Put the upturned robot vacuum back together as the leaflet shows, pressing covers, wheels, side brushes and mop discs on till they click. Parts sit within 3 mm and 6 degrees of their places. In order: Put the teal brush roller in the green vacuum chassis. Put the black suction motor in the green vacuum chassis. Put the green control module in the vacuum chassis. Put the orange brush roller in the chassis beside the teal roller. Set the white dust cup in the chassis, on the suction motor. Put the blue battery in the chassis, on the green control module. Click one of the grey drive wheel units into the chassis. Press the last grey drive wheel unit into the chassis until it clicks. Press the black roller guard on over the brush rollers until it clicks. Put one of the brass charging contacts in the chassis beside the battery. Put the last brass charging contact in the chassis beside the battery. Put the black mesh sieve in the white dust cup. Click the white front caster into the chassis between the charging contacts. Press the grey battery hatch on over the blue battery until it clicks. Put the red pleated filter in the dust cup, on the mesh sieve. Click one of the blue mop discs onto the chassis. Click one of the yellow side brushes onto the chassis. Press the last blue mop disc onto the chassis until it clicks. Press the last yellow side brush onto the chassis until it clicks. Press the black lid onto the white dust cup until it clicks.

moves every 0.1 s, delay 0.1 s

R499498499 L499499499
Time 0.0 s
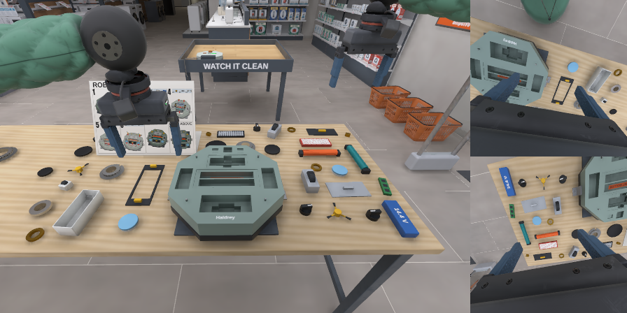C539 R581553390500600500400500495110e670517302 L455572340500600500400500495110e335535310 E497538

R499497499 L499497499
R499492498e497493505 L499492499e501496502
R499484498e497486505 L499485498e501488502
R499477498e496479506 L499478498e501482502
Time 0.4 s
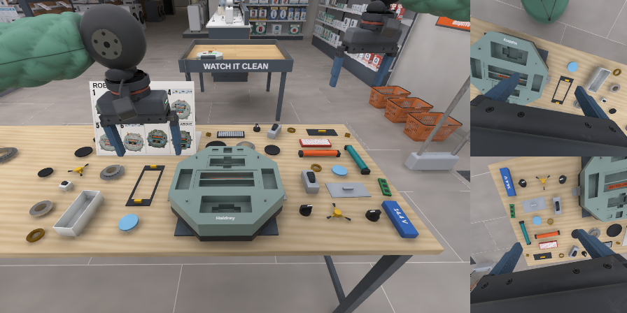C539 R581553390500600500400500495110e670517302 L455572340500600500400500495110e335535309 E497538

R499473498e496478506 L499473498e502480502
R499472499e496478506 L499473499e502480503
R499474499e496478506 L499475499e502480503
R499476499e496477506 L499476499e501480502
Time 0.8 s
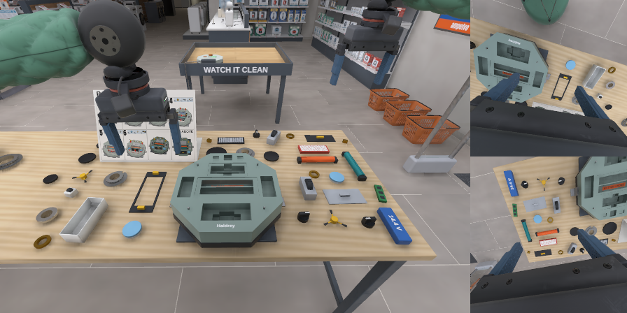C539 R581552390500600500400500495110e670517302 L455570340500600500400500495110e335534310 E497538

R499477499e496478506 L499477499e501480502
R499477498e496479506 L499478498e501481502
R499477498e496479506 L500478499e501482503
R499476498e496478506 L500477499e501481503
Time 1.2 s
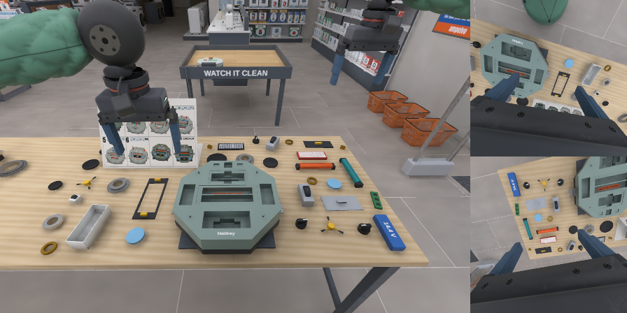C539 R581552390500600500400500495110e670517302 L455570340500600500400500495110e335534310 E497538

R499476499e496477506 L499477499e501481502
R499477499e496478506 L499478498e501481502
R499478498e496479506 L499478498e501482502
R499479498e496480506 L499479499e501483502
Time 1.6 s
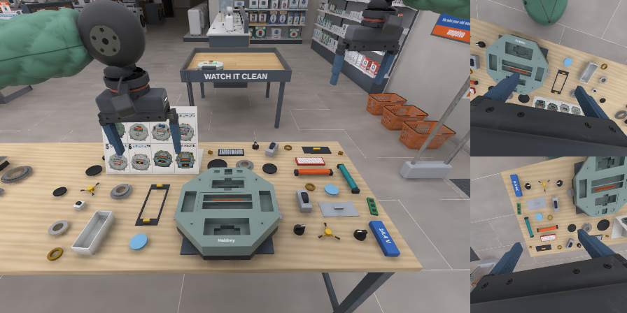C539 R581552390500600500400500495110e670517302 L455570340500600500400500495110e335534310 E497538

R499483499e497482506 L499483499e501485502
R499490499e497488507 L499491498e501492502
hold
L499499499
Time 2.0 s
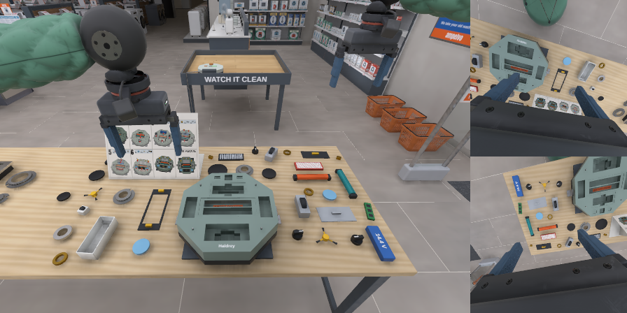C539 R581554390500600500400500495110e671518302 L455572340500600500400500495110e335535310 E497538

hold
hold
hold
E502509
E506529
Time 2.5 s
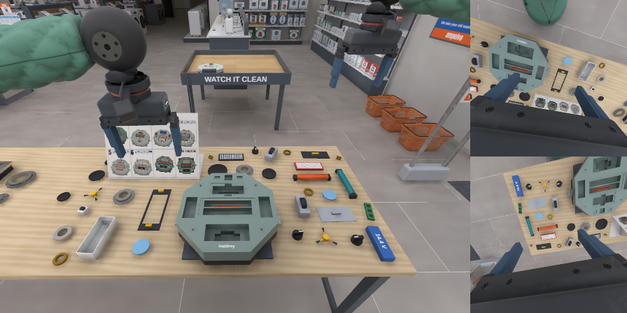C539 R581553389500600500400500495110e671517301 L455572340500600500400500495110e335535309 E497538

E511550
E512556
E510543
hold
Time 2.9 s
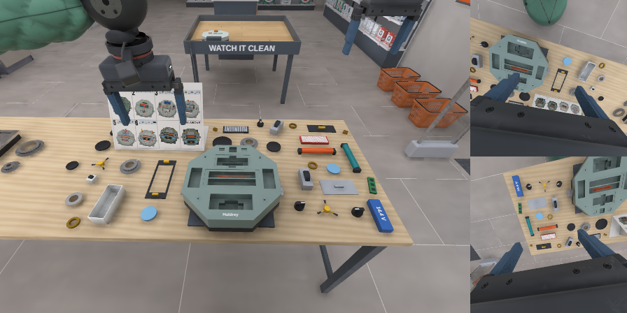C549 R588549388500600500400500499110e673514297 L460568343500600500400500499110e338531318 E499549

hold
hold
hold
hold
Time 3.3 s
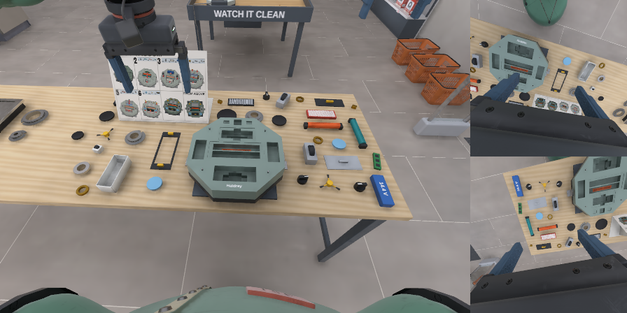C552 R590548388500600500400500500110e674512295 L461567344500600500400500501110e339530321 E500552

hold
R507518500500500500495
R515538502500501500490
R521550504e508523498
R522549504500500500485e507519497
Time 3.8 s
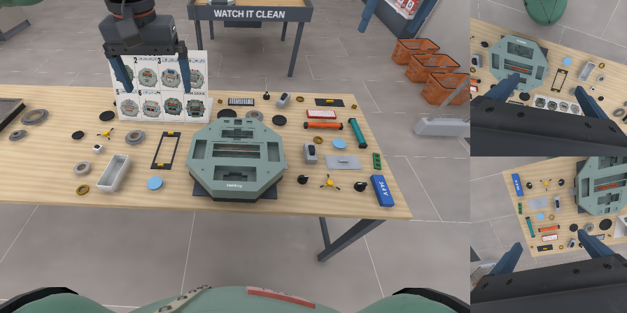C552 R595561389500600499400500501100e677519293 L461567344500600500400500501110e340530321 E500552

R521549503501500500500e506518497
R519548503501501500495
R520549503
R520547503500501499495
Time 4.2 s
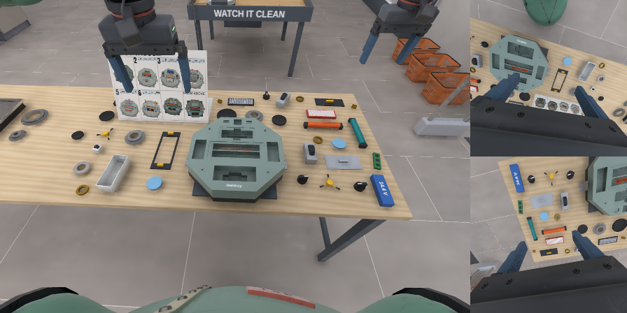C552 R604582391500600500400500502090e681527289 L461567344500600500400500501110e339530321 E500552

R520548503e502516502
R519548504501500500495e502514501
R520549504501501500500
R521548503500501500495
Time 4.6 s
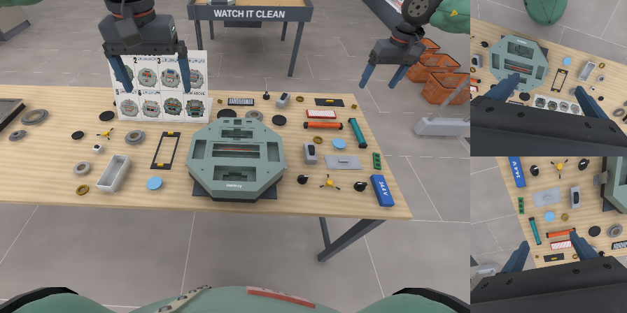C552 R613603393500600500400500503080e683534288 L461567344500600500400500501110e339530321 E500552

R521548503
R520549503501500500496e498513507
R520548504501501500500
R520548504501501499495
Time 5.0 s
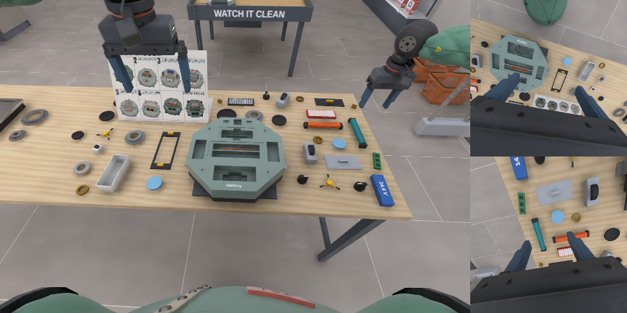C552 R621624395500600500400500504071e684540287 L461567344500600500400500501110e339530321 E500552

R520548503
R519547503500500500496
R518543503e495513512
R516537503501501500500e494509513
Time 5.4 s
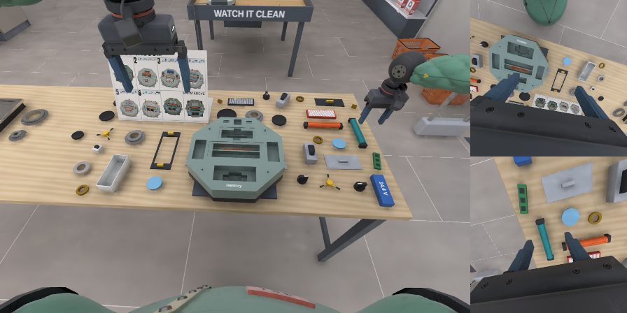C552 R630644396500600499400500504062e683546289 L461567344500600500400500501110e339530321 E500552

R512528502
R508519501
R505512500
R503506500500500500497
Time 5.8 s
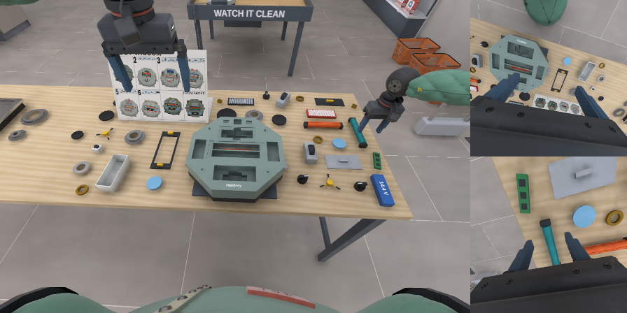C552 R634653397500600500400500505062e683548290 L461566344500600500400500501110e339530320 E500552

R501502499
hold
hold
hold
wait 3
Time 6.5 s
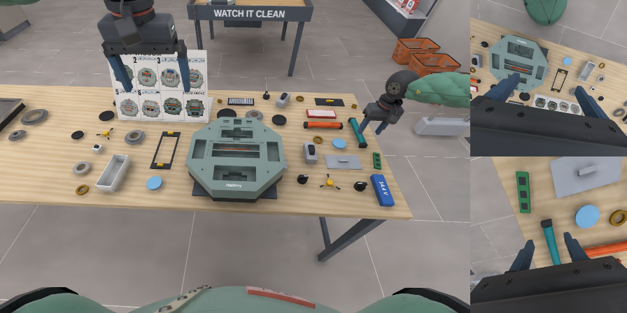C552 R634654397500600500400500505059e683548291 L461566344500600500400500501110e339530321 E500552

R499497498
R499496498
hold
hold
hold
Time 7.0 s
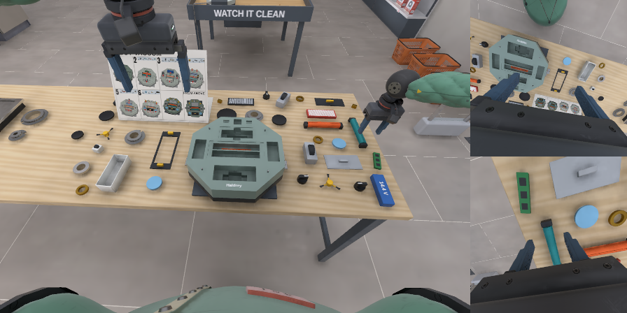C552 R634654397500600500400500505059e683548290 L461566344500600500400500501110e339530321 E500552

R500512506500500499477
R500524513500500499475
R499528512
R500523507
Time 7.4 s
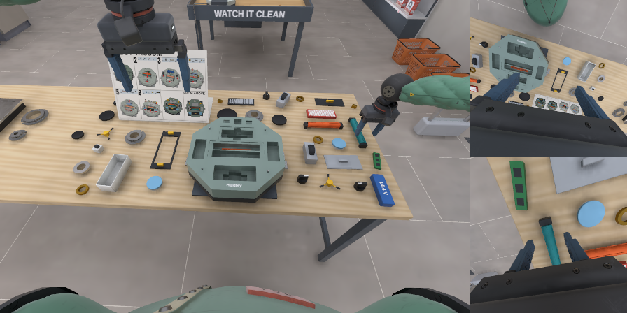C552 R634662401501600500400501505059e680551296 L461566345500600500400500500110e339530321 E500552

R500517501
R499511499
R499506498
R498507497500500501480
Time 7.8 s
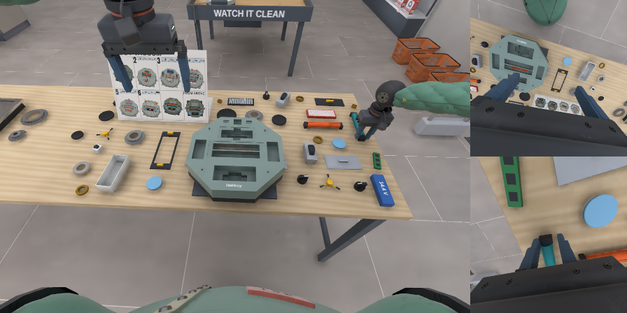C552 R635666402502600501400502505035e679553298 L461566344500600500400500501110e339530321 E500552

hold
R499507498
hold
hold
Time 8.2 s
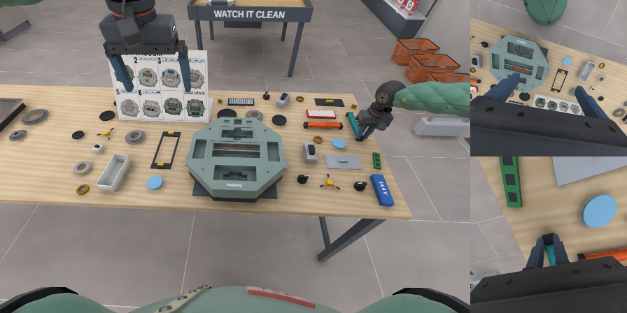C552 R635666403501600501400501505019e679553298 L462567345500600500400500500110e340530322 E500552

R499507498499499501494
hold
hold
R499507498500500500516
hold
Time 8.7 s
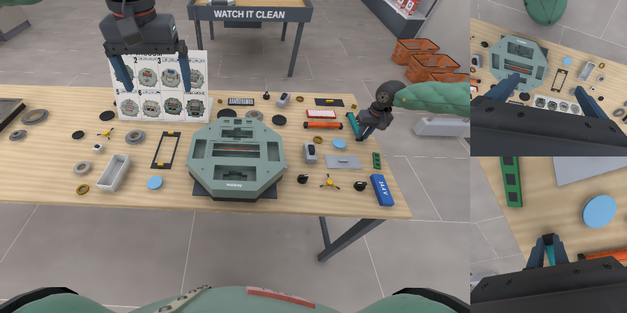C552 R635666403501600501400501505019e679553299 L462567345500600500400500501110e340530322 E500552

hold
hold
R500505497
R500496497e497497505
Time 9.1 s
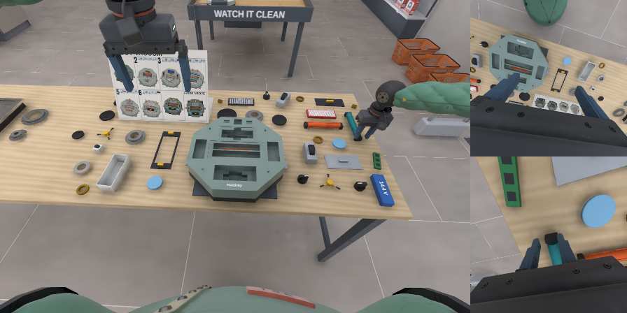C552 R635666403500600501400500505034e679553298 L462567345500600500400500501110e340530321 E500552

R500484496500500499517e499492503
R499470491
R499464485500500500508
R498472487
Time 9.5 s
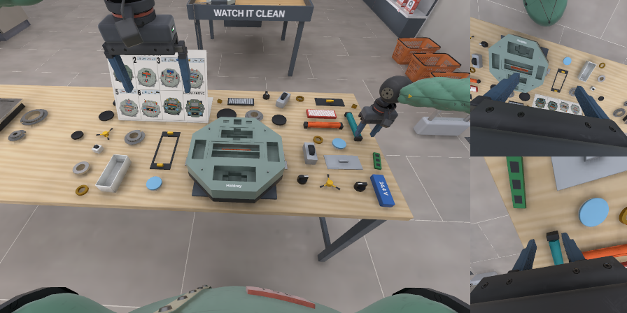C552 R634657399500600501400500505059e682549292 L461567344500600500400500501110e339530320 E500552

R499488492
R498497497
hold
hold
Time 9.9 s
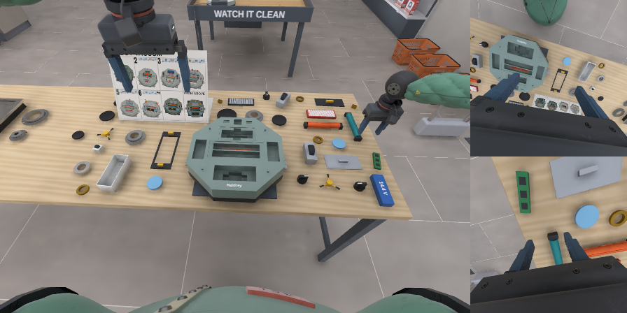C552 R634655398500600500400500505059e683549291 L461567345500600500400500500110e339530321 E500552

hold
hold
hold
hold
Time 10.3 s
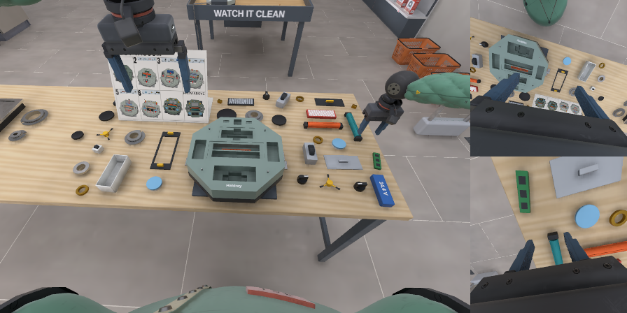C552 R634655397500600500400500505059e683549290 L461567344500600500400500501110e339530321 E500552

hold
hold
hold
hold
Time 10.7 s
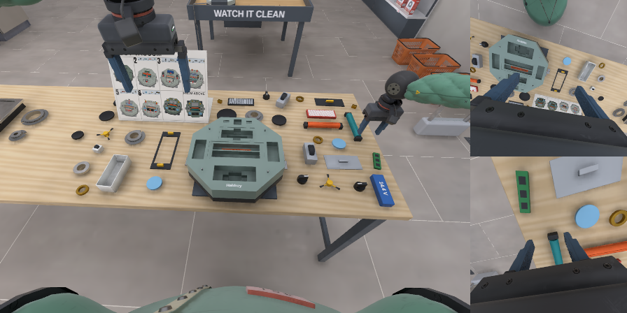C552 R634655397500600500400500505059e683549291 L461567344500600500400500500110e339530321 E500552

hold
hold
R498507516500500499484
R497516533500500499475
R495522537
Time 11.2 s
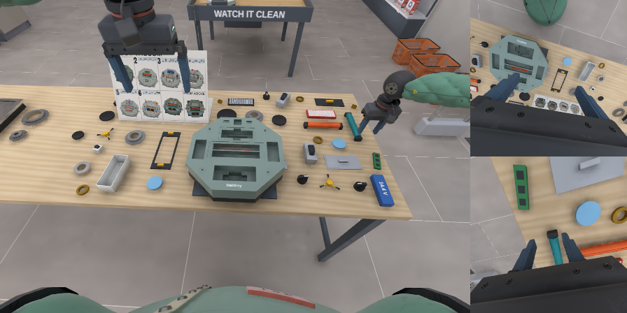C552 R634658404501600500400501505034e679550298 L461567345500600500400500501110e339530321 E500552

R496523528500500500500
R498522515e483509526
R499517504
R500509498
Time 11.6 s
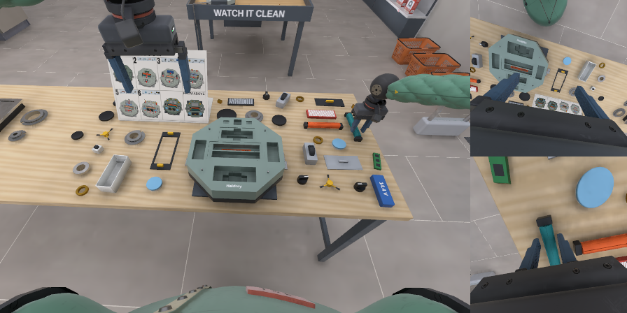C552 R633668411500600500400500505034e674554305 L461568344500600500400500501110e339530320 E500552

hold
hold
R498498500500500500480
hold
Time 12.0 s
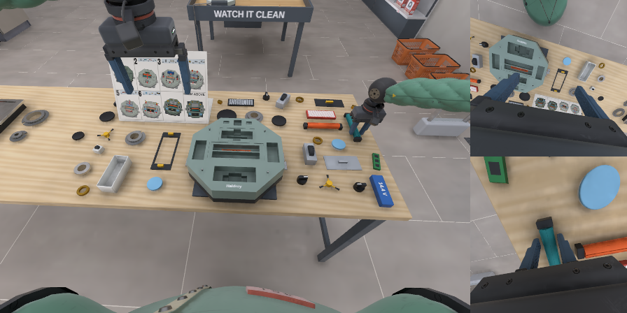C552 R633669411500600500400500505034e674555306 L461568344500600500400500501110e339531321 E500552

hold
hold
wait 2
R500498499500500500490
R498494499
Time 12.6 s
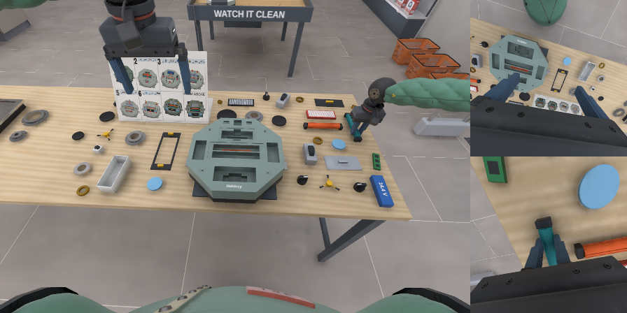C552 R633669411500600500400500505022e674555306 L461568344500600500400500501110e339531320 E500552

R492477497500502500500
R483460494500505500500
R470458490500509500500
R458468485500513500500
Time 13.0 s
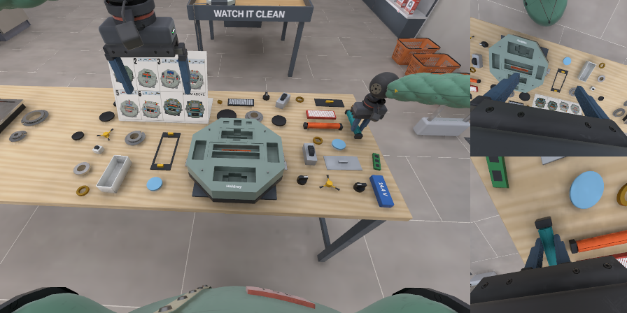C552 R629660410500600500400500510022e675550303 L461568344500600500400500501110e339530320 E500552

R450479483500516500500e491491513
R448485483500517500500
R446488483500517500500
R446489483500517500500
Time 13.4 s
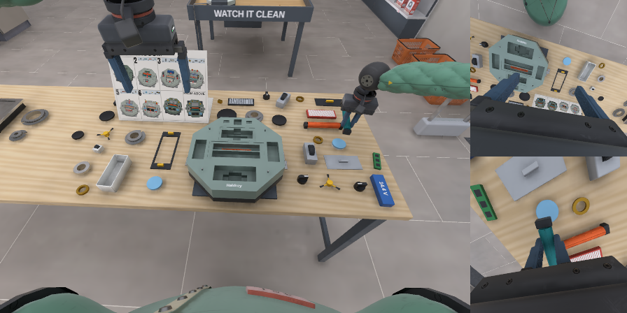C552 R609650404501600500405501532022e674546307 L461566344500600500400500500110e339530321 E500552

R446490482500517500500e484495522
R445489481500517500500
R445489482500517501500
R446489483500517501500
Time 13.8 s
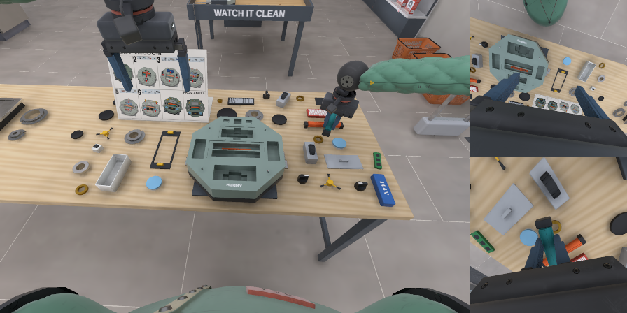C552 R587646397501600500415501553022e668543313 L461566344500600500400500501110e339529321 E500552

R446490482500517500500e477496528
R447490482500517500500e475496529
R447490483500517500500e474497529
R446491482500517500500e471500530
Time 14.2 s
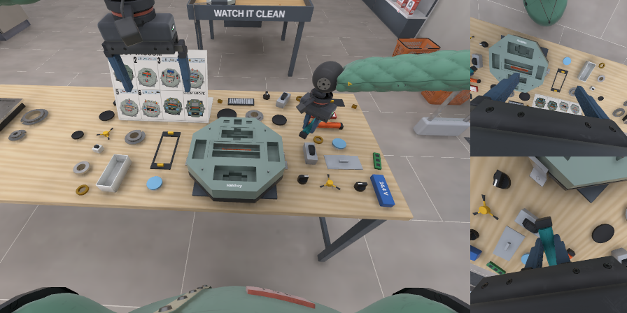C552 R566644390501600500431500572022e660542323 L462567344500600500400500501110e340530321 E500552

R445491482499517500500e467499532
R447493481498517499500
R447494481498517499500
R446495481498517499500
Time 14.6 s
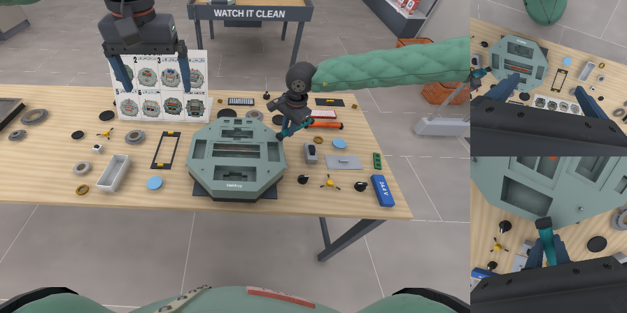C552 R544641383502600498451503587022e648541335 L462567344500600500400500501110e340530321 E500552

R448495482498517499500e459500531
R448495481497517498500
R447495481498517498500
R448496481498516499500
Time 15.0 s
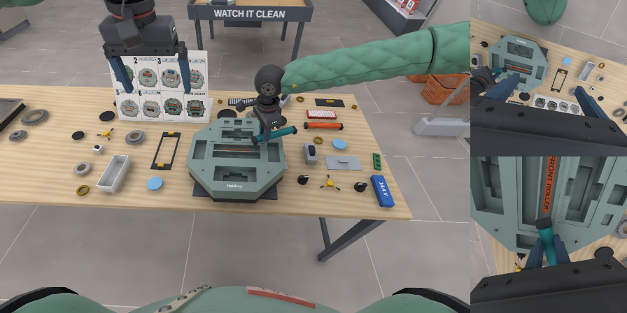C552 R522640376504600494474507596022e631541347 L462567344500600500400500501110e340530320 E500552

R448494482498517499500e453504525
R449495482498517499500e453503523
R457499485498515499500e458506519
R469503488498512499500
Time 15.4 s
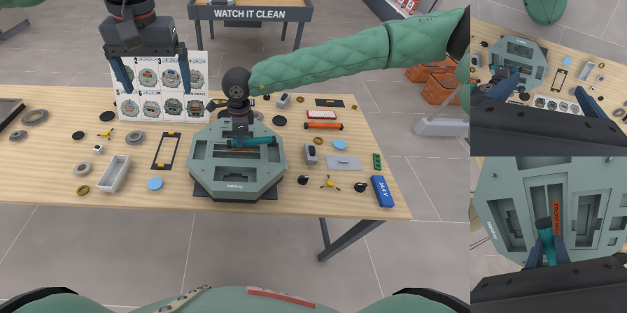C552 R500638369504599490497510599022e614541356 L462567344500600500400500501110e340530320 E500552

R481505492499507500500
R491509495
R498507498
R500504499
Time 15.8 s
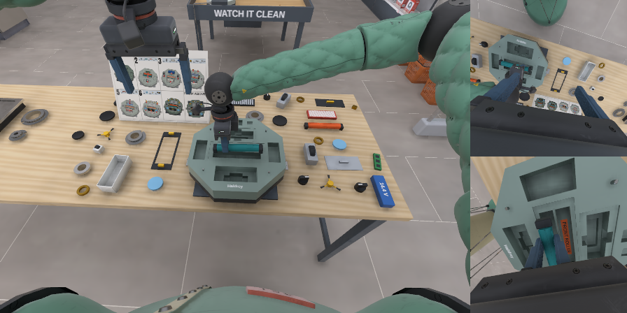C552 R493642366503599488506511599022e609544358 L462567344500600500400500501110e341530321 E500552

hold
hold
hold
hold
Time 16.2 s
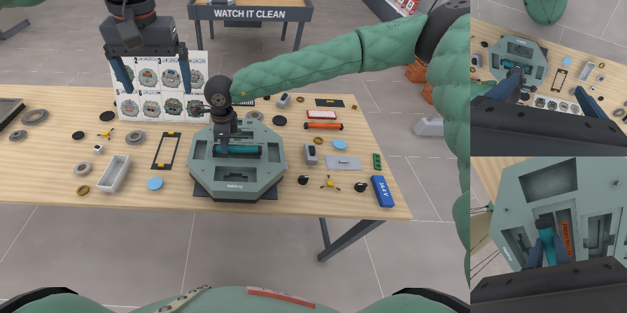C552 R493643366503599489506511599022e609545358 L462567344500600500400500501110e340530320 E500552

hold
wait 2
R502499498
R503499498
hold
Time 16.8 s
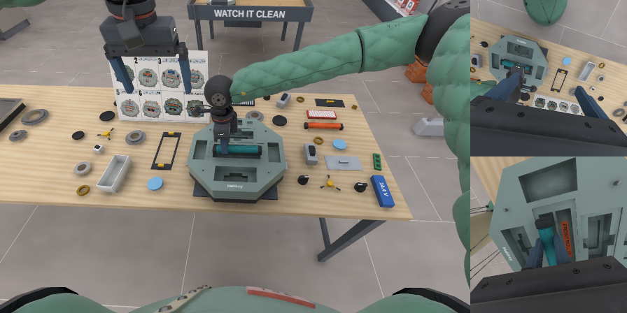C552 R493643366503599489506511599022e609545358 L462567344500600500400500501110e341530321 E500552

hold
R501498499
hold
R501500499
R501506499
R500510499
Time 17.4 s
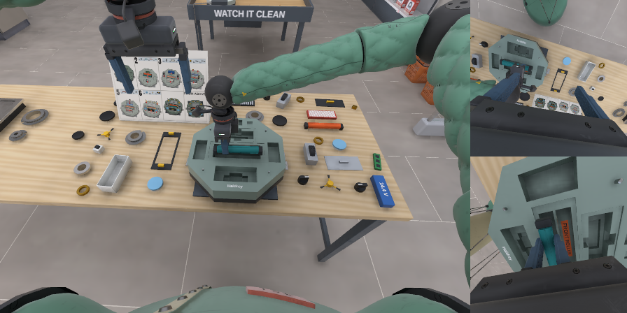C552 R494644366503599489506511599022e609546358 L462567344500600500400500501110e341530321 E500552

R500509499
R500504499
R498501499
R496499499
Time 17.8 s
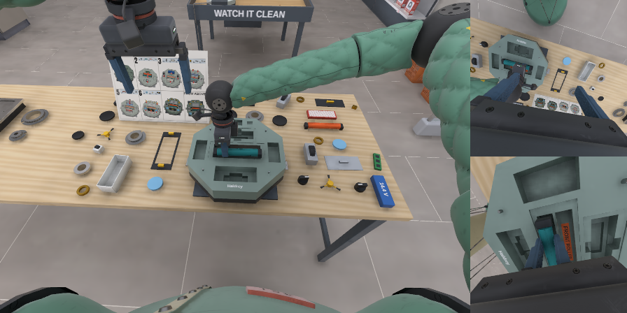C552 R493647366503599489506511599022e608547358 L462567344500600500400500501110e340530320 E500552

R498499499500500502500
R500499500500500504500
R501499502
R501499503503500501500
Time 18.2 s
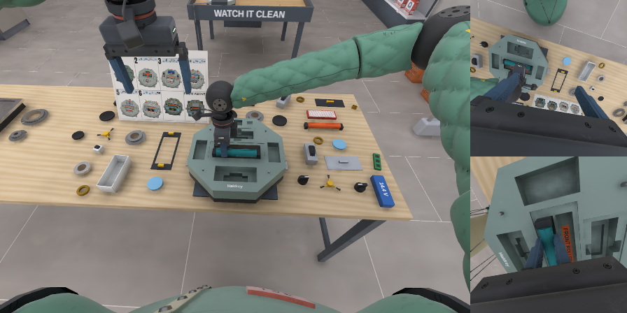C552 R492647367500599488505512599022e610549358 L462567344500600500400500501110e340530321 E500552

R501500502508500500500
R501502499511500500500
R501504498508500500500e497499501
R501505498503500500510e496502502
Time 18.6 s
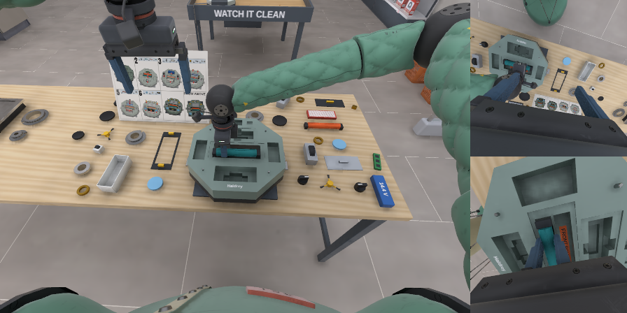C552 R492648367500600500505500600022e609546358 L462567344500600500400500500110e340530321 E500552

R501503499500500500505
hold
hold
hold
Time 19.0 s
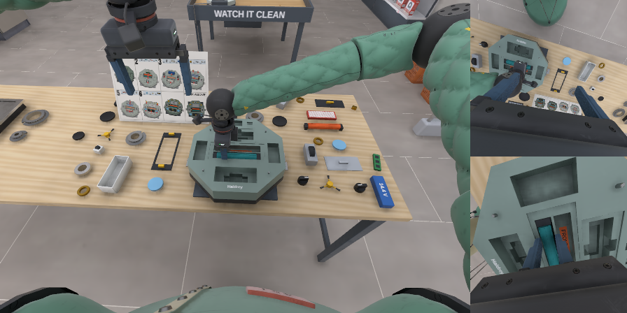C552 R492650367500600500505500600027e609548358 L462568344500600500400500501110e340531321 E500552

hold
hold
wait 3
R501489499 L486502516500507500497
R504478499 L470506533500514500494
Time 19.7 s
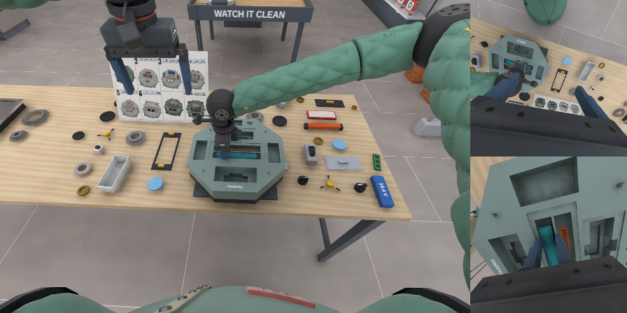C552 R492650367500600500505500600027e609547358 L462568344500600500400500501110e339531320 E500552

R518471498500501500500 L459509542500517500500
R535470497500502500500 L459509542500518500500
R549473497500503500500e545484478 L462509541501518500500e487514485
R555477496500503500500e547486475 L463508542501518501495
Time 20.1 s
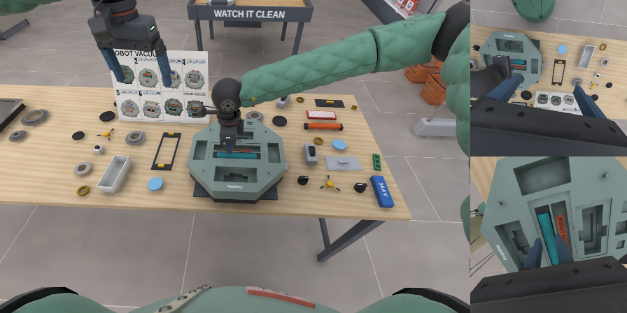C552 R502639366500600500507500600027e623540351 L446572362501600499403501525104e332538311 E500552

R554481496500503500500e546490473 L463508541501517501500
R554481497500503500500e547492470 L461508542501517501497
R553481497500503500500e544493468 L460510542501517500500
R554479497500503499500 L459508543501518500497
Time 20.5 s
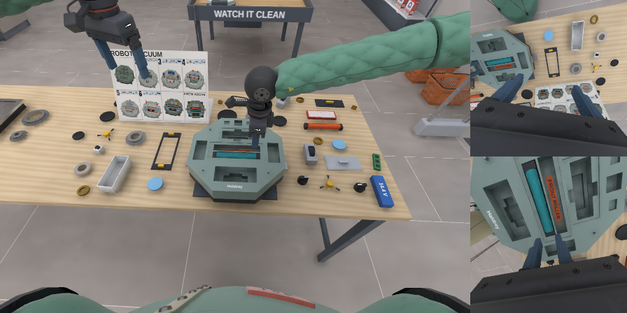C552 R523631366500600500511500599027e643535338 L430576379500600500412500548096e328542307 E500552

R554480496500503499500 L460509542500518500500
R555480497500504500500 L461509542500517501500
R554481497500504500500e539497460 L463508542501517501500
R555480497499503500500e537496458 L462508542501518501495
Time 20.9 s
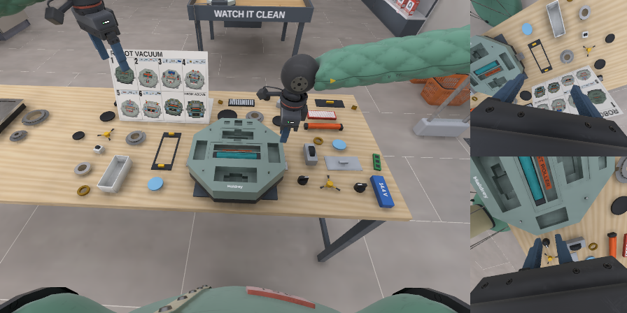C552 R545623365500600501516499599027e662533321 L413580397500600499427501568093e328545306 E500552

R554480496499503500500e533497458 L461509543501518500500
R553481496500503499500 L461509542501517500497
R554480497500503499500 L460508543501517501500e512501517
R553480497500503500500e528505456 L461508542501517501497
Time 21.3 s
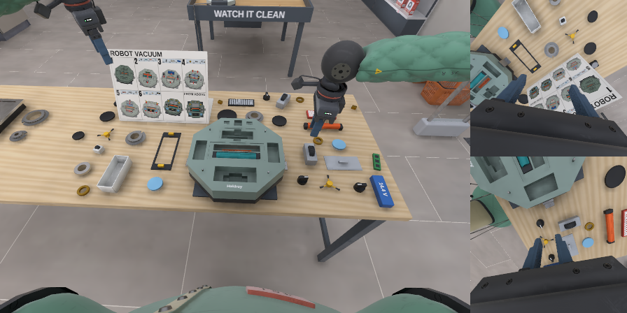C552 R567616363500600500520500598027e676533301 L397584415501600499446501584085e329546309 E500552

R554480497500503500500e524504457 L461508542501518501500
R553480496500503499500e521505460 L462507541501517500500
R553482496500503499500e519509460 L462509542501517500500
R553480497500503500500e517508460 L461507543501517501495
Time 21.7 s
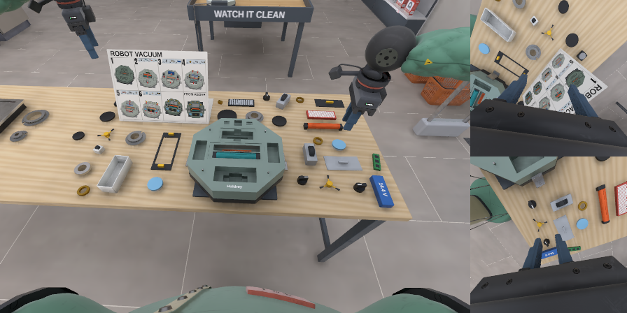C552 R589608362500600500524500597027e687536280 L380589433501600499468501595082e334546316 E500552

R552481497500503500500e514509463 L462509542501518501500
R554479497500504499500e512508465 L461508542501518501497
R552480496500503499500 L462508541501517500500
R549481496500503499500 L464508539501516500500
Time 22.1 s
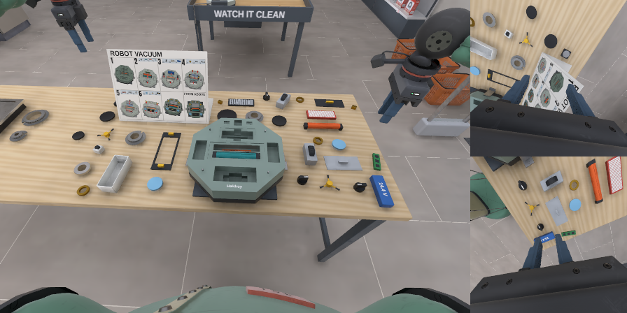C552 R610600361500600500529500596027e693540262 L364592451501600499493501600074e343547327 E500552

R531488497 L477505524501510501500
R512494499 L491501509
R500498499
R498498498500500500500
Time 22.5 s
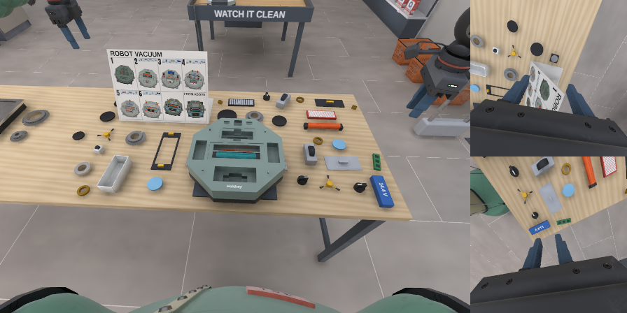C552 R621596361500600500531500595027e694542256 L356594459500600499505500600074e348547332 E500552

hold
hold
hold
hold
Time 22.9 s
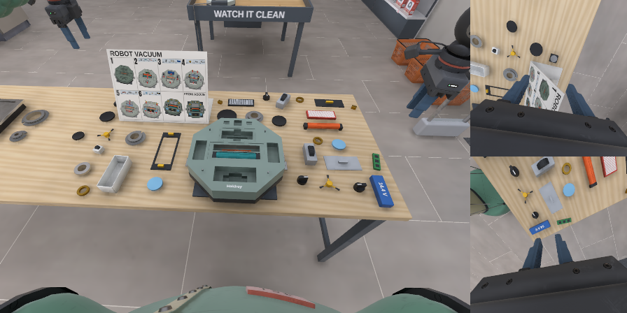C552 R621596361500600500531500595027e694543256 L356594459500600500505500600074e349547332 E500552

R498499500
L499498498
hold
hold
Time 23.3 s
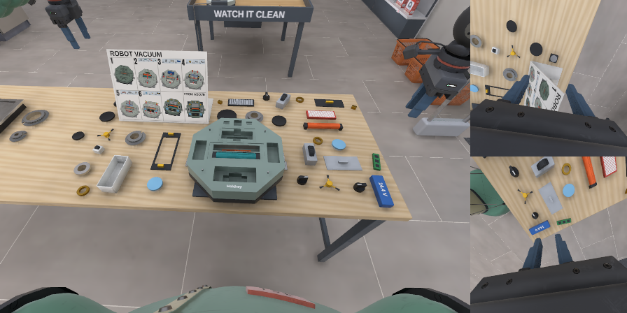C552 R621597361500600500531500595027e694542257 L356594459500600500505500600074e348547332 E500552

hold
B502501500
B507505500
B514509500
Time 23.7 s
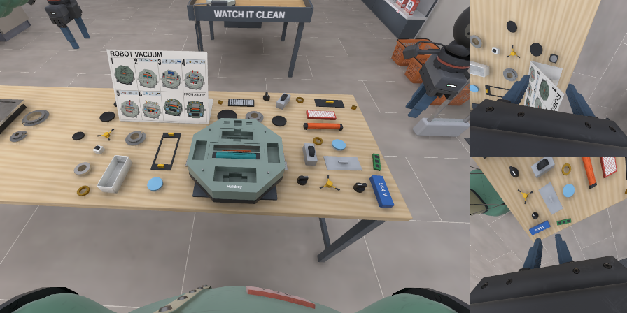C552 R621596361500600500531500595027e693542258 L356593460500600500505500600074e348547333 E500552

R497499501 B519512500
B520513500
B516511500
hold
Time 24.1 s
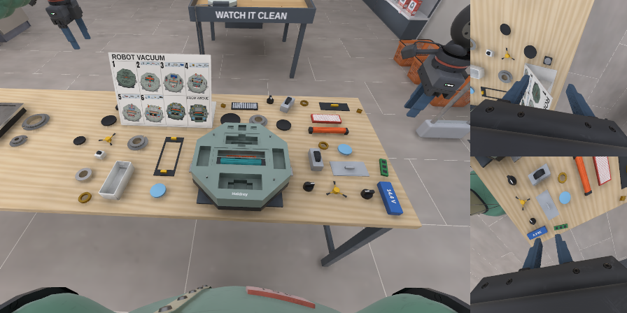C553 R621597361500600500531500595027e694542256 L356595459500600499505501600074e349547331 E500552

hold
hold
hold
hold
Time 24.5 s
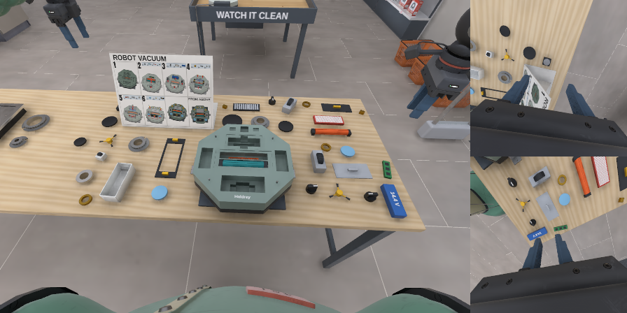C552 R621596361500600501531499595027e694543257 L356593459500600501505499600074e347547332 E500552

hold
hold
hold
hold
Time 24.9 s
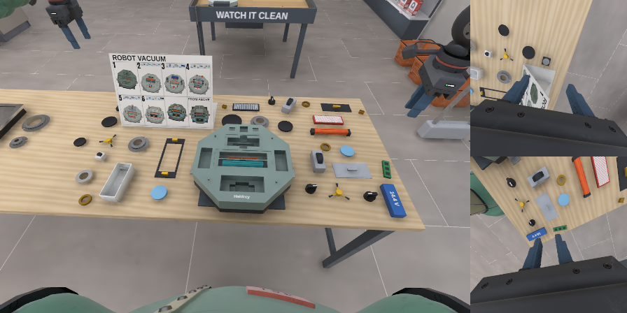C552 R621597361500600500531500595027e694542256 L356595459500600500505500600074e349547331 E500552

hold
hold
L501523499
L501547500
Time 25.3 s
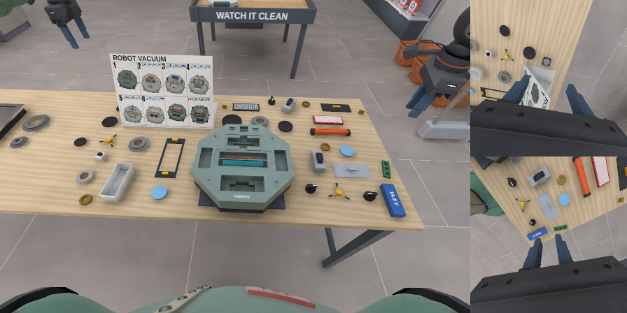C552 R621596361500600500531500595027e694542257 L356596459500600500505500600074e348549332 E500552

L500561500
L499557499e510526509
L499558498e511524507
L500555497
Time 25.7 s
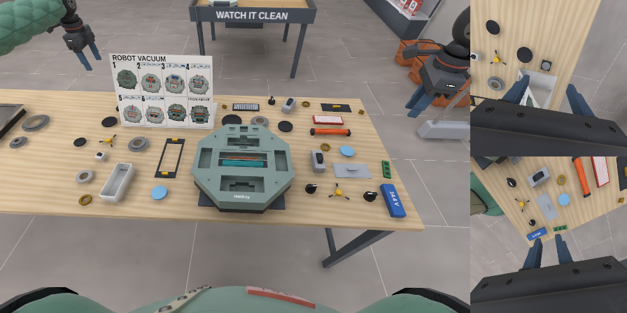C552 R621597361500600500531500595027e694542256 L356621459500600500505500600074e349559331 E500552

L501557498
L500556499
L500556499
L501554498500501499500e521526512
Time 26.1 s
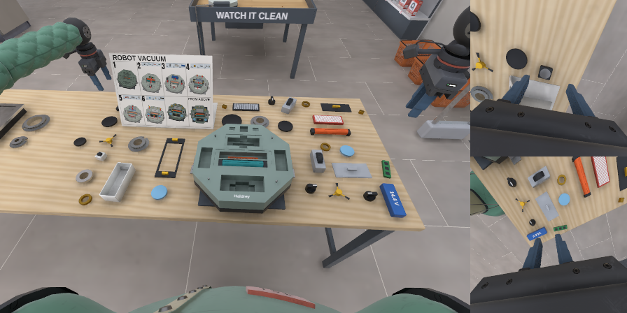C552 R621596361500600500531500595027e694542257 L356645459500600500505500600074e352570333 E500552

L503538498500501492500
L503518498500500486500
L503506498500500484500
L504502498500500485500
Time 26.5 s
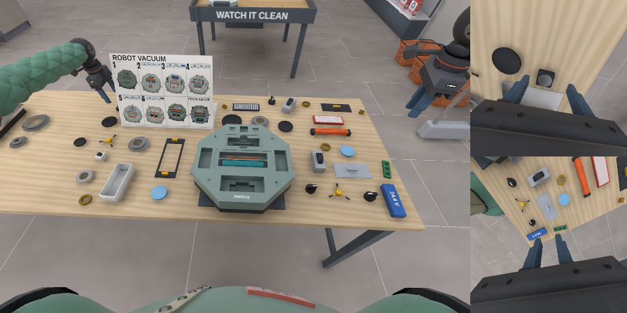C552 R621597361500600500531500595027e694542256 L358656459516599499506500600074e355577334 E500552

L503501498500500488500
L502500498500500491500
L502499499500500494500
L501499499500500496500
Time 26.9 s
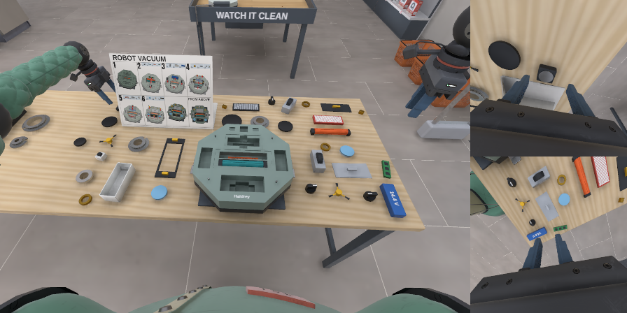C552 R621597361500600500531500595027e694542257 L359657459529596499505500600074e357580335 E500552

L501498498500500498500
hold
hold
hold
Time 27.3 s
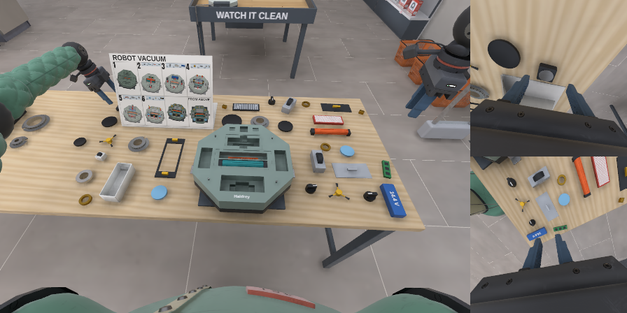C552 R621596361500600500531500595027e694542257 L359657459531595499505500600074e357580335 E500552

hold
L507509496500502500482
L513520493500504500481
L512524493
L506519496
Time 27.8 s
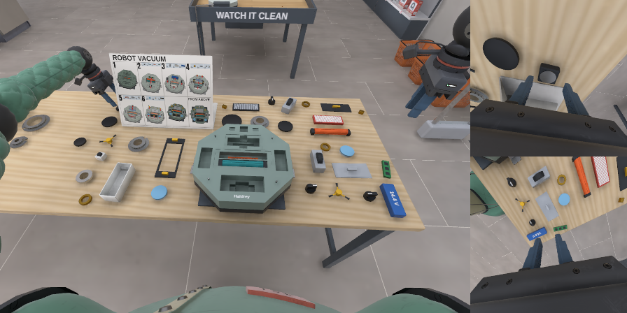C552 R621597361500600500531500595027e694542257 L362664457531595497509500600055e358584335 E500552

L502513498
L500510498
L499505497
hold
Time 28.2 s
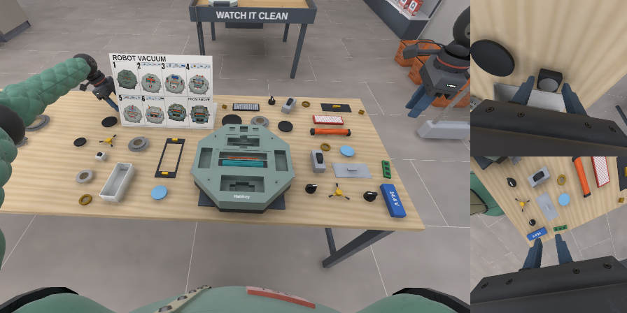C552 R621597361500600500531500595027e694542256 L363669457531595497509500600055e359586335 E500552

hold
L499498499500500500480
hold
hold
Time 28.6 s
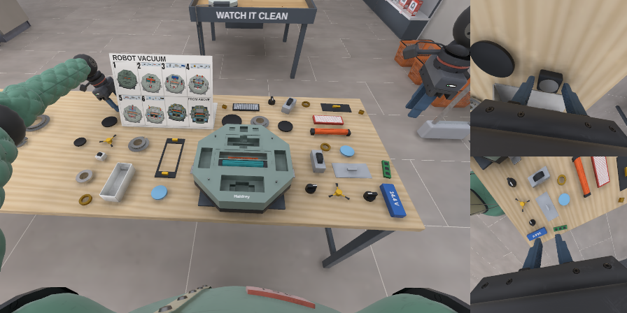C552 R621597361500600500531500595027e694542257 L363669457531595497509500600044e360586336 E500552

hold
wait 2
L494477496500501500500e504489506
L487456493500503500500
L474447490500505500500
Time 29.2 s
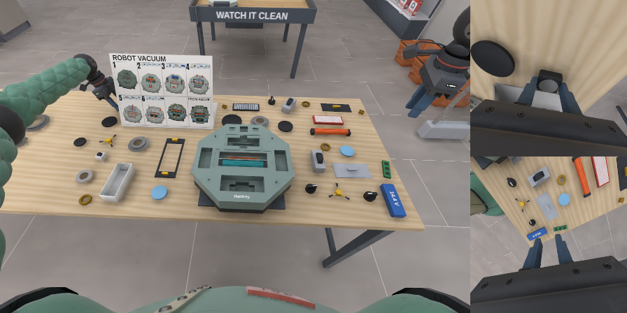C552 R621597361500600500531500595027e694542256 L361664457530595497510500600043e355581333 E500552

L468453486500508500500
L472453482500509500500
L485453479500510500500e486480493
L507454476500510500500e482481488
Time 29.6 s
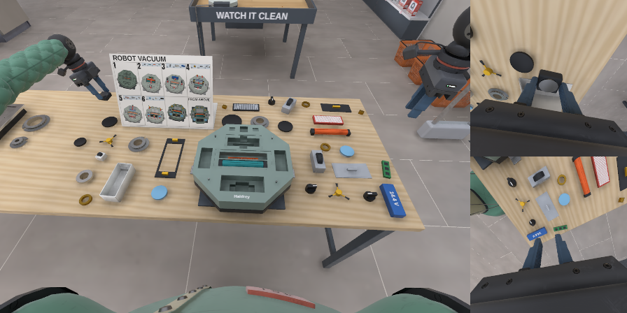C552 R621597361500600500531500595027e694542257 L351644451530595494521500598043e346573328 E500552

L525457475500510499500e483484485
L537462472500509499500
L541469470499509499500
L545481468499510499500
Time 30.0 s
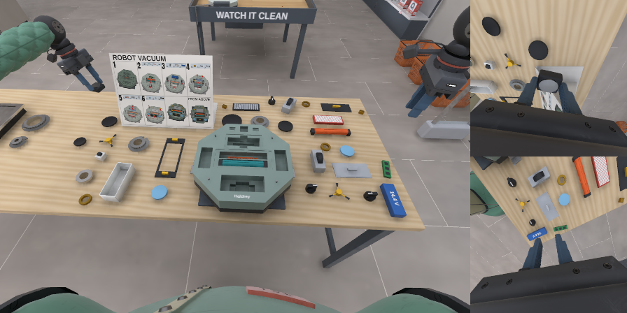C552 R621596361500600500531500595027e694542257 L361628441528595490534500594043e336566318 E500552

L547494467499512498500
L549501466499513498500e496505493
L549503465499512497500e497504495
L548503465499512497500e499504498
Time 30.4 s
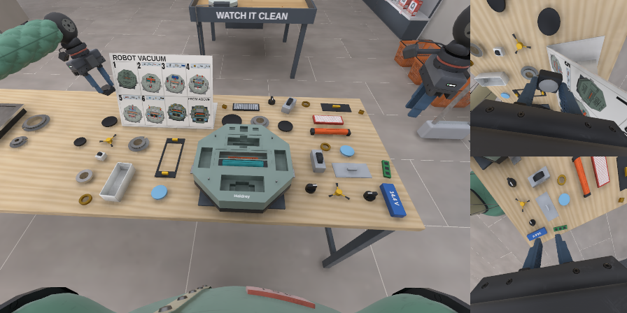C552 R621596361500600500531500595027e694542257 L380626428528595485549500587043e332567312 E500552

L548504465499512498500e500506498
L548503466500512498500e502505502
L549503465500512498500
L549503465499512498500
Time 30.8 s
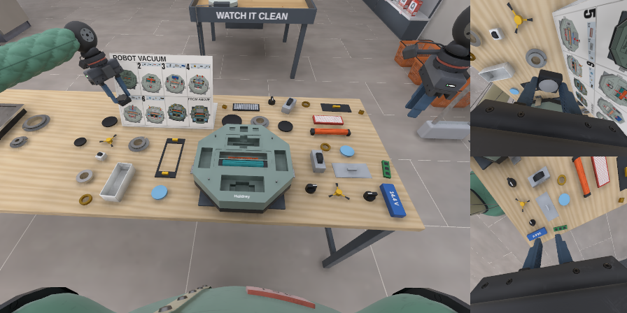C552 R621596361500600500531500595027e694542257 L399628414527594480563499578043e330568310 E500552

L548503466499511498500
L549503466499511498500
L547503466499512498500e509506511
L548503465499512498500e511507513
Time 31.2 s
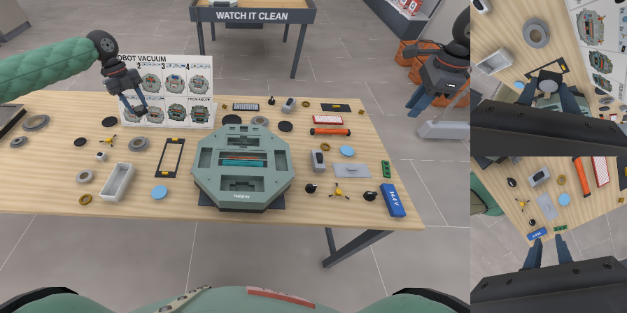C552 R621596361500600500531500595027e694542257 L418629400525593475575498567043e331571311 E500552

L547502466500512498500e512507514
L548503465500512498500e513509515
L547503465499512498500e515509517
L547503465499512498500e517509519
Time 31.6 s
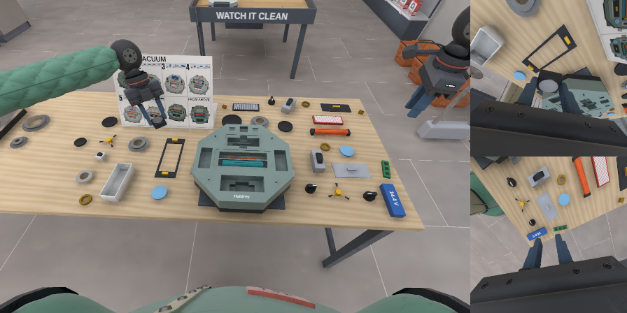C552 R621597361500600500531500595027e694542257 L438631386522593471585496553043e335573315 E500552

L546502466499512498500
L546503466499511498500
L547503465499511498500
L547502465500512498500
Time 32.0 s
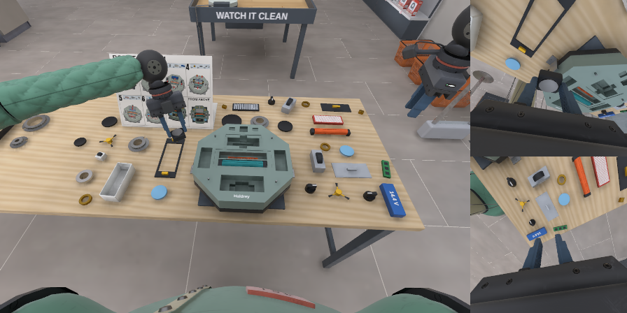C552 R621597361500600500531500595027e693542257 L457633373519592466592495538043e342577323 E500552

L546502466500512498500e527509525
L546503465500512498500
L546503466499511498500
L546502466499512498500
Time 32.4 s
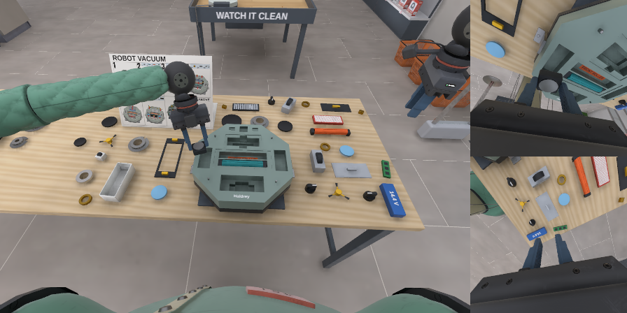C552 R620597361500600500531500595027e693542257 L476634359515592463597493522043e353581332 E500552

L545502467500512498500
L545503466500512498500e540512526
L545503466500511498500e541512525
L538505471500510498500e538512521
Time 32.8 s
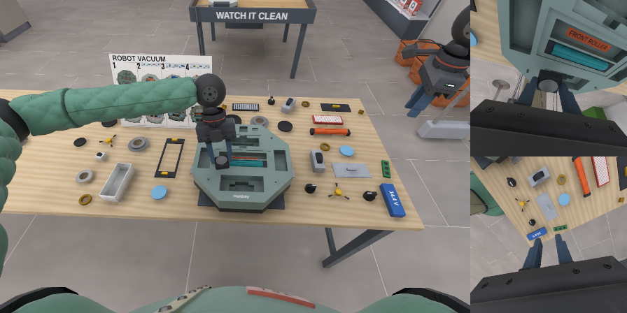C552 R620597361500600500531500595027e693542257 L495636345510591460599491505043e368586342 E500552

L531508476499509498500e534513516
L519509485
L509509492
L501508497
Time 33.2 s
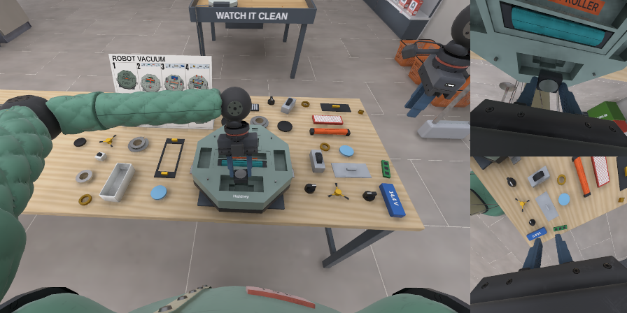C552 R620597361500600500531500595027e692542258 L506640337508591458599489496043e376590346 E500552

L499505498
L499501499
hold
hold
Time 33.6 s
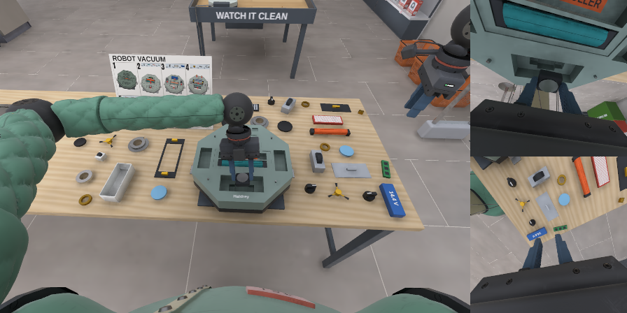C552 R620597361500600500531500595027e693542258 L507642337508591458599489496043e377591346 E500552

hold
hold
hold
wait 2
L498499499
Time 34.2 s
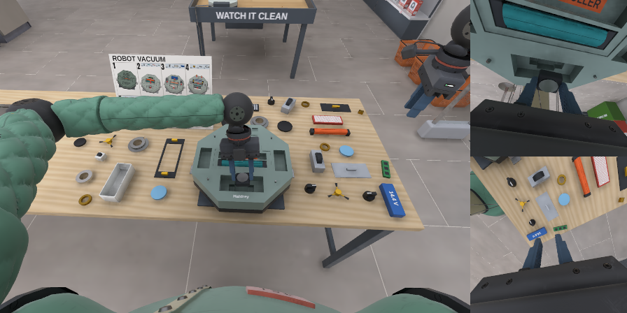C552 R620597361500600500531500595027e693542258 L507642337508591458599489496043e377591346 E500552

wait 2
L499498499
hold
L499499499
L499505499
L499511499501501500500
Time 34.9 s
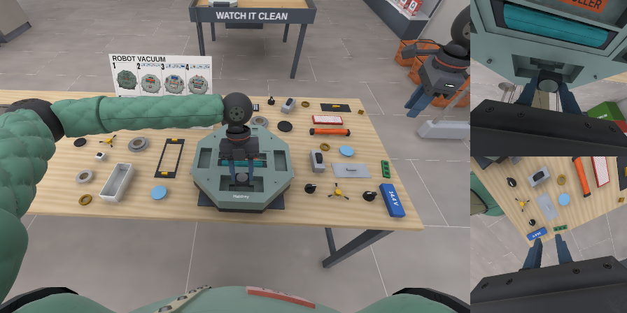C552 R620597361500600500531500595027e693542258 L506642337508591459599489496043e376592345 E500552

L499515499
L499515500
L498515500
L498514499
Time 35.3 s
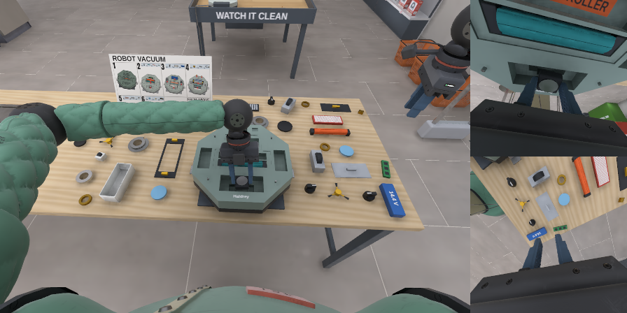C552 R620597361500600500531500595027e693542258 L506649337508591459599489495043e377595344 E500552

L499510499
L499505500
L497502502
L495500504501500500500
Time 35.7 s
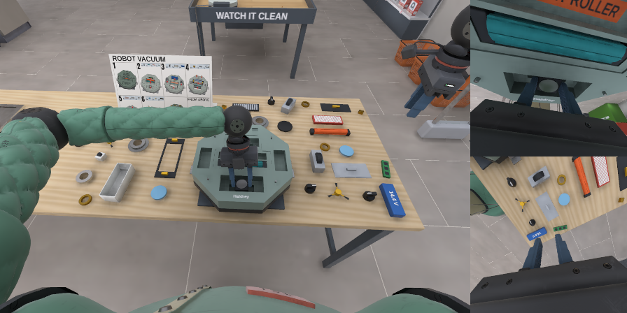C552 R620597361500600500531500595027e693542258 L506653337508591459599489495043e376597344 E500552

L496500503503500503500
L498500501506500506500
L499502501509500508500
L499503500509500507500
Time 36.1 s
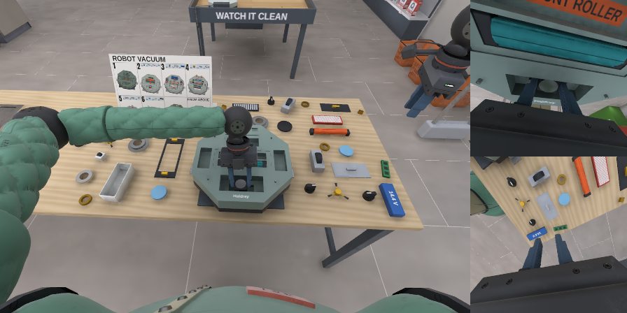C552 R620597362500600500531500595027e693542258 L505654338503593463600494495043e379595346 E500552

L499507500506500505500
L499511500
L499515499
L499511499
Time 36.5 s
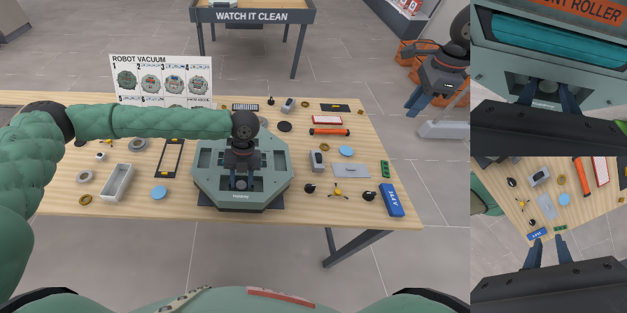C552 R620597362500600500531500595027e692542259 L505657338498595468600500495043e381596347 E500552

L499505500
hold
hold
hold
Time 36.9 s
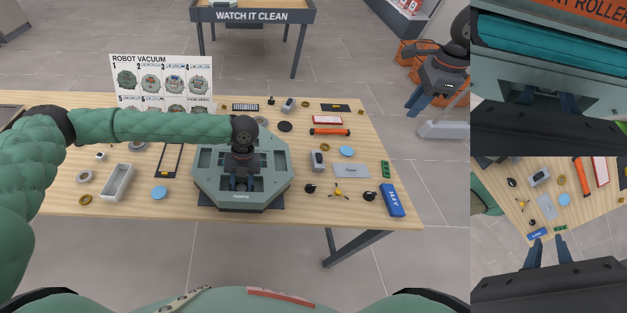C552 R620597362500600500531500595027e693542258 L506659338498595469600500495043e381596346 E500552

L499500500501500500510
L499500500501500500509
hold
hold
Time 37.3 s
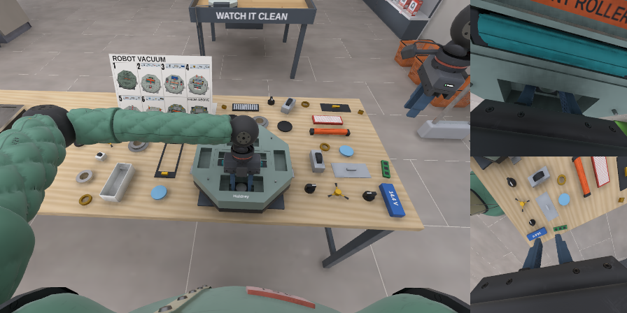C552 R620597362500600500531500595027e693542258 L506659338498595469600500495052e381596346 E500552

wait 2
L499499500
L499497500e503497503
R500501499500500500514 L499493500e503494504
R507517500 L499480500
R515535501500500500527 L499467499500501500500
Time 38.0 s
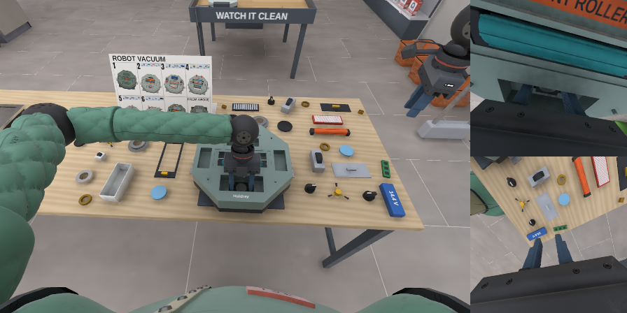C552 R620598362500600500531500595035e693543257 L506658338498595470600500495052e381594347 E500552

R521546501 L499461498
R522546501500500500513 L497462499
R521546501 L481466504502500500500
R519545502501500500514 L463472511503500500500
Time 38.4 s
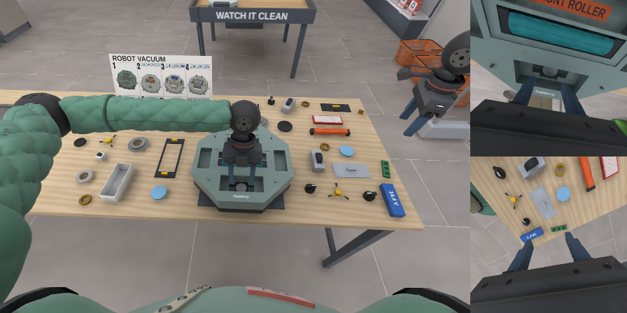C552 R629617363500600499531501595067e693547254 L505643338498595470600500494052e378586348 E500552

R519544502 L451477513503500500500
R520546502501500499513e499503507 L448478514504500500500e457478479
R520545502 L451479513504500500500e460478478
R521545502500500500510 L451479515504500500500e460479475
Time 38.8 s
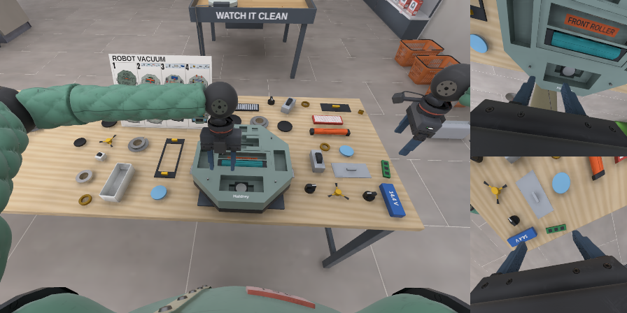C552 R637636364500600500531500595094e694549255 L486633343498597475600500494052e360577339 E500552

R520541501500500500500 L451479514504500500500e461482472
R517535501501500500505 L450479514504500500500e462483470
R512526501 L450478514504500500500e464483469
R508518500 L450479514504500500500e468484469
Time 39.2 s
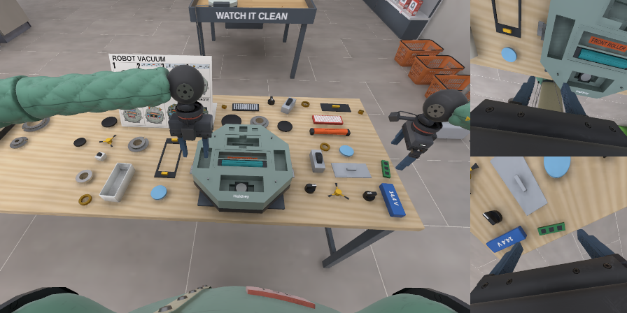C552 R645653365500600500531500595109e693551257 L466625350499598481600500494052e342569326 E500552

R504510500 L451480514504500500500e470484469
R502507499 L450479515504500500500
R501502499 L450479514504500500500
L451479514504500500500
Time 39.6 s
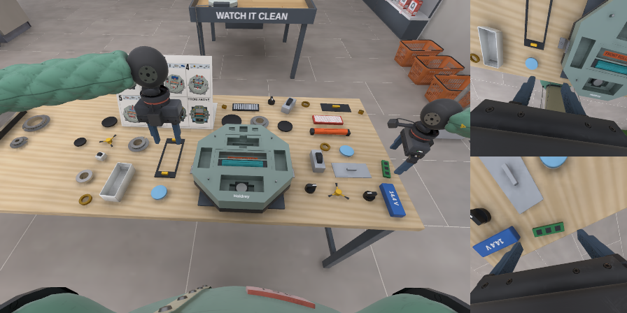C552 R648658365500600500531500595109e694551258 L446617356499599486600500494052e329563311 E500552

L451479514504500500500
L451479514504500500500
L450480514504500500500e482488469
L450479514504500500500
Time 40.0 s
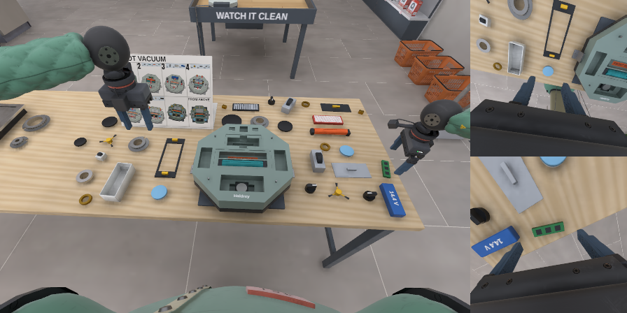C552 R648658365500600501531500595109e694551258 L427609363500600492600500494052e320558296 E500552

L450478514504500500500
L450479514504500500500
L450480514504500500500
L454480513504500500500
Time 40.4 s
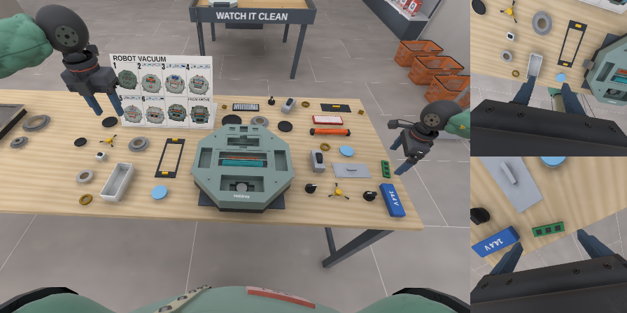C552 R648658365500600501531500595109e694551258 L407600369500600497600500494052e314555282 E500552

L470487508
hold
hold
L501499499
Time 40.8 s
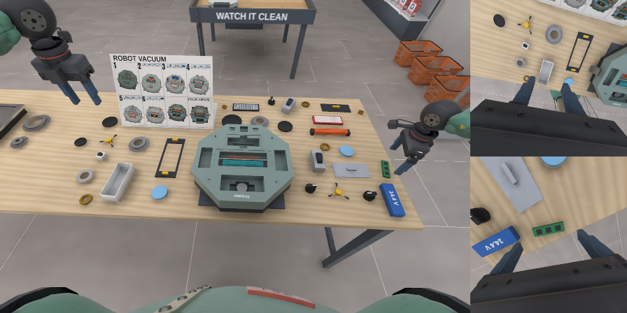C552 R648658366500600501531500595109e694551259 L397596373500600500600500494052e312554279 E500552

hold
hold
hold
L500499498
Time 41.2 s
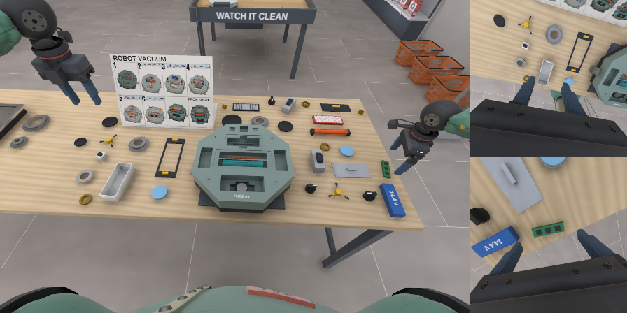C552 R648658365500600500531500595109e694551258 L397596372500600500600500494052e312554278 E500552

R499498499
hold
hold
R499511499499500500487
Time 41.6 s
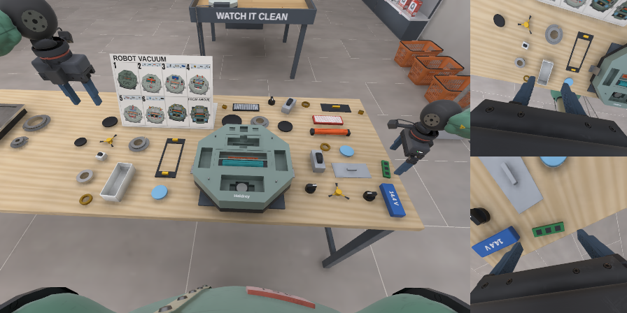C552 R648658365500600500531500595109e694551258 L397596372500600500600500494052e312554278 E500552

R499523499499501499482e496508517 Le503501505
R499527499
R498523499
R499516499
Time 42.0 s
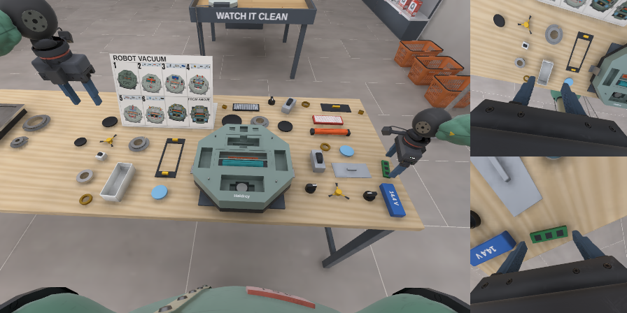C552 R648668365501600499532501595091e693554263 L397596372500600500600500494052e312554278 E500552

R500511498
hold
R499500499
hold
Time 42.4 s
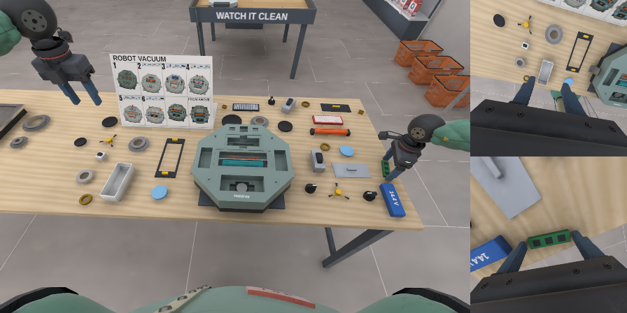C552 R648671365501600499532500595091e693555264 L397596372500600500600500494052e312554278 E500552

R499499500500500500480
hold
hold
hold
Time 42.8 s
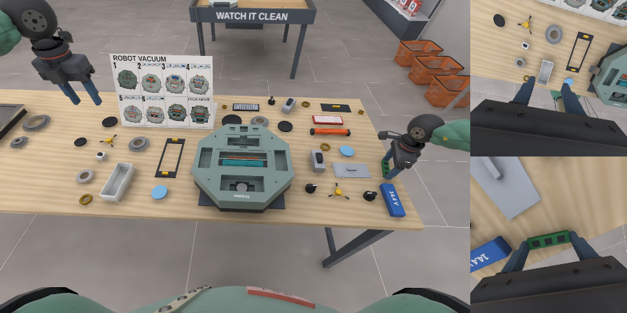C552 R648671365501600499532500595079e693555264 L397596372500600500600500494052e312554278 E500552

hold
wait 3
R492477500500502500500
R482458501500504500500
R468456503500508500500
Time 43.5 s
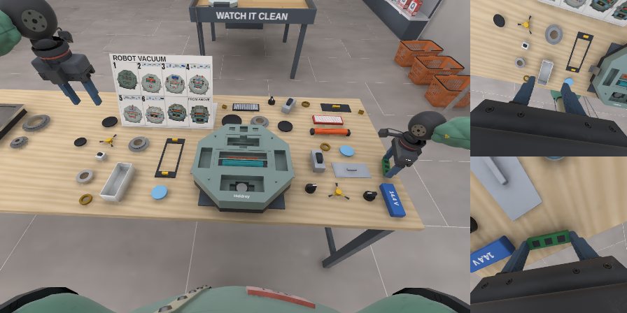C552 R645663366500600500534500594079e693554262 L397596372500600500600500494052e312554278 E500552

R455468504500512500500
R446480506500514500500e491494535
R444486507500515500500e489494540
R442489507500515500500e486493543
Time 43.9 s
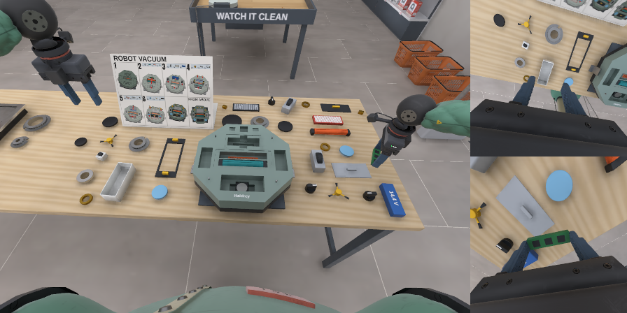C552 R625654369501600500551500586079e691552272 L397597372500600500600500494052e312554279 E500552

R444490505500515500500e484496544
R444489505500515501500e482496545
R445490505500515501500e481497544
R444490505500514500500e478497547 Le502498506
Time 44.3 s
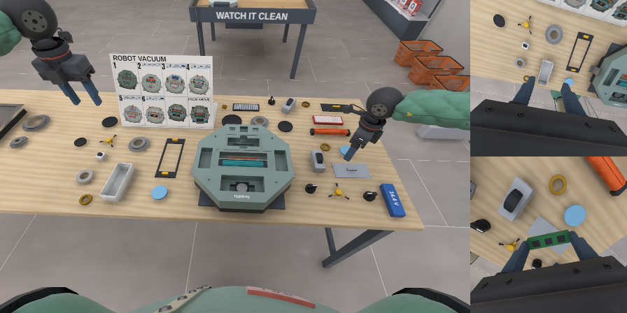C552 R602650371500600499569500573079e685549287 L397596372500600500600500494052e312554278 E500552

R444491506500515500500e475499548
R444489507501515500500e473496548
R443491506501515500500e471497548
R442489506500515501500e468497548 Le502500506
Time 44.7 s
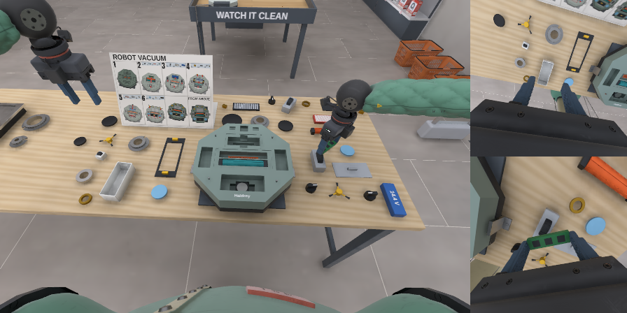C552 R578647374501600500583499556079e675549305 L397597372500600500600500494052e313553278 E500552

R444493505500515501500e465501547
R445491506499515501500e465502544
R445490506498515501500e462500544
R444493505497515501500e459502544
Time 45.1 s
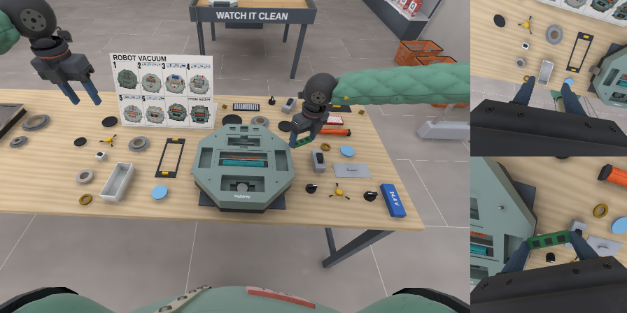C552 R556643377500600498593501537079e662547323 L397596372500600500600500494052e313552278 E500552

R443493505497515502500e457502542
R444495505496515502500
R445494505496515502500
R444493505497515502500
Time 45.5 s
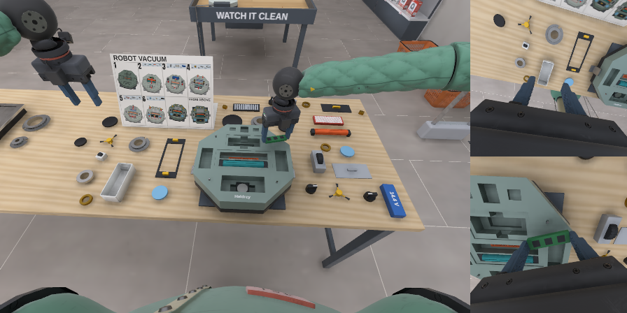C552 R532642379497600493599504516079e646548338 L397597371500600500600500494052e313553277 E500552

R446494505497515502500e456506531
R452498504497514502500e461508526
R463502503497511502500e467509521
R478507501499506502500
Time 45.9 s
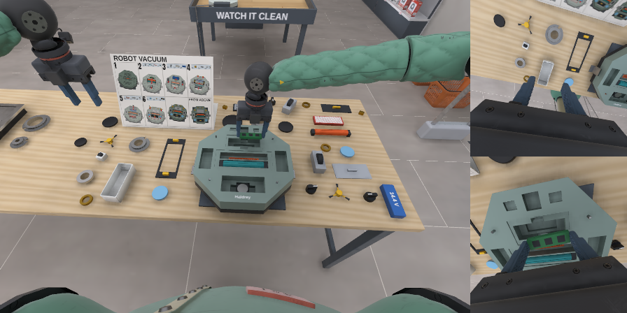C552 R512641381493599489600506497079e631550348 L398597371500600500600500494052e313553277 E500552

R489507500500502501500
R497506499
R500504499
hold
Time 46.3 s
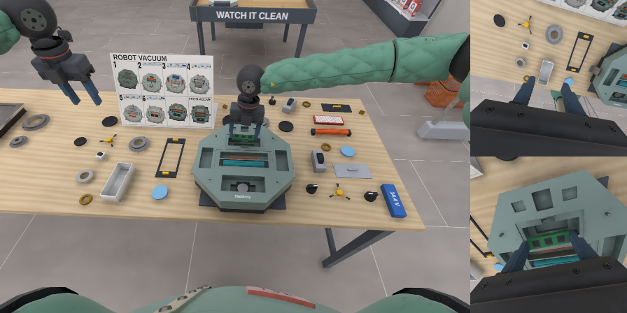C552 R509644382492599489600507495079e628552349 L398596371500600500600500494052e313552277 E500552

hold
hold
L501498499
hold
hold
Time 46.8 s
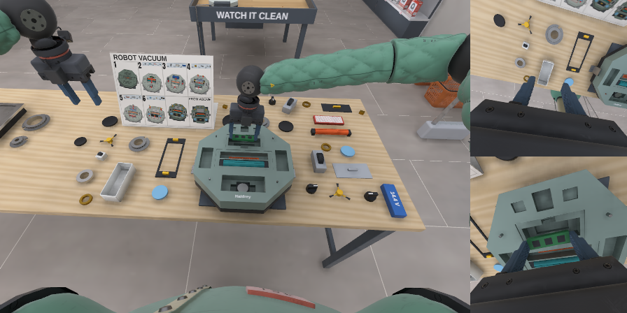C552 R509644382492599489600507495079e628552349 L398596371500600500600500494052e313552277 E500552

hold
hold
R503499499
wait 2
R501499499
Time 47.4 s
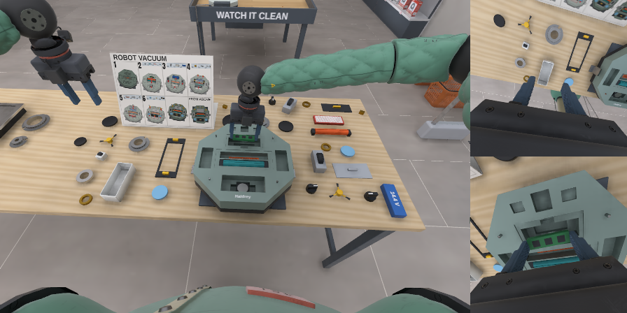C552 R510645382492599489600507495079e629552349 L398596371500600500600500494052e313552277 E500552

hold
R501500499
R501505499
R501511499
R501514499
R501514499
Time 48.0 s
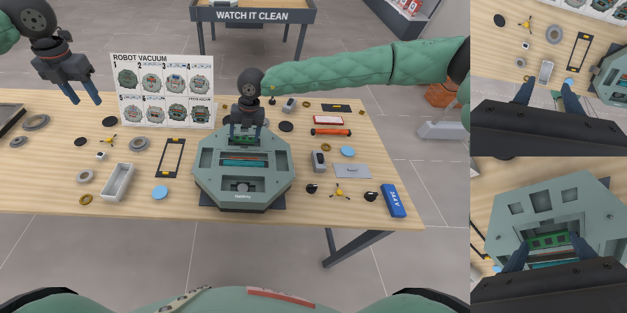C552 R510648382492599489600507495079e628555349 L398596371500600500600500494052e313552277 E500552

R501515499
R501514498
R500510498
R501505499501501501500
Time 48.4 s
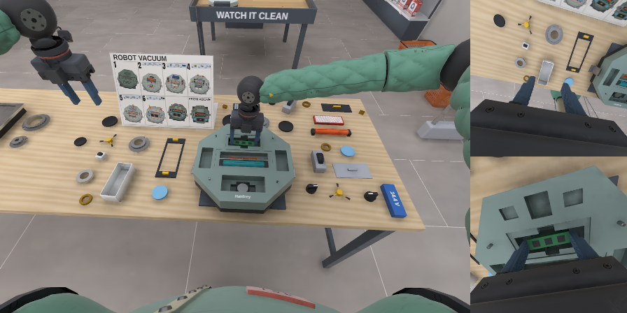C552 R510654382492599489600507495079e628558350 L398596371500600500600500494052e313552277 E500552

R503501502
R506500503
R505500502503500498500
R503501500506500496500e489495506
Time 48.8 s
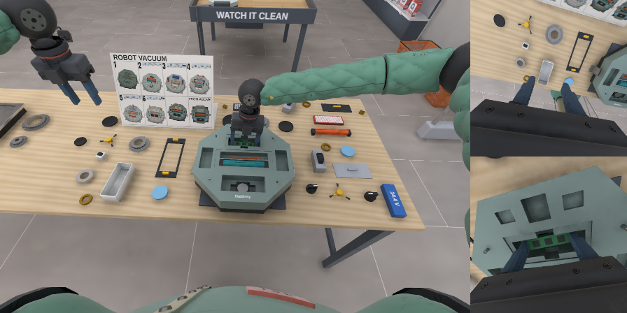C552 R511655383492599490600508494079e628558349 L398596371500600500600500494052e313552277 E500552

R501501500507500494500
R500501500507500494500
R500501499505500496500
R500500499502500498510
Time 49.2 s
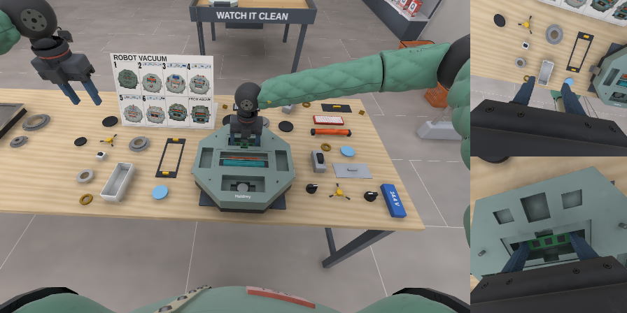C552 R511656383499600499600501495079e625555352 L398596372500600500600500494052e314552278 E500552

R501499498500500500509
hold
hold
hold
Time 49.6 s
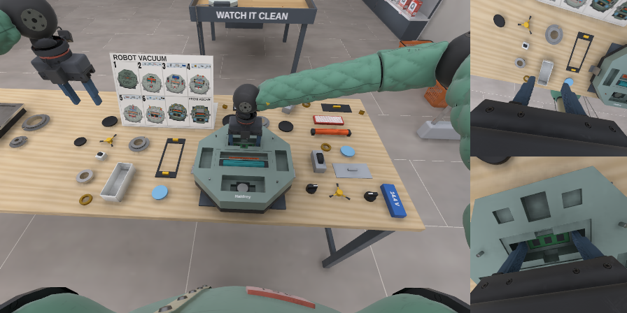C552 R511657382500600499600500495088e625555351 L398596371500600500600500494052e313552277 E500552

hold
hold
hold
R501477499
R504458500501499500494
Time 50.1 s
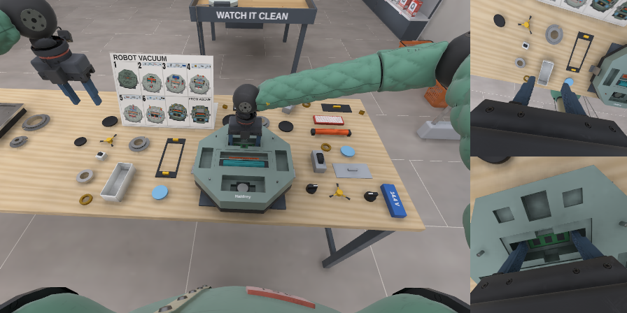C552 R510656382500600499600500495088e625554351 L398596371500600500600500494052e313552277 E500552

R517458506501491500500e513478493
R534475511500482500486e521484488
R547490516499476500500 Le502503506
R550498518500474500492
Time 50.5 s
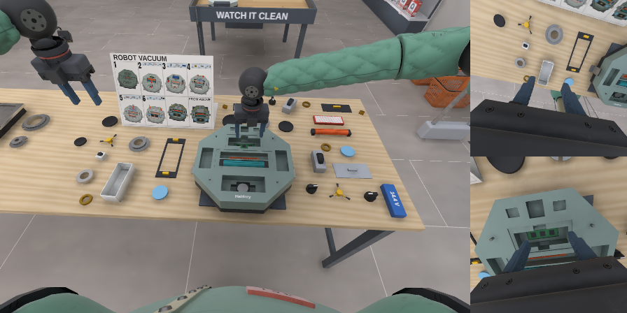C552 R519643386500600500599500512074e635547346 L398597371500600500600500494052e314553278 E500552

R552502519500473500500
R551499519500473500494e525499482
R552501518500472499500e524498482
R552503518501472499500e521501483
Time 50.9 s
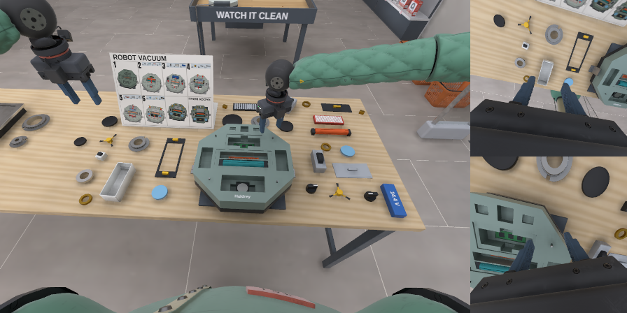C552 R540643393500600499588501548060e647546336 L397596371500600500600500494052e313553277 E500552

R550507518501473500500e518505485
R550509518500473500500
R550511518500473500500
R551514518500473500500
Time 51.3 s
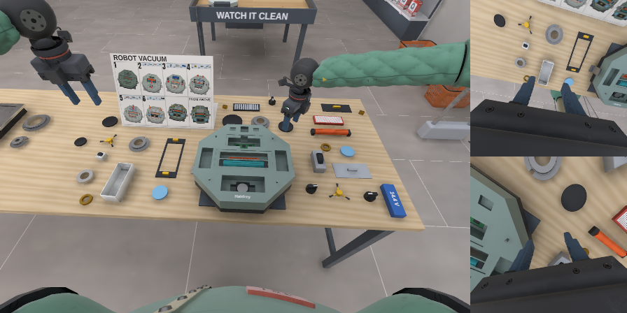C552 R560647402500600500562500578060e656548328 L397597372500600500600500494052e313553277 E500552

R550512518500474500500
R549512517501474500500e509506490
R545510516501476500500
R538509513501479500500
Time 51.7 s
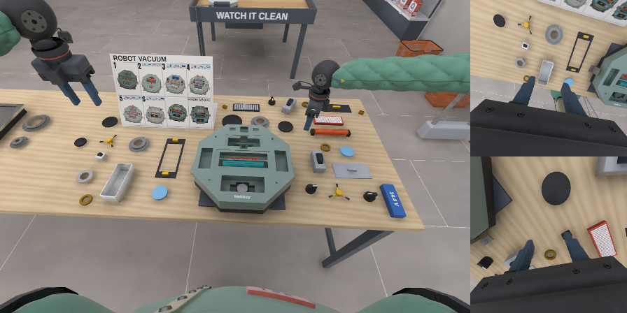C552 R580652409499600500530500595060e662549322 L397596371500600500600500494052e313553277 E500552

R530506510500484500500
R522505507500488499500
R514502505500492499500
R509501502500496500500
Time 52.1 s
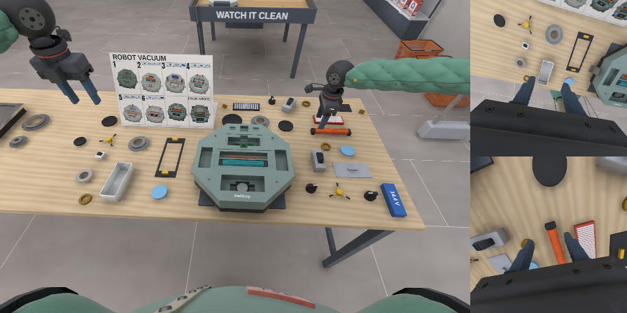C552 R591655413500600500508500600060e664551320 L397596372500600500600500494052e312552277 E500552

R504500500500498500500
hold
hold
hold
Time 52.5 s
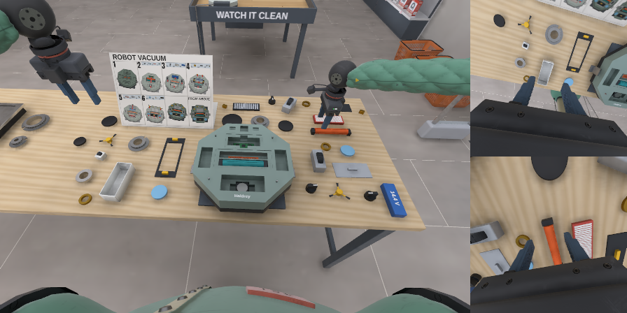C552 R593655414500600500506500600060e664551320 L397596371500600500600500494052e313553277 E500552

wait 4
R500499499
hold
hold
hold
R507512500501499500474
R513524500
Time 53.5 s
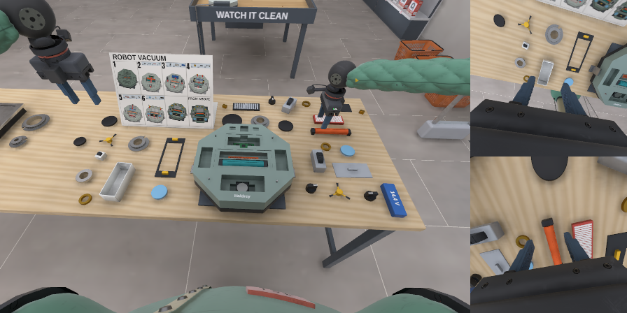C552 R593657414500600500505500600060e664552320 L397596372500600500600500494052e313553277 E500552

R512528500e494513506
R507521500e493510507
R502516499e493509507
R501513498e494510506
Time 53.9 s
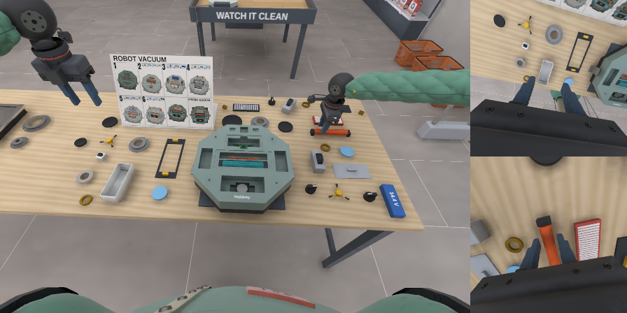C552 R596668414500600500505500600034e663557321 L397597371500600500600500494052e312553277 E500552

R500506500e494506506
Re494504506
hold
R500499498500500500480
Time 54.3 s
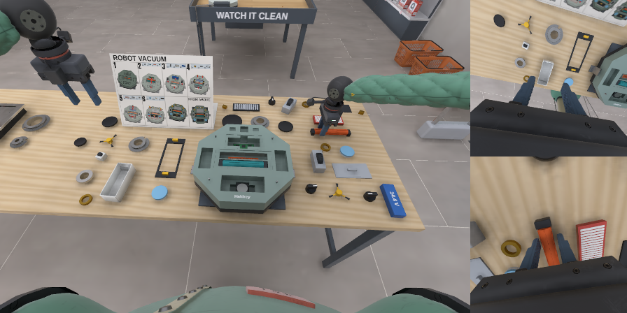C552 R596670414500600500505500600034e663558321 L397597371500600500600500494052e313553277 E500552

hold
hold
hold
hold
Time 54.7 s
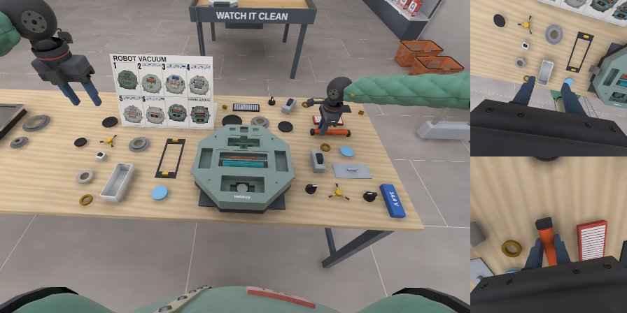C552 R596670414500600500505500600022e663558321 L397597371500600500600500494052e313553277 E500552

hold
hold
R501499499500500501490
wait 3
R493478495 L500519495501500500507
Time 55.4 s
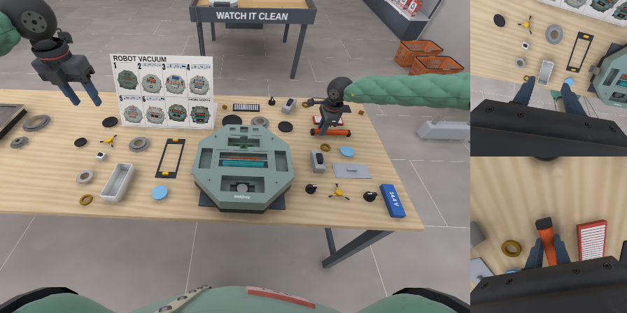C552 R596670414500600500505500600022e663558321 L397597372500600500600500494052e313553277 E500552

R483459490 L500539491501500500514
R469455484e498482503 L499551488
R458466478e491487511 L499550488500500500519
R452475475e487491515 L499550489
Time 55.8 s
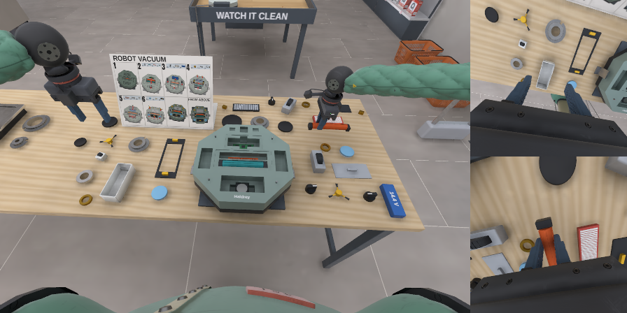C552 R585655409499600501505499600022e664551321 L397615368500600501600500494073e311557274 E500552

R449478475e483492518 L500550490500500500507
R450480476500500500500 L500549490
R451481474 L500549489500500501505
R450477474 L500542490e502507505
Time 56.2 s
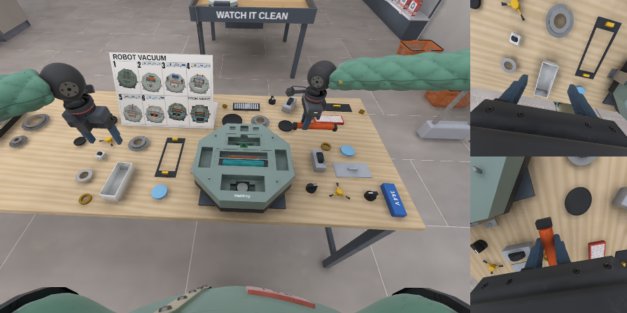C552 R564646399500600501505499600022e659546326 L396635364500600500600500494085e311561272 E500552

R451480473 L501537490e502507505
R449484473499500500500 L500528493
R448488472498500500500 L501521494500500500503
R448493473497500500500e466499528 L501512497
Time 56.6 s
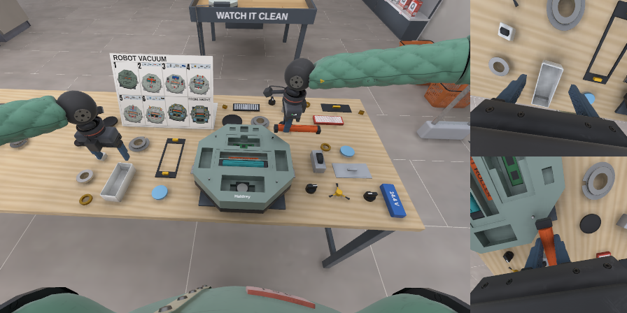C552 R543640388500600500505500600022e650544334 L396649361500600500600500494088e312564272 E500552

R449495473496500499500 L501507498
R448497472496500499500
R449496472496500499500
R448496471497500500500e457503527
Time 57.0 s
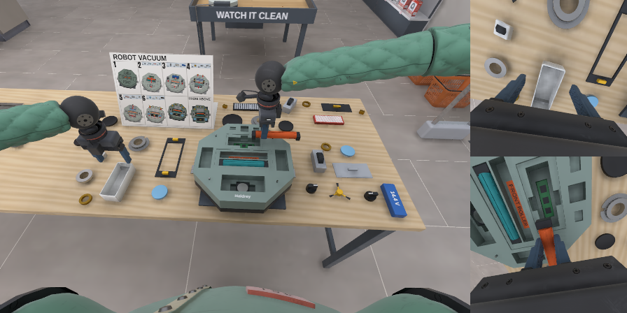C552 R522639377502600494505506600022e636543345 L396651361500600500600500494088e312565272 E500552

R450497473497500500500e455502526
R455500476497500499500
R464503480497500499500
R478508486498500500500
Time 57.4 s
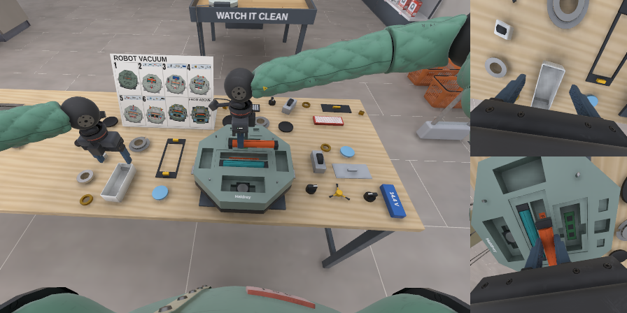C552 R503640368503599490505510599022e620545354 L397652361500600500600500494088e313565272 E500552

R489508493 L502498499
R497507497
R500504499
R501502499
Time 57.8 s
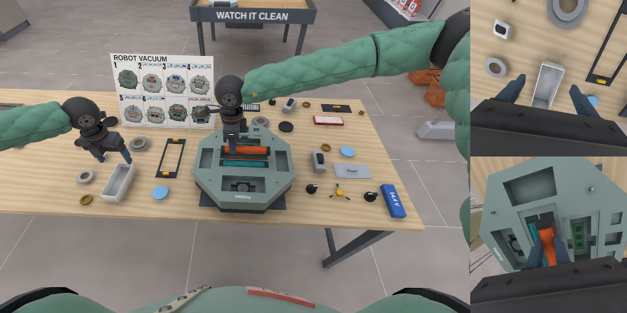C552 R500643366503599489505511599022e617547355 L397652361500600500600500494088e312565272 E500552

hold
hold
hold
hold
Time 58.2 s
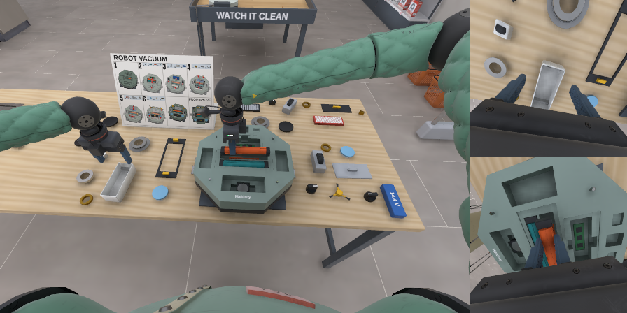C552 R500644366503599489505511599022e617547355 L397652361500600500600500494088e312565272 E500552

hold
hold
R502498499 L502498499
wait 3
R501502499
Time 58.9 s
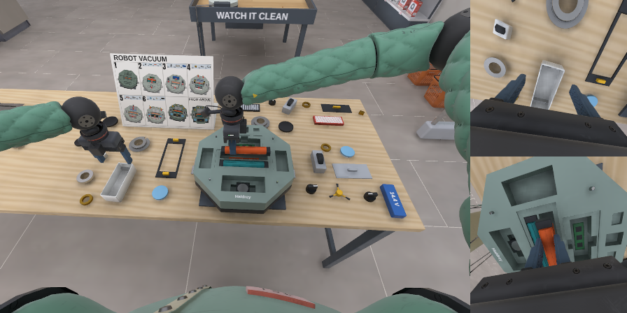C552 R500643366503599489505511599022e617547355 L397652361500600500600500494088e313565272 E500552

R501506499
R501508499
R500507499
R500506498
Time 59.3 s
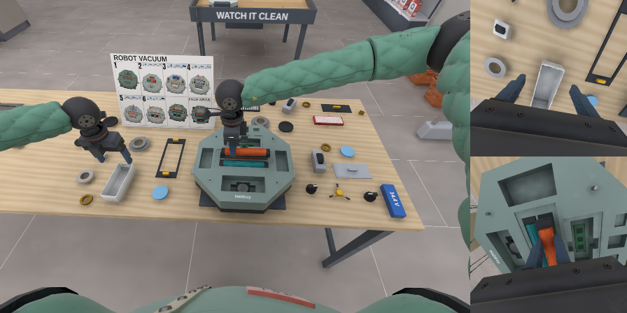C552 R500647366503599489505511599022e617549355 L397652361500600500600500494088e313565272 E500552

R500504498
R498501499 L501498499
R496499499
R497499499500500501500
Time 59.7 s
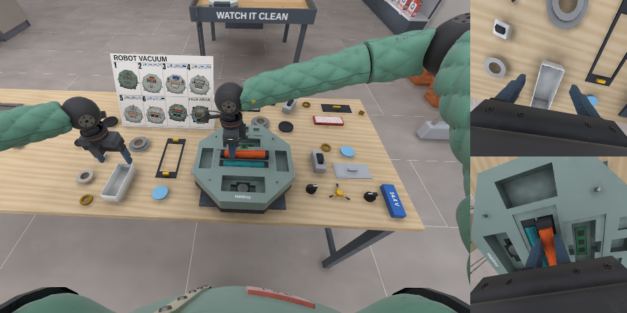C552 R499648366503599489505511599022e615550356 L397652361500600500600500494088e312565272 E500552

R500500499500500503500
R502500502
R502499504501500502500
R501499502506500500500
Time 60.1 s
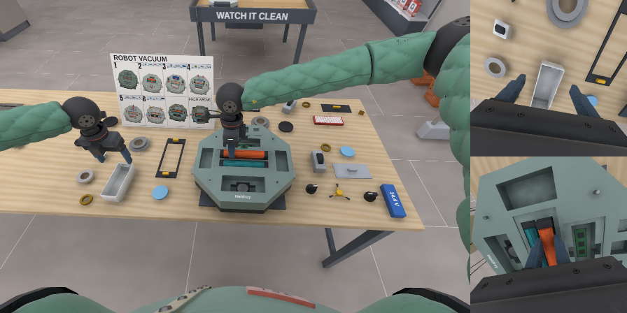C552 R499648367500599489505511599022e617552355 L397652361500600500600500494088e312565272 E500552

R501501499511500500500e495495502
R501503498509500500500
R502505498504500500510
R502504498501500500505
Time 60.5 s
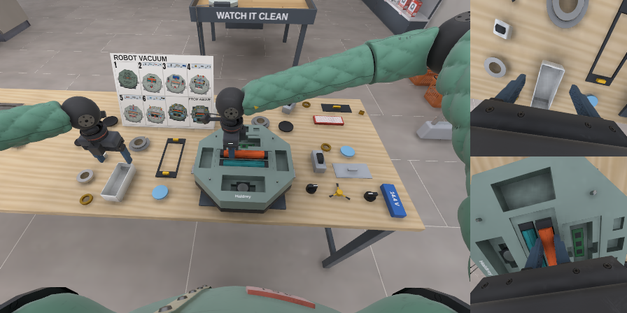C552 R499650367500600500505500600026e617550356 L397651361500600500600500494088e313565273 E500552

R502501499500500500500
hold
hold
hold
hold
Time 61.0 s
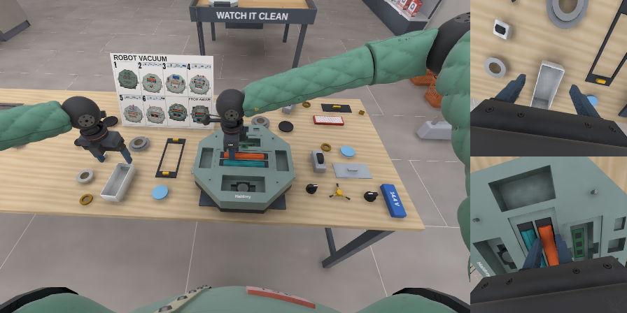C552 R499650367500600500505500600027e617550356 L397651361500600500600500494088e313565272 E500552

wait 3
L502510492500503499485
L503521485500505499481
L502524484500505500500
L502520490
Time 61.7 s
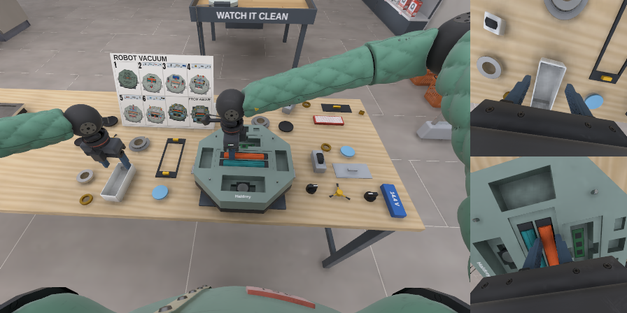C552 R499650367500600500505500600027e617550356 L398658357500600500599500489069e312566271 E500552

L501515496
L501511499
L501506499500501500500
hold
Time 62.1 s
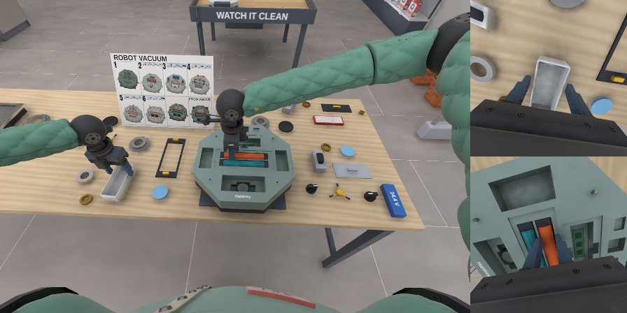C552 R499650367500600500505500600027e617550355 L398664356500600500599500488069e313568272 E500552

hold
L501498499500500500480
hold
hold
hold
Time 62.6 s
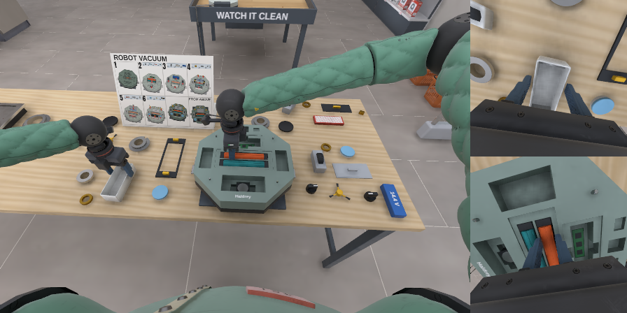C552 R499650367500600500505500600027e617550356 L398664356500600500599500488057e313568272 E500552

hold
hold
L501498499
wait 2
R501490498 L509477498501496500500
R504481498500501500507 L519458496500492500500
R518479495500506500500 L533455493500486500500
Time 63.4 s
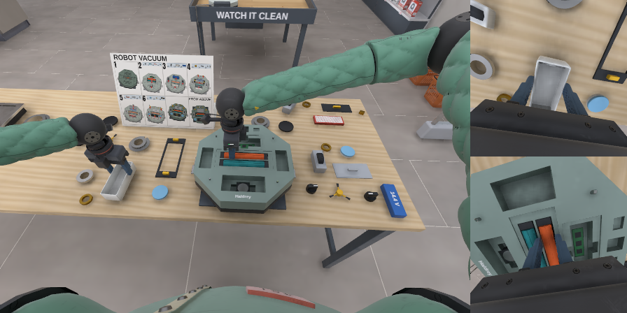C552 R500647367500600500505500600027e618548355 L401656355501600501600499493057e313567271 E500552

R535484492500512500515e530491485 L546466490499480500500e510502529
R550492490500516500500e542495478 L554476490500477500500e514507537
R556498489500518500508e547500473 L556481490500476500500e517509541
R557502488500519500500e547504470 L555484490499475500500
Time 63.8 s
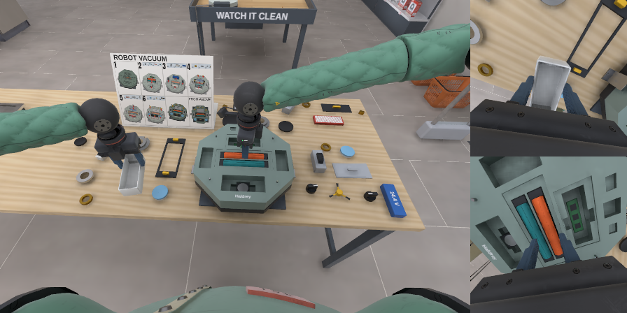C552 R517643363500600500526500597050e635545346 L421645352501600501597499524057e317568284 E500552

R556502488500519500508e547504467 L554484490499475500500
R556501488500519500500e546502464 L555484489500475500500
R559502487500520500508e547504459 L557484488500474500500
R558502487500519500500e545504457 L556484489500475500500
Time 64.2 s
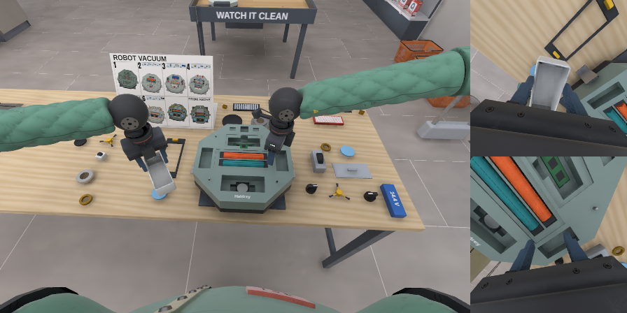C552 R540644359500600501551500586066e655545329 L443639348500600501582500557057e326573302 E500552

R558502488499519500504e542506455 L556484490500475500500
R558503488500519500500e541505452 L558487489500475499500
R557505488500519500500e537508451 L557491489501475498500
R556505488500519500500e534506450 L557494490502474497500
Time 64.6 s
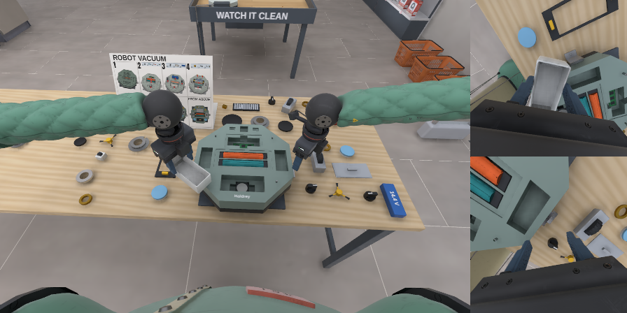C552 R563646354499600501573500569070e673548308 L466634344501600501557498582057e342579321 E500552

R556506488500519499500e532507449 L557496490502474497500
R556506488500518499500e528506449 L557496490502474497500
R555506488500519500500 L555496490502475497500
R555507488500519500500 L547501491502477497500
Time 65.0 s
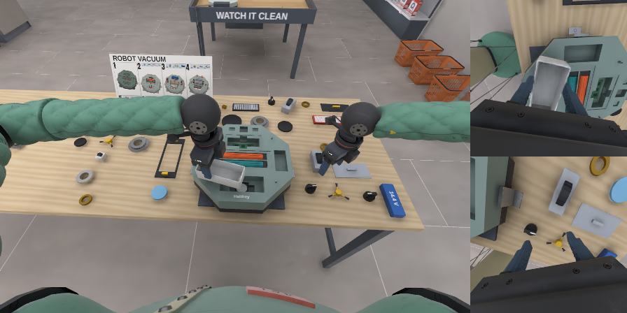C552 R586650349499600500588500547070e685551284 L489634340503600505523494597057e362588337 E500552

R556507488500519499500 L538505492502480497500
R555505489500519499500 L523507495502488498500
R554506488500519500500 L511508497
R555506487500519500500 L502507499
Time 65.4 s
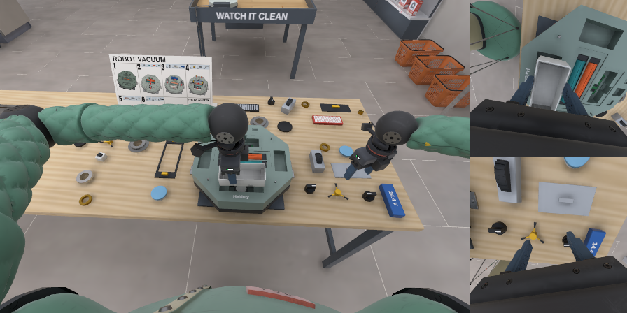C552 R609653345499600500598501521070e692554261 L500637338504600508504492600057e373594343 E500552

R555506488500518499500 L499504499
R549505490500517499500 L499501499
R542505491500515500500
R534504493500511500500
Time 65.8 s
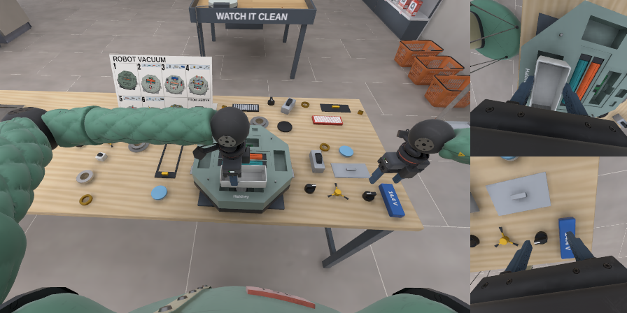C552 R629656341499600500600501497070e695555243 L501638339505600508505492600057e373595343 E500552

R525502495500508499500 L499499499
R514500496500505499500
R508499497500503500500
R504499498500502500500
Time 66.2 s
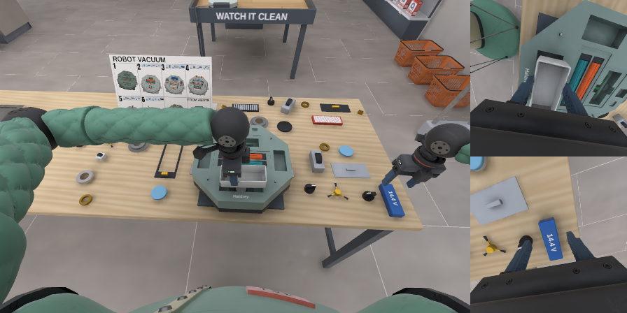C552 R637657339500600500599500488070e695555237 L500638338505600508505492600057e373595343 E500552

hold
hold
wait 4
R497498499 L497499499
R496498499
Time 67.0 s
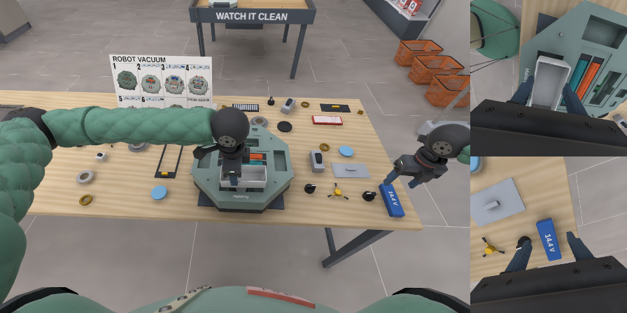C552 R638657339500600500599500487070e695555237 L500638338505600508505492600057e373595342 E500552

hold
hold
L499499499
hold
L499502499
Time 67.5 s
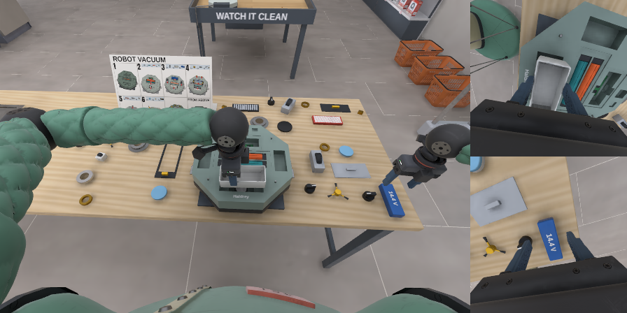C552 R637657339500600500599500487070e695555237 L500638338505600508505492600057e372595342 E500552

L498507498500501499500
L498508498
L498506498
L498503499
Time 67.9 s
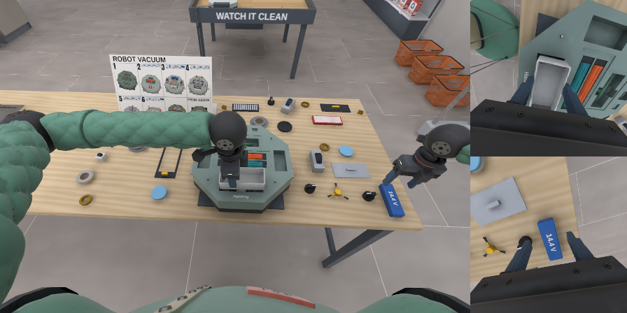C552 R637657339500600500599500487070e696555237 L500641338505600508505492600057e372597341 E500552

L496501499
L496499499500500502500
L498499499500500504500
L499500497500500504500
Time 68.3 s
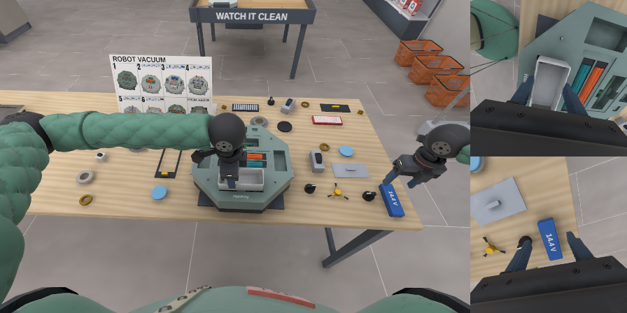C552 R637657339500600500599500487070e695555237 L499642338503600508505492600057e372597341 E500552

L499500495
L498500495497500501500
L498501499493500501500
L499505500493500501500
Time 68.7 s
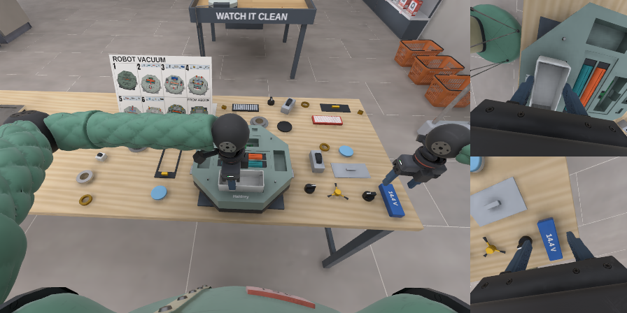C552 R637657339500600500599500487070e695555237 L499643338501600504505496600057e373597342 E500552

L499512500496500501500
L499515500
L499515500
L499510499
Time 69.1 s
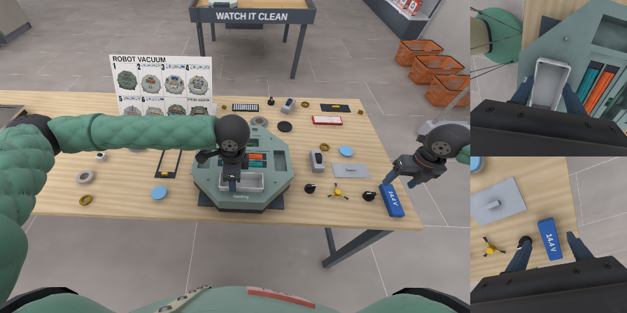C552 R637657339500600500599500487070e695555237 L499648338501600500505500600057e373600341 E500552

L499505499
hold
hold
R498508488500498500486 L499500499500500500510
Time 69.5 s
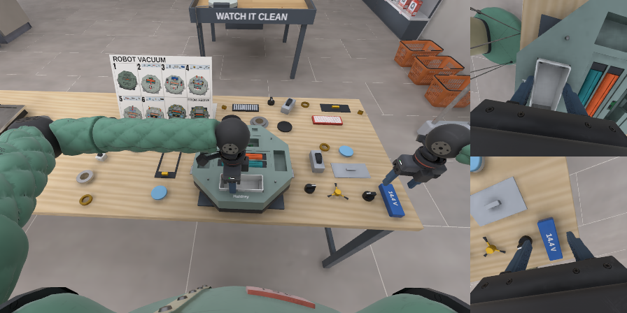C552 R637657340500600500599500487070e695555237 L499650338500600500505500600057e373601341 E500552

R496518478500497499481e500505495 L499500499500500500509
R497523477
R497522484500498500500
R498517493
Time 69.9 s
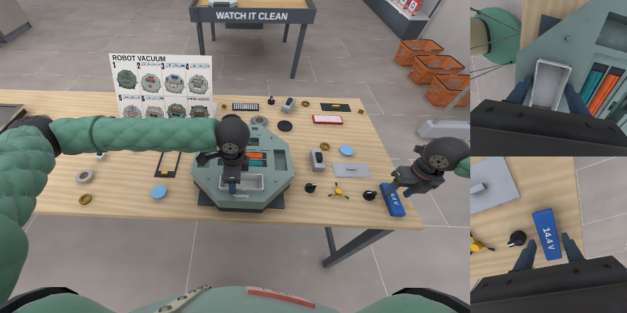C552 R636665332500600500600500491051e696555234 L499649338500600500505500600066e373600341 E500552

R499514498
R499507499
hold
hold
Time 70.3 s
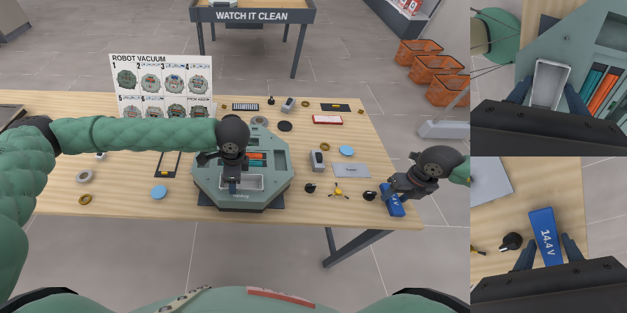C552 R636669331500600500600500491051e695556236 L499649338500600500505500600066e373600340 E500552

R499498499500500500480
hold
hold
hold
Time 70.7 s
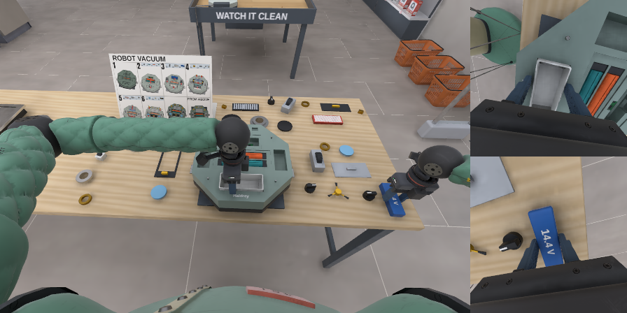C552 R636669332500600500600500491040e695556236 L499649338500600500505500600066e373600341 E500552

hold
hold
R492477502500498500500 L499487499
R483458506500495500500 L496475500
R469455511501489499500 L482467505
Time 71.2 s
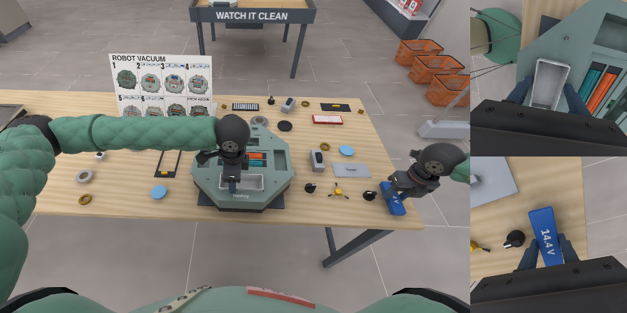C552 R633661333500600500600500494040e695555235 L499644338500600500505500600066e373598341 E500552

R457467515500485499500e499497539 L465468510
R449478519500482500500e496495555 L453472514
R446483522500481500500e493493562 L448475516
R447488520500481500500e489493564 L449478516
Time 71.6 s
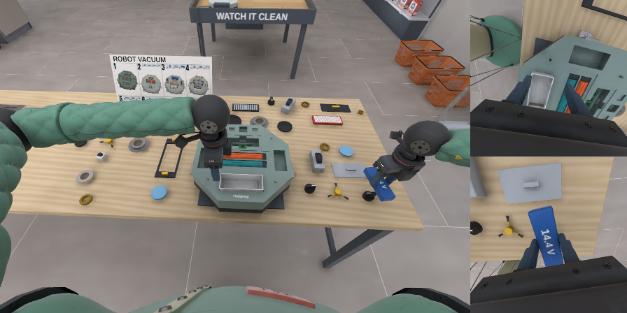C552 R615652341501600500598499518040e694554253 L483634344501600500505500600066e357589334 E500552

R446488520500481500500e486492566 L448477516
R448488519500481501500e482493564 L450477515
R447488520500481501500e478492566 L448477515
R447489520500481500500e475491566 L449478515
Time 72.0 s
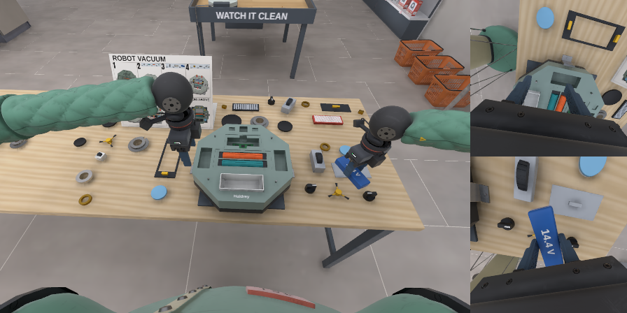C552 R593648349500600500590500544040e688551277 L462625350501600500505500600066e340579320 E500552

R446488520500481500500e472491565 L447478516
R447489520500480500500e469493562 L447478516
R448489519500480500500e467492559 L447478516
R451490518500483500500e465493555 L449478515
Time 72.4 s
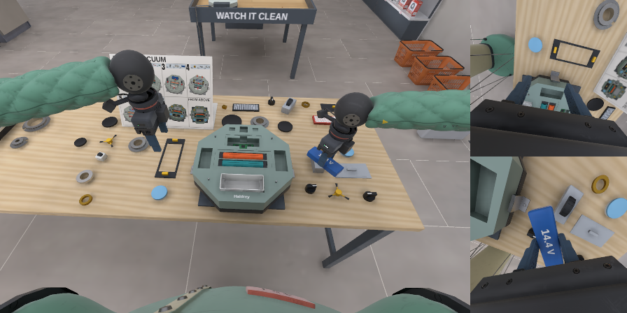C552 R572644357501600500574500567040e677546302 L441616357501600500505500600066e327570304 E500552

R451490519500484500500e463495553 L449476515
R450493518498483501500e460497552 L448477515
R449494519497482500500e455497553 L448477516
R449493519497481500500e453496550 L449477516
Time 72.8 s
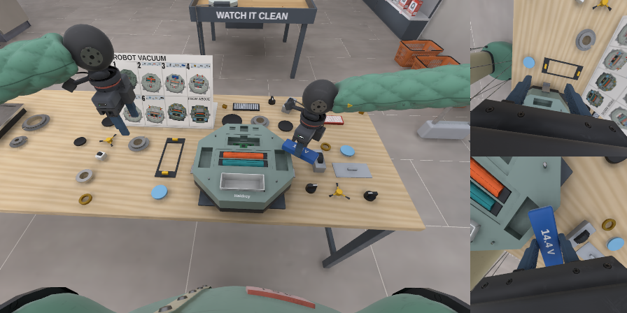C552 R552641366501600497556502583040e662544322 L420607364501600500505500600066e318563290 E500552

R448493519497481500500e450498548 L449478516
R448493520497481501500e449501544 L449478515
R449493520497481500500e448501541 L454479514
R448493520497480500500e446501539 L471485508
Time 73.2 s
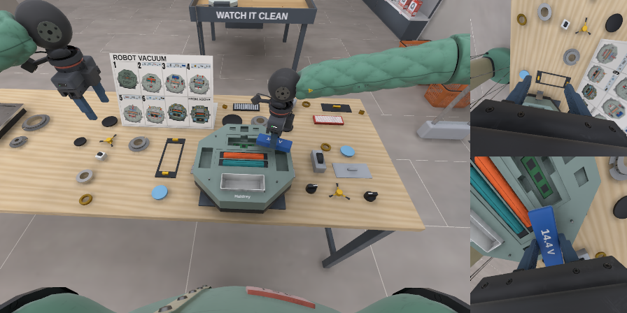C552 R530639374503600493531506595040e643543340 L399598371501600500505500600066e314558279 E500552

R450494518497481500500e446503535 L491493502
R459498515497484501500e453505528
R471502511498488501500
R484505506499493501500
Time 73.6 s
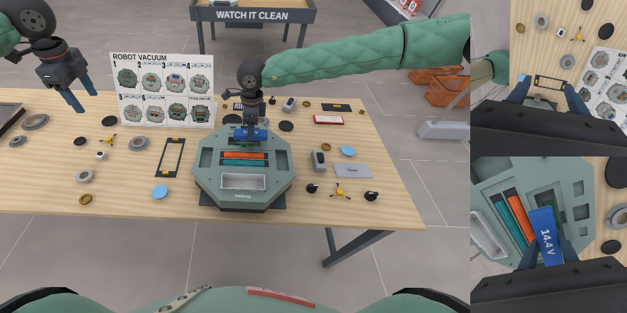C552 R513639381505599489508511599040e626543351 L397597372501600500505500600066e314557277 E500552

R492508502500497500500 L502498498
R497506500
R500503500
R501501499
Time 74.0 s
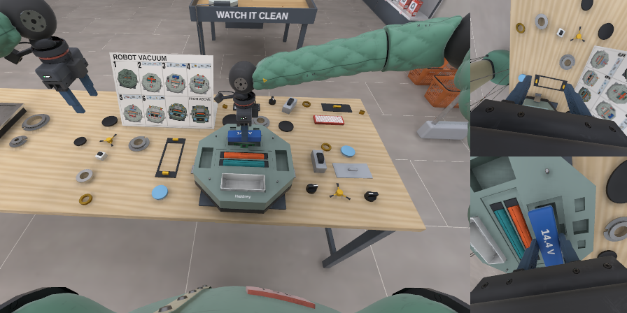C552 R511642382505599489505511599040e622545352 L397597371500600500505500600066e314557277 E500552

hold
hold
hold
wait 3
R503498499 L503498499
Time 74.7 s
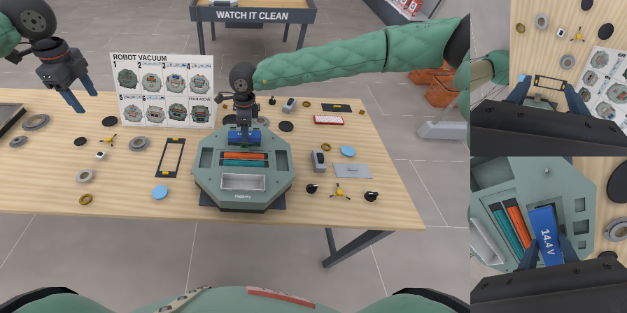C552 R511642382505599489505511599040e622545352 L397597372500600500505500600066e314558277 E500552

R504498499 L504498499
hold
hold
hold
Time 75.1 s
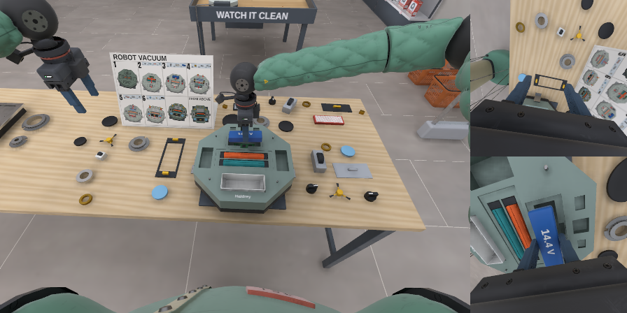C552 R511642382505599489505511599040e623545352 L398597372500600500505500600066e314558278 E500552

R501505499
R501511499499500501500
R501511499
R501505500
R499501499501500500500
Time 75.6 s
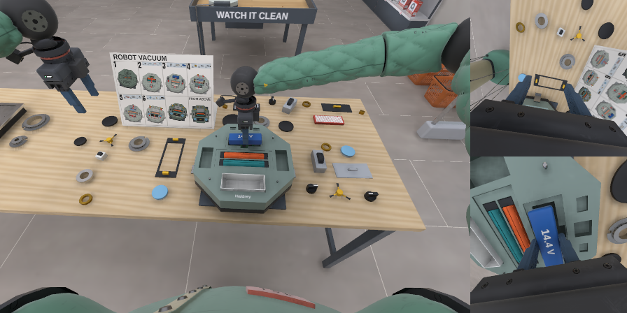C552 R511646382504599488505512599040e623548352 L398597372500600500505500600066e314558278 E500552

R496499499
R497499498500500503500
R500500499500500505500
R502500501
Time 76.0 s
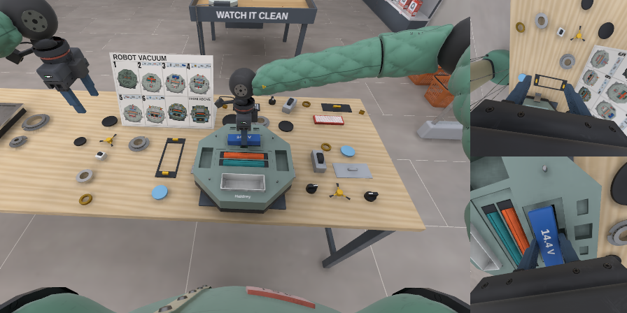C552 R510647382502599488505512599040e624550352 L398597372501600500505500600066e314558278 E500552

R502499503501500502500
R501500502506500501500
R500502499511500500500
R501506498509500499500
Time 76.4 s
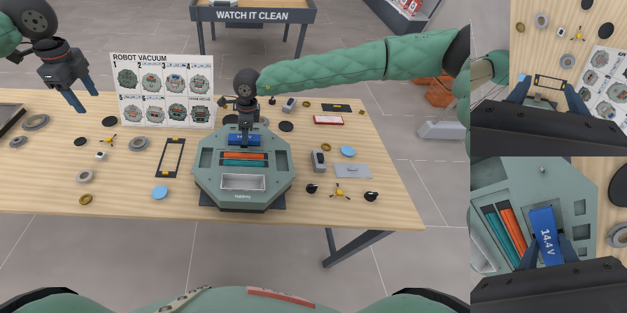C552 R511648383499600494505506600040e625549351 L398597372500600500505500600066e314558278 E500552

R501510498504500500500e495506503
R502512498e494507503
R502511499
R501506498
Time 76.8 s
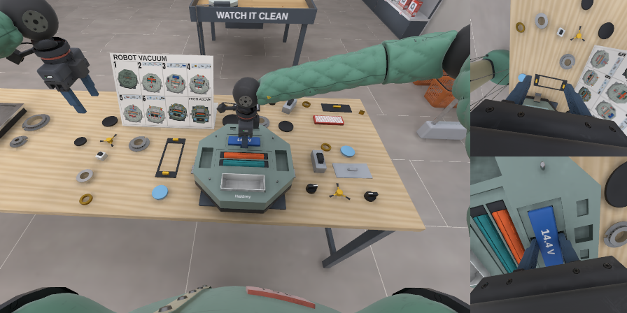C552 R511653383500600500505500600040e625551351 L398597372500600500505500600066e314558278 E500552

hold
hold
hold
R501500499500500500510
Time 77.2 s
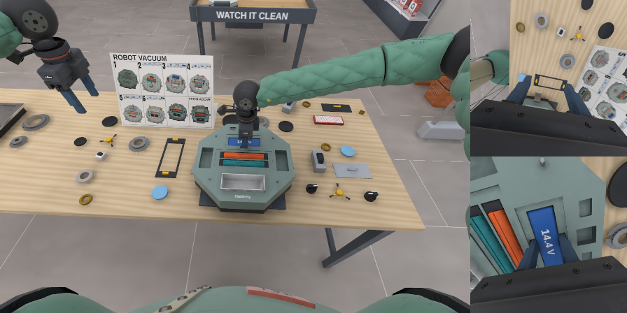C552 R511654382500600500505500600040e624551352 L398597372500600500505500600066e314558278 E500552

R501500499500500500504
hold
hold
R501499499
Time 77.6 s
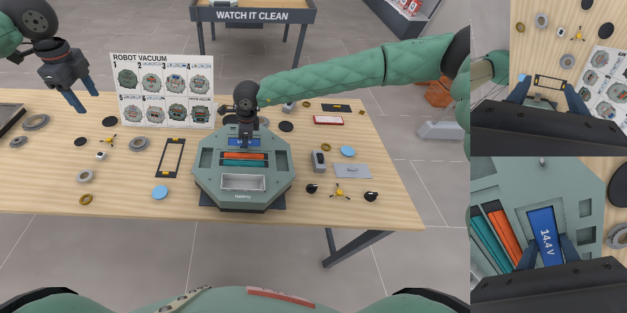C552 R511654382500600500505500600043e624551352 L398597372500600500505500600066e314558278 E500552

R501497499
R501493499
R501481499
R502470501500499500503
R511471511500495500500
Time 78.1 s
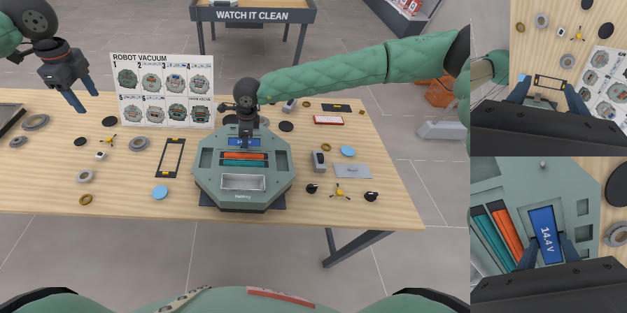C552 R511648383500600500504500600046e626548351 L398597372500600500505500600066e314558278 E500552

R521481524500490500503
R529493535500485500500
R533500540500482500503e507501496
R536503543500482500500
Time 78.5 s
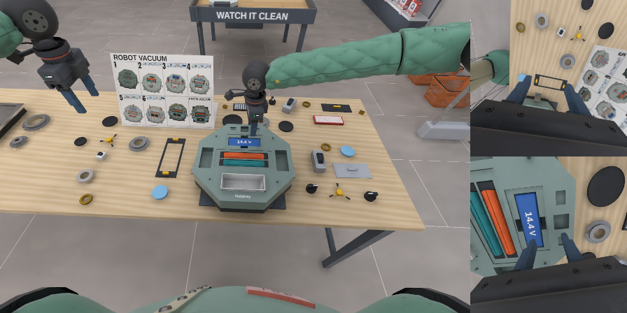C552 R521643396500600500485500599052e631546348 L398597372500600500505500600066e314558278 E500552

R535503543500482500503
R535502542500482500500
R535502542501481500503
R536502543501481500500
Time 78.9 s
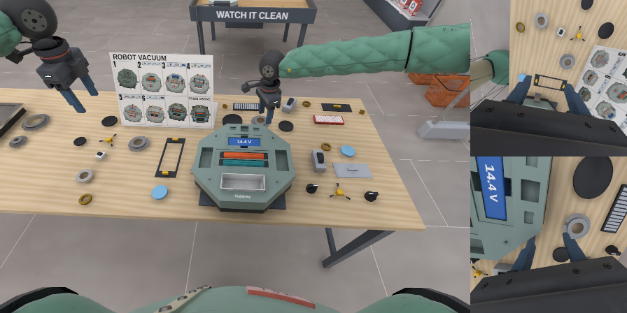C552 R535645413500600499460501592058e634547346 L398597372500600500505500600066e314558278 E500552

R534503542501482500503e494507504
R534503541501482500500
R534502542501482500503
R535502543500481500500
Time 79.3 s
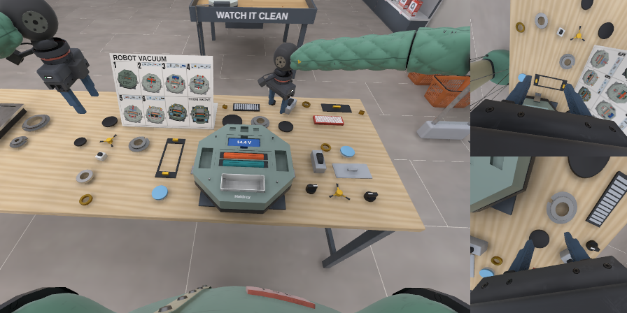C552 R549647431500600500438500578064e634550346 L398597372500600500505500600066e313558278 E500552

R533502541500482500503
R531502536501484500500
R527501531501486499500
R521500524501489499500
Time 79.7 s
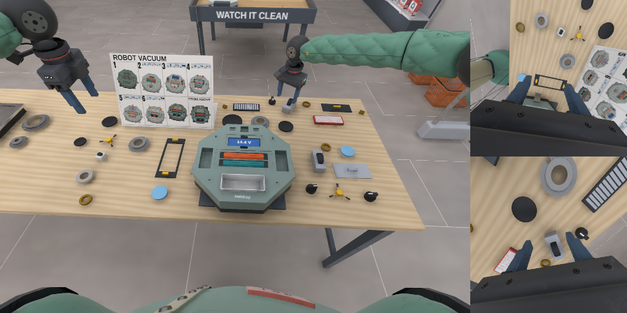C552 R562648447500600499421500562067e632554347 L397597371500600500505500600066e313558277 E500552

R515500517501492500500
R510500510501495500500
R506499506
R503499503500499500500
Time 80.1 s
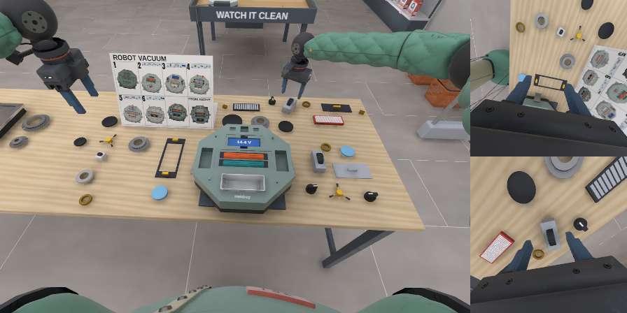C552 R566649452500600500416500555067e630555348 L397597371500600500505500600066e313558277 E500552

hold
hold
hold
hold
R506511506501500500462
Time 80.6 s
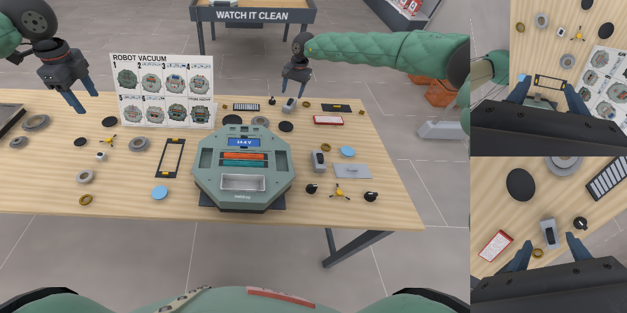C552 R566649453500600500416500554067e629555348 L397597371500600500505500600066e313558277 E500552

R509523513
R508528511
R504523506
R502517501e484512507
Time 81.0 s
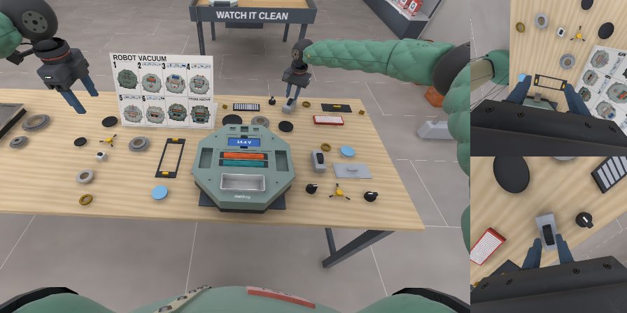C552 R569659457500600500416500554029e625562350 L397597371500600500505500600066e313558277 E500552

R501513498e486511506
R501506498
hold
hold
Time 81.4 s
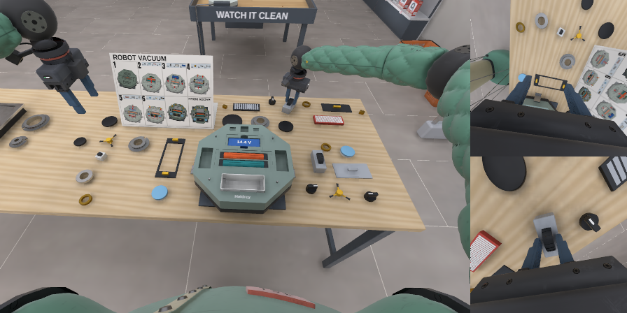C552 R569663457500600500416500554029e625563351 L398597371500600500505500600066e313558277 E500552

R501499499500499500481
hold
R501498499500500500500
hold
hold
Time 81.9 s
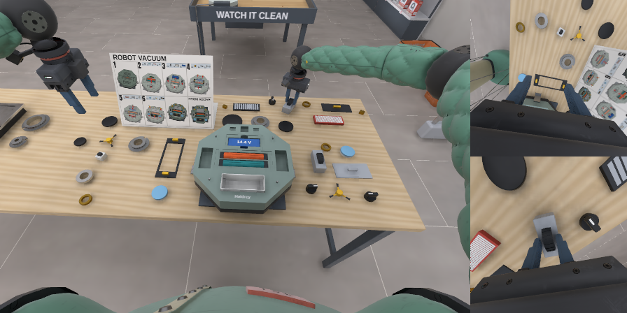C552 R569663457500600500416500554029e624563350 L398597371500600500505500600066e313558277 E500552

hold
hold
hold
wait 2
R498479492500499500500
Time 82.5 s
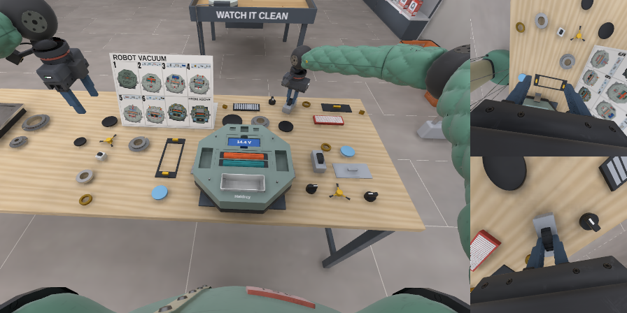C552 R569663457500600500416500554018e624563351 L398597371500600500505500600066e313558277 E500552

R496460483500498500500
R493455469501496500500
R490466456500494500500
R488476449499492500500
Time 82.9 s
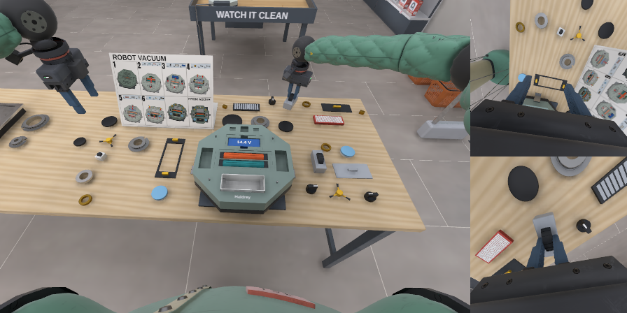C552 R566649446501600501413500549018e635553345 L398597371500600500505500600066e313558277 E500552

R487482448499492501500e519489488
R487486447499492501500e517489488
R487486447499492500500
R486487445499492500500
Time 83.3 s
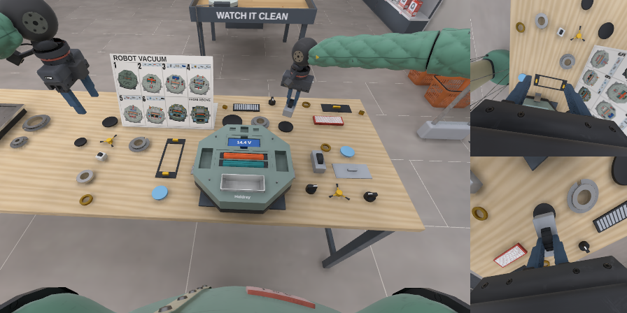C552 R560643425500600501408500539018e645547338 L397597372500600500505500600066e313558278 E500552

R487486446500492500500
R486486445500492500500
R487487445499492500500e510493491
R487489445500491499500e506493494
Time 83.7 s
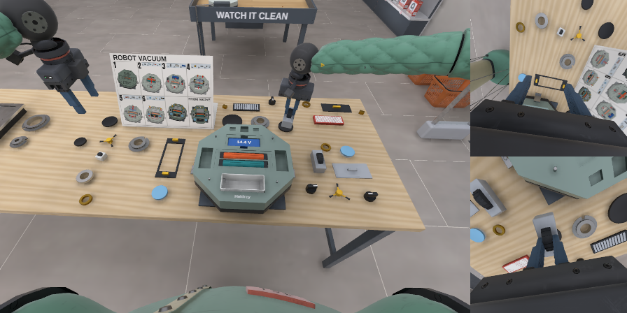C552 R554637404500600501404500529018e652544332 L397597372500600500505500600066e313558278 E500552

R487491446500491497500e504493496
R486491445501492496500e502494498
R487493445501492495500e500495500
R487493445501492495500e498494502
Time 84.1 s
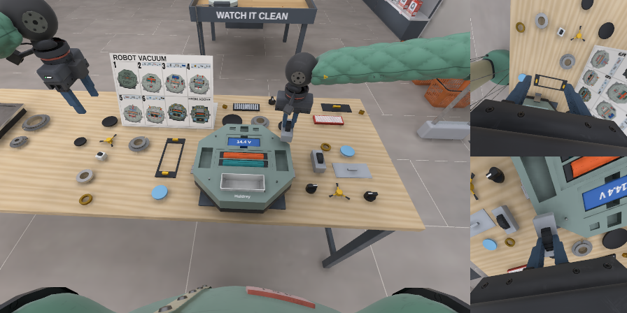C552 R548635382505600503402505517018e655541330 L397597372501600500505500600066e313558278 E500552

R488494447501492495500e496494504
R489496454501493496500
R491501461501494497500
R495506475501496498500
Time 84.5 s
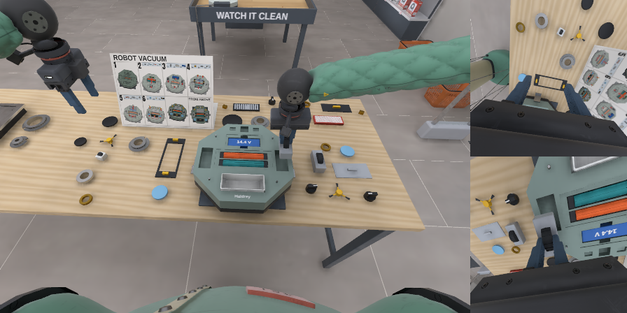C552 R543634364511599506401510507018e653539331 L397597372500600500505500600066e313558278 E500552

R498509487
R500507495
R501504498
hold
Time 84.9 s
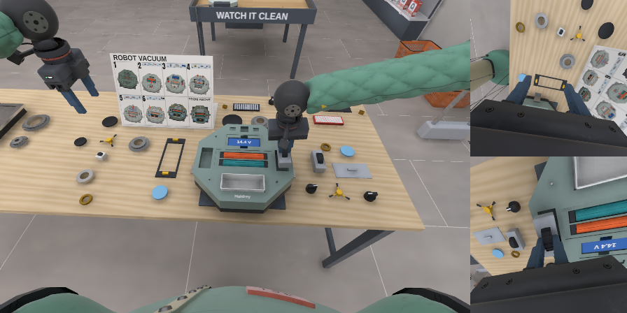C552 R542637360511599507401511505018e653541331 L397597372500600500505500600066e313558278 E500552

hold
hold
hold
hold
R500502499
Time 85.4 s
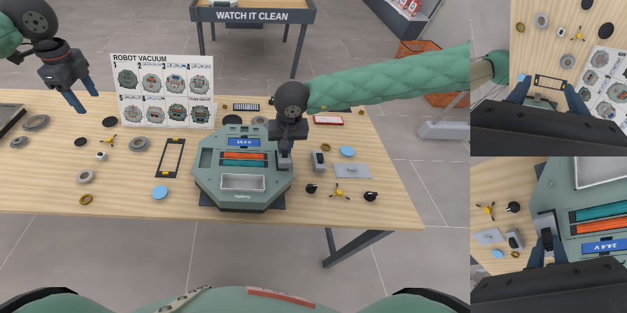C552 R542637361511599507401511505018e653541332 L397597372500600500505500600066e313558278 E500552

R500505499501500500500
R500506499
R500504499
R500502496
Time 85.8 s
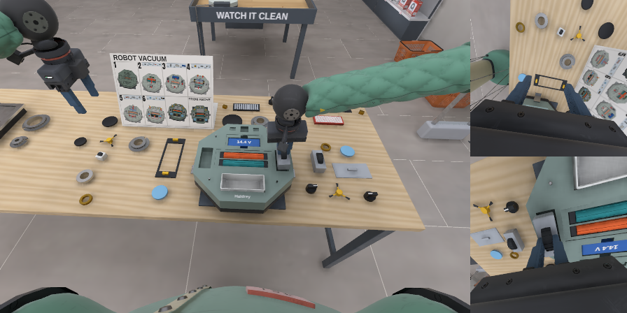C552 R542640361511599508401511506018e652542332 L397597372500600500505500600066e313558278 E500552

R501500494
R502500496496500500500
R501501500493500500500e495501505
R498501500494500500500
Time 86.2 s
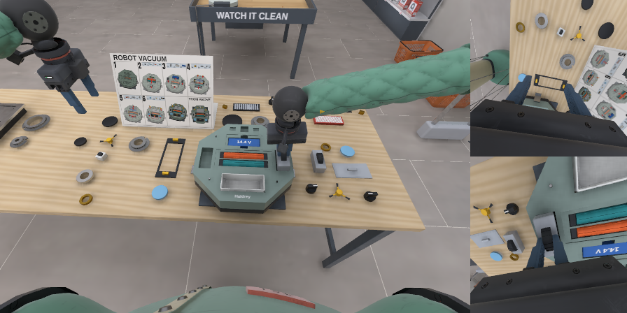C552 R542640360511599503401511505018e652543332 L397597372500600500505500600066e313558278 E500552

R496499500498500501500
R499499499500500506500
R503501499501500511500
R504508499501500510500
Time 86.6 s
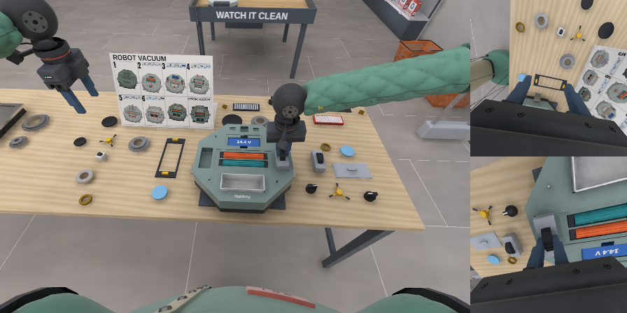C552 R542641360504600501400504505018e655544329 L398597372501600500505500600066e314558278 E500552

R503515499500500505500
R502518499e495511504
R501515499e494508505
R501508499e496503504
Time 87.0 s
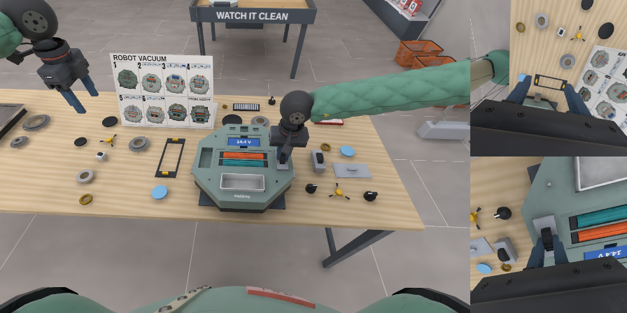C552 R542646361500600501400500505018e656547329 L397597372501600500505500600066e313558278 E500552

R501506498e495504504
R501501498e496502503
R501496498e499501501
R501494498
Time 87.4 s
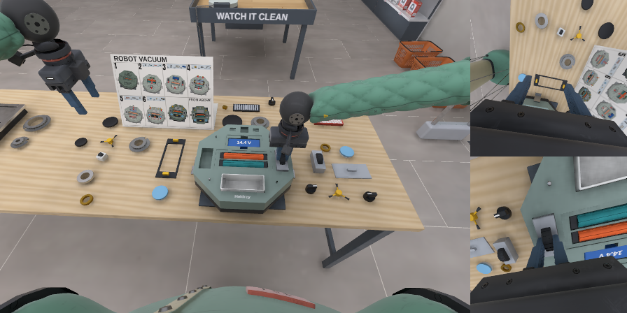C552 R542646361500600501400500505018e656547329 L397598372500600500505500600066e313558279 E500552

hold
hold
R500497498500500500510
R500498498500500500509
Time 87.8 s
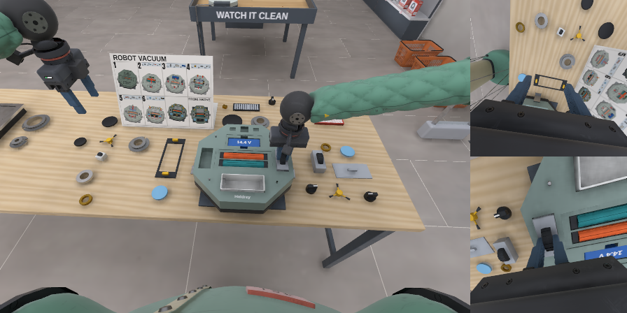C552 R542647360501600501400500505018e656547328 L397597372500600500505500600066e313558278 E500552

R500499498
hold
hold
hold
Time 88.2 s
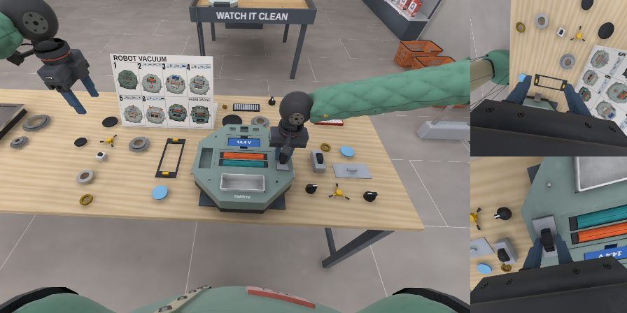C552 R542647360500600501400500505027e656548329 L397598372500600500505500600066e313558278 E500552

R502497499
R502493499
R501482499
R503473500501500500522
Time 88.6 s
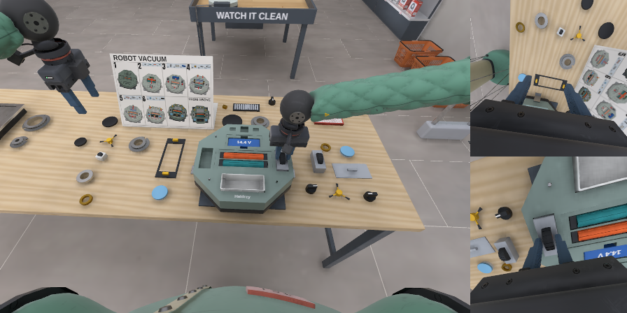C552 R542644360500600501400500505027e657546328 L397598372500600500505500600066e313558278 E500552

R518477502500500500500
R535490504499500500540
R547503507499500501540e527501470
R548511507499500501540
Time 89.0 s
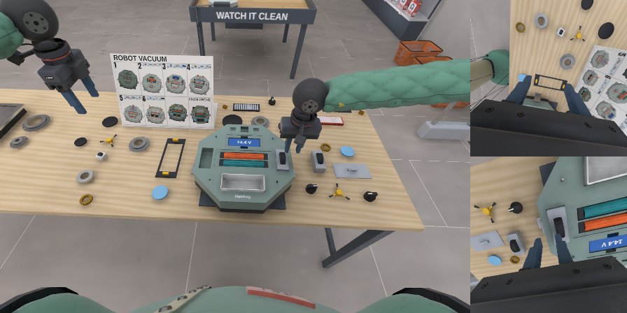C552 R554639362500600501400500505027e666544318 L398598372501600500505500600066e314558278 E500552

R548514507499500500540
R546516507499500499531
R541514507
R536512506
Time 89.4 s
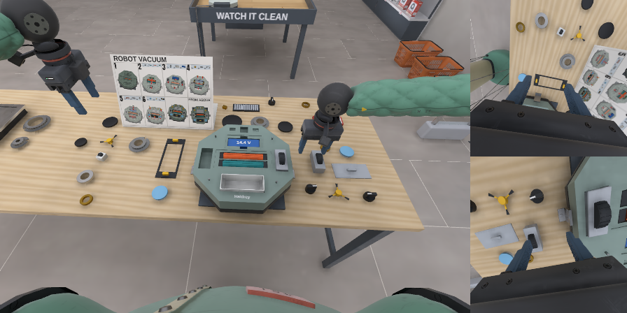C552 R572646366500600499400500505068e675548306 L397598372500600500505500600066e313558278 E500552

R528509503e508503487 Le502501506
R521507502e504502493
R513503502e501502498
R508501501e501500500
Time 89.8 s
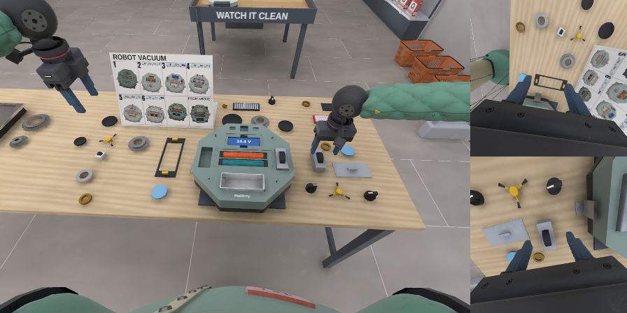C552 R581647367500600499400500505068e678547300 L397596372500600500505500600066e313556279 E500552

R504500500 Le503500507
Re497501505
hold
hold
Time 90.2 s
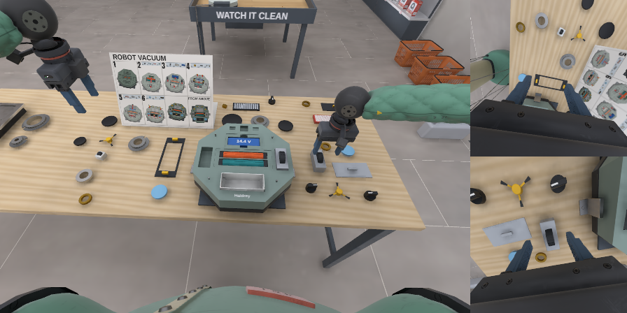C552 R582648368500600499400500505068e679547300 L397597372500600500505500600066e313557278 E500552

hold
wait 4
R500499499
R499499499
hold
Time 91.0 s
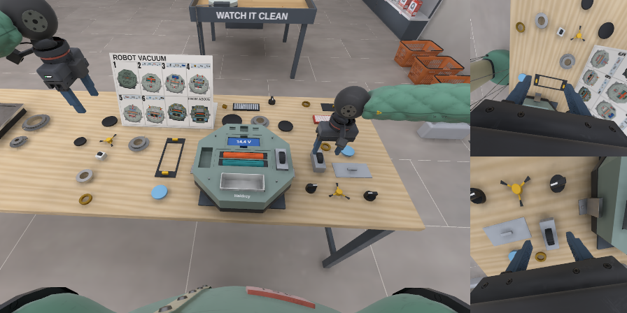C552 R582648368500600499400500505068e678548300 L397597372500600500505500600066e313557278 E500552

hold
hold
R502512508501501500461
R503524516501502501500
R503528515501502501500
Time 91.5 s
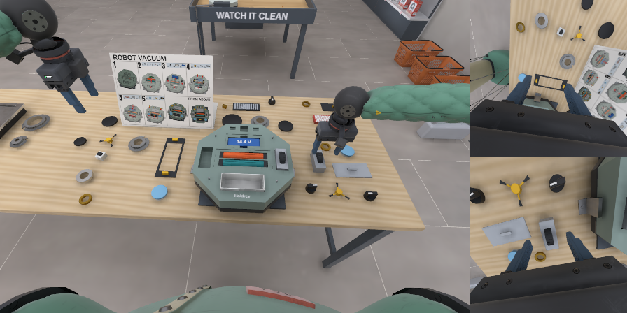C552 R582652370500600500400500506068e677550303 L397597372500600500505500600066e313557279 E500552

R502523507
R501518501e492505512
R501514499e492504511
R500507499e494504508 Le503504507
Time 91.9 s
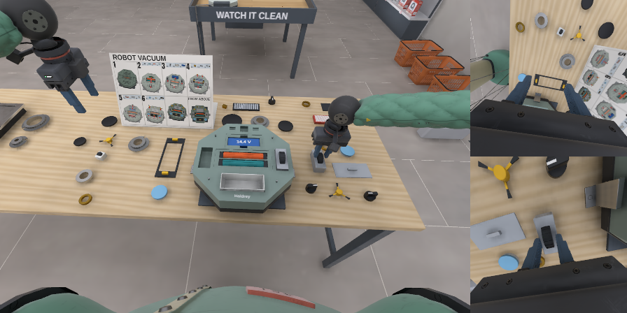C552 R582661373500600500400500507029e675552305 L397597372500600500505500600066e313556278 E500552

hold
hold
R501499499500500500481
hold
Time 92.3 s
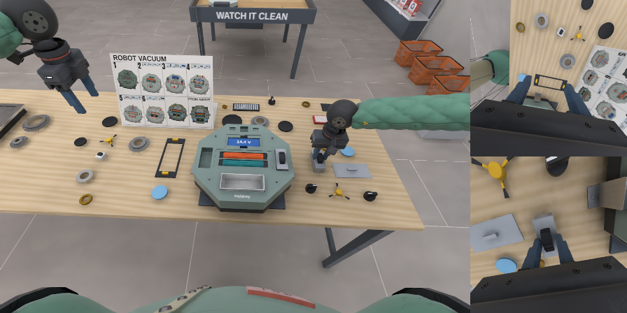C552 R582663373500600501400500507029e675553305 L397597372500600500505500600066e313558278 E500552

hold
hold
hold
hold
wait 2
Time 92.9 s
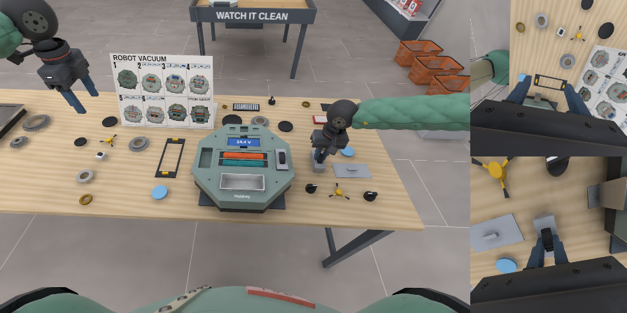C552 R582663373499600501400499507018e675553305 L397597372500600500505500600066e313558278 E500552

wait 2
R495477498500505500500 L512517495500500500504
R487455498500511500500 L523536492500500500507
R475446497500520500500e492482511 L528546490
R466450496500529500500 L527546490500500500510
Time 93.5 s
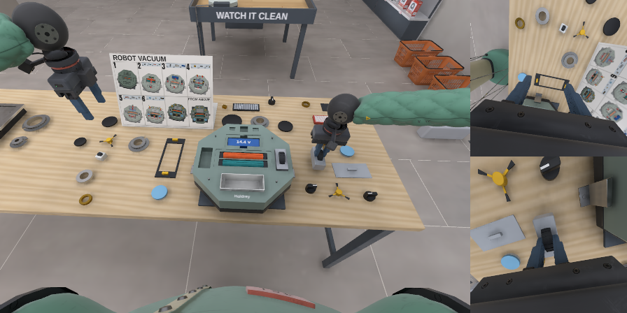C552 R579652373499600501402499518018e675548306 L403607370500600500505500600073e314562281 E500552

R461454496500534500500 L526546490
R458456496500535500500 L527547490500500500503e510518518
R458463495500536501500 L528546490e511518519
R458472496500535501500 L528544490500500500504e512520520
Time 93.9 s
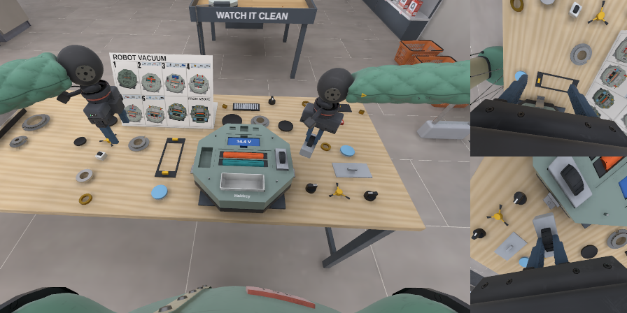C552 R563634371500600501420500561018e669542314 L414627367500600500505500600081e317569286 E500552

R456483495500536501500 L529547489e513525520
R456492495500536500500 L527544490501500500503e514524519
R458498495500536501500 L524540492e513522517
R459499495500537501500 L521534492
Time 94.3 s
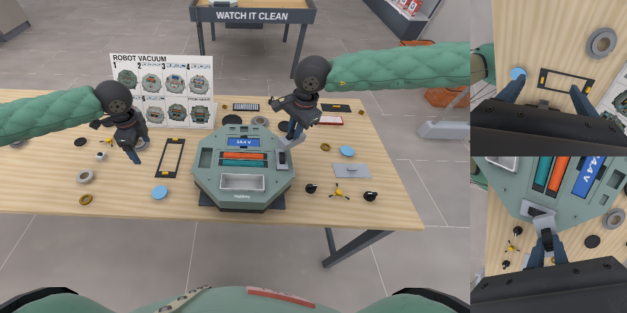C552 R544628370500600501461500592018e657540327 L425646363500600500505500600088e322578293 E500552

R459499495500537501500 L517526493
R457499495500538500500e463503532 L513518495
R458500495500537500500e463502530 L508511497
R456500495500538501500e461504529 L506507498
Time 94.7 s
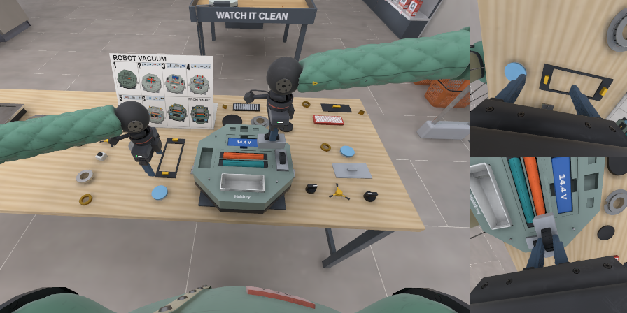C552 R527628368500600500513500599018e643541339 L431656361500600500505500600088e325583295 E500552

R456500495500538501500e460507528
R458501495499537501500e462509525
R458501495498537502500e462510523
R457502494496538503500e465514520
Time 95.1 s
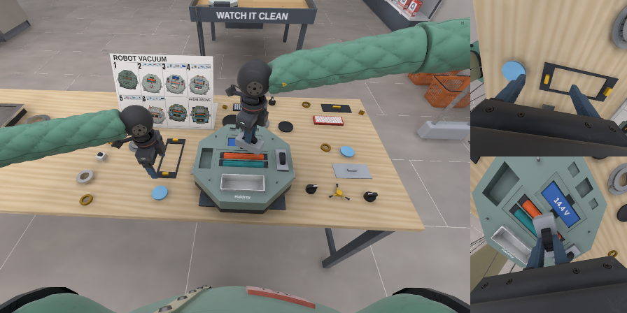C552 R509630366499600499562501579018e629543349 L432658360500600500505500600088e326583296 E500552

R456500494496537503500e464513519 L501497499e502499504
R457502494496537503500e465515517 Le502502503
R456500495496538503500e466514516
R460503495496536503500e468516514
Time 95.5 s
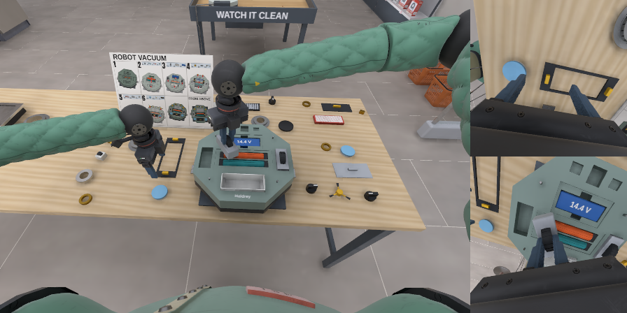C552 R491631364494600495593507536018e615548356 L433658360500600500505500600088e326583296 E500552

R466503496497531503500e473513511
R476505497498524502500
R486509497499514501500
R492508498
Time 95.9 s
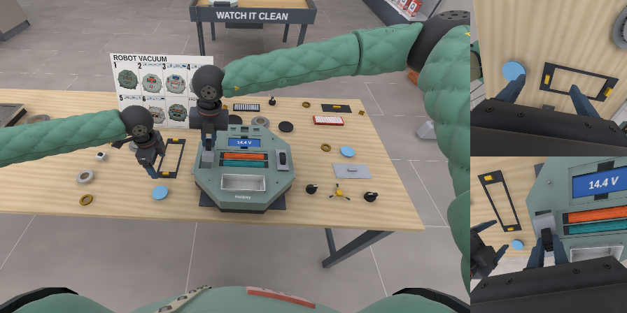C552 R478633363489599494599511496018e607551359 L433658360500600500505500600088e326583296 E500552

R497507499
R500504499
R501501499
hold
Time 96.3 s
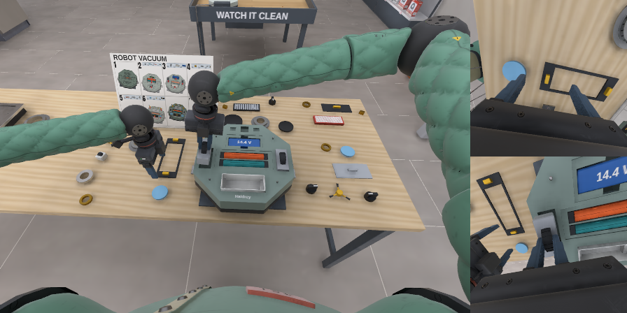C552 R476637363489599494599511494018e605553360 L433658360500600500505500600088e326583296 E500552

hold
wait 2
R501503498500500501500
R501508498
R501509498
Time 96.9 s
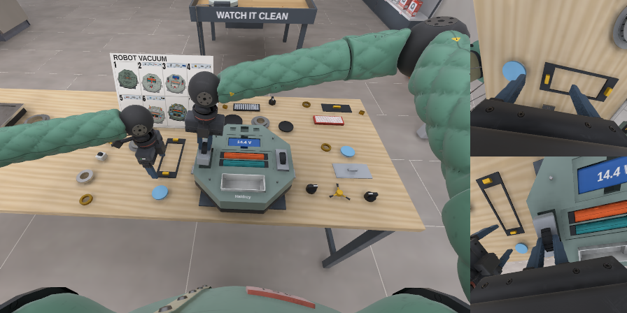C552 R476638363488599494599511494018e606555359 L433658360500600500505500600088e326583296 E500552

R501504499
R501501501
R501499503
R501500501504500500500
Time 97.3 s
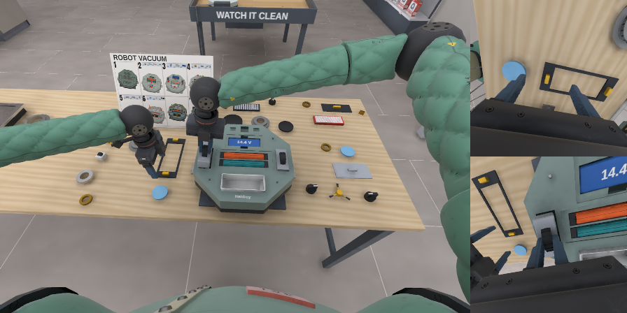C552 R476640364488599494599511494018e605556359 L433658360500600500505500600088e326583296 E500552

R501500498507500500500
R503500498
R505499498502500499500
R503500499500500494500
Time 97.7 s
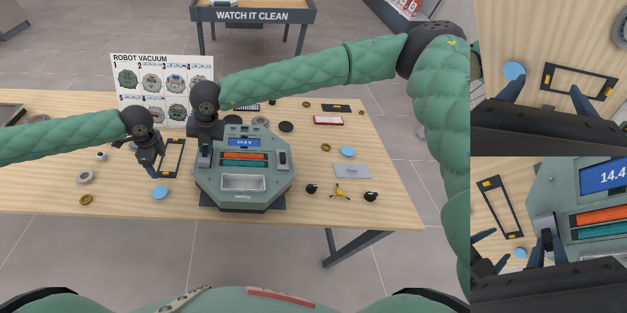C552 R477641364488599500599512495018e606555360 L433658360500600500505500600088e326583296 E500552

R499502499500500489500
R497508499500500491500e473497508
R498514498500500496500e485507504
R501516498e492510502
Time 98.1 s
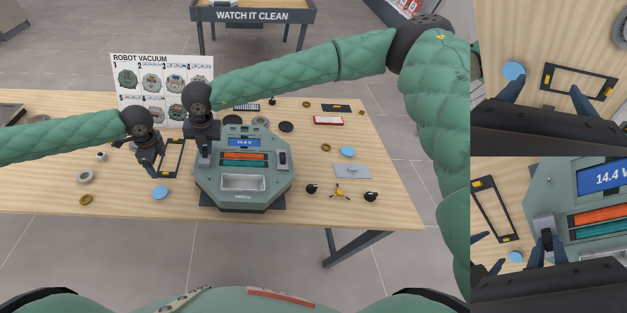C552 R476644364500600500600500495018e598553362 L433658360500600500505500600088e326583296 E500552

R502514498 Le502501503
R501508499e496509501
R501507499 Le502496503
R501502499
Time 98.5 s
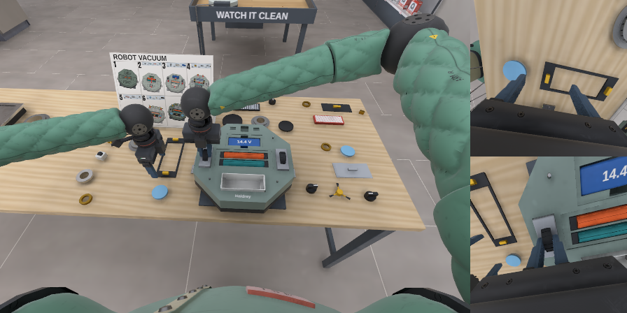C552 R476646364500600500600500495018e597553363 L433657361500600500505500600088e326583297 E500552

R501496499
R501495499
hold
hold
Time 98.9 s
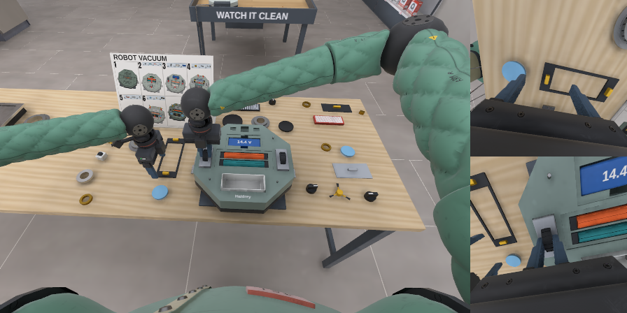C552 R476646363500600500600500495018e597553362 L433658360500600500505500600088e326583296 E500552

hold
R501497499500500501510 L506511498500500500460
R501499499500500501509 L511523497500500500460
R501500499 L511526497500500500460
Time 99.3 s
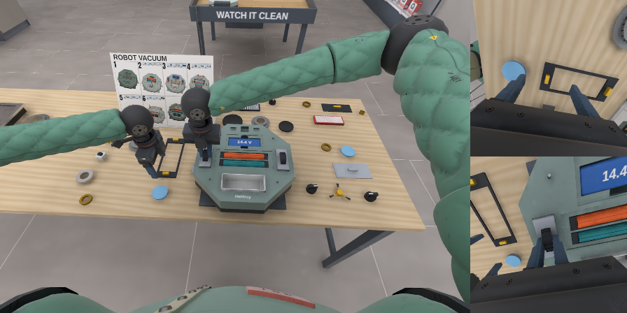C552 R476646363500600500600500494027e597554362 L434661360500600500505500600075e328585297 E500552

L507520498500500500460
L502515499500500500475
L501511499
L501505499
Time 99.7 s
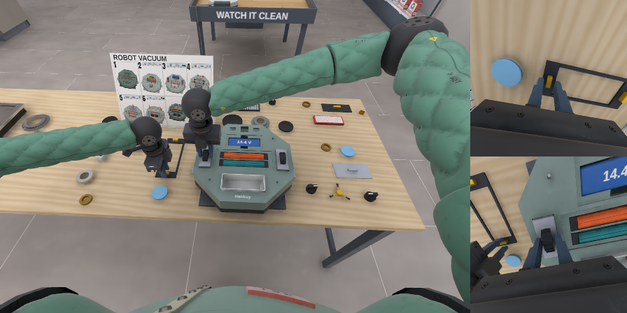C552 R476647363499600500600501495027e597554362 L436669360500600500505500600021e329589298 E500552

L501501499
hold
L501498499500500500479
hold
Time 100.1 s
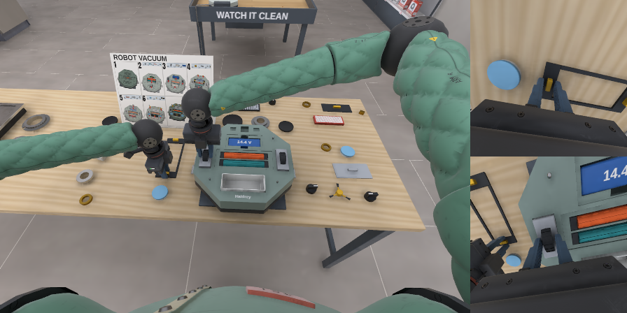C552 R476647363499600500600501495027e597554362 L436671360500600500505500600011e329589298 E500552

hold
hold
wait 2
R501482499 L505478499500503500500
R504468500500499500500 L511457499500507500500
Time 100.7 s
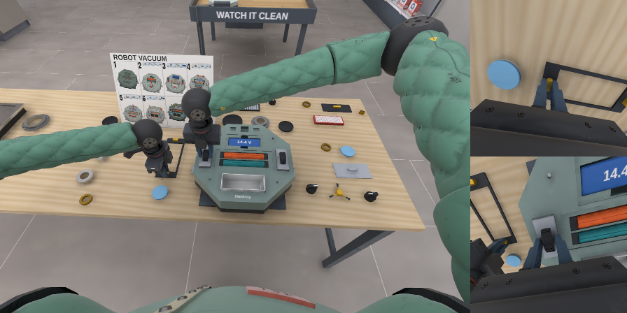C552 R476645363499600500600501495027e598553362 L437668360501600499507501600009e329588298 E500552

R519470507500497500500 L519448500501515501500
R537483515500494500503 L527450500500523501500
R549496521500493500500 L532454501500527500500
R552502523500492500500 L534457502500529500500e518488531
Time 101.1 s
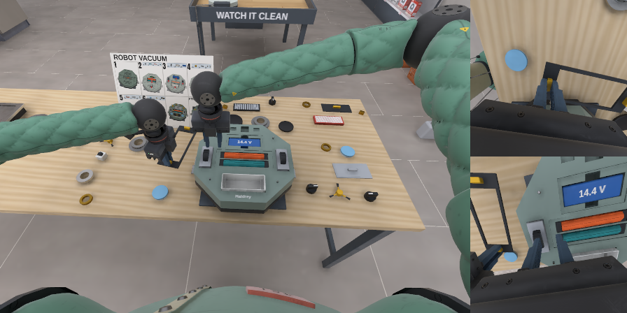C552 R488637369499600500600501502030e610548358 L446648360500600500534500594009e333583307 E500552

R552505524500492500500 L537463501500531500500e522490534
R550505523500492500500 L538471501500532500500e526493535
R550505522501492499500 L539483500500533500500e529497535
R551505523501492499504 L540492501500534500500
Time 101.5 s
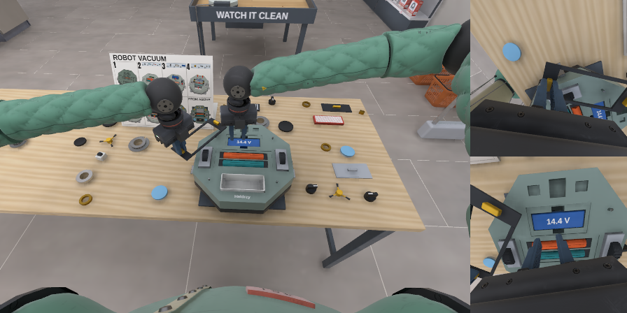C552 R509640379499600500599501513030e627548350 L461636361500600500572500569009e342579320 E500552

R552505523500492500500e532503481 L541498500500535500500
R553505524500492500505e530503481 L541499500500535500500
R552505524501493500500e527501482 L541503500499536499500
R551504523501493500500 L539506501499533498500
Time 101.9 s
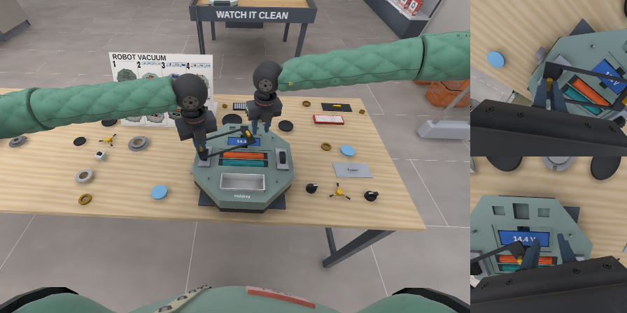C552 R529642388499600500597501524035e640548341 L477637361500600499596501526009e355580333 E500552

R551505522500492500500 L533511500497528497500
R550506522500492500503 L524514498496521497500
R551505523500492499500 L513513499497512497500
R549504523501492499500 L505511499
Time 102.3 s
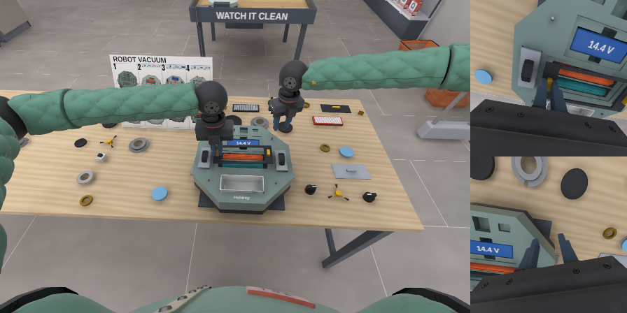C552 R550646398499600500594501535038e651551332 L487643361502600494600497495009e363584338 E500552

R549505523501492500500e514504488 L500508499
R549504523500492500503e513504489 L500504499
R549504522500493500500e510506491
R550504523500492499500e508506492 L499499499
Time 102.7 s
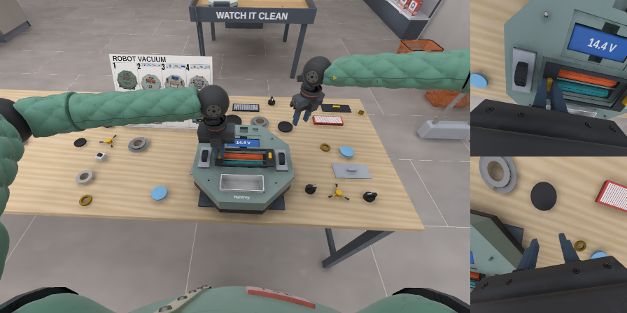C552 R571648408499600500589501546041e658550325 L488645361503600494600497495009e363585338 E500552

R550505523501492499500e506505494
R548504523501492500503e503505497
R550504523500492500500
R550504523500492499500
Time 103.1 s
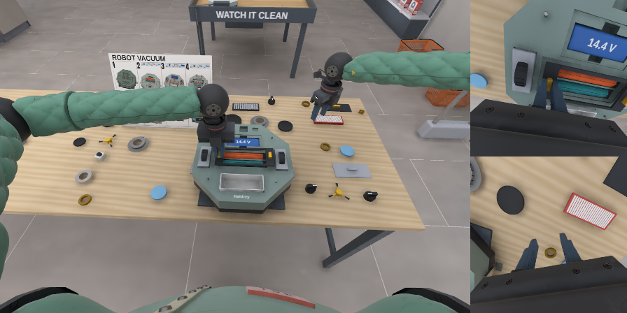C552 R592650418499600500583501556044e662551321 L488644361503600494600497495009e363585338 E500552

R550505523501492499500
R550505523501492500503
R549504523500493500500
R551504523500493499500e492510509
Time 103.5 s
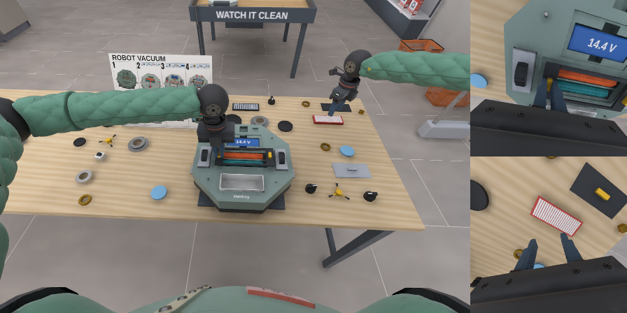C552 R613653428499600500576501565047e664554319 L488644361503600494600497495009e363585338 E500552

R550504523501492499500e490510512
R550504523501492499503e489510511
R549504522501492500500e487514514
R549504523501492500500e483513518
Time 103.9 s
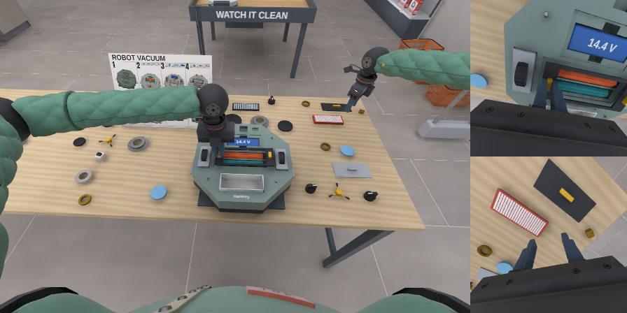C552 R634655437499600500569501573050e662557320 L487645361503600494600497495009e363585338 E500552

R544505520500493499500e481516518
R538502518500494499500e480515518
R529502513501495499500e482515517
R520501509501496499500e483513516
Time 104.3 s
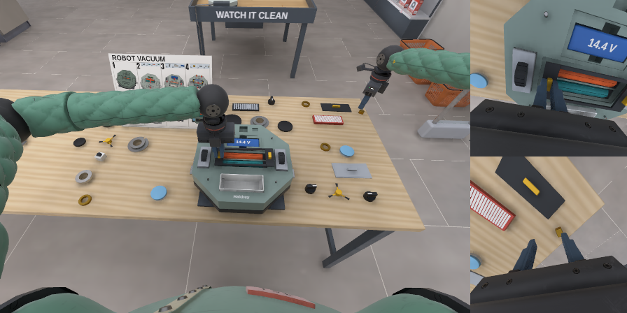C552 R650658445499600500562501579050e658560324 L487645361503600494600497495009e362585338 E500552

R513500505e484511515
R508499503
hold
hold
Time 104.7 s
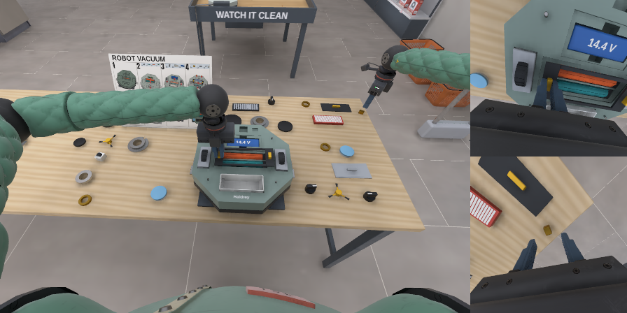C552 R654659447500600500560500580050e657562325 L487645361503600494600497495009e362585338 E500552

hold
hold
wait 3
R498497499 L497499499
hold
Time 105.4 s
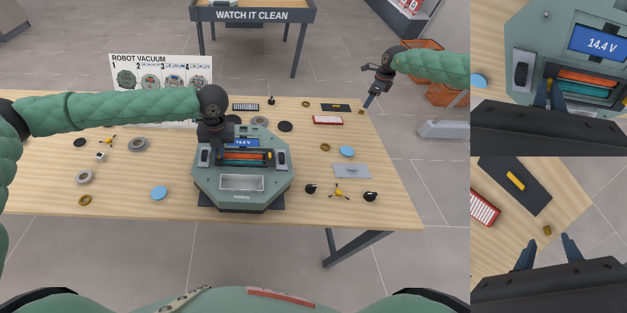C552 R654659447500600500560500580050e657562325 L487645361503600494600497495009e362585338 E500552

R498496498
R498497498
hold
R499498499 L499499499
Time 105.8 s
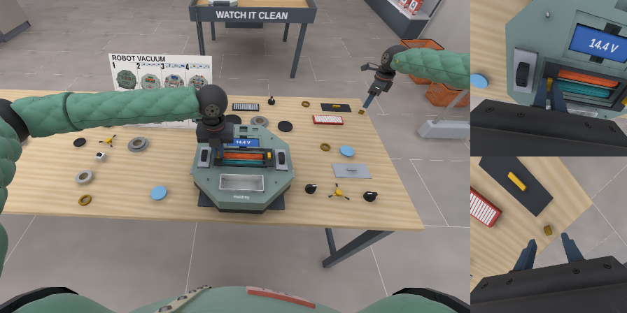C552 R654659447500600500560500580050e657561325 L487645361503600494600497495009e362585337 E500552

L498502499
L498506499
L498507499499501499500
L499505499
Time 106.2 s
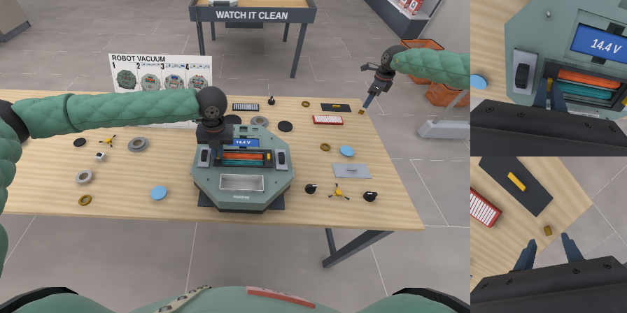C552 R654659447500600500560500580050e657561325 L487647361503600494600496494009e362586337 E500552

L497502499500500500500
L496502499
L496502499500500502500
L498500499500500503500
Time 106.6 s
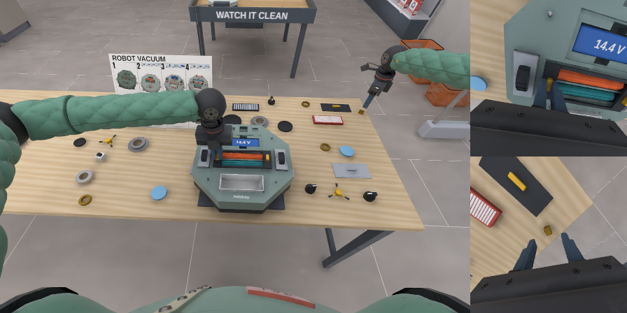C552 R654659447500600500560500580050e657561326 L486648362503600493600497494009e361586337 E500552

L499499501
L499498503
L499500503502500500500
L499502500505500500500
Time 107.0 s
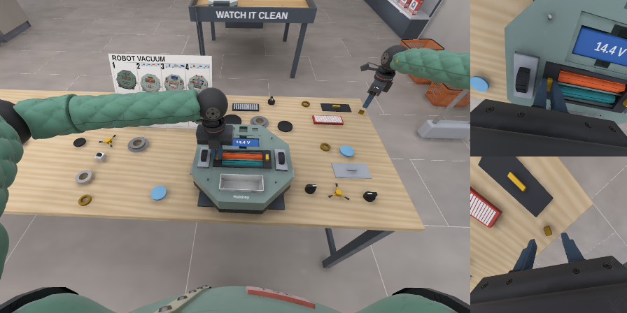C552 R654658447500600500560500580050e657561325 L486648362501600494600499494009e362586337 E500552

L499501499506500500500
L499500499503500500510
L500499499501500500509
hold
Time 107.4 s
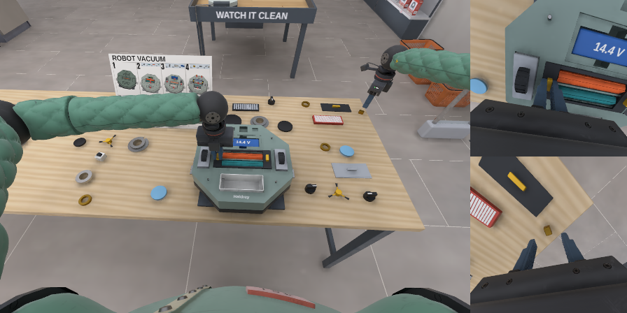C552 R654659447500600500560500580050e657561326 L486649362501600499600499494019e362586337 E500552

hold
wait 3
L499498499
L499496499500500500535
L502489499500497500500
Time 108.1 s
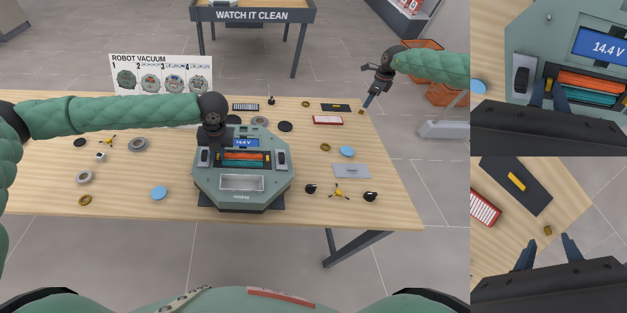C552 R654659447500600500560500580050e657561325 L486649362501600500600499494018e362586337 E500552

L506482499500493500540
L510484498500488500500
L512492498500484500522
L514499498500482500500
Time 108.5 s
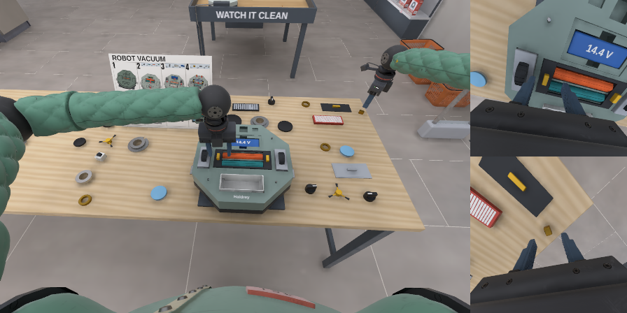C552 R654659447500600500560500580050e657561325 L489643362501600500600499507063e365586340 E500552

L514501498500482500506
L514501498500482500500
L514500498500483500505
L515501498500482500500e518507509
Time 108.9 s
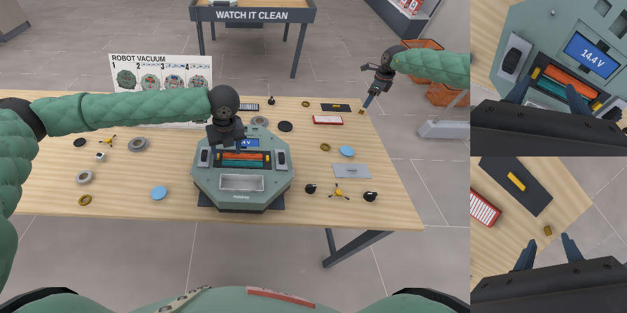C552 R654659447500600500560500580050e657561325 L495644362501600500595500532074e371589342 E500552

L515501498500482500505
L515500498500482500500
L514500498500482500505
L514501498500482500500
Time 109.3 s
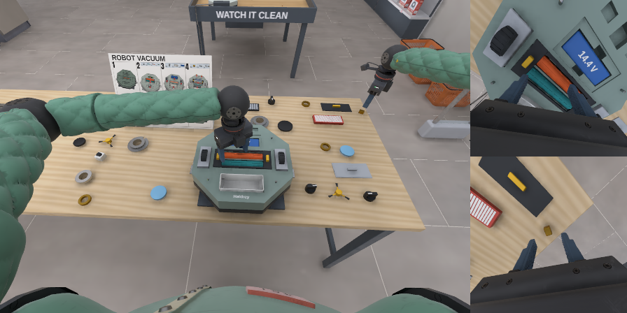C552 R654658447500600500560500580050e657561325 L502644361500600499584500555084e377592345 E500552

L513502499501483500500
L511504499501487500500
L507507498500492500500
L502508498
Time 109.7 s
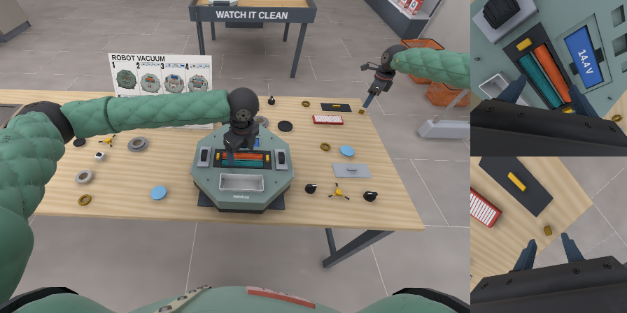C552 R653658447500600500560500580050e657561325 L507646361500600500570500572084e382595346 E500552

L500507499500499500500
L499505499
hold
L499502499
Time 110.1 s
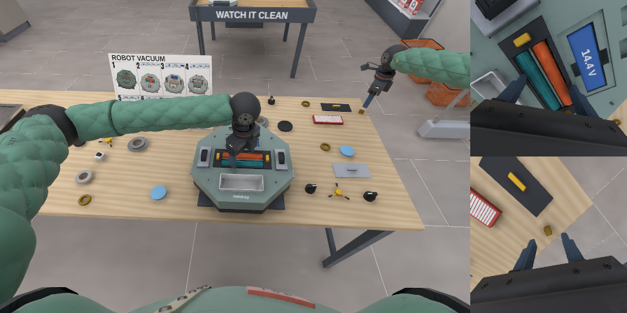C552 R653658447500600500560500580050e657561325 L507649361500600500569500573084e382597346 E500552

hold
hold
L499507499
L499510499
L499511499
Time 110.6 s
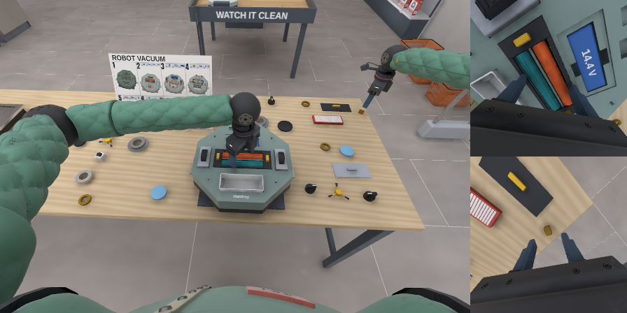C552 R654658447500600500560500580050e657561326 L507649362500600500569500573084e382597346 E500552

hold
hold
R498514499500494500477
R497528499500490500500
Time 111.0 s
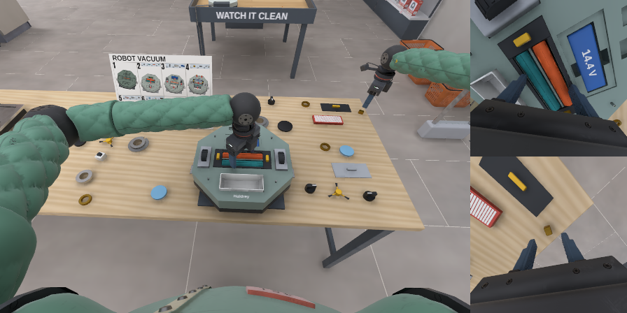C552 R654660448500600500558500582041e656563327 L507649362500600500569500573084e382597346 E500552

R498531499500492500500
R499519500
R500509498
R499501498
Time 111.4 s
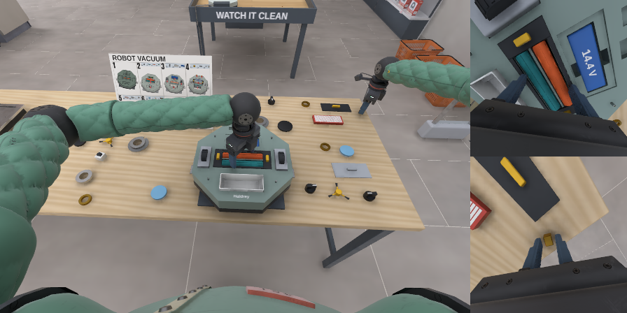C552 R653670448499600500552500585027e653568328 L507649362500600500569500573084e382597346 E500552

hold
R499497499500500500482
hold
hold
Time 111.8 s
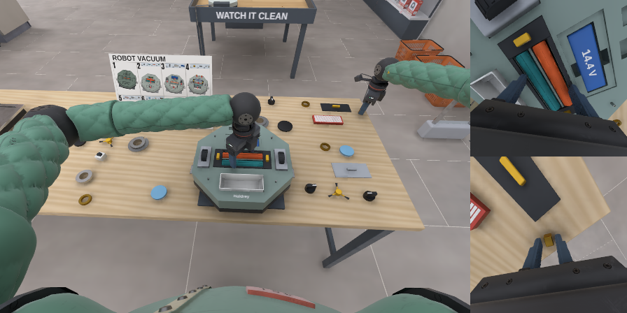C552 R653670448499600500552500585021e653568328 L507649362500600500569500573084e382597346 E500552

hold
R499498499
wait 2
R492478496500499499500 L499492499
R482459493500498499500 L496474499
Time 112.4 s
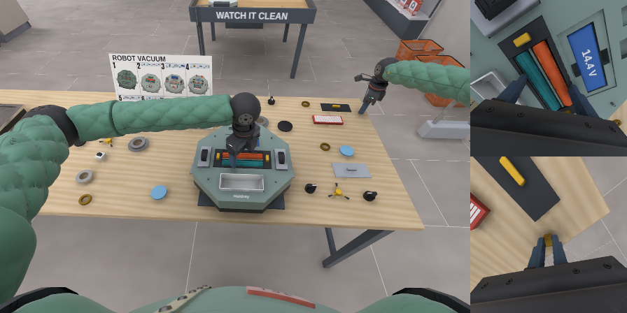C552 R653670448499600500552500585015e654567328 L507649362500600500569500573084e382597346 E500552

R468454487500497500500e508476495 L481461500500498500500
R456465481499496500500e503482499 L463461500500495500500
R449478478499495500500e499490502 L449469502500493500500
R445486478498494500500 L444475503500493500500
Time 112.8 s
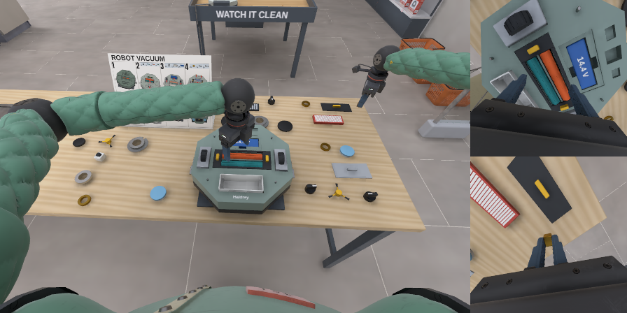C552 R639655442500600500548500588015e660556322 L497635362500600500565500576084e370588342 E500552

R447491478498494499500 L445479504500493500500
R446493479498494499500 L445480505500493500500
R448492479498494499500 L446478505500493500500
R446491478497494500500e487496514 L444477504500493500500
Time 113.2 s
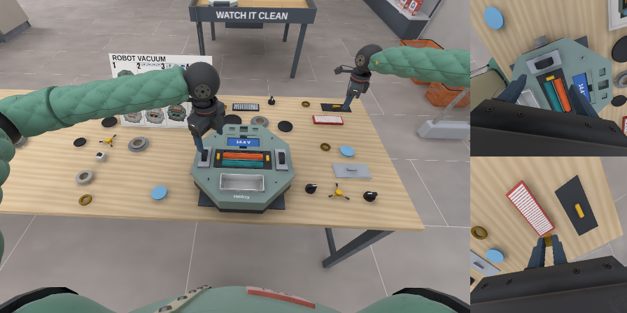C552 R618652434502600498540501592015e661554322 L476627364500600500557500582084e352582330 E500552

R445491477498494500500 L443477503500493500500e461480467
R446491478498495499500 L444478503500493501500
R447492479498495499500 L445478504500493501500
R447492479498494499500 L444479504500493500500
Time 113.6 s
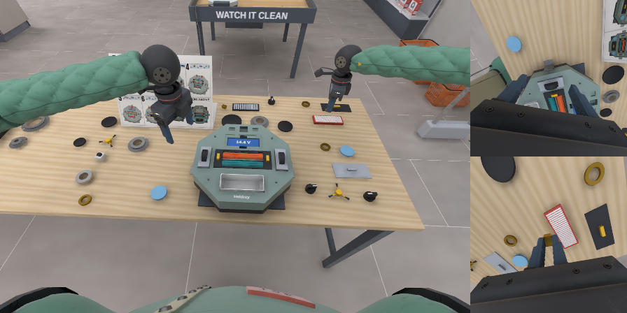C552 R596649425503600495533503594015e658551326 L453618366500600500549500587084e336574315 E500552

R446493478498494499500 L443479504500493500500
R447492478498494499500e478498521 L445478503500493500500
R447492478498494499500 L445477504500492500500
R447491479498494500500 L445477504500493500500
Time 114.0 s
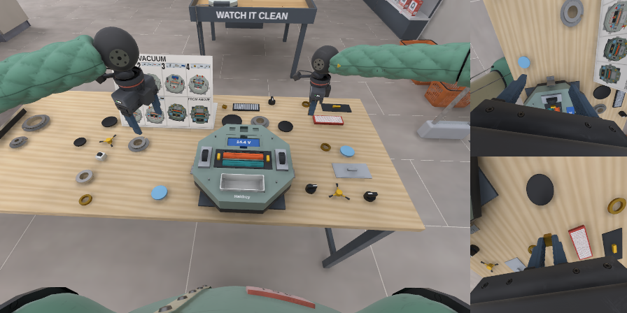C552 R574647417506600493524505597015e652550332 L430610368501600500540500592084e323567298 E500552

R448493479498495500500 L446479504500493501500
R448492478498494499500 L446478504500493501500
R449492479498494499500 L446478504500493501500
R448492479498494499500 L450479503500493500500
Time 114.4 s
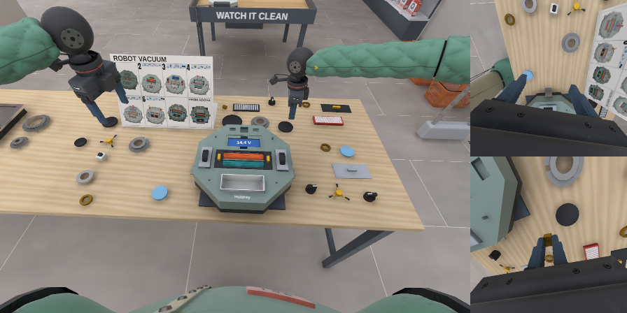C552 R553644408508599491516507598015e643549340 L408602371500600500530500595084e315562283 E500552

R448492478498495500500e464495524 L468486501e496497489
R449493478498494500500 L488494500e500498500
R455495481498495500500 Le502499506
R464500485498496499500
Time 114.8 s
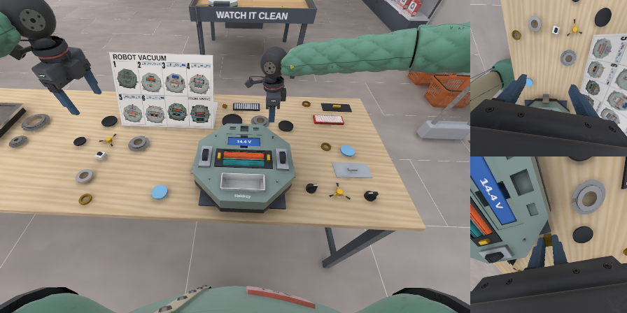C552 R532640401509599489508510599015e631545348 L397597372501600500525500597084e314558278 E500552

R477506489499497500500
R490508494 L502498498
R497506497
R500504498
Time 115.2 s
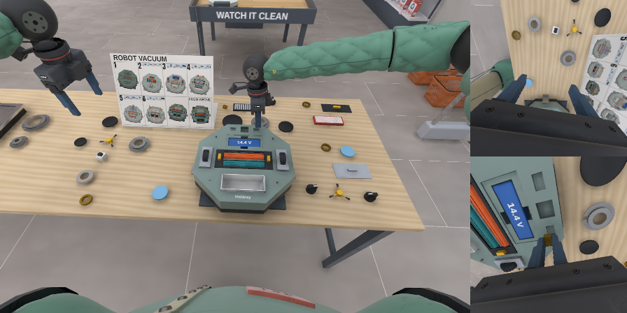C552 R523644397510599488505511599015e626548350 L397597372500600500525500597084e314559278 E500552

hold
R501500499
hold
hold
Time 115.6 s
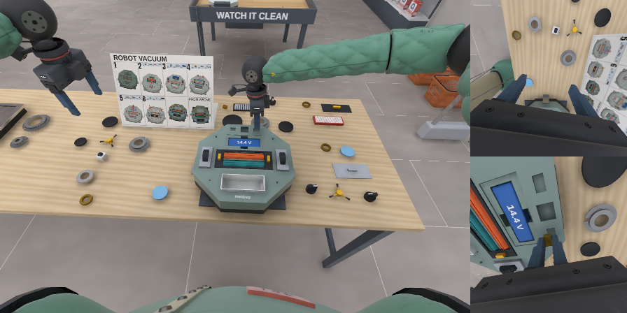C552 R523645397510599488505511599015e626548351 L397597372500600500525500597084e314559278 E500552

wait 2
L502498499
R503499499 L503498499
L503498499
R503500499 L503498499
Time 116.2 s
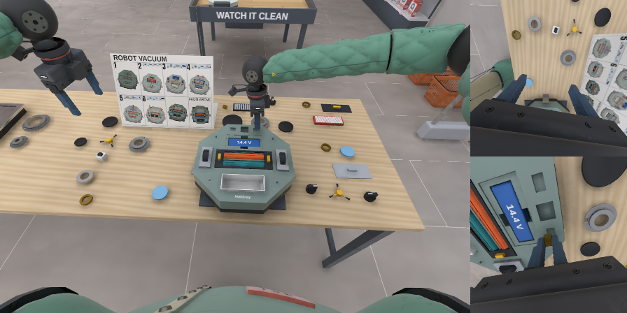C552 R524645397510599488505511599015e626548350 L398597372500600500525500597084e314559278 E500552

hold
hold
hold
R500503500500501499500
R500507501
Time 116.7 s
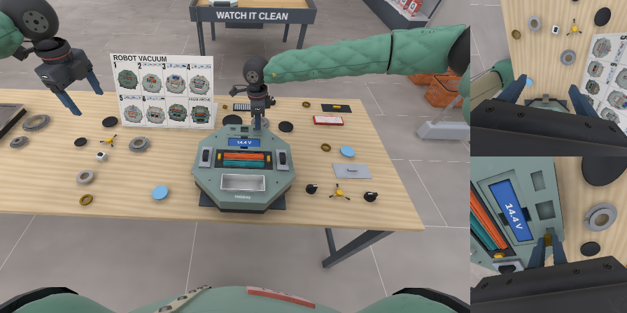C552 R524645397510599488506511599015e626549351 L398597372500600500525500597084e314559278 E500552

R500508501
R500505500
R498502501
R497500503501500501500
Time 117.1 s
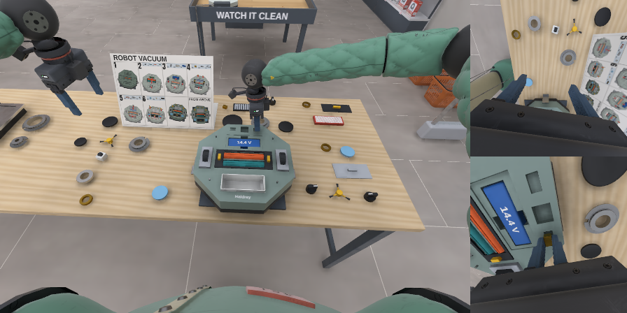C552 R523648398511599488506511599015e625550351 L398597372500600500525500597084e314559278 E500552

R497500503504500503500
R499500500507500506500
R502500499508500507500
R502500499508500508500
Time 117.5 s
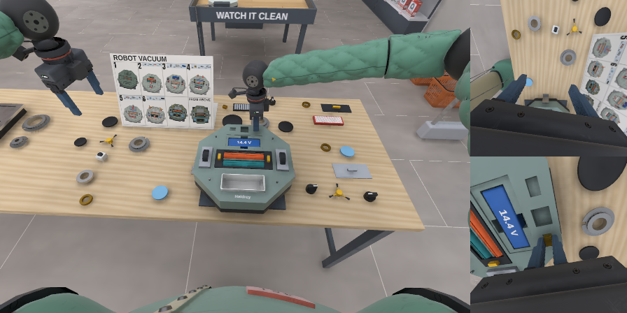C552 R523649399505600495505504600015e628551350 L398597372500600500525500597084e314559279 E500552

R502501499505500505500
R502502498
hold
hold
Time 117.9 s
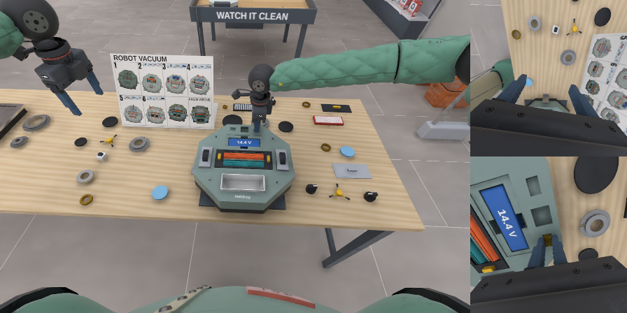C552 R523650398500600500505500600015e631552348 L398597372500600500525500597084e314559278 E500552

hold
R501499499500500500510
R501499499500500500509
hold
hold
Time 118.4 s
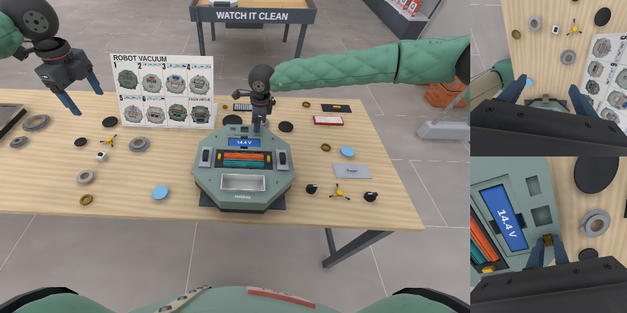C552 R523650398500600500505500600024e631552348 L398597372500600500525500597084e314559278 E500552

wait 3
R501497499
R501494499
R501487499
R499481501501501501505
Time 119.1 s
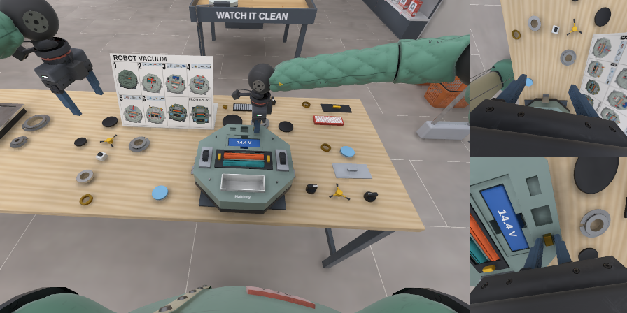C552 R523648398500600500505500600024e632551347 L398597372500600500525500597084e314559278 E500552

R492481514501504503500
R484486530502508506511
R478495542502511508500
R476501548503513509506
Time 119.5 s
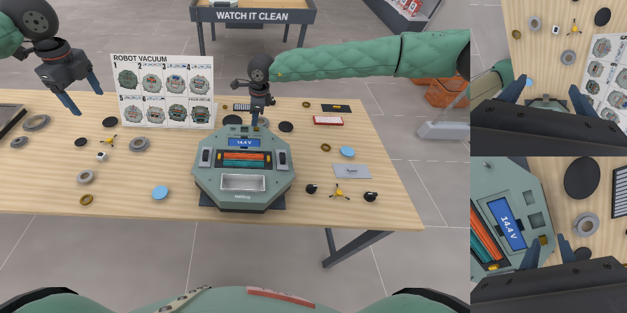C552 R518642407495600502513499599035e628552350 L398597372500600500525500597084e314559279 E500552

R475504549503513510500e472517514
R475504549503513510506
R475502549503513510500
R475503549504513510504
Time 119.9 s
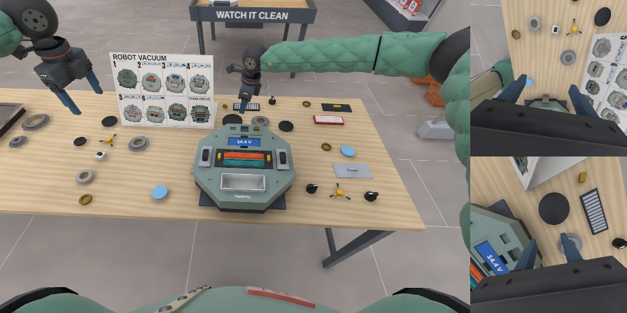C552 R508643427483598507531499595047e618557354 L398596372500600500525500597084e314558278 E500552

R476509547504513509500
R477515546503512507500
R482521538502510504500
R486523531502508502500
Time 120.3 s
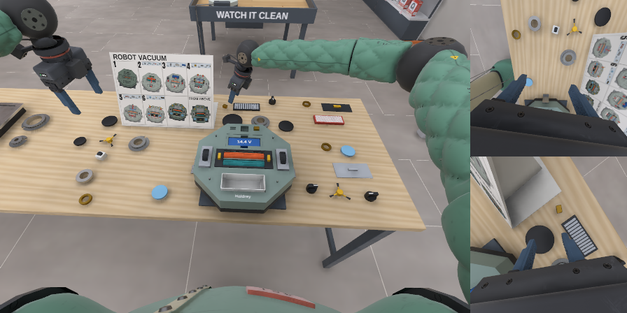C552 R498648447474596514547500588051e605565359 L398596372500600500525500597084e314559278 E500552

R491520521501506501500
R494514514501504501500
R497509508501503500500
R499505505
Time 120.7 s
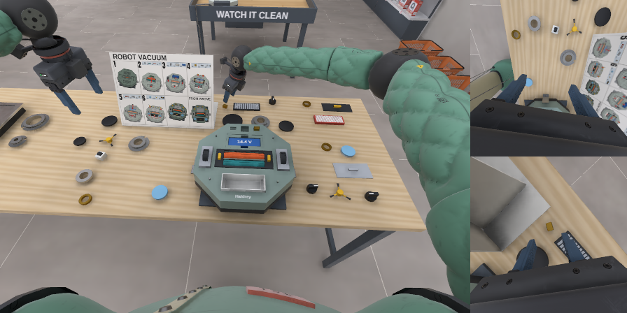C552 R494656455474595516553500584051e597570360 L398596371500600500525500597084e314558278 E500552

R500501502501501500500
R500500500
hold
hold
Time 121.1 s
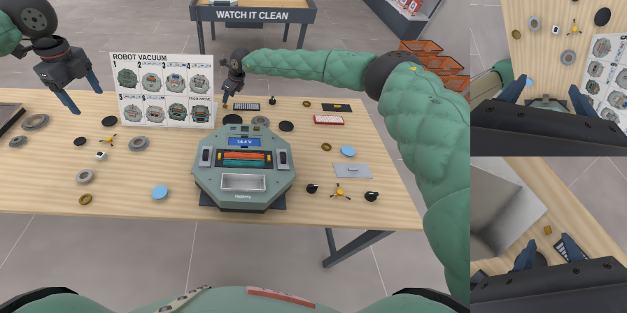C552 R494657456474595517555500584051e596571361 L398596371500600500525500597084e314559278 E500552

hold
R496507501500494500482
R491516504500489500476
R490521504500489500500
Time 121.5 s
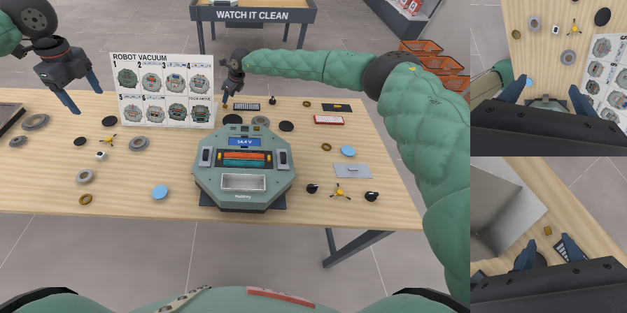C552 R492660457474595516550500587051e592574361 L398596371500600500525500597084e314559278 E500552

R494519503500493500500
R498515500
R501512498
R501505498
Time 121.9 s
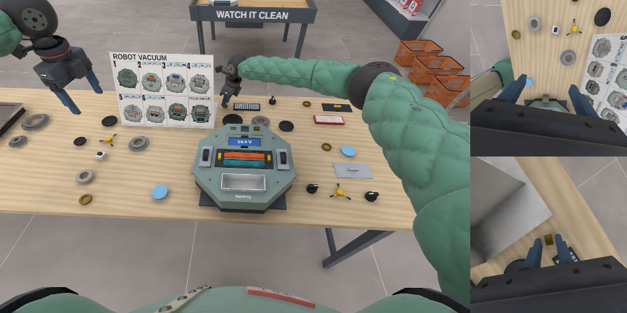C552 R490668458472595513543500590027e589579361 L398596371500600500525500597084e315559278 E500552

hold
hold
R501498499500500501482
hold
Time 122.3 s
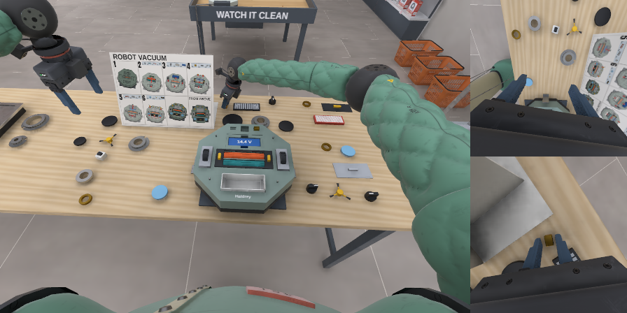C552 R490669458472595513543500590027e588579361 L398596371500600500525500597084e314559278 E500552

R501499499500500500500
hold
hold
hold
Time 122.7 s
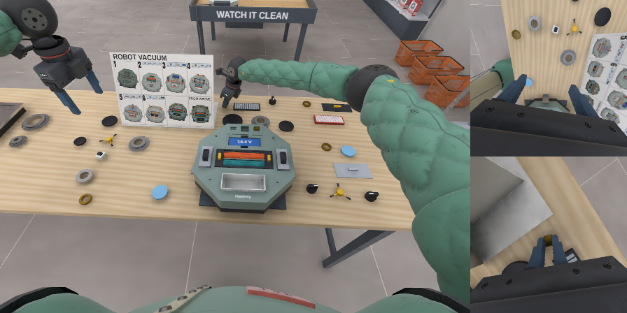C552 R490669458472595513543500590015e588579361 L398596371500600500525500597084e314559278 E500552

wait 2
R501476499e493490503
R501454499
R502440499
R503444494
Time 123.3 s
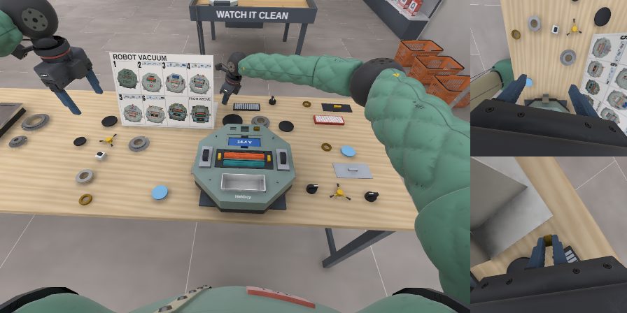C552 R490658458472595513543500590015e592571361 L398597371500600500525500597084e314559278 E500552

R504444488500498500500
R506450478500496500500
R511464465500494500500 L501498499
R514477455499492500500
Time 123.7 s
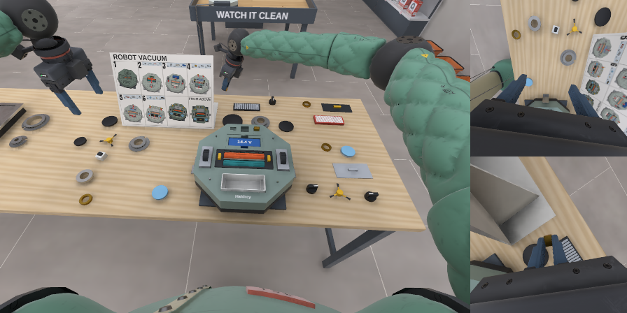C552 R491637452472595513539499592015e602560360 L398597371500600500525500597084e314559278 E500552

R516491448499490501500
R516499447499490501500e531501488
R517505446499490500500e529501488
R516505446500490500500
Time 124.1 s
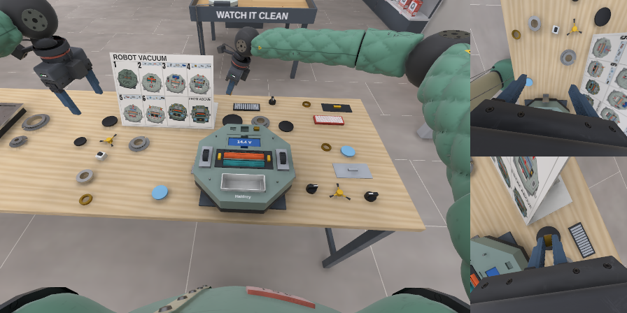C552 R497635432470595509527500596015e618558354 L398597371500600500525500597084e314559278 E500552

R516507444500490500500
R515505446499490500500
R510506450496491497500
R503506455493491495500
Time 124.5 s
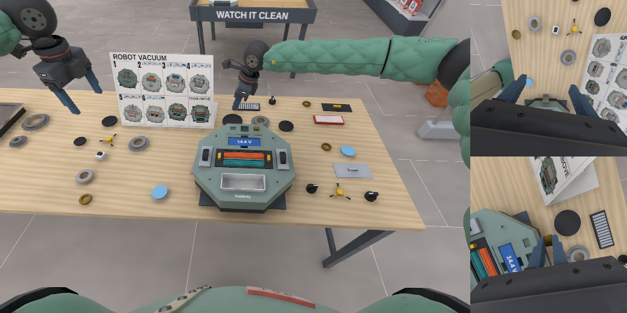C552 R503636410469595505514500599015e630558348 L398596372500600500525500597084e314559278 E500552

R495507468491493493500
R492509481491495493500e475502513
R493511492494498495500e478504511
R497511496e487507506
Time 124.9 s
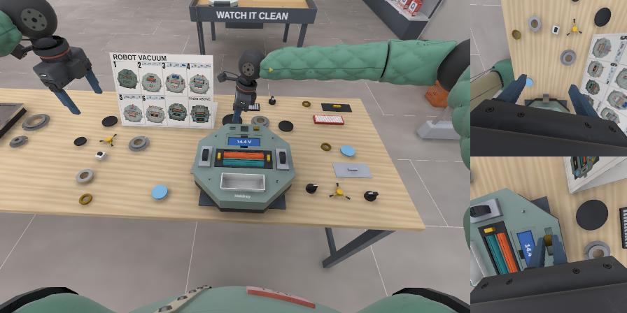C552 R501641399478597491506510599015e624558351 L398597372500600500525500597084e314559278 E500552

R501509497
R501503498
R501500499
hold
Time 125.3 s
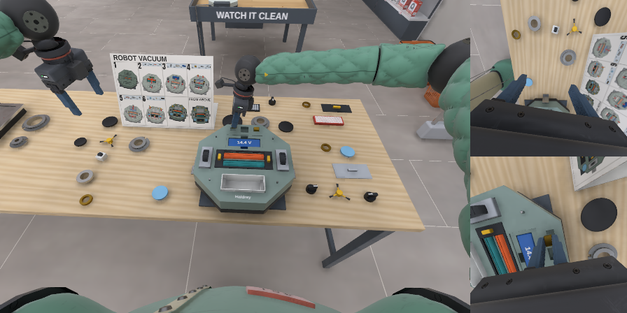C552 R500644398479597490506511599015e624560351 L398597372500600500525500597084e314559278 E500552

hold
hold
R501499499
hold
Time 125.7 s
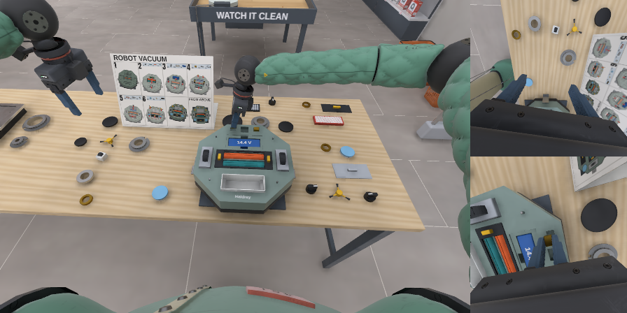C552 R500644399479597490506511599015e624560351 L398597372500600500525500597084e314559278 E500552

hold
hold
R500503499
R499507499
R499508499
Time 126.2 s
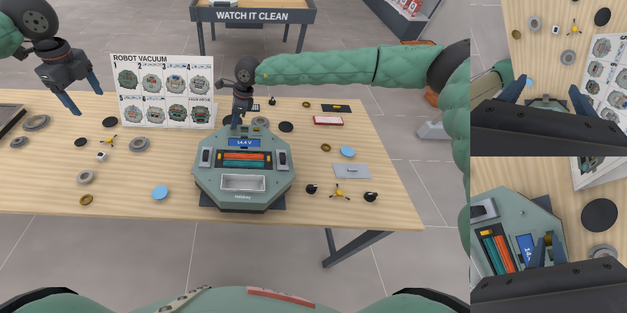C552 R500646399479597490506511599015e623561352 L398597372500600500525500597084e314559278 E500552

R500505499
R499502501
R497500503
R497501503503500502500
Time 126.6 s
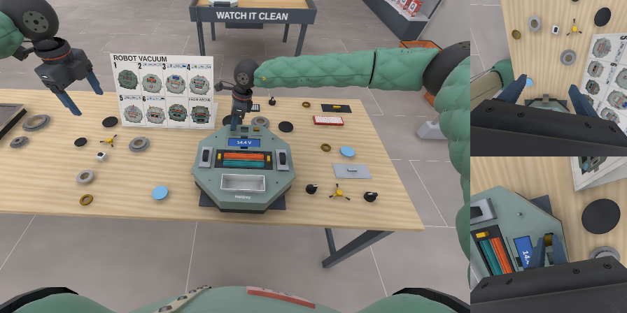C552 R499647400479597490506511599015e622562352 L398597372500600500525500597084e314559278 E500552

R499501500506500505500
R501500499508500508500
R501500498508500508500
R501501498506500505500
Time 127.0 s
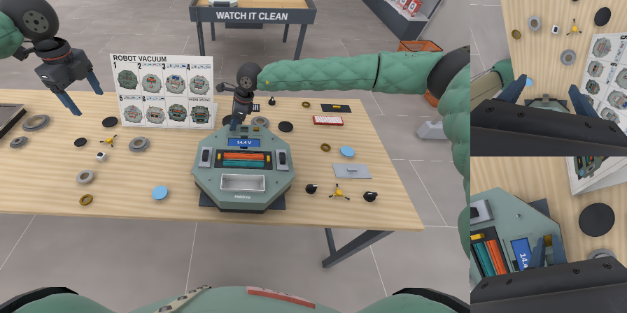C552 R499648400471596499505502600015e627564350 L398597372500600500525500597084e314559278 E500552

R501502498
hold
R500500498
hold
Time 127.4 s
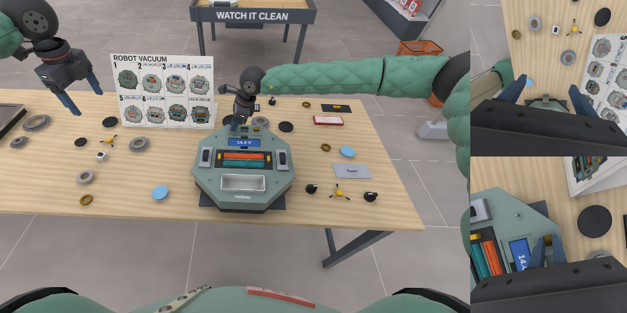C552 R499649399470595501505500600015e628564349 L398597372500600500525500597084e314559278 E500552

hold
R501500498500500501510
R501500498500500501509
hold
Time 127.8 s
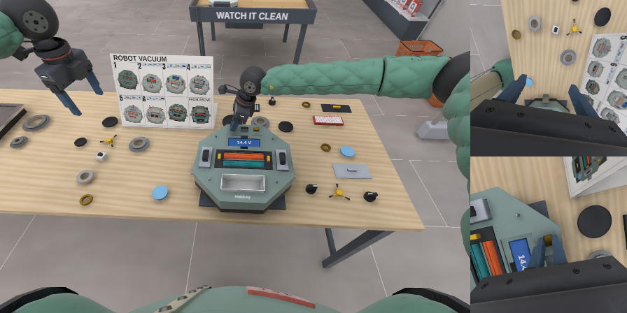C552 R499649399469595502505500600025e629565348 L398597372500600500525500597084e314559278 E500552

hold
hold
hold
R501497499
R501495499
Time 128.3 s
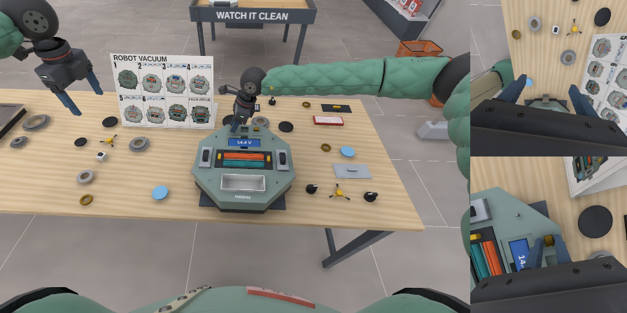C552 R499649399469595502505500600024e629565348 L398597372500600500525500597084e314559278 E500552

R501490499
R501483499
R502477509500500498512
R504475526499500494500e481482512
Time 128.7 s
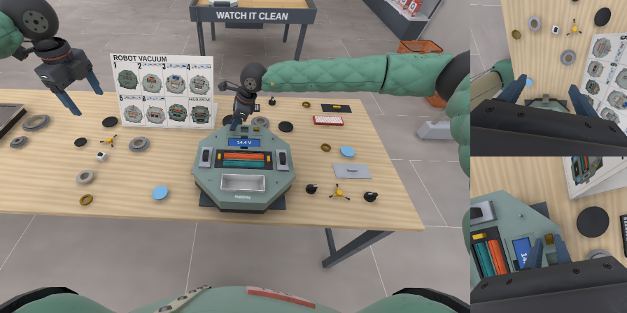C552 R499644400470595502505500600024e629562349 L398597372500600500525500597084e314559278 E500552

R506476542499500491525
R506480550500500490500
R507483552500500490514
R508484553500500489500
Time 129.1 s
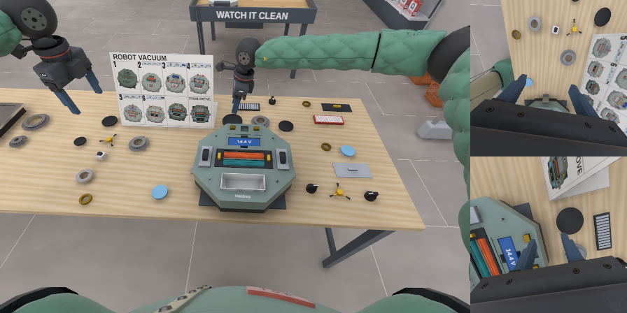C552 R502635420483598500505501600063e618553355 L398596372500600500525500597084e314559278 E500552

R508484553500500489514
R507485553500500489500
R507492553501500490503e447497517
R506504551501500494500e449507515
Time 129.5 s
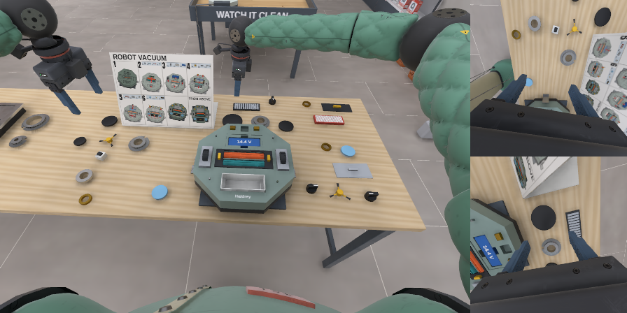C552 R504630442497600499505501600080e601549361 L398596371500600500525500597084e314559278 E500552

R505521544501500497500 Le503500507
R505538535
R503543522
R503544510
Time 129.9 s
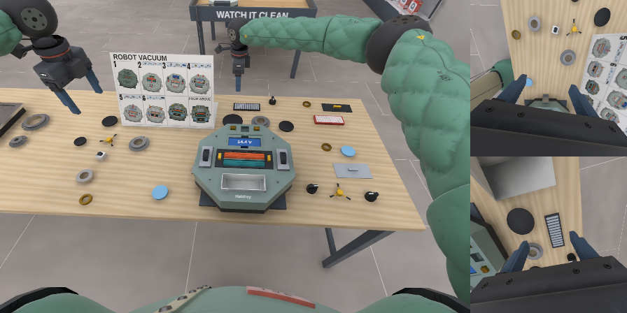C552 R506643457500600499505501600080e589557363 L398596371500600500525500597084e314558278 E500552

R502537503
R501528500
R501519499
R501511499
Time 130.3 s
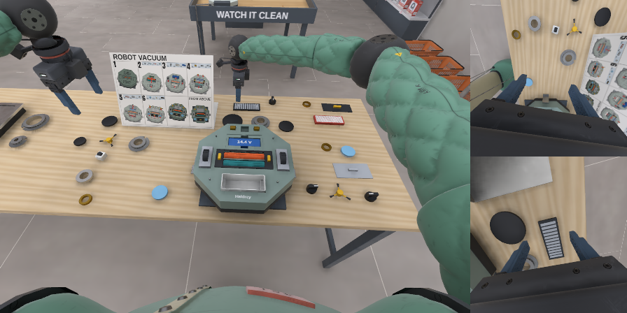C552 R506656458500600500505500600080e585564364 L398596371500600500525500597084e314558278 E500552

R501505498
R501502498
hold
hold
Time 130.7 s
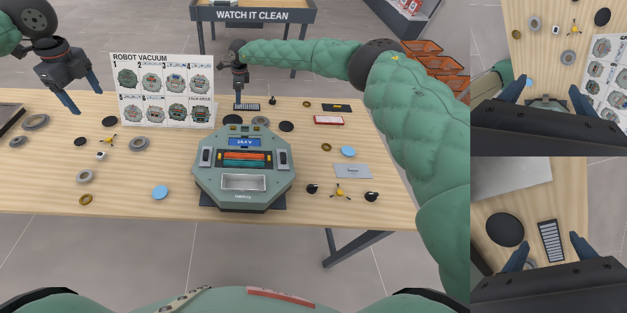C552 R506657458500600500505500600080e585565364 L398596371500600500525500597084e314558278 E500552

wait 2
R507511499500500500487
R512523499500500500481
R513528499
R510523500
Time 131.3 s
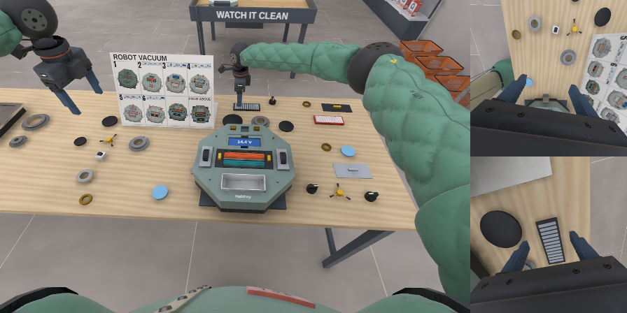C552 R509664458500600500505500600065e586570363 L398596371500600500525500597084e314558278 E500552

R506518499
R502512498
R500504498
hold
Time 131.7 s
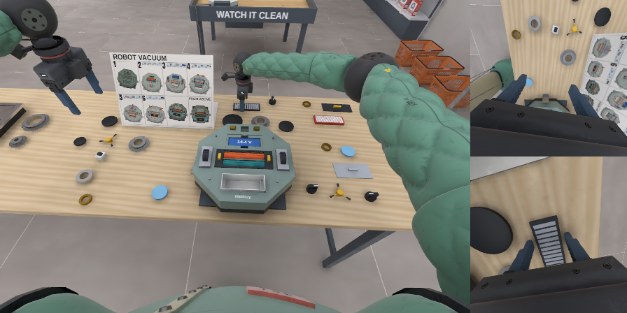C552 R511671458500600500505500600061e585573362 L398596371500600500525500597084e314558278 E500552

hold
R501499499500500500480
hold
R501498499
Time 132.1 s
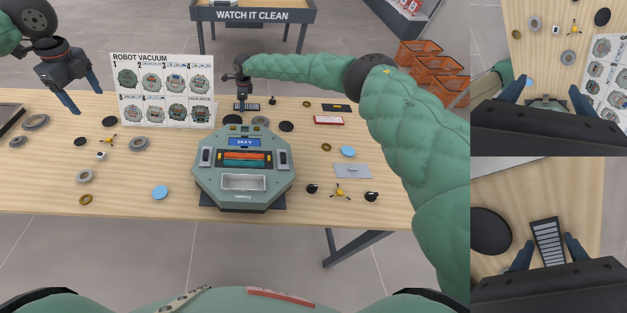C552 R511671458500600500505500600050e585573363 L398596371500600500525500597084e314558278 E500552

hold
hold
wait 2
R501476496 L492516502500500500497
R500454492 L483534505500500500493
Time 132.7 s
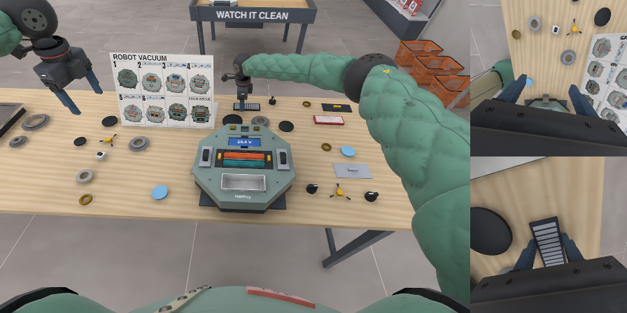C552 R510669458500600500505500600049e586572362 L397599372500600500526500597084e314558277 E500552

R500441488 L478544505
R500443481 L477543505500500500491
R500444478 L476544506
R500447475 L478543506501500501496
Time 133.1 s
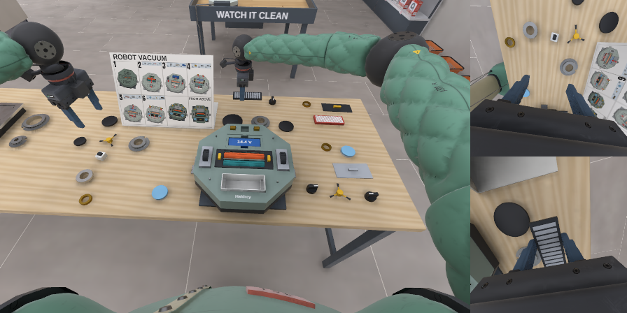C552 R510646452500600501505499600049e596558362 L387617375501600499526501597074e313562272 E500552

R499458466e515478497 L478543506
R499471456498500500500e517481495 L478542506501500500496e502509502
R498485447 L478543506500499500500e502510503
R498494443498500500500 L478541506500499500497e503509506
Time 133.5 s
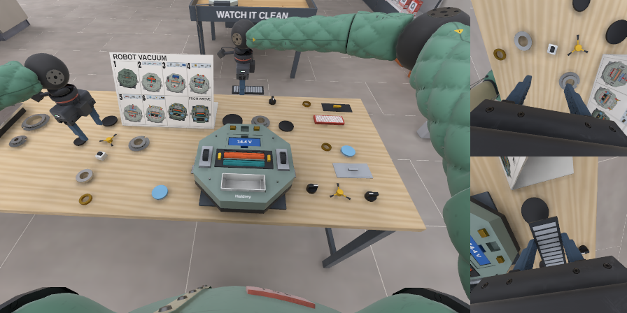C552 R509633436500600500505500600049e607548359 L378636378500600500525500597066e312565270 E500552

R498501440498500499500 L480539505
R497501441497500499500 L483532505
R497501442 L487525503
R497502442498500500500 L491517502
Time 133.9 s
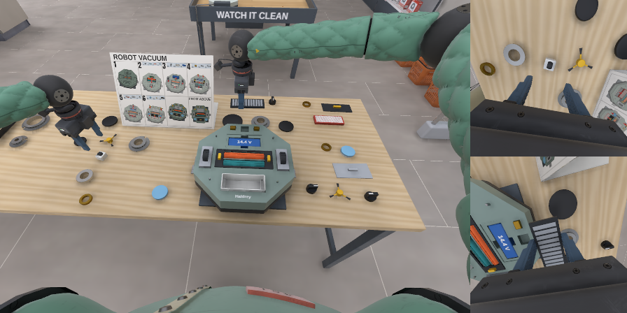C552 R508634412501600498505502600049e616547355 L370650380501600499525500597063e312568270 E500552

R498502441498501500500 L495511501
R498501440498501499500e507501497 L498506501
R498501441498500499500e504499498 L499501500
R497501442e502499499
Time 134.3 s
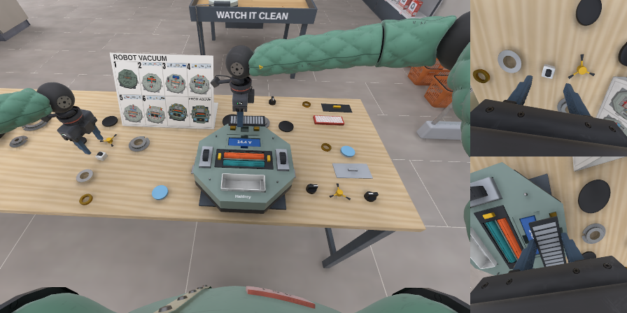C552 R506635389502600496505504600049e621545353 L368654381501600500525500597063e313569271 E500552

R497502441497500499500
R497501442
R498503442
R498502441498500500500e498505501
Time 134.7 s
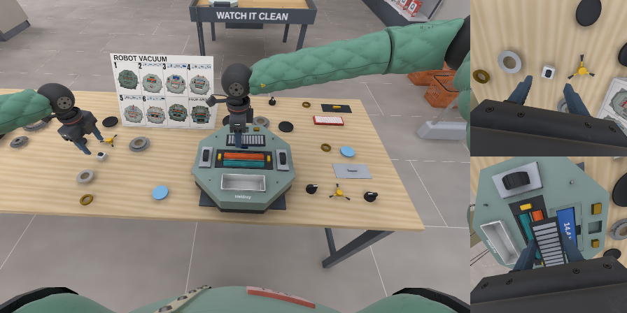C552 R505637366503600494505506600049e624547352 L368655381501600500525500597063e313569271 E500552

R497501441e495503502
R497501444498500499500 L501498499e503506507
R498504449498500499500e491509505 Le503502508
R498505460e492511505
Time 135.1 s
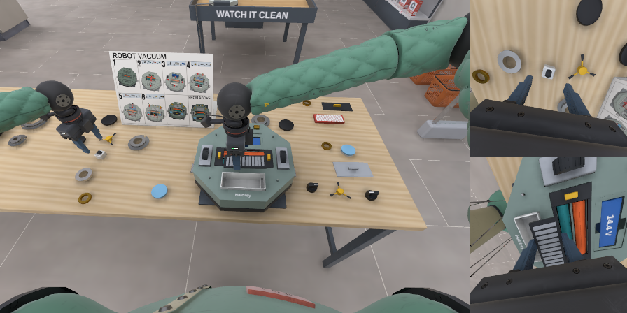C552 R503637344504600492506508600049e622546353 L368654381501600500525500597063e313569271 E500552

R500512473e494516503 Le503504508
R500509487499500500500e495510503
R501509495e496510503
R500503499e497504502
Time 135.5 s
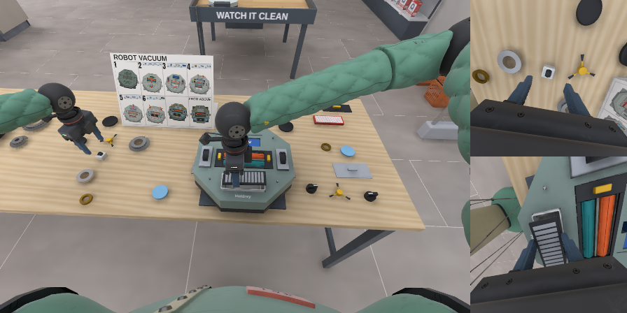C552 R503641336504599490506510599049e621550354 L368654381500600500525500597063e313569271 E500552

R501501499
hold
hold
R501499499
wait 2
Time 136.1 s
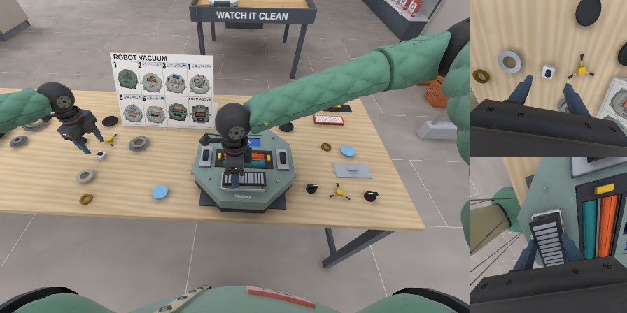C552 R503642337504599490506510599049e621551354 L368654381500600500525500597063e313568271 E500552

R502504499
R502509498501500500500
R502510498
R501506499
R499502500
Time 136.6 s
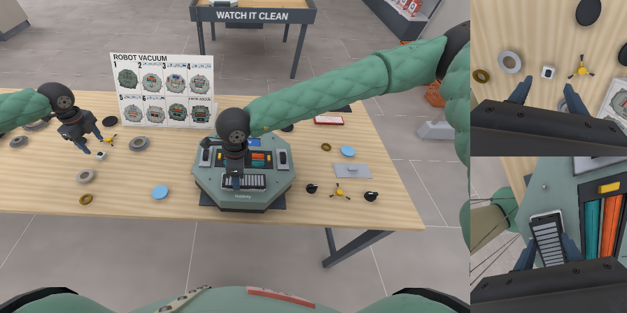C552 R503645336504599491506509599049e620553354 L368654381500600500525500597063e313568271 E500552

R496500499500500501500
R496500499500500503500
R499501499500500505500
R501501502
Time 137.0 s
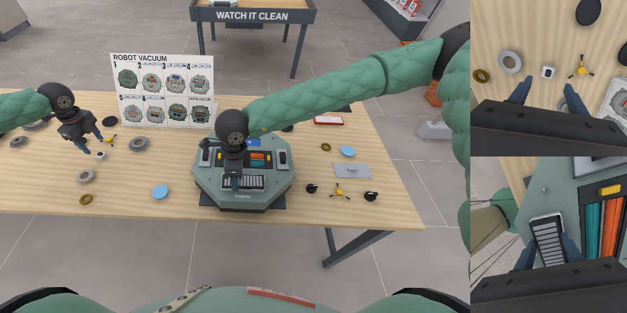C552 R502646337502600491506509599049e621554354 L368654381501600500525500597063e313569271 E500552

R502501503501500502500
R502502503505500500500
R501503502509500500500
R501501500507500500500
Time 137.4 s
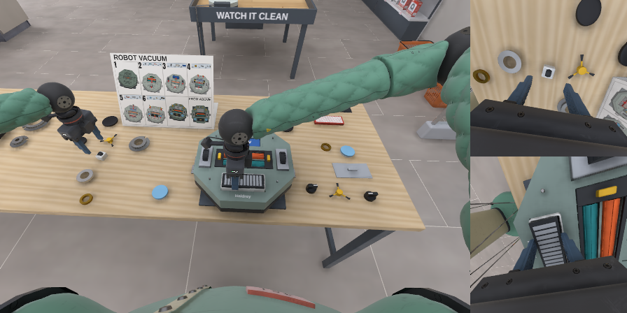C552 R502646338500600496505504600049e622554354 L368654382501600500525500597063e313569272 E500552

R502500498504500500510
R502499497501500500509
R502499497500500500500
hold
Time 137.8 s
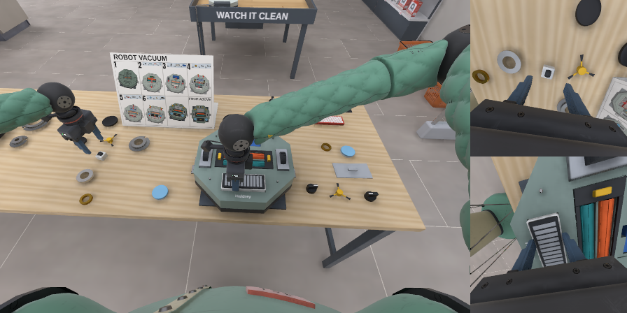C552 R502646337500600501506499600058e622554353 L368654381501600500525500597063e313569271 E500552

R501499499 L501498499
hold
hold
hold
L500512498501502501478
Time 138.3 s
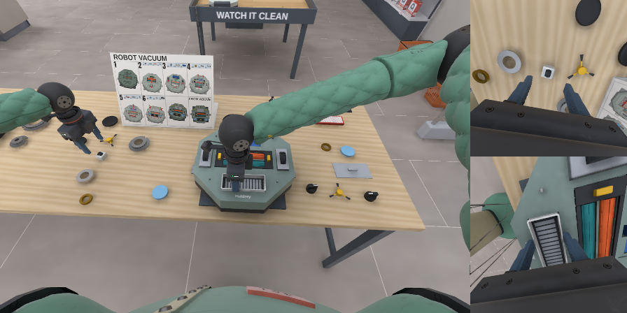C552 R502647337500600500506500600058e622554353 L368654381501600500525500597063e313569271 E500552

L499525497501504501500
L499528497
L499522499
L500516499
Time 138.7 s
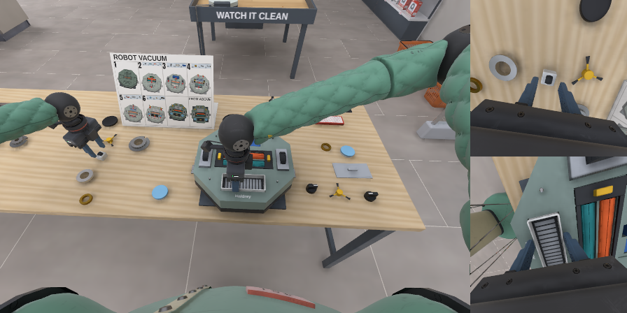C552 R502647337500600500506500600058e622554353 L368664381500600500528500596041e313572272 E500552

L500512499
hold
L501500499
hold
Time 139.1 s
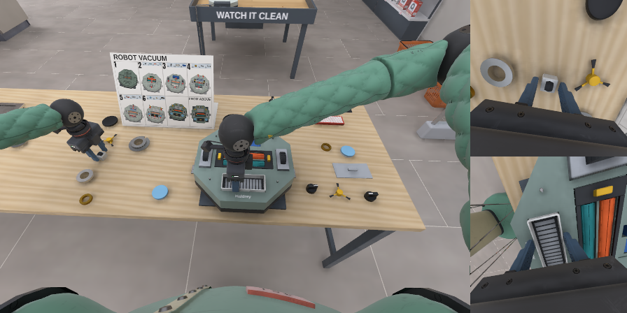C552 R502647337500600500506500600058e622554353 L368668381500600500528500596041e314573273 E500552

L501498499500500500480
hold
hold
hold
hold
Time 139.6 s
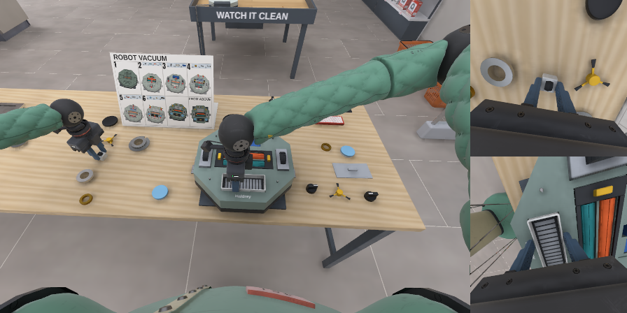C552 R502647337500600500506500600058e622554353 L368668381500600500528500596029e314573273 E500552

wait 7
R501489499e499492501 L508477500500502500500
R504479499e502485499 L519458502500505500500e501496506
R519470502e520480490 L535454504500509500500e505499516
R537471505e539481479 L548470504499512501500e509506526
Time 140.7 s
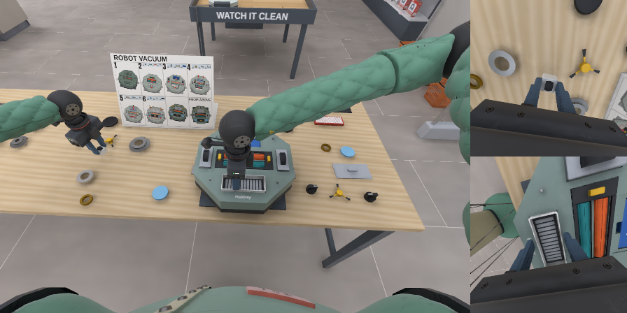C552 R505640338500600500505500600058e625549352 L375657382500600501534499594029e314571274 E500552

R550472509e551481470 L557478506500515501500e515510536
R554479509e552485465 L559487507500516500500e518512539
R554481509e551489462 L559491507500516500500
R554480509e551490458 L559491507500516500500
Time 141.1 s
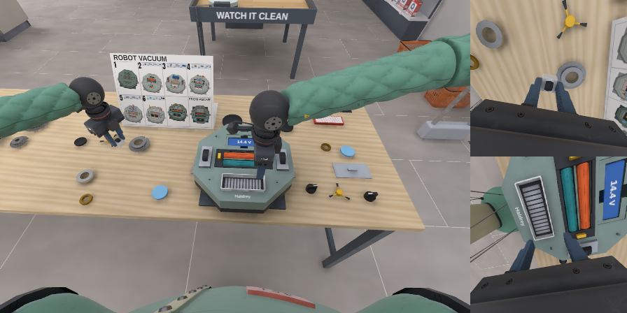C552 R526631342499600500506500600058e647541336 L398650385499600501554500584029e319574287 E500552

R553480509e546491457 L557492505500515500500
R554480509e545492454 L558492506500515499500
R555480509e542494452 L559491507500516499500
R555481509e539497451 L559491507500516500500
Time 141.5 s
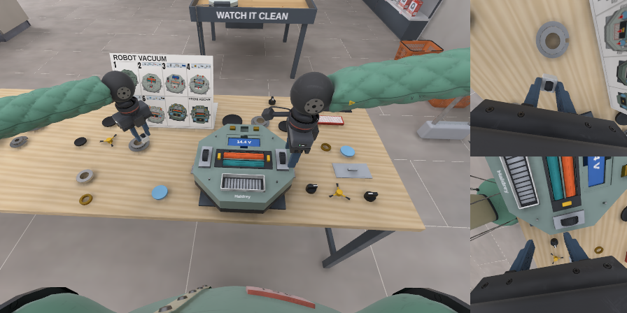C552 R547623346500600500505500600058e666538316 L421647388500600500571500570029e328578302 E500552

R555480509e535499451 L560491506500516500500
R554480509e530500453 L558491507500515500500
R554481509e529502452 L558491507500515500500
R554480510e525504454 L558492506500515500500
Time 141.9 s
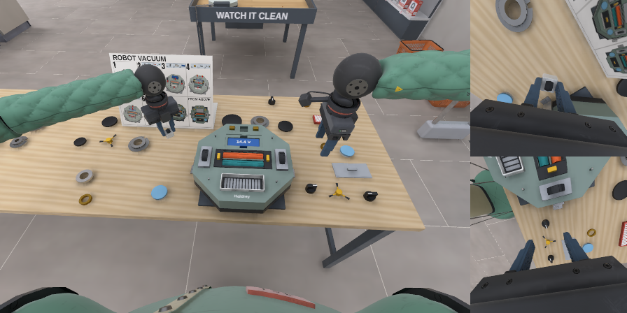C552 R569615350499600500505500600058e681538294 L445644391500600500585500553029e341582319 E500552

R552480509e520503458 L557491506500515500500
R553480509 L558491506500516500500
R552481509 L557492506500516499500
R554480509 L559492507500516498500
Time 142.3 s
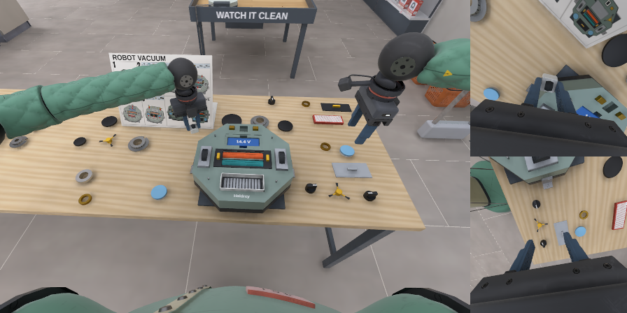C552 R591607354499600500505500600058e689540274 L468641394500600500595500532029e357583334 E500552

R553480509 L558493506498515497500
R552479509 L558494505497515495500e548505530
R552479510 L559494505496516494500e549505528
R549480509 L557494505495516493500e549506525
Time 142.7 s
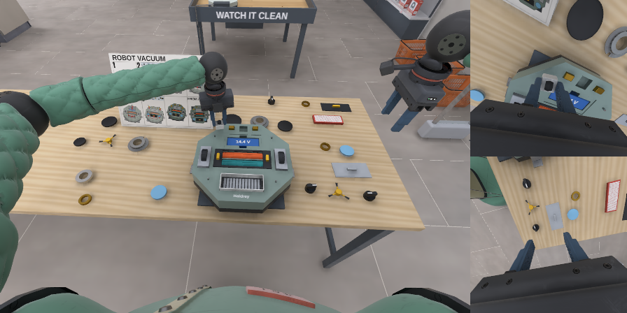C552 R613600358499600500505500600058e693544259 L493639396505600495599496510029e375585346 E500552

R530488504 L548498504496513494500
R511493501 L537502503497511495500
L523507501498507497500
L511509500
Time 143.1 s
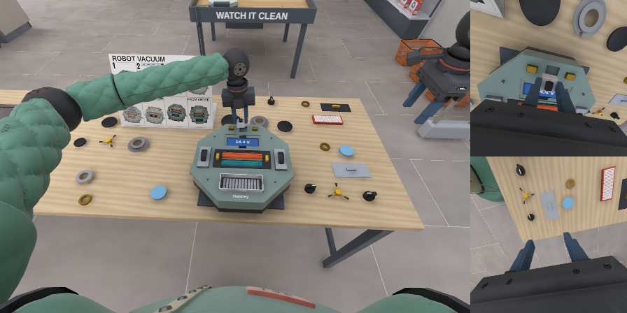C552 R621597359499600500505500600058e693544255 L508640398510599489599490495029e387588352 E500552

L503507499
L500504499
hold
hold
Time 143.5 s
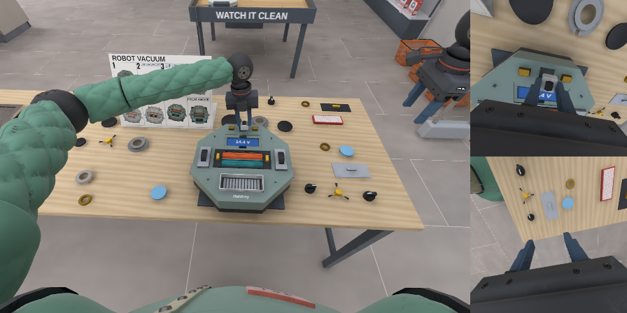C552 R621597359500600500505500600058e693544255 L510643398510599488599489495029e389590352 E500552

hold
hold
hold
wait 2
R497498499 L498499499
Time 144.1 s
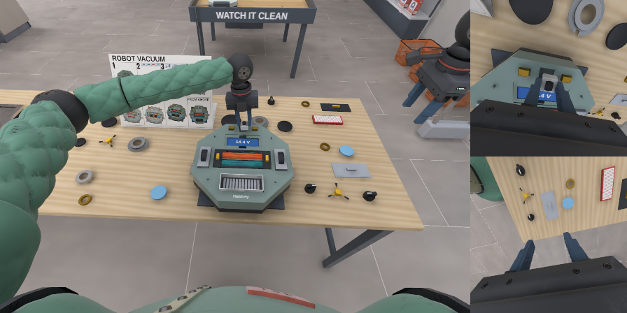C552 R621597359500600500505500600058e693544255 L510643398510599489599489495029e389590352 E500552

R496498499 L497499499
hold
hold
hold
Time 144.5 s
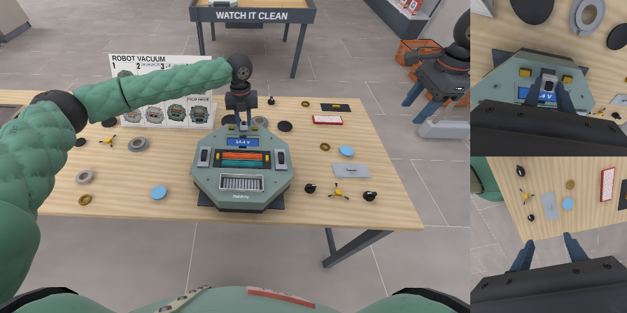C552 R620597360500600500505500600058e693544256 L509643398510599488599489495029e388590352 E500552

L498501500
L498505501500499500500
L498506500
L499504500
L497501502
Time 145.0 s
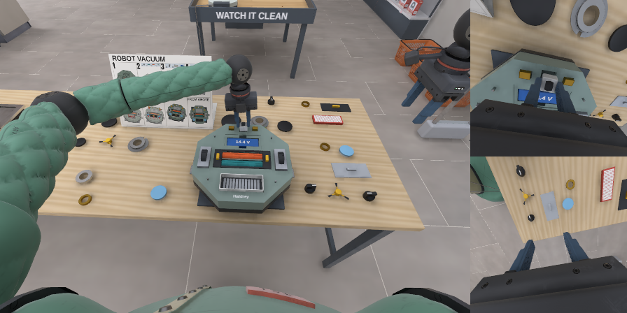C552 R620597360500600500505500600058e693544256 L509645398510599488599490496029e388591351 E500552

L495500503501500500500
L495500502504500502500
L498500500507500505500
L499501499508500508500
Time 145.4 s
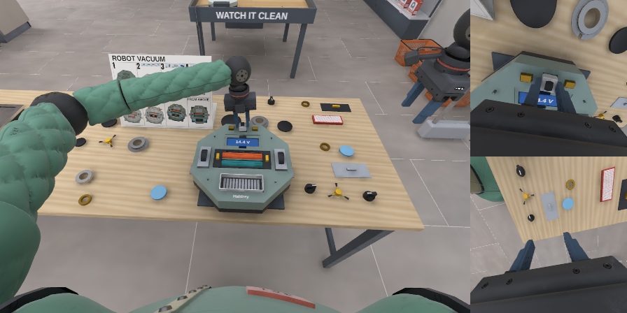C552 R620597359500600500505500600058e693544256 L508646399508599492600491495029e388590352 E500552

L499502498507500507500
L499505498505500505500
L499509498
L499511498
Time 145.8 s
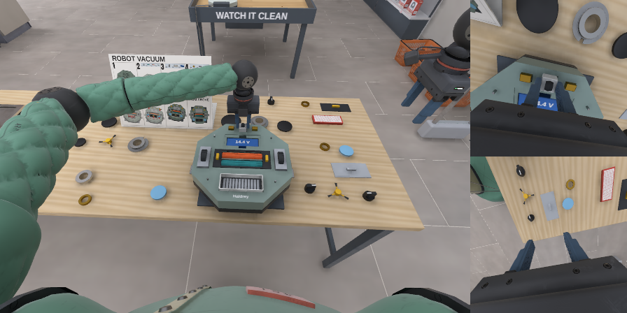C552 R620597360500600500505500600058e693544256 L508648399500600500600500495029e390589353 E500552

L498510498
L498508498
L498506499
L498501499
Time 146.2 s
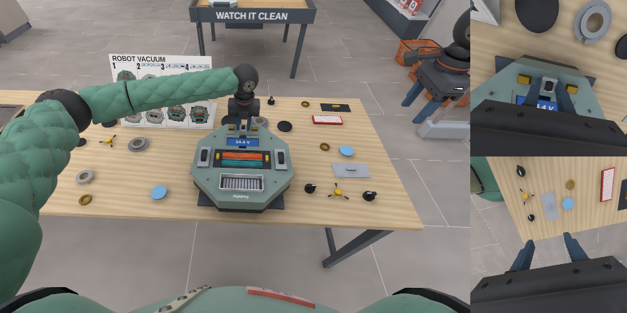C552 R620597360500600500505500600058e693544257 L509650400500600501600500495029e390590353 E500552

L498496499
L498495498
L498494498
hold
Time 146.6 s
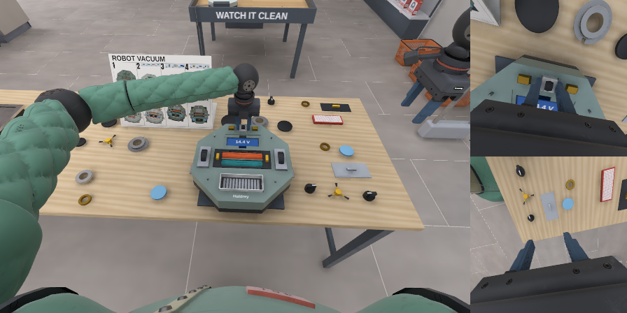C552 R620597360500600500505500600058e693544256 L509649399500600500600500495029e390589352 E500552

hold
L498496499500500500510
L498498499500500500509
hold
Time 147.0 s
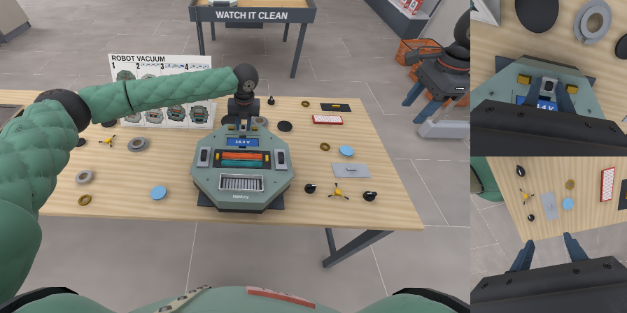C552 R620597359500600500505500600058e693544255 L509649399500600500600500495029e390590352 E500552

hold
hold
hold
L500498499
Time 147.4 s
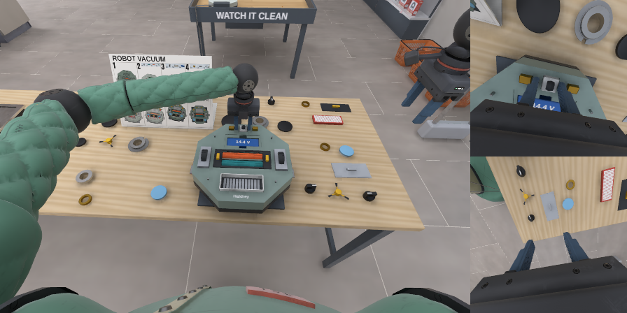C552 R620597360500600500505500600058e693544256 L509649399500600500600500495038e390590353 E500552

R502497496500502500500 L499493498e505497503
R516494484500515500500 L499482498e504490505
R532490471500529500500 L502473497500500500513
R542488462500536500500 L520474492
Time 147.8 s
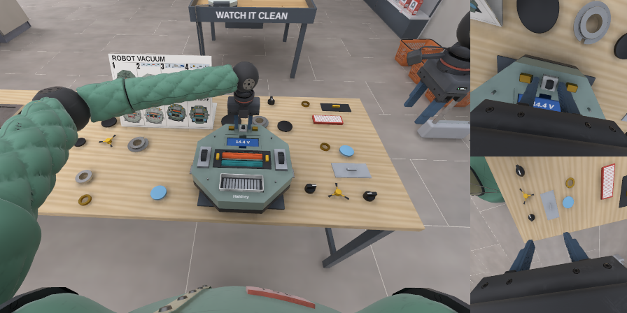C552 R624596356500600500519500598058e695547246 L509645399500600500600500495038e390586353 E500552

R543488461500537500500 L540483486500500500528
R543489462500538500500 L553495483
R538491467500535500500 L554503484500500500521
R523493479499522500500 L554505483
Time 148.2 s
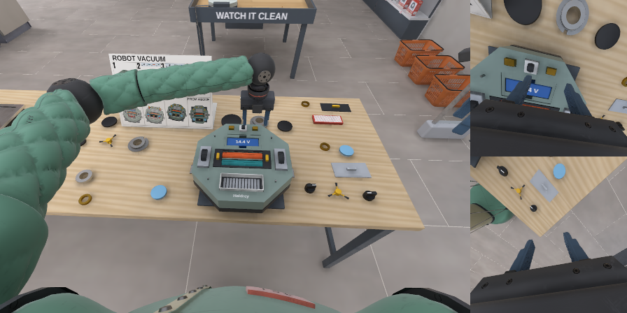C552 R642592341499600501566500575058e695556225 L525640394500600500600500495076e406586359 E500552

L553505483500500500509
R498498499500501499500 L554505482
Re500502506 L554507482e556505505
L556507480
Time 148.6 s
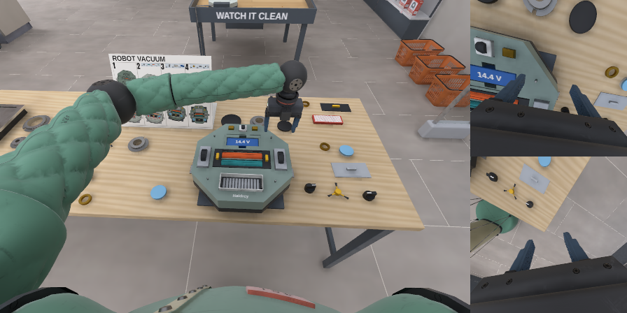C552 R646591338500600501576500565058e695557222 L547643387500600500600500495089e426589362 E500552

R499497498500500500500 L556508481
L555511481
L554512482
L555512482
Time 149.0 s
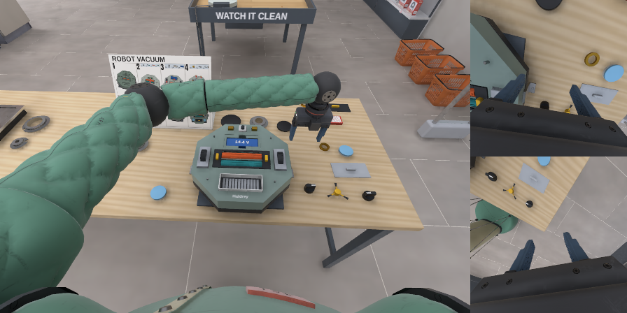C552 R646591337500600500576500565058e694558223 L570648380499600500600501495089e448593361 E500552

L554511483
L554511482
L552511482e558503486
L548510483
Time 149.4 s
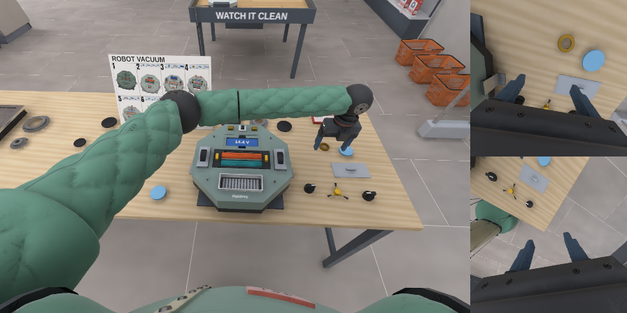C552 R645591337500600500576500565058e694558223 L593653373499600500600501495089e470595357 E500552

L541508486
L531506489
L523504492
L514501495
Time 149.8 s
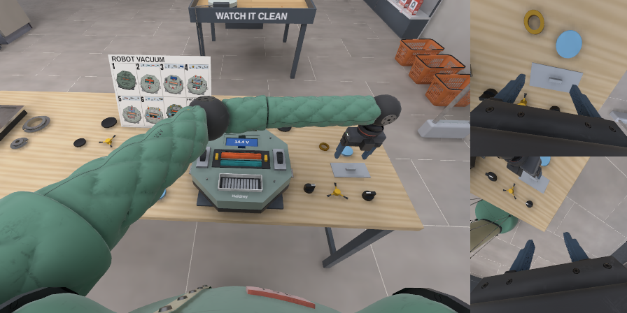C552 R645591338500600500576500565058e693558223 L608657368499600500600501495089e483596352 E500552

L508500496
hold
hold
hold
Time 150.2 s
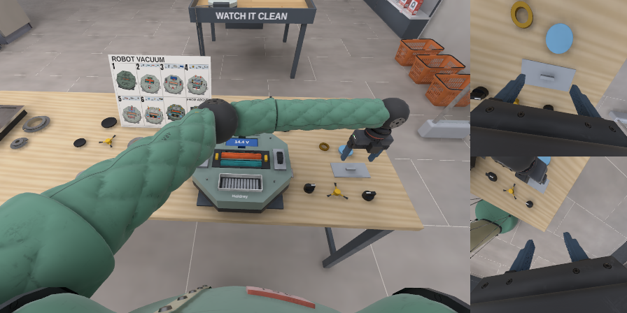C552 R645591338500600500576500565058e694558223 L612658367500600500600500495089e486596351 E500552

hold
hold
L498512495500499499464
L498524491500498499460
L497528491500499500460
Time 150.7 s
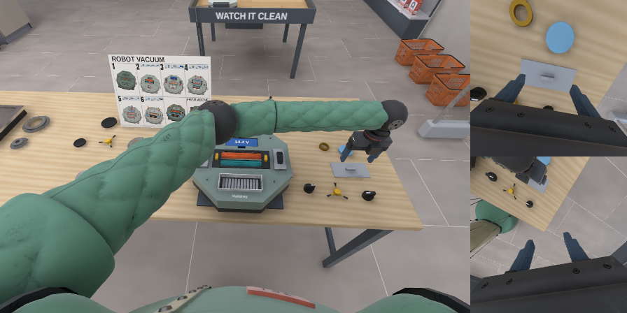C552 R645591338500600500576500565058e694558223 L611663365500600500600500497079e485599350 E500552

L499520495500499500468
L499516498
L499511498
L499505499
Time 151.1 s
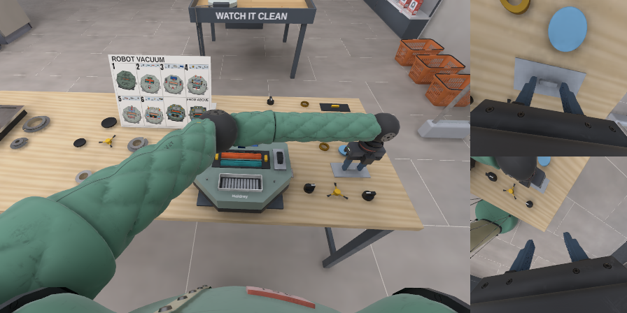C552 R645591338500600500576500565058e694558223 L611671364500600500600500497047e486603348 E500552

hold
hold
R499498499 L498498499500500500480
hold
hold
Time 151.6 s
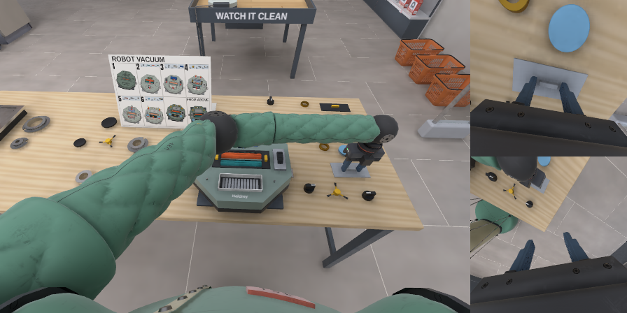C552 R645591338500600500576500565058e694558223 L611671364500600500600500497041e485603348 E500552

hold
hold
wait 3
L490478501e497489506
L479459503
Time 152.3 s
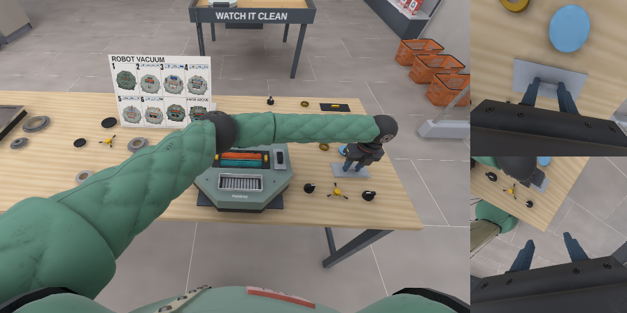C552 R645591338500600500576500565058e693558223 L610669364500600500600500497035e484602349 E500552

L464455506
L453465507500501500500
L447471508
L446472509
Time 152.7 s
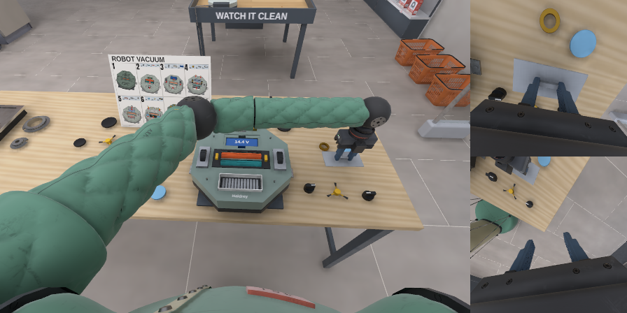C552 R645591338500600500576500565058e694558223 L594654367501600501600499497035e466596357 E500552

L446472509
L447473508e456488510
L446473508
L445473509500501500500
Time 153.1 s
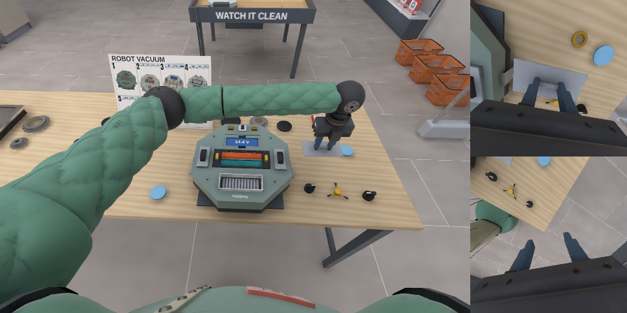C552 R645591337500600500576500565058e694558223 L572643371501600501600499497035e445591362 E500552

L444479509
L441485509
L441492509
L440497510
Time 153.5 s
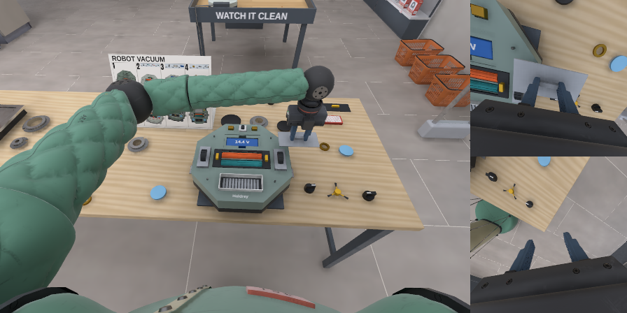C552 R646591337500600500576500565058e694558223 L550637375501600501600499496035e423589362 E500552

L440501510499501501500
L442502509
L442503509498501499500e451500487
L442505508496500498500e450502484
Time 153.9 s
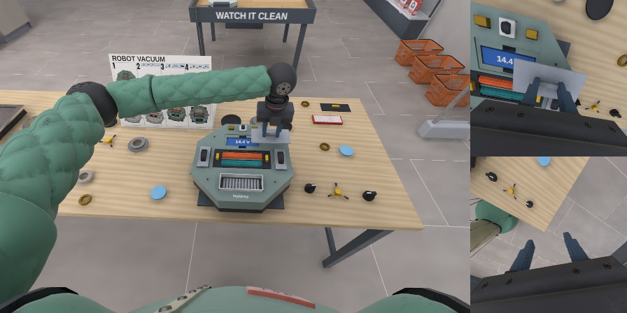C552 R646591337500600500576500565058e695558223 L526638380501600499600499495035e401588357 E500552

L451508506495500497500e459504484
L461510505495500497500
L476510503
L487510501499500500500
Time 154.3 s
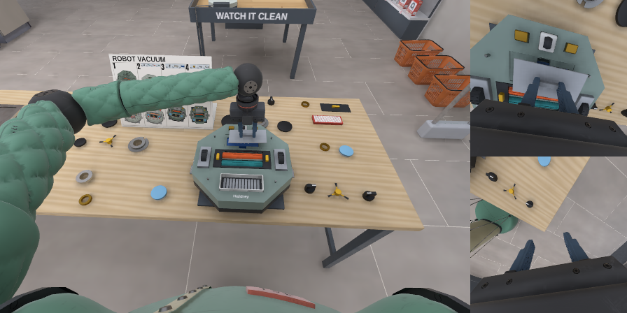C552 R646591338500600500576500565058e695558223 L510643383505600493600495495035e386590351 E500552

L496508499
L499505499
L499501499
hold
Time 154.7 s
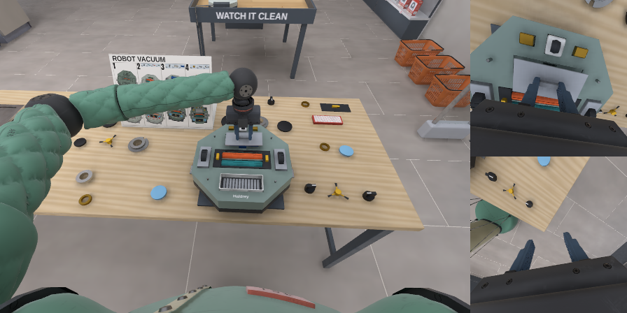C552 R646591338500600500576500565058e695558222 L509646383504600493600495495035e385591350 E500552

hold
hold
hold
hold
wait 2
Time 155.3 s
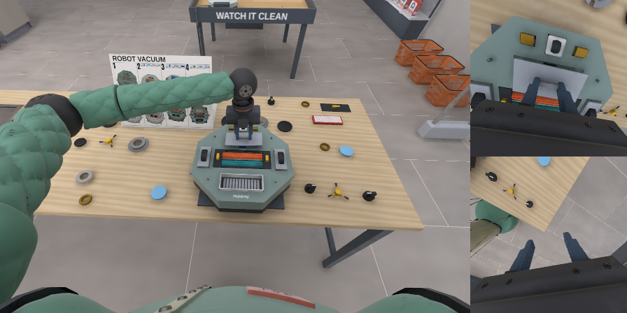C552 R646591338500600500576500565058e695558223 L509645383504600493600495495035e385591350 E500552

L500499499
hold
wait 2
L499502499
L498505498
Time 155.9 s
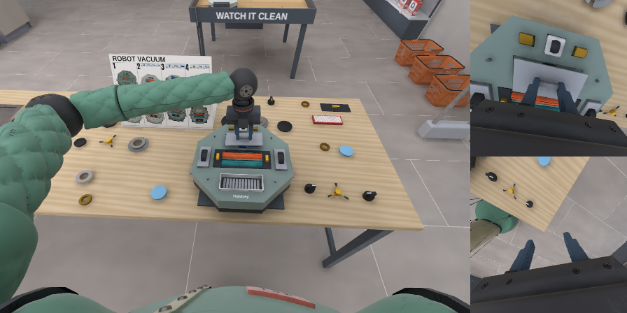C552 R646591338500600500576500565058e695558223 L509646383504600493600495495035e385591350 E500552

L498506498
L498503499
L497501499
L495499499500500501500
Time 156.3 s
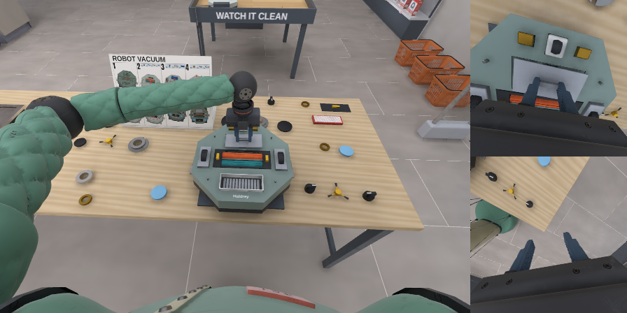C552 R646591338500600500576500565058e695558223 L509648383504600493600495495035e385593350 E500552

L495500499500500503500
L498501500500500504500
L499501501500500504500
L500501503500500502500
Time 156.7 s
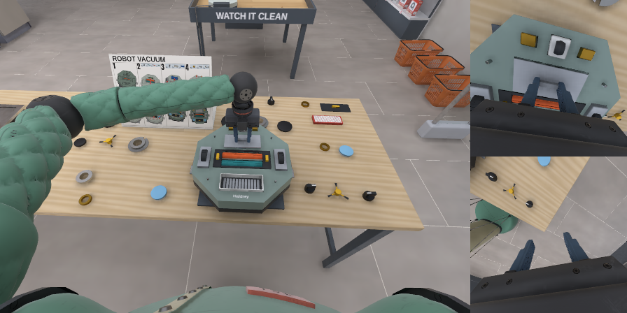C552 R646591338500600500576500565058e695558223 L508649383501600493600499495035e386591351 E500552

L500502502503500500500
L499504501507500499500
L499507500
L499508500
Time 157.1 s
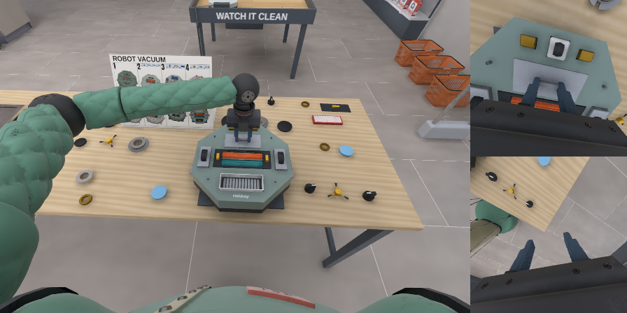C552 R646591338500600500576500565058e695558223 L508649384500600499600500495035e386592351 E500552

L500509499
L500507500
L500502500
L500496500
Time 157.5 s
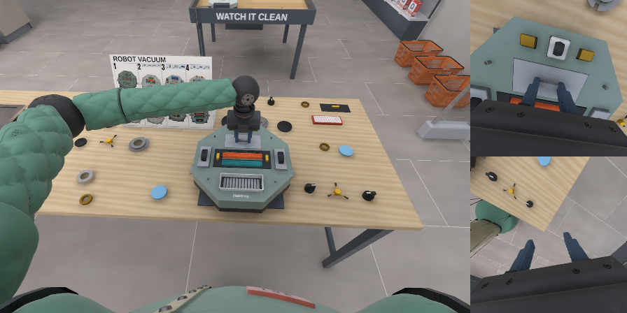C552 R646591338500600500576500565058e695558224 L508650384500600499600500495035e386592351 E500552

L499495500
hold
hold
hold
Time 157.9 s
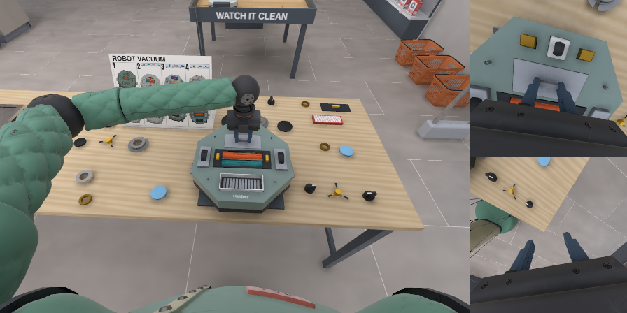C552 R646591338500600500576500565058e695558222 L508649383500600499600500495035e386592350 E500552

L500497500501500500510
L500499500501500500509
hold
hold
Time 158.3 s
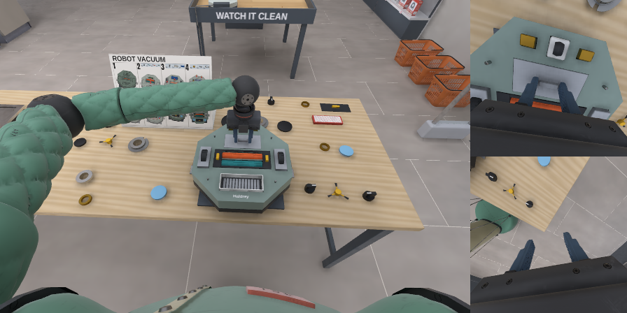C552 R646591338500600500576500565058e695558223 L508650383500600500600500495045e386592351 E500552

L499497499
R497500502500499500500 L499494499
R490509516500496500500 L499486499
R483520531500492500504 L496478499
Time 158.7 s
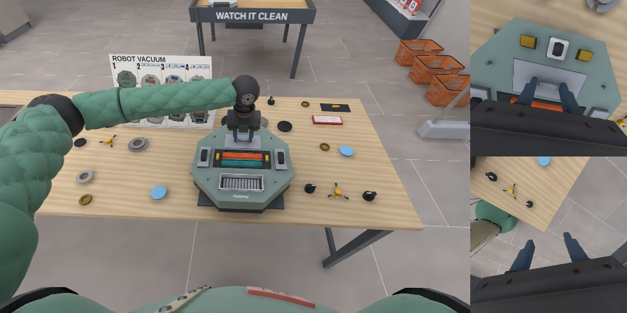C552 R646592339500600500575500566058e695557226 L508648383500600500600500495044e386591351 E500552

R479527540500490500500 L482472498500497500500
R477528542500490500506 L466470497500495500500
R477527541501490500500 L454473494500494500500
R476526540501490500500 L449476493500493500500e460486482
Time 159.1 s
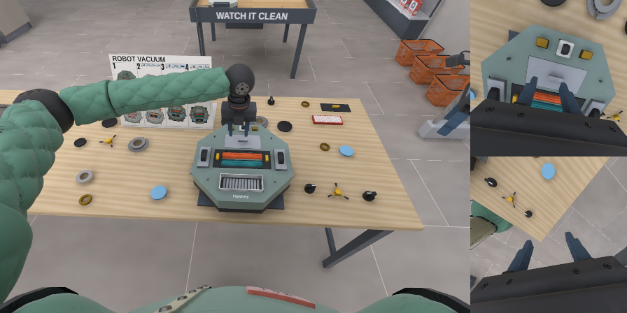C552 R637603355499600499566501576064e694549244 L499638382500600500600500499044e375585347 E500552

R478526540501490500500 L449479493500492500500e460486480
R479527541501490500503e488487558 L449478494500493500500
R479528541501490500500e486487557 L450479494499493500500
R479527542501490500500 L449480494499493500500
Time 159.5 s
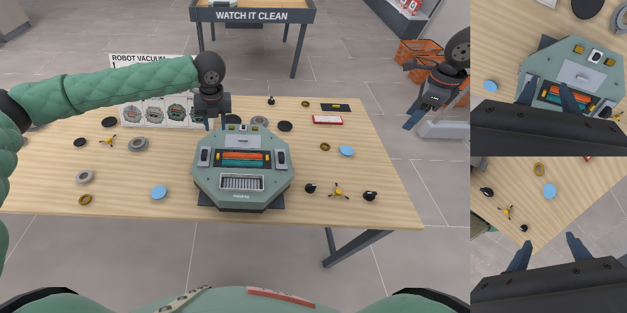C552 R630615372500600500554501584067e692544265 L479629380500600501600500509044e357579337 E500552

R478527541501490500500 L449481493500493500500
R478527540501490500504 L449480493500493500500
R477527541501490500500 L448478493500492500500
R478527542501490500500e473500558 L448479494500492500500
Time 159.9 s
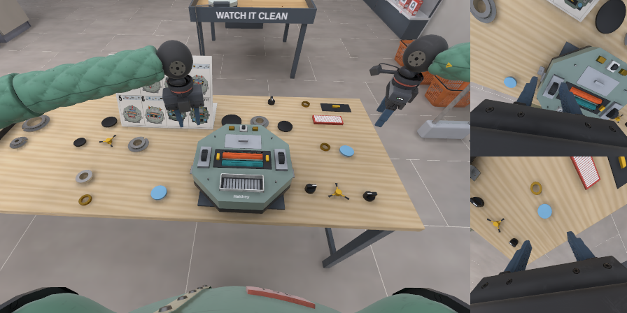C552 R621627389500600500542500591071e685543285 L459621378500600500598500520044e341573323 E500552

R478527542501490500500 L448479494500493500500
R479526541501490500504 L449480494499493500500
R479526540500490500500 L450479494499493500500
R478527542501490500500 L449479493500493501500e476485467
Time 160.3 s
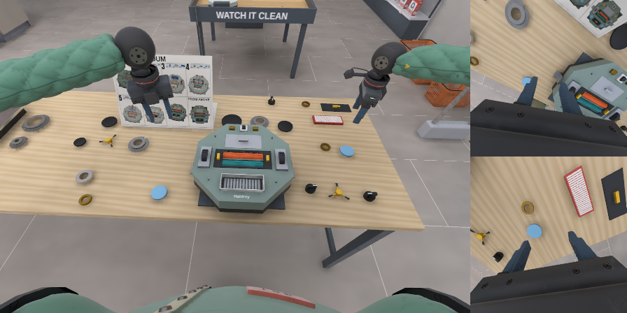C552 R613638407499600500528500596075e675545305 L438613376501600500595499530044e329568308 E500552

R478527542501490499500 L449479493500493500500e477483466
R479527541501490499504 L448479493500492500500
R482524535501491500500 L449480494500492500500
R484520531501492500500e467514536 L449479494500493500500
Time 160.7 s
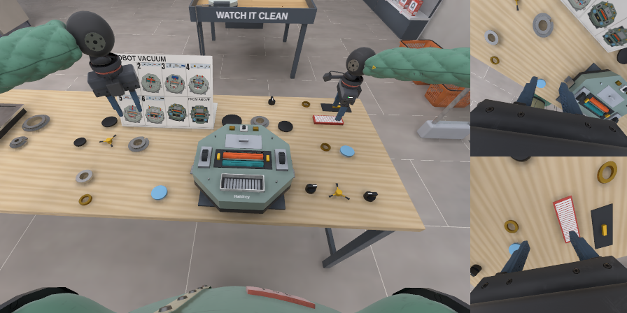C552 R605650424500600500514500599079e662550321 L417605373501600500592500540044e318561291 E500552

R488514523501494500500 L451480493500493500500
R491510517501496500500 L454480493500493501500
R495507511500497500500 L470486495
R497503507 L489494498
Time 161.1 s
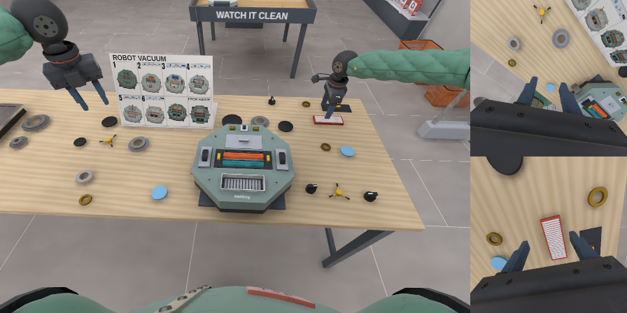C552 R600657433500600500506500600079e655553329 L398597371500600500587500549044e313557277 E500552

L501499500500500500500
R501501501 L502499500
hold
hold
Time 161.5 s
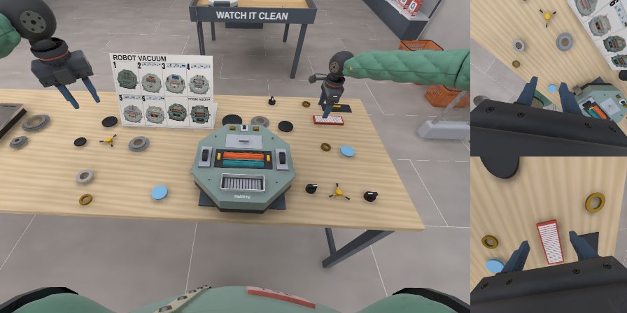C552 R600658435500600500505500600079e654554330 L396597371501600500587500549044e313557277 E500552

hold
hold
hold
hold
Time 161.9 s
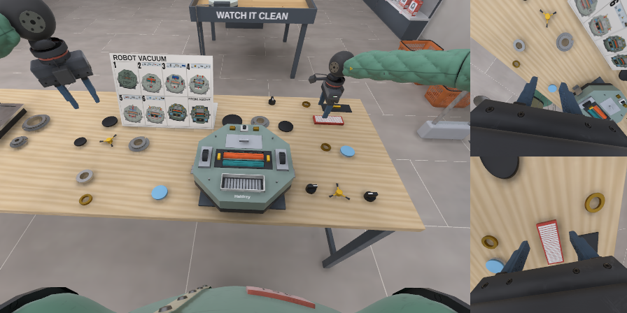C552 R600658435500600500505500600079e654554330 L396597371500600500587500549044e313557277 E500552

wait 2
R503499498 L502498499
L503498499
hold
R501499499
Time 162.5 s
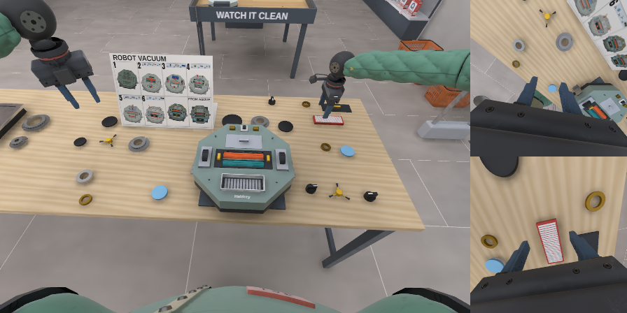C552 R600658435500600500505500600079e655554330 L397597372500600500587500549044e313557277 E500552

hold
hold
R506510498501500500487
R511522498501501500482
R512526497500501500500
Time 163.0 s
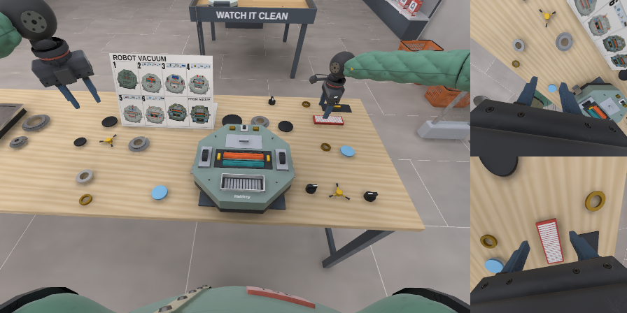C552 R602661435500600501505499600079e655556329 L397597372501600500587500549044e313557277 E500552

R508521499
R504516499
R502511499
hold
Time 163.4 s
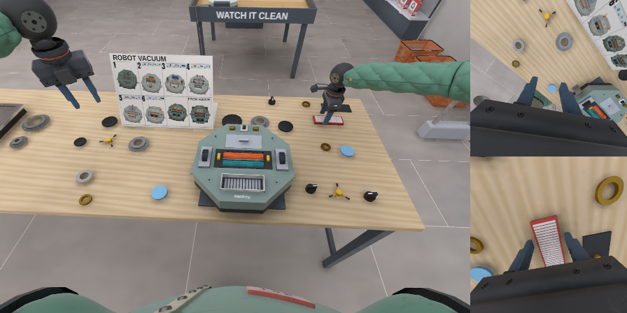C552 R604669434500600500506500600061e654560330 L397597372500600500587500549044e313557277 E500552

hold
hold
R501499499500500500480
hold
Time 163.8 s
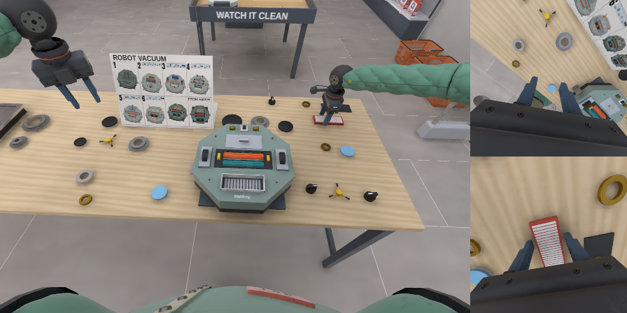C552 R604670434500600500506500600061e654560330 L397597372500600500587500549044e313557277 E500552

hold
hold
hold
hold
R494479493500500501490e499490501
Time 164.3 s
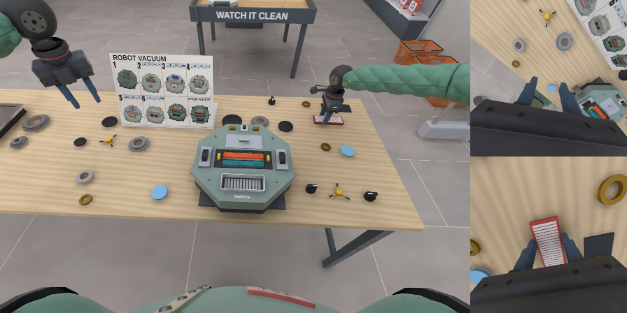C552 R604670435500600500506500600049e654560330 L397597372500600500587500549044e313557277 E500552

R487460485
R476457475
R467469466
R462479462
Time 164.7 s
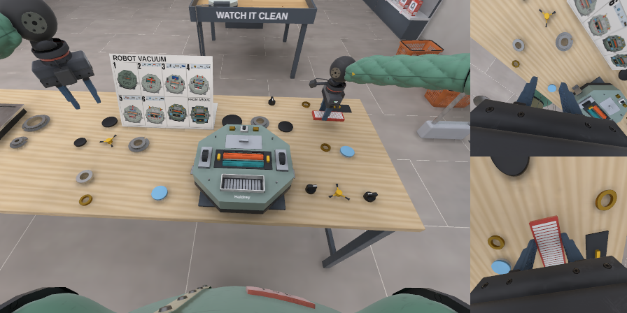C552 R595657426500600501506499600049e659552326 L397597371500600500587500549044e313557277 E500552

R461482461
R460485460e498492502 Le503503508
R460484460
R460484460 L501498498
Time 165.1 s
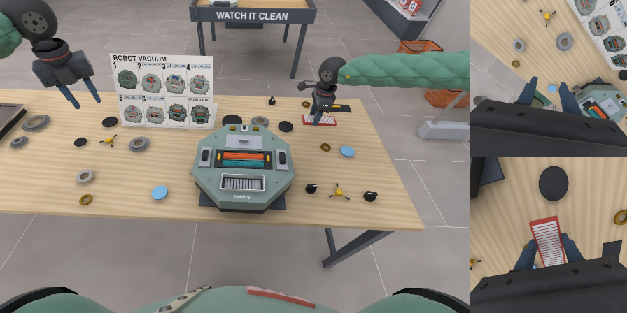C552 R579650410500600501506499600049e660547324 L397597372500600500587500549044e313557278 E500552

R460484460
R460484460
R459484460500499500500e490493510
R460485460e488492512
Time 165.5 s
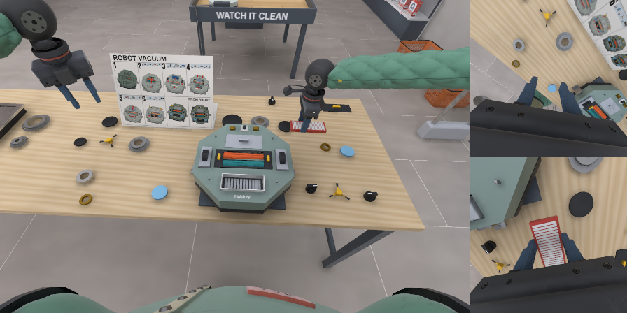C552 R562644394500600501506499600049e659544325 L397597372500600500587500549044e313557278 E500552

R460485460e487493513
R460484460e484495515
R460486460e483497516
R460488459e480497518
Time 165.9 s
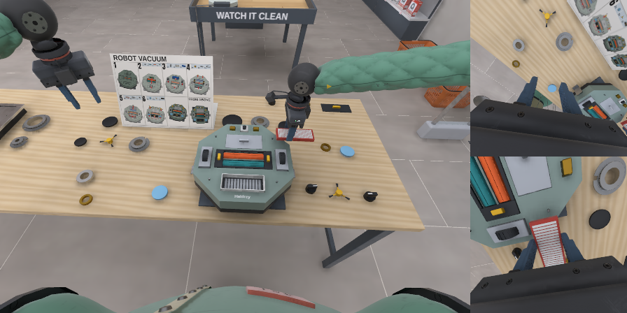C552 R545638378500600501505499600049e655541329 L397597372500600500587500549044e313557278 E500552

R460492459e478499520
R459495459e473500523
R458498459e470501525
R459499459499500500500
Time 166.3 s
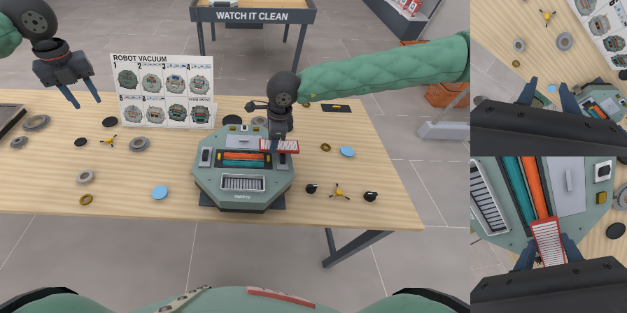C552 R528636362500600501505499600049e645540338 L397597372500600500587500549044e313557278 E500552

R460499459498500500500
R460500457496500499500
R460500457494500498500e456506528
R466503464494500498500e458508524
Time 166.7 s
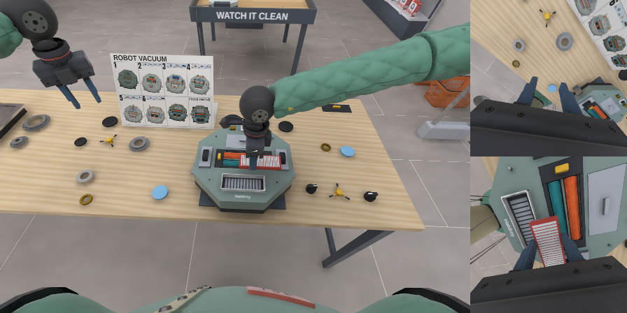C552 R511636345502600496506504600049e630542348 L397597372500600500587500549044e314557278 E500552

R473506470495499498500e462509520
R484509481
R492509489499500500500
R498509495
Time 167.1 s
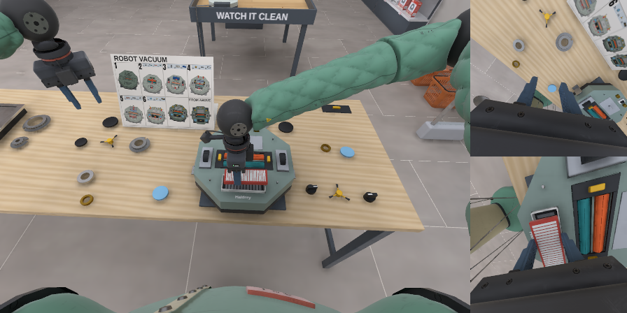C552 R503641337504600491505509600049e620546354 L398598372500600500587500549044e314558278 E500552

R500504498
hold
R501500499
hold
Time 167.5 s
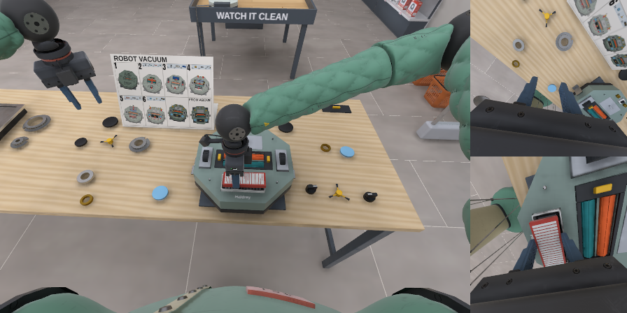C552 R503642336504600491505509599049e619547354 L398598372500600500587500549044e314557278 E500552

hold
hold
R502502500499500500500
R502506500499499500500
R502507499
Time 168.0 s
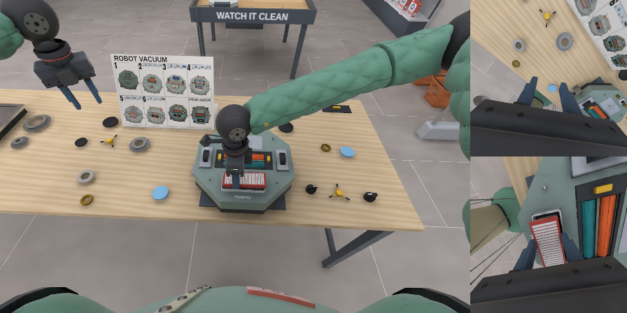C552 R503643337504599490505509599049e620548354 L398598372500600500587500549044e314558278 E500552

R501504499
R498501499
R496500499
R497500499500500503500
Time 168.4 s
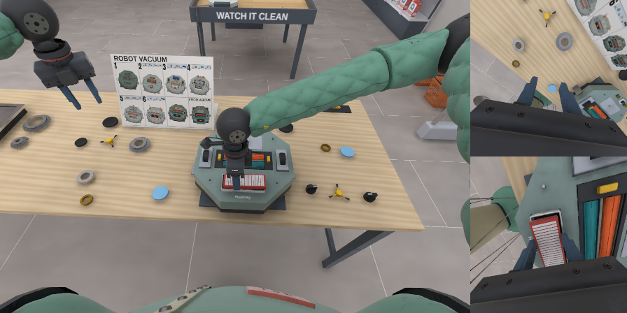C552 R502645337504599490505510599049e618549355 L398598372500600500587500549044e314557278 E500552

R500500500500500505500
R502500502
R502500503501500502500
R501501502505500500500
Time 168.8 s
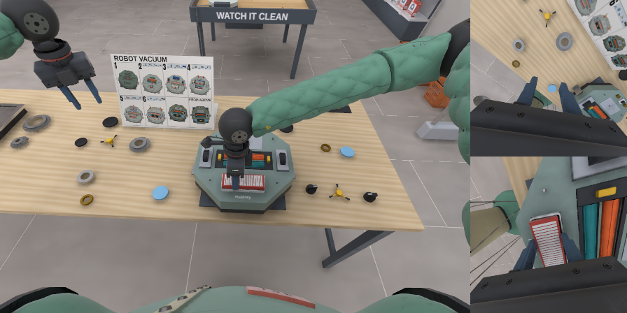C552 R502646337500600490504510599049e621551353 L398598372500600500587500549044e314558278 E500552

R501502499509500500500
R501502498508500500500
R502502497504500500510
R502502498501500500509
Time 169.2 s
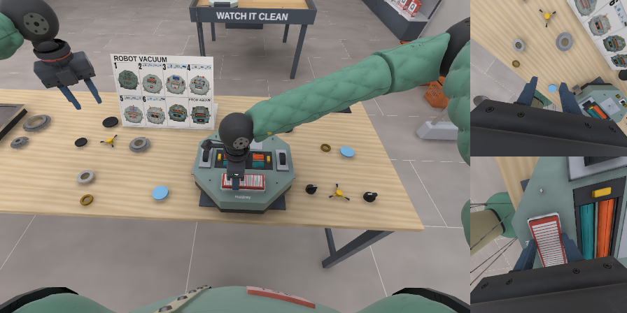C552 R502647338500600499504501600049e621551354 L398598372501600500587500549044e314558278 E500552

hold
R501499499
hold
hold
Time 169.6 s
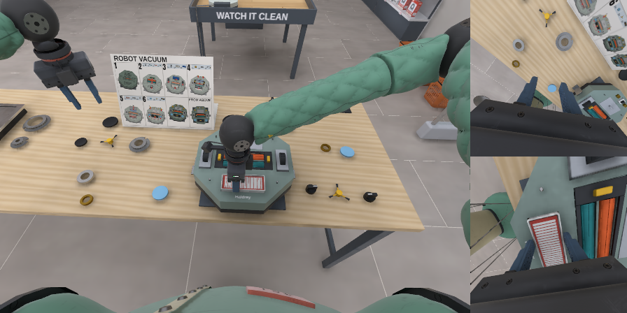C552 R502647337500600500504500600058e620551354 L398598372500600500587500549044e314558278 E500552

hold
hold
R501489499e497492501 Le502502506
R498481499500500500509
R480481500
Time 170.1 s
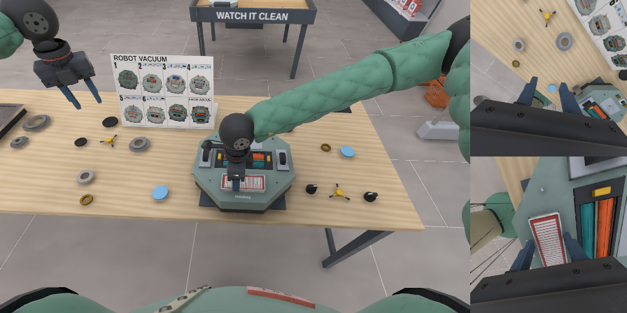C552 R502643337500600500504500600065e620547354 L398597372500600500587500549044e314557278 E500552

R461488500500499500514
R449498500e446504521
R445504500500499500508
R446507501
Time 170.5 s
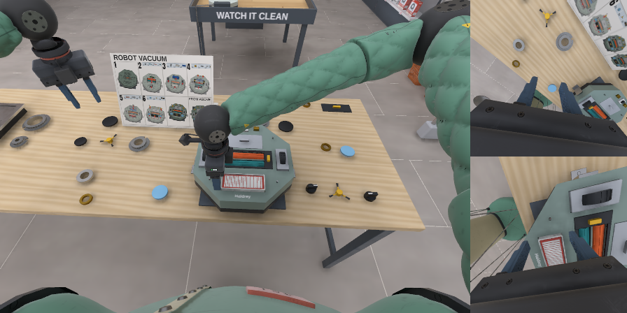C552 R483641338500600500503500600087e601547361 L398597372501600500587500549044e314557278 E500552

R447508500
R449511500e443515510
R448515500501499501500
R449518500
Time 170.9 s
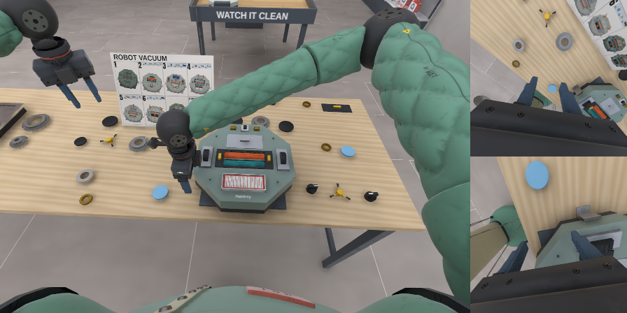C552 R461647339500600500503500600087e578553366 L398597372500600500587500549044e314557278 E500552

R449520500500499500500
R455518500500499500500
R462515501
R471512500501499501500
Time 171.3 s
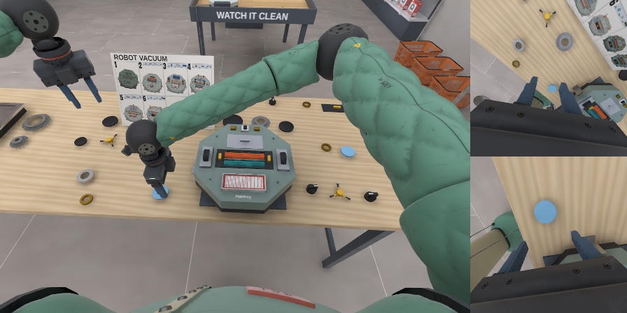C552 R442655339501600499501501600087e559561366 L398597372501600500587500549044e315557278 E500552

R480508500
R488505499
R492502499
hold
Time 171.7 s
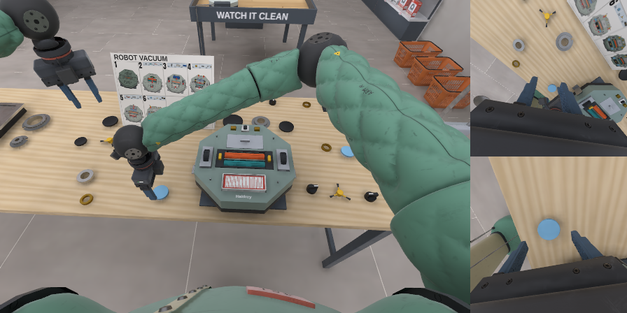C552 R436658339500600500501500600087e553563366 L399597372500600500587500549044e315557279 E500552

R500499500
hold
R501499499
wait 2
R501512499500500500482
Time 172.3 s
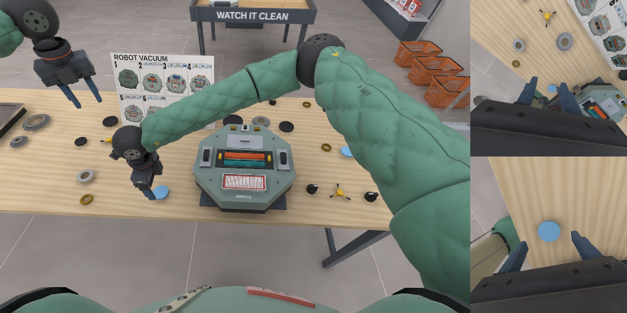C552 R435658339500600500501500600087e553563366 L399597372500600500587500549044e315557278 E500552

R502524499500500500481e495516498
R502527499e496517498
R502520499e496514498
R501515499
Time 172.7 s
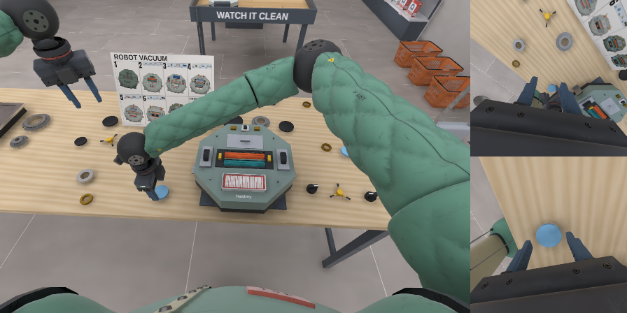C552 R436666340500600500501500600068e551568365 L398597372500600500587500549044e315557278 E500552

R501510499
R501505499
hold
hold
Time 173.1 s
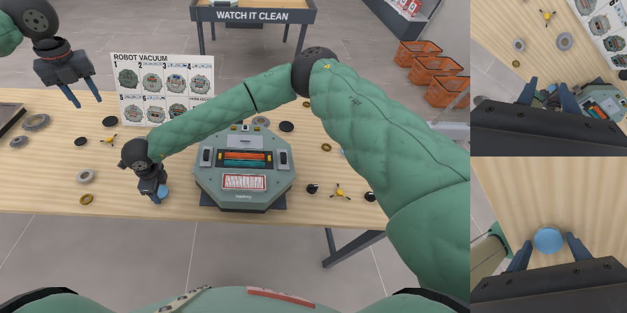C552 R436671340500600500501500600068e551570365 L399597372500600500587500549044e315557278 E500552

R501498499500500501480
hold
hold
hold
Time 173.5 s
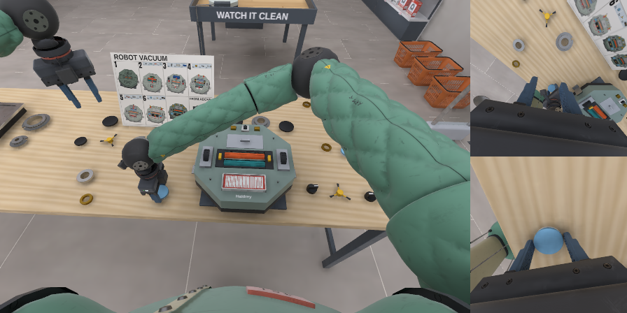C552 R436671340499600500501500600055e552570365 L399597372500600500587500549044e315557278 E500552

hold
hold
R507479498500500500490 L493514508500500500506
R516460498 L484531518500500500513
R528454499 L479541523
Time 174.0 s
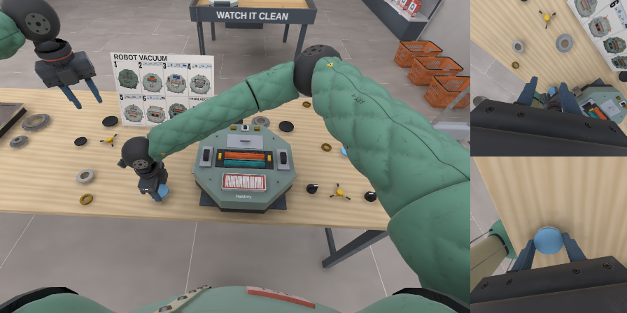C552 R439663339499600500501500600054e555566366 L395603375501600500587500549048e315558279 E500552

R538462498500501499500 L479540523500500501515
R544467498500502499500 L480539522
R545469497e542479500 L480539522501500500506
R545473498503501500500e539477498 L479539522
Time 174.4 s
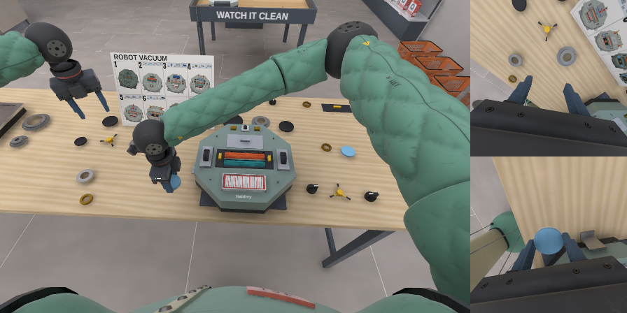C552 R455649339500600500502500600054e572555366 L387620385500600499587500549069e316563280 E500552

R546476499507501499500e537476497 L478540523501500500506
R546480500512502499500e533474496 L479539522
R545484502515502499500 L479540523501500501507
R537490502515501499500 L479539523
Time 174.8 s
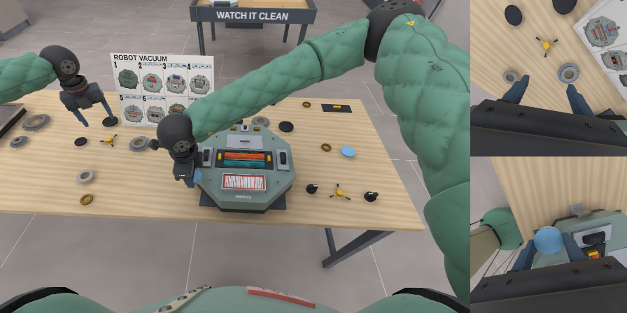C552 R473642339500599515505485599054e586545365 L377638395501600500587500549082e317568284 E500552

R527497501512501499500 L480539522500500500504
R517503500507500499500 L481535520500500500500
R510507499 L484529518
R505506499501500500500 L488522513
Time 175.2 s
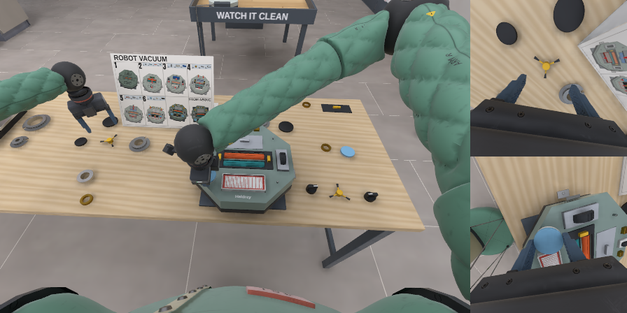C552 R481642340501597526504474596054e590543364 L369653404501600499587500549086e321574289 E500552

R503504498 L491516509501500501503
L495509505
L498504503
hold
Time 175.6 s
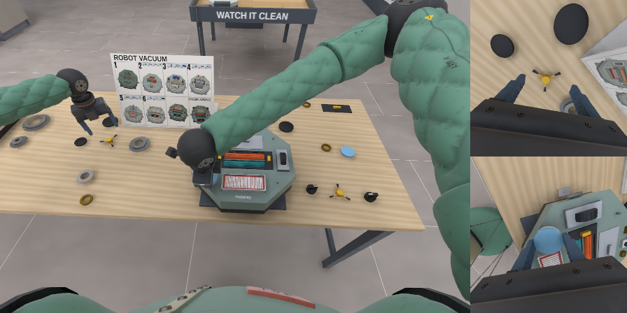C552 R481644339501596527505473596054e591544363 L366658407500600500587500549089e322576290 E500552

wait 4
L501498499
R501499499
R502503499
R502507499
R502508499
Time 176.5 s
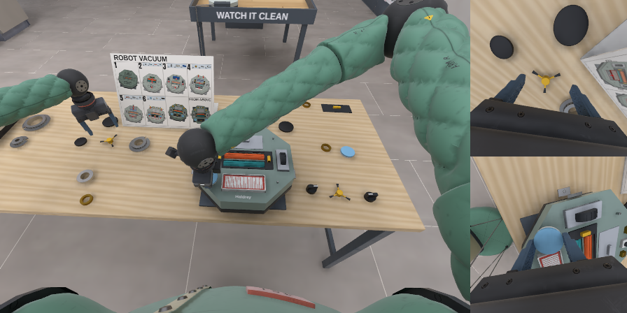C552 R481645339501596527505473596054e591545364 L366658407500600500587500549089e322576291 E500552

R501506500
R501503502
R501502503498500500500e500499500
R502502503493500500500e506502499 Le503500507
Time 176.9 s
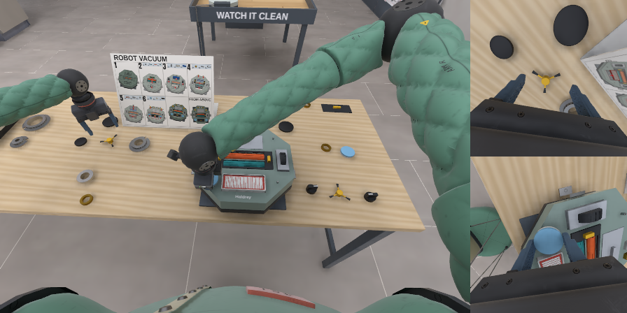C552 R481647340501596526505474596054e591546364 L366658407500600500587500549089e322576291 E500552

R502502503486500500500
R502502502483500500500
R502501501483501500500
R501500500490500500500
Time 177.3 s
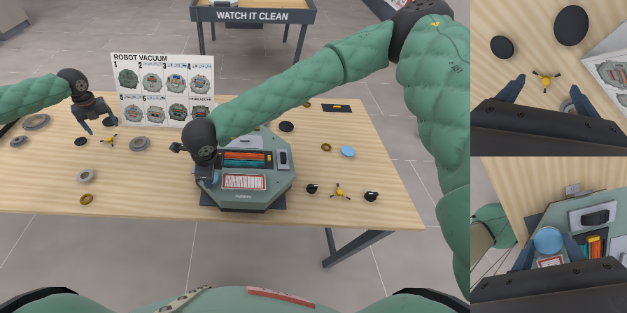C552 R481647341500600506504494600054e597549362 L366658407500600500587500549089e322574291 E500552

R501498500497500500500
R501498500501500500500
hold
R502500499
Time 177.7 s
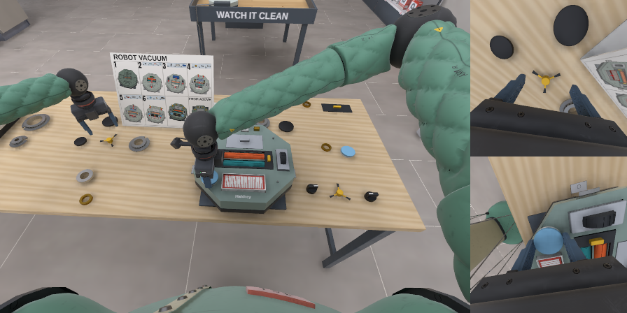C552 R481647341500600499505501600054e598549362 L366658407500600500587500549089e322574291 E500552

R502505499
R501509499
R502509499
R502507499
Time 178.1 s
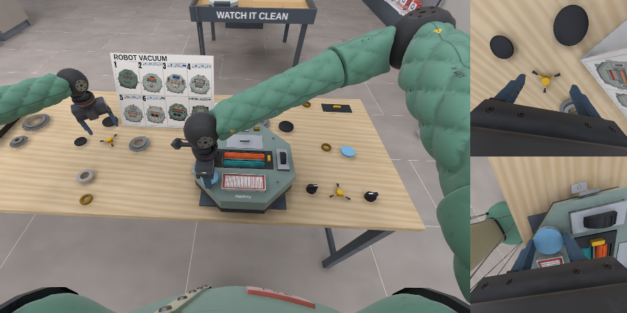C552 R481648341500600500505500600054e598550362 L366658407500600500587500549089e322574291 E500552

R502502499
R502497499e498496501
R502496499e498496501
R502495499
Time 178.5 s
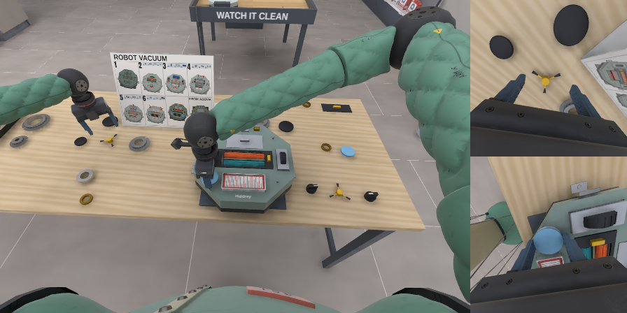C552 R481648340500600500505500600054e598549362 L366658407500600500587500549089e322574291 E500552

L501497498
hold
R502496499500500499510 L502500497500500500460
R502497499 L503509492500499500460
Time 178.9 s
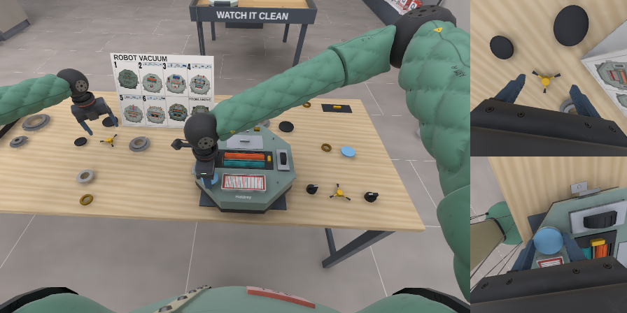C552 R481648340500600500505500600054e598549362 L366658407500600500587500549089e322574290 E500552

R501499499 L505519487500499500460
R500502499 L504522487500500500460
R500501499 L503519492500500500479
L502514496
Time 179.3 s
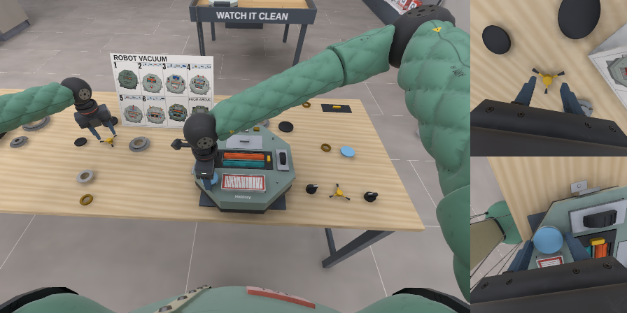C552 R481649341501600500505500600064e597549362 L367666403500600500587500550045e321577289 E500552

L502511498
L501505499
hold
hold
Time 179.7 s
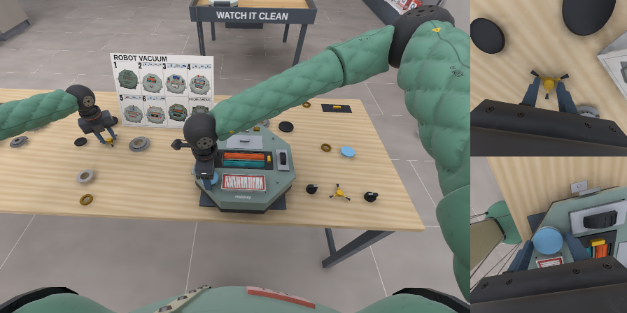C552 R481649340501600500505500600064e597549362 L368670402500600500587500550034e322578289 E500552

L501497499500500500480
hold
L501498499
hold
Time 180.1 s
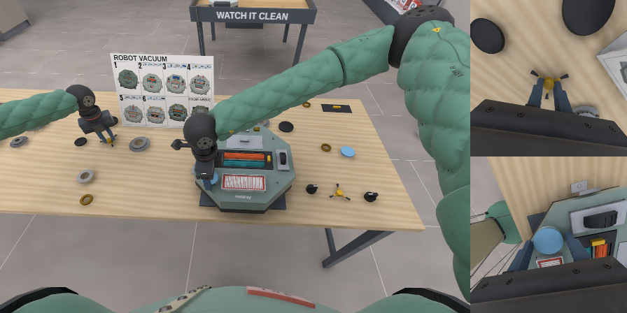C552 R481649340501600500505500600064e597549362 L368670402500600500587500550021e322578289 E500552

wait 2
R501487499 L508478498501499500490
R504476499500501501500 L518459497500497500500
R519469501500505501500 L533455496500493500500
R536471504500509500500 L547466495499490501500
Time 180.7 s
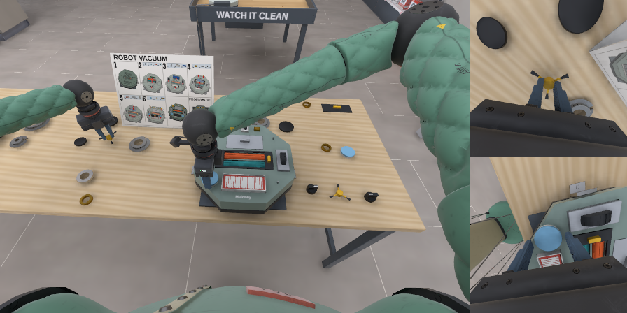C552 R483643340500600500506500600064e602545360 L373660402500600500585500553021e322575289 E500552

R548476506500512500500e548485482 L554479495497489502500
R553481507500514500500e552487478 L557486495495488502500e518507532
R554483507500514500500e553490475 L556489494495488503500e520507534
R555482507500514499500e554491471 L557489493495488503500e523506536
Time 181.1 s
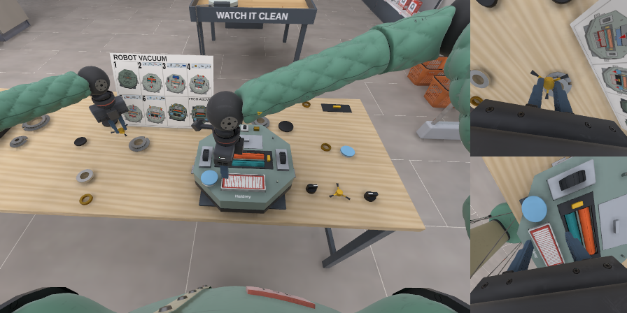C552 R501633343500600500523500597064e624538351 L394652400498600496575504566021e326576299 E500552

R553483505500514499500e553493469 L556490493495488503500
R553483505500514500500e552493465 L556489493495488503500
R553483506500514500500e549494463 L557489493495488503500
R555483506500515500500e549495459 L559489493495488502500
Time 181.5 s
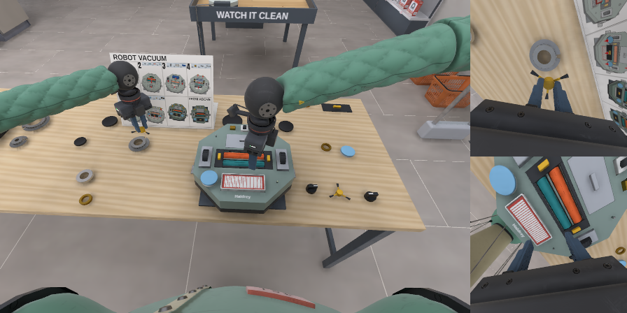C552 R523626346499600500542500591064e646534336 L416648397495599489563512577021e335579312 E500552

R555483506500514499500e547497458 L558489493495488502500
R555483506500514499500e544499456 L557490493495488503500
R553483507500514500500e540499455 L556489493495488503500
R554483507500515500500e540501452 L558490493495487503500
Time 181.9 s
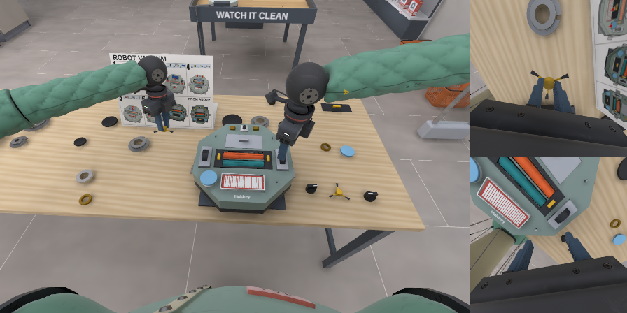C552 R545620349500600500560500580064e665533316 L439644395493598481547520586021e348582326 E500552

R553483506500514500500e534503454 L556489493496488503500
R553483506500514499500e532503454 L557489493496488503500
R553483506500514499500e528505455 L556490493495488502500
R553483506500514499500e525507456 L555491493495488502500
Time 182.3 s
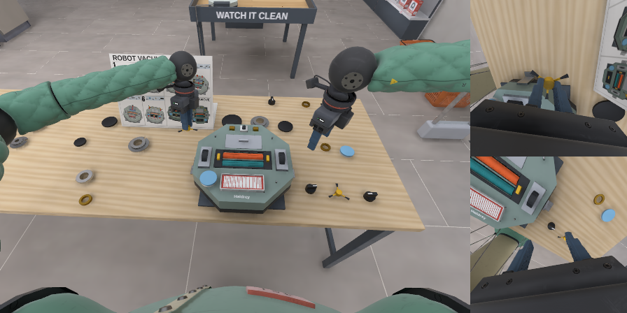C552 R566614352499600500575500566064e679534295 L462640392493596473531528591021e362585338 E500552

R553482507500514499500e523508457 L549493494496489502500
R552483507500514499500e518507461 L539498495497491502500e535502521
R551482507500514499500e515507463 L523504497498494501500e523496515
R552481506500515499500e513508464 L512507498e514494510
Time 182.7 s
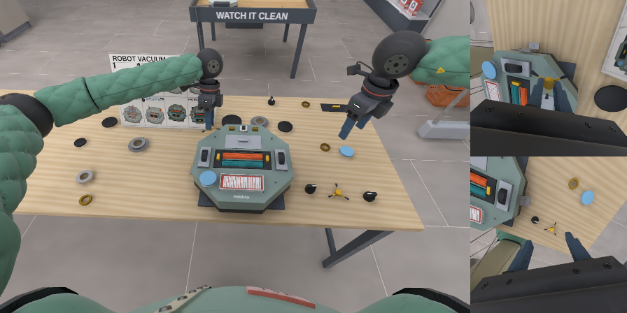C552 R588607355500600500587500550064e688538275 L481639390494594467516534593021e374585346 E500552

R552482506500514500500e511509467 L503507498e508498505
R553482506500514500500 L500505498
R553483506500514499500
R549483506500514499500
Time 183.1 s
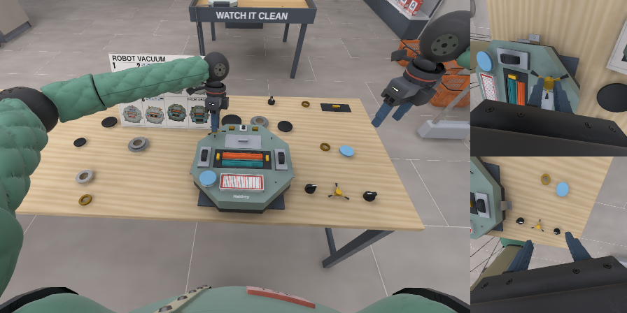C552 R610600358499600500595501531064e693542259 L483642390495594467515534593021e375584347 E500552

R530489504500509499500
R511495501 L499499500
hold
hold
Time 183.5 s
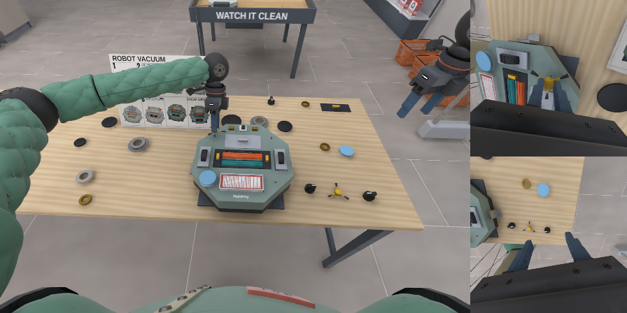C552 R621597360500600500598500521064e693544256 L482642390495594467516534593021e374584347 E500552

hold
hold
hold
hold
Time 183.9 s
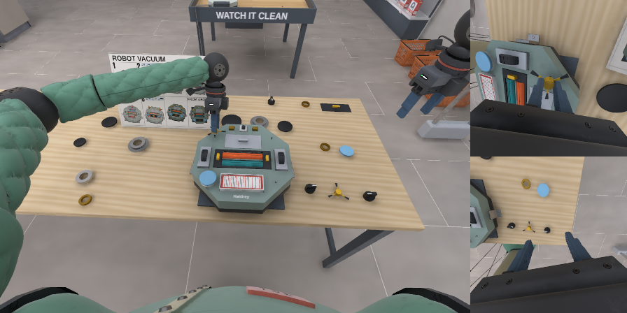C552 R621597360500600500598500521064e693544255 L483642390495594467516534593021e375584347 E500552

hold
R497498500 L497499499
hold
R497497499
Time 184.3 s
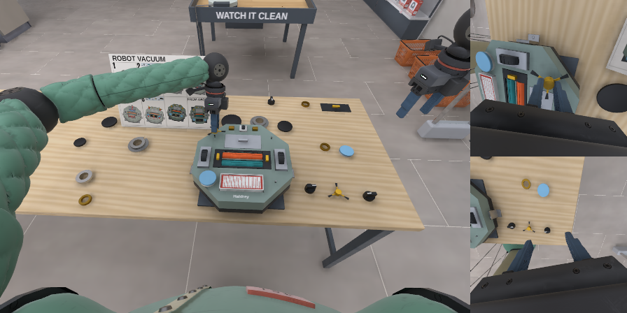C552 R621597360500600500598500521064e693544256 L482642390495594467516534593021e374584346 E500552

hold
hold
L499503498
L498508498
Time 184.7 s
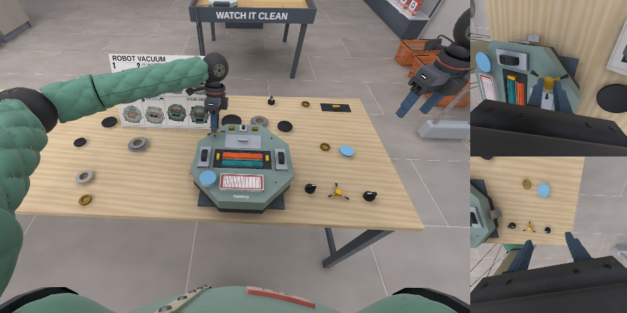C552 R620597360500600500598500521064e693544256 L482643390495594467516534593021e374585346 E500552

L498509498499500500500
L499507498
L499504496
L499503493502500500500
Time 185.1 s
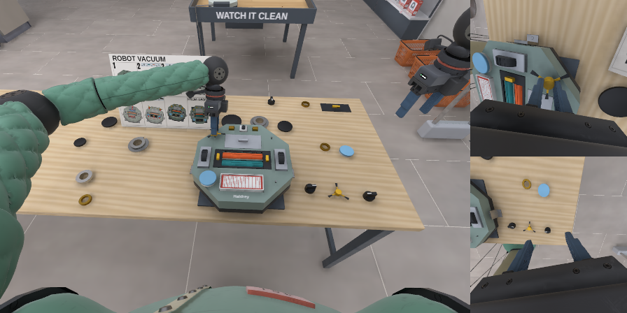C552 R620597360500600500598500521064e693544256 L482645390495594466515535593021e375586346 E500552

L499504493507500499500
L498502495512500498500
L498500496515500497500
L498500496515500497500
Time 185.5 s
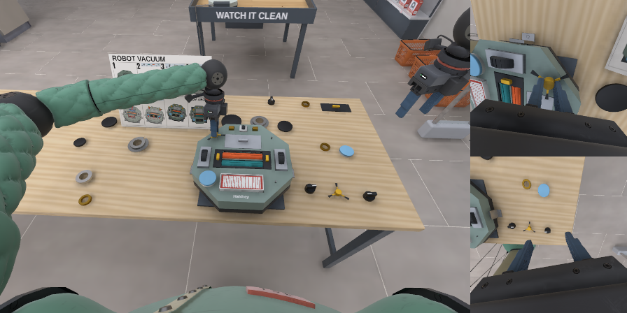C552 R620597360500600500598500521064e693544256 L482646389497598481516519597021e369586343 E500552

L499500497515500498500
L499500497513500498500
L499499498508501499500
L499499498503500499500
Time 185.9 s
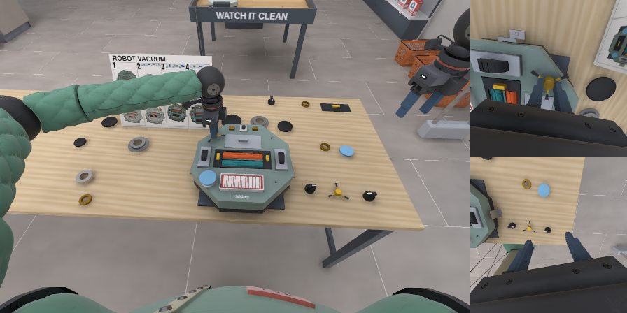C552 R621597360500600500598500521064e693544256 L482647389500600499517501599021e365586340 E500552

hold
hold
L499504499
L499509499
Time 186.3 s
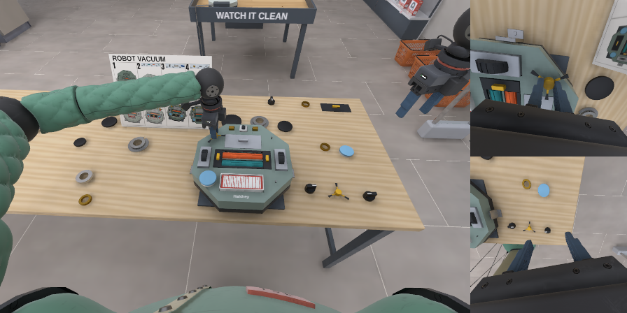C552 R620597360500600500598500521064e693544256 L482647388500600500516500599021e365586340 E500552

L498508499
Le503501502
R499499500 L498501499
L498496499
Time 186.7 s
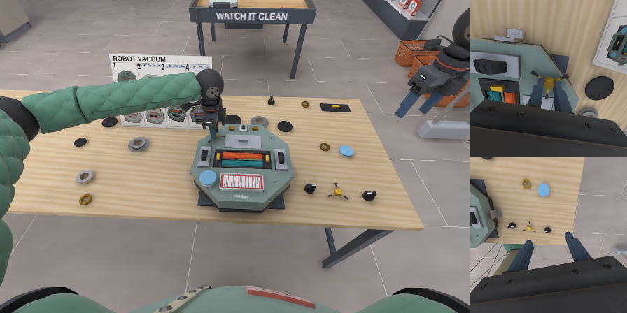C552 R620597360500600500598500521064e693544257 L482648389500600500516500599021e365585341 E500552

L499495499
hold
hold
hold
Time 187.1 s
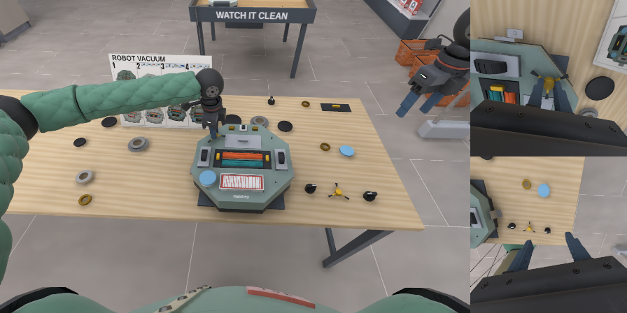C552 R620597360500600500598500521064e693544256 L482647388500600500516500599021e365585340 E500552

L498497499500500500510
L498499499
hold
hold
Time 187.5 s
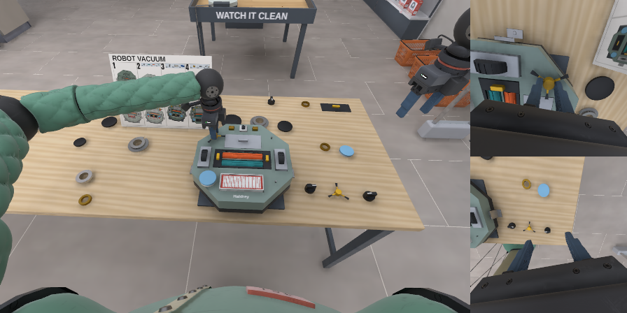C552 R620597360500600500598500521064e693544256 L482647389500600500516500599031e365585340 E500552

L499499499
L500499499
L500497499
R499498499500498500500 L499494499
R499498498500486500500 L499487499
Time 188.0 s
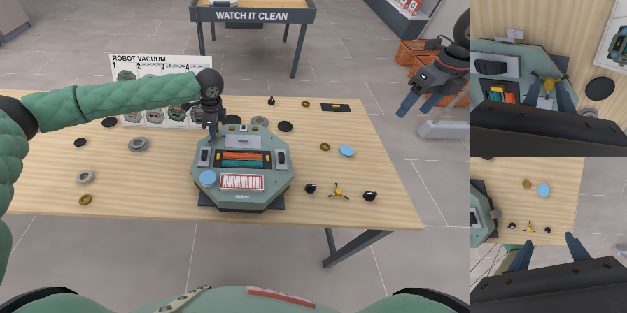C552 R621597360500600500598500521064e693544256 L482647389500600499516500599031e365585340 E500552

R499498498500474500500 L502481499500500500521
R499498498500467500500 L520481499
R499499499500468500500e498495507 L540486498500499500540
R499499499500478500500 L556493498500498500538
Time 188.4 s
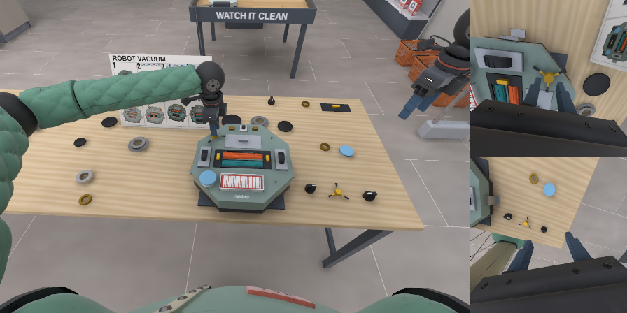C552 R621597360500600500584500554064e694544256 L487641389500600499516500599048e372584345 E500552

R500498500 L558498499500498500528e554506527
L558502498500498500500e554506524
L556503498501498500500
L557504497501498500500
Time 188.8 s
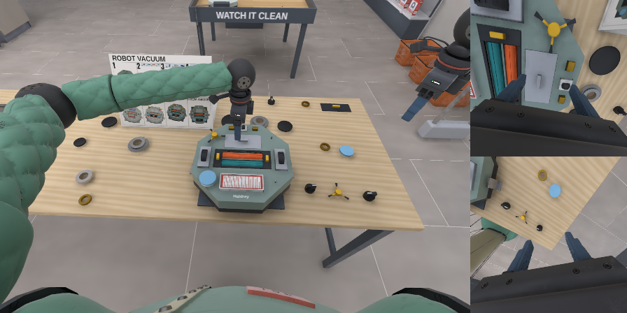C552 R620597360500600500576500565064e693543256 L511641388500600499513501599086e392586354 E500552

L557504498501498499500
L557504498500498499500
L557505498500498500500e560506512
L558505498501498500500e561504510
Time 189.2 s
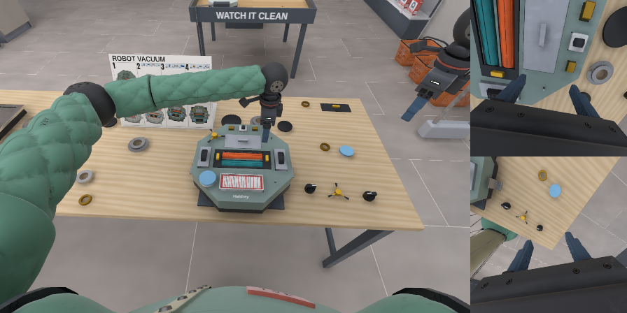C552 R620597360500600500576500565064e693543256 L534643388500600499510501599086e414589360 E500552

L557506499501498499500e560505507
L557508498500498499500e561508503
L556509498500498499500e562507501
L557509498501498500500
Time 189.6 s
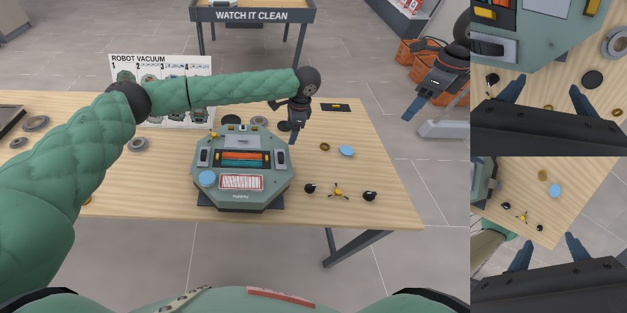C552 R620597360500600500576500565064e692543256 L558647387500600499507501600086e437590362 E500552

L556510498501498500500
L557510498501498500500
L557510498501498499500
L557510498501498499500e567502486
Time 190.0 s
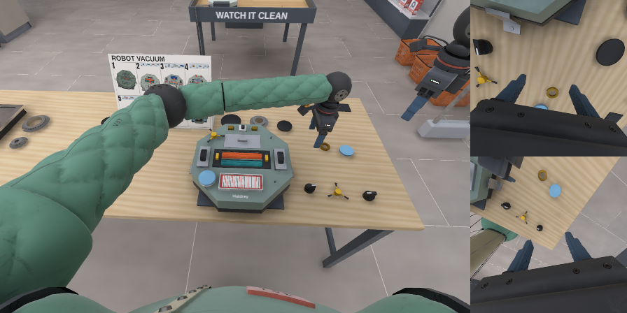C552 R620597360500600500576500565064e692543256 L582651387499600499504501600086e461592359 E500552

L555509499501498499500e565501483
L549507499e562499482
L543507498501499499500e556501481
L532505499501498499500e547498484
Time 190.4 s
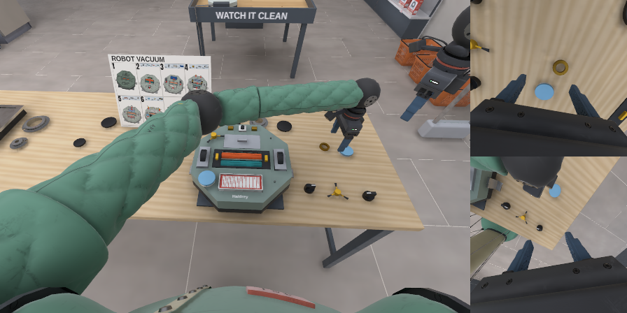C552 R619597360500600500576500565064e692543257 L603656387499600499502501600086e483592353 E500552

L524504499e539500485
L514501500
L508500499500500500500
hold
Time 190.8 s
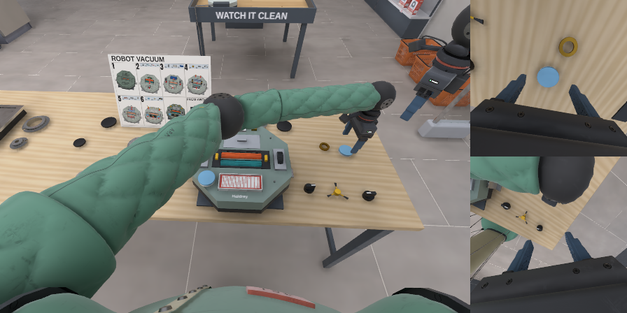C552 R619597360500600500576500565064e691542257 L613658386500600500501500600086e491591350 E500552

hold
L499498498
L500498498
hold
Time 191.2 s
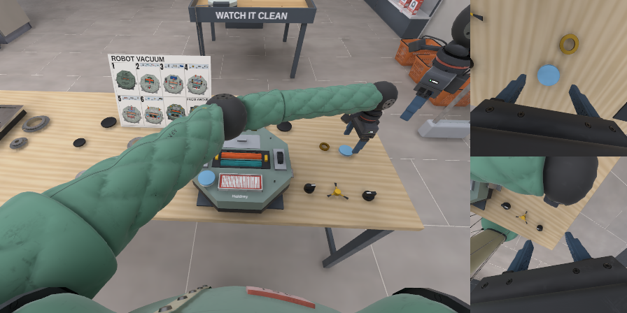C552 R619597360500600500576500565064e692542257 L613658386500600500500500600086e492591349 E500552

hold
hold
L499511499501500499482
L500524499501500499481
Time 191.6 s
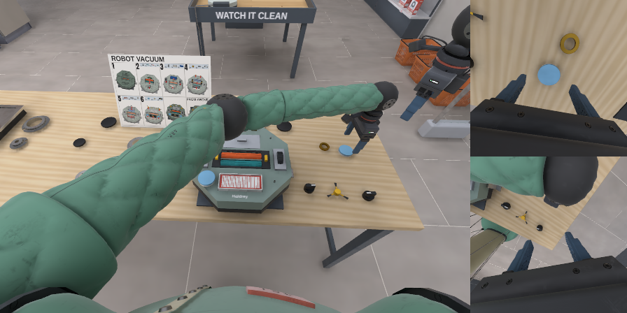C552 R619597360500600500576500565064e691542257 L614659387500600500500500600086e492592349 E500552

L500527499
L500519500
L500514499
L499511499
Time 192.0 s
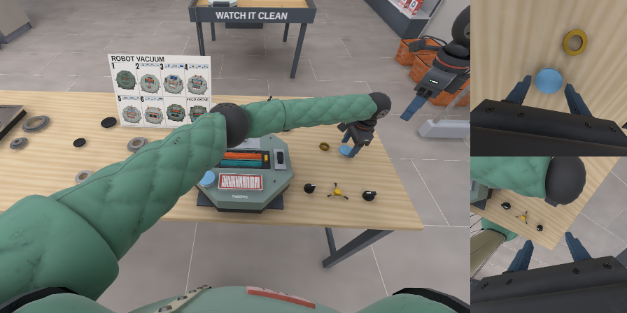C552 R619597360500600500576500565064e691542257 L614669387500600500500500600067e494597346 E500552

hold
L498500499
hold
L499498499500500500480
L499498499
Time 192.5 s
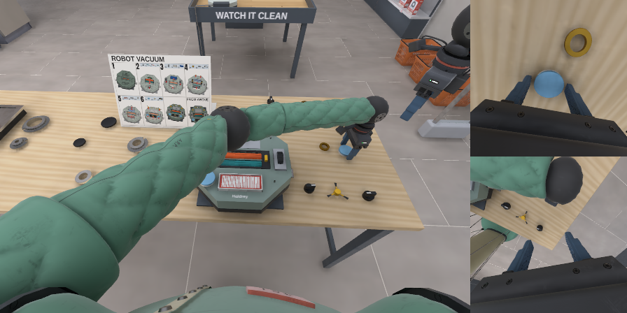C552 R619597360500600500576500565064e691542257 L614671387500600500500500600067e494598346 E500552

hold
hold
hold
hold
L492478495500500500490e498491504
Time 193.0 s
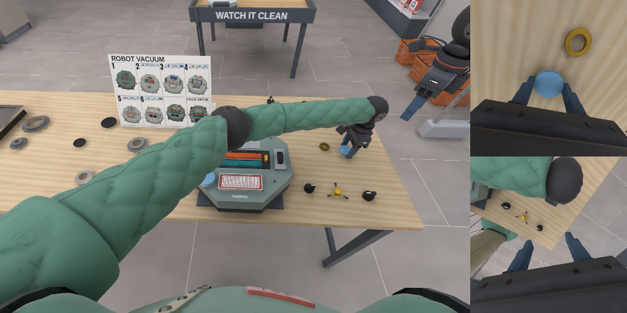C552 R619597360500600500576500565064e691542257 L614671387500600500500500600054e494598346 E500552

L483459489e484486513
L470456482500501500500e468488518
L460468474e460497516
L455477471e456502514
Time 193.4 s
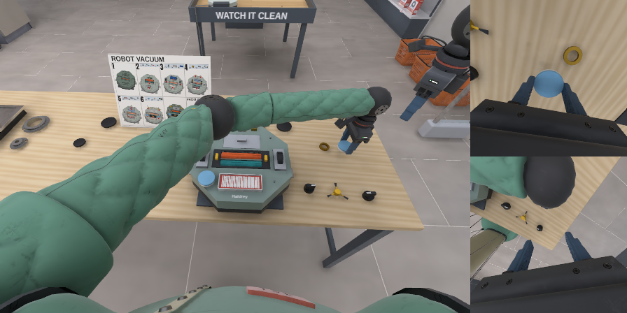C552 R619597360500600500576500565064e691542257 L603657380501600501501499600054e478593354 E500552

L454482469e456504511
L452484468499501500500
L452484468
L451484468
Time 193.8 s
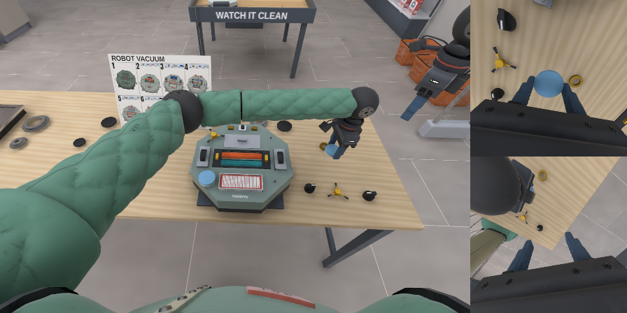C552 R619597360500600500576500565064e692543257 L585650368501600501502499600054e458594359 E500552

L452485469499501501500
L452485469
L453485469e461498502
L452485469
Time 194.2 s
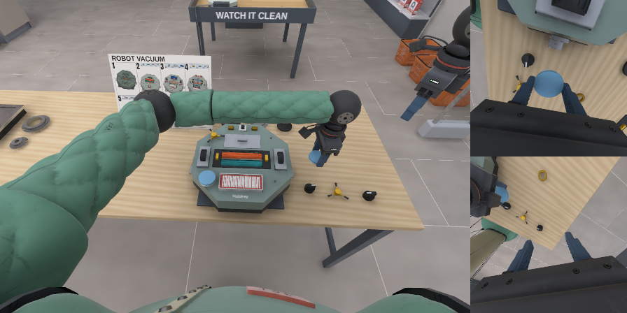C552 R620597360500600500576500565064e692543257 L566644356501600501503499600054e439595360 E500552

L452485469500501500500
L453487470502501500500
L454489472505501500500
L457493475511501500500
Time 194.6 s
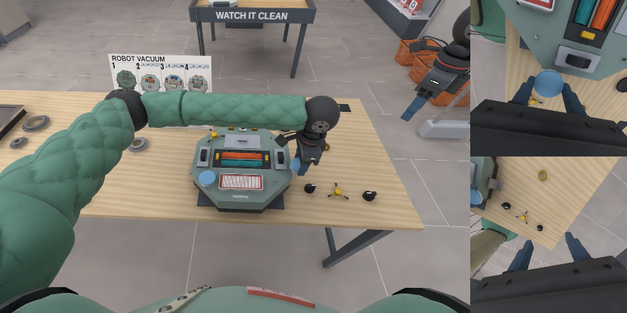C552 R620597360500600500576500565064e692543257 L547640345501600505504495600054e422594360 E500552

L462497479516501500500
L470500483516500500500
L478504488512500500500
R499499499 L486508492507500500500
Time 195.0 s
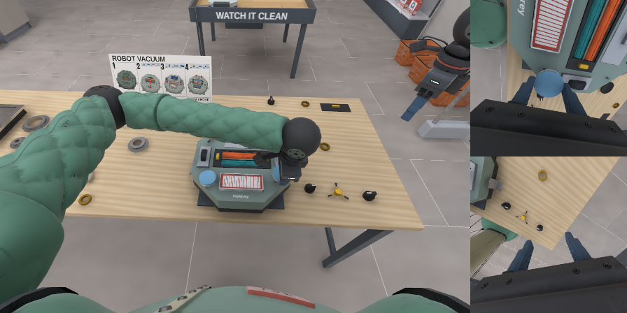C552 R620597360500600500576500565064e693543257 L535640338502597525505475597054e413591359 E500552

L491509495
L495507496
L497504498
L499501499
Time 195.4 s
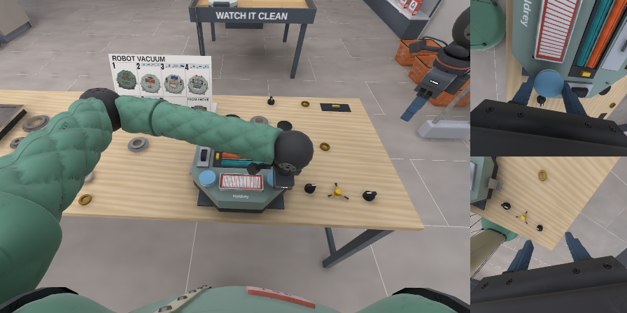C552 R620597360500600500576500565064e693543257 L533643337502596527505473596054e412593358 E500552

hold
hold
L499499499
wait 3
L500502499500500501500
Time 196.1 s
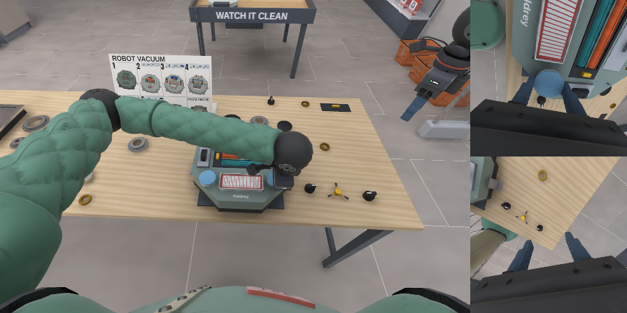C552 R620597360500600500576500565064e693543257 L533644337502596527505473596054e411593358 E500552

L501505499499500501500
L501506499
L500505499
L499503502
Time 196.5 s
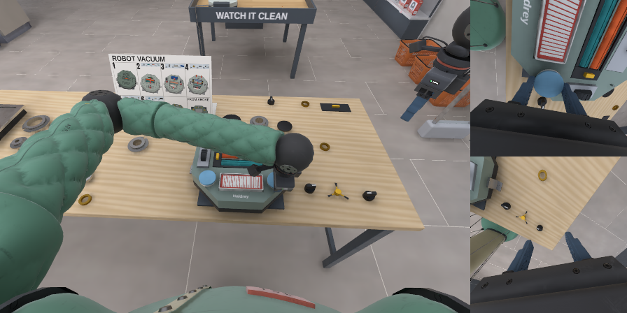C552 R620597360500600500576500565064e693543257 L533646337501597526505474596054e412594358 E500552

L499501504499500500500
L499501503493500500500
L499501501486500500500
L499500501483500501500e495505497
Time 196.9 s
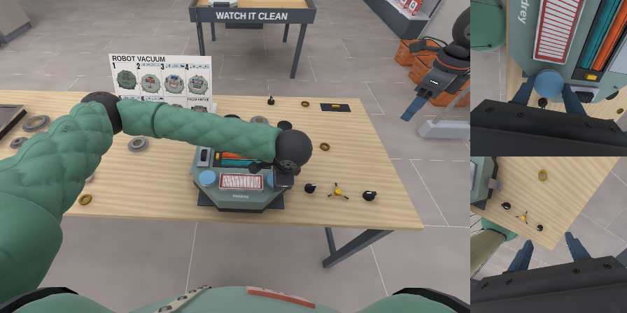C552 R620597360500600500576500565064e693543257 L533647338501599516505484599054e410596357 E500552

L499500500484500501500
L500499499490500500500
L499499499496500500500
L499498499
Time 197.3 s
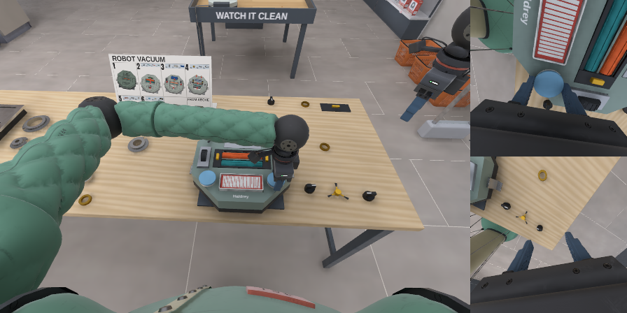C552 R620597360500600500576500565064e693543257 L533648338500600500505500600054e409598356 E500552

hold
L499499499
L499504499
L499509498
L499508498
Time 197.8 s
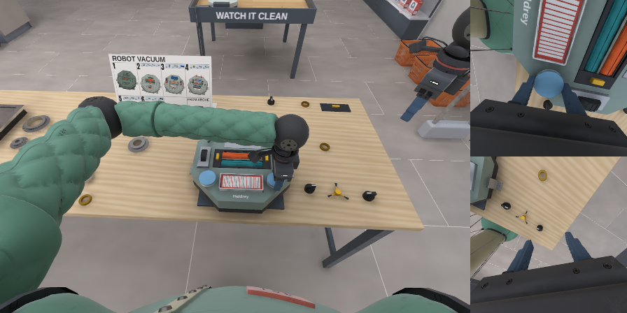C552 R620597360500600500576500565064e693543257 L533648338499600500505500600054e409598356 E500552

L499506499
L499501499
L499496499
L499494499
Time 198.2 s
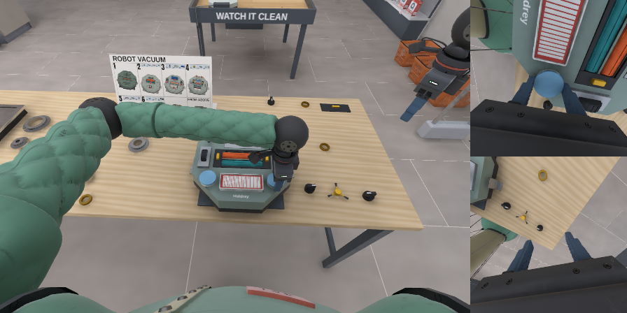C552 R620597360500600500576500565064e693543257 L534648339500600500505500600054e409598356 E500552

hold
hold
hold
L499496499499500500510
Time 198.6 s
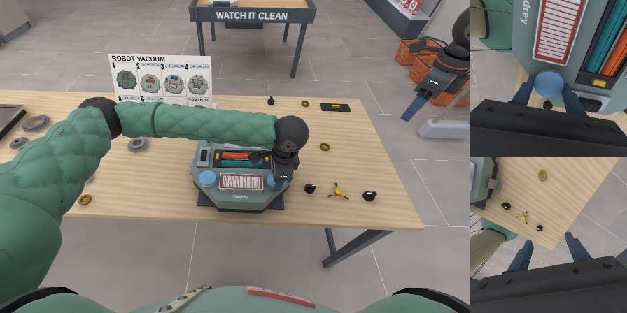C552 R620597360500600500576500565064e693543256 L533648338500600500505500600054e409598356 E500552

L499498499
hold
hold
L499498499
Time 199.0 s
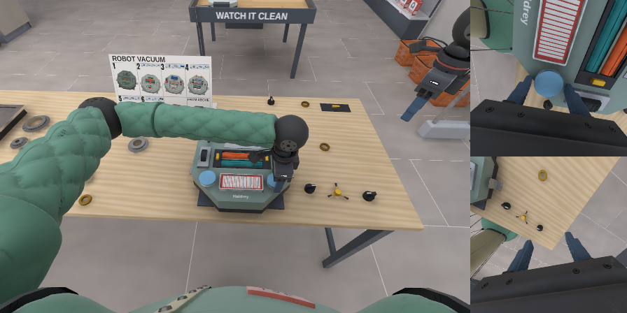C552 R620597360500600500576500565064e693543257 L533648338500600499505501600064e409598356 E500552

L499495499
L499487499
L502480499
L519482499501499500500
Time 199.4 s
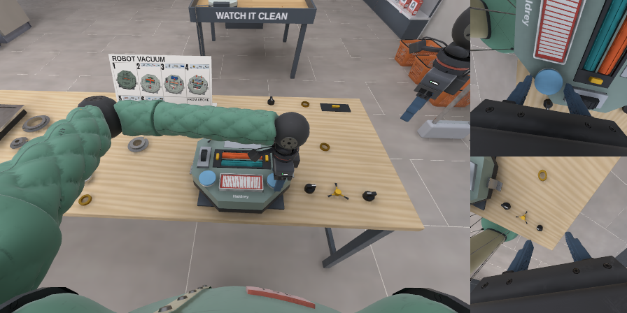C552 R620597360500600500576500565064e693543257 L534644338499600499505501600064e410596357 E500552

L537490499501499500504
L549501499500499500500
L551510500500499500508
L550516500e552508501
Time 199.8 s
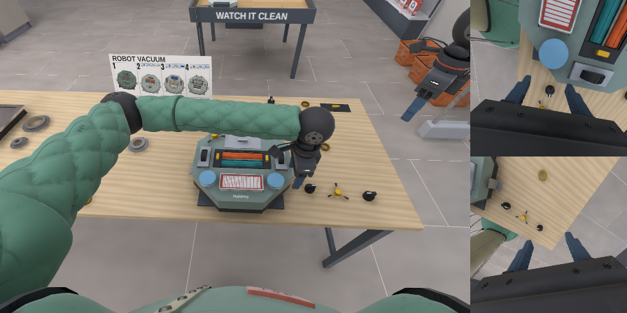C552 R620597360500600500576500565064e692543257 L552644338499600499504501600075e428597359 E500552

L548518500500499499506e550508499
L548518500500499499500
L548519500501498499505
L544516500
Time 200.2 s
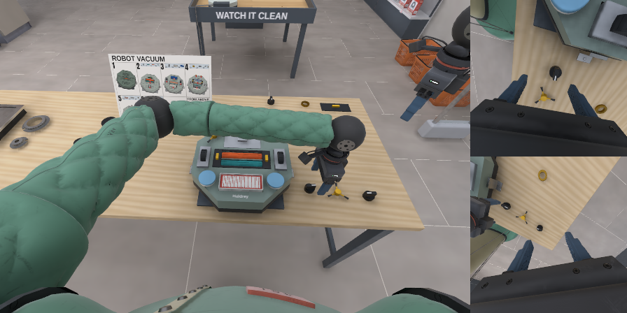C552 R620597360500600500576500565064e692543257 L572651339499600499502501600086e448600358 E500552

L538514499
L529511500
L521508500500499499503
L512504500
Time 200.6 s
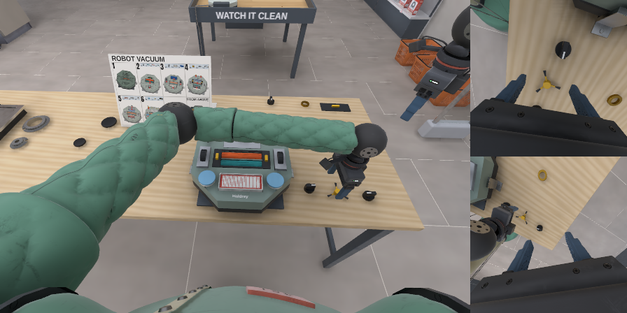C552 R619597360500600500576500565064e692543257 L585657339499600500501500600089e460603356 E500552

L507502499
hold
hold
hold
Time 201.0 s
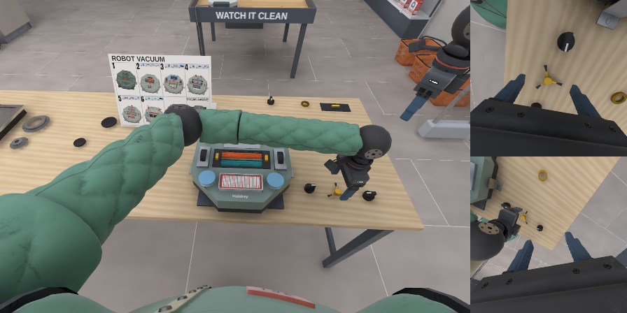C552 R619597360500600500576500565064e692543257 L587658339500600500500500600089e462603355 E500552

hold
hold
L506510500500500500460
L511521500501500500460
L511525499501500500460
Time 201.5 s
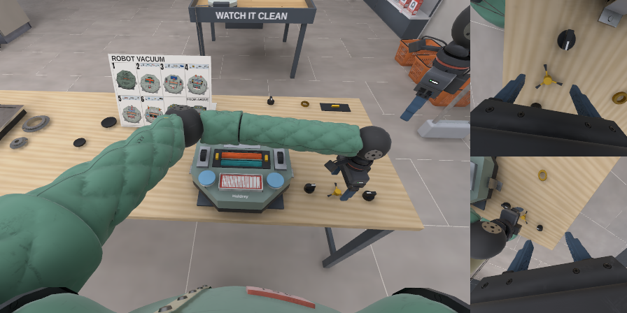C552 R619597360500600500576500565064e692543257 L590662339500600500500500600086e464605354 E500552

L506519500501501500460
L502514500500500500469
L500510499
hold
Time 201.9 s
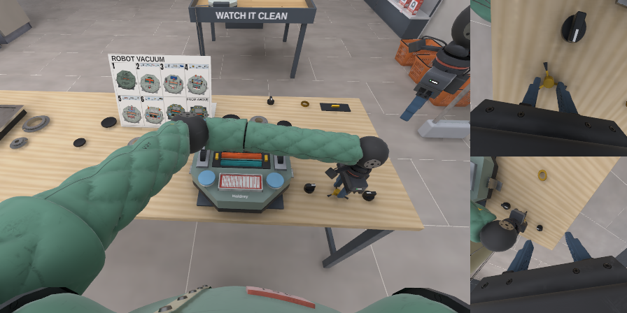C552 R619597360500600500576500565064e692543257 L591669339499600500501500600033e466608352 E500552

L499500499
hold
L499499499500500500480
hold
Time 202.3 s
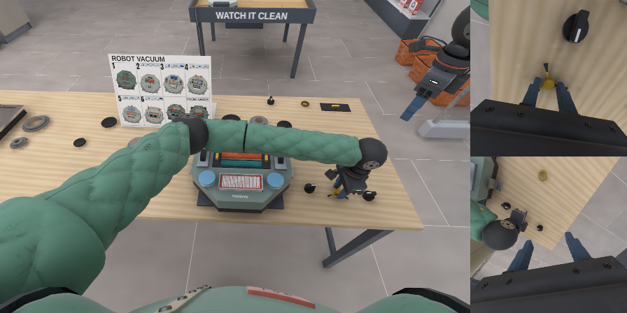C552 R619597360500600500576500565064e692543257 L591670339500600500500500600021e466609352 E500552

hold
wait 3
R500510518500504500503 L493478504500499500500e498488506
R501521536500508500505 L485458511500496500500
R500527547500510500500 L474454521500493499500
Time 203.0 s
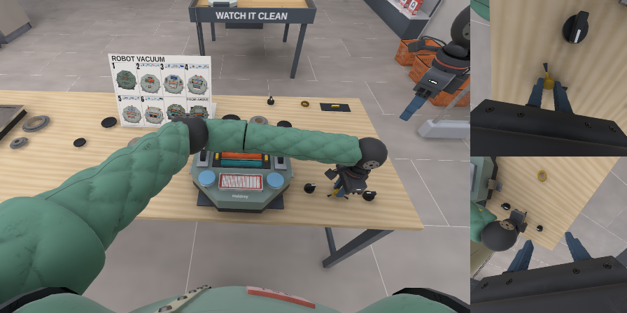C552 R620600365500600500578500562064e690541264 L590665341500600500499500600021e463604355 E500552

R500528547500510500504 L465465528500490500500
R501527546501511500500 L460470531500488500500
R502527545501511500500e484496543 L460471531500488500500
R502527545501511500500 L460472531500488500500
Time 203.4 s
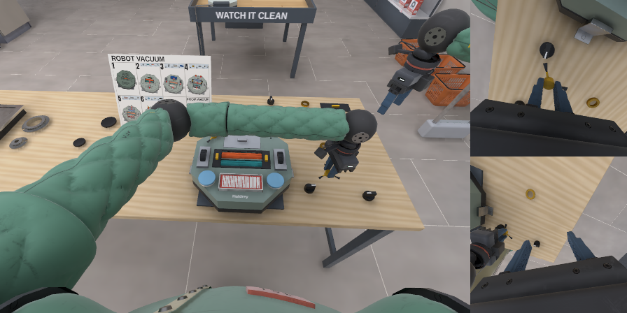C552 R621612384500600499587501550072e686539279 L576650352500600500485500599021e448599358 E500552

R502527546501510499505 L459472532500488501500
R502527547501510499500 L459473533500488501500
R502528548501511500500e476505548 L458475534500487500500e466486504
R501527546501511500500e474507547 L457482534500487500500
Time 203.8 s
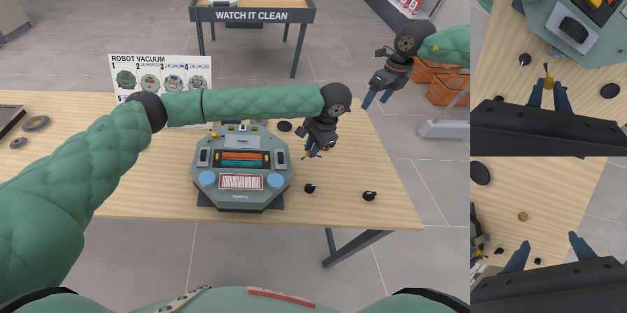C552 R622624403500600499593500537077e678540296 L560640366500600500468500595021e432594360 E500552

R501527546501510500504e472510547 L456488535499487499500
R502527546501510499500e469512548 L457495533490487495500
R502527546501511499503 L460501529481488489500
R501527547501511500500 L467506523479489487500
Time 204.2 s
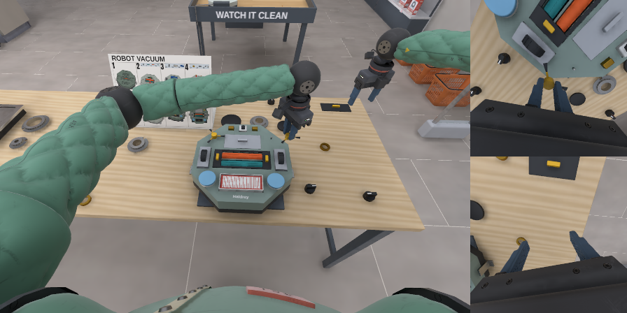C552 R624636422500600499597500522084e668543312 L543636380505599491451510587021e415596357 E500552

R501527546501510500500 L477508516483491489500
R502527546501510500500 L487510509490495494500
R503526544501510499504 L494510504
R502524540501510499500 L497507501
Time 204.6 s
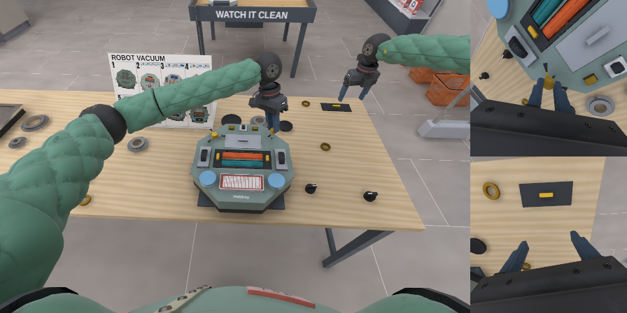C553 R625648441499600499600501508088e656551327 L536640386520594472446534577021e409603352 E500552

R501519534501508500500 L498504499
R500514527501506500500
R499510520501505499500
R499505512501503499500
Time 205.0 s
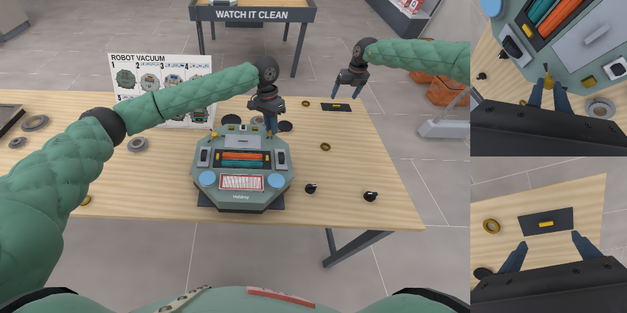C553 R626656455499600499600501497088e644557336 L535642386519594472446534577021e408604352 E500552

R500503506
R500500502501501500500
hold
L499499499
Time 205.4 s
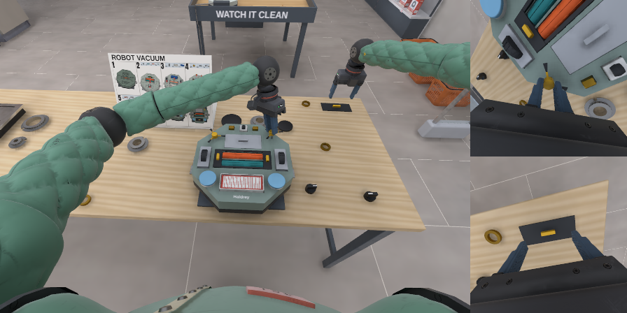C553 R626658458500600500600500495088e643559338 L535642386519594472446534577021e408604352 E500552

hold
hold
hold
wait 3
L499503499
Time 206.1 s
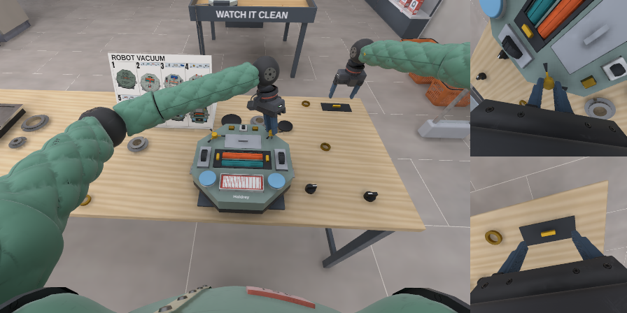C553 R626658458500600500600500494088e642559338 L535642386519594472446534577021e408604352 E500552

L499507499499501499500
L499508499
L499505498
L500503497
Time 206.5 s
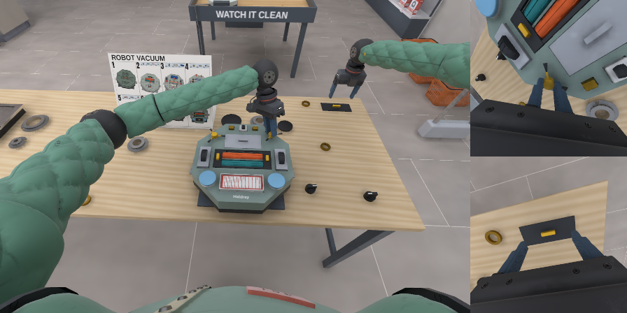C553 R626658458500600500600500494088e642559338 L535645386520594471447535577021e408606351 E500552

L502502495501500501500
L502503494506500504500
L502502495511500507500
L501500497512500508500
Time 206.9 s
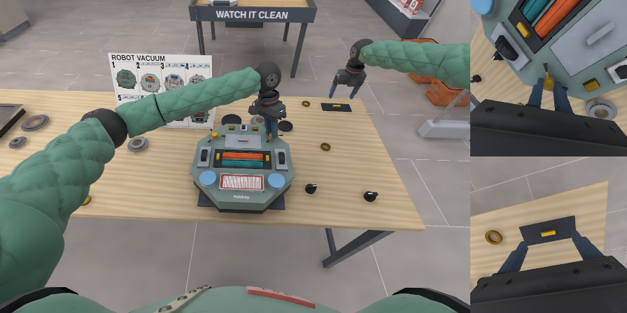C553 R626658458500600500600500494088e643559338 L536646385515597480445525580021e409603352 E500552

L500500497512500509500
L500500497512500509500e512486508
R499497499 L500499498512500508500
L500498499508500505500
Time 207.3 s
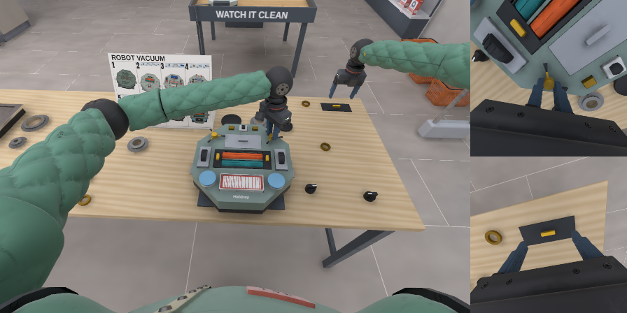C553 R626658458500600500600500494088e642559338 L536646385502600497443503582021e412598355 E500552

hold
hold
L499503499
L499509499
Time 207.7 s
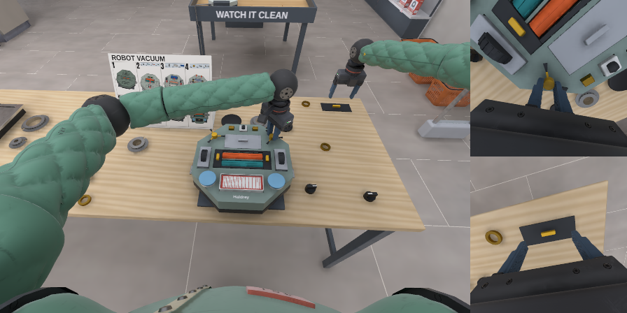C553 R626658458500600500600500494088e642559338 L536647385500600500443500582021e412597356 E500552

L499508499
L499506499
L499500499
L499495499
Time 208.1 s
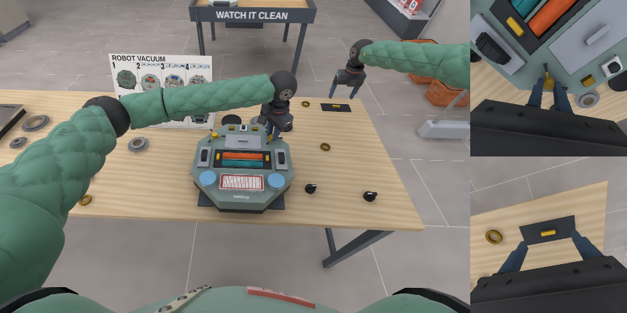C552 R626658458500600500600500494088e642559338 L536647385500600500443500582021e413597356 E500552

L499494499
hold
hold
R498509495500501499460 L499496499500500500510
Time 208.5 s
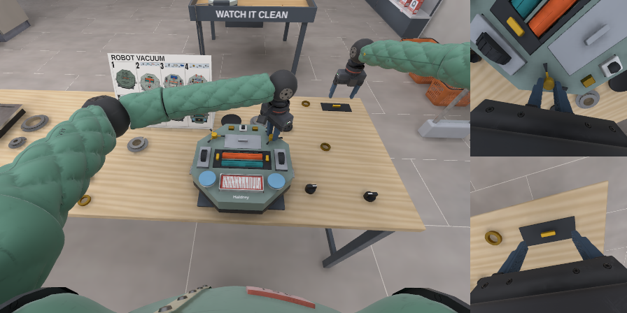C553 R626658458500600500600500494088e642559337 L535647385500600500443500582021e412597355 E500552

R497522493500502499500e483519510 L499498499500500500509
R497526494e481521511
R498519497
R498514498
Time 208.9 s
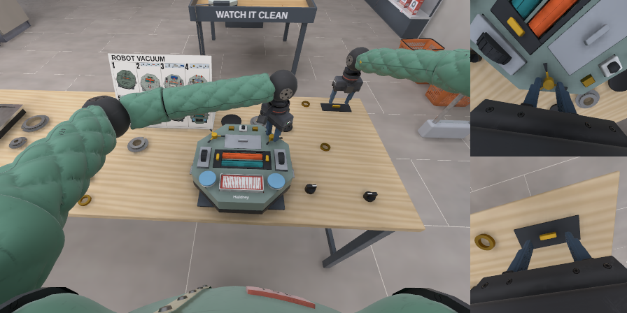C553 R626667457500600500600500493048e641563339 L535647385500600500443500582030e412597355 E500552

R499510498
hold
hold
hold
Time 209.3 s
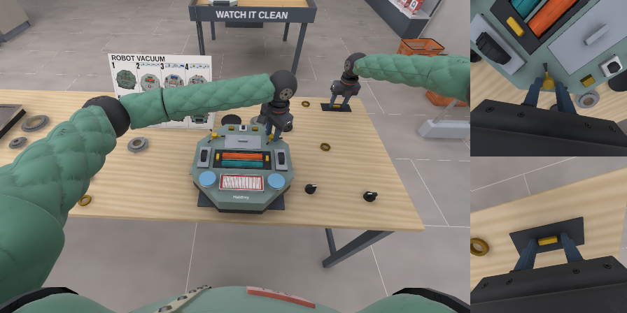C553 R626670456500600500600500493048e640564339 L535647385500600500443500582030e412597355 E500552

R498498499500500500479
hold
hold
R500497498
hold
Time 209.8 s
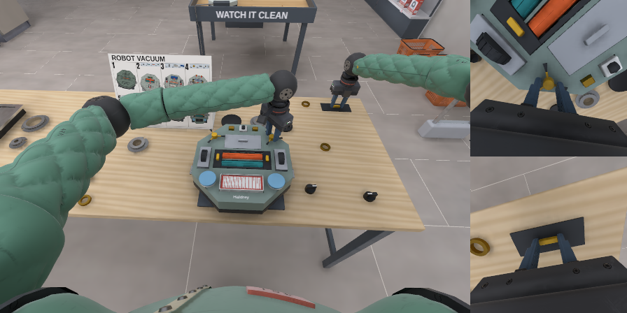C553 R625671457500600500600500493035e640565339 L535647385500600500443500582030e412597355 E500552

hold
hold
hold
R493477493 L499488499
R485458485 L496477498
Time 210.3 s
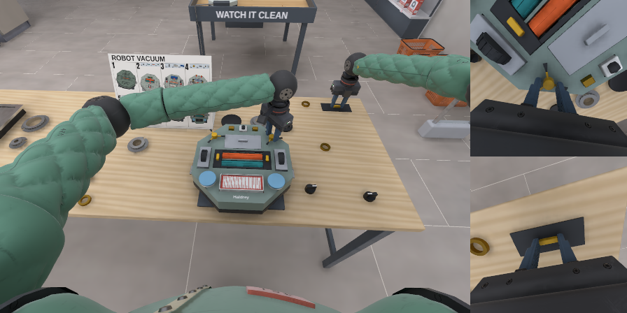C553 R625670456500600500600500493035e641563338 L535647385500600500443500582030e412597356 E500552

R474454473 L482469496
R465468463 L464470494e470488497
R459479458 L451475494e459488493
R458484458 L448481494e457492489
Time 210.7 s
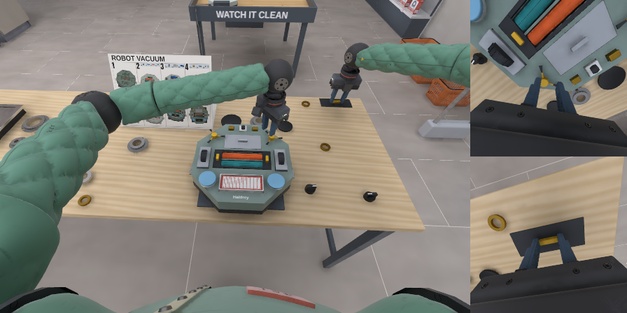C552 R614655445500600501600500493035e651552330 L526636384500600500443500582030e400591355 E500552

R457487457 L446483495e455492486
R459488458 L447484494e457491485
R460488457 L448484494
R459487456e501492499 L446483493
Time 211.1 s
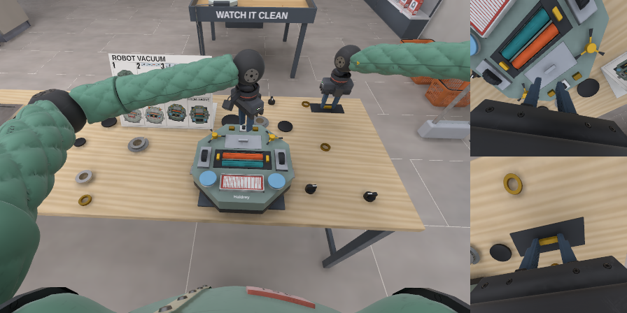C552 R598651428501600500600499493035e658546325 L505630382500600500443500582030e381587348 E500552

R458486457500499500500e499493501 L447482493
R458487457e497495503 L446483493
R457489456e496495503 L446484494
R457487457499500501500 L446482494
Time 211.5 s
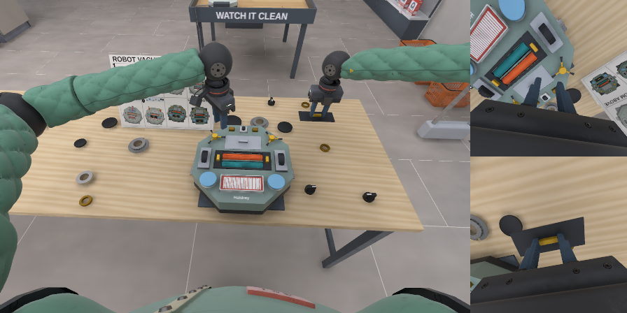C552 R581647411501600501600499494035e659543323 L483624380500600500443500582030e362583338 E500552

R459488458 L447483493
R458486457 L446482494e460484469
R459487457 L448484493
R458487457 L446483493
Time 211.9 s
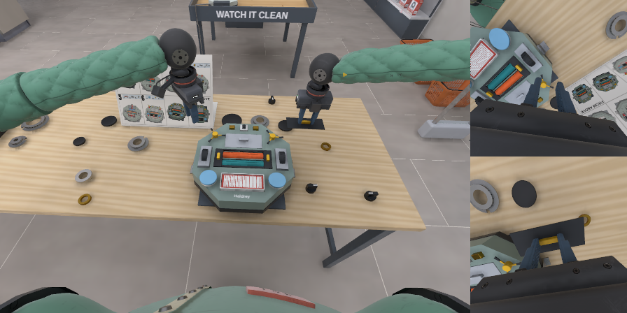C552 R564641394500600500600500494035e659538324 L462616378501600500443500582030e345576325 E500552

R458488457 L446484493
R458488457e483495516 L446483494
R459490457 L447483494
R459493457500499500500 L447483494
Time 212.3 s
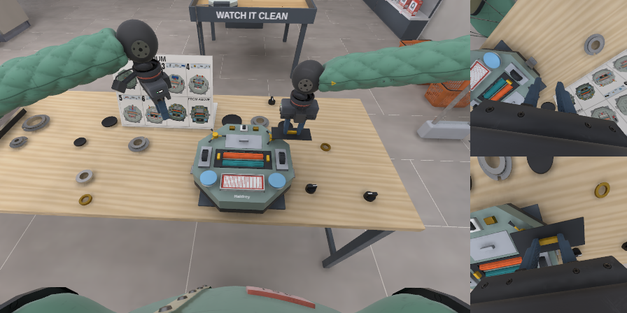C552 R547637377500600500600500494035e654536329 L440610376500600500443500582030e331571309 E500552

R459497457 L449483493
R459498457e471501524 L448483493
R459499457e469501525 L448483493
R460499457e467502525 L448483493
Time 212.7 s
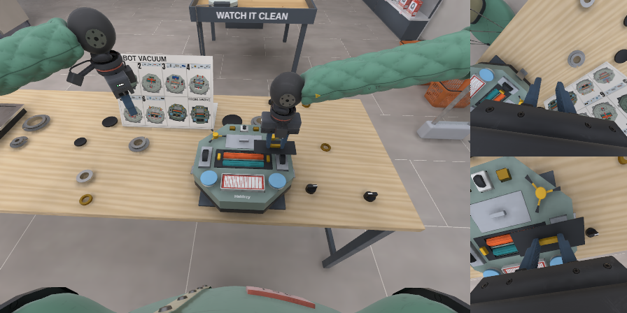C552 R531636361501600501600499494035e644536338 L419604374501600500443501582030e320565292 E500552

R459501456e464505527 L448482493e483485466
R460502457e460507527 L452483494
R466505463e463509524 L470488496
R473509469
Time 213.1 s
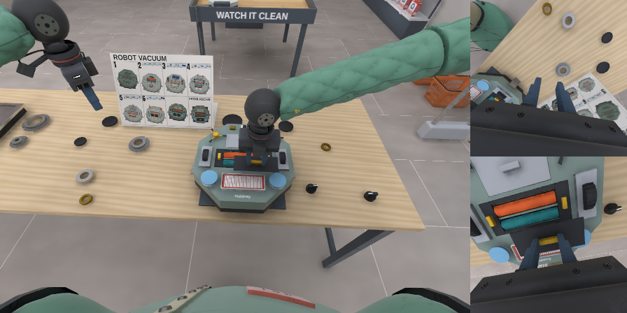C552 R514637344501600501600499494035e630537348 L398597372501600500443501582030e314560278 E500552

R483510481
R492510490 L503498500
R498507495
R500504497
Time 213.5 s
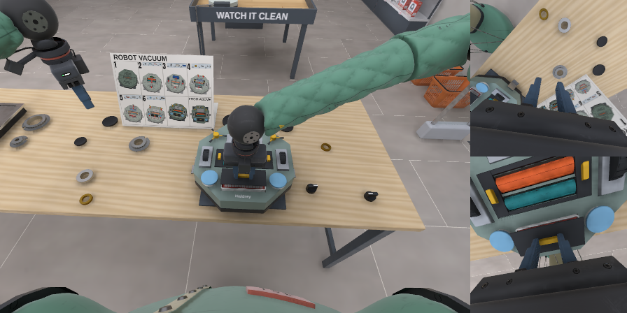C552 R508641337500600500600500494035e624541351 L397597372500600500443501582030e314560278 E500552

hold
R501500499
hold
hold
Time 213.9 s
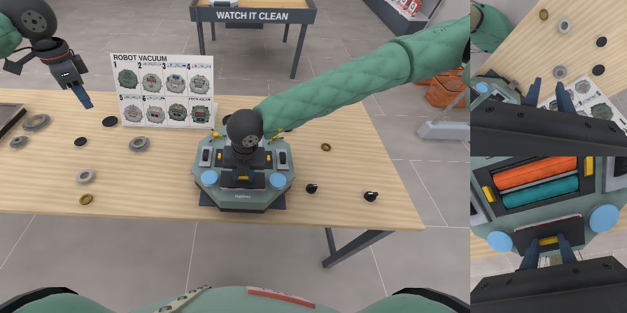C552 R508642337500600500600500494035e624542352 L397597371500600500443500582030e314560278 E500552

hold
hold
hold
R502500499 L503498498
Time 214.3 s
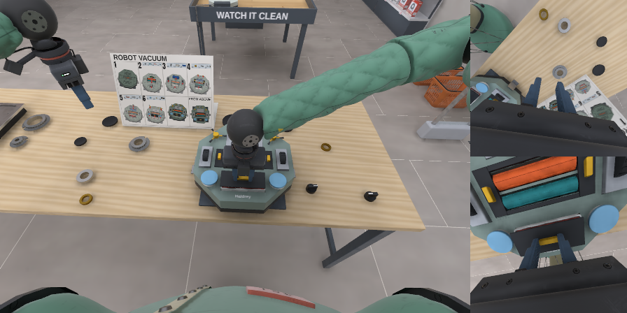C552 R508642337500600500600500494035e624542352 L397597371500600500443500582030e314560278 E500552

R503500499
L503498499
hold
hold
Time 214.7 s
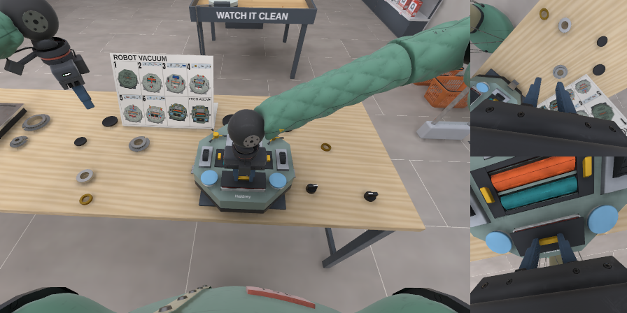C552 R508642337500600500600500494035e625542351 L398597371500600500443500582030e314560279 E500552

hold
R500503499499500500500
R500507500498499500500
R501511500498499500500
R501511499e498509502
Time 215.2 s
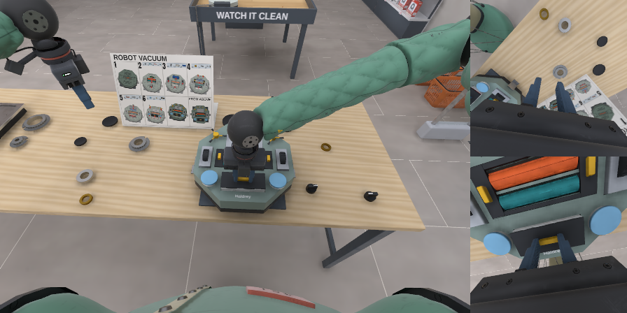C552 R508645337500600498600499495035e624544352 L398597372500600500443500582030e314560279 E500552

R501509499e498507502
R501507499e498506502
R501503499e498502502
R502499499 Le502500505
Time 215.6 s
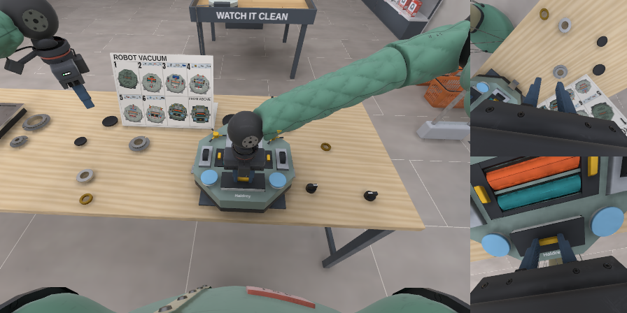C552 R508646338500600498600500495035e624544352 L398598372500600500443500582030e314560279 E500552

R503498499
R505498499
hold
hold
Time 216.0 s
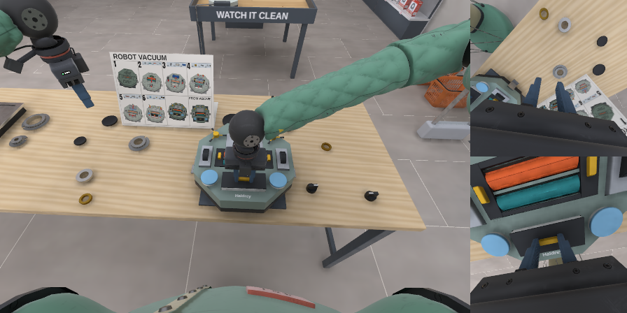C552 R509644337500600498600500495035e626544351 L398596372500600500443500582030e314559279 E500552

hold
hold
R501499499500500499510
R500500499500500499509
hold
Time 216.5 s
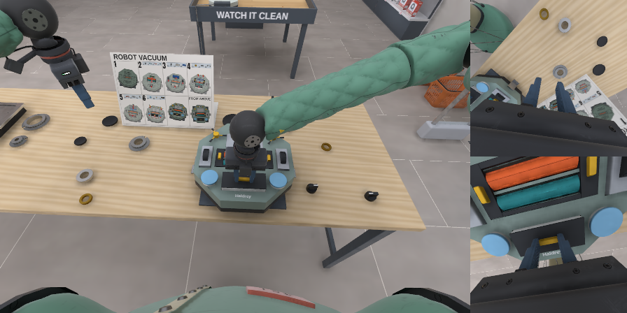C552 R509645337500600497600500495035e625544351 L398596372500600500443500582030e314559279 E500552

R500499499
hold
hold
R500497498
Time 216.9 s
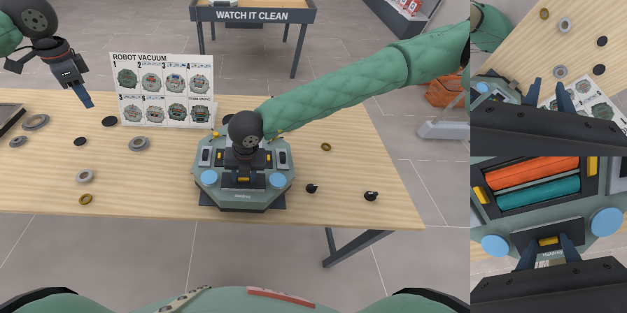C552 R508645337500600498600500495044e624544352 L398596371500600500443500582030e314559279 E500552

R501494499
R501486499e500490500
R502477499500500500508e503486498
R506463499e509476494
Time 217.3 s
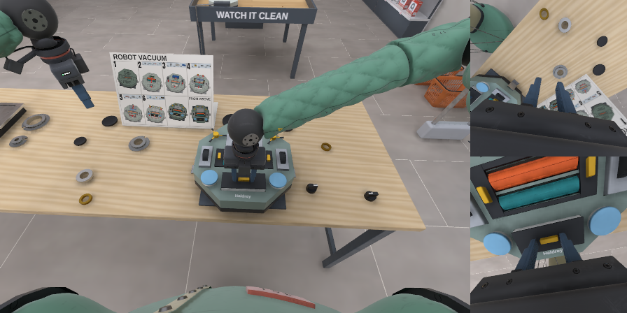C552 R508642337500600497600500495044e625540351 L398597371500600500443500582030e314559279 E500552

R511454499501501500518e516472488 Le503505505
R516446499e523467483
R518448497501500500508e523472481
R517452499e521475482
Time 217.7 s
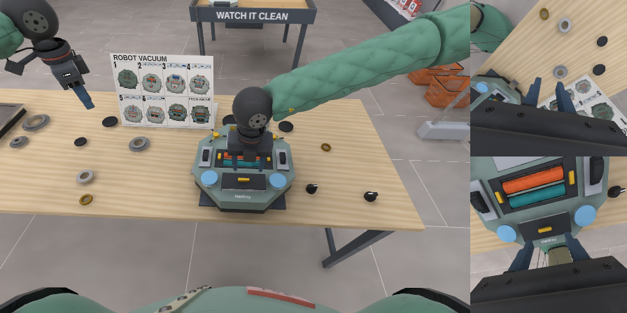C552 R513623337500600499600500495070e634527344 L398597371500600500443501582030e314559279 E500552

R515459499500500500504e517479484
R511470499500500500500
R508476499
R506485498
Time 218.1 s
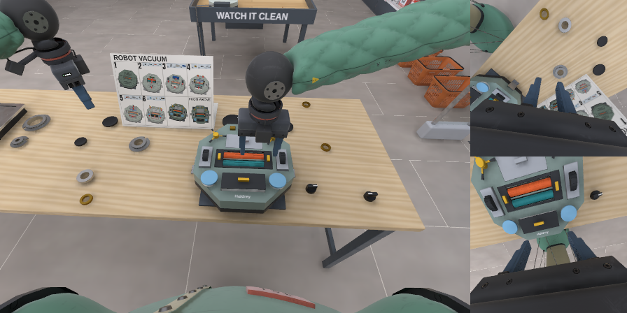C552 R517608337500600500600500495074e640520338 L398597372500600500443500582030e314560279 E500552

R505490499
hold
hold
hold
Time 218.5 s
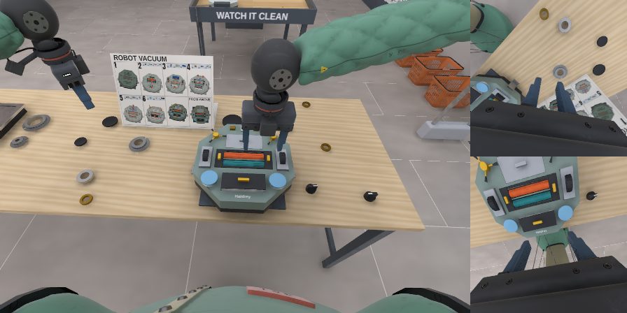C552 R519605337500600499600500495074e641519337 L398597372500600500443500582030e314560279 E500552

hold
hold
hold
R501498499
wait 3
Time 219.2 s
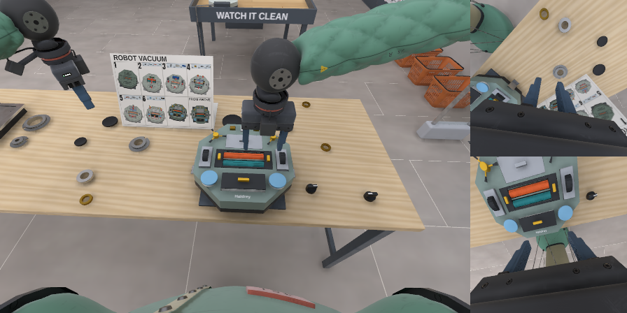C552 R519605337500600499600500495074e641519337 L398597372500600500443500582030e314560279 E500552

hold
hold
R501499498
hold
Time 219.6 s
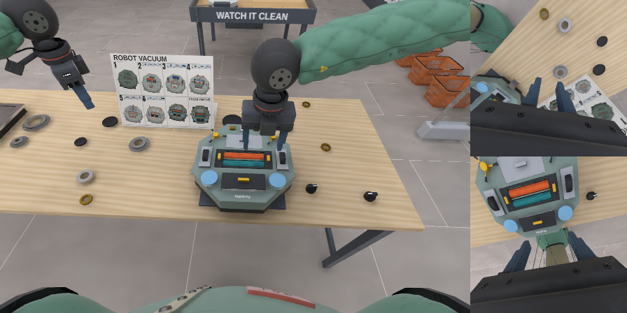C552 R519605337500600499600500495074e641519337 L398597372500600500443500582030e314560279 E500552

hold
hold
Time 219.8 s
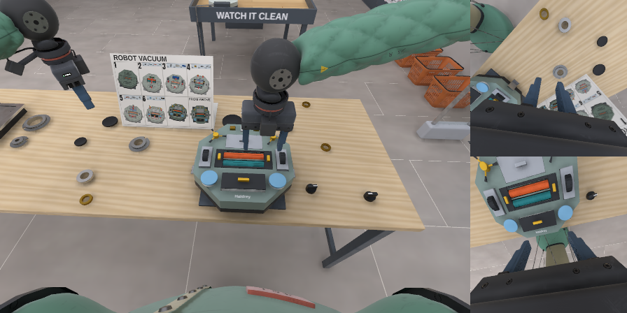C552 R519605337500600499600500495074e641519337 L398597372500600500443500582030e314560279 E500552

hold
hold
R501499499
done
